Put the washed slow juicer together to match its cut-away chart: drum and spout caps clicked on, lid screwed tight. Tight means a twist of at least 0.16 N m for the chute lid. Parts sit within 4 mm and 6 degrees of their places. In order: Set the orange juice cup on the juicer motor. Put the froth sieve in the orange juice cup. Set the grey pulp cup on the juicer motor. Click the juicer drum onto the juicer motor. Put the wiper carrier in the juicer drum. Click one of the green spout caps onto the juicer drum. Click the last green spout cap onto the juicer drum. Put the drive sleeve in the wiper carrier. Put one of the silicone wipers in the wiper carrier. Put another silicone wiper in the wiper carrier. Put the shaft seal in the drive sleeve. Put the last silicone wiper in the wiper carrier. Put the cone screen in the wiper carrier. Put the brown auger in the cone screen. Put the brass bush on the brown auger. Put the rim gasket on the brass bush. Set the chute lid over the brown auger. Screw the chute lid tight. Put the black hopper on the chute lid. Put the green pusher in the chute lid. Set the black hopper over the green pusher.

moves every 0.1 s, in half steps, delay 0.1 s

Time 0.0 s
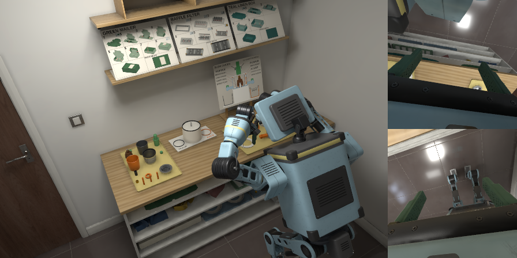C535 R585751595500600500592500540110e646731627 L545735540500600499409500460110e516710476

hold
R500496500 L500496500
R502484499e497490499 L501484497e487494509
R501468497e498474496 L501470497e480482513
R499458498e501458493 L500460500e483470511
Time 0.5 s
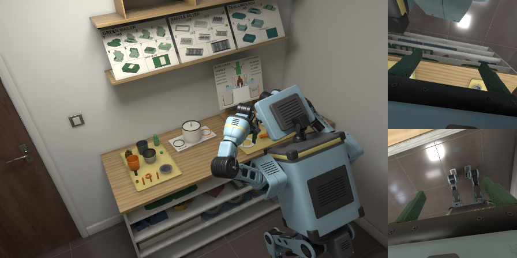C535 R585749595500600500592500540110e646730626 L545733540500600499409500460110e515710477

R500450500503500501500e502452490 L502450499502500499500e491462509
R502446499e503450489 L501446497e496458505
R501448497e503452489 L501450497501500502500e499456503
R500456500e503456492 L500456500e499458503
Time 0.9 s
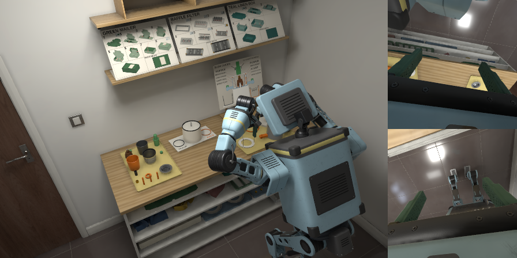C535 R585737594499600501592500540110e646720624 L545722539500600500409500460110e512702479

R500460500e503460492 L500460500e500458500
R500460500e504460494 L500462500e500460496
R500460500e504460491 L502462499e500458496
R500462500e504460491 L502462499e500458496
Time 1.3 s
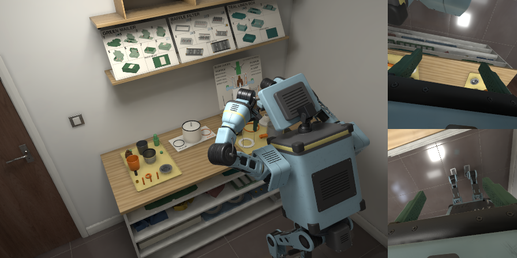C535 R585728594499600501592500540110e647710622 L545713539499600500409499460110e513692479

R500462500e504460491 L500462500e500456496
R500464500e506462490 L499462503e500454496
R499474503e507466492 L497472504e498456496
R498488505497500499500e506480495 L498486505499500498500e497470499
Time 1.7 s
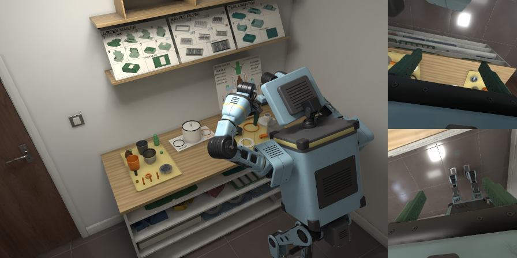C535 R585720594500600501592500540110e648702620 L545704539499600500409499459110e513682478

R497500504 L496498506497500499500e496488505
R499506503
hold
hold
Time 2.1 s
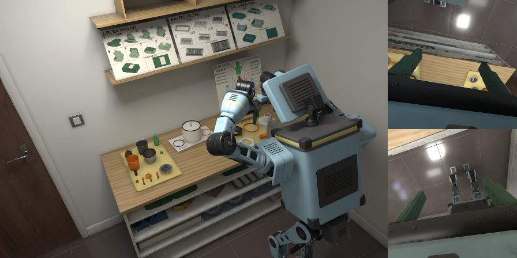C535 R585720595500600500592500540110e649700620 L545704540500600499409499459110e512678478

hold
R500498500
L498500501502500499500
L495502498502498499500
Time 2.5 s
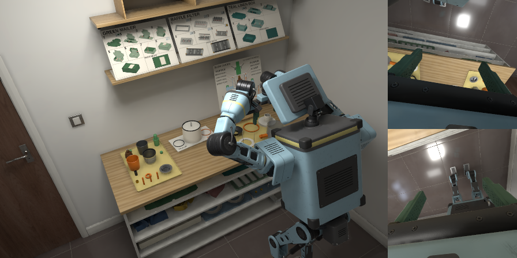C535 R585720595500600500592500540110e649699620 L545703540500600499409499459110e512678478

L489502497501496497500
L485504497503494496500e497510486
L481506498505494497500e497512481
L476508497505494497500e494518480
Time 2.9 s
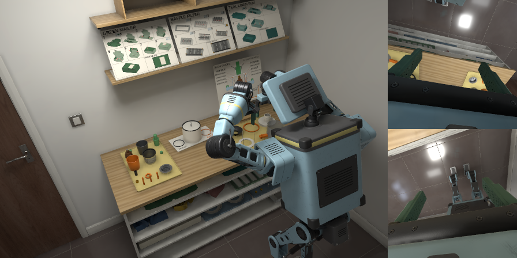C535 R585719595500600500592500540110e649699620 L542704540502600501410502456110e511680477

L471510497504492495500e490524480
L469512496505490493500e489528479
L466516495505490493500e488530477
L464520496507490492500e486536478
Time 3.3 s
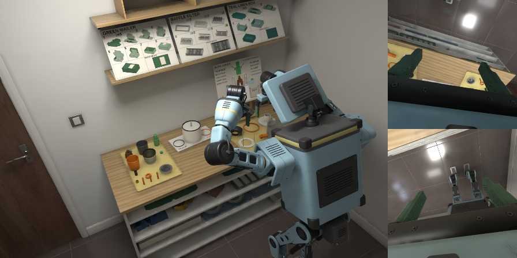C535 R585719595500600500592500540110e649699620 L535708539507600505414509450110e508687471

L462522497507490492500e485540479
L463528499507490492500e483544480
L462532501506490490500e482548482
L462536501506492490500e482552487
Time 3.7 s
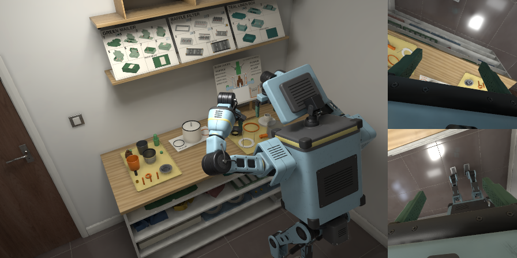C535 R585719595500600500592500540110e649699620 L527714539514598512419518445110e505697467

L466540504506494490500e481554489
L471544508505496488500e479556495
L473548514505496488500e479558502
L478552518503498489500e478560509
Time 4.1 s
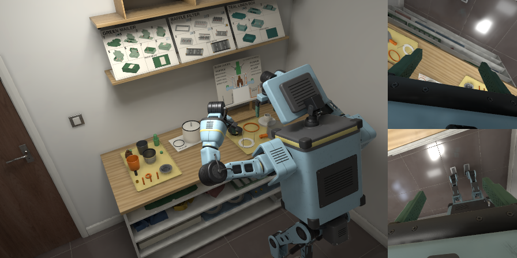C535 R585719595500600500592500540110e649699620 L520724540522596517423528443110e500710466

L485552523503502489500e480556513
L492554529503504489500e480556522
L497552533503506492500e479554529
L503554537502510495500e479550538
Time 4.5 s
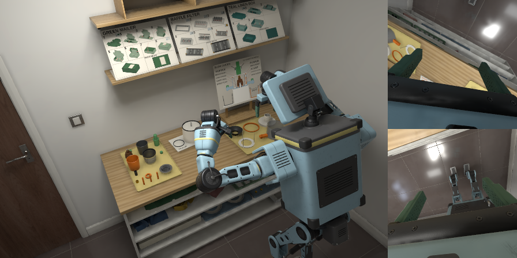C535 R585720595500600500592500540110e649699620 L518734546529594518424534445110e496720468

L512552541502512495500e480548540
L518550545500512496500e480546548
L522546547501514497500e484534551
L528544546501516502500e486528556
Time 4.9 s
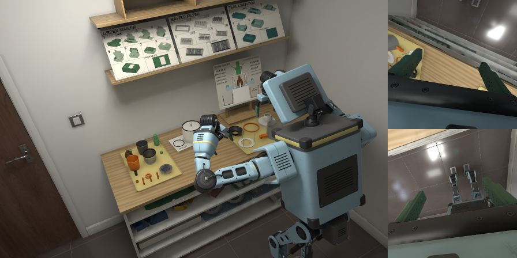C535 R585719595500600500592500540110e649699620 L521745555534593516420538453110e492730478

L533542546499518503500e487524558
L536536544500520504500e491512561
L538534543499520507500e493508564
L539532541498518510500e494506564
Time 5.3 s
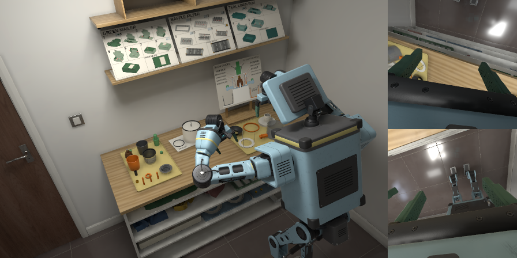C535 R585719595500600500592500540110e649699620 L529754565534594510413535465110e489735491

L537528537499518512500e497498560
L535526534499518512500e500492556
L533524530499518512500e502492557
L532520528500518513500e504484552
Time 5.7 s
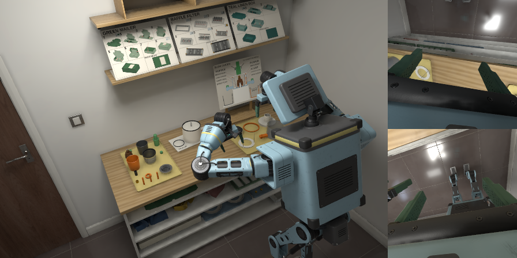C535 R585719595500600500592500540110e649699620 L537760573526596505406527477110e488735505

L528520524500518513500e507478548
L524518521501516515500e507480544
L523518518499514516500e506482542
L519514515500512513500e508478537
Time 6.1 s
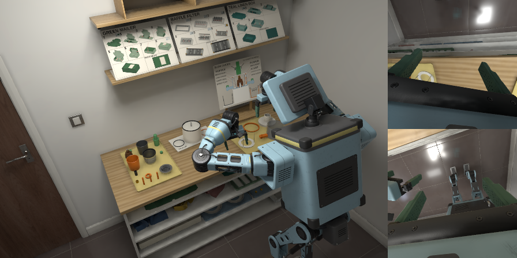C535 R585720595500600500592500540110e649699620 L542765578516599502402516490110e489732516

L514512513499512512500e507480530
L510510511499510512500e507482528
L509508509499508512500e508480525
L507506505500508509500e507484519
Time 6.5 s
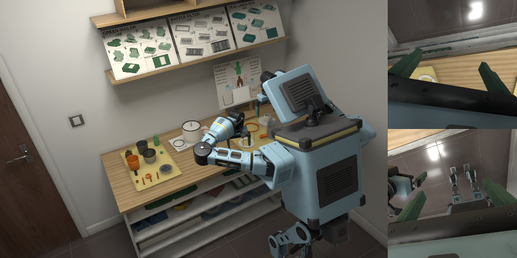C535 R585719595500600500592500540110e649699620 L545767581505600500400505498110e492726525

L505506504502506508500e504490512
L502506504501504506500
L502502504
hold
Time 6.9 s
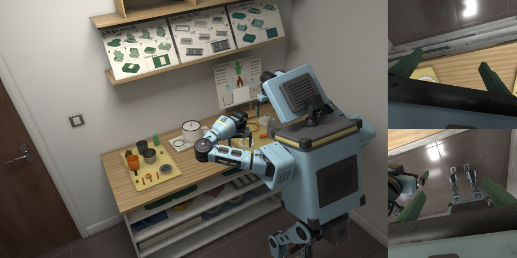C535 R585719595500600500592500540110e649699620 L546768582501600500400501502110e492725527

hold
R518508509500502500500e521494510
R539516518500506500500e548488520
R561522532500508500500e579480527
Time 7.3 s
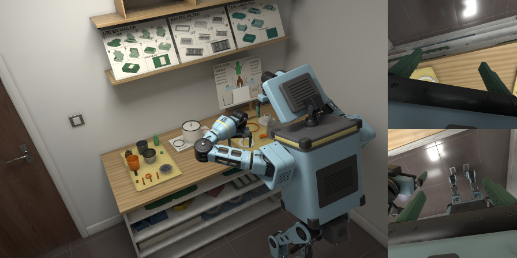C535 R589721597500600500593500538110e654698622 L546768582501600500400501502110e492725527

R579528540500510500500e608472526 Le500496500
R590534544500512500500e620472519
R593538546499514498500e621480512
R593532545500512500500e613496510 L500496500501500502500
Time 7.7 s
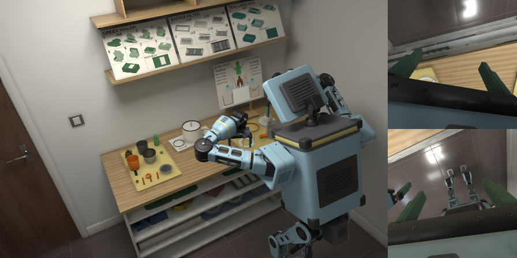C535 R605727605500600501595500531110e672694626 L546768582501600500400501502110e492724527

R593536545498512501500e607522512
R593536546499512498500e602534511
R592536547499512498500e598534502
R592536547500514500500
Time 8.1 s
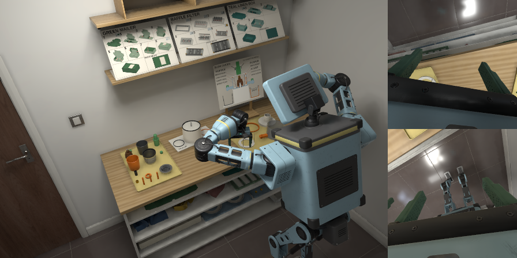C535 R625735615500600500598500522110e697697628 L546768582500600500400500502110e492724527

R590540544500514500500
R575546536502510499500
R558562529501506497500
R531556516499504498500
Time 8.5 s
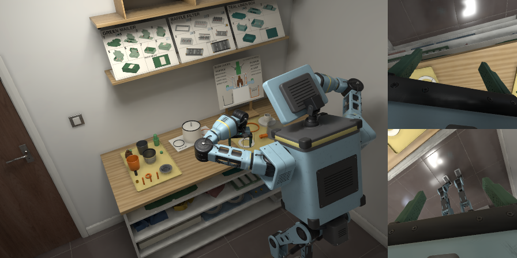C535 R643746624500600500599500513110e717707627 L546768582500600500400500502110e492724527

R509542504
R498522501
L500500500
hold
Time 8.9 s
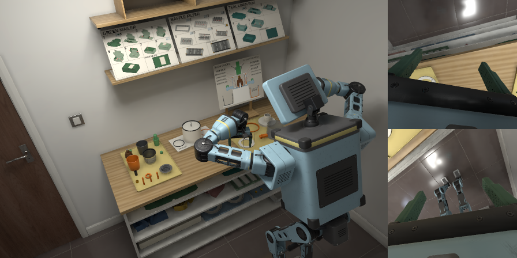C535 R646753626500600500599500512110e721712627 L546768582500600500400500502110e492724527

R500500500
hold
B501502497
B503506491
B506511485
B508516479
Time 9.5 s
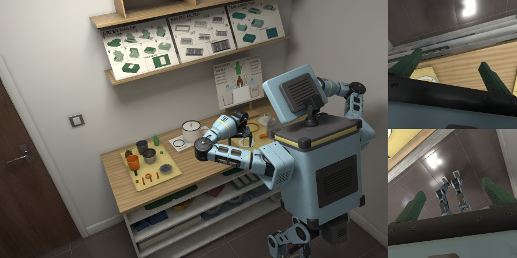C535 R646753625500600500599500511110e721712626 L546768583500600500400500503110e491724529

B510520474
B512523468
B513526463
B515529459
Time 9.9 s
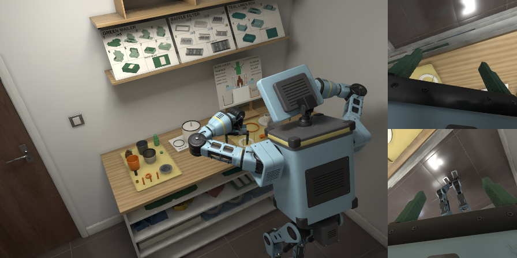C535 R645753625500600500600500503110e720712619 L542768590500600500401500511110e483724541

B517531456
B518533454
B519535451
B519536450
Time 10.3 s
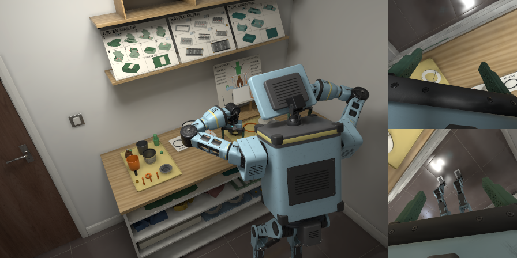C535 R644753624500600500599500490110e718712608 L537768604500600500403500524110e472724562

B520536449
B520536449
B519535450
B518534452
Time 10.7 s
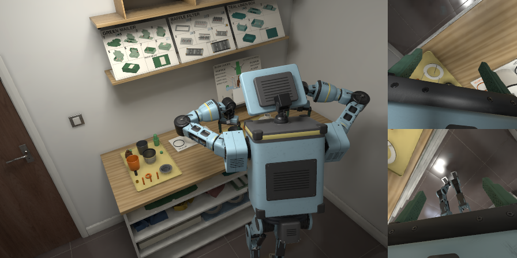C535 R642753623500600500597500474110e713712596 L534768620500600500408500539110e463724589

B518533454
B517531456
B515528460
B513524465
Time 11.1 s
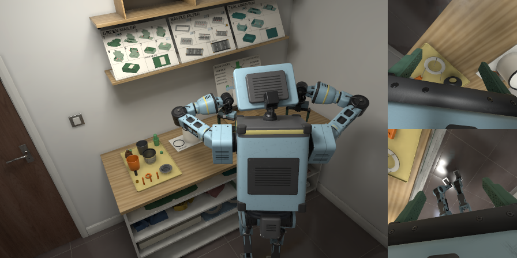C535 R641753623500600500592500461110e707712586 L533768635500600500414500552110e459724614

B511521471
B509518476
B507514481
B504509487
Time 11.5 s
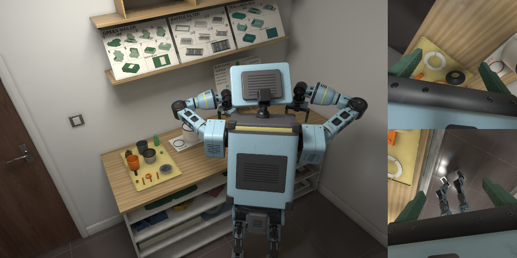C535 R640753623500600500588500452110e702712580 L533768645500600500420500559110e458724631

B502505493
hold
hold
hold
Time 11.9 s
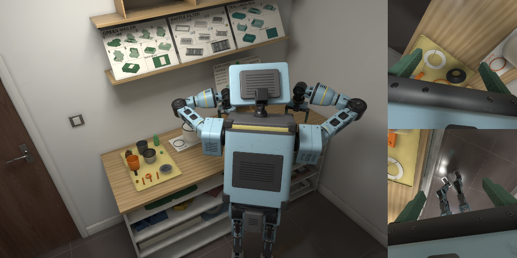C535 R639753623500600500587500450110e701712578 L534768647500600500421500562110e458724636

hold
L493484499500494500500
L485470497500484500496
L465480493500466500500
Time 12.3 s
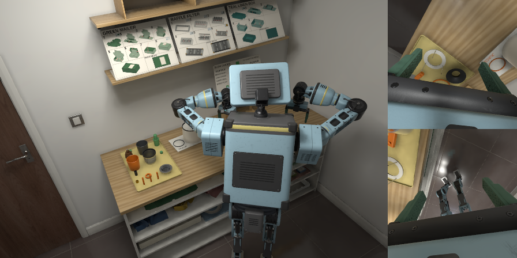C535 R639753623500600499587500450110e701712578 L533767647500600500420500560110e458724635

L446500492500448500500
L435508491498436501500
L432512490498434501500
L434514489500434500500
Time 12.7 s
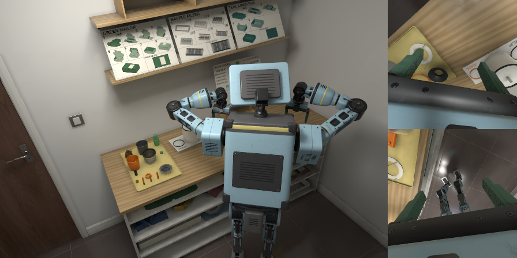C535 R639753623500600500587500450110e701712578 L523765646500600500404500528106e449724628

L434512489500434500500
L432512490498432501500
L432512490498432501500
L432512490500434500500
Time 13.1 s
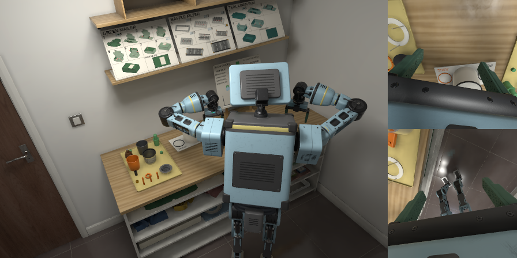C535 R639753623500600500587500450110e701712578 L506769643500600500404500471106e435728612

L434512489500434500500
L434512489500434500500
L432512490500434500500
L432512490498434501500
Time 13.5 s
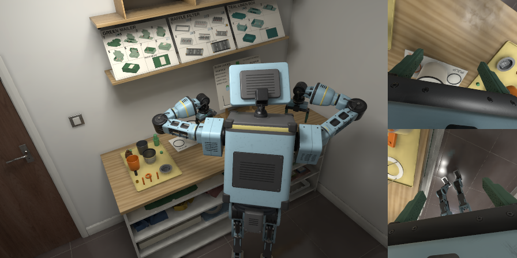C535 R639753623500600500587500450110e701712578 L494771641500600500426500432106e429730600

L434514489498434501500
L432514490500434500500e482510435
L432512490500434500500e485516436
L434510489500434500500
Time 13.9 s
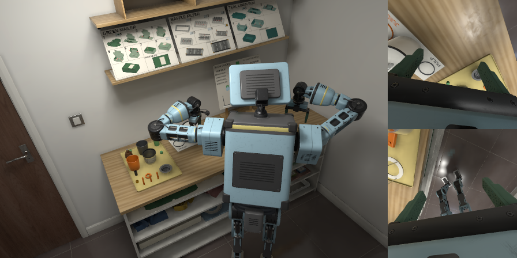C535 R639753623500600500587500450110e701712578 L479774638500600500469500405106e424732585

L434512489500434500500
L432514490500434500500
L432512490500434500500
L432510490500434500500e500508453
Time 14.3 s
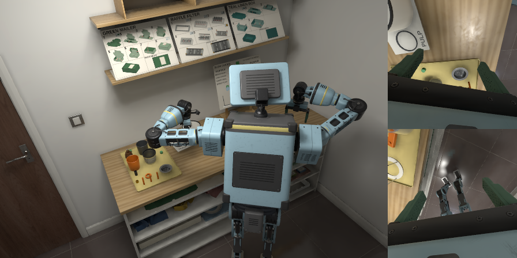C535 R639753623500600500587500450110e701712578 L464777636501600500520500402106e423734571

L432512490500434500500e502510461
L434512489500434500500e502506461
L434512489501434502500e503500462
L433514487498434501500e503502467
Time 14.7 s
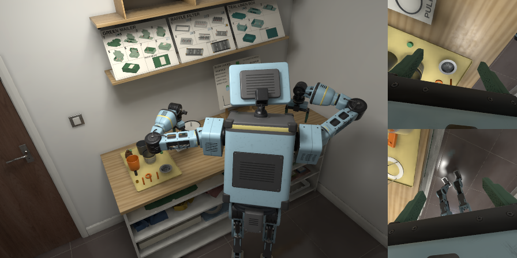C535 R639753623500600500587500450110e700712578 L449779634501600500565500424106e423735561

L432510490500434500500e503502471
L432512490500434500500e503502476
L434514489500434500500e503502480
L434512489500434500500e503502480
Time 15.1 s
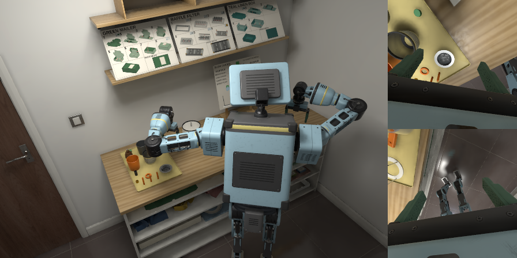C535 R639753623500600500587500450110e701712578 L433782631501600500596499472106e424736554

L434510489501434502500e503500487
L434512489499434503500e502502490
L434512489500434500500e502502490
L434514489500434500500e501502497
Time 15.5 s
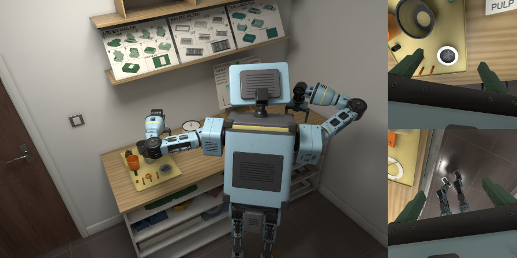C535 R639753623500600500587500450110e701712578 L418785629500600500597500522106e425736552

L434512489500434500500e500502500
L434512489500434500500e499500503
L433512487501434502500e499498503
L434512489501436502500e499502507
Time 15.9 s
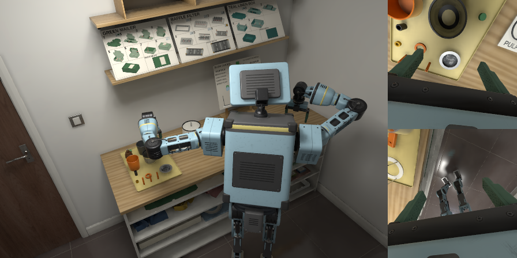C535 R639753623500600500587500450110e701712578 L405787627501600500578499563106e425736552

L434512489500434500500e497500513
L434512489500434500500e498502514
L432512490501434502500e497502520
L434514489500434500500e497502524
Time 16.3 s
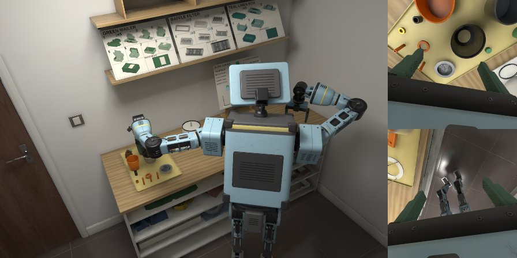C535 R639753623500600500587500450110e701712578 L390790624501600500537500593106e424736554

L435510491500434500500e497500529
L434514489500434500500e497500533
L435516491501436502500e497502538
L444534491499444503500
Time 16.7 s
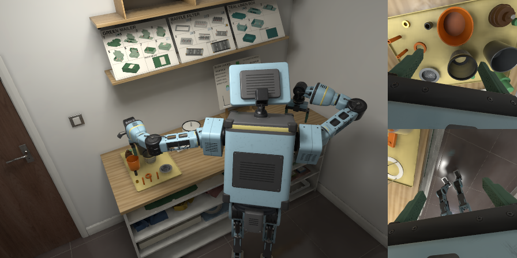C535 R639753623500600500587500450110e701712578 L376793622501600500487500599106e423736561

L455548491498456501500
L473532496500474500500
hold
L500500500501500502500
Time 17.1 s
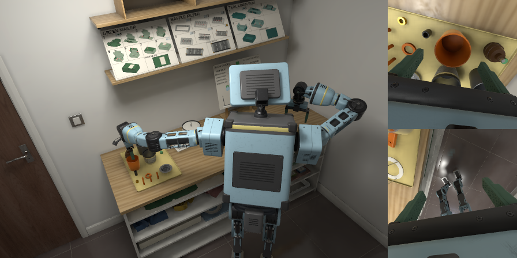C535 R639753623500600500587500450110e701712578 L366801620501600500454501589106e423737569

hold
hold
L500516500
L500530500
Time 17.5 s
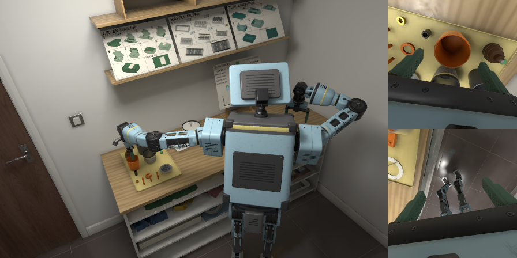C535 R639753623500600500587500450110e701712578 L366800620500600500455500589106e423737569

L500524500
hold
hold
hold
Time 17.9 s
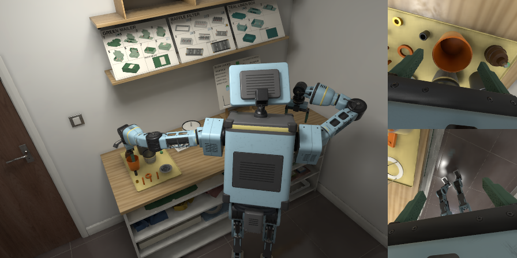C535 R639753623500600500587500450110e701712578 L366805620500600500455500589106e423738569

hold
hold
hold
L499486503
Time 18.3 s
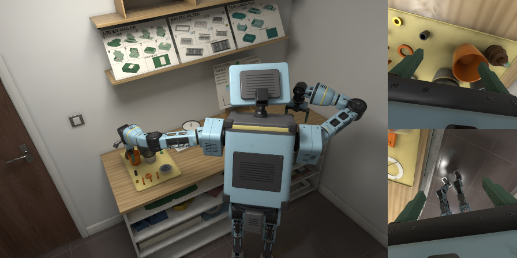C535 R639753623500600500587500450110e701712578 L366805620500600500455500589106e423738569

L501474511
L503478532
L502490553
L501506560
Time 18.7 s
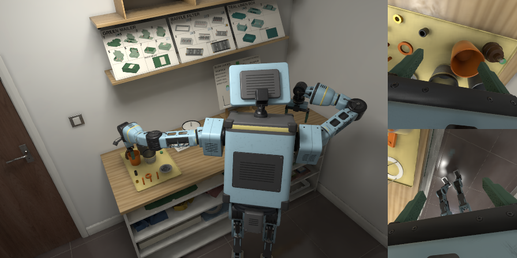C535 R639753622500600500587500450110e701712578 L366801623500600500455500589106e423737572

L502518553
L500524531
L498522510
L498514501
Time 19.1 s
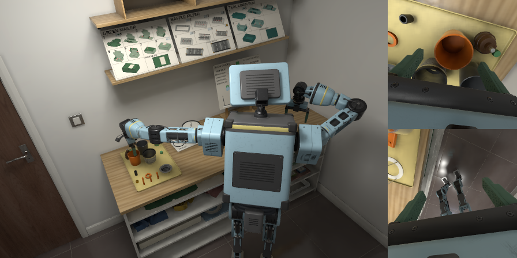C535 R639753623500600500587500450110e701712578 L367804634500600500455500589106e425736585

L500504500
hold
hold
L500512500
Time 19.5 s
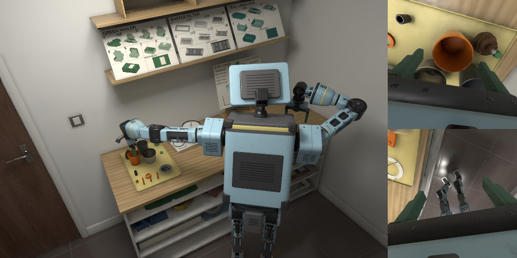C535 R639753623500600500587500450110e701712578 L367806634500600500455500589106e425736586

L498524501
L498532501
L499534503
L500530500
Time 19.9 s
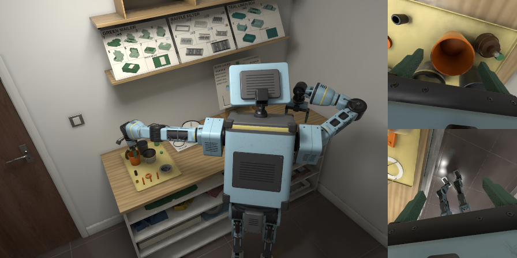C535 R639753623500600500587500450110e701712578 L366811634500600500455500589106e426737589

L500522500
L499512498
L500504500
hold
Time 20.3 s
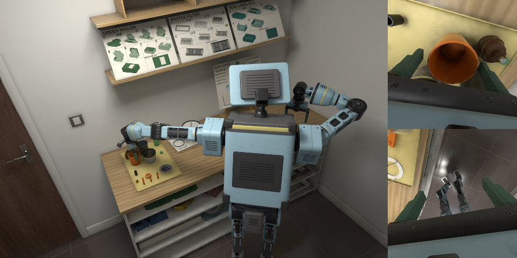C535 R639753623500600500587500450110e701712578 L366815634500600500455500589106e426737591

hold
L498500501500500500460
L498500501500500500460
L500500500500500500460
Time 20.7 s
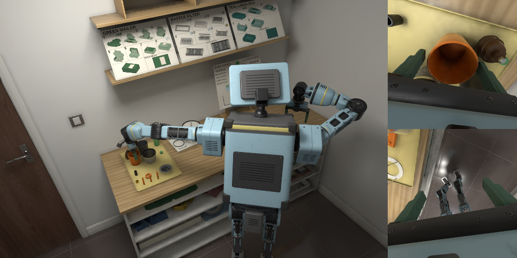C535 R639753623500600500587500450110e701712578 L366815634500600500455500589084e426737592

L502500499500500500460
L500500500500500500490
L500500500500500500490
L500500500500500500490
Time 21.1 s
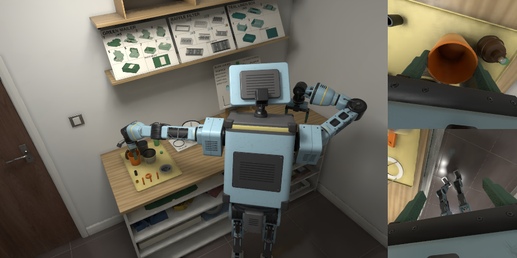C535 R639753623500600500587500450110e701712578 L366815634500600500455500589083e426737592

hold
hold
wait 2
L500482500
L500458500
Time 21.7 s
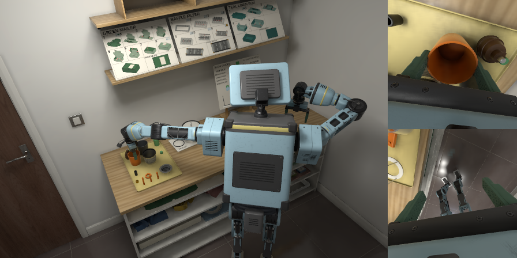C535 R639753623500600500587500450110e701712578 L366815634500600500455500589083e426737592

L502432499
L505412502
L518404509
L535408520
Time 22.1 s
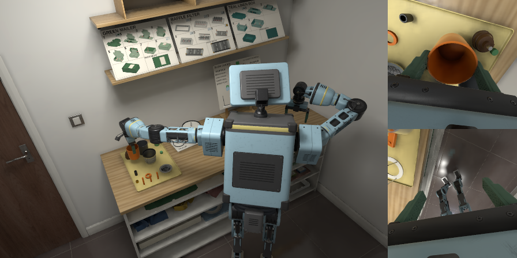C535 R639753623500600500587500450110e701712578 L367799635500600500455500589083e424735584

L558430535
L581458548
L594474555499498498500
L597482558
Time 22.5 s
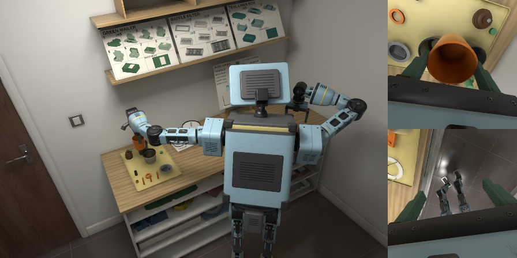C535 R639753623500600499587500450110e701712578 L383785645499600500454500589083e423734578

L597486558
L596484556
L596484556
L596484556501498497500
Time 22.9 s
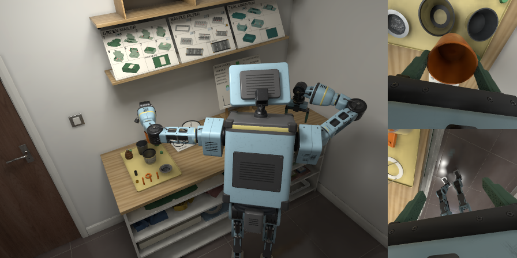C535 R639753623500600500587500450110e701712578 L404781657499600500454500589083e424733582

L596484556
L594484555
L594484557
L596484556
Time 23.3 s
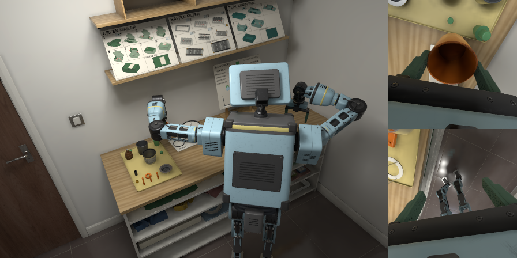C535 R639753623500600500587500450110e701712578 L422778668500600500453500588083e426732589

L594484555500498500500
L594484555e524488564
L594484555e529484561
L594482555e535482568
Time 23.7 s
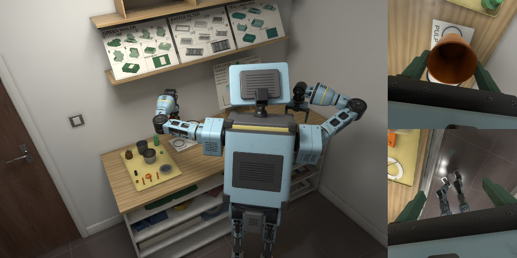C535 R639753623500600500587500450110e701712578 L443774680499600500452500588083e430730602

L594484553499498498500e540484569
L594482555
L594482555
L595484555
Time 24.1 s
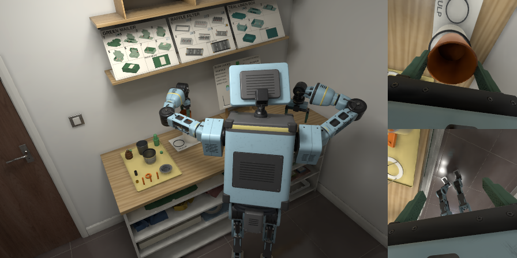C535 R639753623500600500587500450110e701713578 L464770692500600499451500587083e439727617

L594484555
L594486555500498500500
L593500554
L587520552
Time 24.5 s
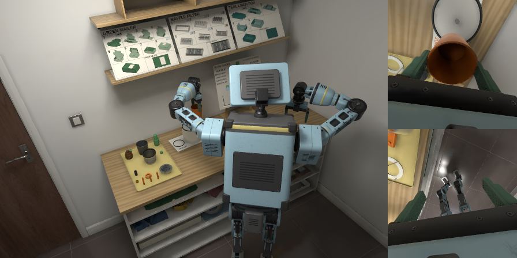C535 R639753623500600500587500450110e701713578 L484768704500600499451501587083e453724632

L567556538
L541586524
L517602511
L504606503
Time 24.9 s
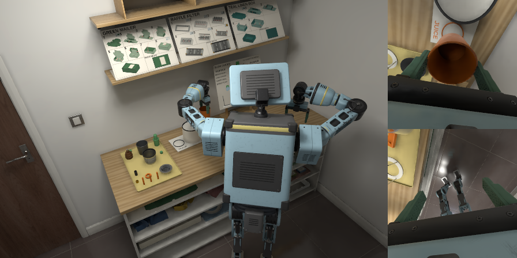C535 R639753623500600500587500450110e701713578 L497785712499600499451500587083e466730642

L500602500
L500592500
L500570500
L499546498
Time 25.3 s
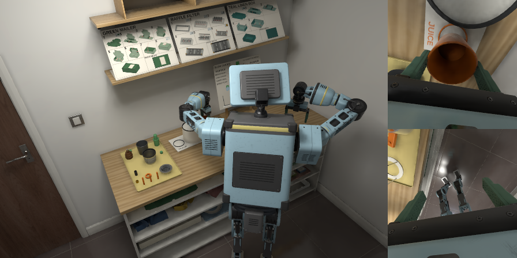C535 R639753623500600500587500450110e701713578 L497804712500600499451500587083e467739642

L499522498
hold
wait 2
L497502499
L494506496
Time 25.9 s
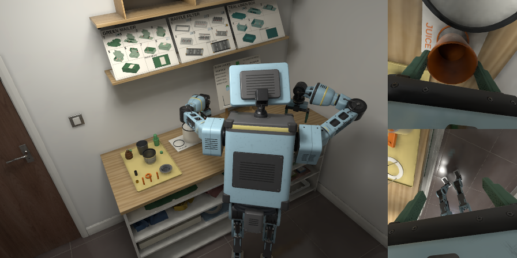C535 R639753623500600500587500450110e701713578 L497807712500600499451500587083e467740642

L491508496501498502500
L493508495
L493506495
L495508498
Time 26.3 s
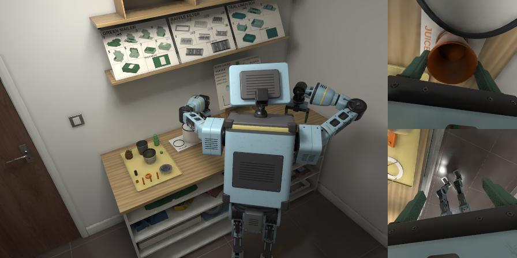C535 R639753623500600500587500450110e701713578 L496809711499600500450500587083e466741641

L497510499
L500510500
L500510500
L500510500
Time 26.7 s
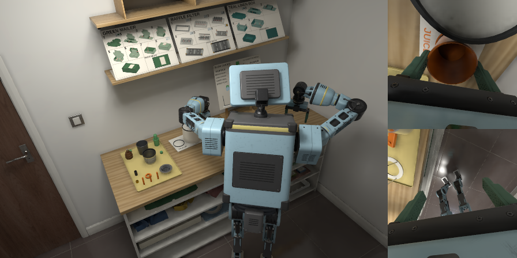C535 R639753623500600500587500450110e701713578 L495811710499600500450500587083e465742641

L500512500
L500512500
hold
hold
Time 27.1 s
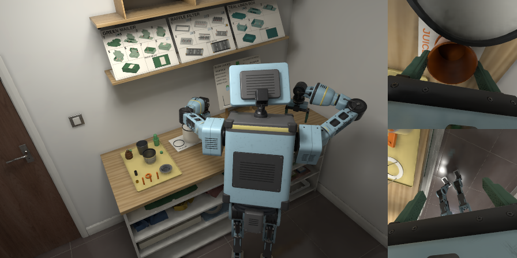C535 R639753622500600500587500450110e701713578 L495813710499600500450499587083e466743641

hold
L500500500
hold
hold
hold
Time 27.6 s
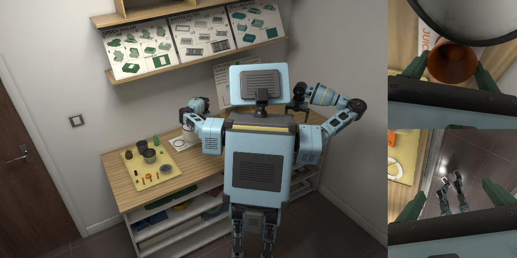C535 R639753623500600500587500450110e701713578 L495813710499600500450500587083e466743641

L500502500500500500517
hold
hold
hold
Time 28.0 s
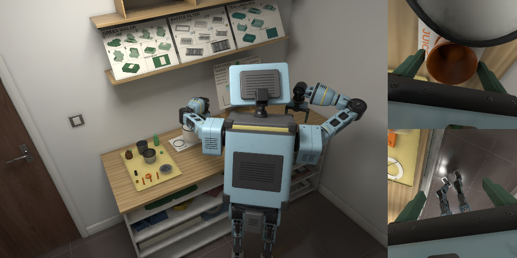C535 R639753623500600500587500450110e701713578 L495813710499600500450500587100e466743641

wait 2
L500482500
L500462500
L500436500
L499414498
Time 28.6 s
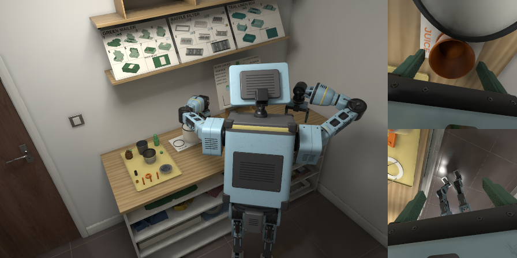C535 R639753623500600500587500450110e701713578 L495808710499600500450500587100e465741641

L496400493500502500500
L488402481500504500508
L469424457500508500500
L452456432500512500500
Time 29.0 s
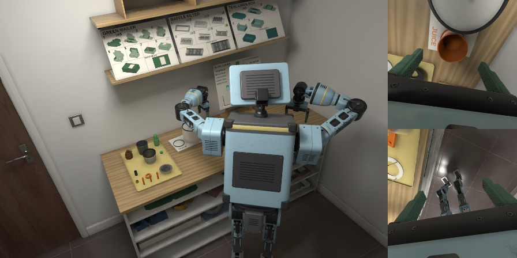C535 R640753623500600500587500450110e701713578 L493787707499600501452499588108e461733638

L440492418500512500500
L438514415500514500500
L438528415497514499500
L438530415497514499500
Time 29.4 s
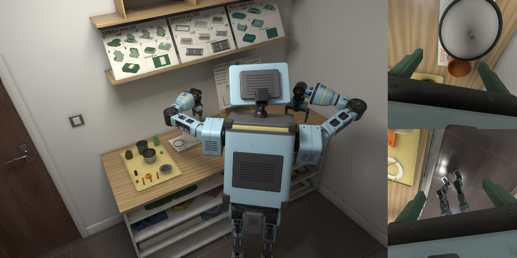C535 R639753623500600500587500450110e701713578 L481785690499600501461498592108e444732624

L438530415500516500500
L438530415500514500500
L438530415498514501500
L438528415498514501500
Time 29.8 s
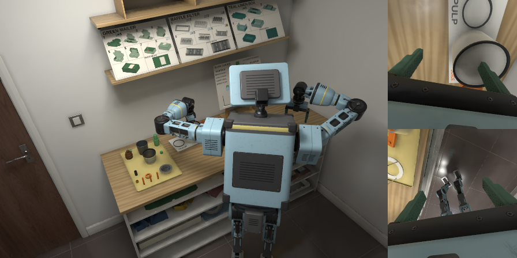C535 R639753623500600500587500450110e701713578 L467792671499600501471499596108e431734605

L438528415500514500500
L438528415499514498500e472498402
L438528415498514501500e482502404
L439528417498514501500
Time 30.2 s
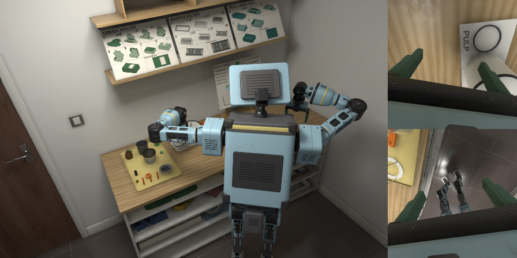C535 R639753623500600500587500450110e701712578 L452799650499600501483499599108e423733578

L438530415500514500500
L438530415500514500500
L437528413498514501500
L438528415498514501500e513492410
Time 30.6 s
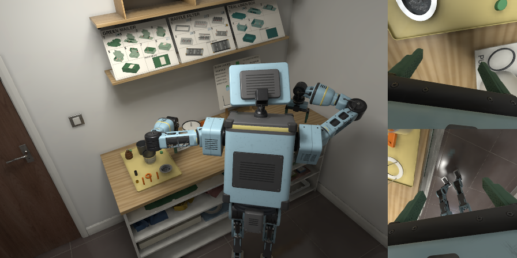C535 R639753623500600500587500450110e701712578 L440805633500600501493499600108e423731562

L438528415500514500500e518494412
L441530416500514500500e521494422
L450544429498512501500
L463558449498508501500
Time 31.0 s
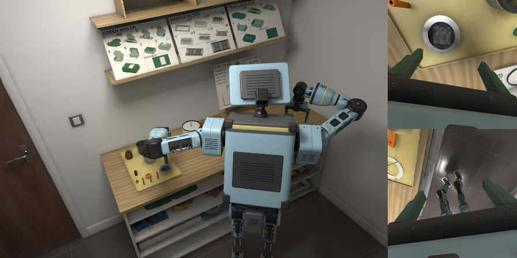C535 R639753622500600500587500450110e701713578 L427812615500600501503499600108e427730543

L479554472
L492542493
L500522500
Le501508497
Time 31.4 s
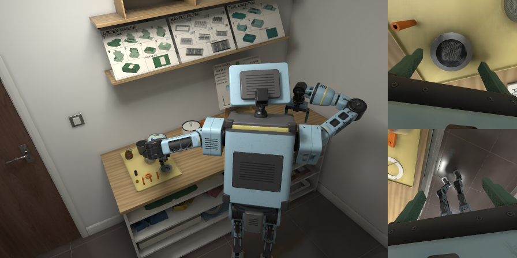C535 R639753623500600500587500450110e701713578 L424823610500600500506500600108e427730542

hold
L500500500
L498502501
L499516498
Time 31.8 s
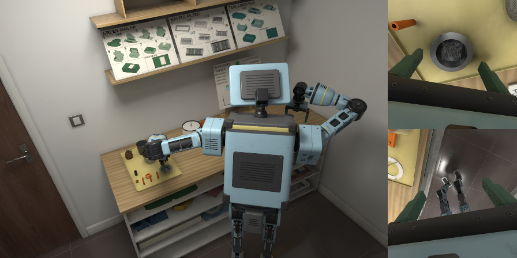C535 R639753623500600500587500450110e701713578 L424823610500600500506500600108e428731541

L501530497
L499532498
L500528500500502500500
L500518500
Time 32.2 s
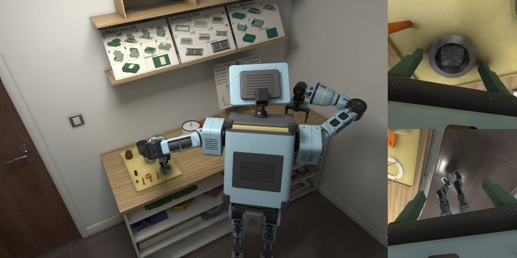C535 R639753623500600500587500450110e701713578 L424828609500600500506500600108e427732544

hold
hold
hold
L500500500500500500460
L500500500500500500460
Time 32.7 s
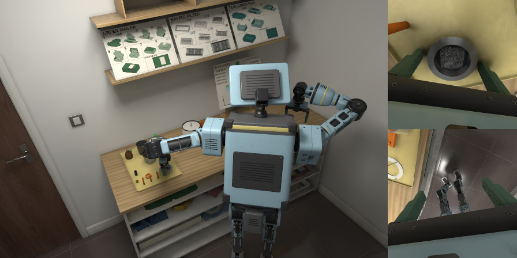C535 R639753623500600500587500450110e701713578 L424830609500600500506500600105e426732545

L500500500500500500460
L500500500500500500490
L500500500500500500490
L500500500500500500490
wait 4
L500482500
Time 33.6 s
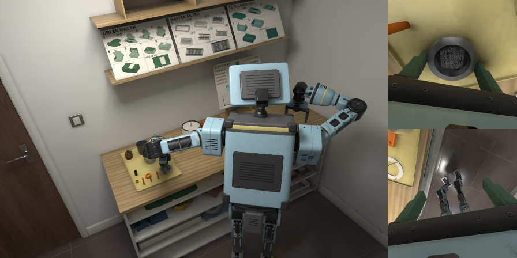C535 R639753623500600500587500450110e701713578 L424830609500600500506500600087e426732545

L501460502e506492477
L505434506e508492476
L512418514
L524420533500498500500
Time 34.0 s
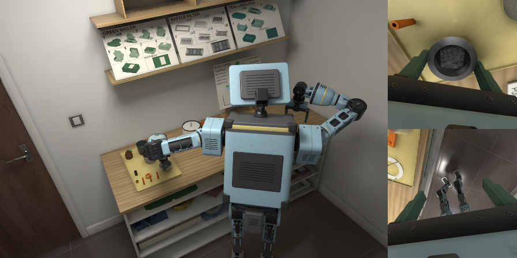C535 R639753623500600500587500450110e701712578 L424819611500600500506500600087e428731541

L539430554
L553446572e484506556
L557462581e481512573
L559474584500498500500e483514585
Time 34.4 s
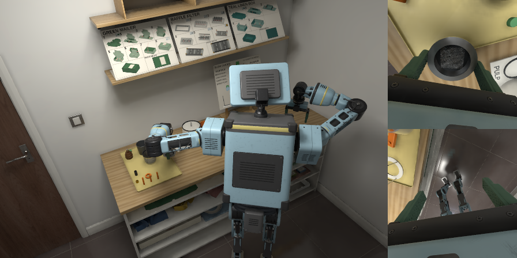C535 R639753623500600500587500450110e701712578 L433805623500600500506500600087e426729547

L561478583
L562476585501498497500
L561476583
L561478583
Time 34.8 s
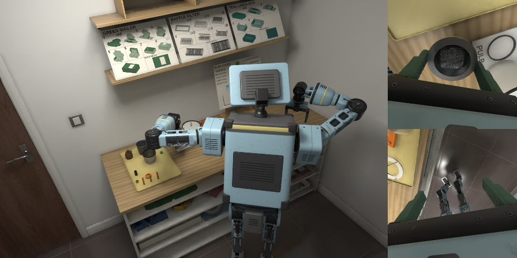C535 R639753623500600500587500450110e701713578 L447800641500600500504500600087e423731566

L561478583500498500500
L561478583
L561478583
L561478583502498499500
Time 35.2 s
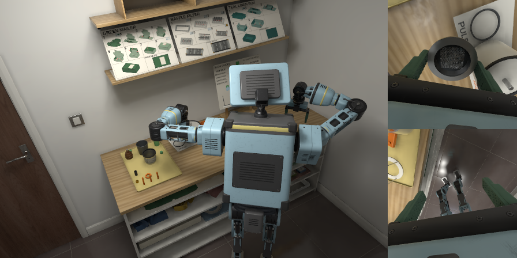C535 R639753623500600500587500450110e701713578 L461794662500600500503500600087e427733593

L561478583
L561476583e545498592
L561476583e550492589
L559476584500498500500e554492583
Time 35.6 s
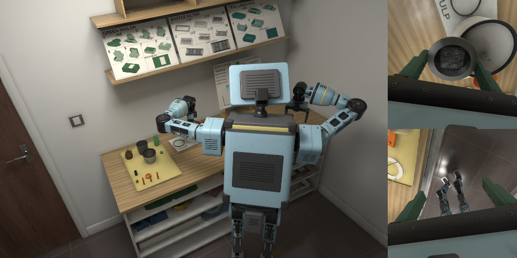C535 R639753623500600500587500450110e700712578 L475789681500600500502500600087e436733613

L558480583e563496584
L559476584502498499500e570492579
L561484583
L558512578
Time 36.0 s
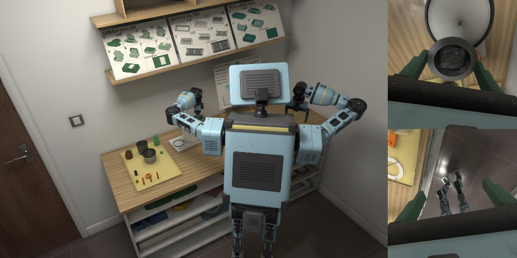C535 R639753623500600500587500450110e701712578 L486784697501600500501500600087e447732627

L552536570501498502500
L534562548
L515578524
L502568508
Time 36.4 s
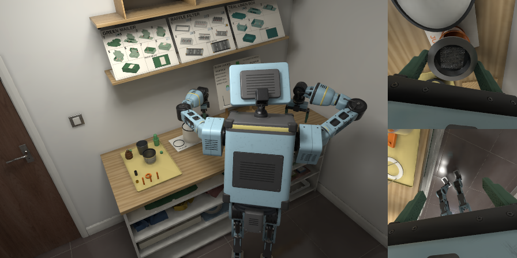C535 R640753623500600499587500450110e701712578 L496794710500600500500500600087e463735639

L499544503
L500520500
L499506498
hold
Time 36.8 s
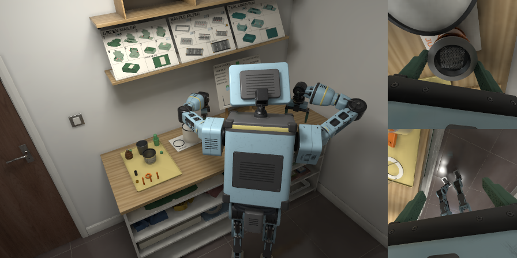C535 R639753623500600500587500450110e701712578 L496802711500600500500500600087e464739640

hold
L500502500
L498506501
L498510501
L497510499501500502500
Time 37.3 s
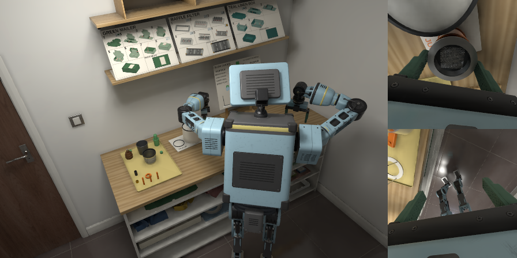C535 R639753623500600500587500450110e701712578 L496802711500600500500500600087e464739640

L497510499
L497510499
L500510500
L500510500
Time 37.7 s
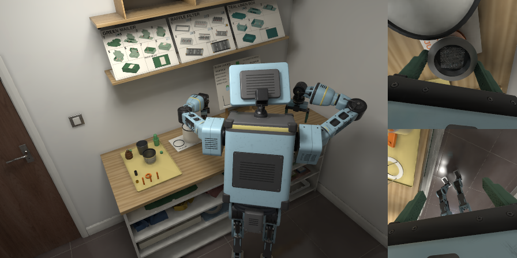C535 R639753623500600500587500450110e701712578 L495805710499600501500499600087e464740640

L500512500
L500512500
L500512500
L500510500
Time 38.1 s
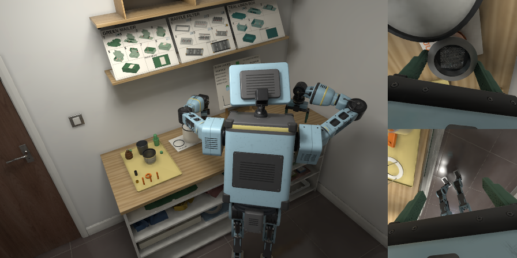C535 R639753623500600500587500450110e701712578 L495808711499600501500499600087e465742640

L500510500
L500510500
hold
hold
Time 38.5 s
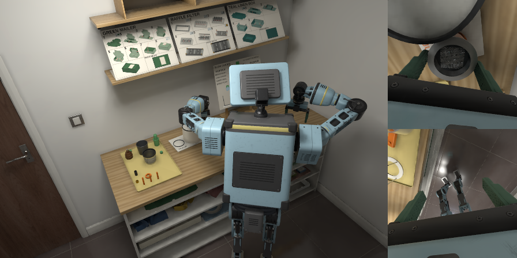C535 R639753622500600500587500450110e701712578 L495809711499600500500500600087e465742640

L500500500
hold
hold
hold
hold
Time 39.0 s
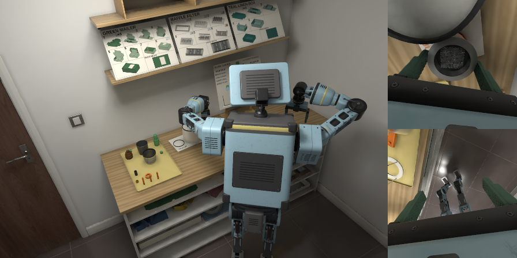C535 R639753623500600500587500450110e701712578 L495809711499600501500499600087e465742640

L500502500500500500515
hold
hold
hold
hold
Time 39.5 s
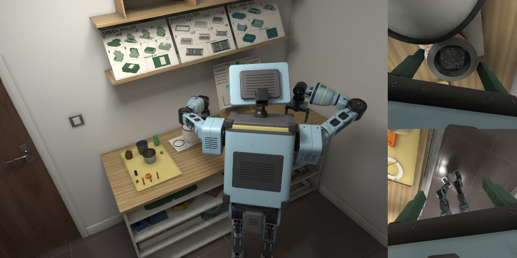C535 R639753623500600500587500450110e701712578 L495809711499600500500500600102e465742640

hold
L500482500
L497460499
L490434494
L480420483500502500500
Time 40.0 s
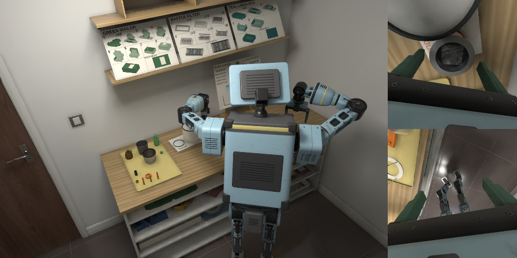C535 R639753623500600500587500450110e701712578 L494801710499600501500499600102e463739639

L457424464500504500500
L436444445500506500500
L422472435500506500500
L415490431500506500500
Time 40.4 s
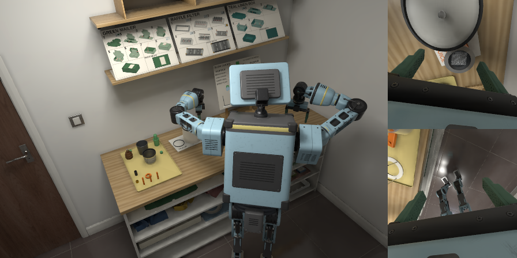C535 R639753623500600500587500450110e701712578 L484789701499600501503499600102e453735632

L414500429497508499500
L414500429497508499500
L414500429500508500500
L414500429500506500500
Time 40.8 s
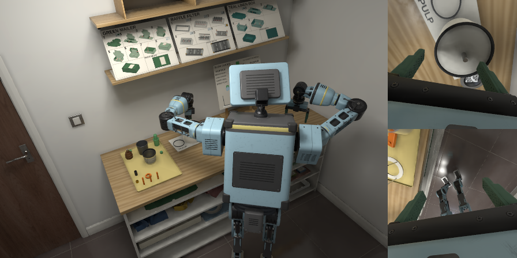C535 R639753623500600500587500450110e701712578 L465789686499600501509499600102e438734616

L414500429498506501500
L414500429498508501500
L416500428500508500500
L414500429500506500500
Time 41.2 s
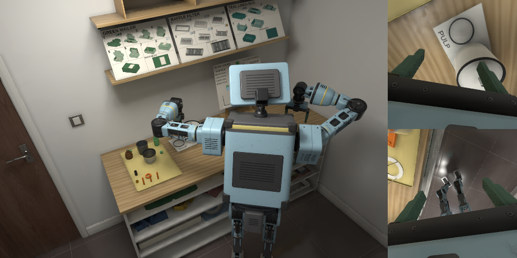C535 R639753623500600500587500450110e701712578 L444789668500600501515499599102e426732592

L413500427498506501500e480496421
L414500429498508501500e487500421
L414500429500508500500e490500424
L416500428500506500500
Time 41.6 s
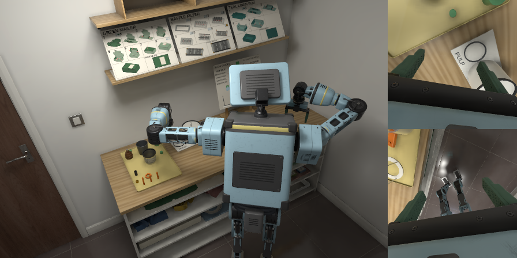C535 R639753623500600499587500450110e701712578 L428789654500600500520500598102e424731578

L421502433500506500500
L426510439498506501500
L451520462
L480530483
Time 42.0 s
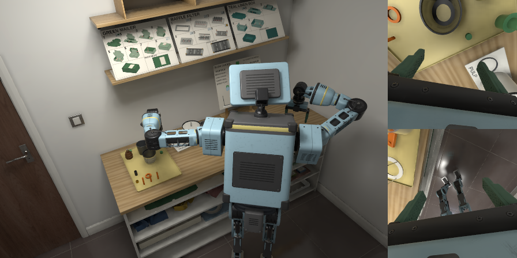C535 R639753622500600500587500450110e700712578 L411790640500600501524499597102e423731564

L493520495
L497506499
hold
hold
B500500499
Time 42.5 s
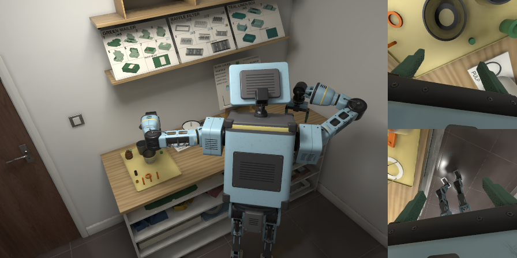C535 R639753623500600500587500450110e701712578 L410794639500600501524499597102e423730563

B497502491
B493506477
B489510461
B485513448
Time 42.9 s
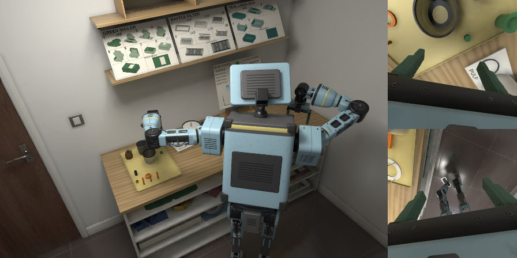C535 R641753618500600499584500446110e700712573 L413794645500600500529500596102e422730566

B482515439
B481516433
B481517432
B482517435
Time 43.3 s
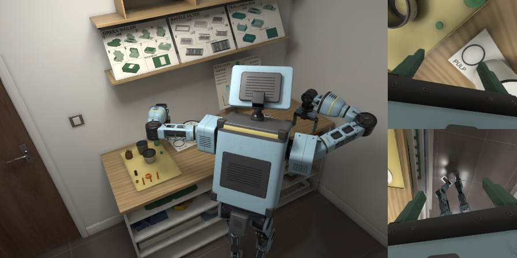C535 R645753596500600500572500431110e695712542 L426794666500600500546500589102e421730586

B484515442
B487511453
B491507468
B496504484
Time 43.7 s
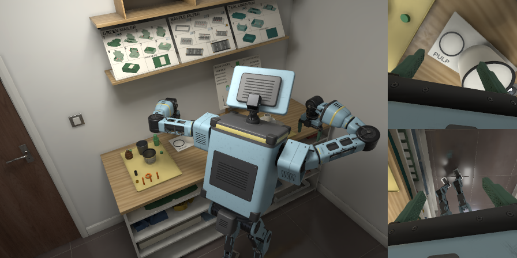C535 R645753577500600500560500420110e685712514 L440794683500600500560500580102e423730606

hold
hold
hold
hold
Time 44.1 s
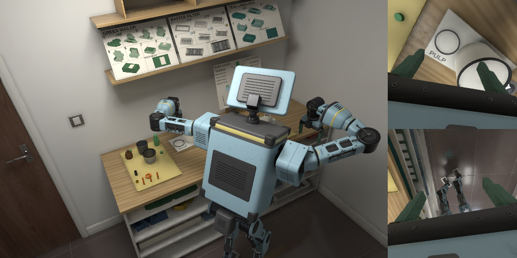C535 R645753576500600500559500419110e683712510 L442794684500600500561500579102e423730609

hold
hold
hold
L492484497500498500500
L480470492500494500504
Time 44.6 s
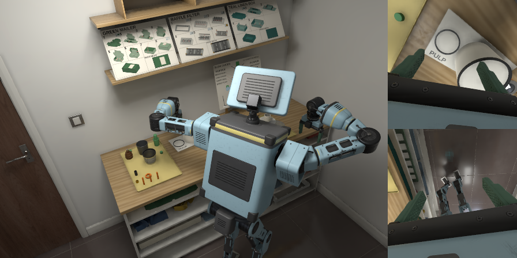C535 R645753576500600500559500419110e683712510 L442794684500600500561500579102e423730609

L451482483500486500500
L421504473500480500500
L406514470500476500500e488504459
L402516467500474500500e490506463
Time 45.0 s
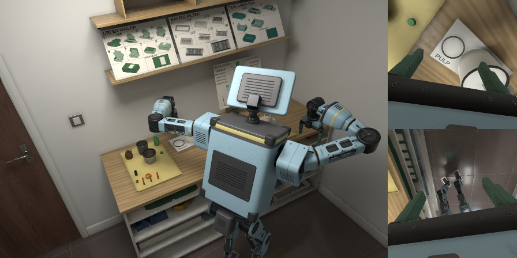C535 R645753576500600500559500419110e683712510 L432791681500600500554500584106e422729604

L402518467500474500500e493502468
L402518467500474500500e494502476
L400518468500474500500e496504484
L400518468501474502500e496508493
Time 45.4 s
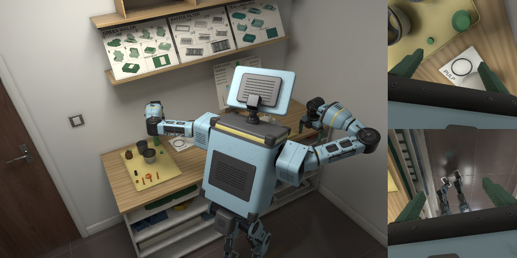C535 R645753576500600500559500419110e683712510 L410795673501600500536500593106e420730597

L402518467499474503500e499512494
L404518466498474501500
L409522468500476500500
L421526473501480502500
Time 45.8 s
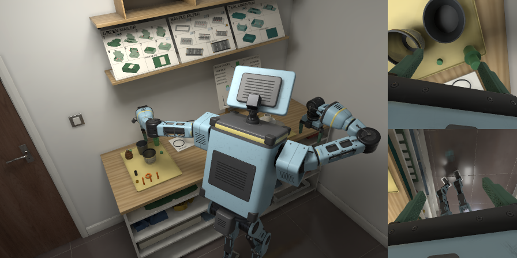C535 R645753576500600500559500419110e683712510 L389799666500600500517500599106e420732596

L449528484501486502500
L478530493
L496520500
hold
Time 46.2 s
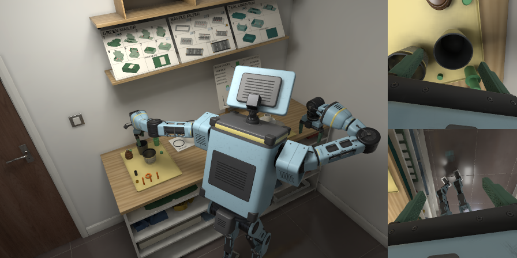C535 R645753576500600500559500419110e683712510 L377805662500600500506500600106e420735600

hold
hold
L497512499
L497526499
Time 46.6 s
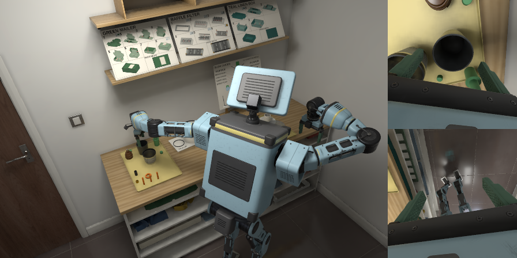C535 R645753576500600500559500419110e683712510 L377806662500600500506500600106e420735600

L498534501
L498534501
L500530500498498501500
L500524500
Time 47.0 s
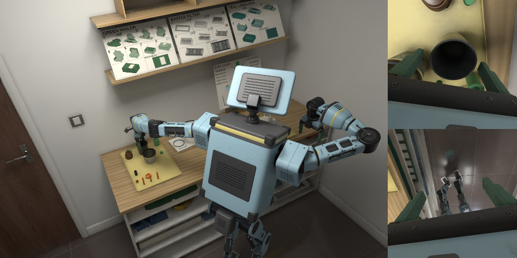C535 R645753576500600500559500419110e683712510 L377814662500600500506500600106e421739602

L500514500500500500500
hold
hold
L500500500
L500500500500500500460
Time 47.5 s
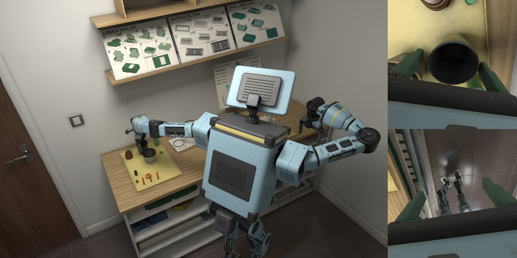C535 R645753576500600500559500419110e683712510 L377816662500600500506500600106e422740603

L500500500500500500460
L500500500500500500460
L500500500500500500460
L500500500500500500490
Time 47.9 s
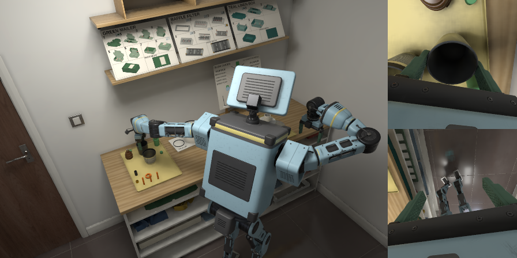C535 R645753576500600500559500419110e683712510 L377816662500600500506500600084e422740603

L500500500500500500490
L500500500500500500490
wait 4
L500482500e497500495
L500462500
L500438500
L503418501
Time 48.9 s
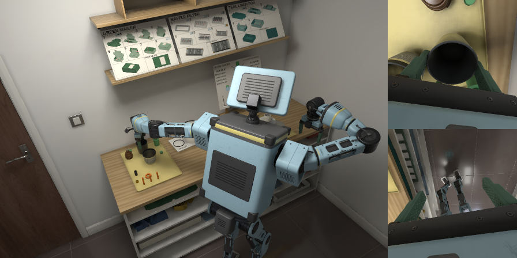C535 R645753576500600500559500419110e683712510 L376812662500600500505500600084e421739602

L505406502
L513404504e496466484
L539416511
L565436516499498498500
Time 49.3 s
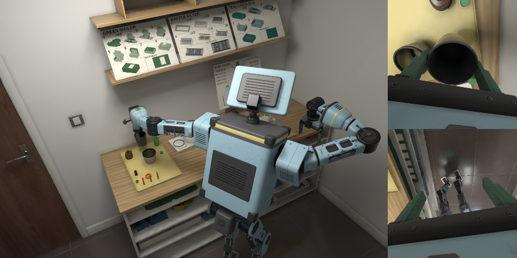C535 R645753576500600500559500419110e683712510 L378792663500600500506500600084e420730598

L583468522
L594496526502498499500
L600510528502498499500e498504492
L600516528499496498500e501506506
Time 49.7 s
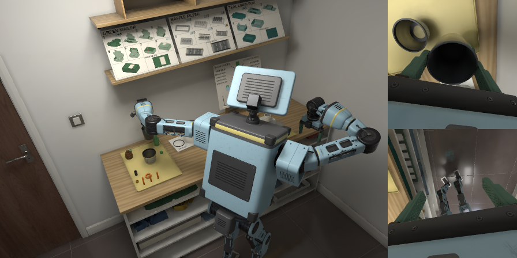C535 R645753576500600500559500419110e683712510 L395784667499600500504500600084e419725594

L600518528e502506513
L599518526501498497500
L599516526501498497500
L599520526
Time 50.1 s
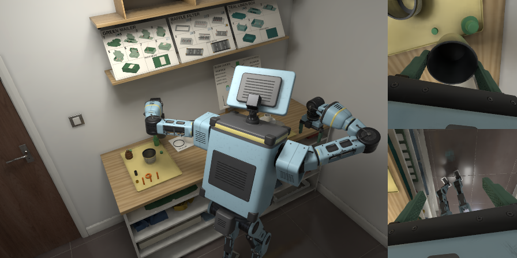C535 R645753576500600500559500419110e683712510 L416788673500600500502500600084e420727596

L596528525500498500500e508508534
L586542523e510512537
L561558518e509508531
L534568510e507508523
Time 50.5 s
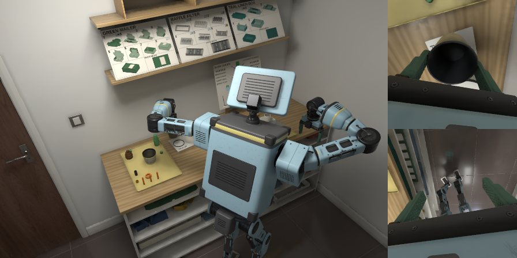C535 R645753576500600500559500419110e683712510 L437794678499600500500500600084e421728603

L513558503
L503538501
L500518500
hold
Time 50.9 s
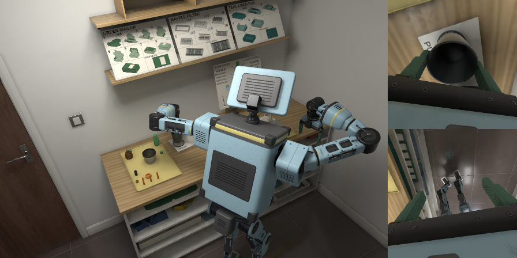C535 R645753576500600500559500419110e683712510 L442807679500600500501500600084e423729608

hold
hold
L500502500
L503506501
L503510501
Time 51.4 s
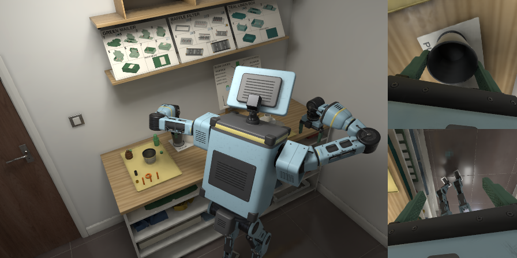C535 R645753576500600500559500419110e683712510 L441807679500600500501500600084e423729608

L502510499
L502510499501498497500
L504512500
L503510501500500500500
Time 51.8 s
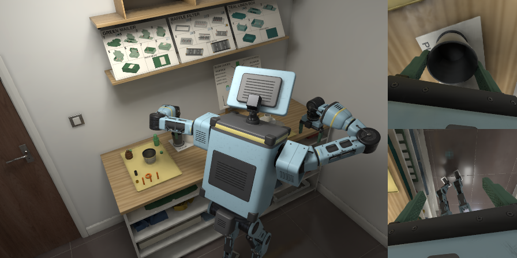C535 R645753576500600500559500419110e683712510 L442810679500600500500500600084e423729609

L503510501
L500512500
L500512500
L500510500
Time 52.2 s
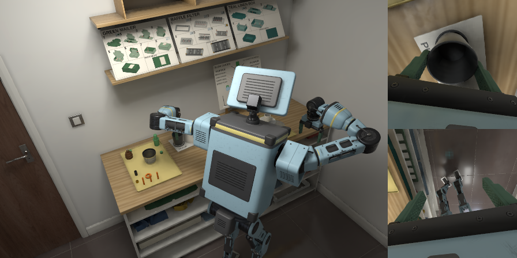C535 R645753576500600500559500419110e683712510 L442812680500600500500500600084e423729610

L500510500
L500510500
hold
hold
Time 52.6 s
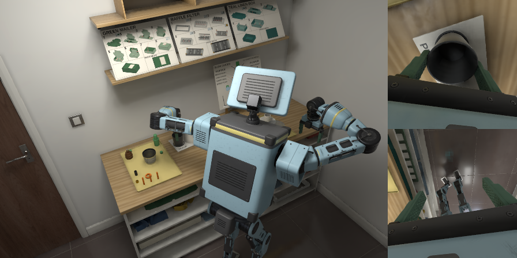C535 R645753575500600500559500419110e683712510 L443814680500600500500500600084e424729610

L500500500
hold
hold
hold
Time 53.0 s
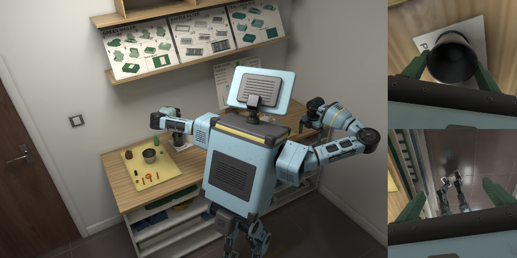C535 R645753576500600500559500419110e683712510 L443814680500600500500500600084e424729610

hold
hold
L500502500500500500516
hold
hold
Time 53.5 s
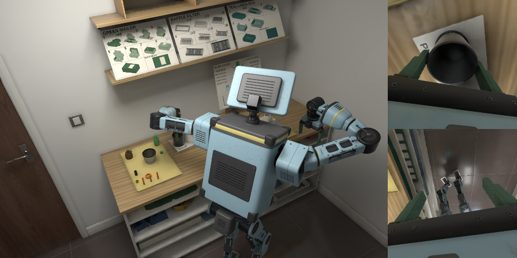C535 R645753576500600500559500419110e683712510 L443814680500600500500500600094e424729610

hold
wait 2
L500480500
L500458500
L502432499
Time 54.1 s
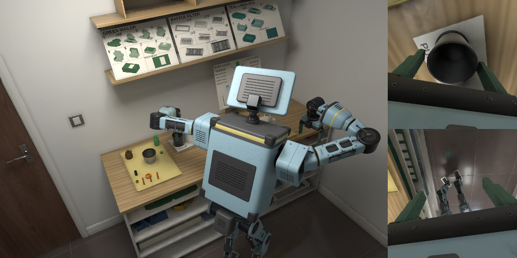C535 R645753576500600500559500419110e683712510 L442811680500600500500500600100e423728609

L508414498
L530410498500504500500e496496488
L556420500500508500460e501500502
L581448501500512500460e506506521
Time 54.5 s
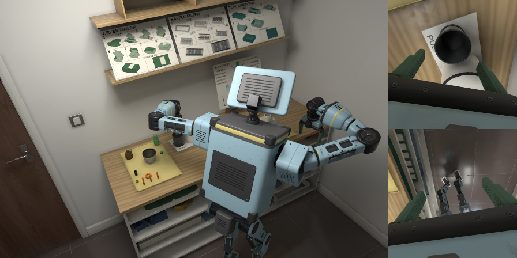C535 R645753576500600500559500419110e683712510 L447793679500600501502499600100e423727607

L601478500497514499460
L610496500499516498500
L610508500500516500500
L612508499500516500460
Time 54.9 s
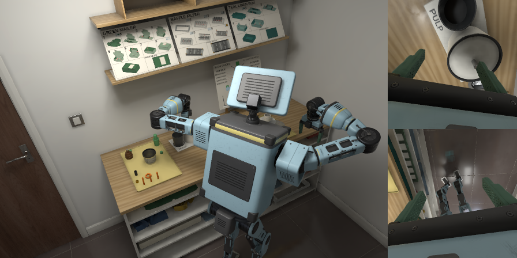C535 R645753576500600500559500419110e683712510 L466788679500600500511500599095e425728613

L612508499499516498460
L609508498499514498462
L607508499500514500500
L607508499500516500500
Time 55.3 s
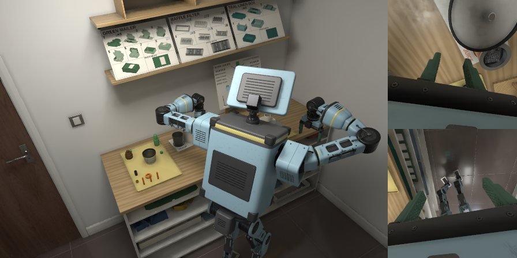C535 R645753576500600500559500419110e683712510 L490790679500600500523500597037e432730627

L610508500499516498500
L610508500499516498500
L610508500500516500500
L609508498500514500500
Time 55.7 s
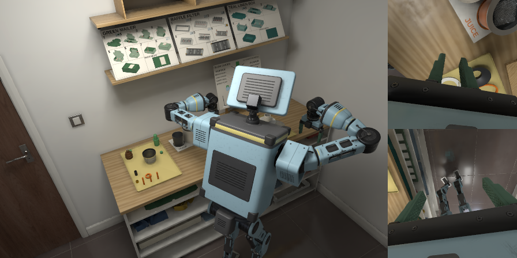C535 R645753576500600500559500419110e683712510 L514791679500600500534500594028e445734642

L609508498500514500500e583510556
L609508498500516500500
L610506500501516497500
L609506498501514497500
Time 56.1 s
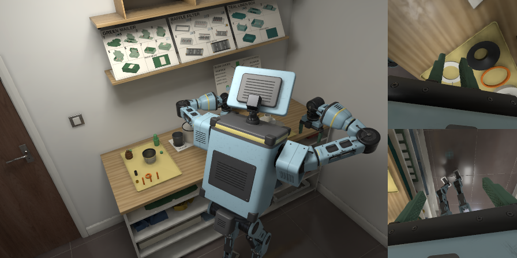C535 R645753576500600500559500419110e683712510 L541793679500600500546500589028e469738657

L607508499500514500500
L607508499500516500500
L607508499500516500500
L607508499502516499500
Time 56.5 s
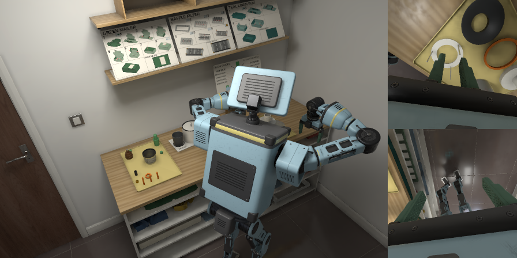C535 R645753576500600500559500419110e683712510 L561794679500600500555500583028e486740662

L609508498502516499500
L609508498500514500500e610498495
L610508500500514500500
L610506500501516497500
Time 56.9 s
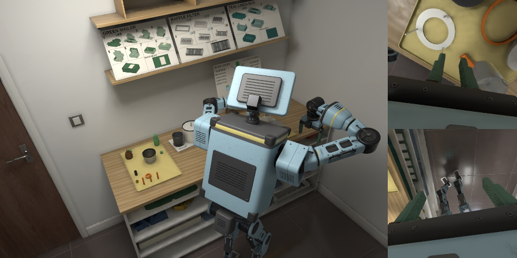C535 R645753576500600500559500419110e683712510 L588796678499600500565501576028e516741662

L606510500501516497500
L599510501502514499500
L589516499502512499500
L558524499502508499500
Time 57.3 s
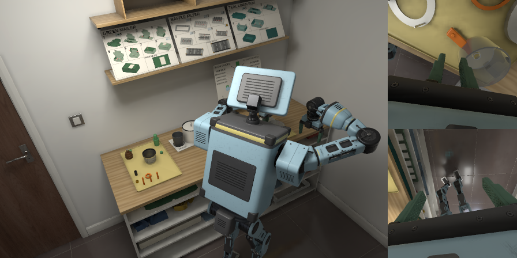C535 R645753576500600500559500419110e683712510 L609798678500600499573501569028e535741656

L526530502502504499500
L506522504
hold
hold
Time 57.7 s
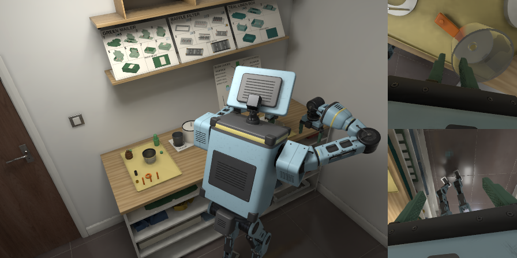C535 R645753576500600500559500419110e683712510 L617803678500600500575500566028e545743651

hold
L497514504
L496528505
L496536502
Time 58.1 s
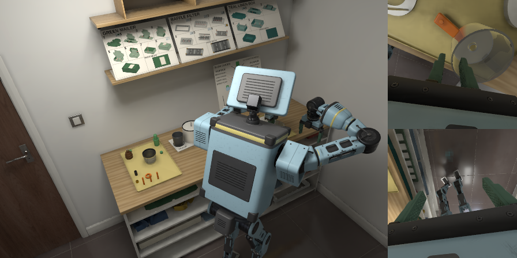C535 R645753576500600500559500419110e683712510 L617804678500600500575500566028e544744651

L498534501
L500532500
L500528500
L500516500
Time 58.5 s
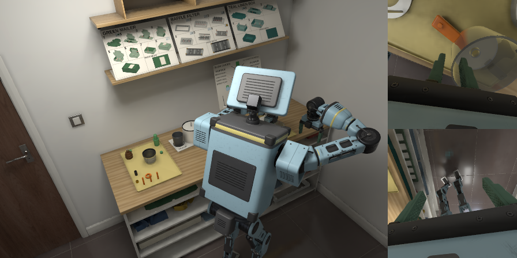C535 R645753576500600500559500419110e683712510 L616812679500600500575500566028e545747650

hold
hold
L500500500500500500472
hold
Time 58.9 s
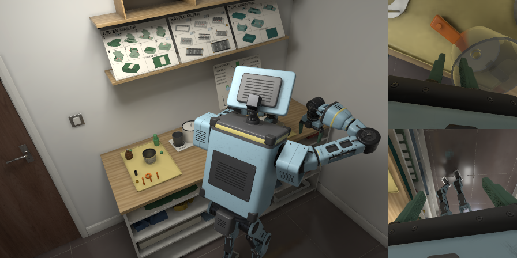C535 R645753576500600500559500419110e683712510 L616814679500600500575500566028e545748650

hold
hold
hold
hold
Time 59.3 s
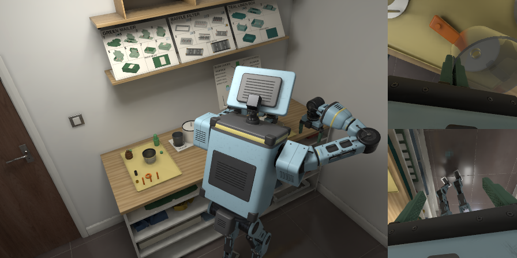C535 R645753576500600500559500419110e683712510 L616814679500600500575500566003e545748649

L500480500
L498458501
L487434505502508499500
L466422508502520499500
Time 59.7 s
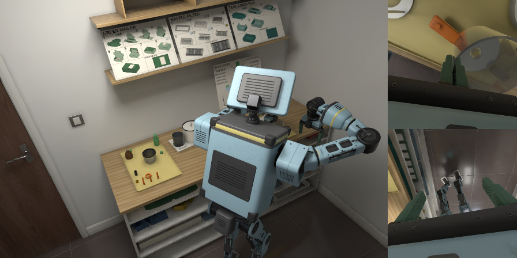C535 R645753576500600500559500419110e683712510 L616808679500600500576500565003e545746650

L438430516501538497500
L415450519499552498500
L401466522500558500500
L399472522502560499500
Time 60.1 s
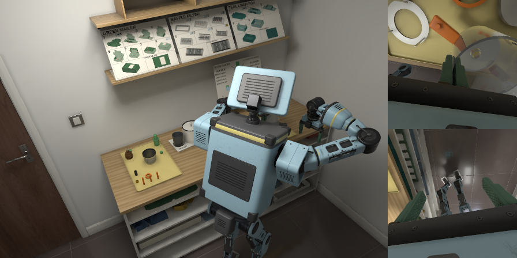C535 R645753576500600500559500419110e683712510 L601795682500600500592500538003e529740658

L399476522502560499500
L399476522500560500500
L397476523500562500500
L397474523502562499500
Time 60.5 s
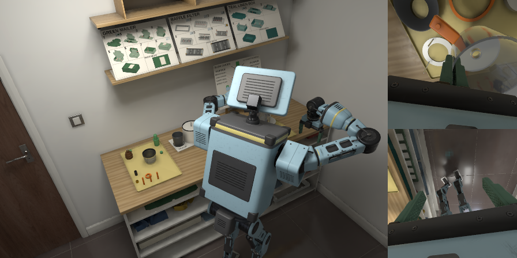C535 R645753576500600500559500419110e683712510 L578790687499600500600501492003e507738663

L396474522502560499500
L398476521500560500500
L399476522500560500500
L399476522500560500500
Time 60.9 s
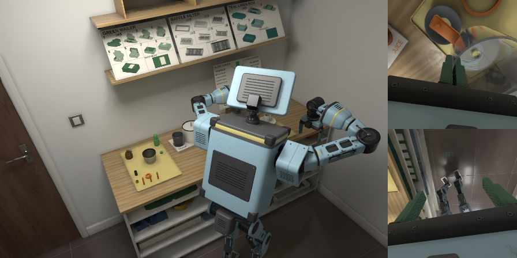C535 R645753576500600500559500419110e683712510 L556785691499600500585501448003e487735662

L397476523500560500500e417484475
L399476522499560498500
L398476521499560498500
L398476521500560500500
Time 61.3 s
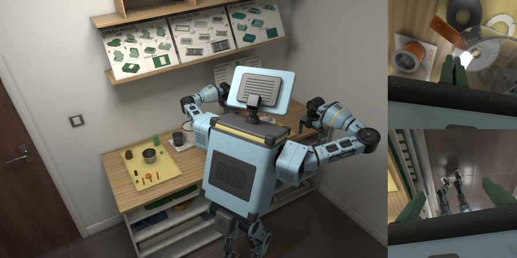C535 R645753576500600500559500419110e683712510 L533780696499600500553500415003e469733657

L399474522500560500500
L399474522500560500500
L398476521500560500500
L396476522500562500500
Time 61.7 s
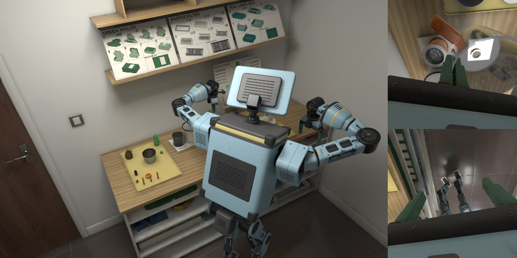C535 R645753576500600500559500419110e683712510 L511775701499600500509500400003e456731650

L398476521500562500500
L400478520498560501500
L404482520498556501500
L414488517498552501500
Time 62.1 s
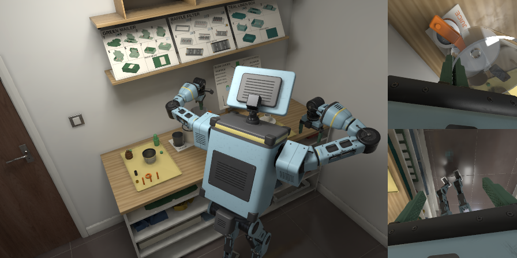C535 R645753576500600500559500419110e683712510 L489771706500600500463500407003e447731643

L445506510499534503500
L476522506501514502500
L494518501500504500500
L499504498498502501500
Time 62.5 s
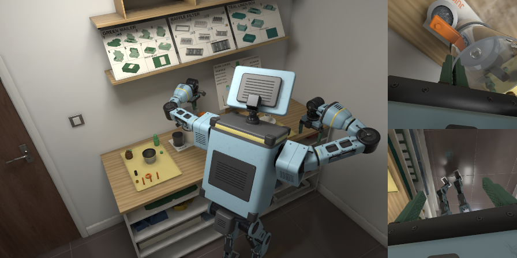C535 R645753576500600500559500419110e683712510 L478773708500600501445501417003e443731640

hold
L502498499
hold
hold
L502502499498500501500
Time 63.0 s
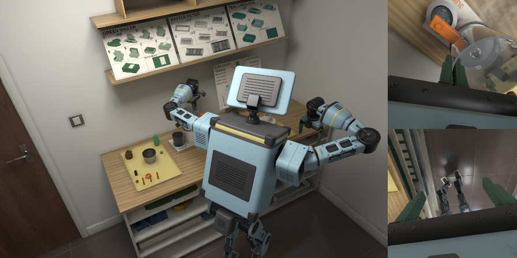C535 R645753576500600500559500419110e683712510 L478773708500600501444500417003e443731640

L502506499496502502500
L504508498497504504500
L504508498497504504500
L504508498499504503500
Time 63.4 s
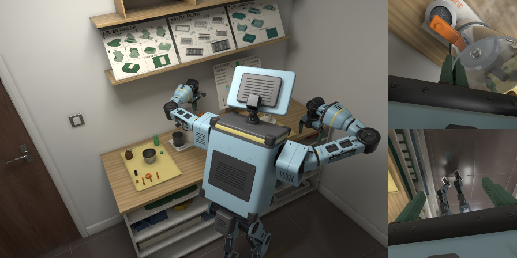C535 R645753576500600500559500419110e683712510 L479775708499600499443499418003e444731640

L502508499
L500508500
L500510500498500501500
L500510500
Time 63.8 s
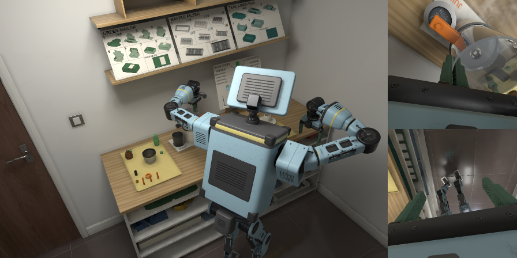C535 R645753576500600500559500419110e683712510 L479777708498600500441498419003e444731640

L499508498
L499508498
L500510500
L500510500
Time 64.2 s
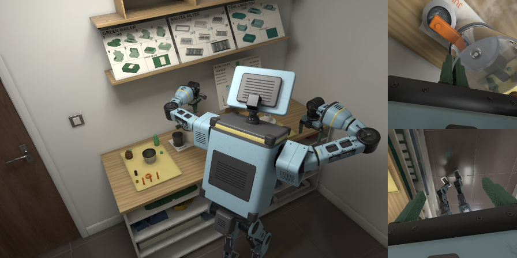C535 R645753576500600500559500419110e683712510 L479780708498600499441498419003e444732640

L500508500
L499508498
L499510498
L499510498
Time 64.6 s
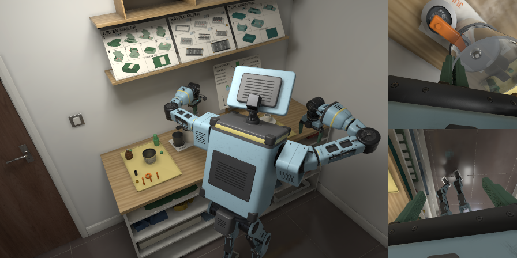C535 R645753576500600500559500419110e683712510 L479782708498600499441498419003e444732640

L502508499
L502508499
L502510499
L500512500
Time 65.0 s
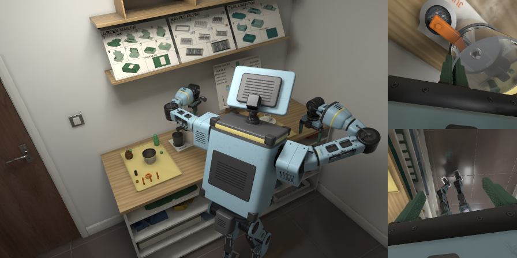C535 R645753576500600500559500419110e683712510 L479784708498600499441498419003e444732640

L502516499
L501500502
L503500501
hold
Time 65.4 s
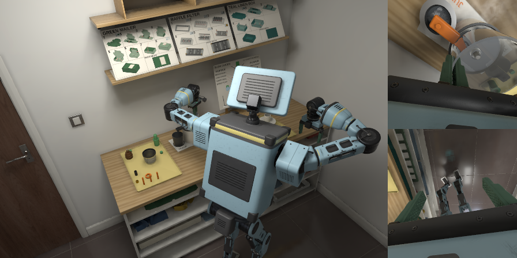C535 R645753575500600500559500419110e683712510 L479784708498600499441498419003e443732640

hold
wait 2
L504500500
L504502500501500502515
hold
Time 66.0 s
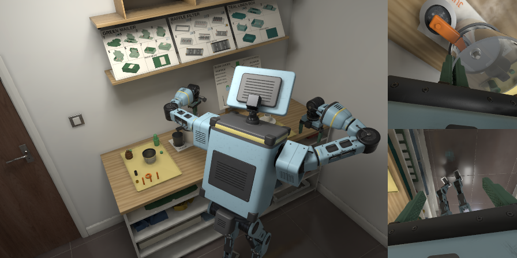C535 R645753576500600500559500419110e683712510 L479784708498600499441499419003e443732640

hold
hold
hold
hold
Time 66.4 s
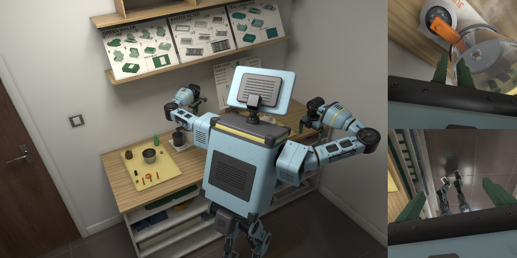C535 R645753576500600500559500419110e683712510 L479784708498600500441498419018e443732640

hold
hold
L500482500
L500460500
L502436499
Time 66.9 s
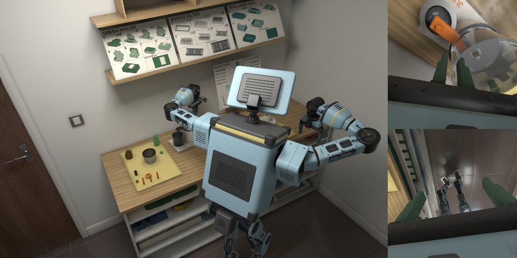C535 R645753576500600500559500419110e683712510 L479782708498600500441498419018e443732640

L508424498499500498506
L535438489499506498500
L565466478498512501500
L587498473498514501500
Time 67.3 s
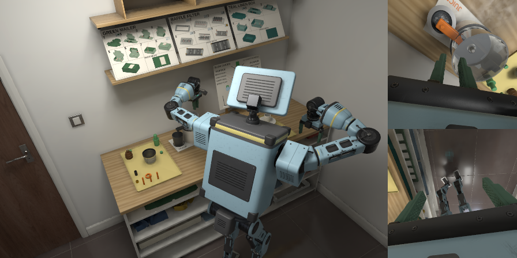C535 R645753576500600500559500419110e683712510 L482769707499600500440499420024e445731642

L594524472500514500500
L595536470499516498500
L595538470499516498500
L595536470499516498500e535504525
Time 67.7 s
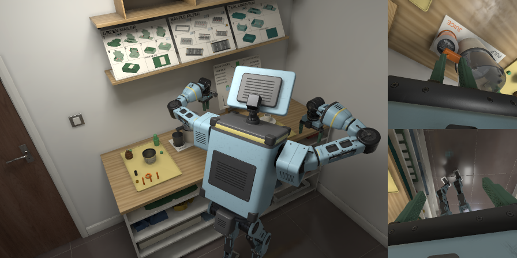C535 R645753576500600500559500419110e683712510 L502772701498600499431498428024e450732646

L595536470499516498500
L595534471501516497500
L593538470499516498500
L593536470499514498500
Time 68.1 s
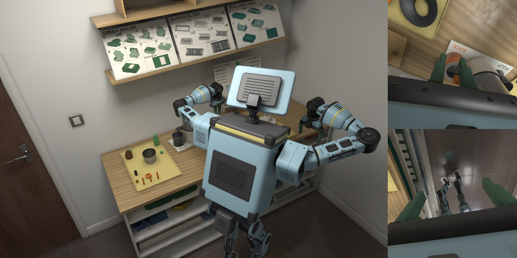C535 R645753576500600500559500419110e683712510 L523780694499600500423499437024e459734652

L595536470500514500500
L595536470502516499500e563512526
L595536470501516497500
L593536470499516498500
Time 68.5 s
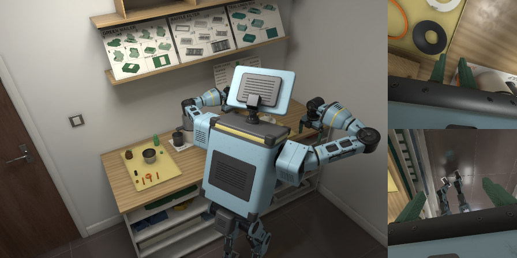C535 R645753576500600500559500419110e683712510 L546789687499600500415499447024e476738659

L589538472499516498500
L574552478499512498500
L553562484500508500500
L527554491
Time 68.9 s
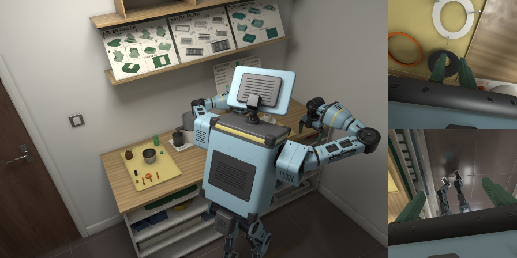C535 R645753576500600500559500419110e683712510 L564799681500600499410499456024e490744662

L507540496501502497500
L498520501
L498506501
hold
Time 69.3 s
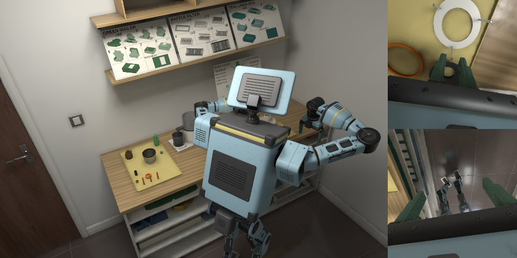C535 R645753576500600500559500419110e683712510 L566806680500600499410500457024e491746662

hold
L501518497501502502500
L500536496
L501542497
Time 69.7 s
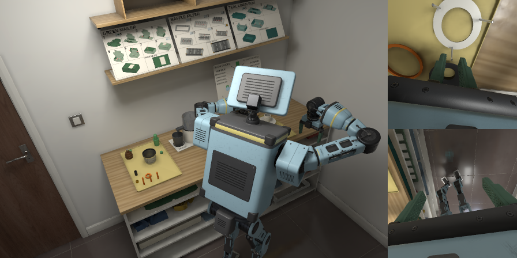C535 R645753576500600500559500419110e683712510 L566809680500600500409500458024e491747662

L500534500
L500520500
hold
L500500500
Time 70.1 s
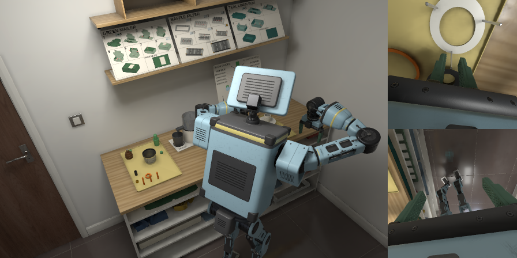C535 R645753576500600500559500419110e683712510 L566815680500600500409500458024e492750661

hold
L500500500500500500476
hold
hold
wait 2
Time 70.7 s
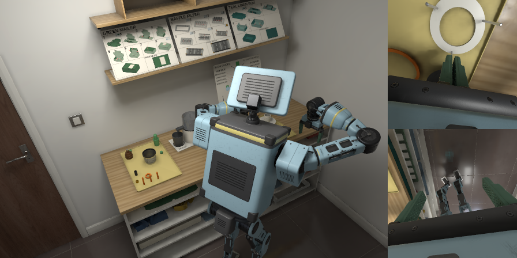C535 R645753576500600500559500419110e683712510 L566815680500600500409500458003e491750661

hold
Le502486504
Le504472507
Le505468506
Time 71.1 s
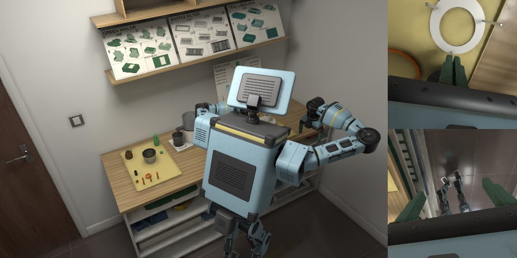C535 R645753576500600500559500419110e683712510 L566815680500600500409500458002e492747662

Le505466506
Le507466505
L502500499e509466504
Le511466503
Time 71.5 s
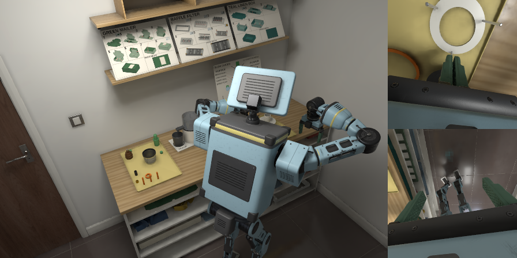C535 R645753576500600500559500419110e683712510 L566815680500600500409500458002e493741663

L500500500e508474503
hold
hold
L500480500
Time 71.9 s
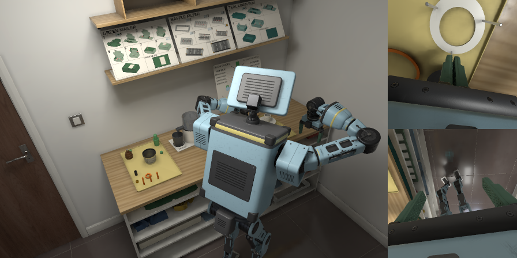C535 R645753576500600500559500419110e683712510 L566815680500600500409500458002e494736663

L498458501
L485436506
L463428512
L439436525
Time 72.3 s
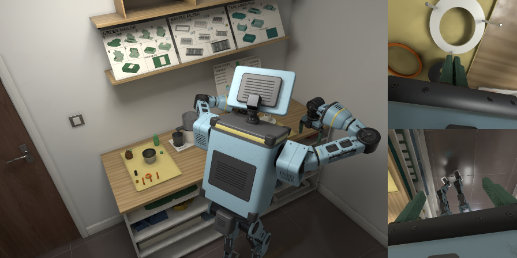C535 R645753576500600500559500419110e683712510 L564805681500600500409500458002e492733663

L416456534
L405470538e422486479
L399476540e425488476
L401478539501500502500
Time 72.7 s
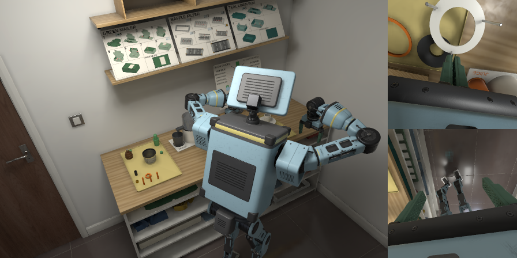C535 R645753576500600500559500419110e683712510 L542795689500600500409500458002e472728658

L405474538
L422458531
L444436522
L472412512
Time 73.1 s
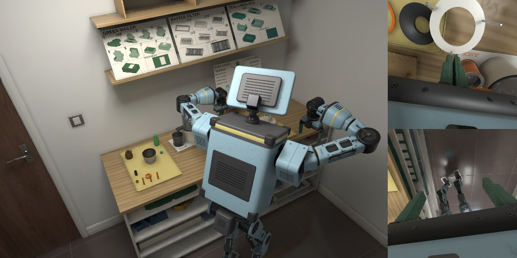C535 R645753576500600500559500419110e683712510 L526787696500600500409500458002e462728654

L490398503
L487396500500496500500
L470402502500492500500e488474490
L439426504500484500500e473486482
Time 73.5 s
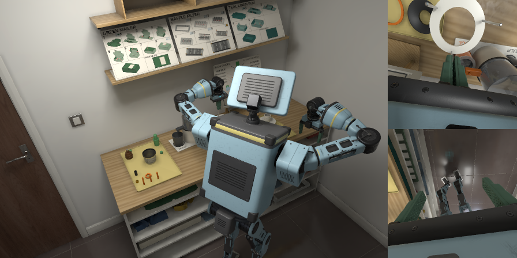C535 R645753576500600500559500419110e683712510 L522766697500600500410500456002e460723652

L413452506500476500500e458500474
L398478507498472501500
L395492509500472500500
L392504508500472500500
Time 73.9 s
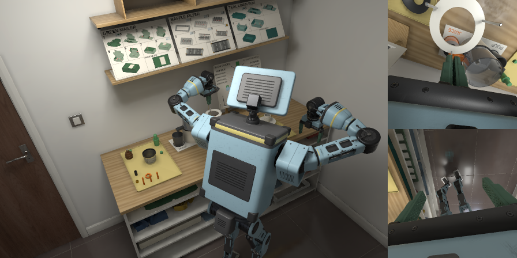C535 R645753576500600500559500419110e683712510 L502756698500600500419500441002e451723646

L392504508500472500500
L392502508500470500500
L394504507498470501500
L398504507501472502500
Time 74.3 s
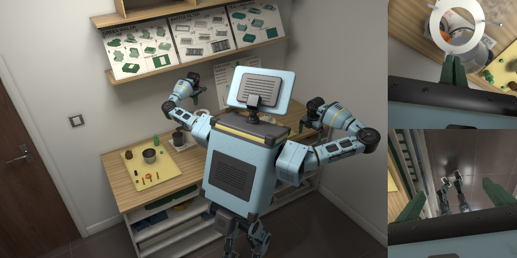C535 R645753576500600500559500419110e683712510 L479757700500600500434500425002e442728638

L407504507501476502500
L428502505500482500500
L454500503500488500500
L477500503
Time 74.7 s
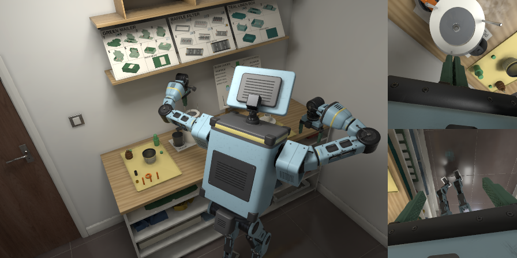C535 R645753576500600500559500419110e683712510 L461758701500600500447500415002e437731633

L494500501500498500500
hold
hold
L502502499
L503506501498500501500
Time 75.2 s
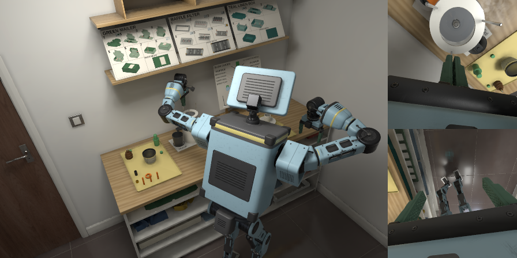C535 R645753576500600500559500419110e683712510 L459758701500600500449500414002e436731632

L503510501
L502512499498498501500
L500512500
L500510500
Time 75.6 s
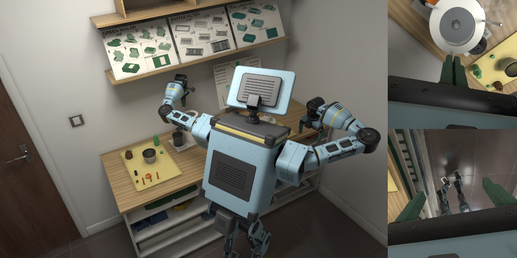C535 R645753576500600500559500419110e683712510 L459760701499600499450499414002e436731632

L500510500
L500512500
L502512499
L500510500
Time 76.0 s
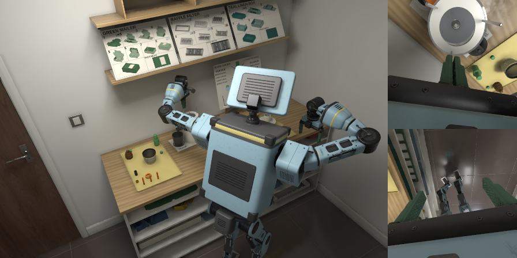C535 R645753576500600500559500419110e683712510 L459762701499600499450499413002e436731632

hold
hold
hold
L502514499
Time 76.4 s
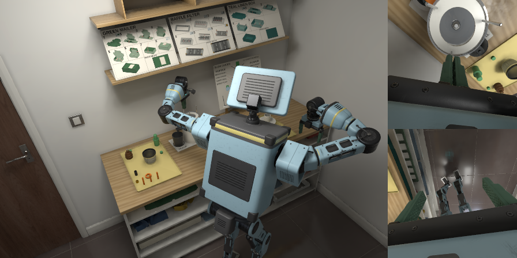C535 R645753576500600500559500419110e683712510 L459764701499600499450499414002e436732632

L502530499
L502540499
L499544498e494512492
L499546498e495512491
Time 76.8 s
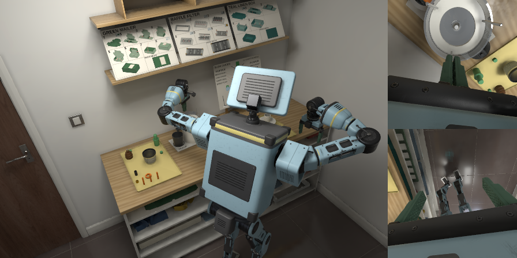C535 R645753576500600500559500419110e683712510 L460771701499600499450499413002e435732631

L500544500e496508493
L500540500e499504494
L500538500e499504494
L500528500e500502496
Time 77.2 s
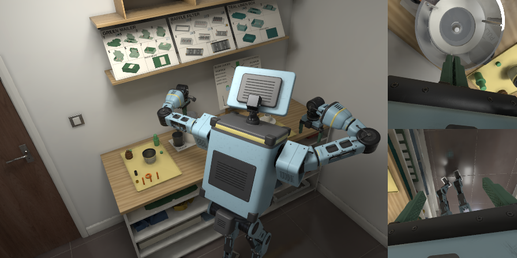C535 R645753576500600500559500419110e683712510 L459780701499600499450499413002e434734629

L500516500e501502497
L500508500
hold
hold
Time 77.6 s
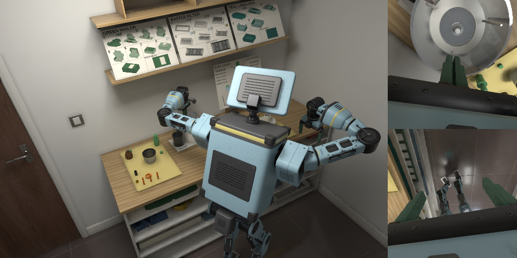C535 R645753576500600500559500419110e683712510 L459783701500600499450499413002e434735629

hold
L500500500500500500500
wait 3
L500500500500500500515
L500500500500500500506
hold
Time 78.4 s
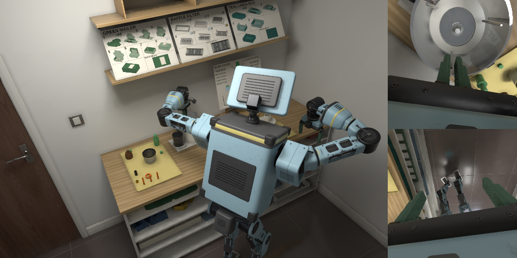C535 R645753576500600500559500419110e683712510 L459783701500600499450499413016e434735629

hold
hold
hold
hold
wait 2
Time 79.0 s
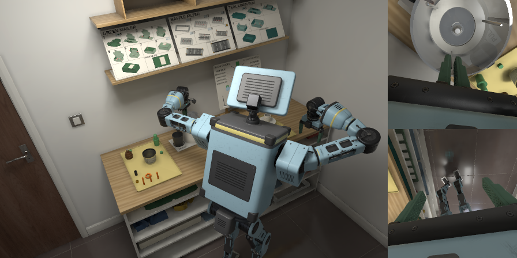C535 R645753576500600500559500419110e683712510 L459783701500600499450499413007e434735629

hold
L505484497
L510468493501500502500
L507452492
L497444490500500500533
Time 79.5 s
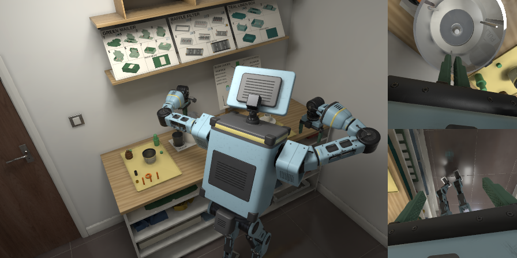C535 R645753576500600500559500419110e683712510 L460780700499600499450499414007e434735629

L470456473
L441480451500502500500
L426510439
L424532435500502500500
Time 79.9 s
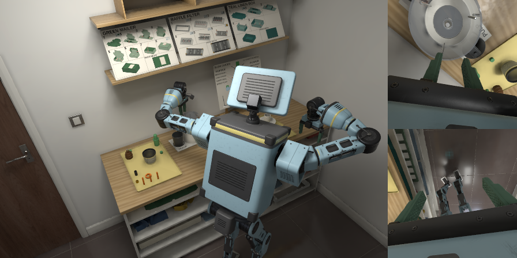C535 R645753576500600500559500419110e683712510 L452771693499600500449500414040e428738619

Re500498500 L427542436498504501500e463502418
L428542438e467486418
L424540435500502500500e473500417
L424540435e480512422
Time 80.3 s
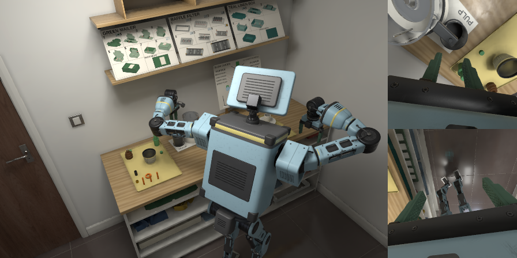C535 R645753576500600500559500419110e683712510 L438779680499600499447499415040e422738606

L425544437500502500500e486514424
L428546438501502502500e490514429
L431556441501502502500e494516436
L440566448500502500500e498516447
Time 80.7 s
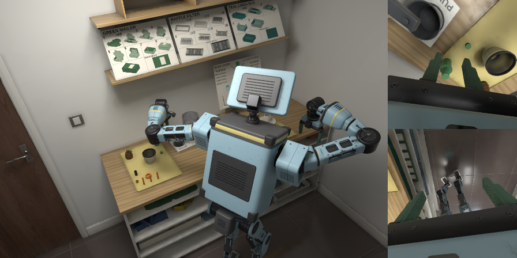C535 R645753576500600500559500419110e683712510 L422789666499600500446500416040e419741589

L452582459e501522463
L466592473e503526480
L482596487e505528488
L493590495e505528502
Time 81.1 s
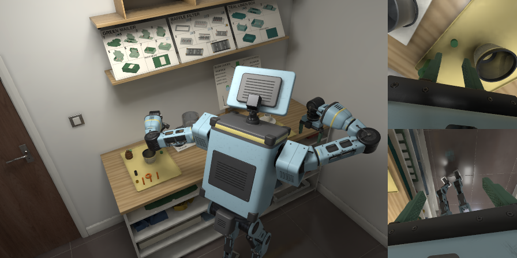C535 R645753576500600500559500419110e683712510 L411806657500600500445500416040e419746580

L499570498e505520504
L500544500e503512505
L500520500e502510504
L500506500500502500500
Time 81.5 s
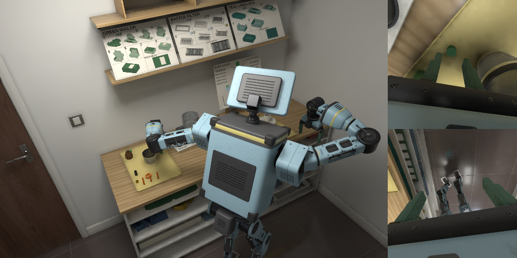C535 R645753576500600500559500419110e683712510 L410823656500600500445500416040e420751581

hold
hold
L505516502
L509532500500498500500
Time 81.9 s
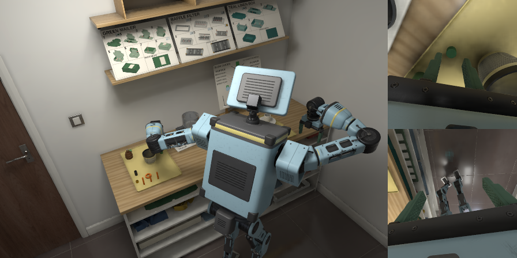C535 R645753576500600500559500419110e683712510 L410823656500600500445500417040e420751581

L506536499
L501532502
L500520500
L500506500
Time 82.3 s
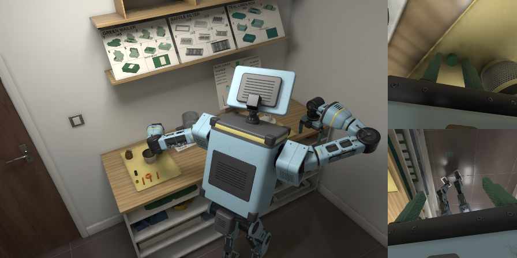C535 R645753576500600500559500419110e683712510 L412830657500600500445500416040e421752583

hold
hold
L500500500500500500460
hold
hold
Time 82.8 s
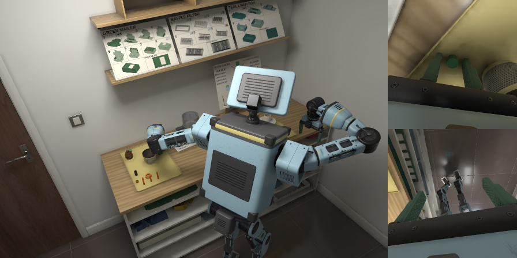C535 R645753576500600500559500419110e683712510 L412831657500600500445500416033e421753583

hold
hold
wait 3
L500482500e499500494
L500460500e499494489
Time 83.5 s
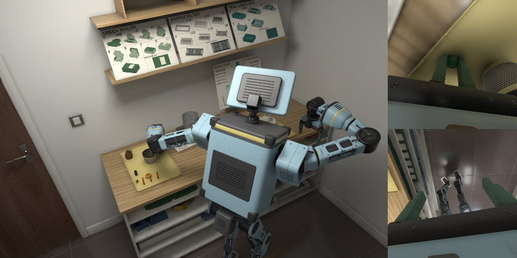C535 R645753576500600500559500419110e683712510 L412830656500600500445500416020e421753583

L500434500e495478489
L500414500e493470490
L500404500e494468488
L503398501e495468489
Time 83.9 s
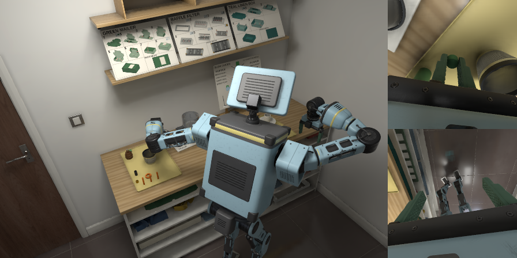C535 R645753576500600500559500419110e683712510 L411814656500600500446500416020e420749580

L503396501e495468498
L506396504e496470505
L521402514500504500500e497470515
L541410526500508500500e498470530
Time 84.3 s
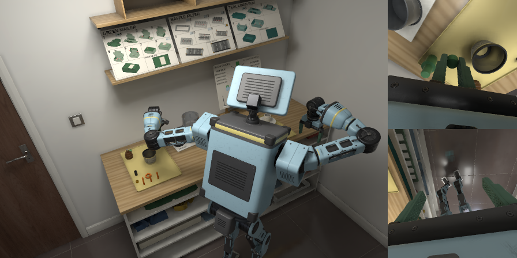C535 R645753576500600500559500419110e683712510 L412792657500600500445500416020e419742579

L561430541499510498500e499458541
L577454550499512498500
L585472553500514500500
L589480555500514500500e511494569
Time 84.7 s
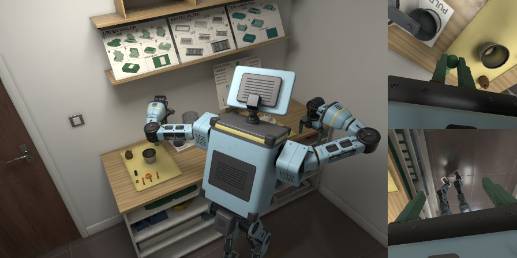C535 R645753576500600500559500419110e683712510 L427778666500600500438500421020e418734588

L590484557500514500500e515498578
L588484558500516500500e519496576
L587486556499516498500e524494578
L589486555499514498500
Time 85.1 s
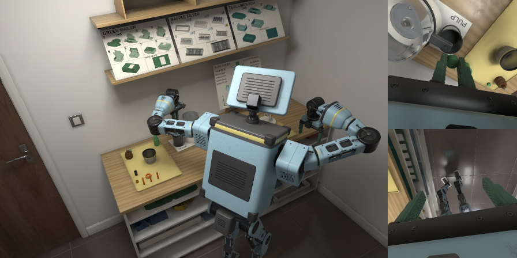C535 R645753576500600500559500419110e683711510 L446774678499600500430499429020e421733604

L589484555502514499500
L589484555502514499500
L587484556500514500500
L587486556500516500500
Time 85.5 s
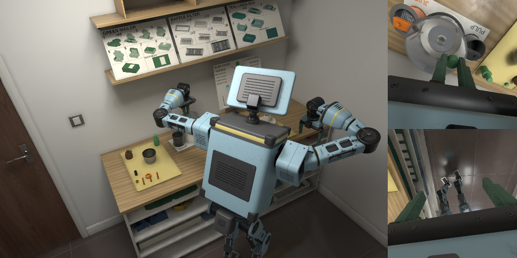C535 R645753576500600500559500419110e683712510 L465771691500600500423500437020e429731621

L590488557500516500500
L589494555500514500500
L582516550502512499500
L572540544502512499500
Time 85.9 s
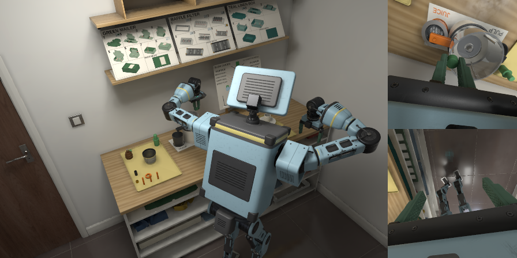C535 R645753576500600500559500419110e683712510 L485769703500600499416499446020e442730638

L548564532502508499500
L523576518502504499500
L505564506
L500542500
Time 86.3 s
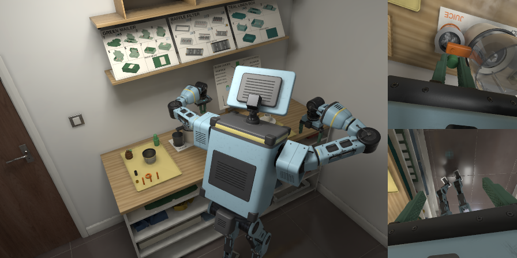C535 R645753576500600500559500419110e683712510 L494783709500600500413500450020e449732645

L499520498
hold
L500502500
hold
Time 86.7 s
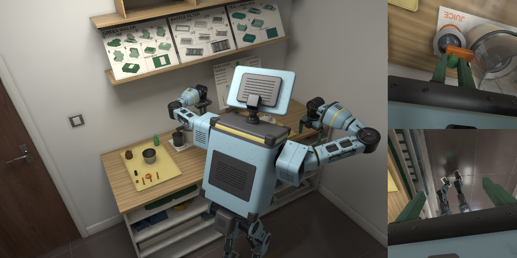C535 R645753576500600500559500419110e683712510 L494787709500600500413500450020e449733645

hold
L500504500498500501500
L500508500
L500512500e501494502
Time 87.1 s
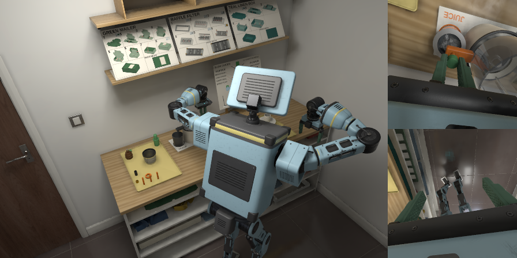C535 R645753576500600500559500419110e683712510 L494788709500600499413500450020e450734645

L498512501498500501500
L498510501
L500510500
L500510500
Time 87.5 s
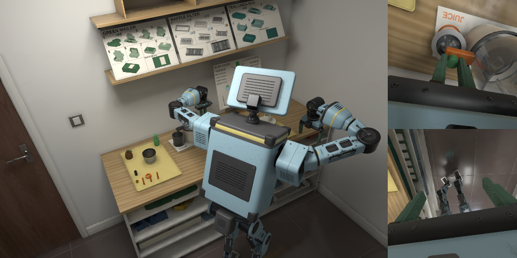C535 R645753576500600500559500419110e683712510 L494791709499600499413499450020e450733646

L500512500
L499512498
L500510500
L500510500
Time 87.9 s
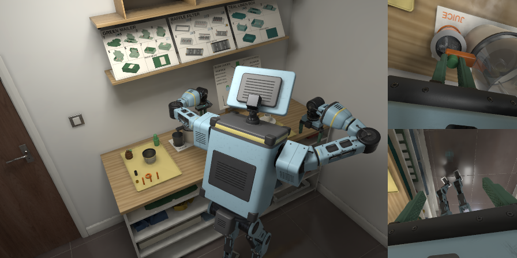C535 R645753576500600500559500419110e683712510 L494793709499600499413499450020e450734646

L500512500
L500516500
L500516500
L499502503500500500500
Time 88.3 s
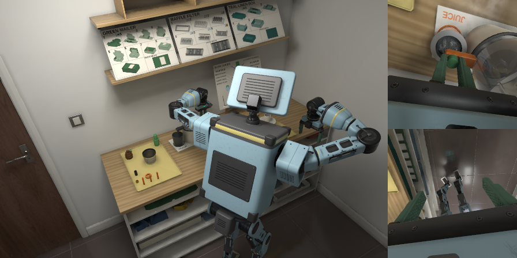C535 R645753575500600500559500419110e683712510 L494793709500600499413499450020e450734646

L500502500
hold
hold
hold
hold
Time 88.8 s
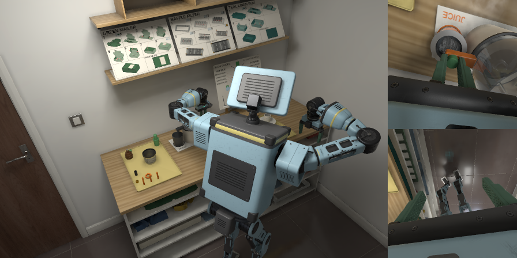C535 R645753576500600500559500419110e683712510 L494793709500600499413499450020e450734646

L500502500497500499500
L500504500497500499515
L500504500498500501512
hold
L500498500500500500500
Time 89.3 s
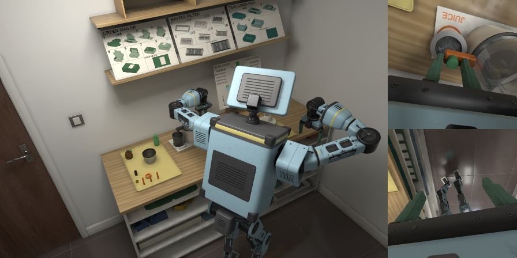C535 R645753576500600500559500419110e683712510 L494794709500600498413499450034e450734646

hold
hold
hold
L500482500
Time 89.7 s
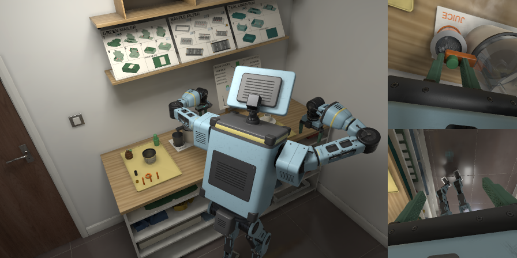C535 R645753576500600500559500419110e683712510 L494794709500600498413499450032e450734646

L500462500
L497436499
L494420496
L476414492500498500500
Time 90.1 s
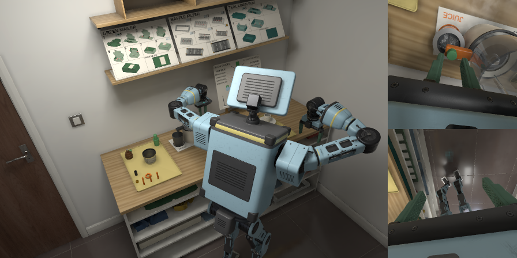C535 R645753576500600500559500419110e683712510 L493783709500600498413499450032e450732646

L452420486
L427448477500496500500
L409482472500494500500
L401504470500494500500
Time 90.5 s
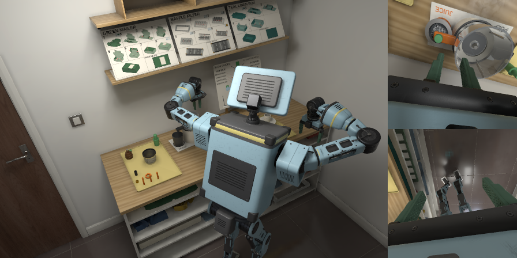C535 R645753576500600500559500419110e683712510 L478769704500600499415499448032e442730638

L400512468500494500500
L401514470500492500500
L401516470501492502500e458508445
L401516470501494502500
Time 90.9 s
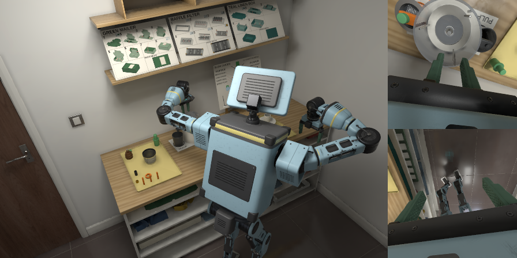C535 R645753576500600500559500419110e683712510 L459772698500600499417500444032e434730629

L404516471502494499500
L408520470500494500500
L420522476500494500500
L450528485
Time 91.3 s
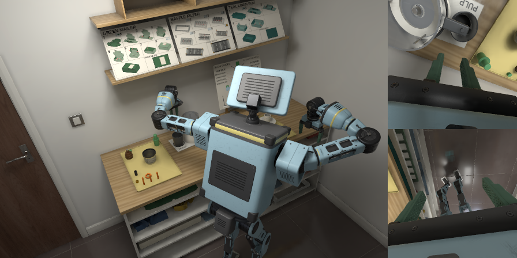C535 R645753576500600500559500419110e683712510 L439776691501600500420500440032e427732617

L478532493
L495520498501500502500
L500506500
hold
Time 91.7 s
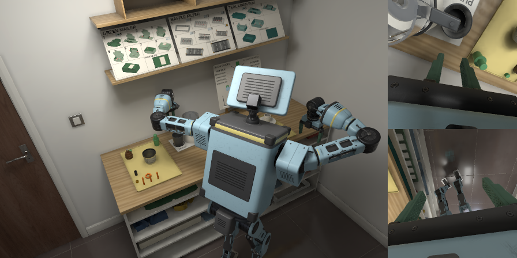C535 R645753576500600500559500419110e683712510 L434781690500600500421500439032e425732613

hold
B497501499
B490504497
B479509493
B468514490
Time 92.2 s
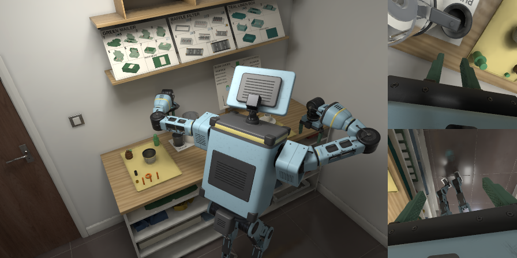C535 R644754574499600499558500419110e678712506 L433781690500600500420500440032e422732612

B459518487
B451521484
B446524482
B443525482
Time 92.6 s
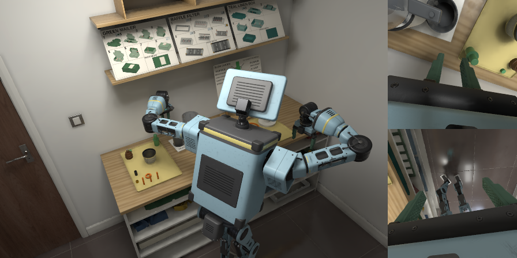C535 R629753562499600500555500417110e664712494 L423781685500600500418500442032e410732608

B441526481
B442525481
B445524482
B450522484
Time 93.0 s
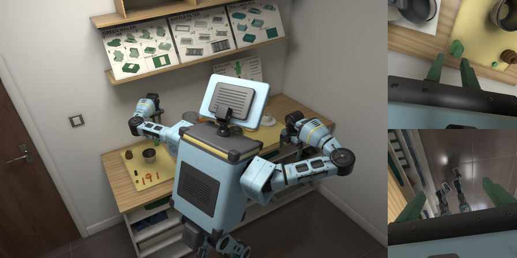C535 R606753543500600500550500414110e637712474 L407781678500600500415500447032e390732603

B457519486
B466515488
B476510492
B486506496
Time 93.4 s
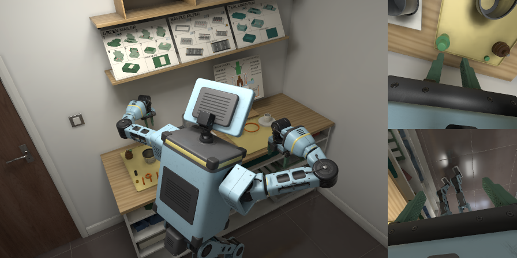C535 R585753529500600500546500411110e613712458 L394781673501600500413501451032e373732599

hold
hold
hold
hold
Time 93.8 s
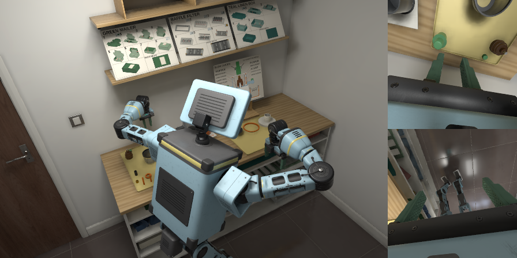C535 R584753528500600500546500411110e611712457 L393781673500600500412500452032e372732599

hold
hold
hold
hold
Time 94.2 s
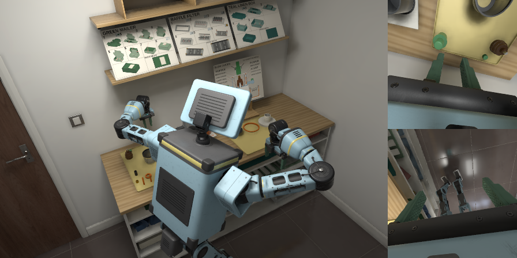C535 R584753528500600500546500411110e611712457 L393781673500600500412500452032e372732599

L485510497500498500508
L465522493500494500500
L443534489500492500500
L427544485500490500500
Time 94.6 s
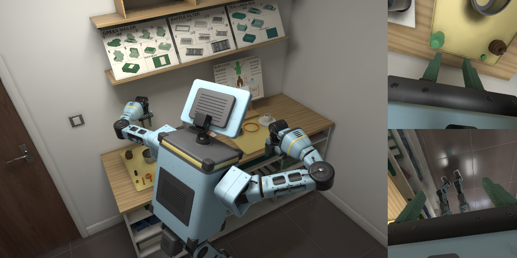C535 R584753528500600500546500411110e611712457 L389783672500600500413500450040e371732597

L418550484500488500500
L416552485500486500500e489512479
L413554484501486502500e491516482
L415554483501488502500e495510489
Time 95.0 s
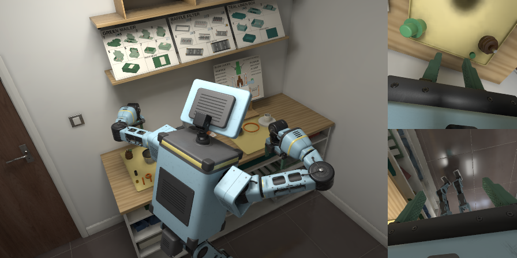C535 R584753528500600500546500411110e611711457 L370795669501600500419500441040e368734591

L419562483500488500500e499510498
L430568486500488500500e504518507
L451576492501492502500e507522510
L470578495501496502500e510524515
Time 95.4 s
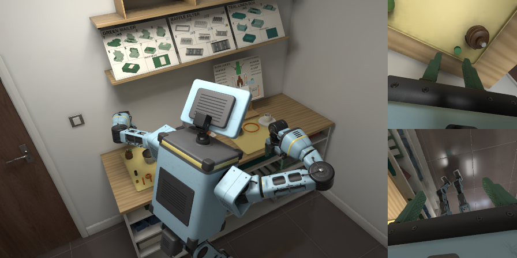C535 R584753528500600500546500411110e611712457 L355808666501600499424500435040e368736592

L488562499
L497540499
L499520498
hold
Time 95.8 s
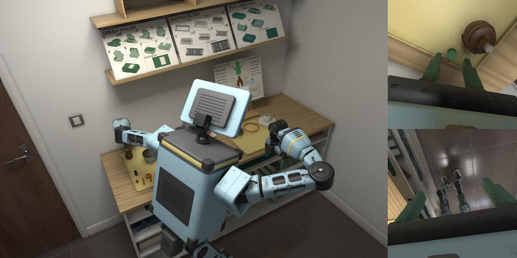C535 R584753528500600500546500411110e611712457 L351821665500600500425500434040e370740595

hold
L501518502
L503536501
L503540501
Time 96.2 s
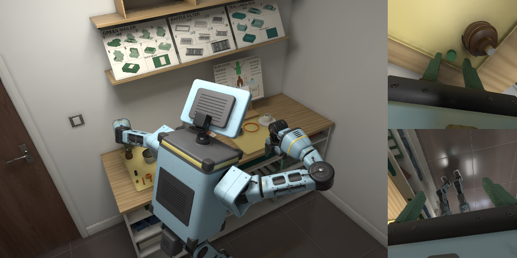C535 R584753528500600500546500411110e611712457 L351824665500600500425500434040e371741596

L500534500
L500518500
L500506500
hold
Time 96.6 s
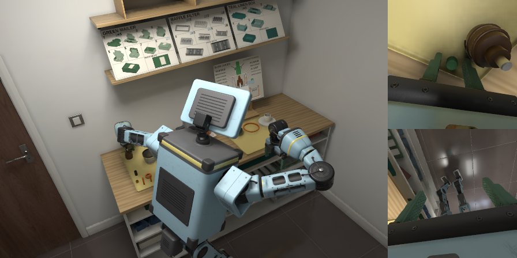C535 R584753528500600500546500411110e611712457 L351830665500600500425500434040e373743598

hold
L500500500500500500460
hold
hold
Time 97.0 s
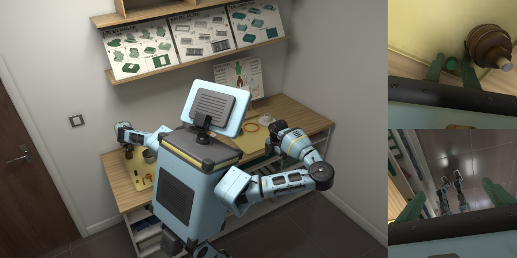C535 R584753528500600500546500411110e611712457 L351831665500600500425500434021e373743598

hold
hold
hold
L500480500
L505460502
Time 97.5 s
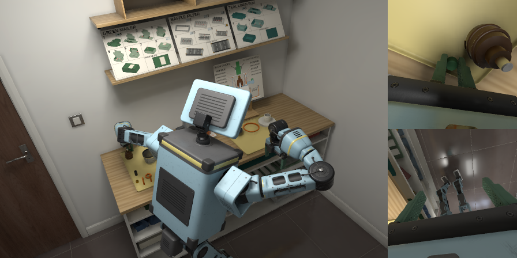C535 R584753528500600500546500411110e611712457 L351829665500600500425500434020e372742598

L525444505e486480478
L551436508500504500500e484480477
L575442511500506500500e489480488
L593454515500506500500e496484497
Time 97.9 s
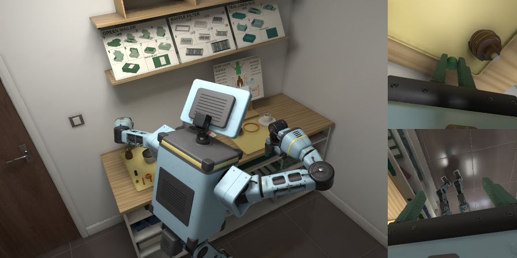C535 R584753528500600500546500411110e611712457 L359818666500600500424500435020e370739594

L599460517499506498500e503488505
L601458518499506498500e507490514
L600462516499506498500e511494521
L601460518499506498500e515494524
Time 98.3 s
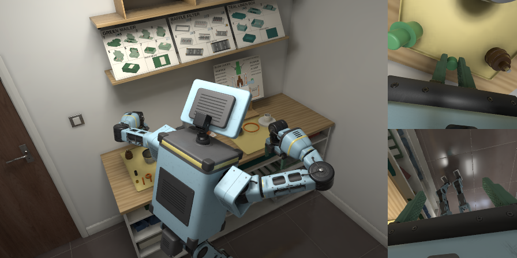C535 R584753528500600500546500411110e611712458 L380809670499600500421500438020e370736595

L600460516500506500500e518494531
L600462516500506500500e522498534
L599458517499506498500
L599462514499506498500
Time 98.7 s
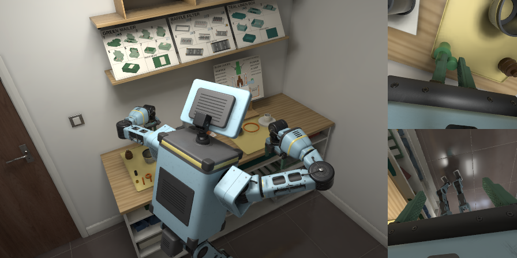C535 R584753528500600500546500411110e611711457 L402799674500600500418500442020e373734601

L600460516500506500500
L599460517500506500500
L600460516499506498500
L599460514499506498500
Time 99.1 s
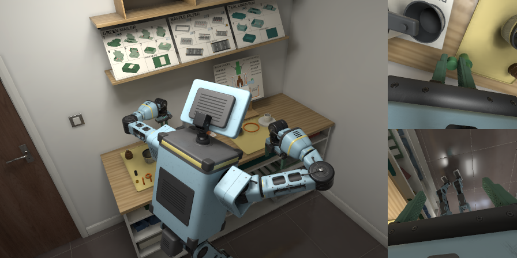C535 R584753528500600500546500411110e611712457 L424790677500600500416500446020e381733610

L595464514500506500500
L586472514500506500500
L556498509
L527520504
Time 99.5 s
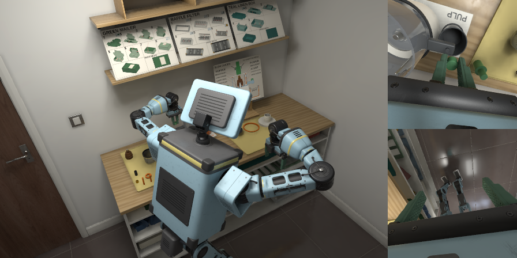C535 R584753528500600500546500411110e611711457 L444784680500600500414500450020e392731621

L507520501
L500506500502502499500
L500500500
L500500500500500500500
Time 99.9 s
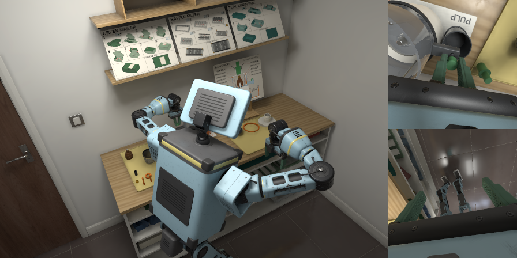C535 R584753528500600500546500411110e611711457 L445787680500600501413500450020e394731622

hold
L500506500
L502510499498500501500
L502510499
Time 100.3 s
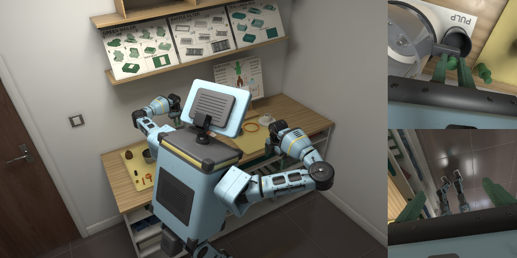C535 R584753528500600500546500411110e611712457 L445788680500600500413500450020e394731622

L500510500497500499500
L499512498497500499500
L499512498
L500512500
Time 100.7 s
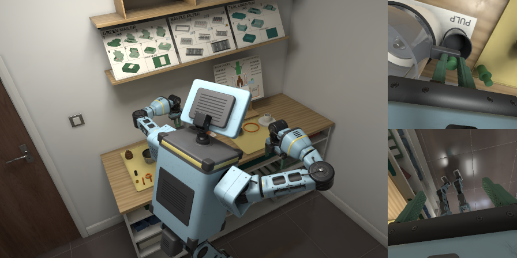C535 R584753528500600500546500411110e611712457 L446790680500600498413499450020e395732622

L500512500
L500510500
L500510500
L500514500
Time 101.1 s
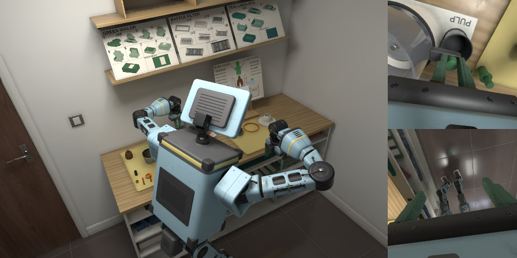C535 R584753528500600500546500411110e611711457 L446792680500600498413499450020e395732623

L500518500
L500518500
L500516500
hold
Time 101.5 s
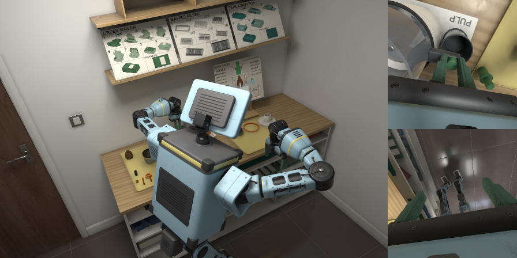C535 R584753528500600500546500411110e611711457 L446793680500600499413499450020e395732623

L501502502
hold
hold
hold
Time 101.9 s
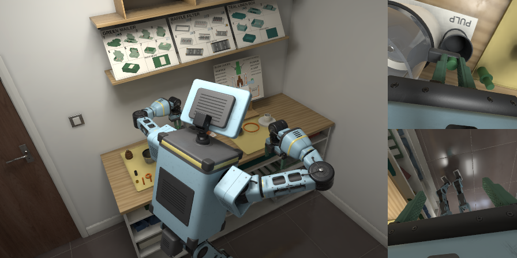C535 R584753528500600500546500411110e611712457 L446793680500600498413499450020e395732623

hold
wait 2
L501502502500500500514
L501502502500500500512
hold
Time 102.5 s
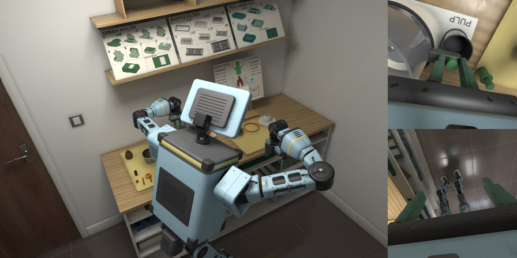C535 R584753528500600500546500411110e611712457 L446794680500600498413499450032e395732623

L500500500
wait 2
L500482500
L496462497
L479448486500494500500
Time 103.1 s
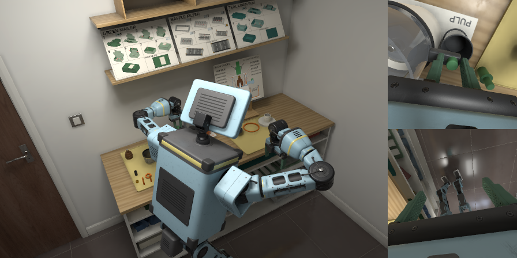C535 R584753528500600500546500411110e611712457 L446792680500600498413499450032e395732623

L459442472500488500500
L435452457500484500500
L422466448500480500500
L421476446500478500500
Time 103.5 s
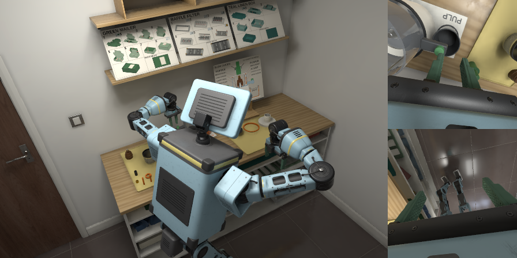C535 R584753528500600500546500411110e611711457 L437781674500600499418499443032e387731616

L429486453500480500500e447510440
L453506470500488500500
L480522488500494500500
L495520496
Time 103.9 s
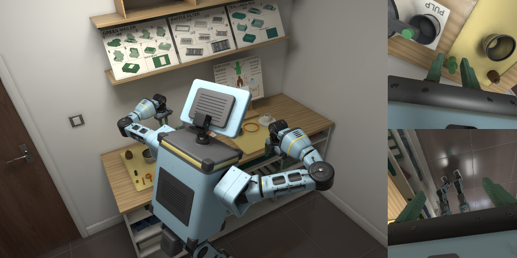C535 R584753528500600500546500411110e611711457 L423778665501600500426500433032e376733604

hold
hold
hold
B501499503
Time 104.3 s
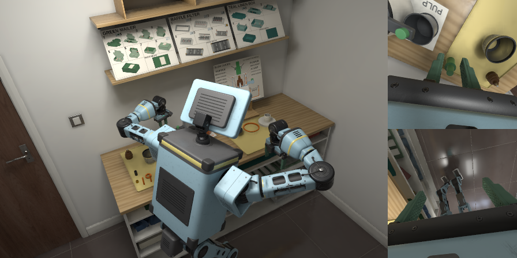C535 R584753528500600500546500411110e611711457 L422781664500600500427500432032e375733603

B506496513
B512492527
L503500501 B519488541
B524484552
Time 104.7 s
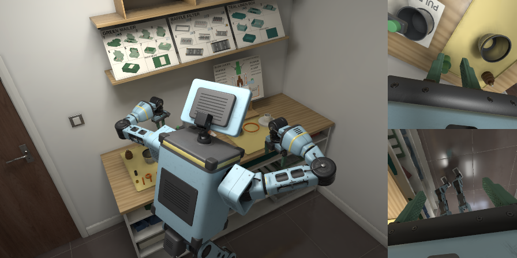C535 R587753537500600500552500415110e620711469 L415781660500600500432500427032e373733596

B528482561
B532480567
B534479572
B534479573
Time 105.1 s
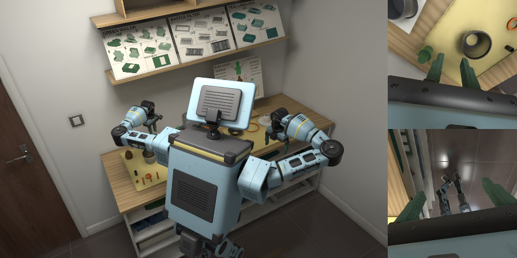C535 R594753562500600500568500427110e639711502 L400781648500600500448500414032e372733576

B533480570
B531481566
B527483559
B522486549
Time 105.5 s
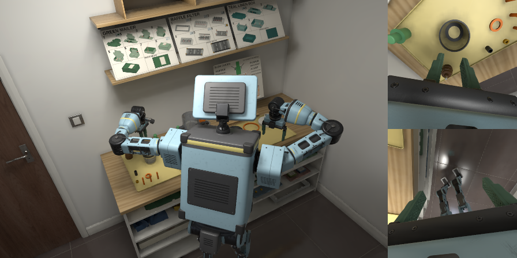C535 R595753588500600499582500442110e651711538 L388781634500600500467500406032e374733557

B517489537
B511493524
B504497511
hold
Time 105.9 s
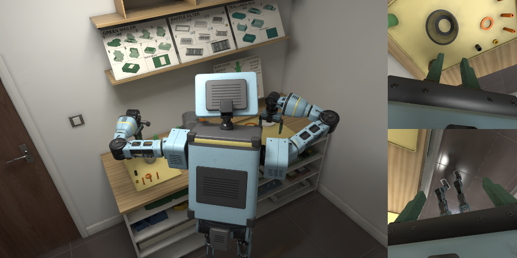C535 R594753599500600499586500449110e654711552 L384781627500600500474500403032e376733550

hold
hold
hold
L496510488500494500506
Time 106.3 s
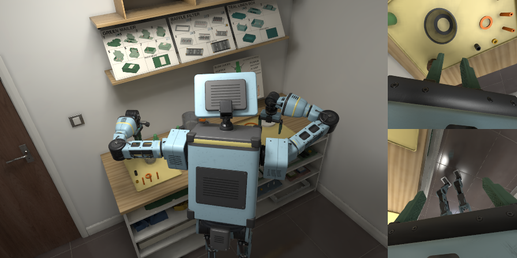C535 R593753598500600500586500449110e654711553 L383781627500600500474500403032e376733550

L488524472500486500500
L480538456500478500500
L476548445500470500500
L474556437500466500500e504508433
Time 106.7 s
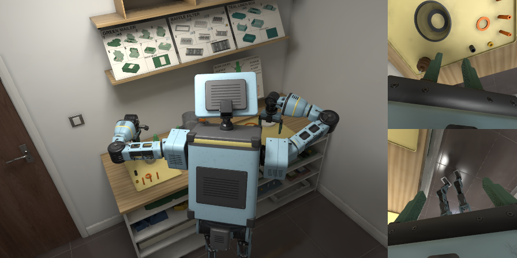C535 R593753598500600500586500449110e654711553 L380789618500600500490500400038e376733541

L473560435500466500500e506510436
L474566437500468500500e508506444
L475574443501470502500e508502453
L484582459500480500500e505508475
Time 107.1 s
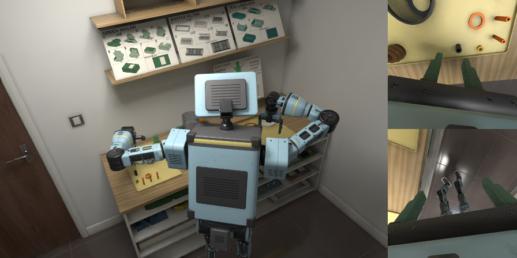C535 R593753598500600500586500449110e654711553 L375801606500600500512500401038e377734531

L491580478500488500500e502510495
L495564491
L499542498
L500520500
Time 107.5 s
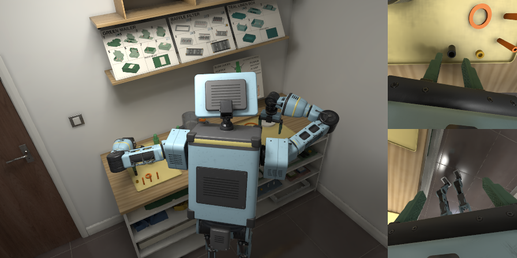C535 R593753598500600500586500449110e654712553 L373817601500600500520500402038e378736528

hold
hold
hold
L498516501
L496534502
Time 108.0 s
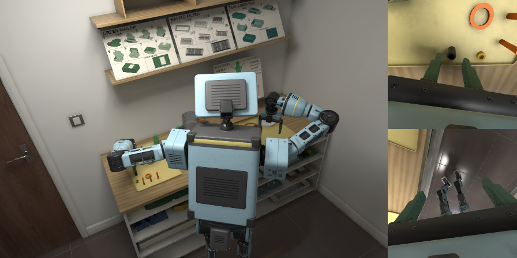C535 R593753598500600500586500449110e654712553 L373818601500600500520500402038e378736529

L496540502
L498534501e499508507
L500520500
hold
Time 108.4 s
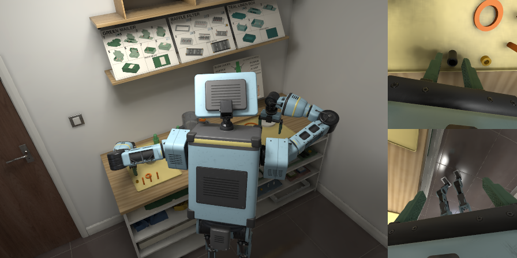C535 R593753598500600500586500449110e654712553 L373827602500600500520500402038e377737533

hold
hold
L500500500500500500462
hold
hold
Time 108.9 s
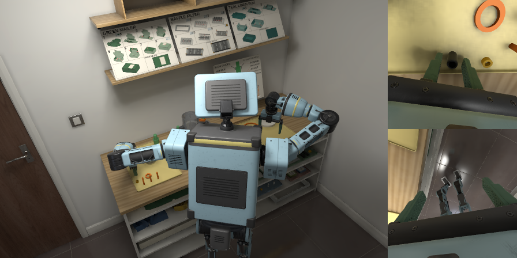C535 R593753598500600500586500449110e654712553 L373827602500600500520500402036e377737533

hold
hold
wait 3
L500480500
L500458500
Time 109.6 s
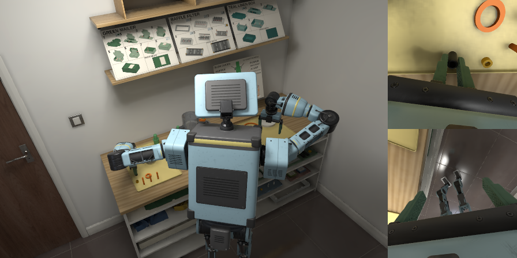C535 R593753598500600500586500449110e654712553 L373827602500600500520500402018e377737533

L503434501500500500500
L505416504e504494473
L516408514e502496490
L530408527e498494505
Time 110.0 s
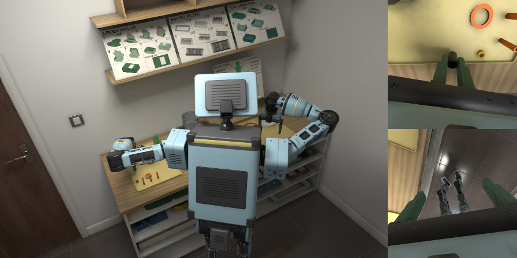C535 R593753598500600500586500449110e654711553 L373813602500600500520500402018e378735528

L547422543e494494532
L560438557e492496549
L569454568e492496572
L572464571e495496581
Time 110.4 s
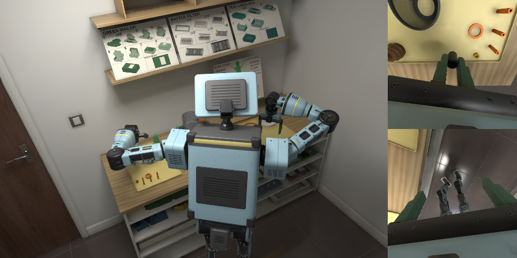C535 R593753598500600500586500449110e654711553 L382796611499600500520500402018e377734534

L575470572e499496586
L575468572502500499500e504494586
L575470572e509494588
L575468572501500497500
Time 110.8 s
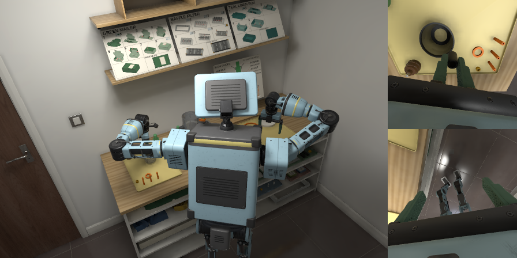C535 R593753598500600499586500449110e654711553 L398788626499600500520500402018e376733552

L574470570
L574468570
L574470570
L575470572
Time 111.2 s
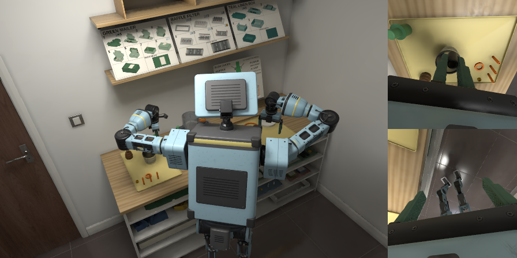C535 R593753598500600500586500449110e654711553 L414781642500600500520500402018e381731572

L574470570
L574470570
L574468570e557478581
L574468570
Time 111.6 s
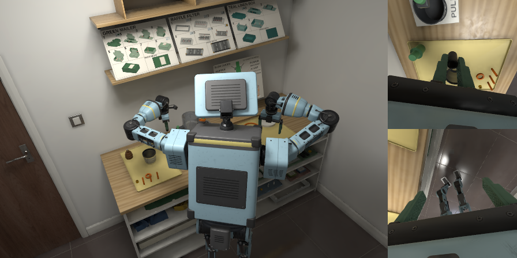C535 R593753598500600500586500449110e654711553 L431774658500600500520500402018e391728592

L574468570
L574470570
L574470570
L572472571
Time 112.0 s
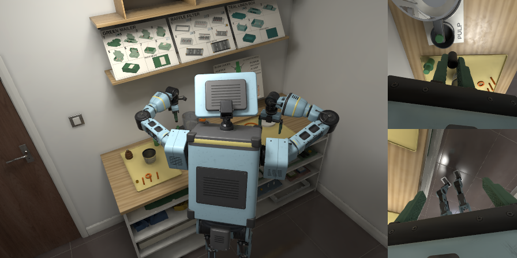C535 R593753598500600500586500449110e654712553 L447767673500600500520500402018e406724608

L575478572
L571494569
L561530558
L542568543
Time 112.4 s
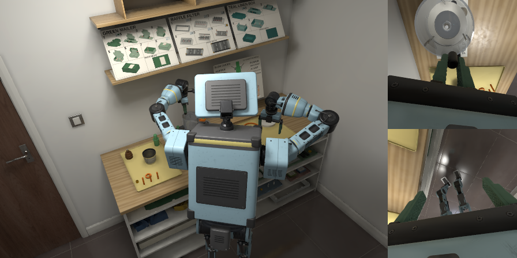C535 R593753598500600500586500449110e654712553 L463763689500600500520500402018e427721621

L522588525
L505586509
L498568501
L497546499
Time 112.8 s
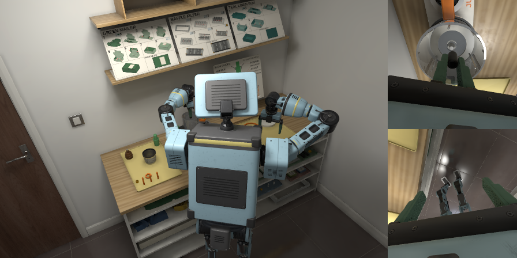C535 R593753598500600500586500449110e654712553 L469781695499600500520500402018e436729625

L500522500
hold
hold
hold
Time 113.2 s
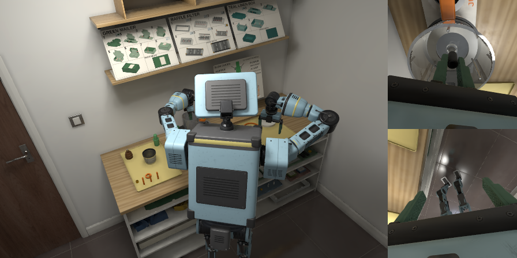C535 R593753598500600500586500449110e654712553 L469785695500600501520501402018e436731625

L498504501
L498508501
L499510503497500499500
L499510503
L500510500
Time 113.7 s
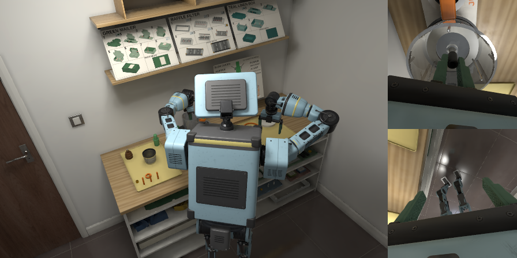C535 R593753598500600500586500449110e654712553 L469787695500600500520500402018e436732625

L500512500
L500512500
L500512500
L500512500
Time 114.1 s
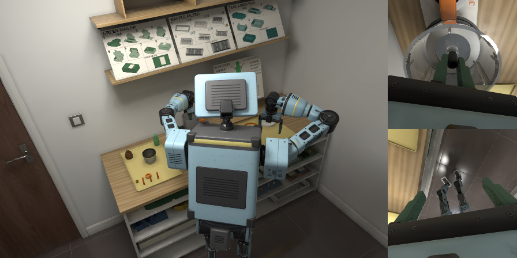C535 R593753598500600500586500449110e654712553 L469789695500600500520500402018e437733625

L500510500
hold
hold
L500512500
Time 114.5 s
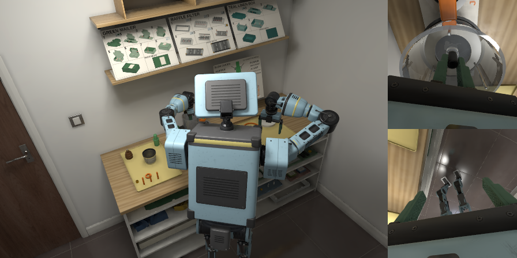C535 R593753598500600500586500449110e654712553 L469791695500600499520499402018e437734625

L500524500
L500526500
L500518500
hold
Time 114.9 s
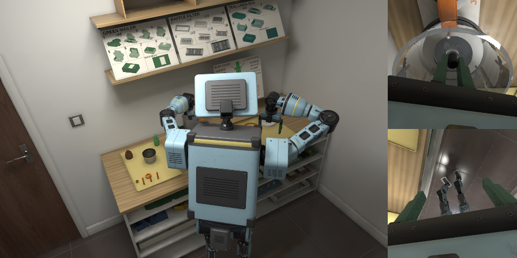C535 R593753598500600500586500449110e654712553 L469795695500600499520499402018e437735625

L500502500
hold
hold
L500500500500500500515
L500500500500500500512
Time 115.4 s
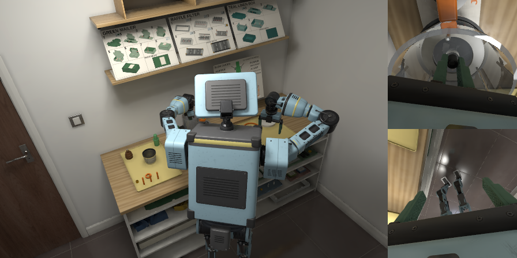C535 R593753598500600500586500449110e654712553 L469796695500600499520499402019e437736625

hold
hold
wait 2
L500482500
L500460500
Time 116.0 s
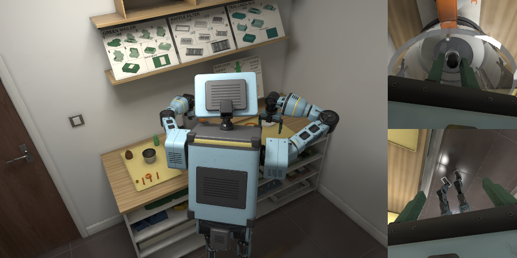C535 R593753598500600500586500449110e654712553 L469796695500600500520500402030e437736625

L500432500
L500414500
L500400500e506446499
L498398496
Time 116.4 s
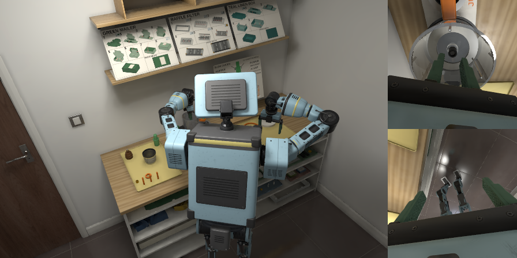C535 R593753598500600500586500449110e654712553 L469782695500600500520500402030e437730625

L491400482500502500500
L482416464499506498497
L466452443500508496500
L455492424500510496500
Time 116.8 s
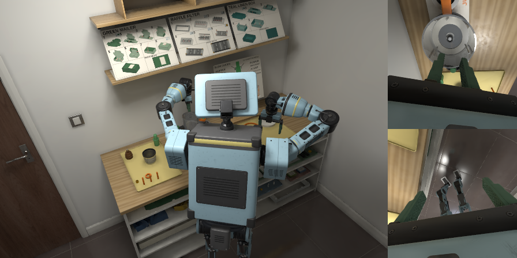C535 R593753598500600499586500449110e654711553 L467761691500600500518500402028e433719623

L449522414500512496500
L451536413500514496500
L451542413499512494500
L454542414499512494500
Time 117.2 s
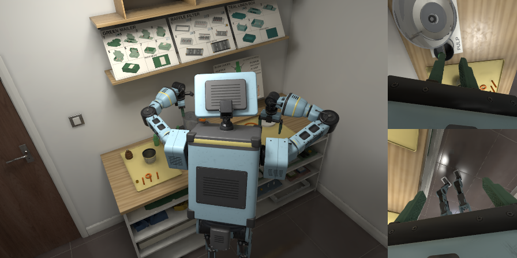C535 R593753598500600500586500449110e654711553 L457764673503600501509500400027e410723611

L453542412499512494500
L451540413499512494500
L451542413498512496500
L452542415498514496500
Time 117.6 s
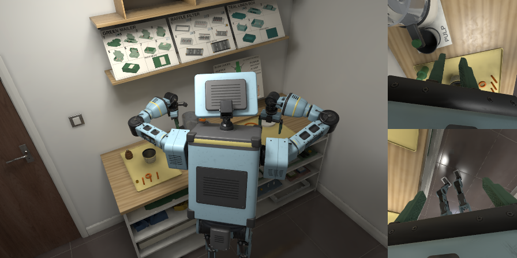C535 R593753598500600500586500449110e654711553 L446772654508600501500501400027e393728595

L452540415499514494500
L451540413499512494500
L451540413498512496500
L451540413498512496500e470506401
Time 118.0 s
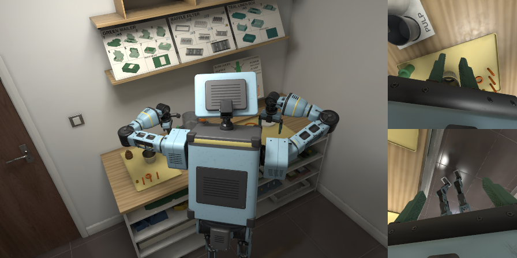C535 R593753598500600500586500449110e654711553 L436781635512599499490501400027e382731575

L452540415498512496500e474510396
L450540416500512496500
L450538416499512494500
L450542411495512496500
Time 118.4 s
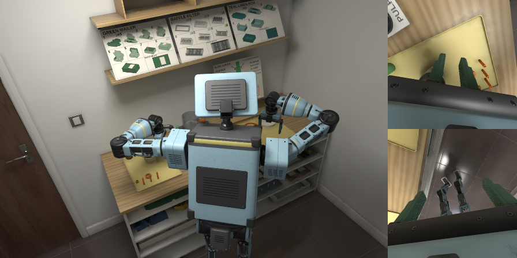C535 R593753598500600500586500449110e654711553 L424791614516599498480501402027e376732545

L451540413498512496500
L452542415498512496500e513498403
L459552429498510496500e514500426
L469562448499508498500e510500454
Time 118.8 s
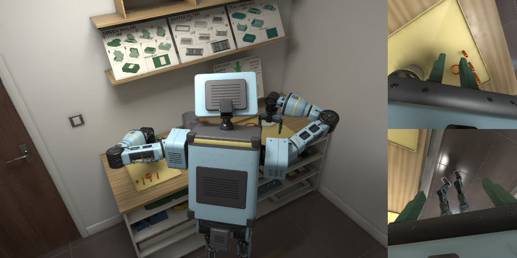C535 R593753598500600500586500449110e654711553 L413801595519598495471500404027e378731525

L482558473
L494544492
L500524500
hold
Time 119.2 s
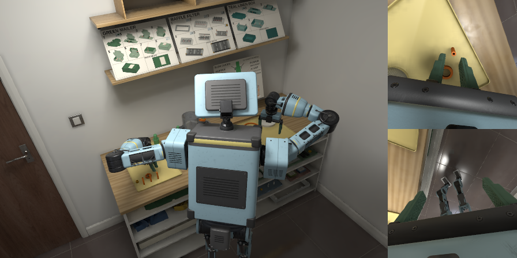C535 R593753598500600500586500449110e654711553 L410812590519598494469500405027e379731524

hold
hold
L501514497
L502528495499500498500
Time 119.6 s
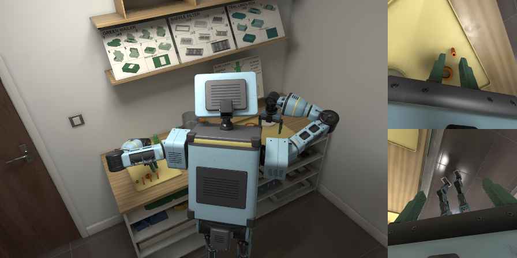C535 R593753598500600500586500449110e654711553 L410813590519598494469500405027e379731524

L500532496
L499528498e498508505
L500516500
hold
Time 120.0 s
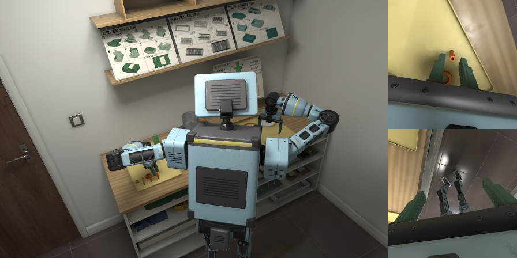C535 R593753598500600499586500449110e654711553 L411819589520598493469500405027e378732526

hold
hold
L500500500500500500473
hold
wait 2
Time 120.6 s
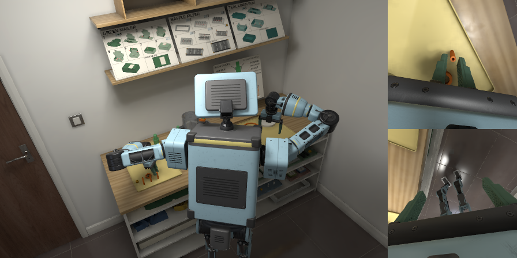C535 R593753598500600500586500449110e654711553 L411819589520598493469500405010e378732526

hold
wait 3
L500480500
L502460504
L513444520500496500500
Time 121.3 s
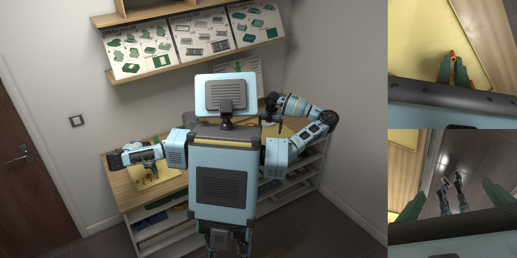C535 R593753598500600500586500449110e654711553 L411816589520598494469500405009e379731525

L526436543500492500500e494504523
L539440563500486500500e491512552
L549448578499484498500e488510578
L554454583499482498500e492504594
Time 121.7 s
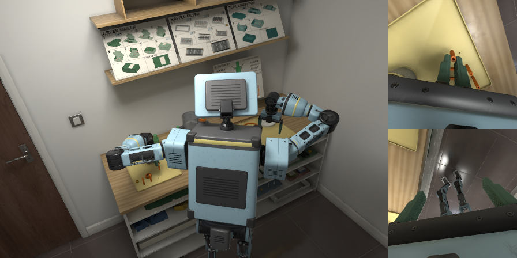C535 R593753598500600500586500449110e654711553 L416805598520598495475500403009e377732530

L554454584500482500500e496504592
L554454583502482499500
L552454584502482499500
L552454584500482500500
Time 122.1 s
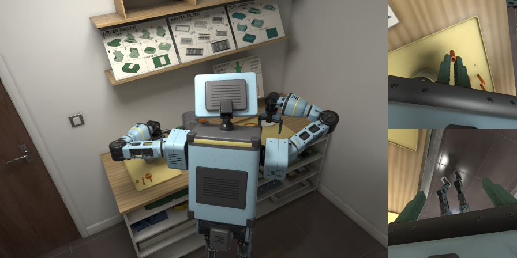C535 R593753598500600499586500449110e654712553 L427794616521598497488500401009e376733551

L552456584499482498500
L552454584502482499500
L552454584502482499500e529484588
L552454584500482500500
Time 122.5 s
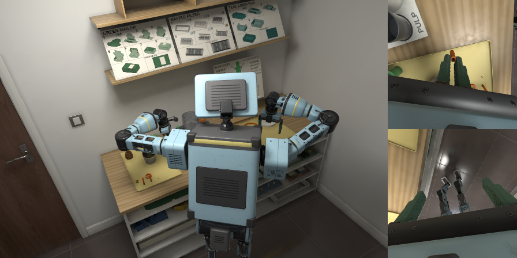C535 R593753598500600500586500449110e654712553 L438784634521598500502500400009e381732572

L552454584500482500500
L551458582500482500500
L552452584502482499500
L552454584502482499500
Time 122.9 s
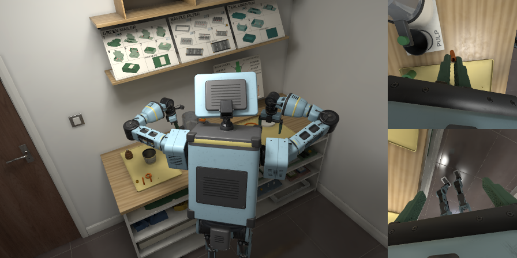C535 R593753598500600499586500449110e654711553 L449774653520598503516499401009e390728591

L552454584500482500500e565472570
L552454584500482500500e569468564
L552454584503482501500
L549456583503482501500
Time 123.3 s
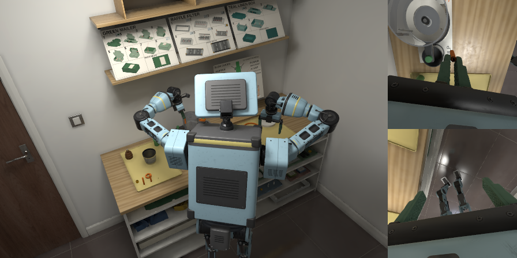C535 R593753598500600500586500449110e654711553 L461764671520598505529499404009e405722607

L549454583502482499500
L548462581500482500500
L547470579501482502500
L540502565503486501500
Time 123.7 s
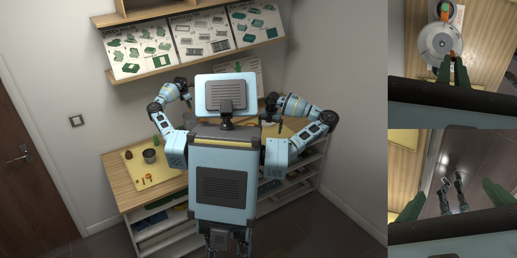C535 R593753598500600500586500449110e654712553 L472754689519598508542499409009e424717619

L529542548503490501500
L512556528
L501546511500498500500
L498524501
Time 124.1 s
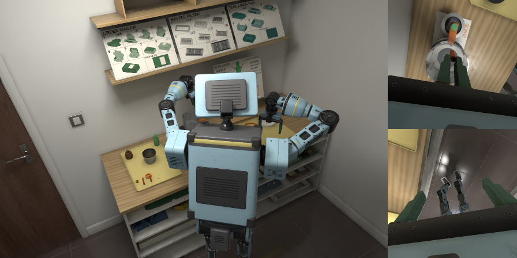C535 R593753598500600499586500449110e654712553 L479759700518598510549500413009e439719625

L499510498
hold
hold
hold
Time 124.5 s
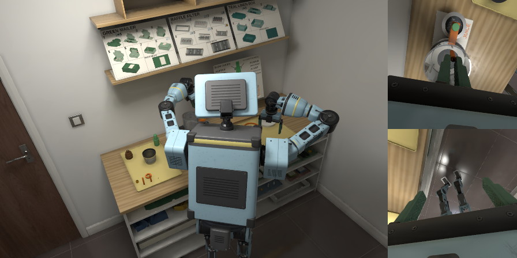C535 R593753598500600500586500449110e654712553 L479763700518598510550500413009e438720625

L501504502
L504508503501500502500
L507510501
L507508501499500503500
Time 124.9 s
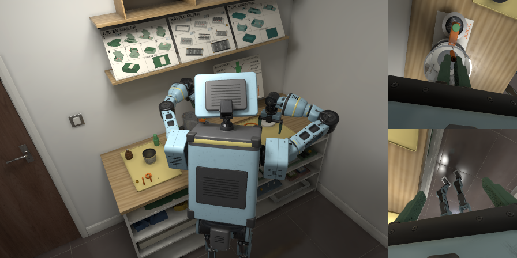C535 R593753598500600500586500449110e654712553 L479764701517598511550500413009e438721625

L505508502
L504510503
L503512501
L500512500
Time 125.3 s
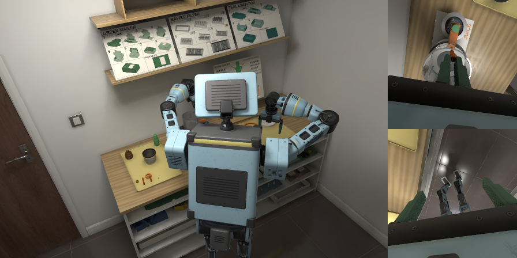C535 R593753598500600500586500449110e654712553 L480766701517598510550500413009e440721625

L500510500
L500510500
L500514500
L500512500
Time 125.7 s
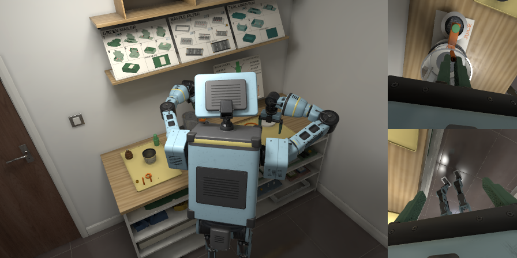C535 R593753598500600500586500449110e654712553 L480768701517598510550500413009e440723625

hold
hold
hold
L498512501
L497526499
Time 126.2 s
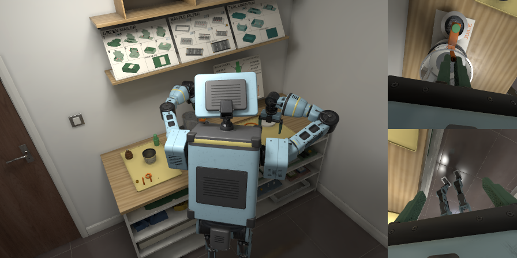C535 R593753598500600500586500449110e654712553 L480770701517598510550501413009e439724625

L497536499
L497538499
L499540498
L500538500
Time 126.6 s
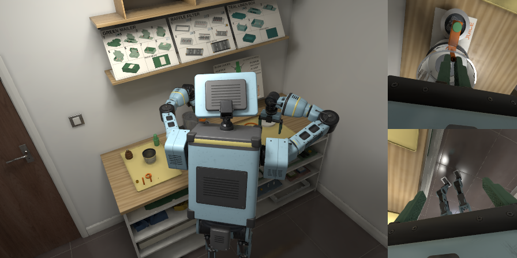C535 R593753598500600500586500449110e654712553 L480776701517598510550500413009e438727625

L500534500
L502530499
L500522500
L500514500
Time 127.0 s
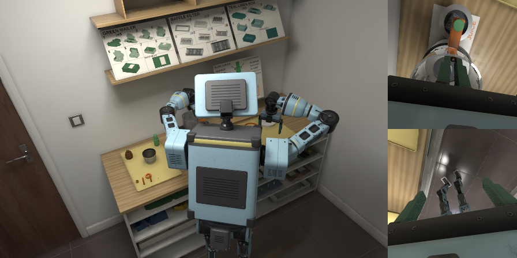C535 R593753598500600500586500449110e654712553 L480784701517598510550500413009e438730625

L500506500
L500502500
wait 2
L500502500500500500514
L500502500500500500504
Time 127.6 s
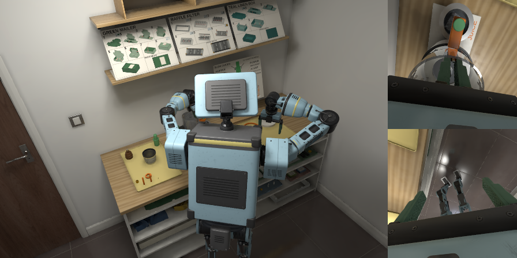C535 R593753598500600500586500449110e654712553 L480786701517598510550500413009e438731625

hold
hold
hold
hold
hold
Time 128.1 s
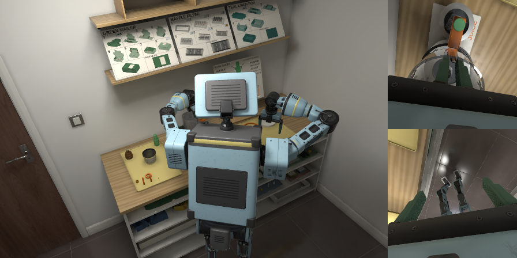C535 R593753598500600500586500449110e654712553 L480786701517598510550500413013e437731625

hold
L494484496
L488464495
L490446494
L492440488500500500515e485464492
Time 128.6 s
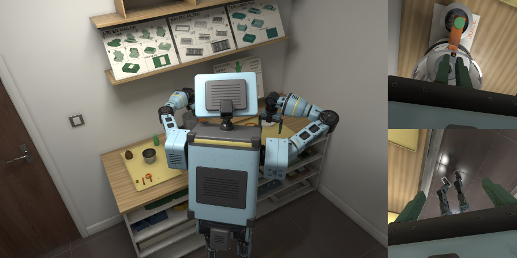C535 R593753598500600500586500449110e654712553 L478781700517598510550501413013e436729625

L476444463
L456458435
L440486418
L437506413499502498500
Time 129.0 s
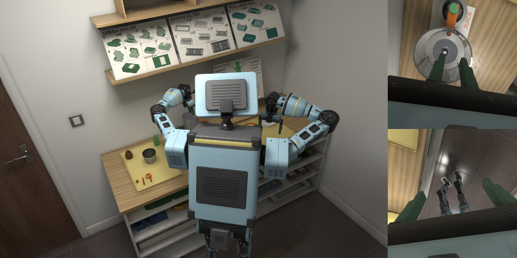C535 R593753598500600499586500449110e654711553 L472770690516598511550501413028e425723620

L438516410
L440518409498502501500
L439518408
L440518409
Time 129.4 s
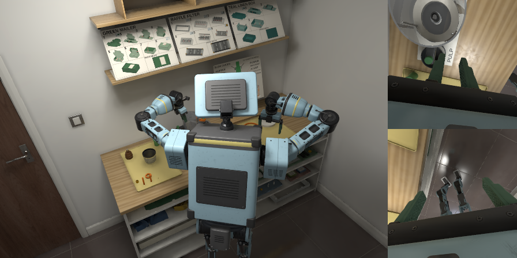C535 R593753598500600500586500449110e654712553 L458774671517598511549501413028e403725606

L437520408497502499500
L437520408
L437520408
L437518408
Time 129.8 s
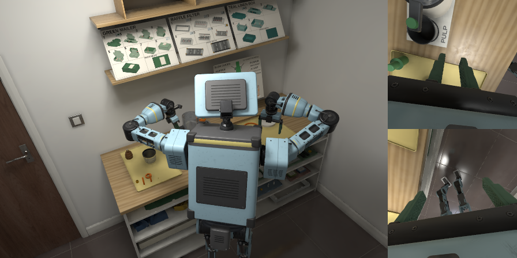C535 R593753598500600500586500449110e654711553 L445778651517598510548500412028e388729588

L438518410500502500500
L437518408
L438518410e472514388
L438518410e483522387
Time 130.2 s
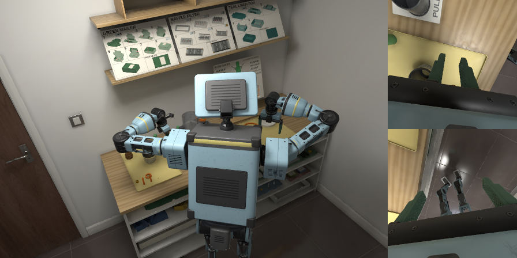C535 R593753598500600500586500449110e654711553 L431781631517598510547501412028e379731564

L438518410498502501500
L438518410
L438518410
L438516410e521514379
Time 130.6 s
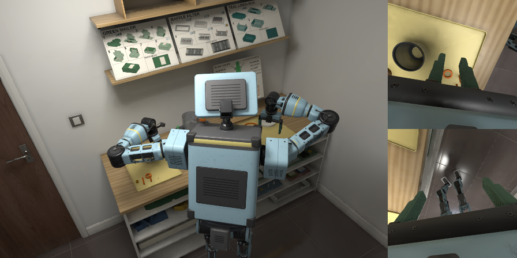C535 R593753598500600500586500449110e654711553 L418786611518598510546500411028e376735538

L438520410500502500500e531514381
L441526411e539510392
L445542418498502501500e539506406
L454562432e537508427
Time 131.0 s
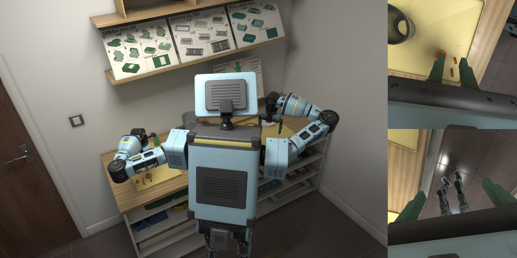C535 R593753598500600500586500449110e654711553 L405791591518598510545500411028e383738512

L467580454
L481586476e505484488
L493570490e491464509
L498546496e489468517
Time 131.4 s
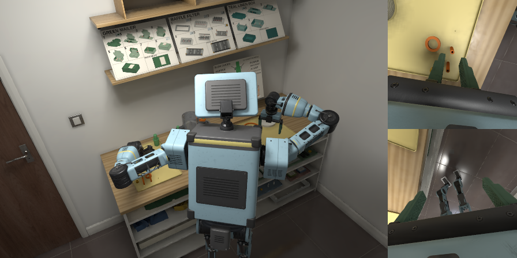C535 R593753598500600500586500449110e654712553 L399808583519598509545500411028e388737502

L500522500e493484513
hold
hold
hold
L501514502
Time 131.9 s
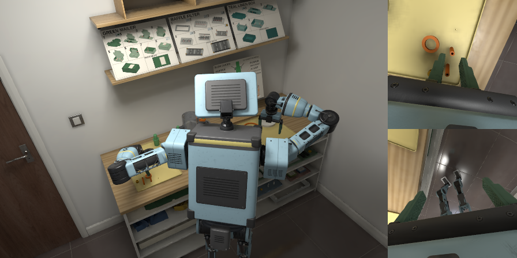C535 R593753598500600500586500449110e654712553 L399812582518598509545500411028e387733504

L502530504
L502534504
L501528502
L500516500
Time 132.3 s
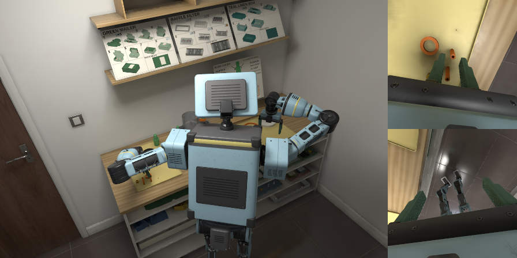C535 R593753598500600500586500449110e654712553 L400817583518598509545500411028e386734506

hold
hold
hold
L500500500502500499472
hold
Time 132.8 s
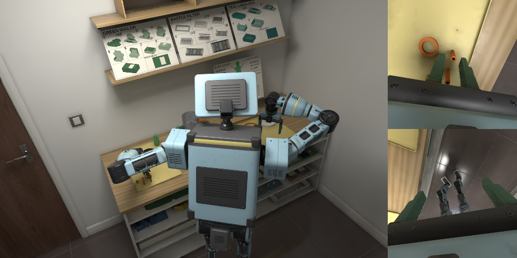C535 R593753598500600500586500449110e654712553 L400819583518598509545500411028e385735507

hold
hold
hold
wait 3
L500482500e504500494
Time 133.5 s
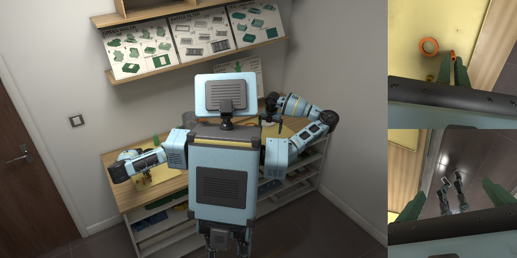C535 R593753598500600500586500449110e654712553 L400819583519598510545500411009e385735507

L502460504e505496488
L513444520500490500500e499492503
L525436544500476500500e489494522
L535444568500466500500e477502548
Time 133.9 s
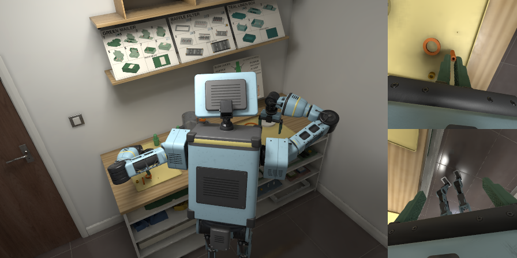C535 R593753598500600500586500449110e654711553 L401812585518598511548501412009e386734506

L543452584499458498500e469508572
L547458591499456498500e469508588
L547458591502454499500e473506592
L546460589502454499500e478504597
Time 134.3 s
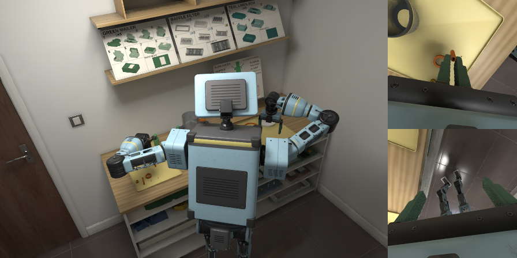C535 R593753598500600499586500449110e654712553 L410799604514598515574500433009e379735525

L546458589501454497500e483500603
L546458589501452497500
L547458588500454500500
L547460588500454500500
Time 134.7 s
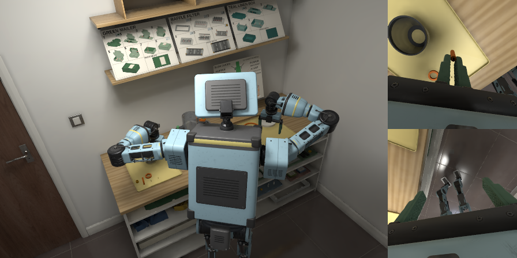C535 R593753598500600500586500449110e654711553 L419791621509598519591500459009e376734543

L545460587499454498500
L544458585501454497500
L545458587502454499500
L545460587500454500500
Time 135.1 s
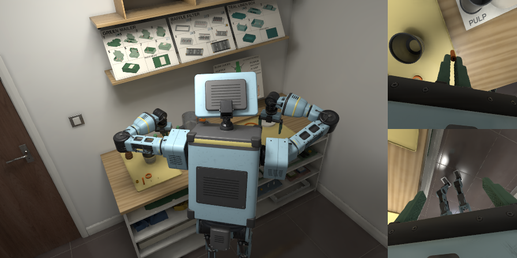C535 R593753598500600500586500449110e654711553 L429782640502598521600499493009e380731568

L546460586500454500500e550476602
L546458585500454500500
L544456585502454499500
L544460585502454499500
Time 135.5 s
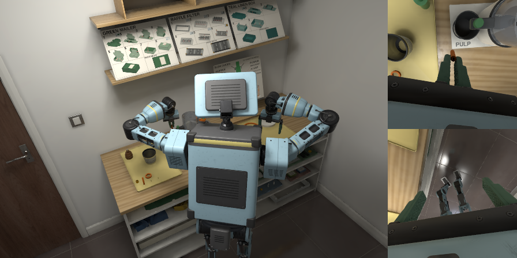C535 R593753598500600500586500449110e654711553 L440772662494598519595500532009e394725596

L545460587500454500500
L546460585500456500500e586470575
L546460585500456500500e593468567
L542460582500456500500
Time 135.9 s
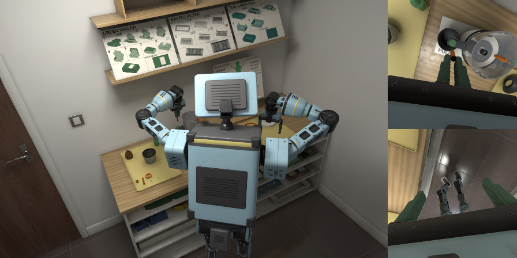C535 R593753598500600500586500449110e654711553 L448764679488598517581500559009e407721609

L540464578501458502500
L536486569501462502500
L531512561503468501500
L517530538503480501500
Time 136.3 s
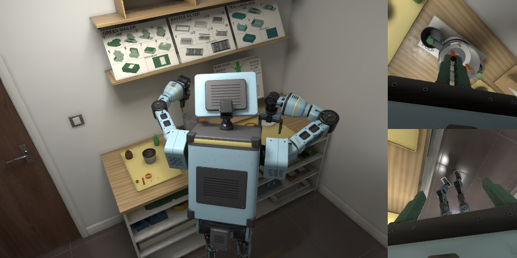C535 R593753598500600500586500449110e654711553 L458757696483598511558500582009e431716622

L506536515
L496526502
hold
hold
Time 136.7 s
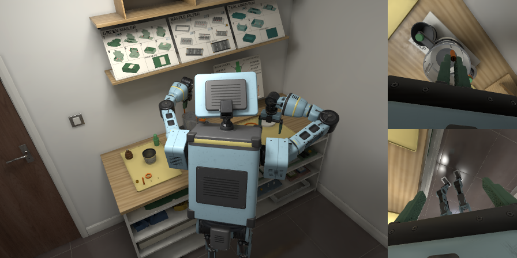C535 R593753598500600500586500449110e654711553 L460763701482598511550499587009e438719625

hold
L500502500
L496506502498500501500
L492508502496500502500
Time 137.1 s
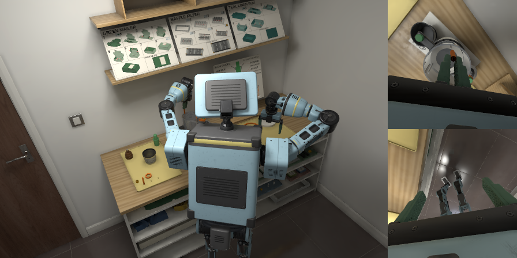C535 R593753598500600500586500449110e654711553 L460763701482598511550499586009e438719625

L494510501496500502500
L496510502
L498510501
L498510501
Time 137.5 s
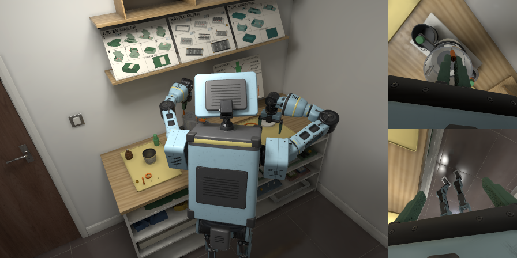C535 R593753598500600500586500449110e654711553 L459765701481598509550502586009e439720625

L500512500
L500512500498500501500
L500514500
L500520500
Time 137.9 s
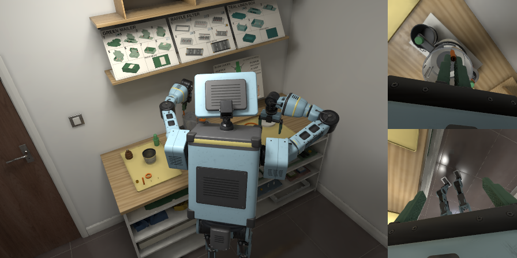C535 R593753598500600500586500449110e654711553 L459766701481598509550502586009e439721625

L498502501500500500500
hold
hold
L502500499
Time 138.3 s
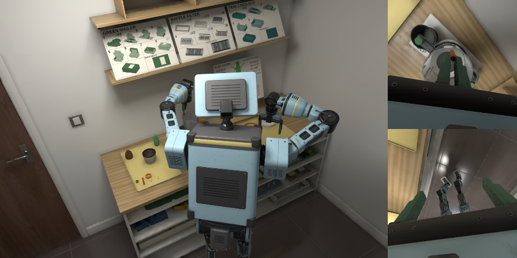C535 R593753598500600499586500449110e654712553 L458767701480598509550502586009e439721625

L502500499
hold
hold
L499494498
L499488498
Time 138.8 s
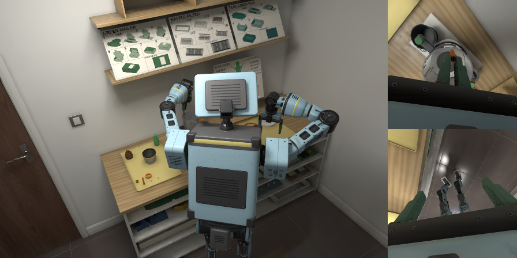C535 R593753598500600500586500449110e654711553 L459767701480598509550502586009e439721625

L500490500
hold
hold
hold
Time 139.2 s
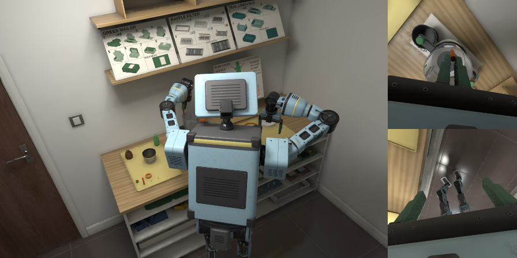C535 R593753598500600500586500449110e654711553 L458765701480598509550502586009e439720625

hold
L500502500
L501506502
L501512502
L500512500
L499512498
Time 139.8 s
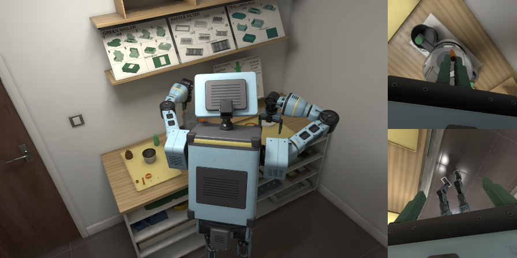C535 R593753598500600500586500449110e654711553 L459766701480598509550502586009e440721625

L500514500
L500518500
L499502503500500500500
L498502501497500499500
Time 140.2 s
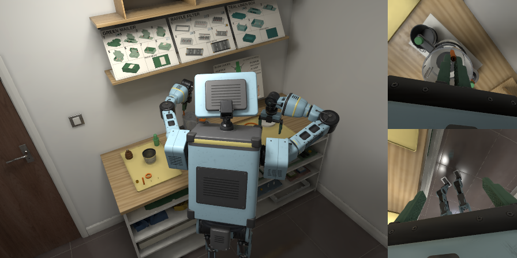C535 R593753598500600500586500449110e654711553 L459767701480597510550501586009e439721625

hold
hold
hold
hold
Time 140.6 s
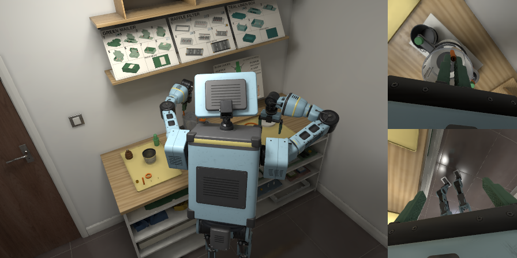C535 R593753598500600500586500449110e654711553 L458767701480598509550502586009e439721625

L500498500
L500494500499500498500
L500488500
L502490499
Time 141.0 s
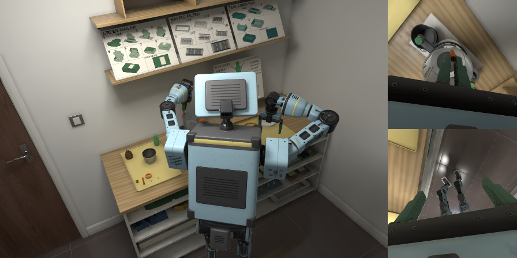C535 R593753598500600500586500449110e654711553 L458766701481598509550502586009e439721625

hold
hold
hold
L498502501
L498504501501500502500
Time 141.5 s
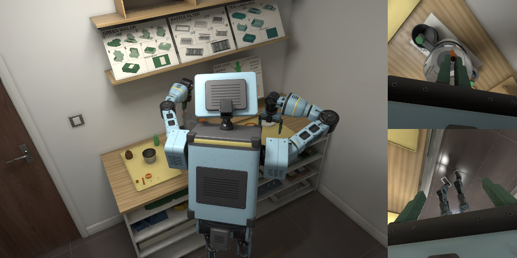C535 R593753598500600500586500449110e654711553 L459765701481598509550502586009e440720625

L498508501
L500510500
L500512500
L500512500
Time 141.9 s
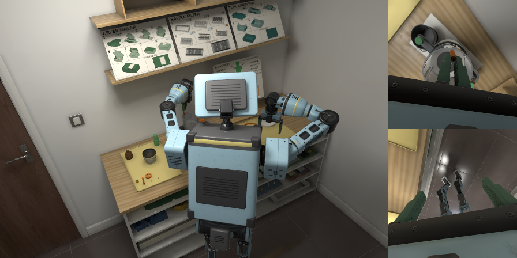C535 R593753598500600500586500449110e654711553 L459767701480598509550502586009e439721625

L500512500
L500510500
L500506500
hold
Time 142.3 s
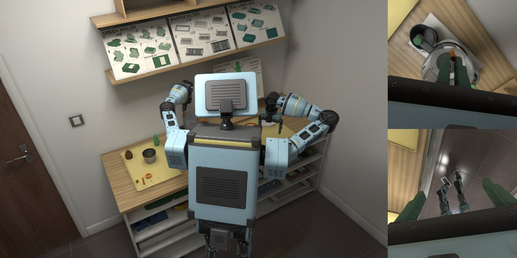C535 R593753598500600500586500449110e654711553 L458769701480598509550502586009e439722625

hold
L500514500
L500526500
L498536501
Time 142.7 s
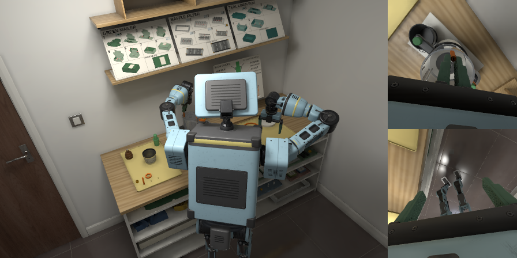C535 R593753598500600500586500449110e654711553 L459771701480598509550502586009e439723625

L498538501
L500540500
L500540500
L499536498
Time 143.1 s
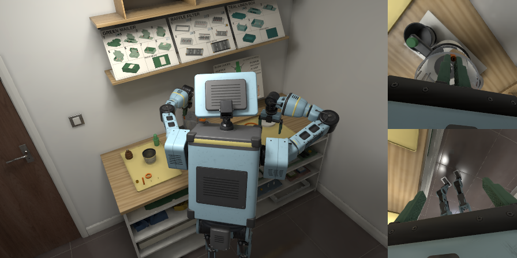C535 R593753598500600500586500449110e654711553 L458781701480598509550502586009e438728625

L499528498
L500520500
L501514502
hold
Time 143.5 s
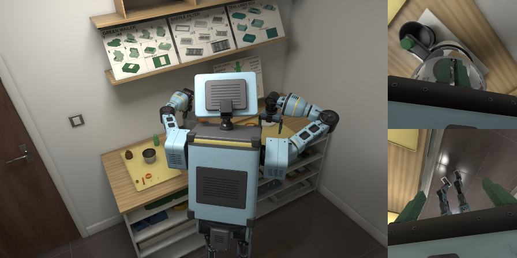C535 R593753598500600500586500449110e654711553 L458785701480598509550502586009e438730625

L500504500
hold
hold
L500500500
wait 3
L500500500500500500514
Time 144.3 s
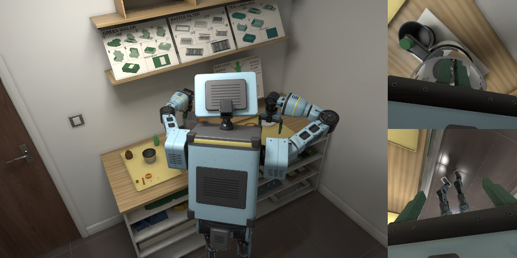C535 R593753598500600500586500449110e654711553 L458785701480598509550502586009e438730625

L500500500500500500504
hold
hold
hold
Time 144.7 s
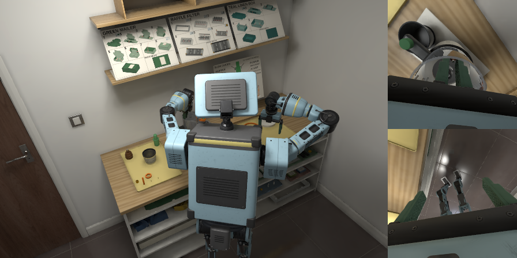C535 R593753598500600500586500449110e654711553 L458785701480598509550502586013e438730625

hold
L505486497
L511468495
L509450495
L501438493
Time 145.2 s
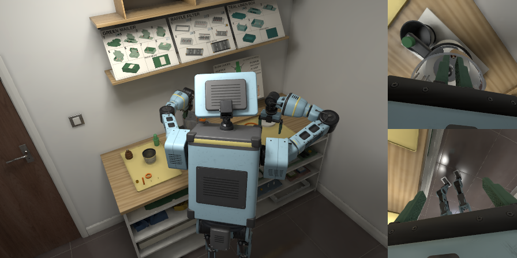C535 R593753598500600500586500449110e654711553 L459782701480598509550502586013e438728625

L486432473499502498500
L471438452498502496540
L455472433498500496540
L447510419498500496540
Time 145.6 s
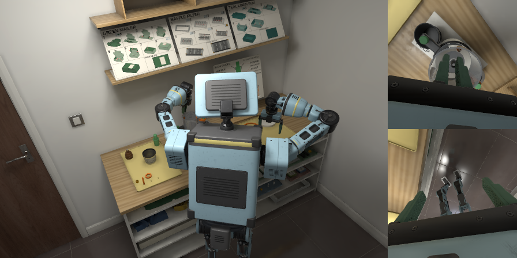C535 R593753598500600500586500449110e654711553 L457768695481598509551502586013e430722622

L445534414497500495533
L445542414497502495500
L447544415497502495500
L447544415495500496500
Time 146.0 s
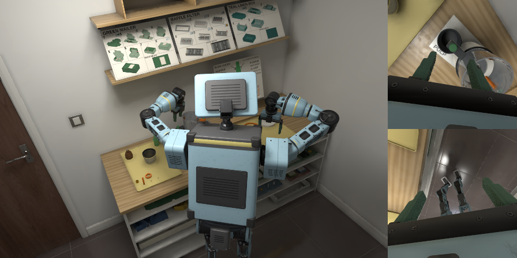C535 R593753598500600500586500449110e654711553 L445773677484598509552501586060e408726610

L446544413495500496500
L447544415496502493500
L446544416
L446542416495502496500
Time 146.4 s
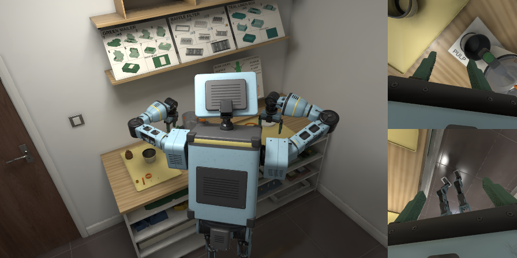C535 R593753598500600500586500449110e654711553 L434783658488599507553500585060e392730594

L447542415495502496500
L448542416497500495500
L448542416497500495500
L446542417
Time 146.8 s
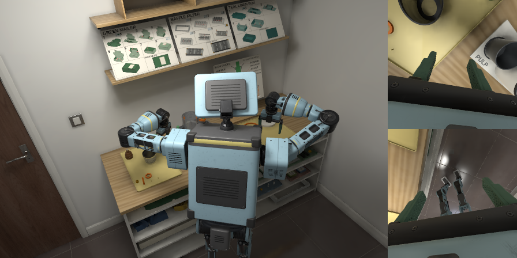C535 R593753598500600500586500449110e654711553 L422792639492600505553500585060e381732574

L446542416496502497500e478502404
L446542416495502496500e484504403
L448542416497502495500e491500403
L448542416498502496500e497492407
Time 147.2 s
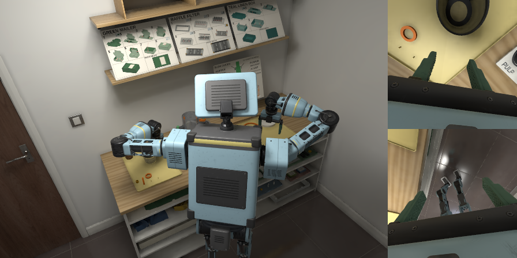C535 R593753598500600499586500449110e654712553 L410802621495600503554500584060e377732553

L446546413496500497500e504490411
L447544419498500496500e508488419
L455554433498500496500e507492440
L468564451498502496500e505498475
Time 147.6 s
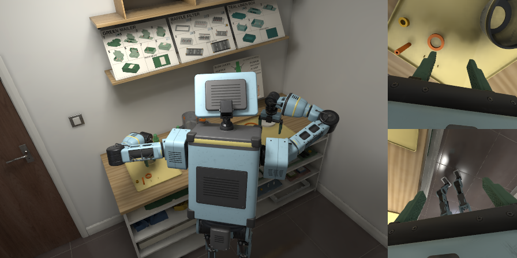C535 R593753598500600500586500449110e654711553 L399812603499600502555499584060e377730533

L485558474e501502502
L495540494e498506514
L500522500e498506510
hold
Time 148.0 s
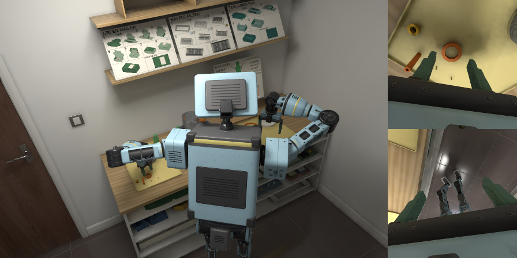C535 R593753598500600500586500449110e654711553 L395824596500600501556499583060e377730531

hold
hold
L498512501498498501500
L496524502
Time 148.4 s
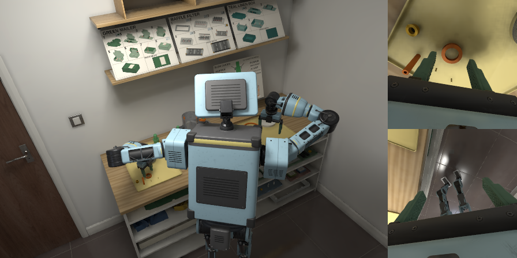C535 R593753598500600500586500449110e654711553 L395825596500600501555499583060e377730531

L498528501
L499524498
L499514498
hold
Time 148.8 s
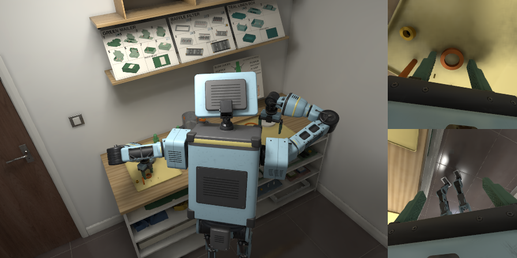C535 R593753598500600500586500449110e654711553 L394830596500600500555500584060e377731535

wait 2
L500500500500500500460
L500500500500500500460
L500500500500500500460
L500500500500500500460
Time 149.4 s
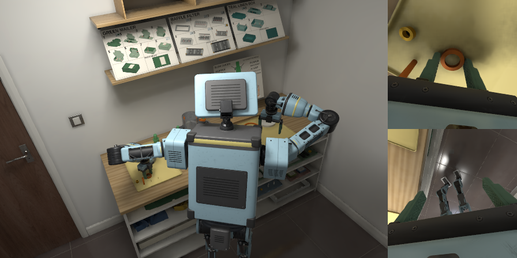C535 R593753598500600500586500449110e654711553 L394830596500600500555500584043e377731535

L500500500500500500490
L500500500500500500490
L500500500500500500490
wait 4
L501482502
L502462504
L513446516e502498486
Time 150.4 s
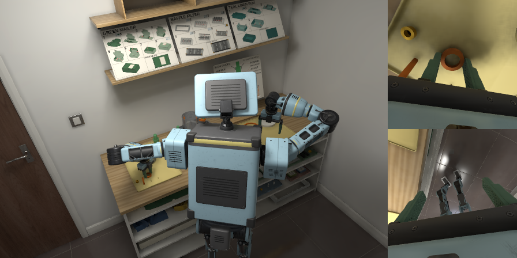C535 R593753598500600500586500449110e654711553 L395826596500600500555500584043e377730533

L526436534e499504503
L542442555e495508534
L552452570
L557456576
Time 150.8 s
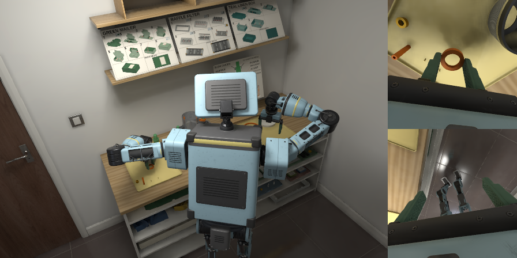C535 R593753598500600500586500449110e654711553 L401815605500600500555500584043e377731535

L560456577
L559456575
L557456576499500498500
L557456576
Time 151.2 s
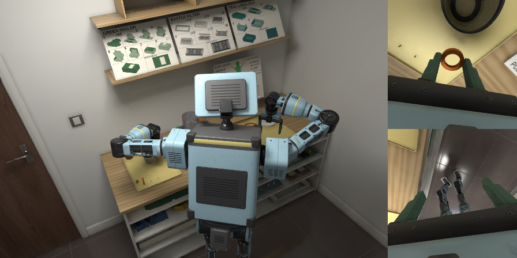C535 R593753598500600500586500449110e654711553 L414805622499600500555501584043e377732554

L559456575
L559456575502500499500
L557456576
L556456575
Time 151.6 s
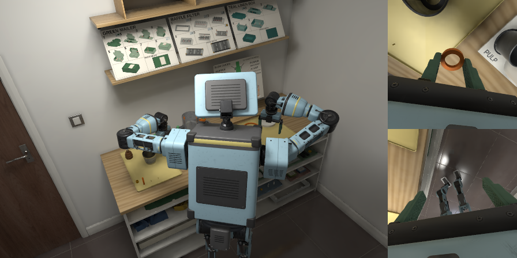C535 R593753598500600500586500449110e654711553 L428794641500600500555500584043e383732578

L556456575e546484585
L557458576e547480579
L558456578
L556458575
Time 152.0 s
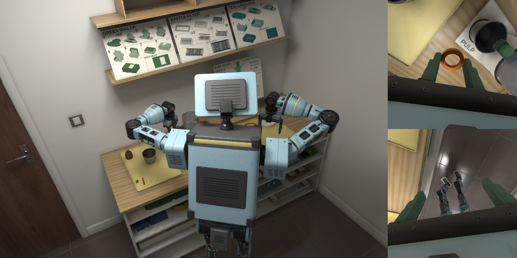C535 R593754598500600499586500449110e654711553 L439786656500600500555500584043e391729592

L557452576
L556456575
L559456575
L559456575
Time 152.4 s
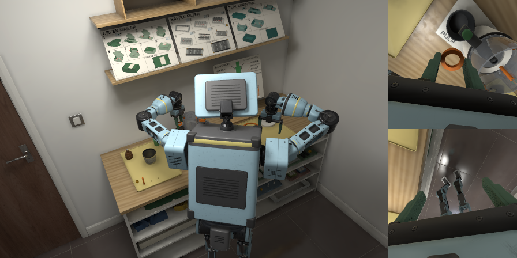C535 R593753598500600500586500449110e654712553 L453774674500600500555500584043e409725611

L556458575
L554464576
L553478572
L541522553
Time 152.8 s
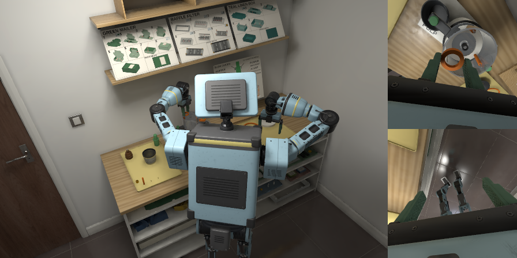C535 R593753598500600500586500449110e654712553 L464767689500600500555500584043e425722620

L524570535
L506592517e518536509
L501588506
L500566500
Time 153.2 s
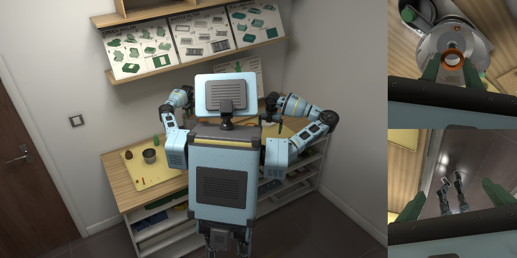C535 R593753598500600500586500449110e654712553 L469781696500600500555500584043e437726625

L499550498
L500520500
hold
hold
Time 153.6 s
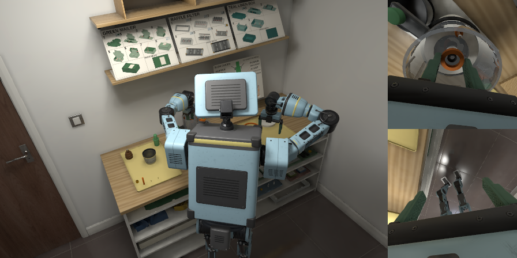C535 R593753598500600500586500449110e654711553 L469789695500600501555500584043e436731625

L498500501
hold
L500502500
L502506499498500501500
L502510499
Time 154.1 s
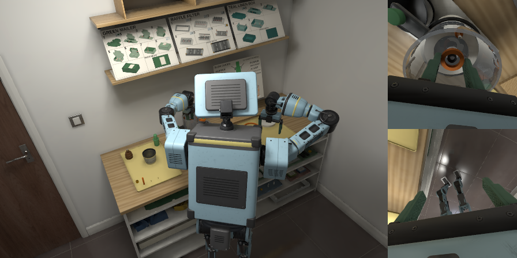C535 R593753598500600500586500449110e654711553 L469790695500600501555500584043e436731625

L502512499
L500512500
L500512500
L500512500
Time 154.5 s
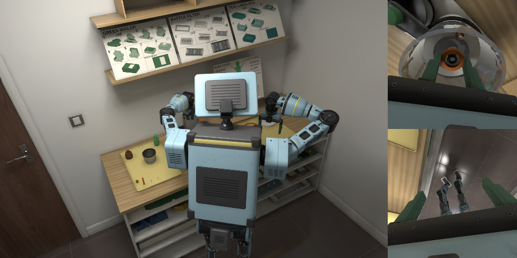C535 R593753598500600500586500449110e654711553 L469792695499600500555501584043e437732625

L502512499499500503500
L502510499
L500510500
L498512501
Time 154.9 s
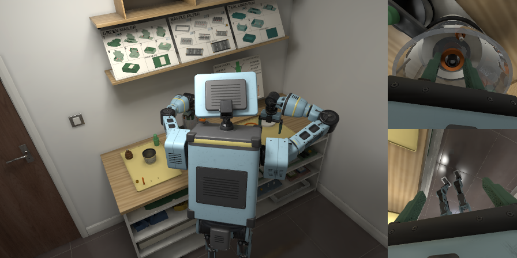C535 R593753598500600500586500449110e654711553 L469794695498600499555502584043e438733625

L500512500
L500512500
L499516498
L500512500
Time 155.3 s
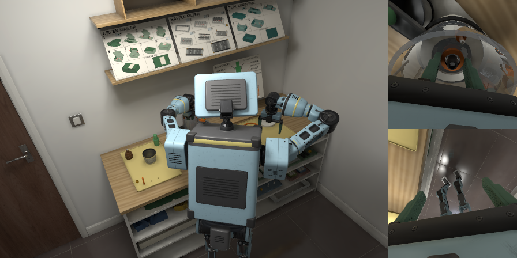C535 R593753598500600500586500449110e654711553 L469797695498600499555501584043e438735625

L498510501
hold
hold
hold
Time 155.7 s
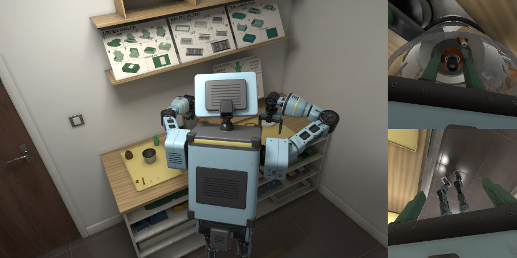C535 R593753598500600500586500449110e654711553 L469798695498600500555501584043e438735625

hold
L499502503500500500500
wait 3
L500500500
hold
hold
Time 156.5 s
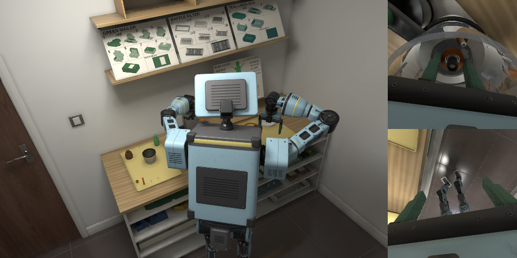C535 R593753598500600500586500449110e654711553 L469798695498600500555501584043e438735625

hold
L500500500500500500515
L500500500500500500509
hold
hold
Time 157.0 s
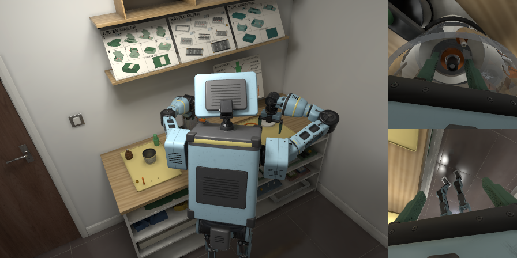C535 R593753598500600500586500449110e654711553 L469798695498600500555501584052e438735625

hold
hold
L500484500
L500464500
L500434500
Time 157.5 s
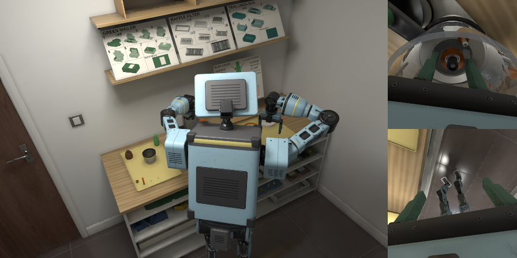C535 R593753598500600500586500449110e654711553 L469797695498600500555501584052e438735625

L500412500
L500396500
L497394495
L485400479497502499500
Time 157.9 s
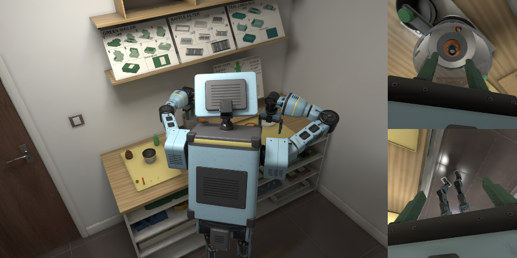C535 R593753598500600500586500449110e654711553 L469779695498600500555501584052e437726625

L470416459496504497476
L454456436498504496500
L443496419498504496500
L437522413495506496500
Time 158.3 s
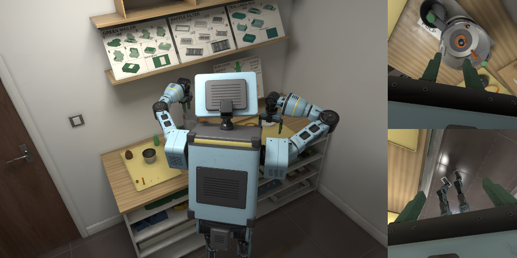C535 R593753598500600500586500449110e654711553 L463762687500600499557501582034e426719620

L440532414495506496500
L440538414495506496500
L439538412495506496500e418516427
L439536412495504496500
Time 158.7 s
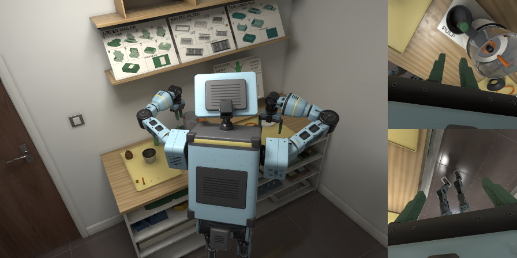C535 R593753598500600500586500449110e654711553 L448769665503600497561501579028e400724602

L439536412495504496500
L440538414495506496500
L438536415495506496500
L438534415496506497500
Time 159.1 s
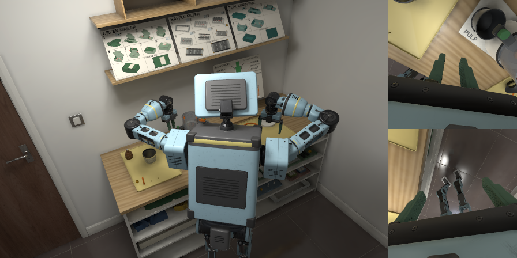C535 R593753598500600500586500449110e654711553 L436775648506600495563501577028e389728588

L440534414496506497500
L440536414495506496500
L437536413495506496500
L438534415496506497500e478514395
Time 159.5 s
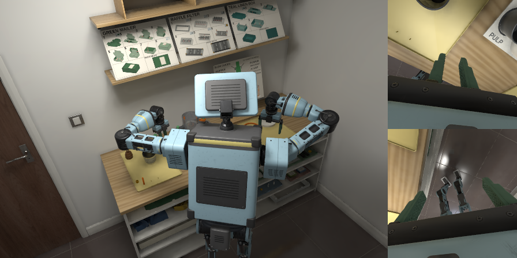C535 R593753598500600500586500449110e654711553 L423783629508599492567501574028e379731567

L440534414496506497500e486514395
L440534414496504497500e495510397
L437534413496504497500e503508400
L438534415496506497500
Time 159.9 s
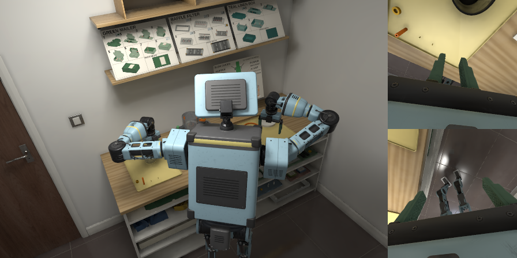C535 R593753598500600500586500449110e654711553 L410791610511599489570500572028e376734544

L437534413496506497500
L439534412496506497500e519498409
L441536416496506497500e522502417
L448550430496504497500e519502441
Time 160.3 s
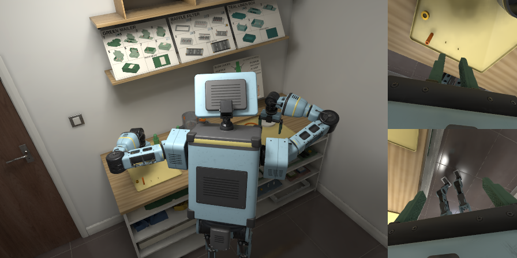C535 R593753598500600500586500449110e654711553 L395799589513598486573500568028e381734518

L461562446497504499500e514502461
L479556472498502501500e504504491
L494542492e499506503
L500522500
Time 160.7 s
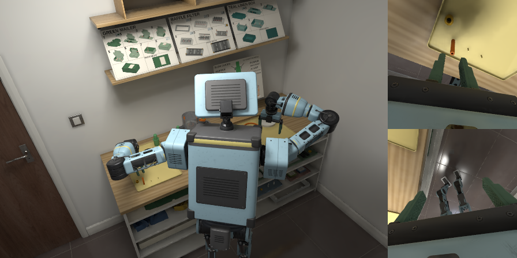C535 R593753598500600500586500449110e654712553 L388812579514598484575500566028e382735514

hold
hold
L502512499
L502526499
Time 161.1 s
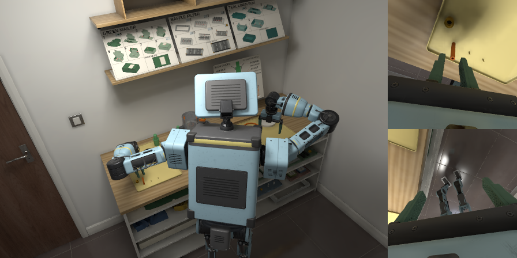C535 R593753598500600500586500449110e654711553 L388813579514598484575500567028e382735514

L500530500
L501524502
L503514501
hold
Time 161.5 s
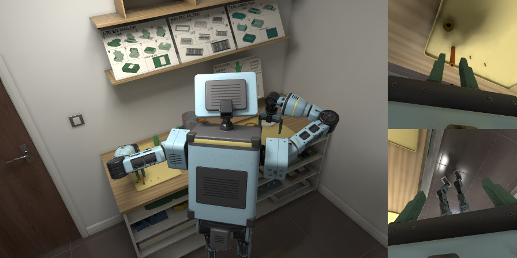C535 R593753598500600500586500449110e654711553 L389819579514598484575500567028e381736516

hold
hold
L498500501501500502472
hold
hold
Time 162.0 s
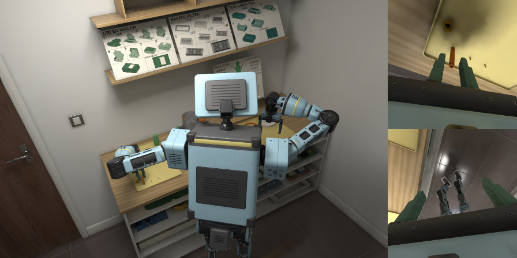C535 R593753598500600500586500449110e654711553 L389819579513598484575500567023e381736516

hold
hold
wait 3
L500480500e503502489
L504458503500502500500e503498489
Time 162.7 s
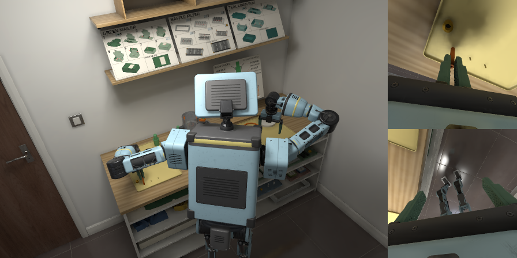C535 R593753598500600500586500449110e654711553 L388819579513598484575501567009e381736516

L517444520499504498500e496494506
L535438543499508498500e489494531
L551444564500514500500e482494561
L560454577500516500500e478500581
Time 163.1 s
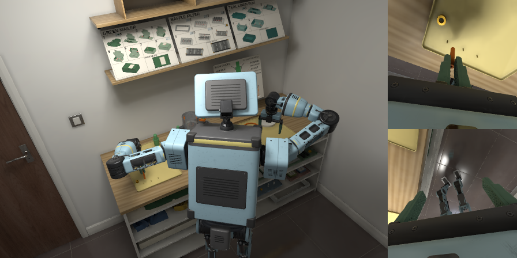C535 R593753598500600500586500449110e654711553 L392808584513598484577500564009e381735518

L564460582499516498500e479500591
L564460582499516498500e485500598
L563462580500516500500e493498605
L564460582500516500500e499494608
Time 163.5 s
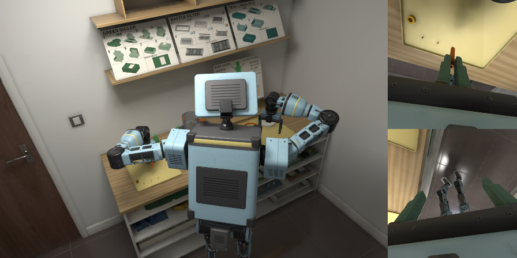C535 R593753598500600499586500449110e654711553 L405798601511598482584500554009e377735537

L563460580502516499500e507492606
L563462580502516499500
L564460582500516500500
L563460580500518500500
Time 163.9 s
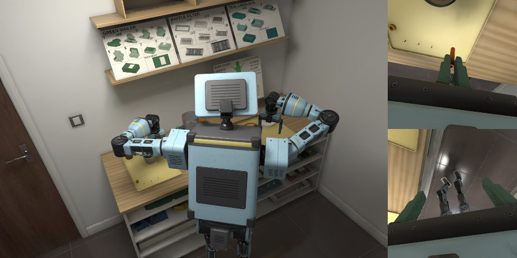C535 R593753598500600500586500449110e654711553 L419790619508598482590500543009e378733561

L563462580500518500500
L562462581500516500500
L562460581502516499500
L563460580502516499500e554476584
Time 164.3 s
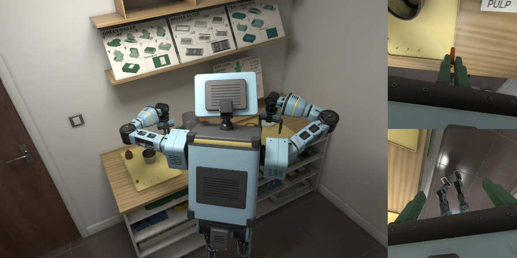C535 R593753598500600500586500449110e654711553 L433781637505598480595501531009e386729584

L562460578500516500500e563474583
L562460581500516500500e569476577
L562462581502516499500e576476574
L563462580502516499500
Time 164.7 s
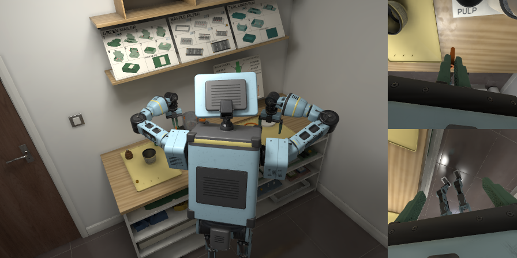C535 R593753598500600500586500449110e654712553 L447772654504598479598500519009e400724603

L563460580500516500500
L561462579501516502500
L557466576503516501500
L552474570503514501500
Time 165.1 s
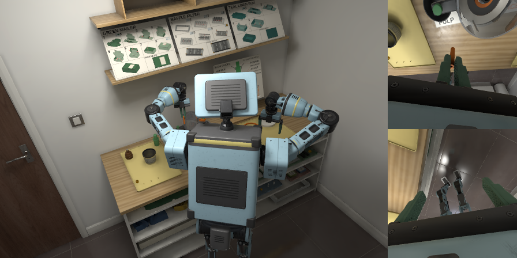C535 R593753598500600500586500449110e654711553 L462762674501598479600500505009e426718620

L535498547501510502500
L516520523501506502500
L502522508
hold
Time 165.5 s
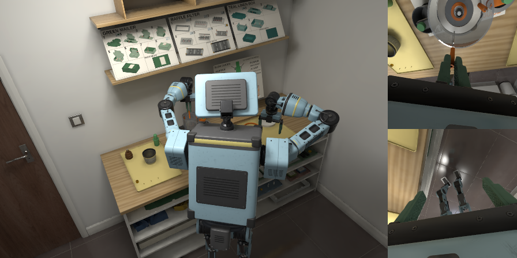C535 R593753598500600500586500449110e654711553 L469762683499598479600501499009e437719624

hold
hold
hold
L500506500
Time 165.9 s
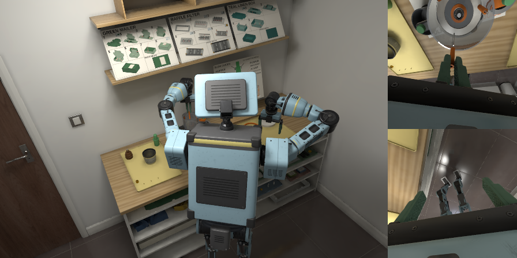C535 R593753598500600500586500449110e654711553 L469762683499598480600501499009e437719624

L500510500
L503512501
L503510501
L502510499501500502500
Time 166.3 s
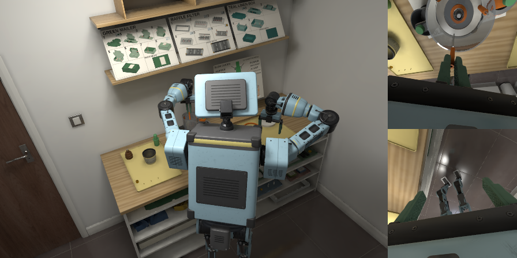C535 R593753598500600500586500449110e654711553 L469764683499598480600501499009e437720624

L500510500
L500512500
L500512500
L500512500
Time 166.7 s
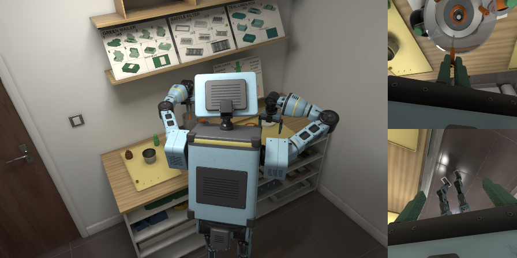C535 R593753598500600500586500449110e654711553 L469767683498598480600502499009e437721624

L500512500
L500508500
hold
hold
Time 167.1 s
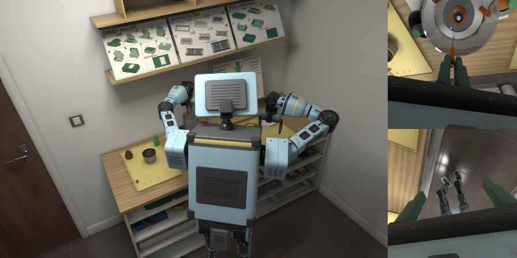C535 R593753598500600500586500449110e654711553 L469769683498598480600502499009e436722624

L498502501
L499512503
L499524503
L501534502
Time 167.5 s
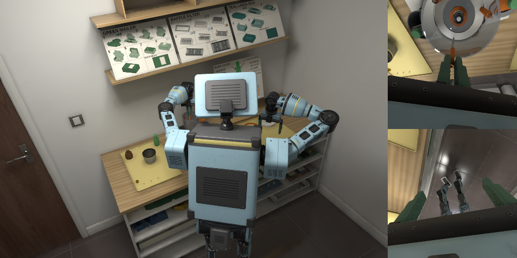C535 R593753598500600500586500449110e654711553 L469771683498598480600502499009e437722624

L500538500
L500540500
L498540501
L500536500
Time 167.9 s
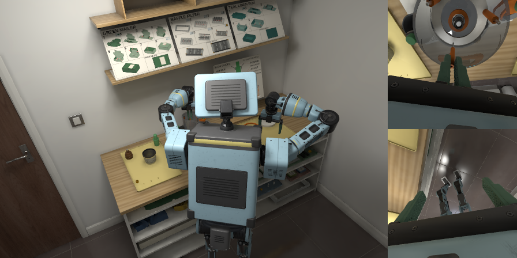C535 R593753598500600500586500449110e654711553 L469779683498598480600502499009e436726625

L500528500
L500520500
L500516500
hold
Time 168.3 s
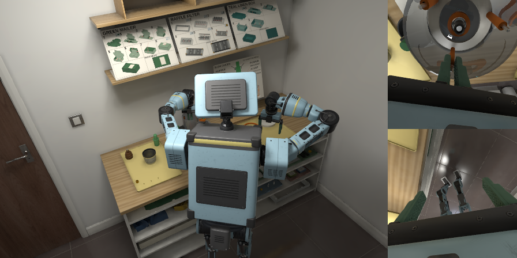C535 R593753598500600500586500449110e654711553 L469785683498598480600502499009e436729625

L500502500
hold
hold
L500500500500500500514
L500500500500500500505
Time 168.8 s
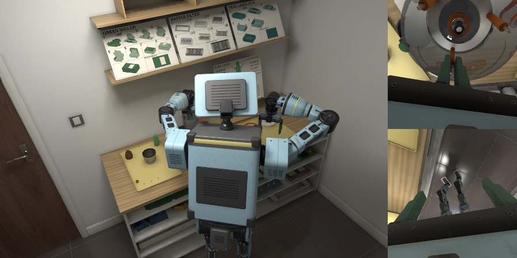C535 R593753598500600500586500449110e654711553 L469786683498598480600501499016e436730625

hold
hold
hold
hold
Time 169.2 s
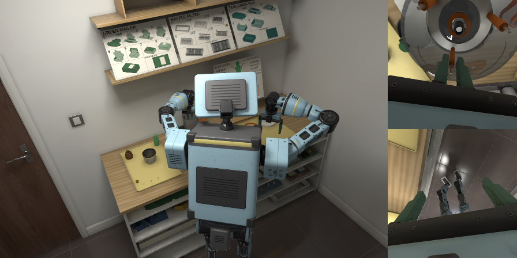C535 R593753598500600500586500449110e654711553 L469786683498598480600501499014e436730625

hold
hold
L499484507
L499466512
L500448509
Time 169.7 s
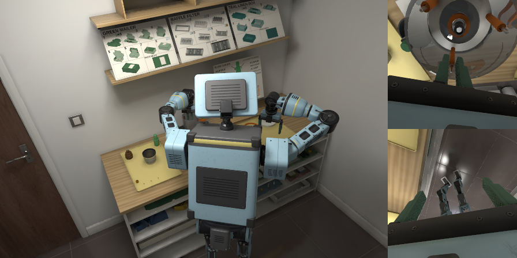C535 R593753598500600500586500449110e654712553 L469783684498598480600501499014e437729625

L497438499
L477430485502500499500
L453436470504500500540
L431470457504502500540e408480462
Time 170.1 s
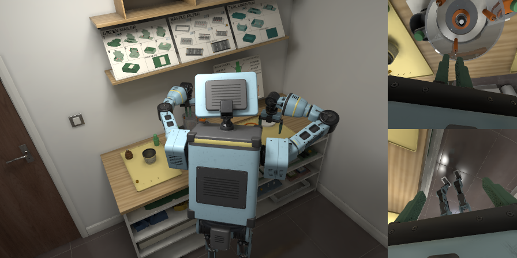C535 R594753598500600500586500449110e654711553 L466769683499598481600501499014e435723624

L419506447504502500540
L414530445506500499540
L415536444506502499540
L416538446504502500540
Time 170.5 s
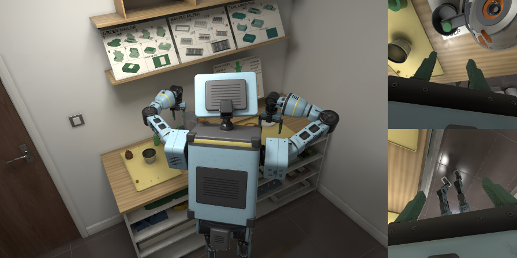C535 R593753598500600500586500449110e654712553 L446772670499599487600501497072e408723610

L419538447504502500537
L416538446506502499500
L415538444506502499500
L415538444504500500500
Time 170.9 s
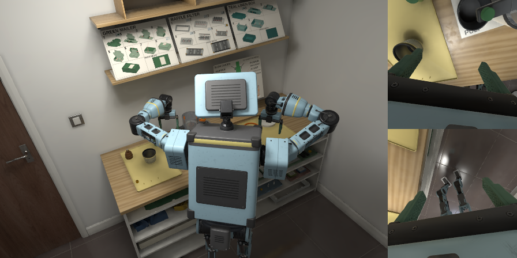C535 R593753598500600500586500449110e654711553 L428781658499600491600501496109e392728594

L416538446504500500500
L416540446506502499500
L416540446506502499500
L415538444506502499500
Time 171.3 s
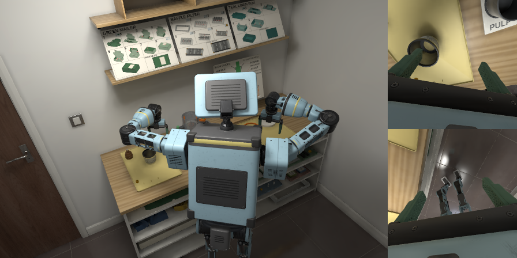C535 R593753598500600500586500449110e654711553 L411789647500600495600500495109e384731580

L419540447506502499500
L432552456504500500500
L451562469503500501500
L474556484
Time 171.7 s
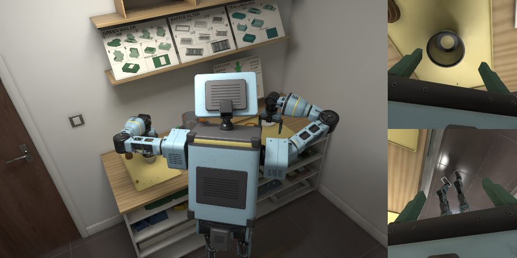C535 R593753598500600500586500449110e654711553 L395801636500600499600500494109e378732562

L493542495
L500524500
hold
hold
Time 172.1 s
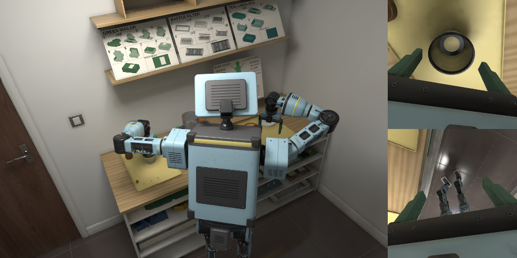C535 R593753598500600500586500449110e654711553 L394807636500600499600500494109e378733562

L501514497503500501500
L500528496
L498532496
L497528499
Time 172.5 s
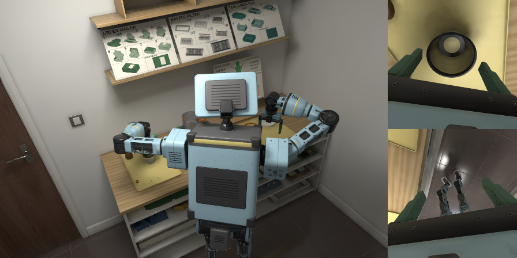C535 R593753598500600500586500449110e654711553 L394812635500600500600500494109e378733563

L500516500
hold
L500500500
hold
L500500500500500500460
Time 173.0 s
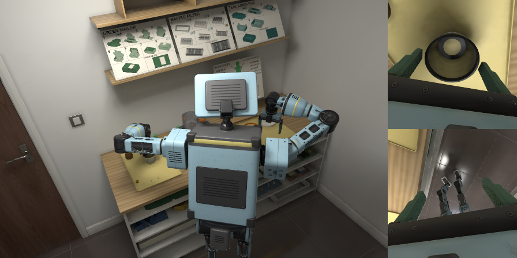C535 R593753598500600500586500449110e654711553 L393814635500600500600500494109e378733563

L500500500500500500460
L500500500500500500460
L500500500500500500460
L500500500500500500490
L500500500500500500490
L500500500500500500490
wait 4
L504480500
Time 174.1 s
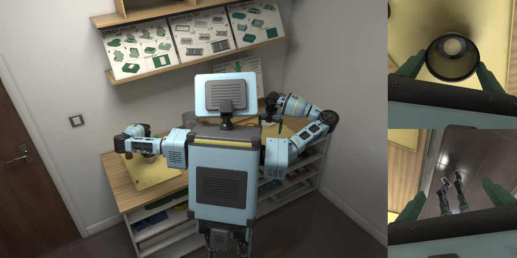C535 R593753598500600500586500449110e654711553 L393814635500600500600500494095e378733563

L512456501
L532436506
L555424510500498500500
L570420518
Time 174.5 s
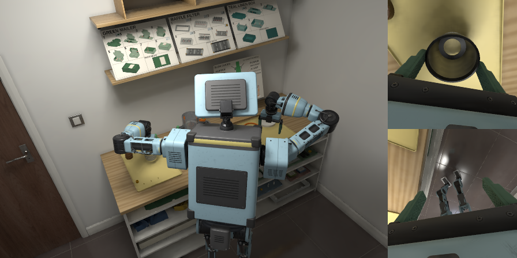C535 R593753598500600500586500449110e654711553 L397805635500600501600500494095e378732562

L575420524
L575424531499498498500
L575426536
L574430543e525486570
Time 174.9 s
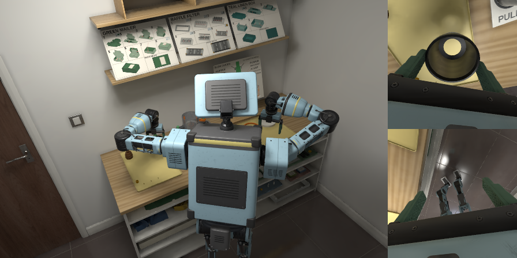C535 R593753598500600500586500449110e654711553 L412788640500600501600500496095e380731570

L575432549500498500500e533474577
L573434555500498500500e540470578
L572440557e546474577
L572442562500498500500
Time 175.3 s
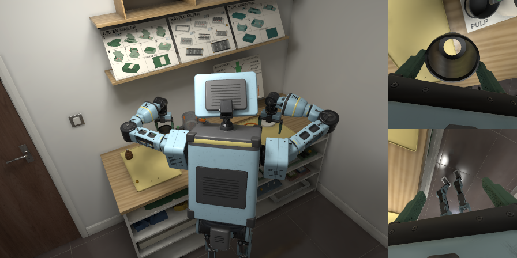C535 R593753598500600499586500449110e654712553 L428773651500600500600500497095e387727586

L570444567
L568448571
L567452574500498500500
L566454576
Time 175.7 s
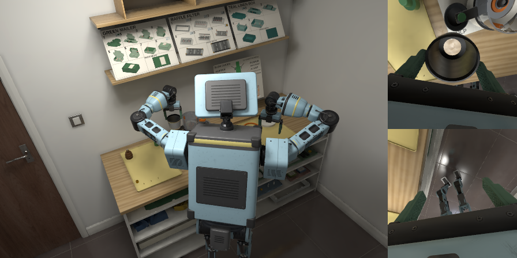C535 R593753598500600500586500449110e654712553 L444760666499600500600501498095e401721603

L565456579
L564462577
L563470575
L556506570502498499500
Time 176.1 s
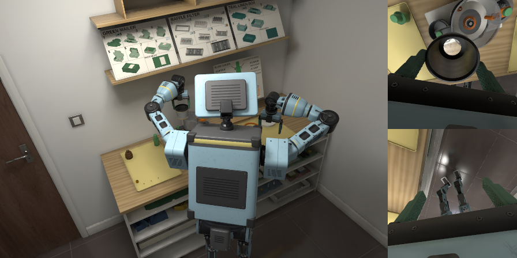C535 R593753598500600500586500449110e654712553 L458751682500600499600500499095e422715617

L548548559
L527580536
L508590516
L497576504
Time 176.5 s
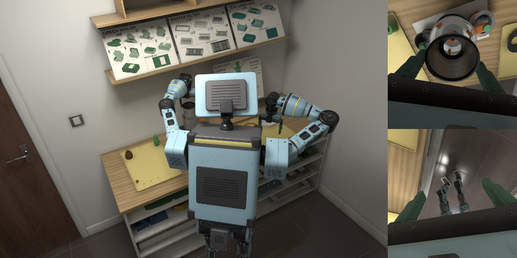C535 R593753598500600499586500449110e654712553 L469758695500600500600500500095e439717625

L497552499
L500526500
hold
hold
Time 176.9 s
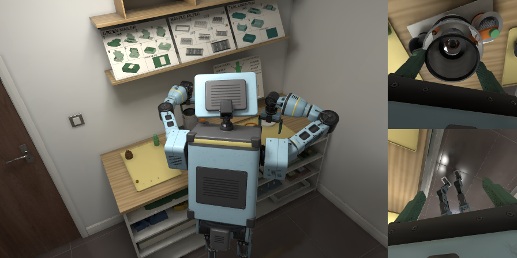C535 R593753598500600500586500449110e654712553 L469771695500600500600500500095e437723625

hold
hold
L500504500
L500508500
L499510498501500502500
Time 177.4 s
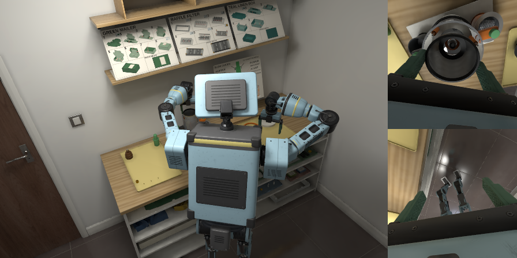C535 R593753598500600500586500449110e654712553 L469771695500600500600500500095e437723625

L499510498
L500512500
L500512500
L502510499
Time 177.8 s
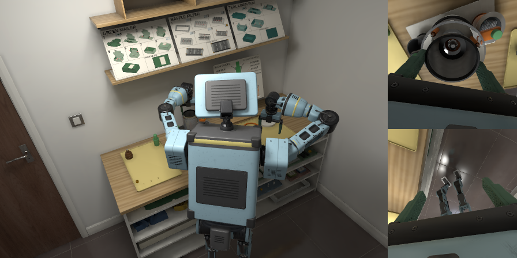C535 R593753598500600500586500449110e654712553 L469774695499600501600501500095e436724625

L500510500
L500510500501500502500
L500510500
L502510499
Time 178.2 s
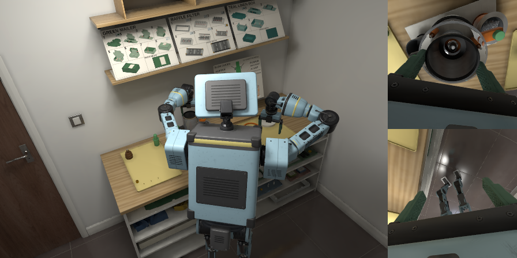C535 R593753598500600500586500449110e654712553 L469777695498600501600502500095e436726625

L499510498
L499510498
L500512500
L502512499
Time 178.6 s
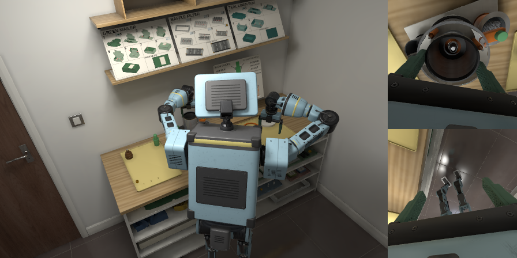C535 R593753598500600500586500449110e654712553 L469779695499600501600501500095e436727625

L502510499
L500508500
L500514500
L500516500
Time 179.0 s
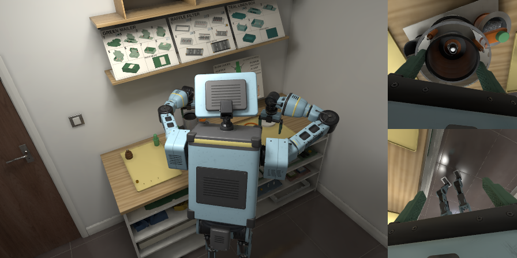C535 R593753598500600500586500449110e654712553 L469780695498600501600502500095e436727625

L500500500
hold
hold
hold
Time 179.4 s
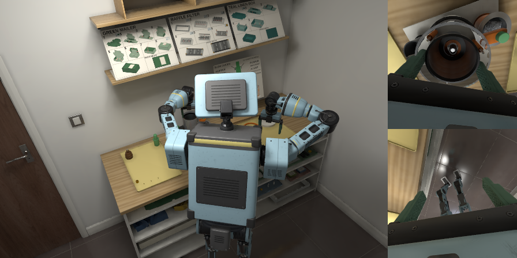C535 R593753598500600499586500449110e654712553 L469780695499600501600501500095e436728625

hold
hold
L501492497
L501486497
hold
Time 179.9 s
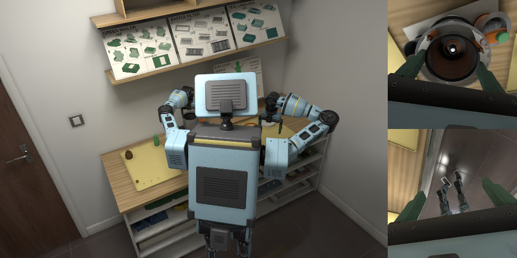C535 R593753598500600500586500449110e654712553 L469780695499600501600501500095e436727625

L500496500
hold
hold
hold
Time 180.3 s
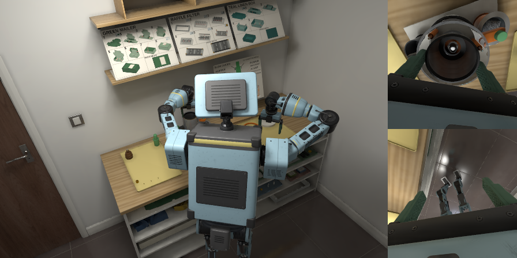C535 R593753598500600500586500449110e654712553 L469778695499600501600501500095e436727625

hold
L502498499504500500500
L503502501
L500506500
L500510500
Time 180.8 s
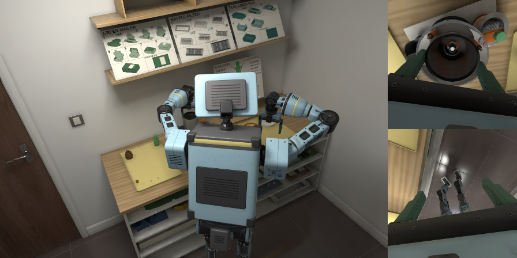C535 R593753598500600500586500449110e654712553 L469778695499600503600501500095e435727624

L500510500
L500510500
L500510500
L500510500
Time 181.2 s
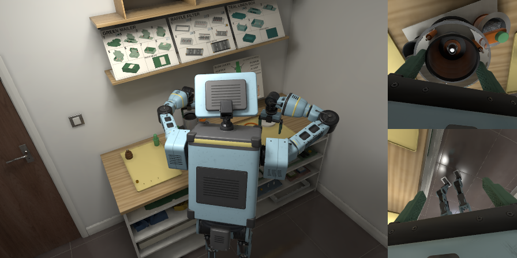C535 R593753598500600500586500449110e654712553 L469781695499600503600501500095e434728624

L500508500
hold
hold
L501500502
hold
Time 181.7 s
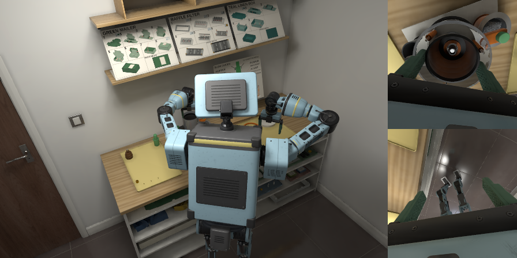C535 R593753598500600500586500449110e654712553 L469781695499600503600501500095e434728624

hold
hold
L500500500500500500514
L500502500500500500504
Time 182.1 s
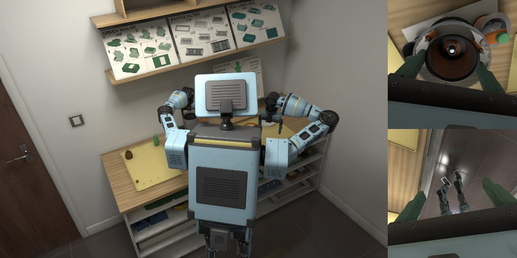C535 R593753598500600500586500449110e654712553 L469781695499600503600501500095e435728625

hold
hold
hold
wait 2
L499482498
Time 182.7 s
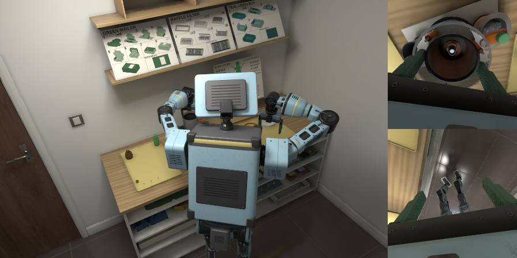C535 R593753598500600500586500449110e654712553 L469782695499600503600501500099e435728625

L497462499
L487436496
L472424490500500500460
L442442478500500500460
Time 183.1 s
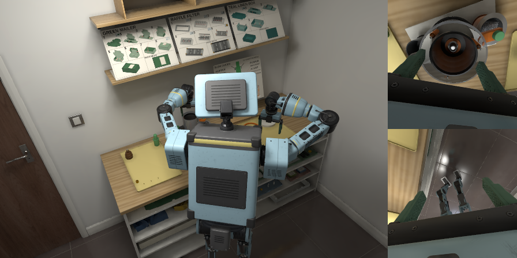C535 R593753598500600500586500449110e654712553 L468774695499600503600501500099e434725624

L414474468500502500460
L400506463499502498460
L400522463497502499473
L401530461
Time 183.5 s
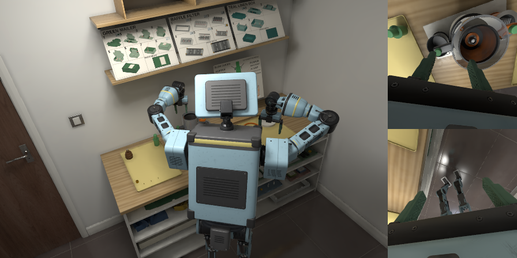C535 R593753598500600500586500449110e654712553 L449768687499600503600501499047e415724615

L401530461
L401530461
L400530463500502500500
L400532463
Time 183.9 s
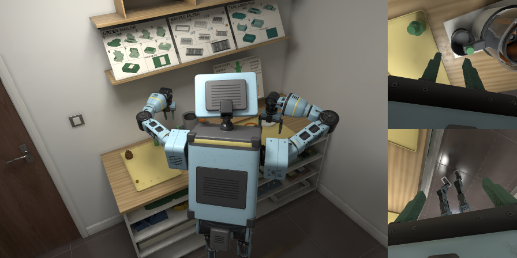C535 R593753598500600500586500449110e654712553 L427774679499600502600501498042e400727603

L399532462
L402530462
L402530462498502501500
L399530462
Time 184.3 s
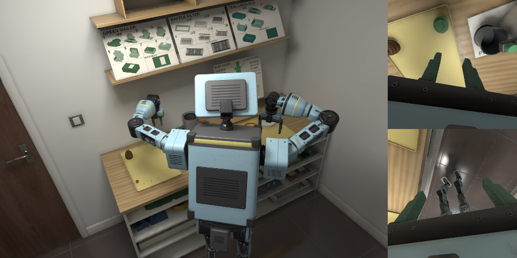C535 R593753598500600500586500449110e654712553 L408780672500600502600500497042e393730595

L399532462
L402530462
L399530462498502501500
L399530462
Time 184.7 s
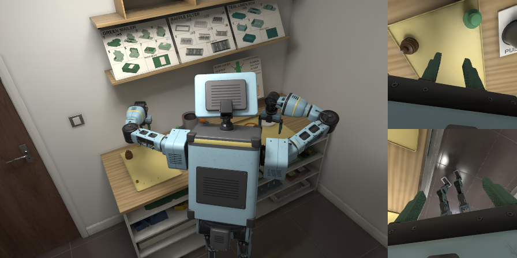C535 R593753598500600500586500449110e654712553 L386787663500600501600500496042e386732585

L401532461
L402532462500500500500
L405534463500502500500
L418546468
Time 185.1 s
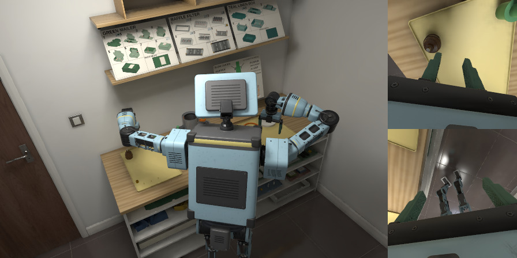C535 R593753598500600500586500449110e654712553 L364794655500600501600500495042e384733580

L438558476
L468554490
L489542497
L500522500
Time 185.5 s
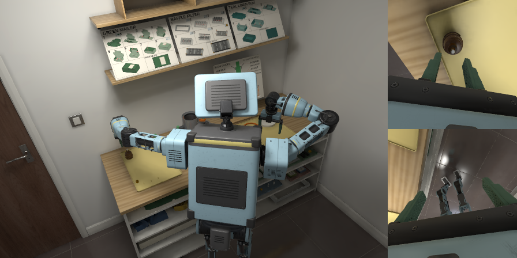C535 R593753598500600500586500449110e654712553 L351805649501600501600499494042e385736581

L500506500
hold
hold
L504512503498500501500
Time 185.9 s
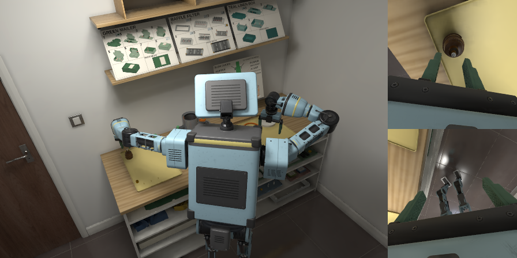C535 R593753598500600500586500449110e654712553 L351808649500600501600500494042e385737582

L505526504
L504534503
L501536502
L500532500
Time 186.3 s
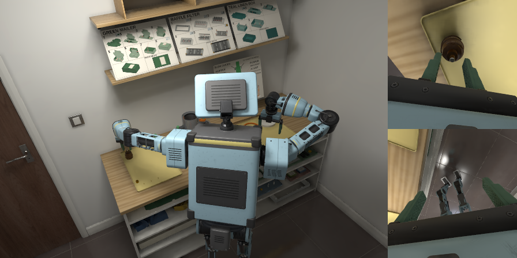C535 R593753598500600500586500449110e654712553 L351814650500600500600500494042e386738584

L500524500
L500514500
hold
hold
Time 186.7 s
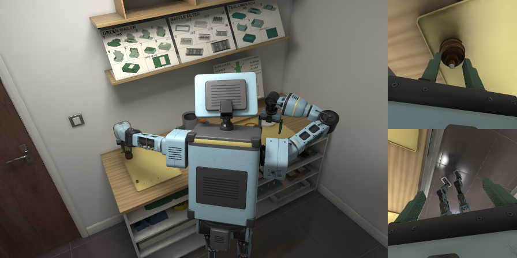C535 R593753598500600500586500449110e654712553 L352819650500600500600500494042e387740586

hold
L500498500498500501460
L500500500498500501460
L500500500500500500466
hold
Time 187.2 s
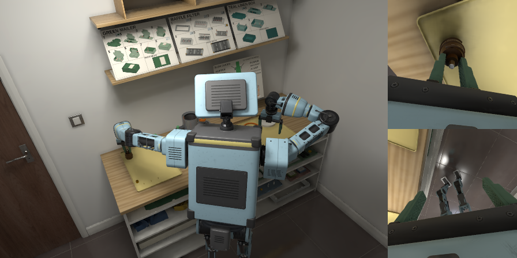C535 R593753598500600500586500449110e654712553 L352818650500600499600500494021e387740586

hold
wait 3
L500482500
L501462502
L512438505
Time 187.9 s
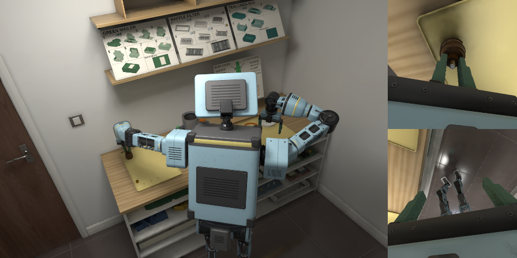C535 R593753598500600499586500449110e654712553 L351816650500600499600500494021e386739584

L528422510
L552424518
L573436528
L584448533
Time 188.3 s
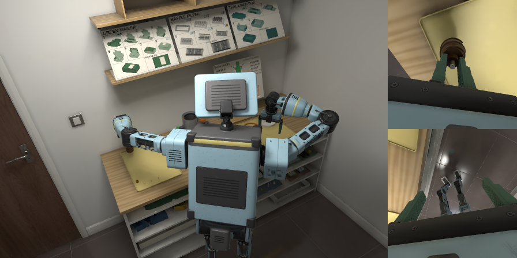C535 R593753598500600500586500449110e654712553 L358802652499600500600501494021e384735581

L590454535
L592458536
L592458534
L590458535501500497500
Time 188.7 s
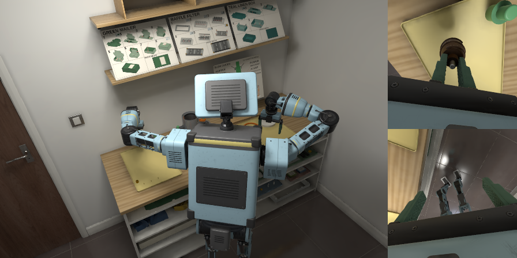C535 R593753598500600499586500449110e654712553 L377791660499600499600501494021e385733583

L591458537
L590456535e524486537
L591456532e527484540
L592456534e532486544
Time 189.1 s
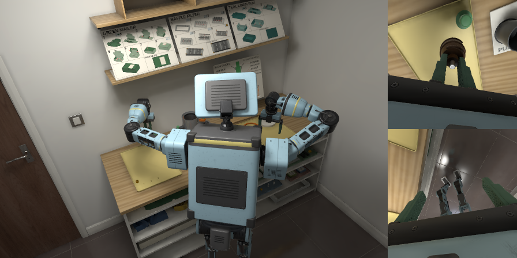C535 R593753598500600500586500449110e654712553 L396782667500600500600500494021e390732590

L592458536e537488546
L590458535e542486551
L590456535
L589458533
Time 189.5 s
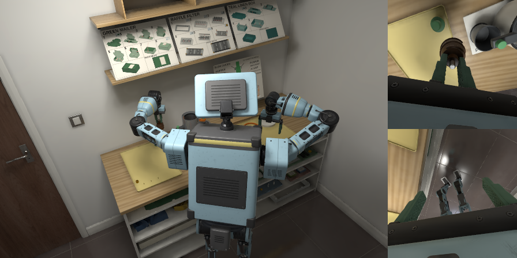C535 R593753598500600499586500449110e654712553 L419771676499600500600501494021e400728604

L590454535
L590458535
L589460533
L590456535
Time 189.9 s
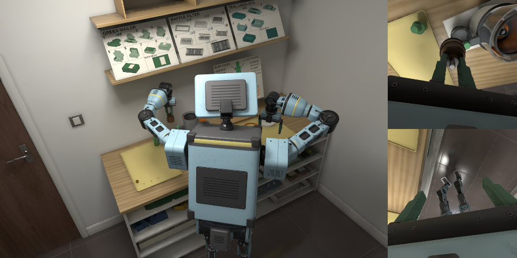C535 R593753598500600500586500449110e654712553 L438762683499600500600501494021e414723614

L592458534
L593466533
L590480535
L576518531
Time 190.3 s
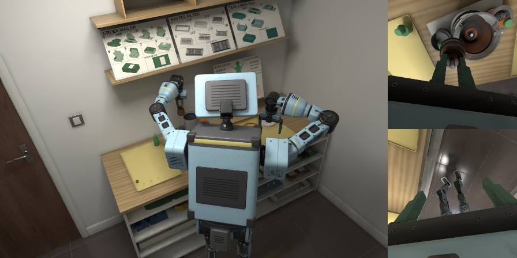C535 R593753598500600500586500449110e654712553 L458753691499600500600501494021e433719623

L558560522
L531584511
L509582504
L497564499
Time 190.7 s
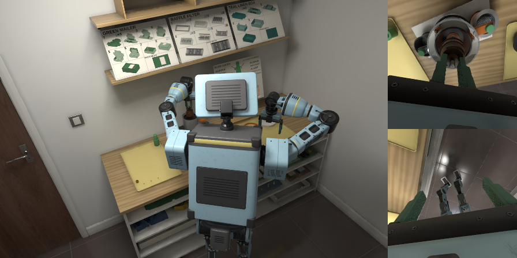C535 R593753598500600499586500449110e654712553 L469764695499600500600501494021e439723625

L499542498499500498500
L502518499
hold
L500498500
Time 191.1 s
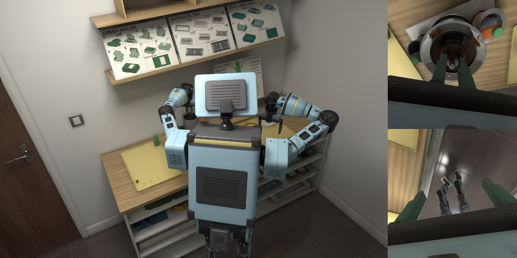C535 R593753598500600500586500449110e654712553 L469775695500600500600500494021e437729625

hold
L500500500
L500504500
L500508500
L500510500
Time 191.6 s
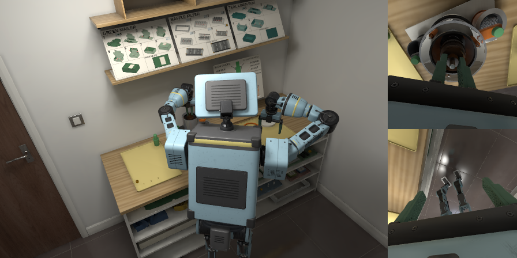C535 R593753598500600500586500449110e654712553 L469775695500600500600500494021e437729625

L502510499501500502500
L501512497
L499512498
L498510501
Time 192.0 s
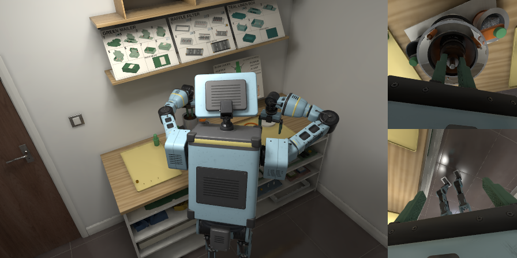C535 R593753598500600500586500449110e654712553 L469778695499600500600501494021e436730625

L500510500
L500510500
L500510500
L500508500
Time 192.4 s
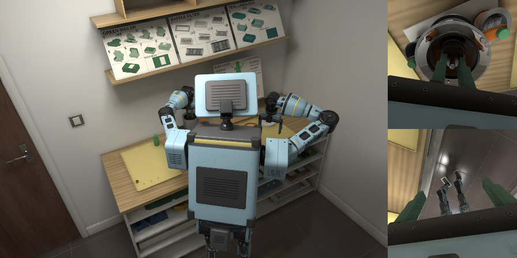C535 R593753598500600500586500449110e654712553 L469780695499600500600501494021e436731625

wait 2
L500500500
hold
L500502500
L500506500
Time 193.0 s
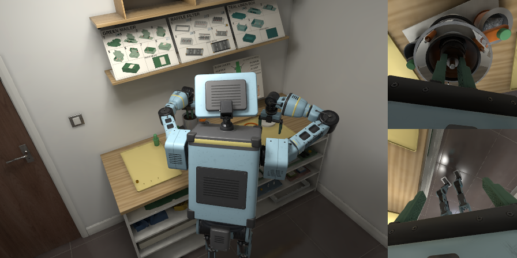C535 R593753598500600500586500449110e654712553 L469781695499600500600501494021e436732625

L500510500
L500510500
L500508500
hold
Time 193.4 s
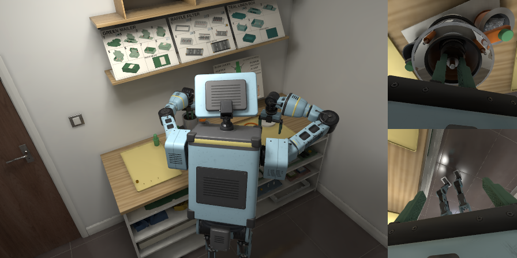C535 R593753598500600500586500449110e654712553 L469783695499600500600501494021e436733625

hold
L499504498500500500515
L499504498500500500513
hold
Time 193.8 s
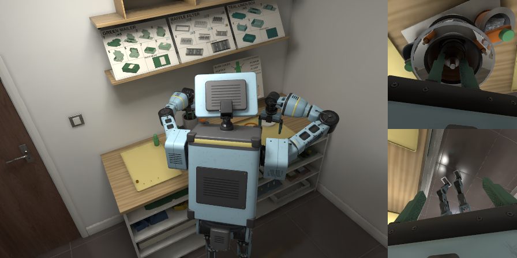C535 R593753598500600500586500449110e654712553 L469784695499600500600501494034e436733625

L501498502
hold
hold
hold
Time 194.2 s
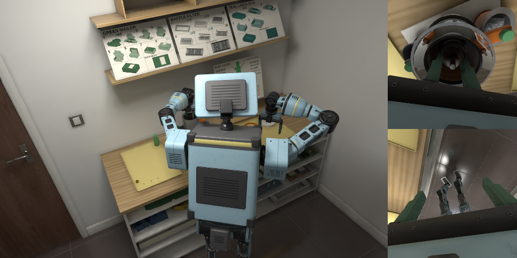C535 R593753598500600500586500449110e654712553 L469784695499600500600501494034e436733625

L500480500
L499456498
L498430496
L494418492500504500504
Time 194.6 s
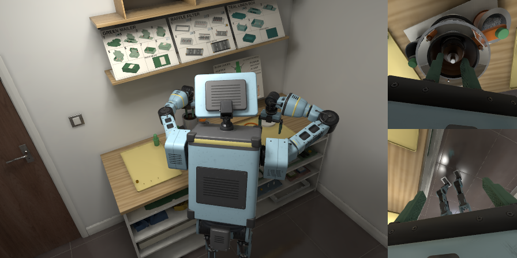C535 R593753598500600500586500449110e654712553 L469777695499600500600501494034e436731625

L472438467502510499500e451468483
L448474439500516500500
L433508422500520500500
L434530419499522498500
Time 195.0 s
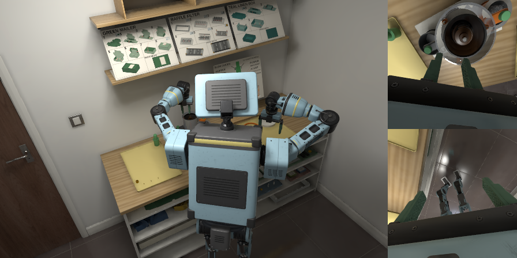C535 R593753598500600500586500449110e654712553 L461767686499600501599501485038e426725621

L434538419499522498500
L434536419498522501500
L433538417498522501500
L433538417500522500500
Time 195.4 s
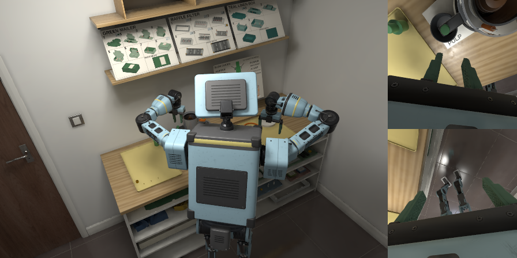C535 R593753598500600500586500449110e654712553 L447775668499600501595501469038e404730607

L432538420499522498500
L432536420497522499500
L434536419498522501500
L434536419498522501500
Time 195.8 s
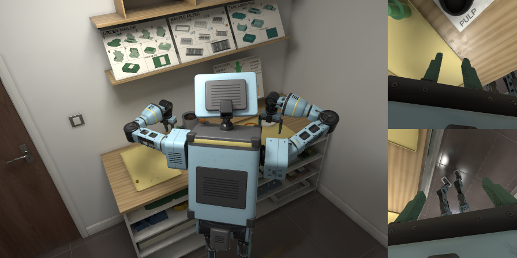C535 R593753598500600500586500449110e654712553 L432783650500600501589501453038e389732589

L434536419500522500500
L432536420500522500500
L432536420498520501500e470494401
L432536420498520501500e479496403
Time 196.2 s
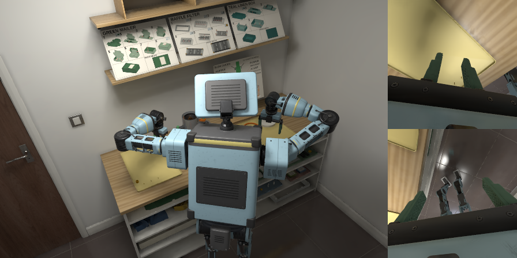C535 R593753598500600500586500449110e654712553 L417791632500600501579501439038e379731568

L434536419500522500500
L434536419500522500500
L431538418498522501500
L432536420500522500500
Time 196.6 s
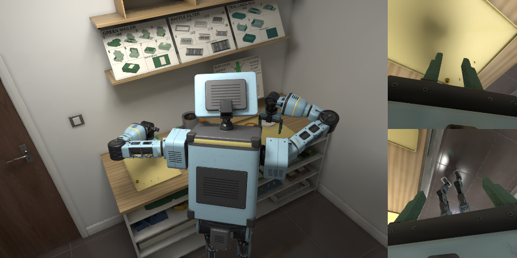C535 R593753598500600500586500449110e654711553 L403799614500600501568500427038e376729546

L432534420500522500500e512488413
L432534420499522503500e515490416
L434536419501520502500e520490425
L435538421500520500500e519488436
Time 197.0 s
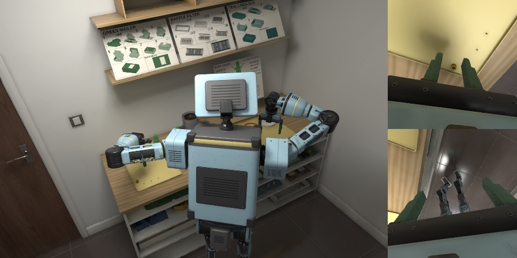C535 R593753598500600500586500449110e654712553 L386808595500600501554501416038e380725522

L444550434498518501500e514496457
L459562451498514501500e506506481
L477558473
L492542493500502500500
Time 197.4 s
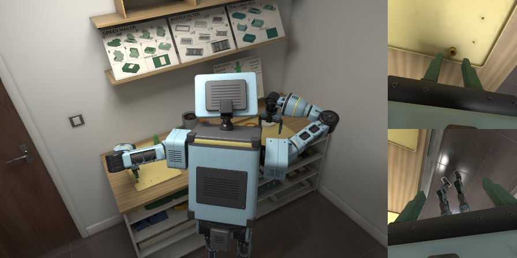C535 R593753598500600500586500449110e654712553 L378819584501600500545500411038e382726516

L500522500
hold
hold
L500500500
L500504500
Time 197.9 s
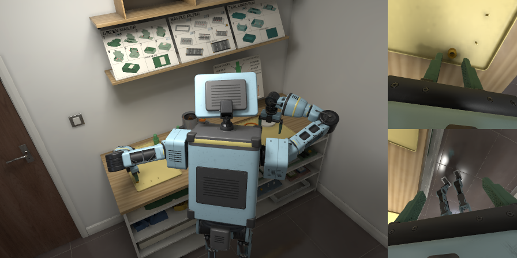C535 R593753598500600500586500449110e654712553 L377823584500600500545500411038e381727518

L501518502
L502530504
L501534502
L500532500e496516513
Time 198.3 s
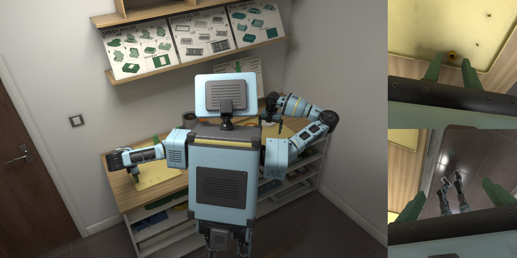C535 R593753598500600500586500449110e654712553 L378827584501600500545500411038e380727520

L500520500
L500506500501500502500
hold
hold
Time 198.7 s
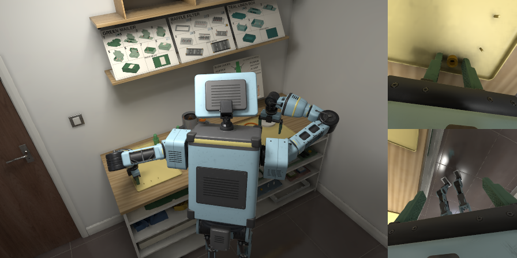C535 R593753598500600500586500449110e654712553 L377831584500600500545500411038e379729522

L500500500500500500462
hold
hold
hold
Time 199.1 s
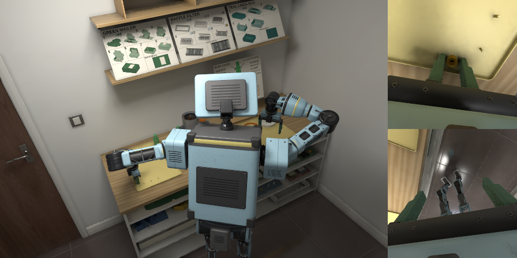C535 R593753598500600500586500449110e654712553 L378831584500600500545500411021e380729522

hold
hold
L500480500
L502460504
L516446519
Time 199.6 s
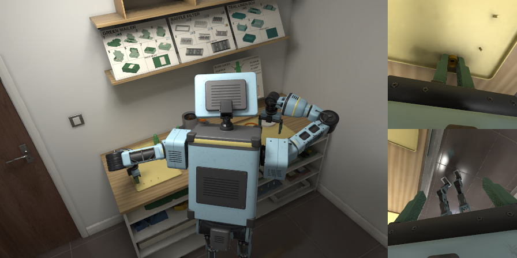C535 R593753598500600500586500449110e654712553 L378830584500600501545501411017e380729521

L533438537e499494503
L548444559e492504524
L560456573499498498500e486508552
L564462577e485510566
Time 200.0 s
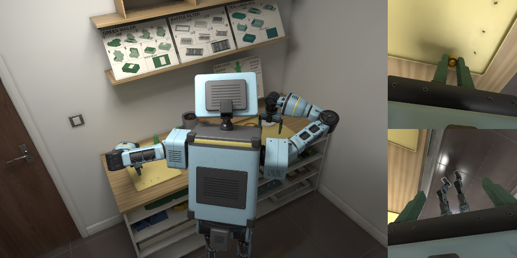C535 R593753598500600500586500449110e654712553 L384817591500600501545501411017e380727522

L564462577e487512572
L564460577e490512577
L564460577e493514578
L564460577
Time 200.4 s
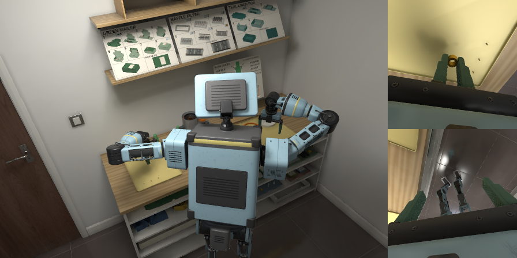C535 R593753598500600499586500449110e654712553 L398808608500600500545500411017e377729538

L564462577
L562462578
L562462576
L563462575
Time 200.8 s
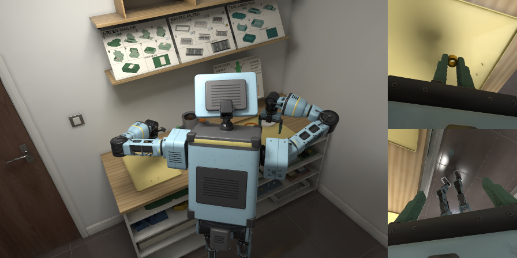C535 R593753598500600500586500449110e654712553 L411800625499600500545500411017e377731557

L563460575501500497500
L563460575
L563462575
L564462577e546492589
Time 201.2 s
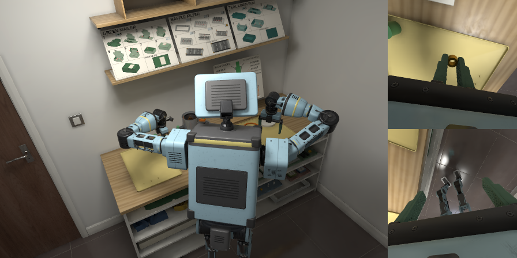C535 R593753598500600500586500449110e654712553 L425791642500600500545500411017e383732577

L564460577
L562460576
L562462574500500500500
L563460575
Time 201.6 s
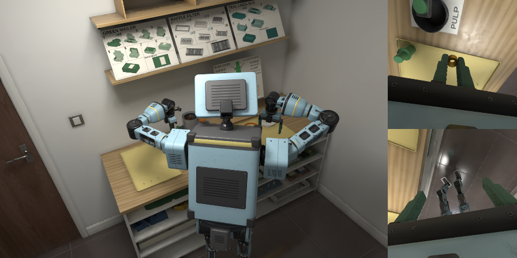C535 R593753598500600500586500449110e654712553 L439782659500600500545500411017e394731596

L562462576
L562462576
L563462575
L563460575
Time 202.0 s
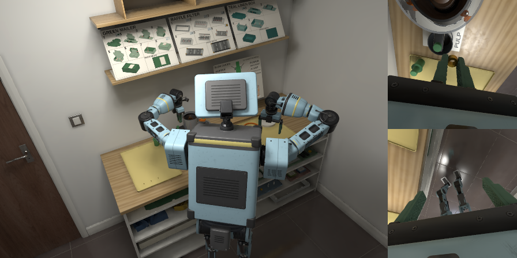C535 R593753598500600500586500449110e654712553 L453773676500600499545500411017e410728612

L561466575
L553492565
L542516551
L522532529500500500500
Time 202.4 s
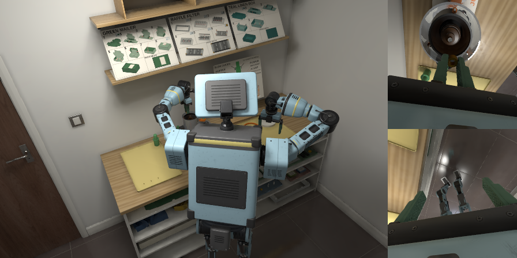C535 R593753598500600500586500449110e654712553 L466767691500600500545500411017e432724623

L505534511
L496522502
hold
L500500500
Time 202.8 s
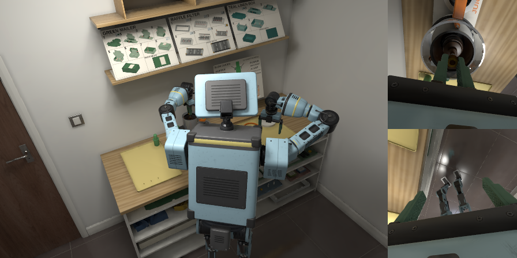C535 R593753598500600500586500449110e654712553 L469773695500600499545500411017e438727625

hold
L502502499
L502506499
L500510500
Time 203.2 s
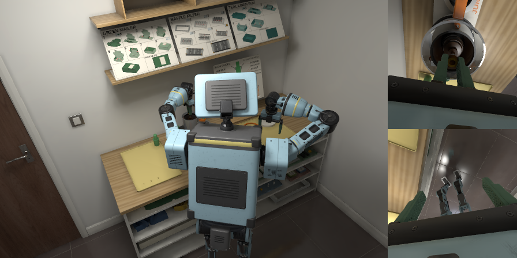C535 R593753598500600500586500449110e654712553 L469773695500600500545500411017e437727625

L500510500
L501510497
L501512497
L500512500
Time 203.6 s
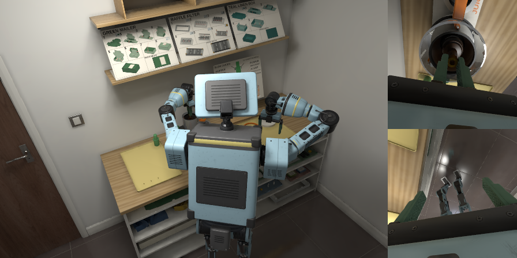C535 R593753598500600500586500449110e654712553 L469775695500600500545500411017e437728625

L500510500
L500510500503500501500
L500512500
L500512500500500500500
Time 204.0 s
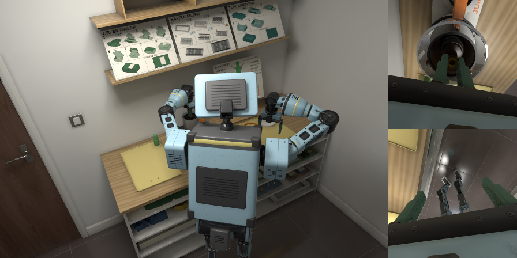C535 R593753598500600500586500449110e654712553 L469778695500600500545500411017e436729625

L500510500
L500510500
L500512500
hold
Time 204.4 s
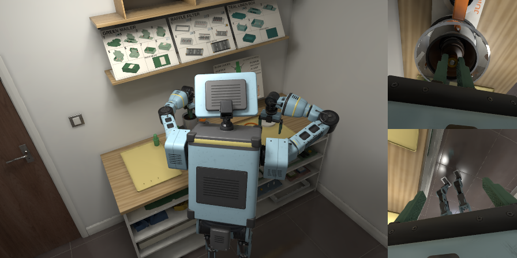C535 R593753598500600500586500449110e654712553 L469780695500600500545500411017e436730625

hold
L500510500
hold
L500500500
hold
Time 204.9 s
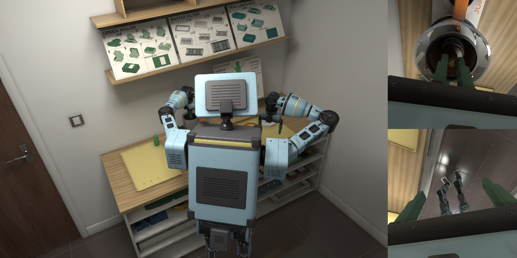C535 R593753598500600499586500449110e654712553 L469780695500600500545501411017e436730625

hold
hold
L500500500500500500514
L500500500500500500513
hold
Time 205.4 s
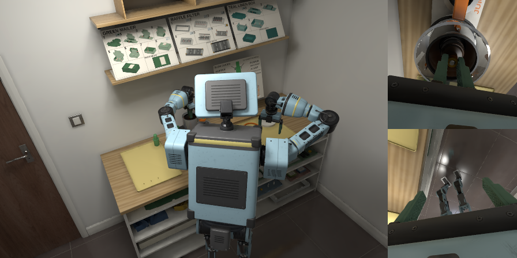C535 R593753598500600500586500449110e654712553 L469780695500600500545500411027e436730625

hold
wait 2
L500490500
L500476500
L500458500500494500500
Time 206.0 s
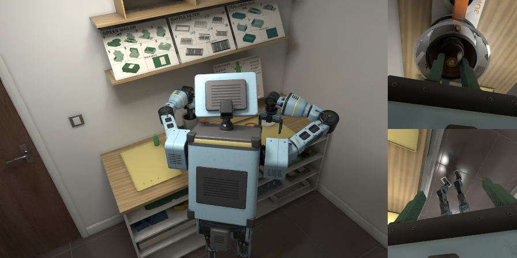C535 R593753598500600500586500449110e654712553 L469779695500600500545500411030e436729625

L500450500500490500500
L502460499499490498500
L502482499499490498500
L500494500
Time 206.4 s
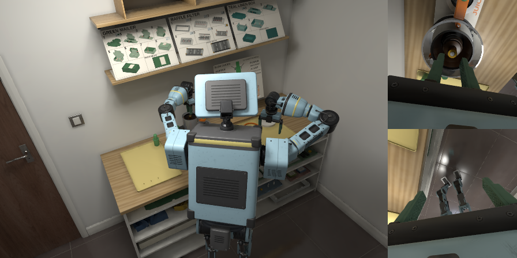C535 R593753598500600500586500449110e654712553 L469770695500600500551500414030e437725625

hold
hold
hold
B501499499
B504494497
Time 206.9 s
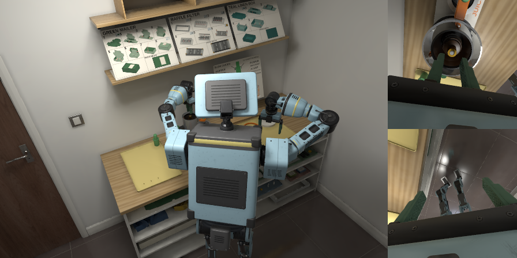C535 R593753598500600500586500449110e654712553 L469769695500600500553500415030e437725625

B509487494
B514481490
B519476487
B522472485
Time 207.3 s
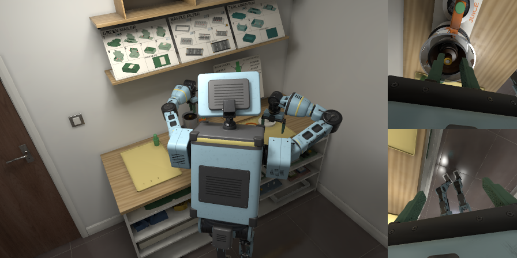C535 R600753599500600500585500448110e660712553 L477769698501600500551500414030e445725629

B524468484
B525466483
B525465482
B525465482
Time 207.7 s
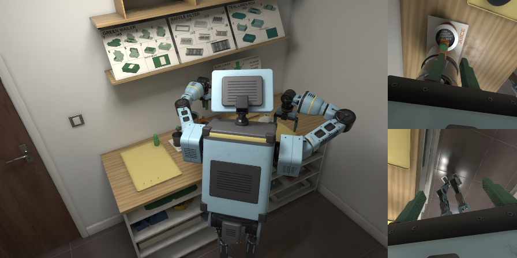C535 R619753602500600500583500444110e677712553 L502770707501600500547500412030e466725639

B524468483
B522471485
B518475487
B514480489
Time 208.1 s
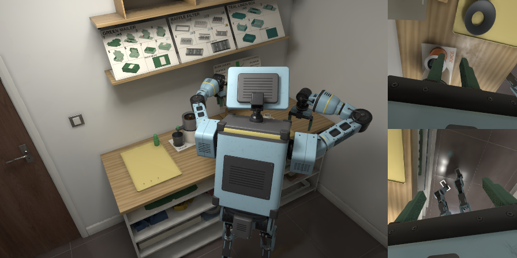C535 R641753603500600500579500439110e695712551 L529770714500600500542500409030e489725648

B511486492
L497500499500500500500 B506492496
B504496498
L496500500 B510494495
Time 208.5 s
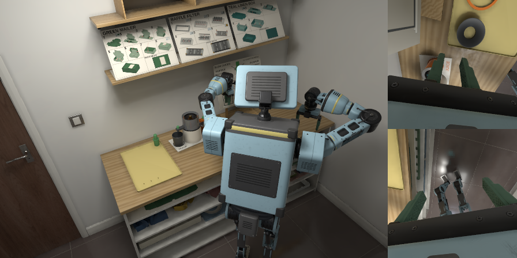C535 R651753603500600500578500437110e704712550 L542770717500600500540500408030e501725652

B522488490
B534480484
B544473480
B550470477
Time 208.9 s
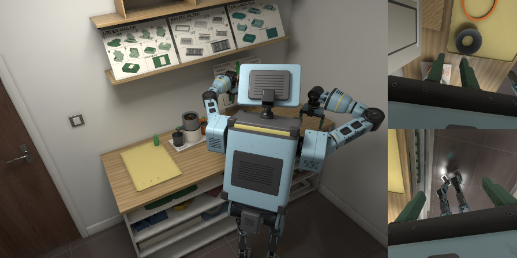C535 R659753606500600500576500435110e712712552 L553769723501600500537500407030e511725660

B551469476
B549470476
B544473479
B536478483
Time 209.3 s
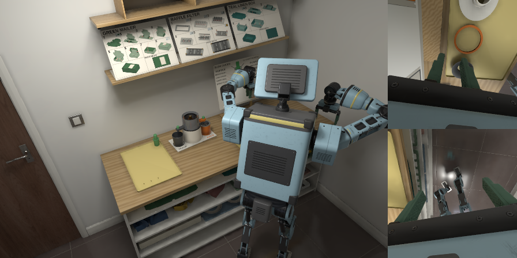C535 R686753615500600500571500430110e733712556 L589770739500600500530500405030e541725679

B525484488
B513492493
hold
hold
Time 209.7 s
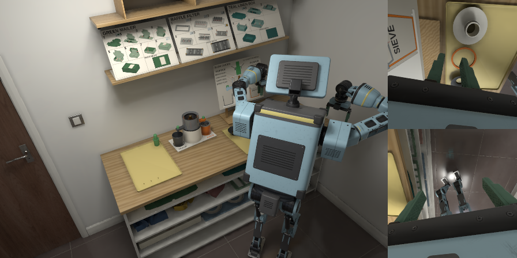C535 R701754619499600499568500427110e746712558 L609770746500600500527500404030e558725688

hold
hold
hold
hold
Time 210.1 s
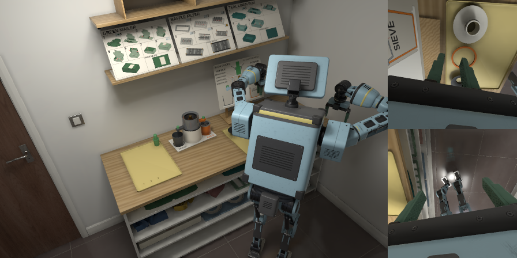C535 R700753618500600500568500427110e745712558 L608770746500600500527500404030e558725688

hold
hold
hold
hold
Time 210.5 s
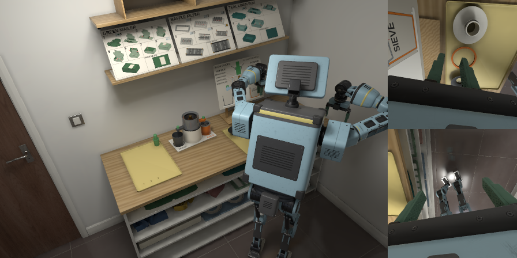C535 R699753618500600500568500427110e745712558 L608770746500600500527500404030e558725688

L495512487500498500497
L492526471500496500500
L486542455500494500500
L483552441500492500500
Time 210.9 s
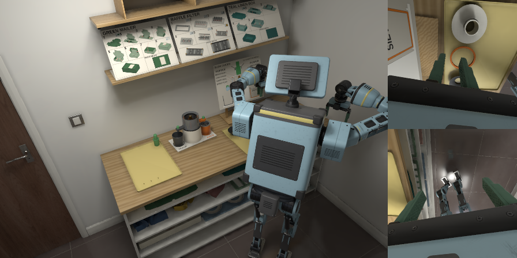C535 R700753618500600500568500427110e745712558 L607773743500600500528500404027e553727688

L481562431500492500500
L481564429499492498500
L481566427497490499500
L479566428498490501500
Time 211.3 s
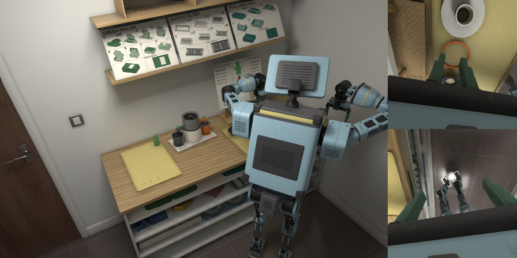C535 R700753618500600500568500427110e745712558 L602787727500600501535501406027e535735685

L480566430500492500500
L480568430499492498500
L482574435497492499500
L485580445498492501500
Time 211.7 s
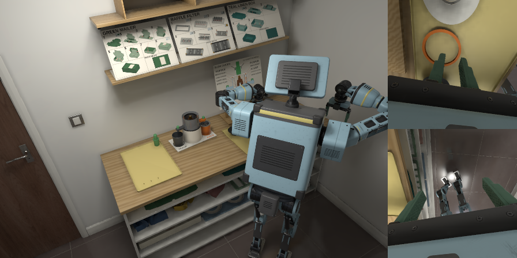C535 R700753618500600500568500427110e745712558 L598800713500600501540501408027e527740682

L490582463e489524492
L494580479500498500500e498522496
L498562492
L499540498
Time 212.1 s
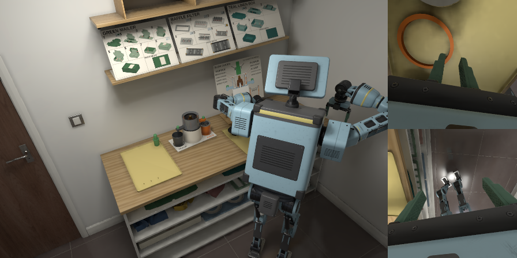C535 R700753618500600500568500427110e745712558 L596818704500600500544500410027e524745680

L500518500
hold
hold
L500500500
L500502500
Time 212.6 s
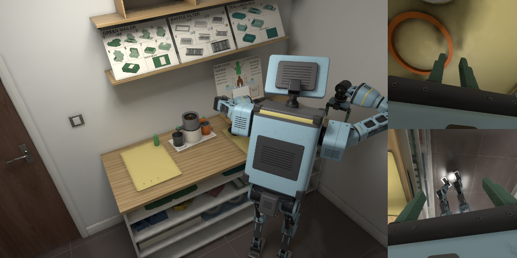C535 R700753618500600500568500427110e745712558 L596824703500600500544500410027e525748680

L495514503
L491526505
L495532503
L499528503
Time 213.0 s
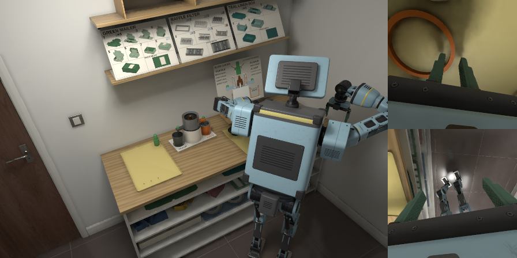C535 R700753618500600500568500427110e745712558 L595828704500600500544500410027e525749680

L500516500
hold
L500500500
hold
L500500500500500500472
hold
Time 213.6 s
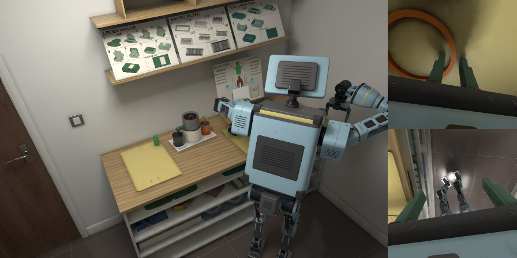C535 R700753618500600500568500427110e745712558 L595830704500600500544500410027e526750680

L500500500
hold
hold
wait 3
L500482500
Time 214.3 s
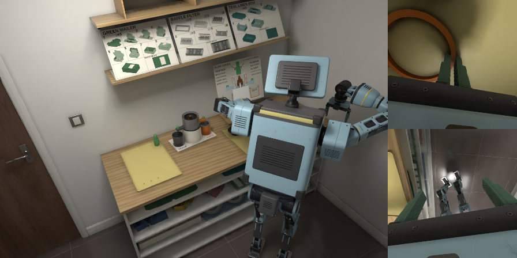C535 R700753618500600500568500427110e745712558 L595830704500600500544500410008e526750680

L500460500
L495434498
L482418496
L463412494
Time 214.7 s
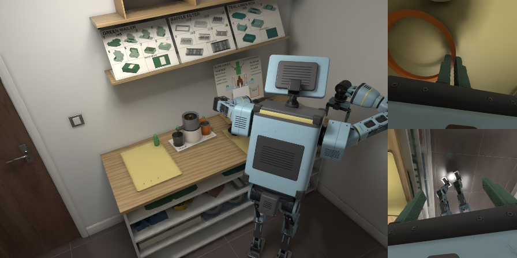C535 R700753618500600500568500427110e745712558 L594822704500600500544500410008e523747680

L444418491
L425432485
L412444482
L406454483
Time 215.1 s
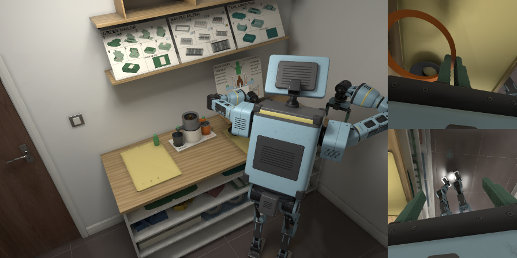C535 R700753618500600500568500427110e745712558 L580803701500600500544500410008e506738671

L403458482
L403458482
L406458483
L403458482
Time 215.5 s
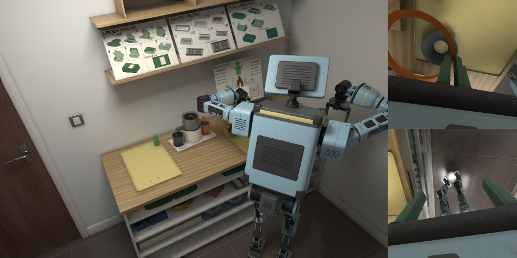C535 R700753618500600500568500427110e745712558 L562795698500600500544500410008e494734660

L401458483
L403458482
L405460481e462494425
L403458482
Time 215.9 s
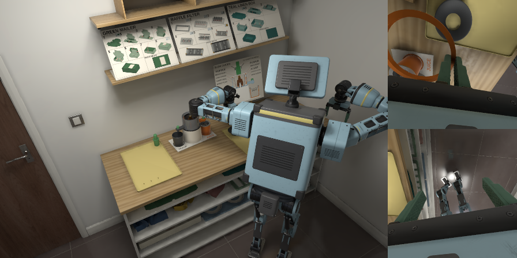C535 R700753618500600500568500427110e745712558 L541785694501600500544499410008e482730643

L403458482
L405460481
L403458482501498502500
L403458482e488504446
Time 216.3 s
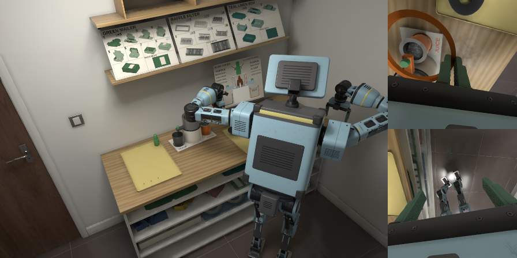C535 R700753618500600500568500427110e745712558 L520776690501600500544499410008e476729626

L403458482e491504451
L405460481e494480454
L403460482499500503500e498454452
L403462482e501448459
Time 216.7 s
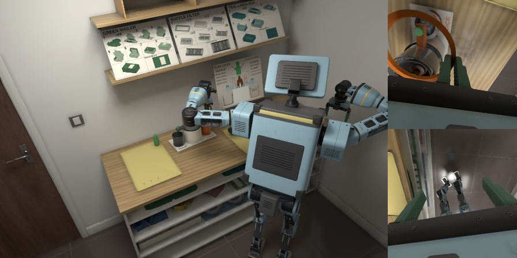C535 R700753618500600500568500427110e745712558 L498767686501600500544499410008e474728614

L406472483e503458462
L424510487
L450548490
L475554495
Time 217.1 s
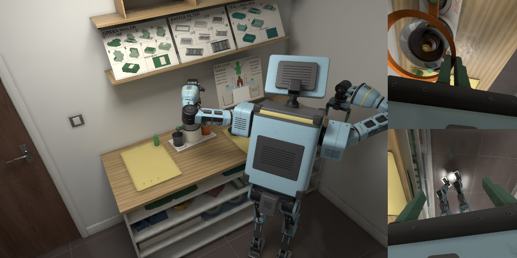C535 R700753618500600500568500427110e745712558 L478765682501600499544499410008e474720605

L493540499
L501520502
hold
L502502499
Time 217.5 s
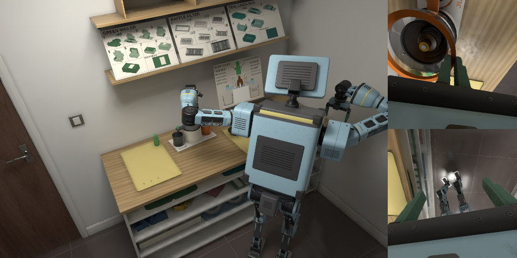C535 R700753618500600500568500427110e745712558 L476772682500600500544499410008e474721604

hold
hold
L500504500
L500508500
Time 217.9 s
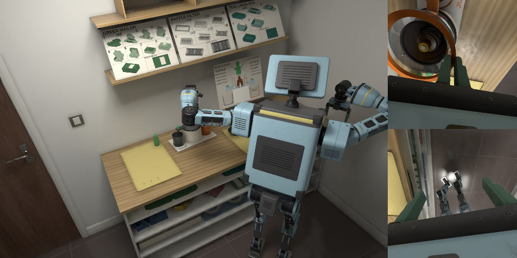C535 R700753618500600500568500427110e745712558 L476772681500600500544500410008e474721604

L501510502
L501512502502500499500
L503512501
L502510499
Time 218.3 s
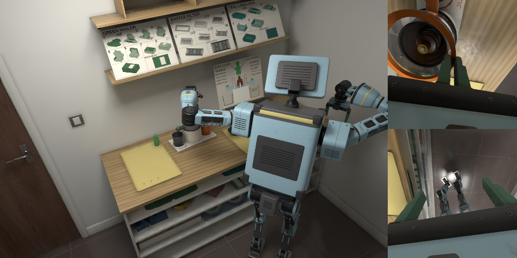C535 R700753618500600500568500427110e745712558 L476775682501600500544500410008e474721604

L500510500
L500512500
L500512500
L500510500
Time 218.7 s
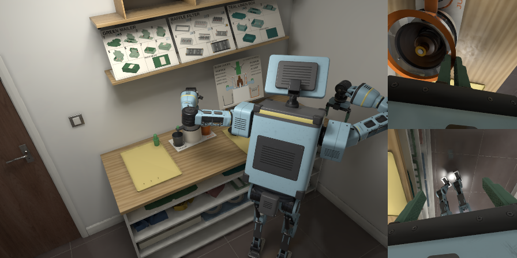C535 R700753618500600500568500427110e745712558 L476777682501600500544500410008e474721604

L500510500
L500508500
Le498510501
L500508500499500498500
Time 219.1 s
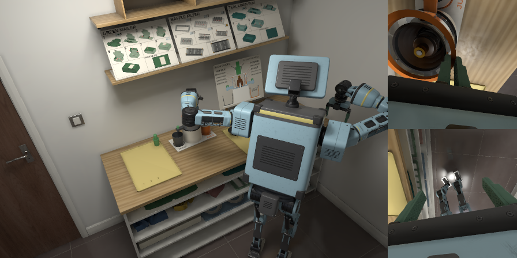C535 R700753618500600500568500427110e745712558 L476778682501600501545500410008e474721604

hold
L500500500500500500500
hold
hold
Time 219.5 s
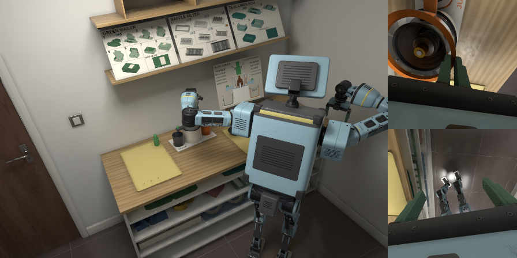C535 R700753618500600500568500427110e745712558 L476778682501600500544500410008e474722604

hold
hold
L498500501500500500514
L498500501500500500507
hold
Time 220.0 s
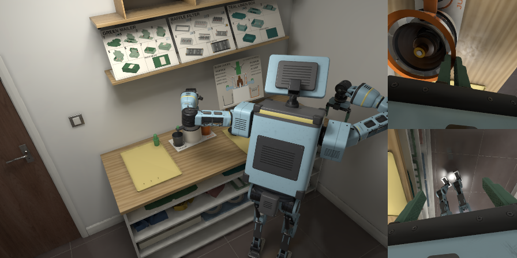C535 R700753618500600500568500427110e745712558 L476778682501600501545500410021e474722604

hold
hold
hold
L502486499
L507470501500500500540
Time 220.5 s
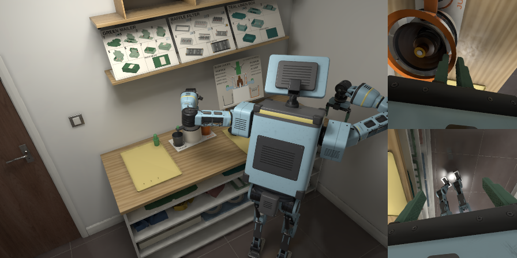C535 R700753618500600500568500427110e745712558 L476778682501600500544500410015e474722604

L532464510499494498540
L563472522499488498540
L583492531500484500540e501504542
L596512534498480501527e502510553
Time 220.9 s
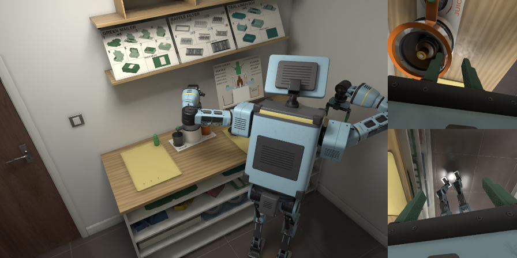C535 R700753618500600500568500427110e745712558 L485772685501600500550500413052e474721609

L601520536500480500500
L600522537500480500500
L601522534499480498500
L601520536499478498500
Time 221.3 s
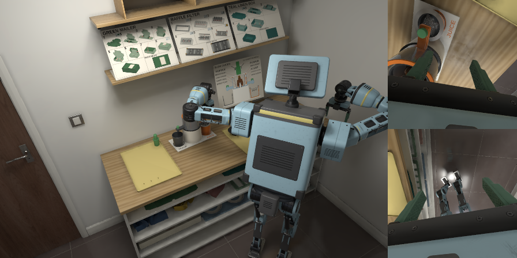C535 R700753618500600500568500427110e745712558 L504775691500600500561500421072e475722620

L601520536500478500500
L601522534500480500500
L601522534501480497500
L599520535501480497500
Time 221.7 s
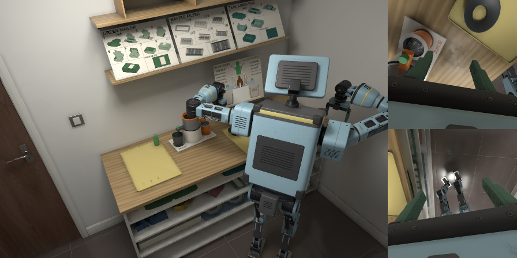C535 R700753618500600500568500427110e745712558 L527780699500600500573500431072e480726637

L601520536500480500500
L600520537500480500500
L599522535500480500500
L601520534500480500500e566524572
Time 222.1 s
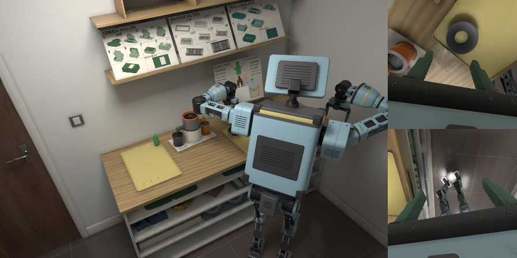C535 R700753618500600500568500427110e745712558 L549784707500600500582500443072e491733656

L601520534500480500500
L600520537500480500500
L599524535499480498500
L601522534501480497500
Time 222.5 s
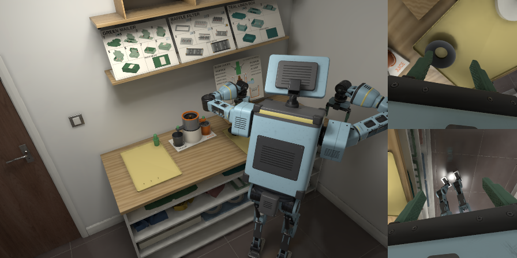C535 R700753618500600500568500427110e745712558 L571789715500600499590500457072e507738671

L601520534502480499500
L599520535500480500500
L599520535500480500500
L601520536500480500500
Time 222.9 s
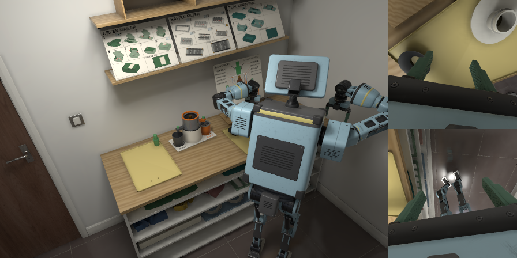C535 R700753618500600500568500427110e745712558 L595794723500600499596499473072e533744683

L601520536500480500500
L596524534502480499500
L580540529502482499500
L558554522502488499500
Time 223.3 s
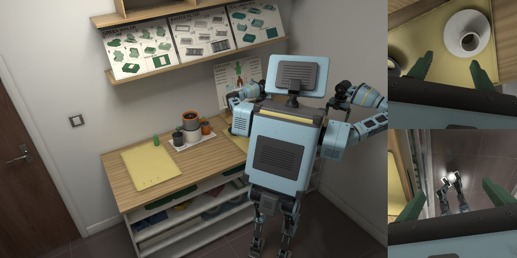C535 R700753618500600500568500427110e745712558 L617799731500600499599500488072e556747687

L531554511500494500500
L507542505
L499522503
hold
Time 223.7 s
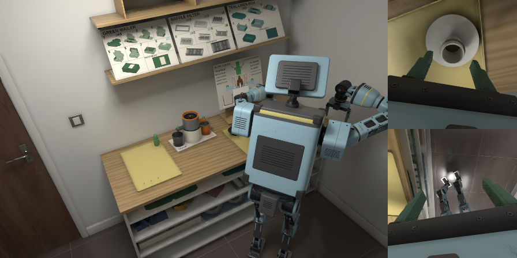C535 R700753618500600500568500427110e745712558 L623808733500600499600500493072e562750686

L500500500
hold
L498504501
L498514501503500501500
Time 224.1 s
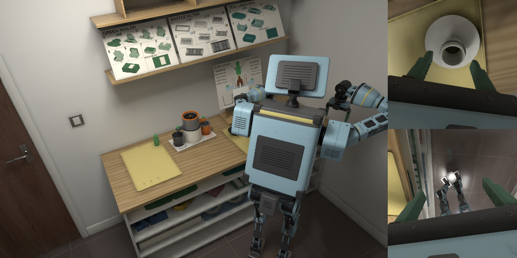C535 R700753618500600500568500427110e745712558 L623809733500600499600500493072e562750686

L499524503
L501526502503498501500
L500524500
L500516500500500500500
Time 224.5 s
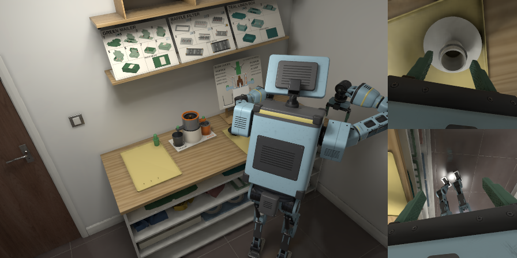C535 R700753618500600500568500427110e745712558 L623815733500600501600500494072e563753685

hold
hold
hold
L500500500500500500460
L500500500500500500460
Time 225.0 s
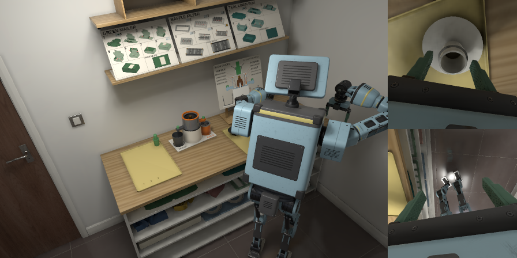C535 R700753618500600500568500427110e745712558 L623816733500600501600500493072e563753685

L500500500500500500460
L500500500500500500460
L500500500500500500490
L500500500500500500490
L500500500500500500490
hold
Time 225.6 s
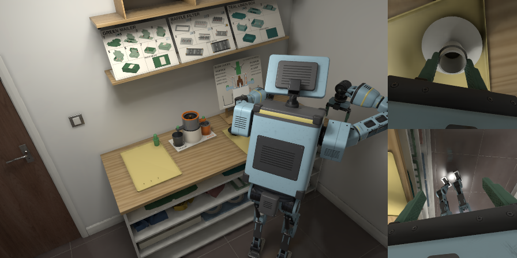C535 R700753618500600500568500427110e745712558 L623816733500600501600500493049e563753685

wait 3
L500480500
L497458499
L493432499500496500500
L482418496500490500500
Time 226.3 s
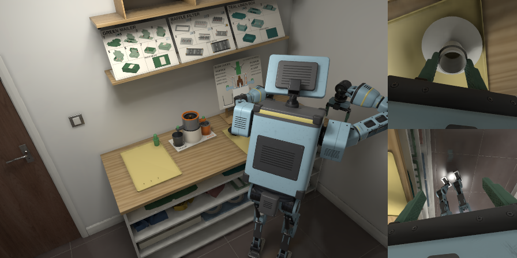C535 R700753618500600500568500427110e745712558 L622807733500600501600500495049e561749686

L461412491500480500500
L438422485498468501500
L418440481497460499500
L406456479499454498500
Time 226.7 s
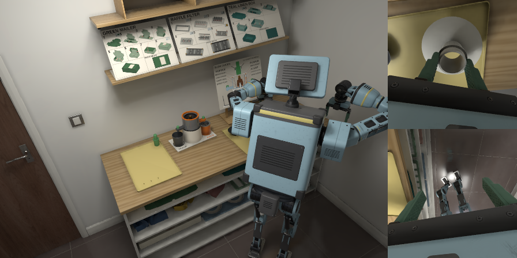C535 R700753618500600500568500427110e745712558 L610790730500600501599500516049e546743686

L399464478498450501500
L399466478498448501500e408480478
L400468477498448501500
L400470475497450499500
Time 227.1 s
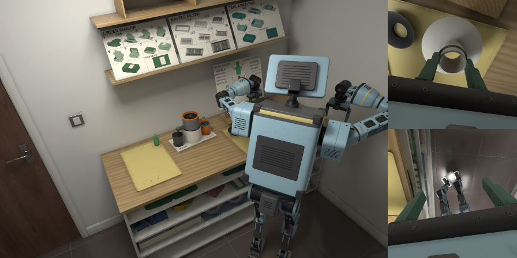C535 R700753618500600500568500427110e745712558 L591784726500600501588500548049e530741683

L400470477497450499500
L399468478500448500500
L399468478500448500500
L400470477498450501500
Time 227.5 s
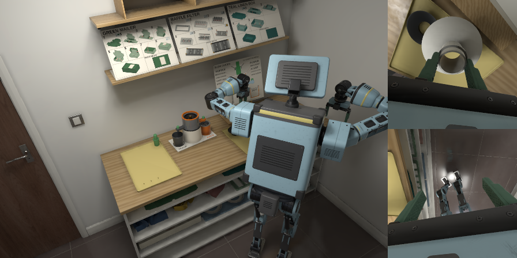C535 R700753618500600500568500427110e745712558 L568777721500600501563499578049e511737674

L400468477498450501500
L400468477500450500500
L400468477500450500500
L400468477500450500500
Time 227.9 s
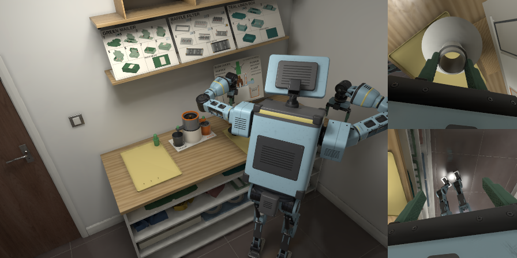C535 R700753618500600500568500427110e745712558 L547770716500600501529500596049e496733662

L400468477499450498500
L400468477497450499500
L399468478498450501500
L401468479500452500500
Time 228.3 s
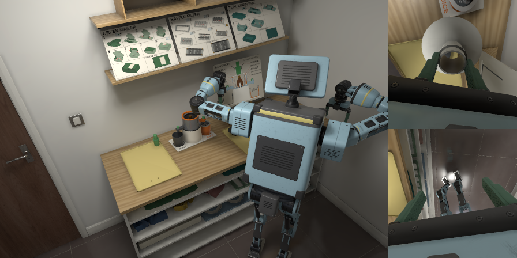C535 R700753618500600500568500427110e745712558 L524763711500600500490500600049e486729649

L400468477500450500500e474492448
L400468477500450500500e478496453
L399470478500450500500e482488455
L399470478501450502500e485474458
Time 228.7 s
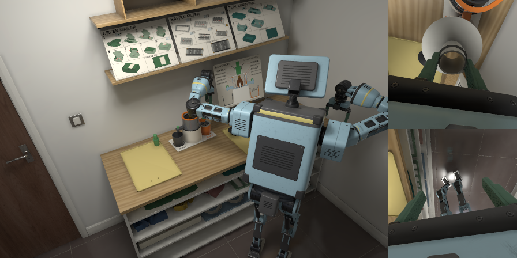C535 R700753618500600500568500427110e745712558 L503757706501600500454500589049e480726637

L400468477501450502500e489460456
L403470478500450500500e493450456
L416494480500458500500e497450463
L435520486501468502500e499460467
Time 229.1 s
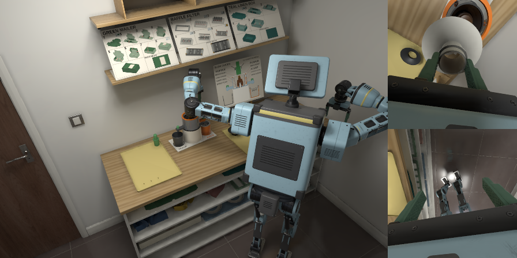C535 R700753618500600500568500427110e745712558 L479752700501600500422501563049e477716625

L465532493501482502500e500478478
L489532497
L500520500
hold
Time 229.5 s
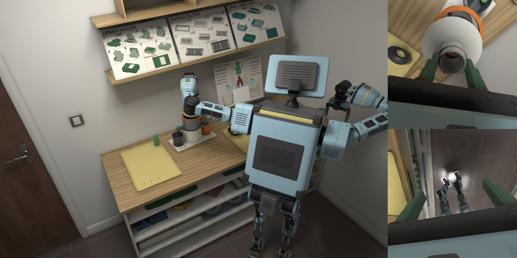C535 R700753618500600500568500427110e745712558 L474758699500600500417500556049e477713622

L500500500
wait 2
L496498497
L493498495
L491498491
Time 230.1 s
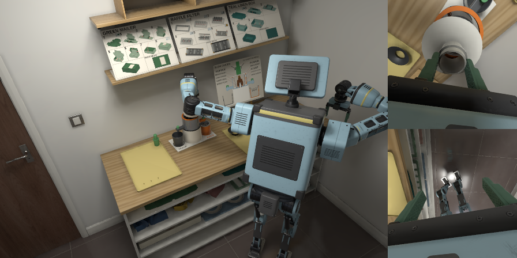C535 R700753618500600500568500427110e745712558 L474758699500600500417500556049e477713622

L491500491498500501500
L492500493
L492500493
L491498491
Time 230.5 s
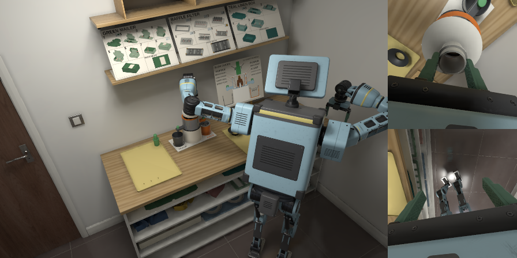C535 R700753618500600500568500427110e745712558 L472758697500600500417500556049e477713621

L491498491
L492500493
L490500494498500501500
L493500495
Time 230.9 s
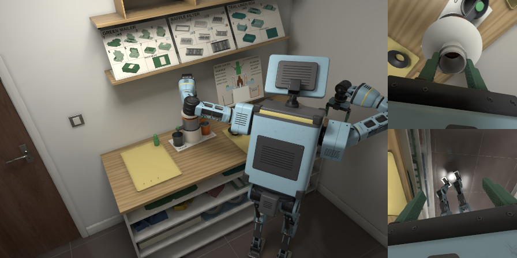C535 R700753618500600500568500427110e745712558 L470758696500600499417500556049e477712619

L496504497
L499510498
L500512500
L500510500
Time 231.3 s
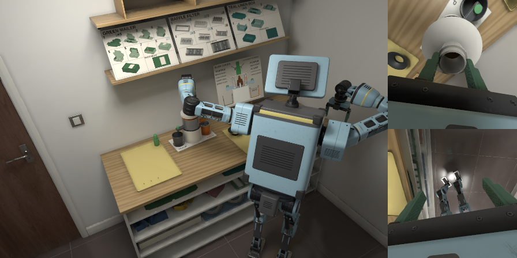C535 R700753618500600500568500427110e745712558 L469759695499600499417500556049e477712619

L500510500
L500510500
L500510500
L500510500
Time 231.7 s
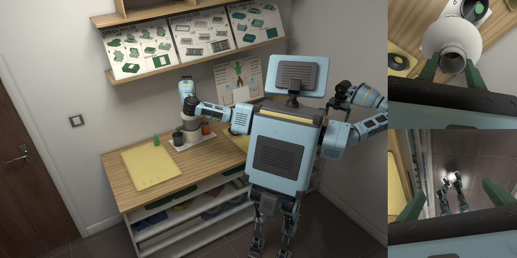C535 R700753618500600500568500427110e745712558 L469762695499600499417500556049e477712619

L500510500
L502508499
hold
hold
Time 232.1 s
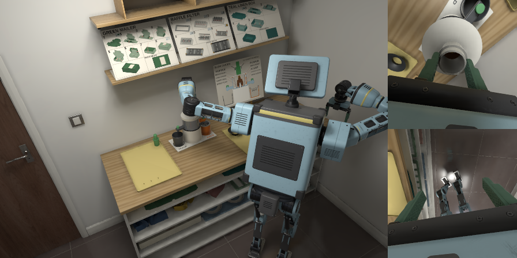C535 R700753618500600500568500427110e745712558 L469764695499600499417500556049e476712618

L500504500
L500506500
L499508498500502500500
L499510498500530500500
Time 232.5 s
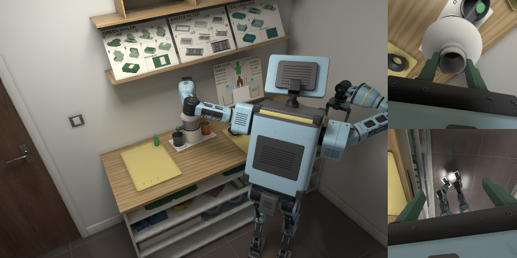C535 R700753618500600500568500427110e745712558 L469764695499600499417500556049e476713619

L499512498498562501500
L499512498498576501500
L500514500498580501500
L500514500497582499500
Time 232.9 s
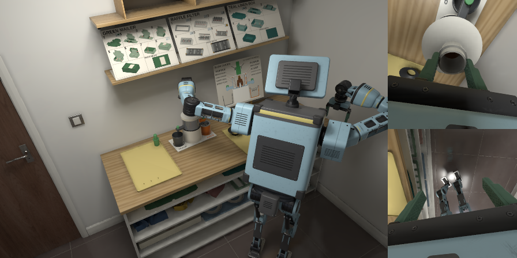C535 R700753618500600500568500427110e745712558 L469764695500600499450500587049e476713619

L500514500497582499500
L500514500497580499500
L499514498497580499500
L499514498497582499500
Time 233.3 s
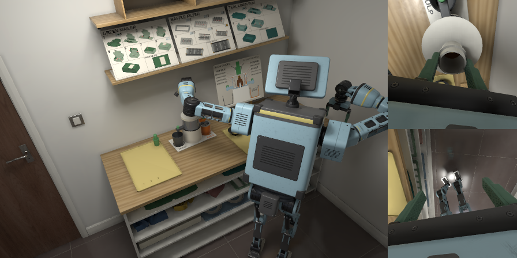C535 R700753618500600500568500427110e745712558 L469764695500600500501500600049e476713619

L499514498497580499500
L498514501497580499500
L498514501496582500500
L498514501498582501500
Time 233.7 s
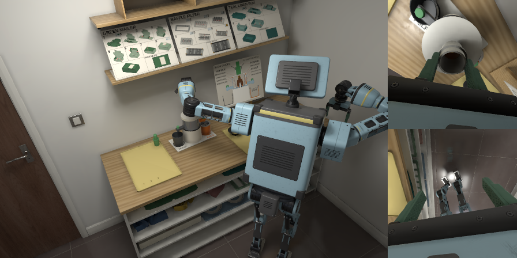C535 R700753618500600500568500427110e745712558 L469764695501600499558500582049e476714619

L497514499498580501500
L497514499498580501500
L498514501498580501500
L498514501498582501500
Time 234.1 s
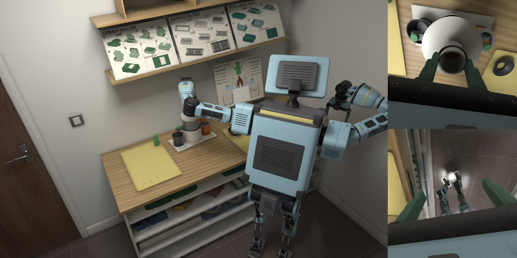C535 R700753618500600500568500427110e745712558 L469764695501600499594500534049e476714619

L498514501498582501500
L497514499498580501500
L497514499498580501500
L498514501498580501500
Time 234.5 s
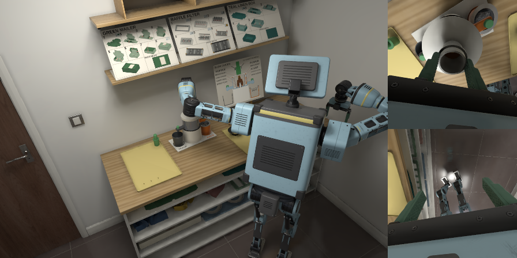C535 R700753618500600500568500427110e745712558 L469764695501600499597499474049e476714619

L498514501497580499500
L498514501497582499500
L498514501499582498500
L497516499497580499500
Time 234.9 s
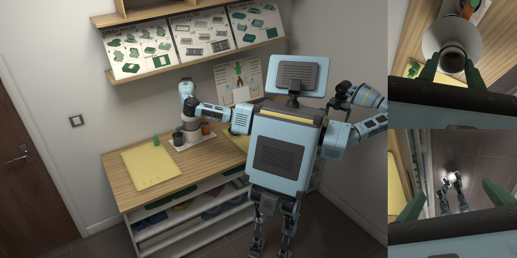C535 R700753618500600500568500427110e745712558 L469765695501600499564498424049e476715620

L497516499497580499500
L498514501497580499500
L498514501498582501500
L498514501498582501500
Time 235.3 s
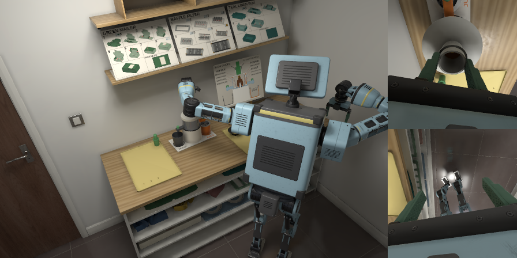C535 R700753618500600500568500427110e745712558 L469765695501600498502498400048e476715619

L498516501498570501500
L498516501498540501500
hold
hold
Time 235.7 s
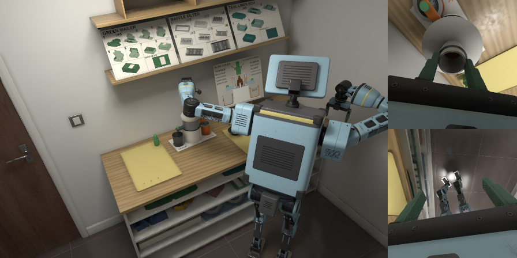C535 R700753618500600500568500427110e745712558 L469765695500600499463499407048e476715619

L498498501500500500515
L498498501498502501500
hold
L502498499498494501500
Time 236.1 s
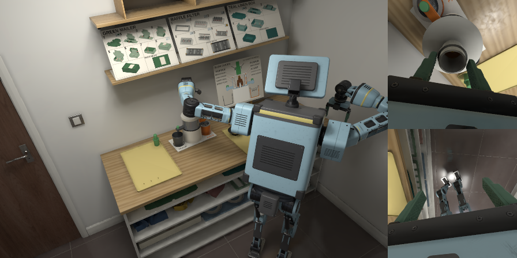C535 R700753618500600500568500427110e745712558 L469765695500600498462498407063e476715619

L502498499500460500500
L500500500500426500500
L498500501500412500500e501496502
L498500501501410502500
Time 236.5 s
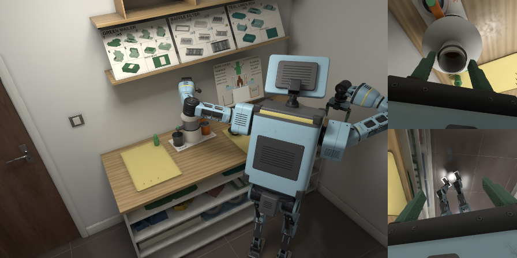C535 R700753618500600500568500427110e745712558 L469764695500600498490498401063e476714620

L500500500501408502500
L502500499501408502500
L500500500500408500500e501498502
L500500500500408500500
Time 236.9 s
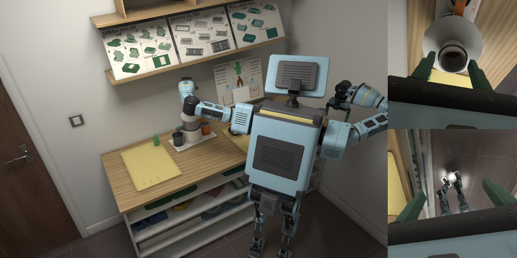C535 R700753618500600500568500427110e745712558 L469764695500600498556498417063e477712620

L500500500501408502500
L500500500501414502500
L500500500500448500500
L500500500500482500500
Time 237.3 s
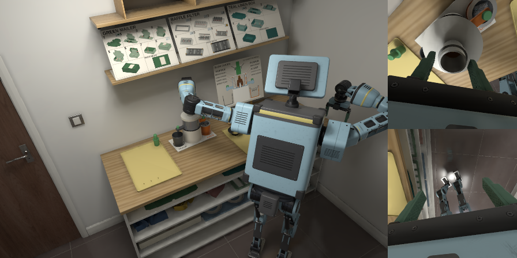C535 R700753618500600500568500427110e745712558 L469764695500600498596499471063e477710620

hold
hold
L500500500500500500460
L500500500500500500460
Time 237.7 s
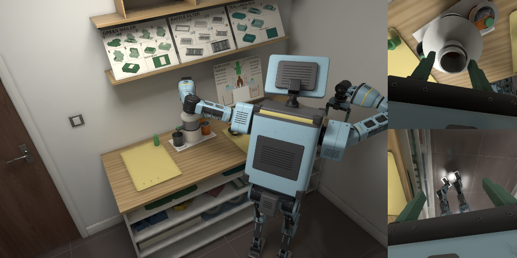C535 R700753618500600500568500427110e745712558 L469764695500600498598499479059e477710620

L500500500500500500460
L498500501500500500460
L498504501500500500490
L500508500500500500490
L500514500500500500490
L500516500
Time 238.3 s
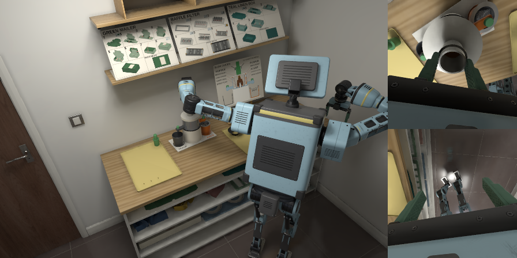C535 R700753618500600500568500427110e745712558 L469764695500600498598499479049e477710620

hold
hold
L498518501498506501500
L498516501498534501500
L498516501498564501500
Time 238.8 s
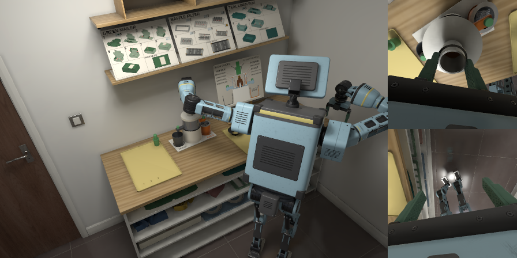C535 R700753618500600500568500427110e745712558 L469764695500600498597499478049e477710620

L498516501497576499500
L500516500497580499500
L500518500497580499500
L500518500499580498500
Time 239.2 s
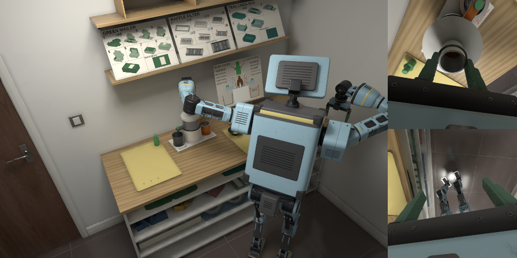C535 R700753618500600500568500427110e745712558 L469764695500600498573499432049e477710619

L498516501499580498500
L498516501497580499500
L498516501497580499500
L500516500497574499500
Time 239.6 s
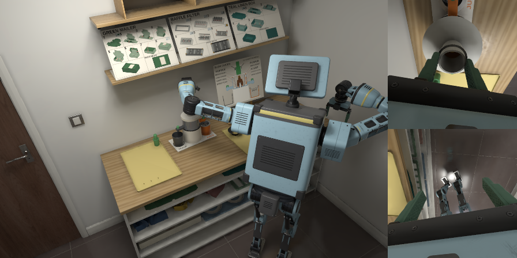C535 R700753618500600500568500427110e745712558 L469764695500600499522499402049e477711619

L500516500497564499500
L500516500497550499500
L498516501497526499500
hold
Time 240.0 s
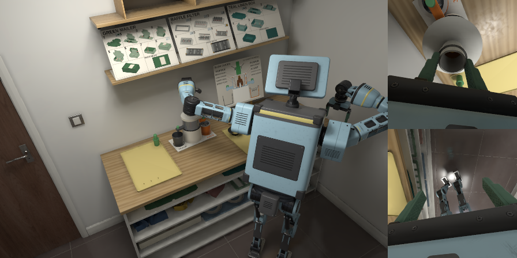C535 R700753618500600500568500427110e745712558 L469764695500600499474499403049e477712619

hold
L498500501498502501517
L498498501
hold
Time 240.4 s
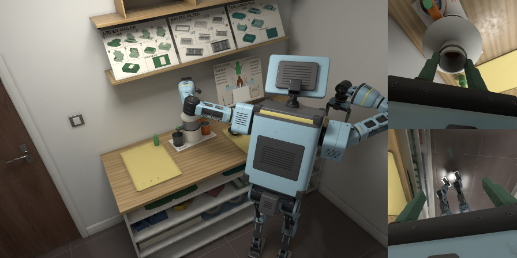C535 R700753618500600500568500427110e745712558 L469764695500600499473499404049e477712619

L502498499
hold
hold
hold
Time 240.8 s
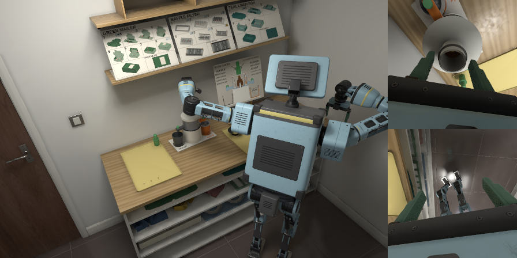C535 R700753618500600500568500427110e745712558 L469764695500600498472498404066e477712619

L500482500
L505462502499500498460
L529452512499500498460
L556454525500500500460
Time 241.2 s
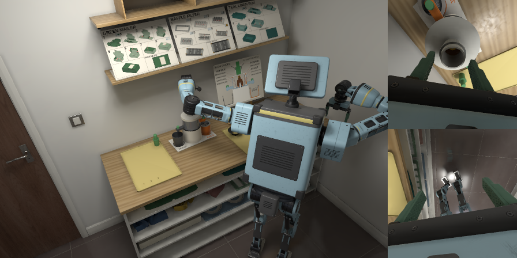C535 R700753618500600500568500427110e745712558 L470759696501600498472498404058e477711620

L579466536500500500470
L590488539498502501500e509518549
L582524532494508501500
L568554523490514503500
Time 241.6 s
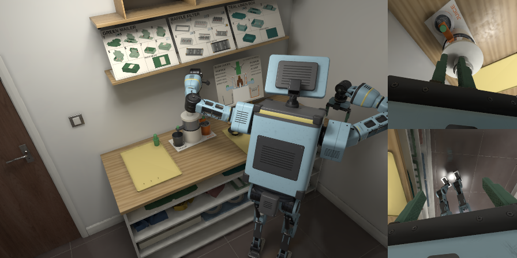C535 R700753618500600500568500427110e745712558 L488753703500600497471497404020e479712628

L563560517487520505500
L564554515483526506500
L565550516482530509500
L565550516482532509500
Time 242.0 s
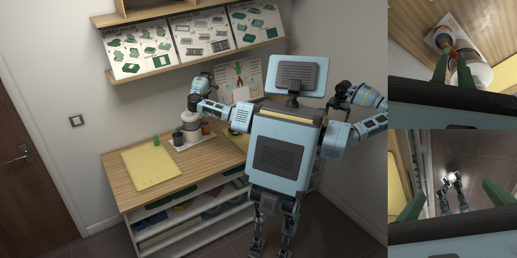C535 R700753618500600500568500427110e745712558 L501765707494599486456485412020e482718639

L565550514483532511500
L562548511483528511500
L546538506487520509500e529544544
L530526502492514506500e518514527
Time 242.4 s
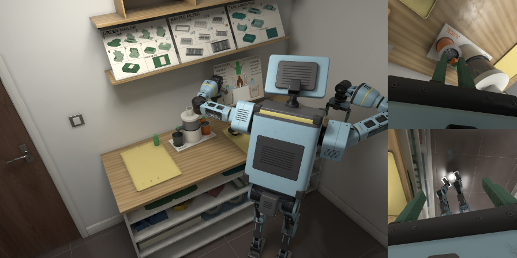C535 R700753618500600500568500427110e745712558 L516777710481595476438469427020e490734655

L523516502496512505500e514500518
L521516502496512505500e513502516
L521518502494510505500e517506520
L533526503493514508500e522504525
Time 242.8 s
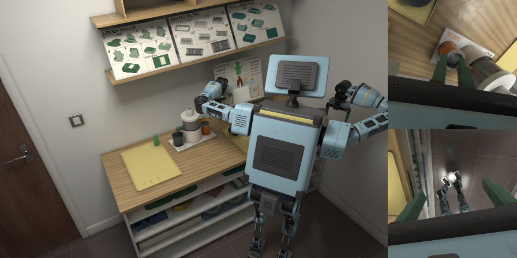C535 R700753618500600500568500427110e745712558 L520780710476594475434465434020e493734658

L547538500490524512500e534506536
L558544499488530515500e545510544
L562548498486530516500e553510547
L563548497489530517500e553512542
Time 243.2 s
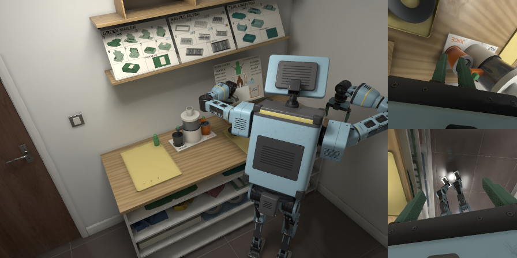C535 R700753618500600500568500427110e745712558 L531788711462588473427453450020e500736666

L562548493491530518500e557514541
L562548489491530518500e561514541
L563546488491530518500e564512537
L562548486494530519500e567516535
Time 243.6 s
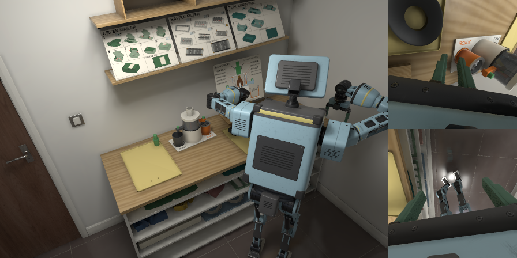C535 R700753618500600500568500427110e745712558 L544798709444580477426440471020e513738675

L562546482494530519500e570512532
L563546479496530518500e582502532
L564546481497530520500e592492531
L562544480498528519500e600492528
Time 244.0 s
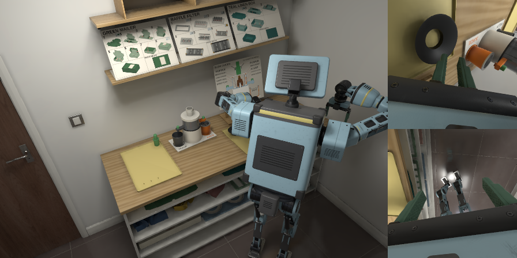C535 R700753618500600500568500427110e745712558 L560810705427568491433426492020e535740684

L557542480498528519500e597500518
L548534484499524516500e579510509
L535524489501516511500
L519516493500508504500
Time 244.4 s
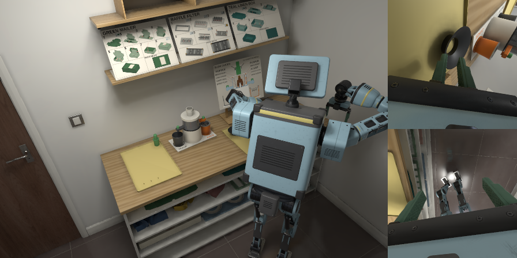C535 R700753618500600500568500427110e745711558 L570817702419559503441419503020e550741687

L508504498
hold
L500500500500500500500
hold
L496506500
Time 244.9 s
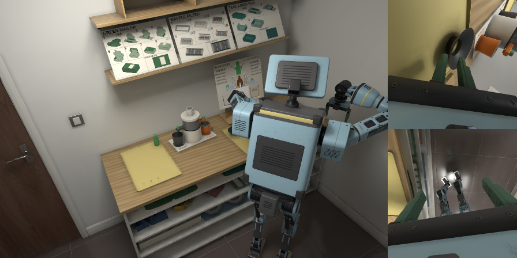C535 R700753618500600500568500427110e745712558 L571818701419558505442418504020e553742687

L487514502501502502500
L478520505
L473522505
L472520503
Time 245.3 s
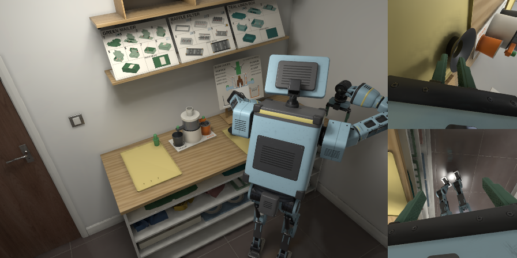C535 R700753618500600500568500427110e745712558 L568821702418557506443418504020e552744687

L476518501
L484512499
hold
L498500501
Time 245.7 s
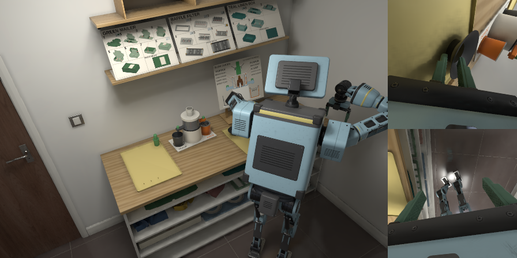C535 R700753618500600500568500427110e745712558 L564824702418557506443418505020e549745687

hold
hold
L500500500500500500480
hold
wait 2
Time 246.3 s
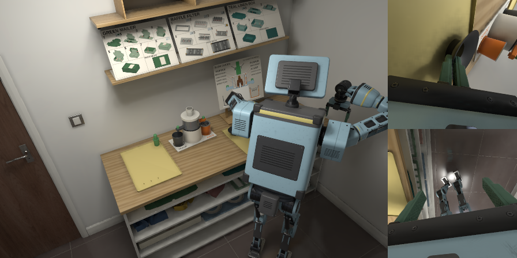C535 R700753618500600500568500427110e745712558 L564824702418557506443418505002e549745687

hold
hold
L500480500
L497458499501500497500
L488434495500500491500
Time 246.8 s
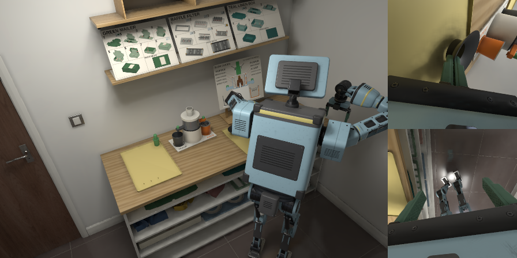C535 R700753618500600500568500427110e745712558 L563821702418557506443418505001e548744687

L473424487499500480500
L453430479498498465500e380436472
L438446471497498454500e352446448
L434458468495500451500
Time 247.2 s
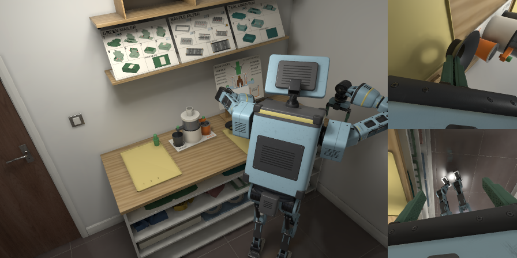C535 R700753618500600500568500427110e745712558 L556806698432573505427431505001e530732684

L436466468495500451500
L437464469498500452500
L436466468496500453500
L436464468496500453500
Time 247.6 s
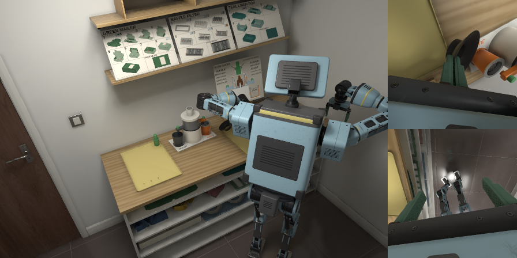C535 R700753618500600500568500427110e745712558 L540798690468595503405468507001e490732654

L436454468496498453500
L439440468497498454500
L458418479498500470500
L486400494
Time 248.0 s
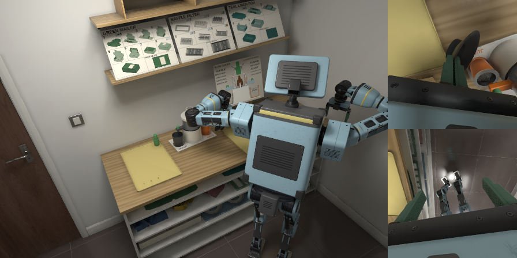C535 R699753618500600500568500427110e745712558 L528784684500600501400500507001e477741627

L499392503
Re502500499 L502392504e507462530
L495416503500498504500e506462524
L490446503499500507500e506476520
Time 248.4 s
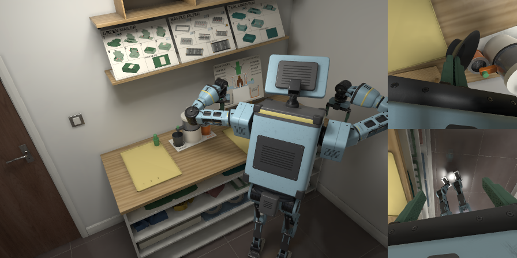C535 R700753618500600500568500427110e745712558 L528764684500600501400500507001e477737631

L487460505500500509500e506480515
L485466506499500512500e503476510
L485464506499500512500e504462507
L484466504501500511500e502454499
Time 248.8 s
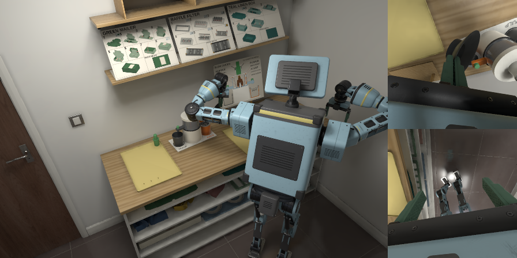C535 R700753618500600500568500427110e745712558 L524754685492600501401492507001e478730634

L476472506500500513500e501450493
L468478507502500517500e502450490
L466480508503500519500e502458490
L466480508504498521500e502462490
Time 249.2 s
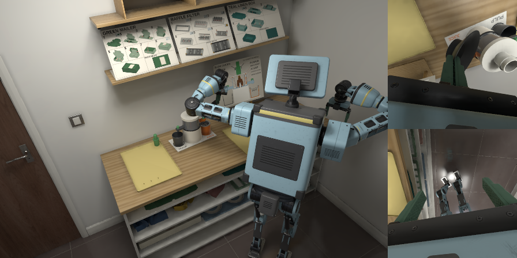C535 R700753618500600500568500427110e745711558 L519749686482598501402482507001e479722633

L466482508502500521500e505462493
L460480509501500524500e504462491
L428476517502500539500e508446485
L395472522505498558500e516418474
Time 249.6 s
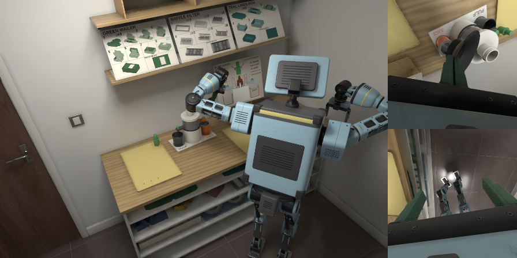C535 R700753618500600500568500427110e745712558 L510745688465594503407465507001e479713631

L382476524506498569500e531400473
L388482526505500567500e543396483
L413516522502502553500e547412500
L438548516503502537500e544438520
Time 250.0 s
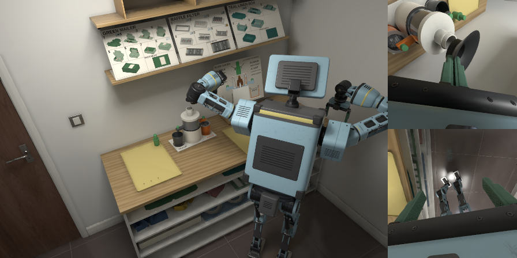C535 R700753618500600500568500427110e745712558 L486741694426567505433426504001e486694626

L469558505503500519500e526476525
L488544499
L499526498500500500500
hold
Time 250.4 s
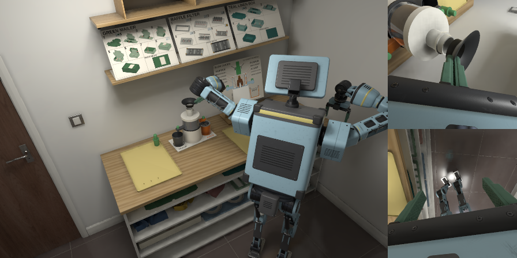C535 R700753618500600500568500427110e745712558 L480752695418557505443418503001e491686630

hold
hold
hold
L496504497499500498500
L494508496
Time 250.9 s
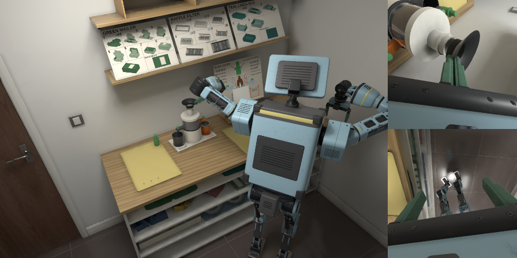C535 R700753618500600500568500427110e745712558 L480752695419558505442418504001e491687631

L494510496499500498500
L496510497498500496500
L497510499
L499510498
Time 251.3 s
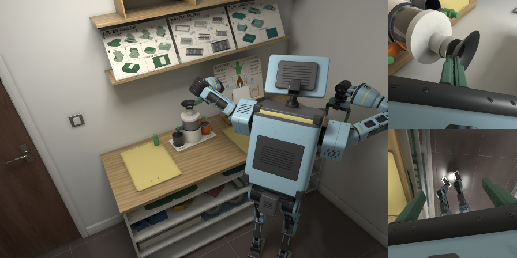C535 R700753618500600500568500427110e745712558 L479754694420559505441420504001e491687630

L500512500
L500512500
L500512500
L500510500
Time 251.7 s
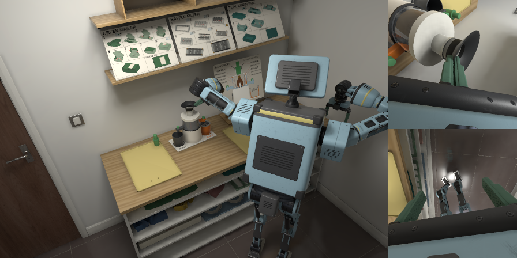C535 R700753618500600500568500427110e745712558 L479757694420559504441420504001e490688631

L500510500
L500510500
L500512500
L500510500
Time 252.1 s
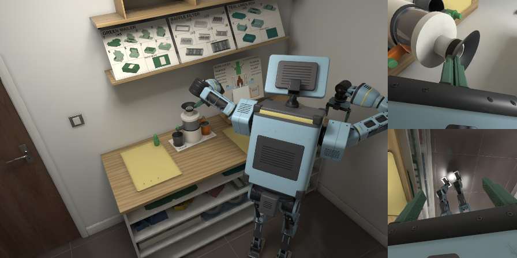C535 R700753618500600500568500427110e745712558 L479759694420559505441420504001e490689632

hold
hold
L498500501500500500500
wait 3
L500500500500500500515
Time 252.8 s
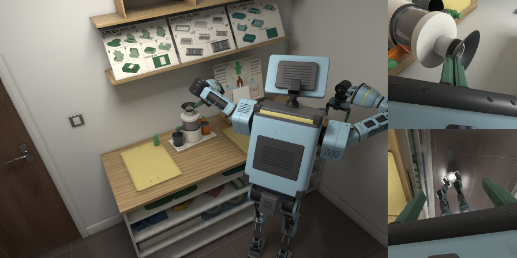C535 R700753618500600500568500427110e745712558 L479759694419559505442419504001e490689632

L500502500500500500513
hold
L500500500
hold
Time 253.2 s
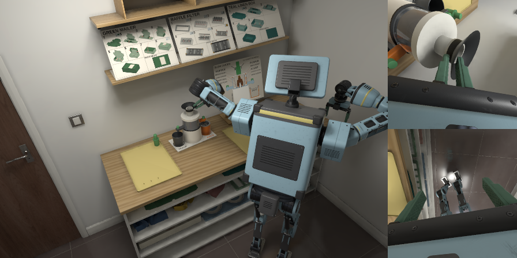C535 R700753618500600500568500427110e745712558 L478759694419559505441419504014e490689633

hold
L503498501
L515492499
L529484496499500498500
L532470497
L524456499
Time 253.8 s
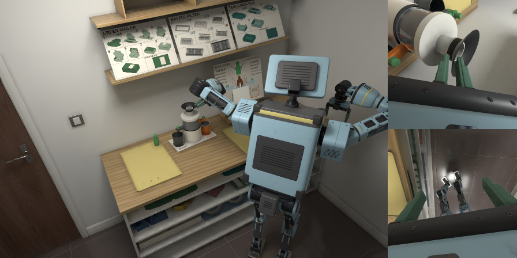C535 R700753618500600500568500427110e745712558 L482758694419559505441419504014e491689633

L513436498
L501418497500496500500
L491410487498482496500e527454475
L480418474496466493534e530456484
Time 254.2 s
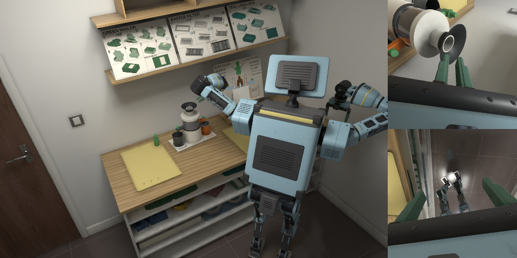C535 R700753618500600500568500427110e745711558 L485744693420559504441419504014e493683629

L472456463495450489500
L467500454493438486500e514492518
L466528452494434483500e515496524
L467532454496432484500e514498522
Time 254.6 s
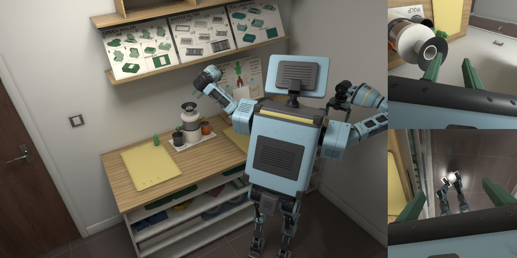C535 R700753618500600500568500427110e745711558 L480734685429565474436424485047e498678629

L470534455499432485500e506504521
L472534454501432484500e494514514
L473536456503434483500e493514513
L472538458505434484500e489516510
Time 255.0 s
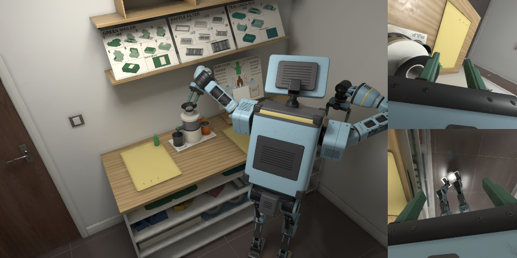C535 R700753618500600500568500427110e745711558 L473741675460572443444432454048e499679633

L474534462506432486500e490514507
L473532464509432486500e482522500
L472534467512432487500e472530490
L472534472512432487500
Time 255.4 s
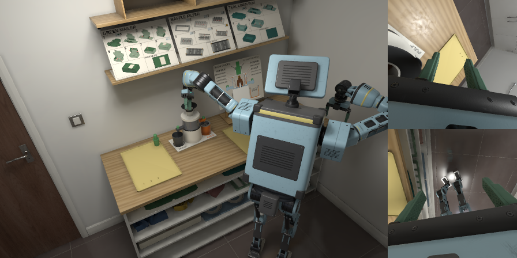C535 R700753618500600500568500427110e745712558 L466750666506578437472441424048e494684633

L470534477512430489500
L469536482514430493500
L467534488515432494500
L465532493516432496500
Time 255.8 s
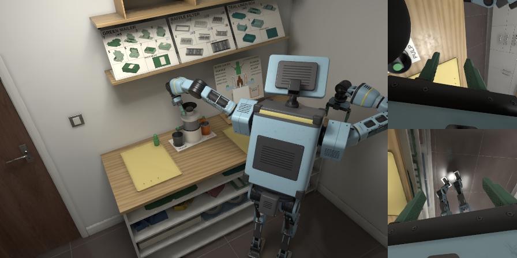C535 R700753618500600500568500427110e745712558 L461757661537581454507449414048e488691629

L463532499515430499500
L459534503515430499500
L457534508516430501500
L455534514516430505500
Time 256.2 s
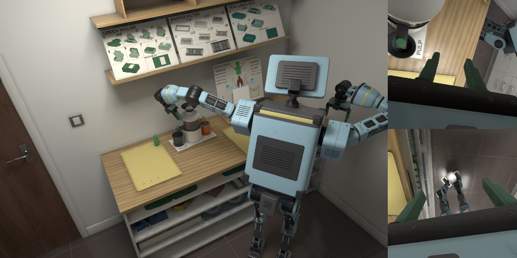C535 R700753618500600500568500427110e745712558 L453764661554583489550457425048e482698622

L453532517514428506500e492502462
L449530519515428508500
L445532524514428511500
L444532526513430512500
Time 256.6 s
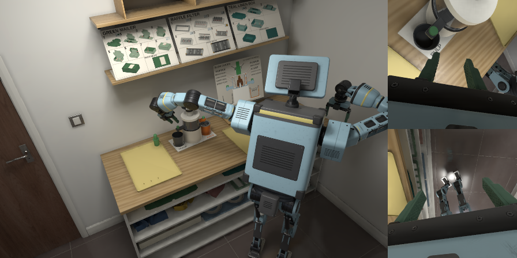C535 R700753618500600500568500427110e745711558 L441773666544585531588468464048e480699611

L443532529511428512500
L441530530509428513500
L441530530507428514500
L439532531506428515500
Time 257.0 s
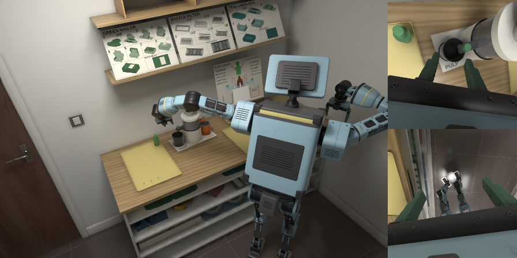C535 R700753618500600500568500427110e745711558 L430779671517584551597476507048e480698608

L440532528504428516500
L441532526502428517500
L443530525499428516500
L447528525498432514500
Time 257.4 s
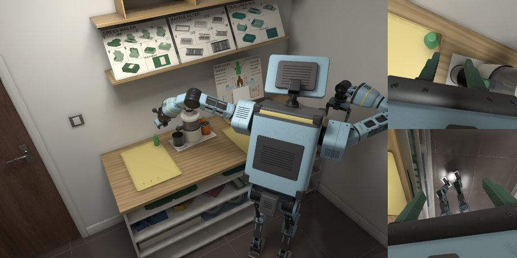C535 R700753618500600500568500427110e745711558 L416786677478583552580485558048e482696614

L460526518497446513500
L472520512496460509500
L477514512497466508500
L479516511496470506500e521526568
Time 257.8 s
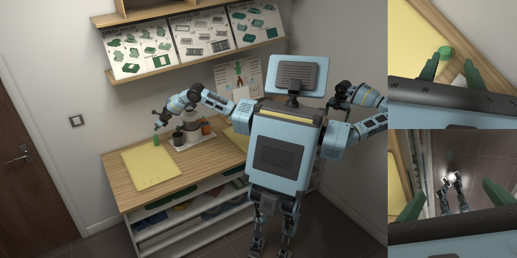C535 R700753618500600500568500427110e745711558 L407792680452581535550493586048e486697634

L480516510498472505500
L481516507498472505500
L483518506497472504500
L485518506497474504500
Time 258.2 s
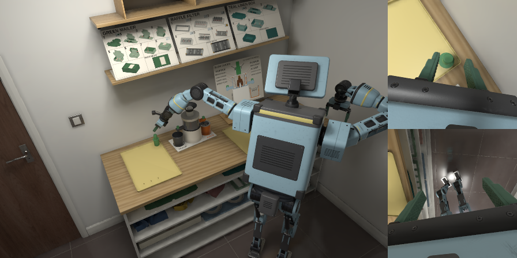C535 R700753618500600500568500427110e745711558 L402795682442579521529496596048e491704649

L483516506497476504500e517550543
L484520504497478504500e511550530
L490530503497482504500e507550523
L496532500498490501500
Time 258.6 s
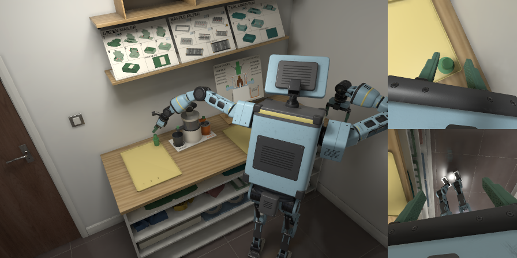C535 R700753618500600500568500427110e745711558 L398799683437577506509499600048e496718660

L497518499
hold
L500500500
hold
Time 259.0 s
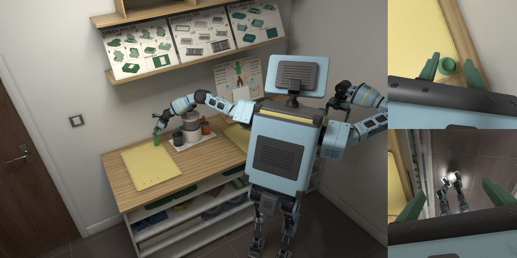C535 R700753618500600500568500427110e745711558 L397803682437577504506500600048e495720660

L500504500
L502514495499500503500
L504528491
L504536495
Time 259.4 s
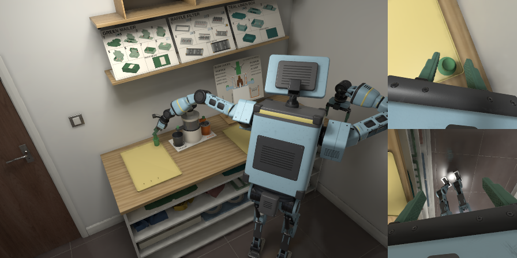C535 R700753618500600500568500427110e745711558 L397804682436577504506500600048e495721660

L502540499
L502538504
L501528506
hold
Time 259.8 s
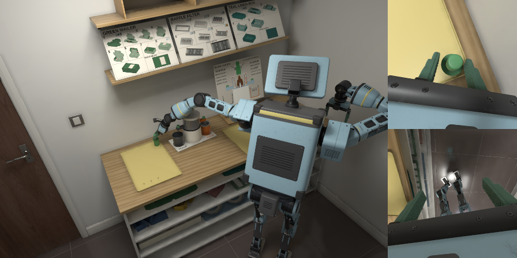C535 R699753618500600500568500427110e745712558 L397812680436576503506501600048e495727660

hold
L501500502
L500502500
hold
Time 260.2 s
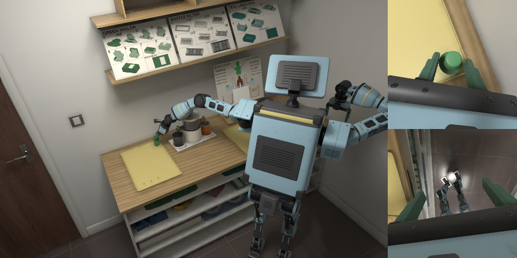C535 R700753618500600500568500427110e745711558 L398814681436576504506500600048e494728660

hold
L500500500500500500460
L500500500500500500460
L500500500500498500460
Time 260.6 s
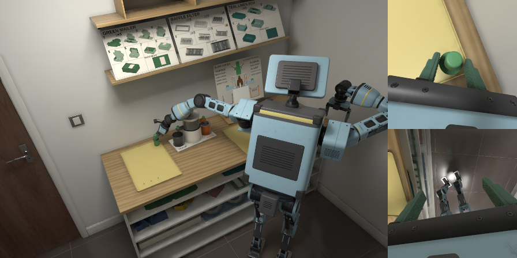C535 R700753618500600500568500427110e745711558 L398814681436576504506500600040e494728660

hold
L500500500500500500500
hold
hold
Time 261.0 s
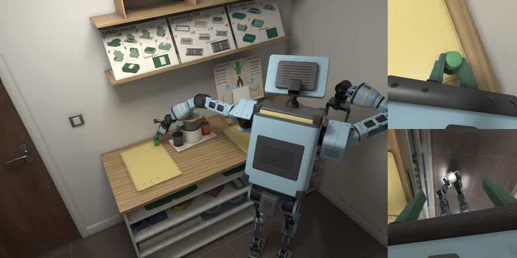C535 R700753618500600500568500427110e745712558 L398814681436576503505500600026e494728660

hold
hold
Le495494494
hold
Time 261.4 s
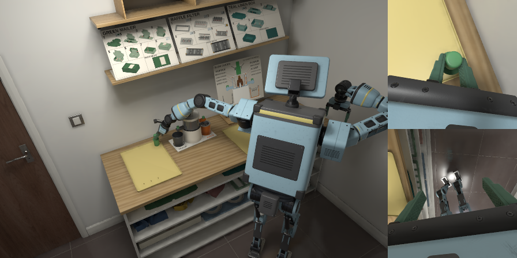C535 R700753618500600500568500427110e745711558 L398814681436576503506500600026e494728660

L500498500e491492491
Le490492489
hold
hold
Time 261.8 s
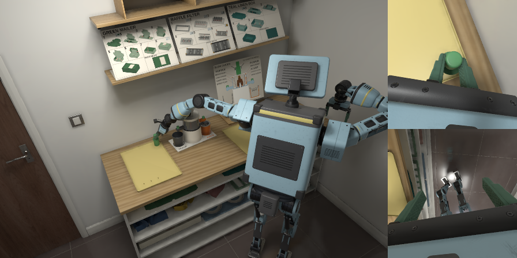C535 R700753618500600500568500427110e745711558 L398813681436576503506501600026e493727658

Le492494493
hold
Re501500502 Le492494488
L498498501
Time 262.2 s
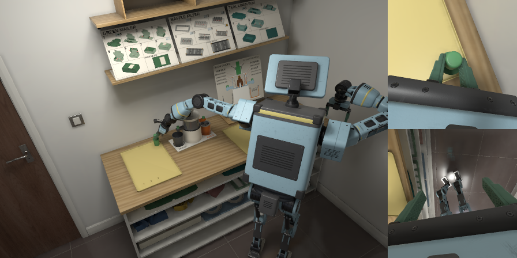C535 R700753618500600500568500427110e745711557 L398814681436576503506501600026e492726657

hold
Re502498499 Le493494490
hold
L499500498502500499500e491498487
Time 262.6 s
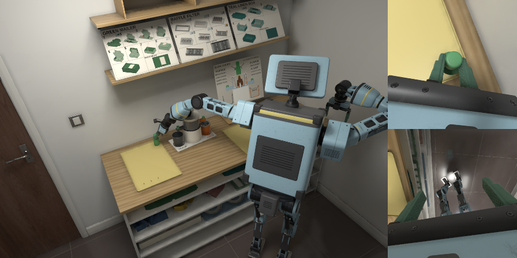C535 R700753618500600500568500427110e745711558 L398813681436576503506501600026e490725655

Le491496487
hold
Le495498491
Le491498487
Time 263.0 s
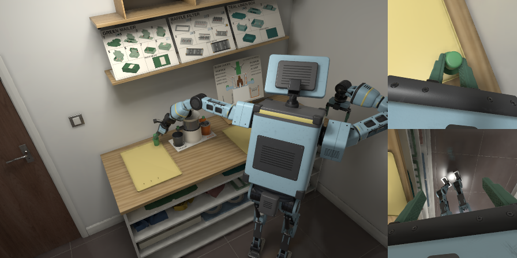C535 R700753618500600500568500427110e745711557 L398813681436577504506500600026e489725653

hold
L499498498e495496489
Le494498488
hold
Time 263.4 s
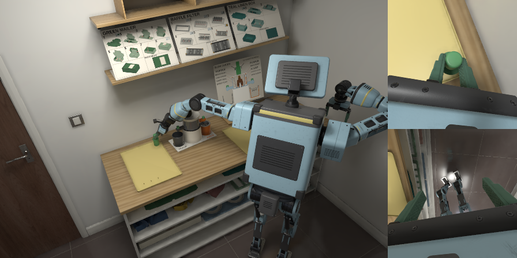C535 R700753618500600500568500427110e745711558 L398814681436577504506500600026e487724650

Le495498489
hold
Le493500486
L498500496
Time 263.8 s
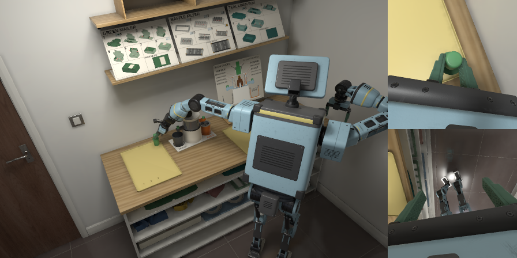C535 R700753618500600500568500427110e745711558 L398814681436577504506500600026e486724648

Le492500488
hold
Le491502487
hold
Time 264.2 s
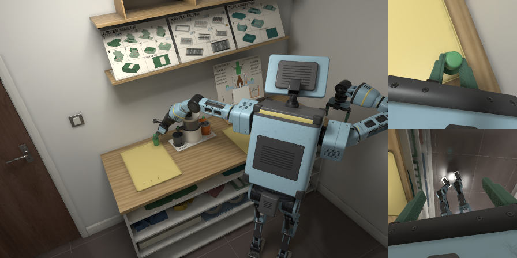C535 R700753618500600500568500427110e745711557 L398814681436577504506500600026e484724645

L500498500e493500486
Le491502487
L499500498500498500500
Le493506486
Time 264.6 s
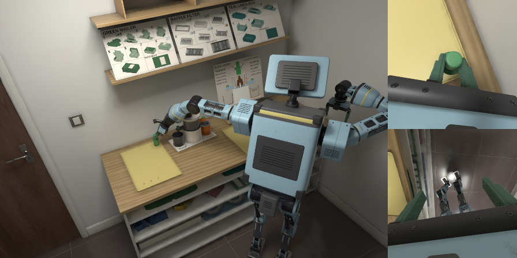C535 R700753618500600500568500427110e745711558 L398813681436577504506500600026e483724643

hold
Le493504486
L499498498
L499500498e494504488
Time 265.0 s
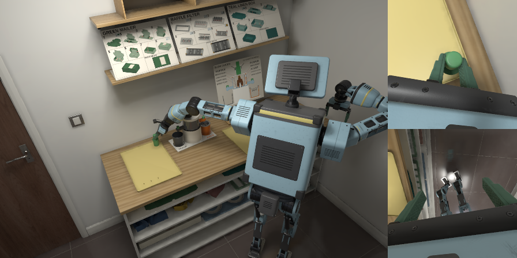C535 R700753618500600500568500427110e745711558 L398813681436577503506500600026e481725640

L499494498e493500477
L500474500
L500448500
L500422500
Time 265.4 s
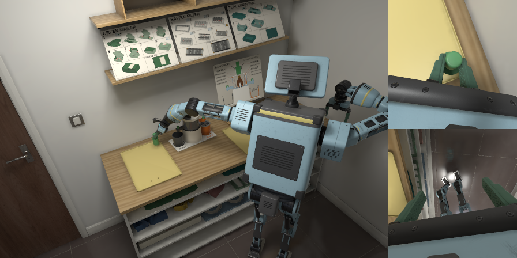C535 R700753618500600500568500427110e745711558 L398808681436576503506500600026e479722635

L500404500
L501394502
L501390502
L501390502e503454462
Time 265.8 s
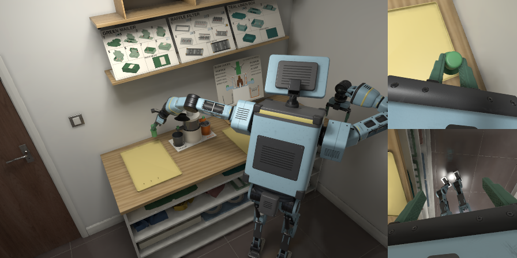C535 R700753618500600500568500427110e745711558 L398788681436577503506500600026e479713628

L503390501e505458466
L506390499e510456470
L519392497501504502500e512450467
L539402493501508502500
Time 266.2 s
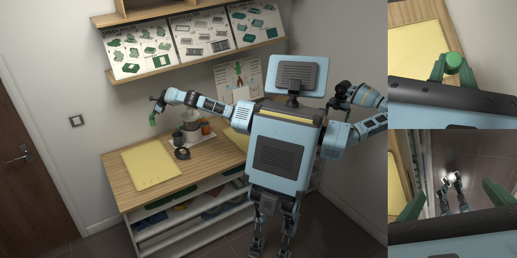C535 R700753618500600500568500427110e745711558 L399764681436577504506500600026e480703621

L562416489500514500500
L584436484499518498500
L598452486499520498500
L603460495500520500500
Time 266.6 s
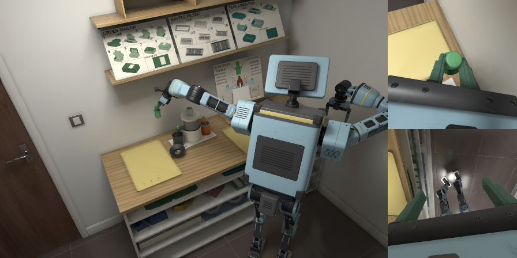C535 R700753618500600500568500427110e745711558 L414747679436576511517500599026e485689609

L605464503499522498500e522470442
L605466512499522498500e502502443
L601464522501522497500e485528454
L600464532501522497500e475544473
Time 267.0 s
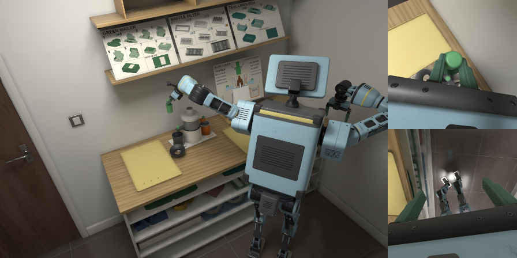C535 R700753618500600500568500427110e745711558 L437738680439576521533500594026e490682596

L599464539501522497500e466552495
L597466549500520500500e464556521
L587476552500520500500e468548539
L577500548499518498500e481530541
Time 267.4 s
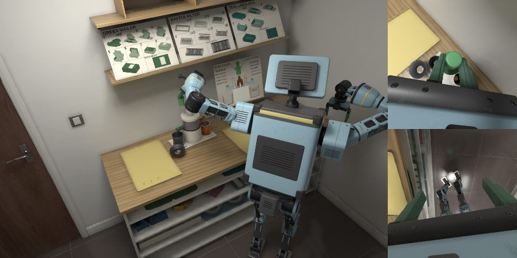C535 R700753618500600500568500427110e745711558 L458730689443576531548500588026e484692594

L557520536501512497500
L531534520502506499500
L507532505
L500518500
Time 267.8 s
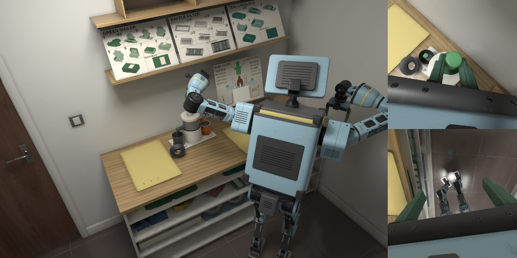C535 R700753618500600500568500427110e745711558 L468735695446576535554499584026e481696600

hold
L500500500
hold
L500502500
L500506500498500501500
L500510500
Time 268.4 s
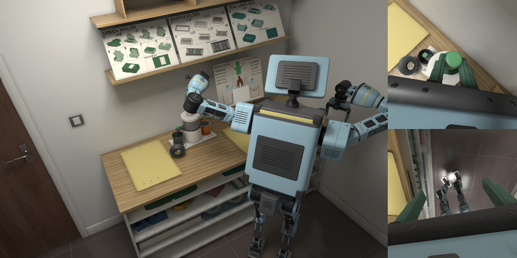C535 R700753618500600500568500427110e745711558 L468736695446577536554499584026e481697600

L502512499
L503512501
L501510502
L500510500
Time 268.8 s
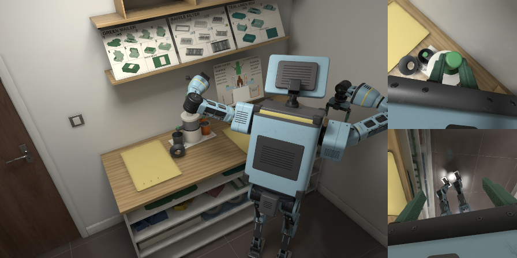C535 R700753618500600500568500427110e745711558 L468738695446577535554500584026e481697601

L502512499
L502512499
L501510502
L501510502498500501500
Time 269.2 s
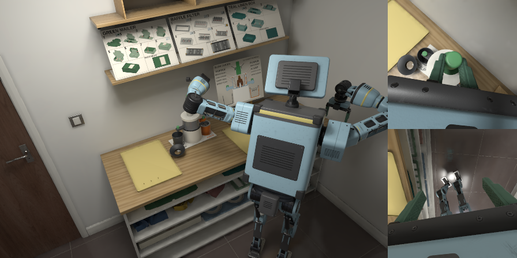C535 R700753618500600500568500427110e745711558 L468741695446577535555500584026e480697601

L502510499
L502512499
L500512500
L500512500
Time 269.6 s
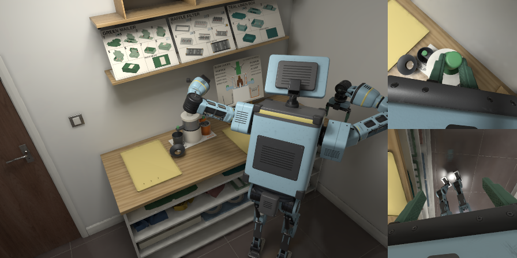C535 R700753618500600500568500427110e745711558 L468743696446577534554501584026e480698601

L500510500
L500510500
L500510500
hold
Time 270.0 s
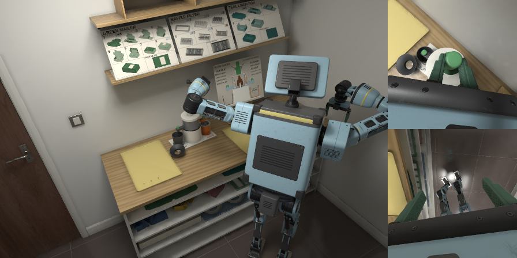C535 R700753618500600500568500427110e745711558 L468746696446577534555501584026e480698602

L500502500
hold
hold
L500512500
L500526500
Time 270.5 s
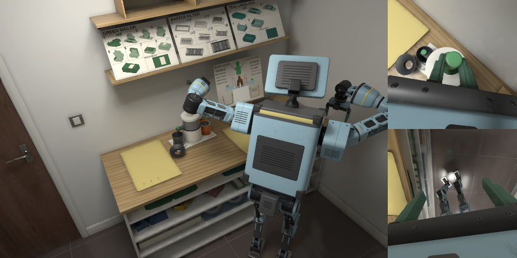C535 R700753618500600500568500427110e745711558 L468747696446577534554501584026e480698602

L500534500
L500536500
L502530499
L500524500
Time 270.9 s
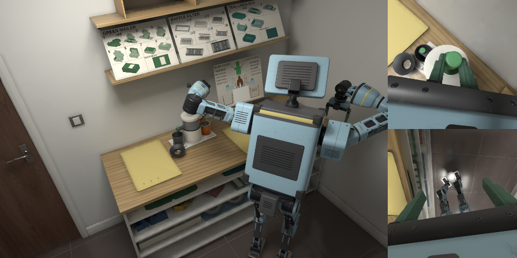C535 R700753618500600500568500427110e745711558 L468754696446577534555501584026e480699603

L499518498
L500512500
L500506500
hold
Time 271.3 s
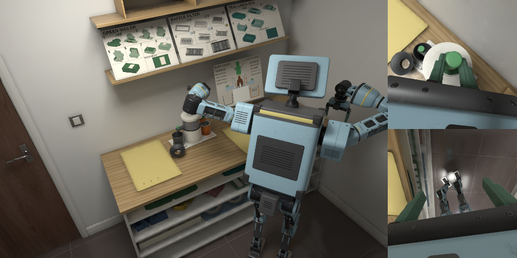C535 R700753618500600500568500427110e745711558 L468758696446576535555501584026e479700603

hold
L500504500500500500516
hold
L500500500
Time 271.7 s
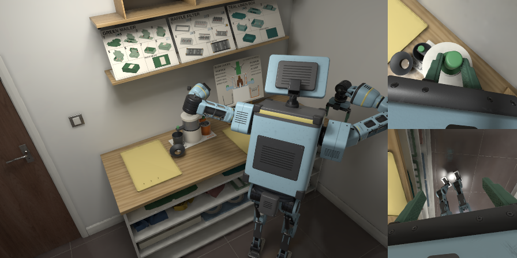C535 R700753618500600500568500427110e745711558 L468758695445576535554501584041e479700603

hold
hold
hold
L508486494
L519470488
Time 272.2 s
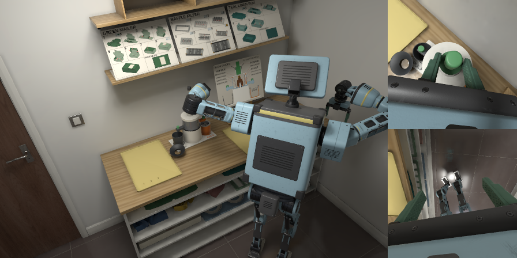C535 R700753618500600500568500427110e745711558 L468758695446576535554501584042e479700603

L523458484e502494486
L524450485e504494487
L520440490e507488487
L512432494e507484492
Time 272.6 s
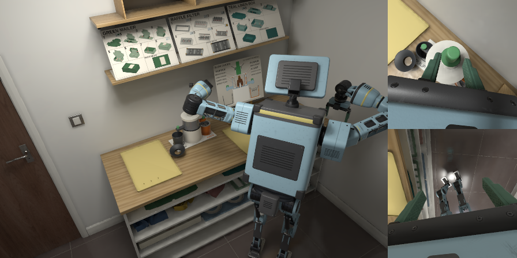C535 R700753618500600500568500427110e745712558 L474748692446576535555501584042e481698599

L505440497e506486495
L504460498e504492498
L502482499
L498492501
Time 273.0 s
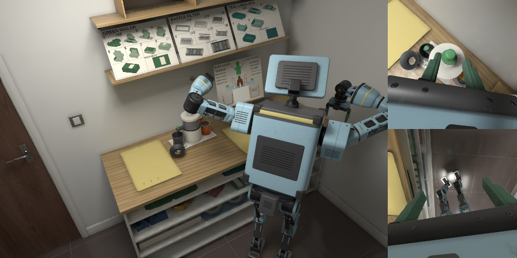C535 R700753618500600500568500427110e745711558 L475737691446576535554501584042e481696599

hold
hold
B500500501
B496499507
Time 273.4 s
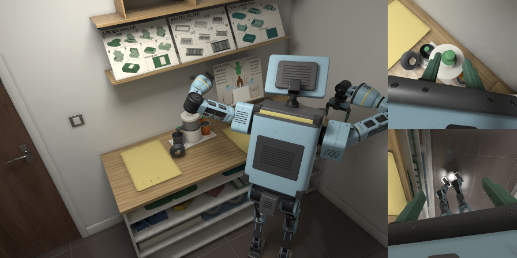C535 R700753618500600500569500427110e745711558 L474736691445576535554501584042e481696599

B489498519
B482497534
B476495547
B470494557
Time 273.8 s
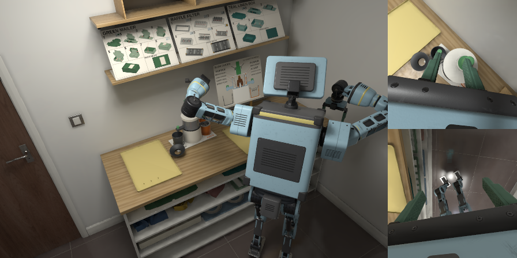C535 R694753620500600499574500432110e744711561 L464736677443576530548501588042e478696588

B465493565
B463491570
B462491573
B462491573
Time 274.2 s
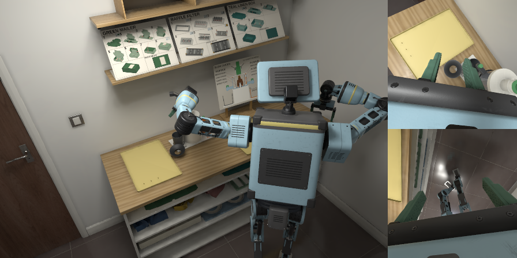C535 R676753621500600499586500449110e738711574 L439736630438576518529501596042e472696549

B464492569
B467492563
B471494555
B477495545
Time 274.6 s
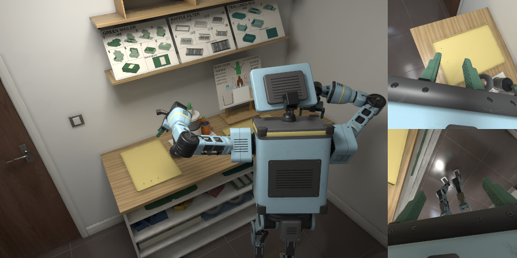C535 R657753618500600500595500469110e726711587 L425736574436576504507500600042e476696496

B484497532
B491498518
hold
hold
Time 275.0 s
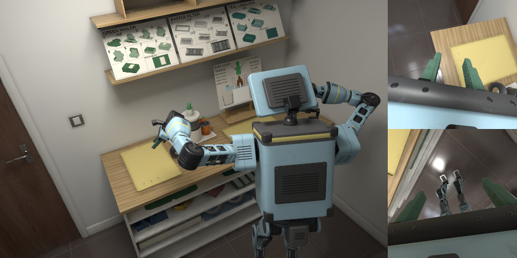C535 R652753617500600500597500475110e723711591 L423736558435576500501500600042e479696483

hold
hold
hold
hold
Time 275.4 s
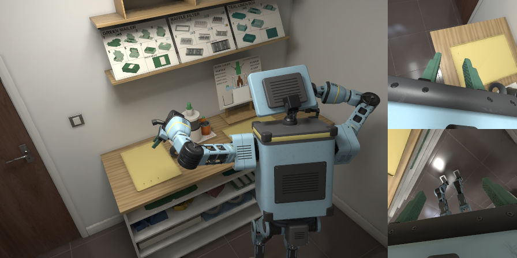C535 R652753617500600500597500475110e723711591 L423736559435576500501501600042e478696484

hold
hold
L506512517496506497478
L516526535491512496500
L526544559486518494500
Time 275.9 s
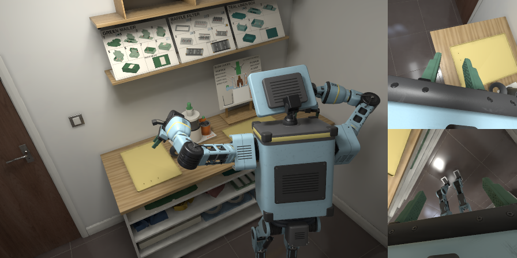C535 R652753617500600500597500475110e723711590 L424737560436577500503502600037e478696485

L531556574482522491500
L536562583478526491500
L537562585477528494500
L537564585476530497500e451542588
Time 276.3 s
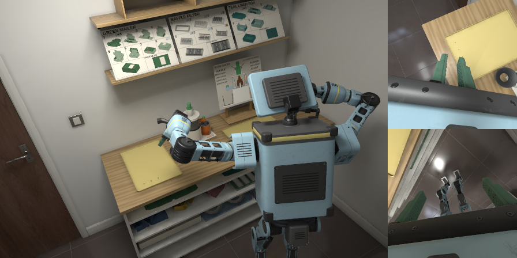C535 R652753617500600500597500475110e723711590 L430748575441580500519515597020e469697498

L536564583477530498500
L535562586475530499500
L534560584474530502500
L530556577478528505500
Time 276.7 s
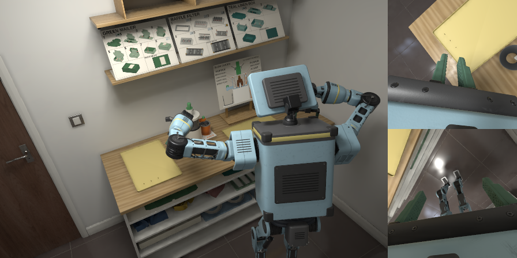C535 R652753617500600500597500475110e723711590 L438762593442581498541532586020e459709518

L525552566480524506500
L525552566481524507500e504642579
L529556575480528510500e520614582
L533556586478534514500e526578586
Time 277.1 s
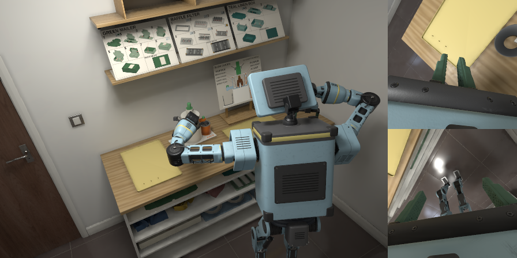C535 R652753617500600500597500475110e723711590 L444774609439579496555546570020e456739537

L534560588477536516500e529548582
L534560588480536517500e529530575
L531558587481536519500e530516572
L530562586483534520500e531508569
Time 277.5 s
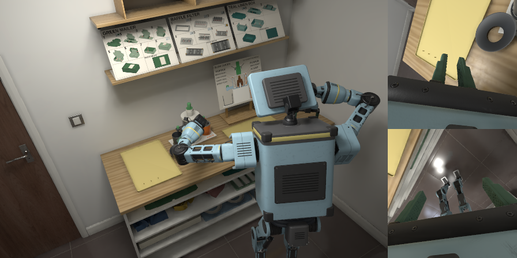C535 R652753617500600500597500475110e723711590 L452786628430571501564562545020e462752555

L529566582486534521500e533504564
L524574569489530517500e531502556
L516586548492520511500e528508542
L508584525496512506500e523520527
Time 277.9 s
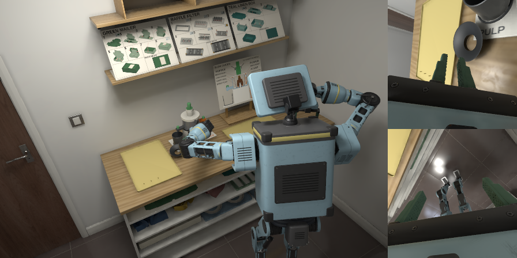C535 R652753617500600500597500475110e723711590 L458801646421561511562576520020e470753570

L502562508
L497542499
L497516499
hold
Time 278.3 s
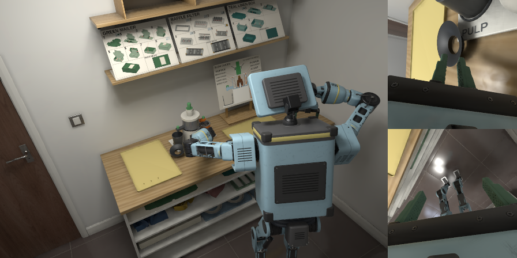C535 R652753617500600500597500475110e723711591 L459815649420558514560578516020e474758574

hold
L495514503502500499500
L490528507503502501500
L484534508503502501500
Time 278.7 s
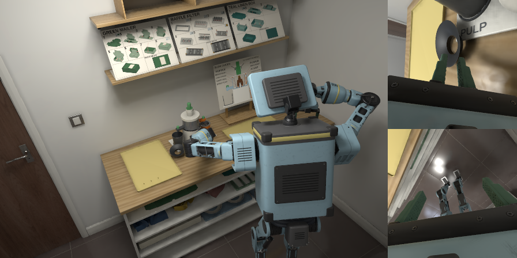C535 R652753617500600500597500475110e723711590 L459816650420559514560578517020e474758574

L479530506
L476524506502500499500
L478518505
L487510502
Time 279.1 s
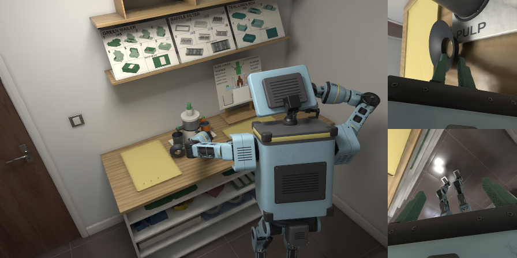C535 R652753617500600500597500475110e723711591 L454823651420558516560578517020e476761575

hold
L500500500
hold
L500500500500500500480
hold
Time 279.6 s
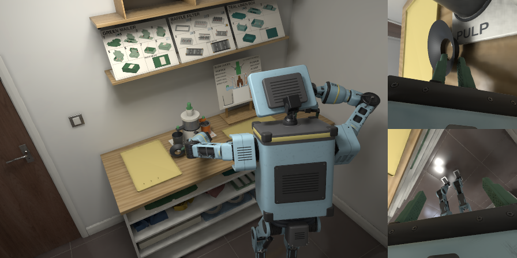C535 R652753617500600500597500475110e723711591 L453824652420558516561578517020e476761575

hold
hold
hold
hold
L502482499
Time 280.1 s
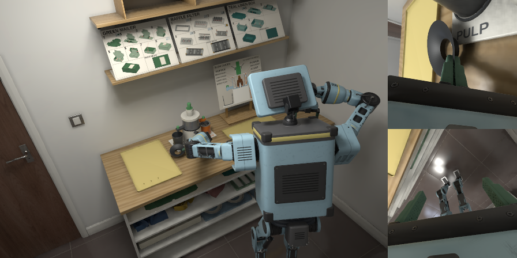C535 R652753617500600500597500475110e723711591 L453824652420558516561578517001e476761575

L501462497
L500438496
L502420495
L504406494
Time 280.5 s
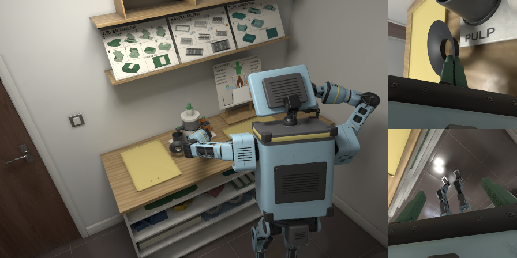C535 R652753617500600500597500475110e723711591 L453811651421559516561578517001e472756572

L504400494
L502396495
L502398495
L502398495
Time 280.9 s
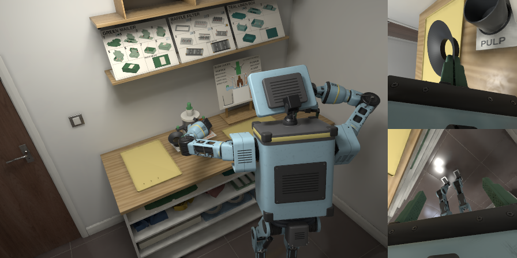C535 R652753617500600500597500475110e723711591 L454792649421559516561578517001e468749570

L502396495
L502396495
L504396495e496454502
L506398499498502501500e498438505
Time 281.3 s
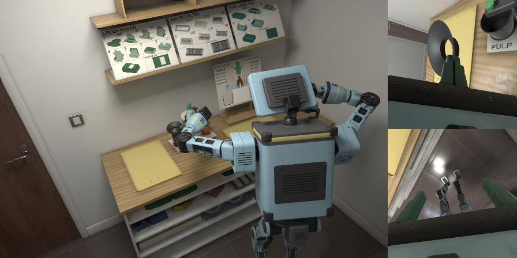C535 R652753617500600499597500475110e723711591 L454769648421559516561577517001e466742569

L509398509498504501500e503436510
L517406525496510500500e511444521
L528414546491516500500e524442535
L536432567488522504500e534448545
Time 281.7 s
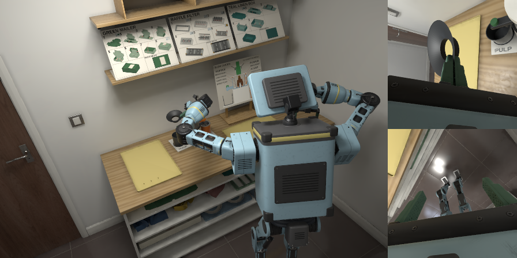C535 R652753617500600499597500475110e723711591 L457748652422559519561578511001e467729571

L544444581488526504500
L546464586487530505500
L547464591487532505500
L547470593486532507500
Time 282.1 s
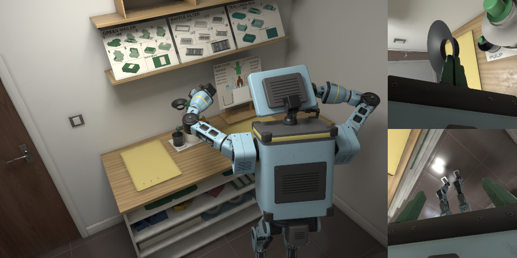C535 R652753617500600500597500475110e723711591 L466736669425559529559580491001e476720582

L549476592488532506500
L544494581490528507500
L533516564492522506500
L519532537496514505500
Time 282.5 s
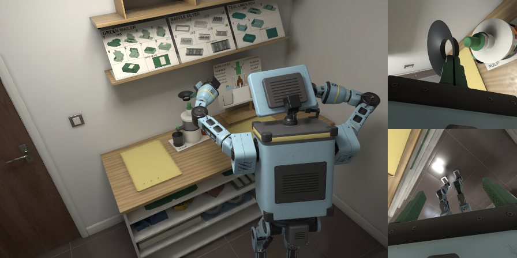C535 R653753617500600500597500475110e723711591 L476733688429559539552581471001e489716594

L506534512
L498522501
L498508501
hold
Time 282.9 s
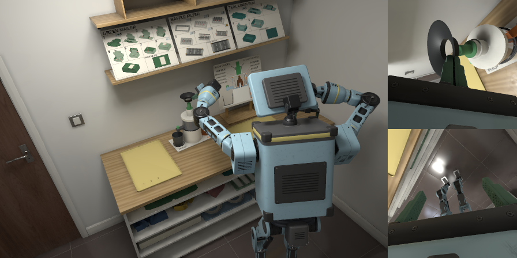C535 R652753617500600500597500475110e723711591 L478738691430559541549581468001e492719596

hold
L502516495
L503532492
L502544495
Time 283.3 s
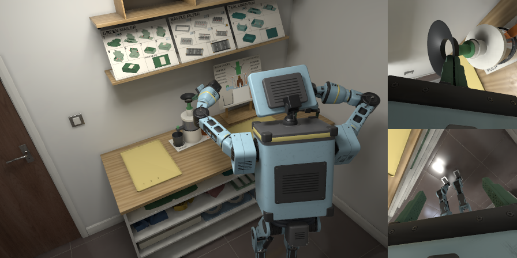C535 R652753617500600500597500475110e723711590 L478742690430559541549581468001e490721596

L502548499
L500546500
L500536500
L500518500
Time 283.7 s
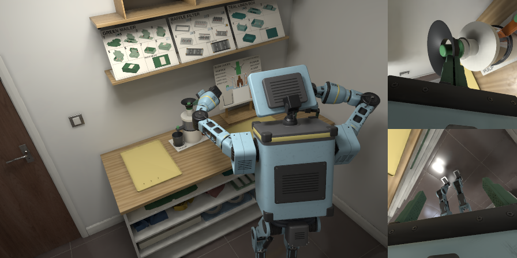C535 R652753617500600499597500475110e723711590 L478750690430559541549581468001e489724596

hold
L500500500
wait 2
L500502500
L500506500
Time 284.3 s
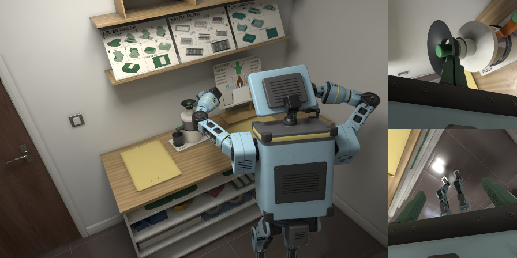C535 R652753617500600500597500475110e723711590 L478752690430559541549581468001e489725596

L500508500502500499500
L500510500
L499512498
L500512500
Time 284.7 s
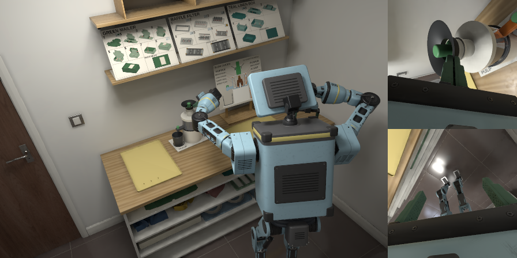C535 R652753617500600500597500475110e723711590 L478754690430559541550581469001e489726595

L500510500
L500510500
L500512500
L500512500
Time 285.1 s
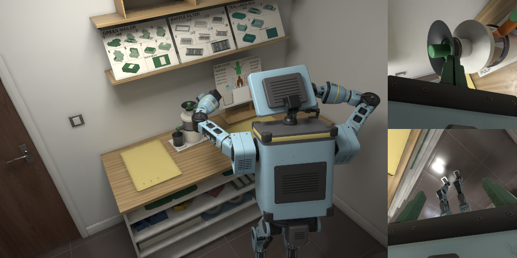C535 R652753617500600500597500475110e723711590 L478756690430559541550581469001e488727595

L500510500
L500510500
L500508500
L500508500
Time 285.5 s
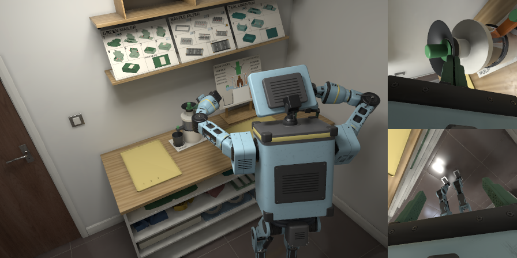C535 R652753617500600500597500475110e723711590 L478758690430558541549581469001e488728595

hold
hold
L498500501500500500500
hold
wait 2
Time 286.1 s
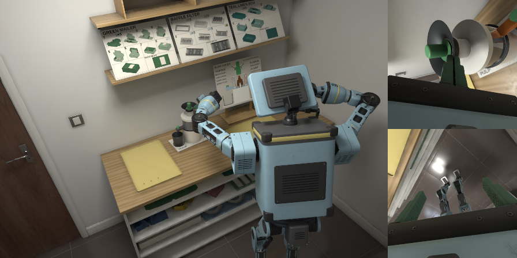C535 R652753617500600499597500475110e723711591 L478758690430558542549582469001e488728595

L500502500500500500514
L500502500500500500513
hold
hold
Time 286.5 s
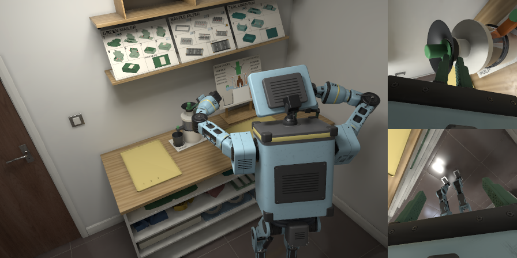C535 R652753617500600500597500475110e723711590 L478758690430558542549582469014e488728595

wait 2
L512492494499500498500
L527484486
L535476480
L541474475
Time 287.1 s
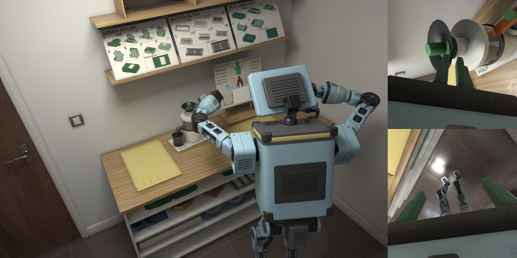C535 R652753617500600500597500475110e723711590 L482756688430559541550581469014e488727595

L555478467
L568484461
L576486456e509480504
L581488456e514462506
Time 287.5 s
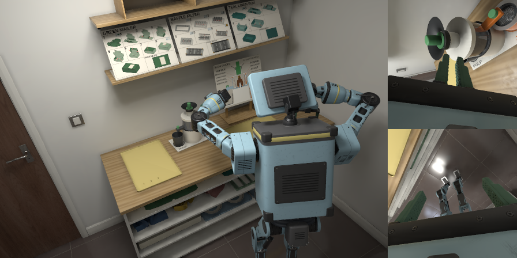C535 R652753617500600499597500475110e723711590 L495752680430558542550581469014e488725594

L578490455e519452506
L573492458497500499500e522456507
L555490467e521458505
L536498479e518468504
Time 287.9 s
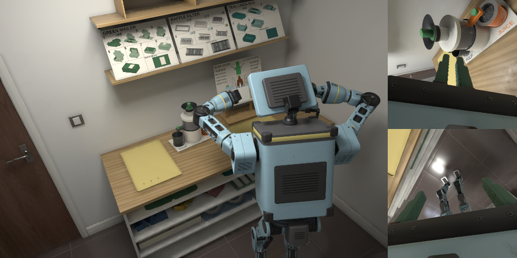C535 R652753617500600500597500475110e723711590 L511749671430558542549581469014e491716596

L518498491e510482502
hold
L500502500
hold
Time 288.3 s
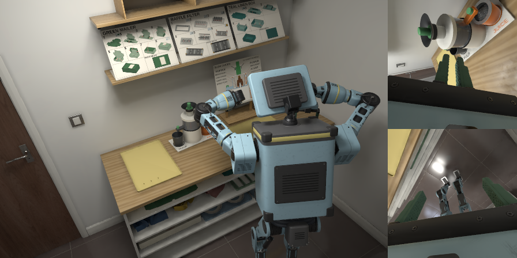C535 R652753617500600499597500475110e723711591 L514749669430559541549581468014e494712596

hold
hold
hold
hold
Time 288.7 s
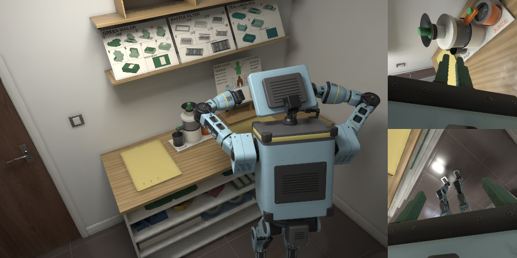C535 R652753617500600500597500475110e723711591 L514749669430559541550581468014e494712596

hold
hold
hold
hold
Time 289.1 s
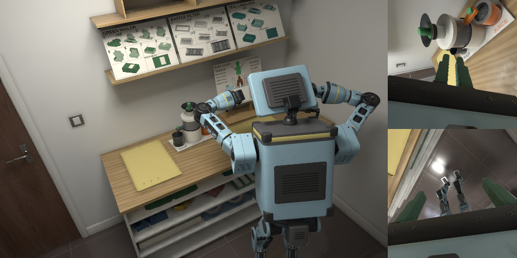C535 R652753617500600500597500475110e723711591 L514749669430559541550581468014e494712596

done
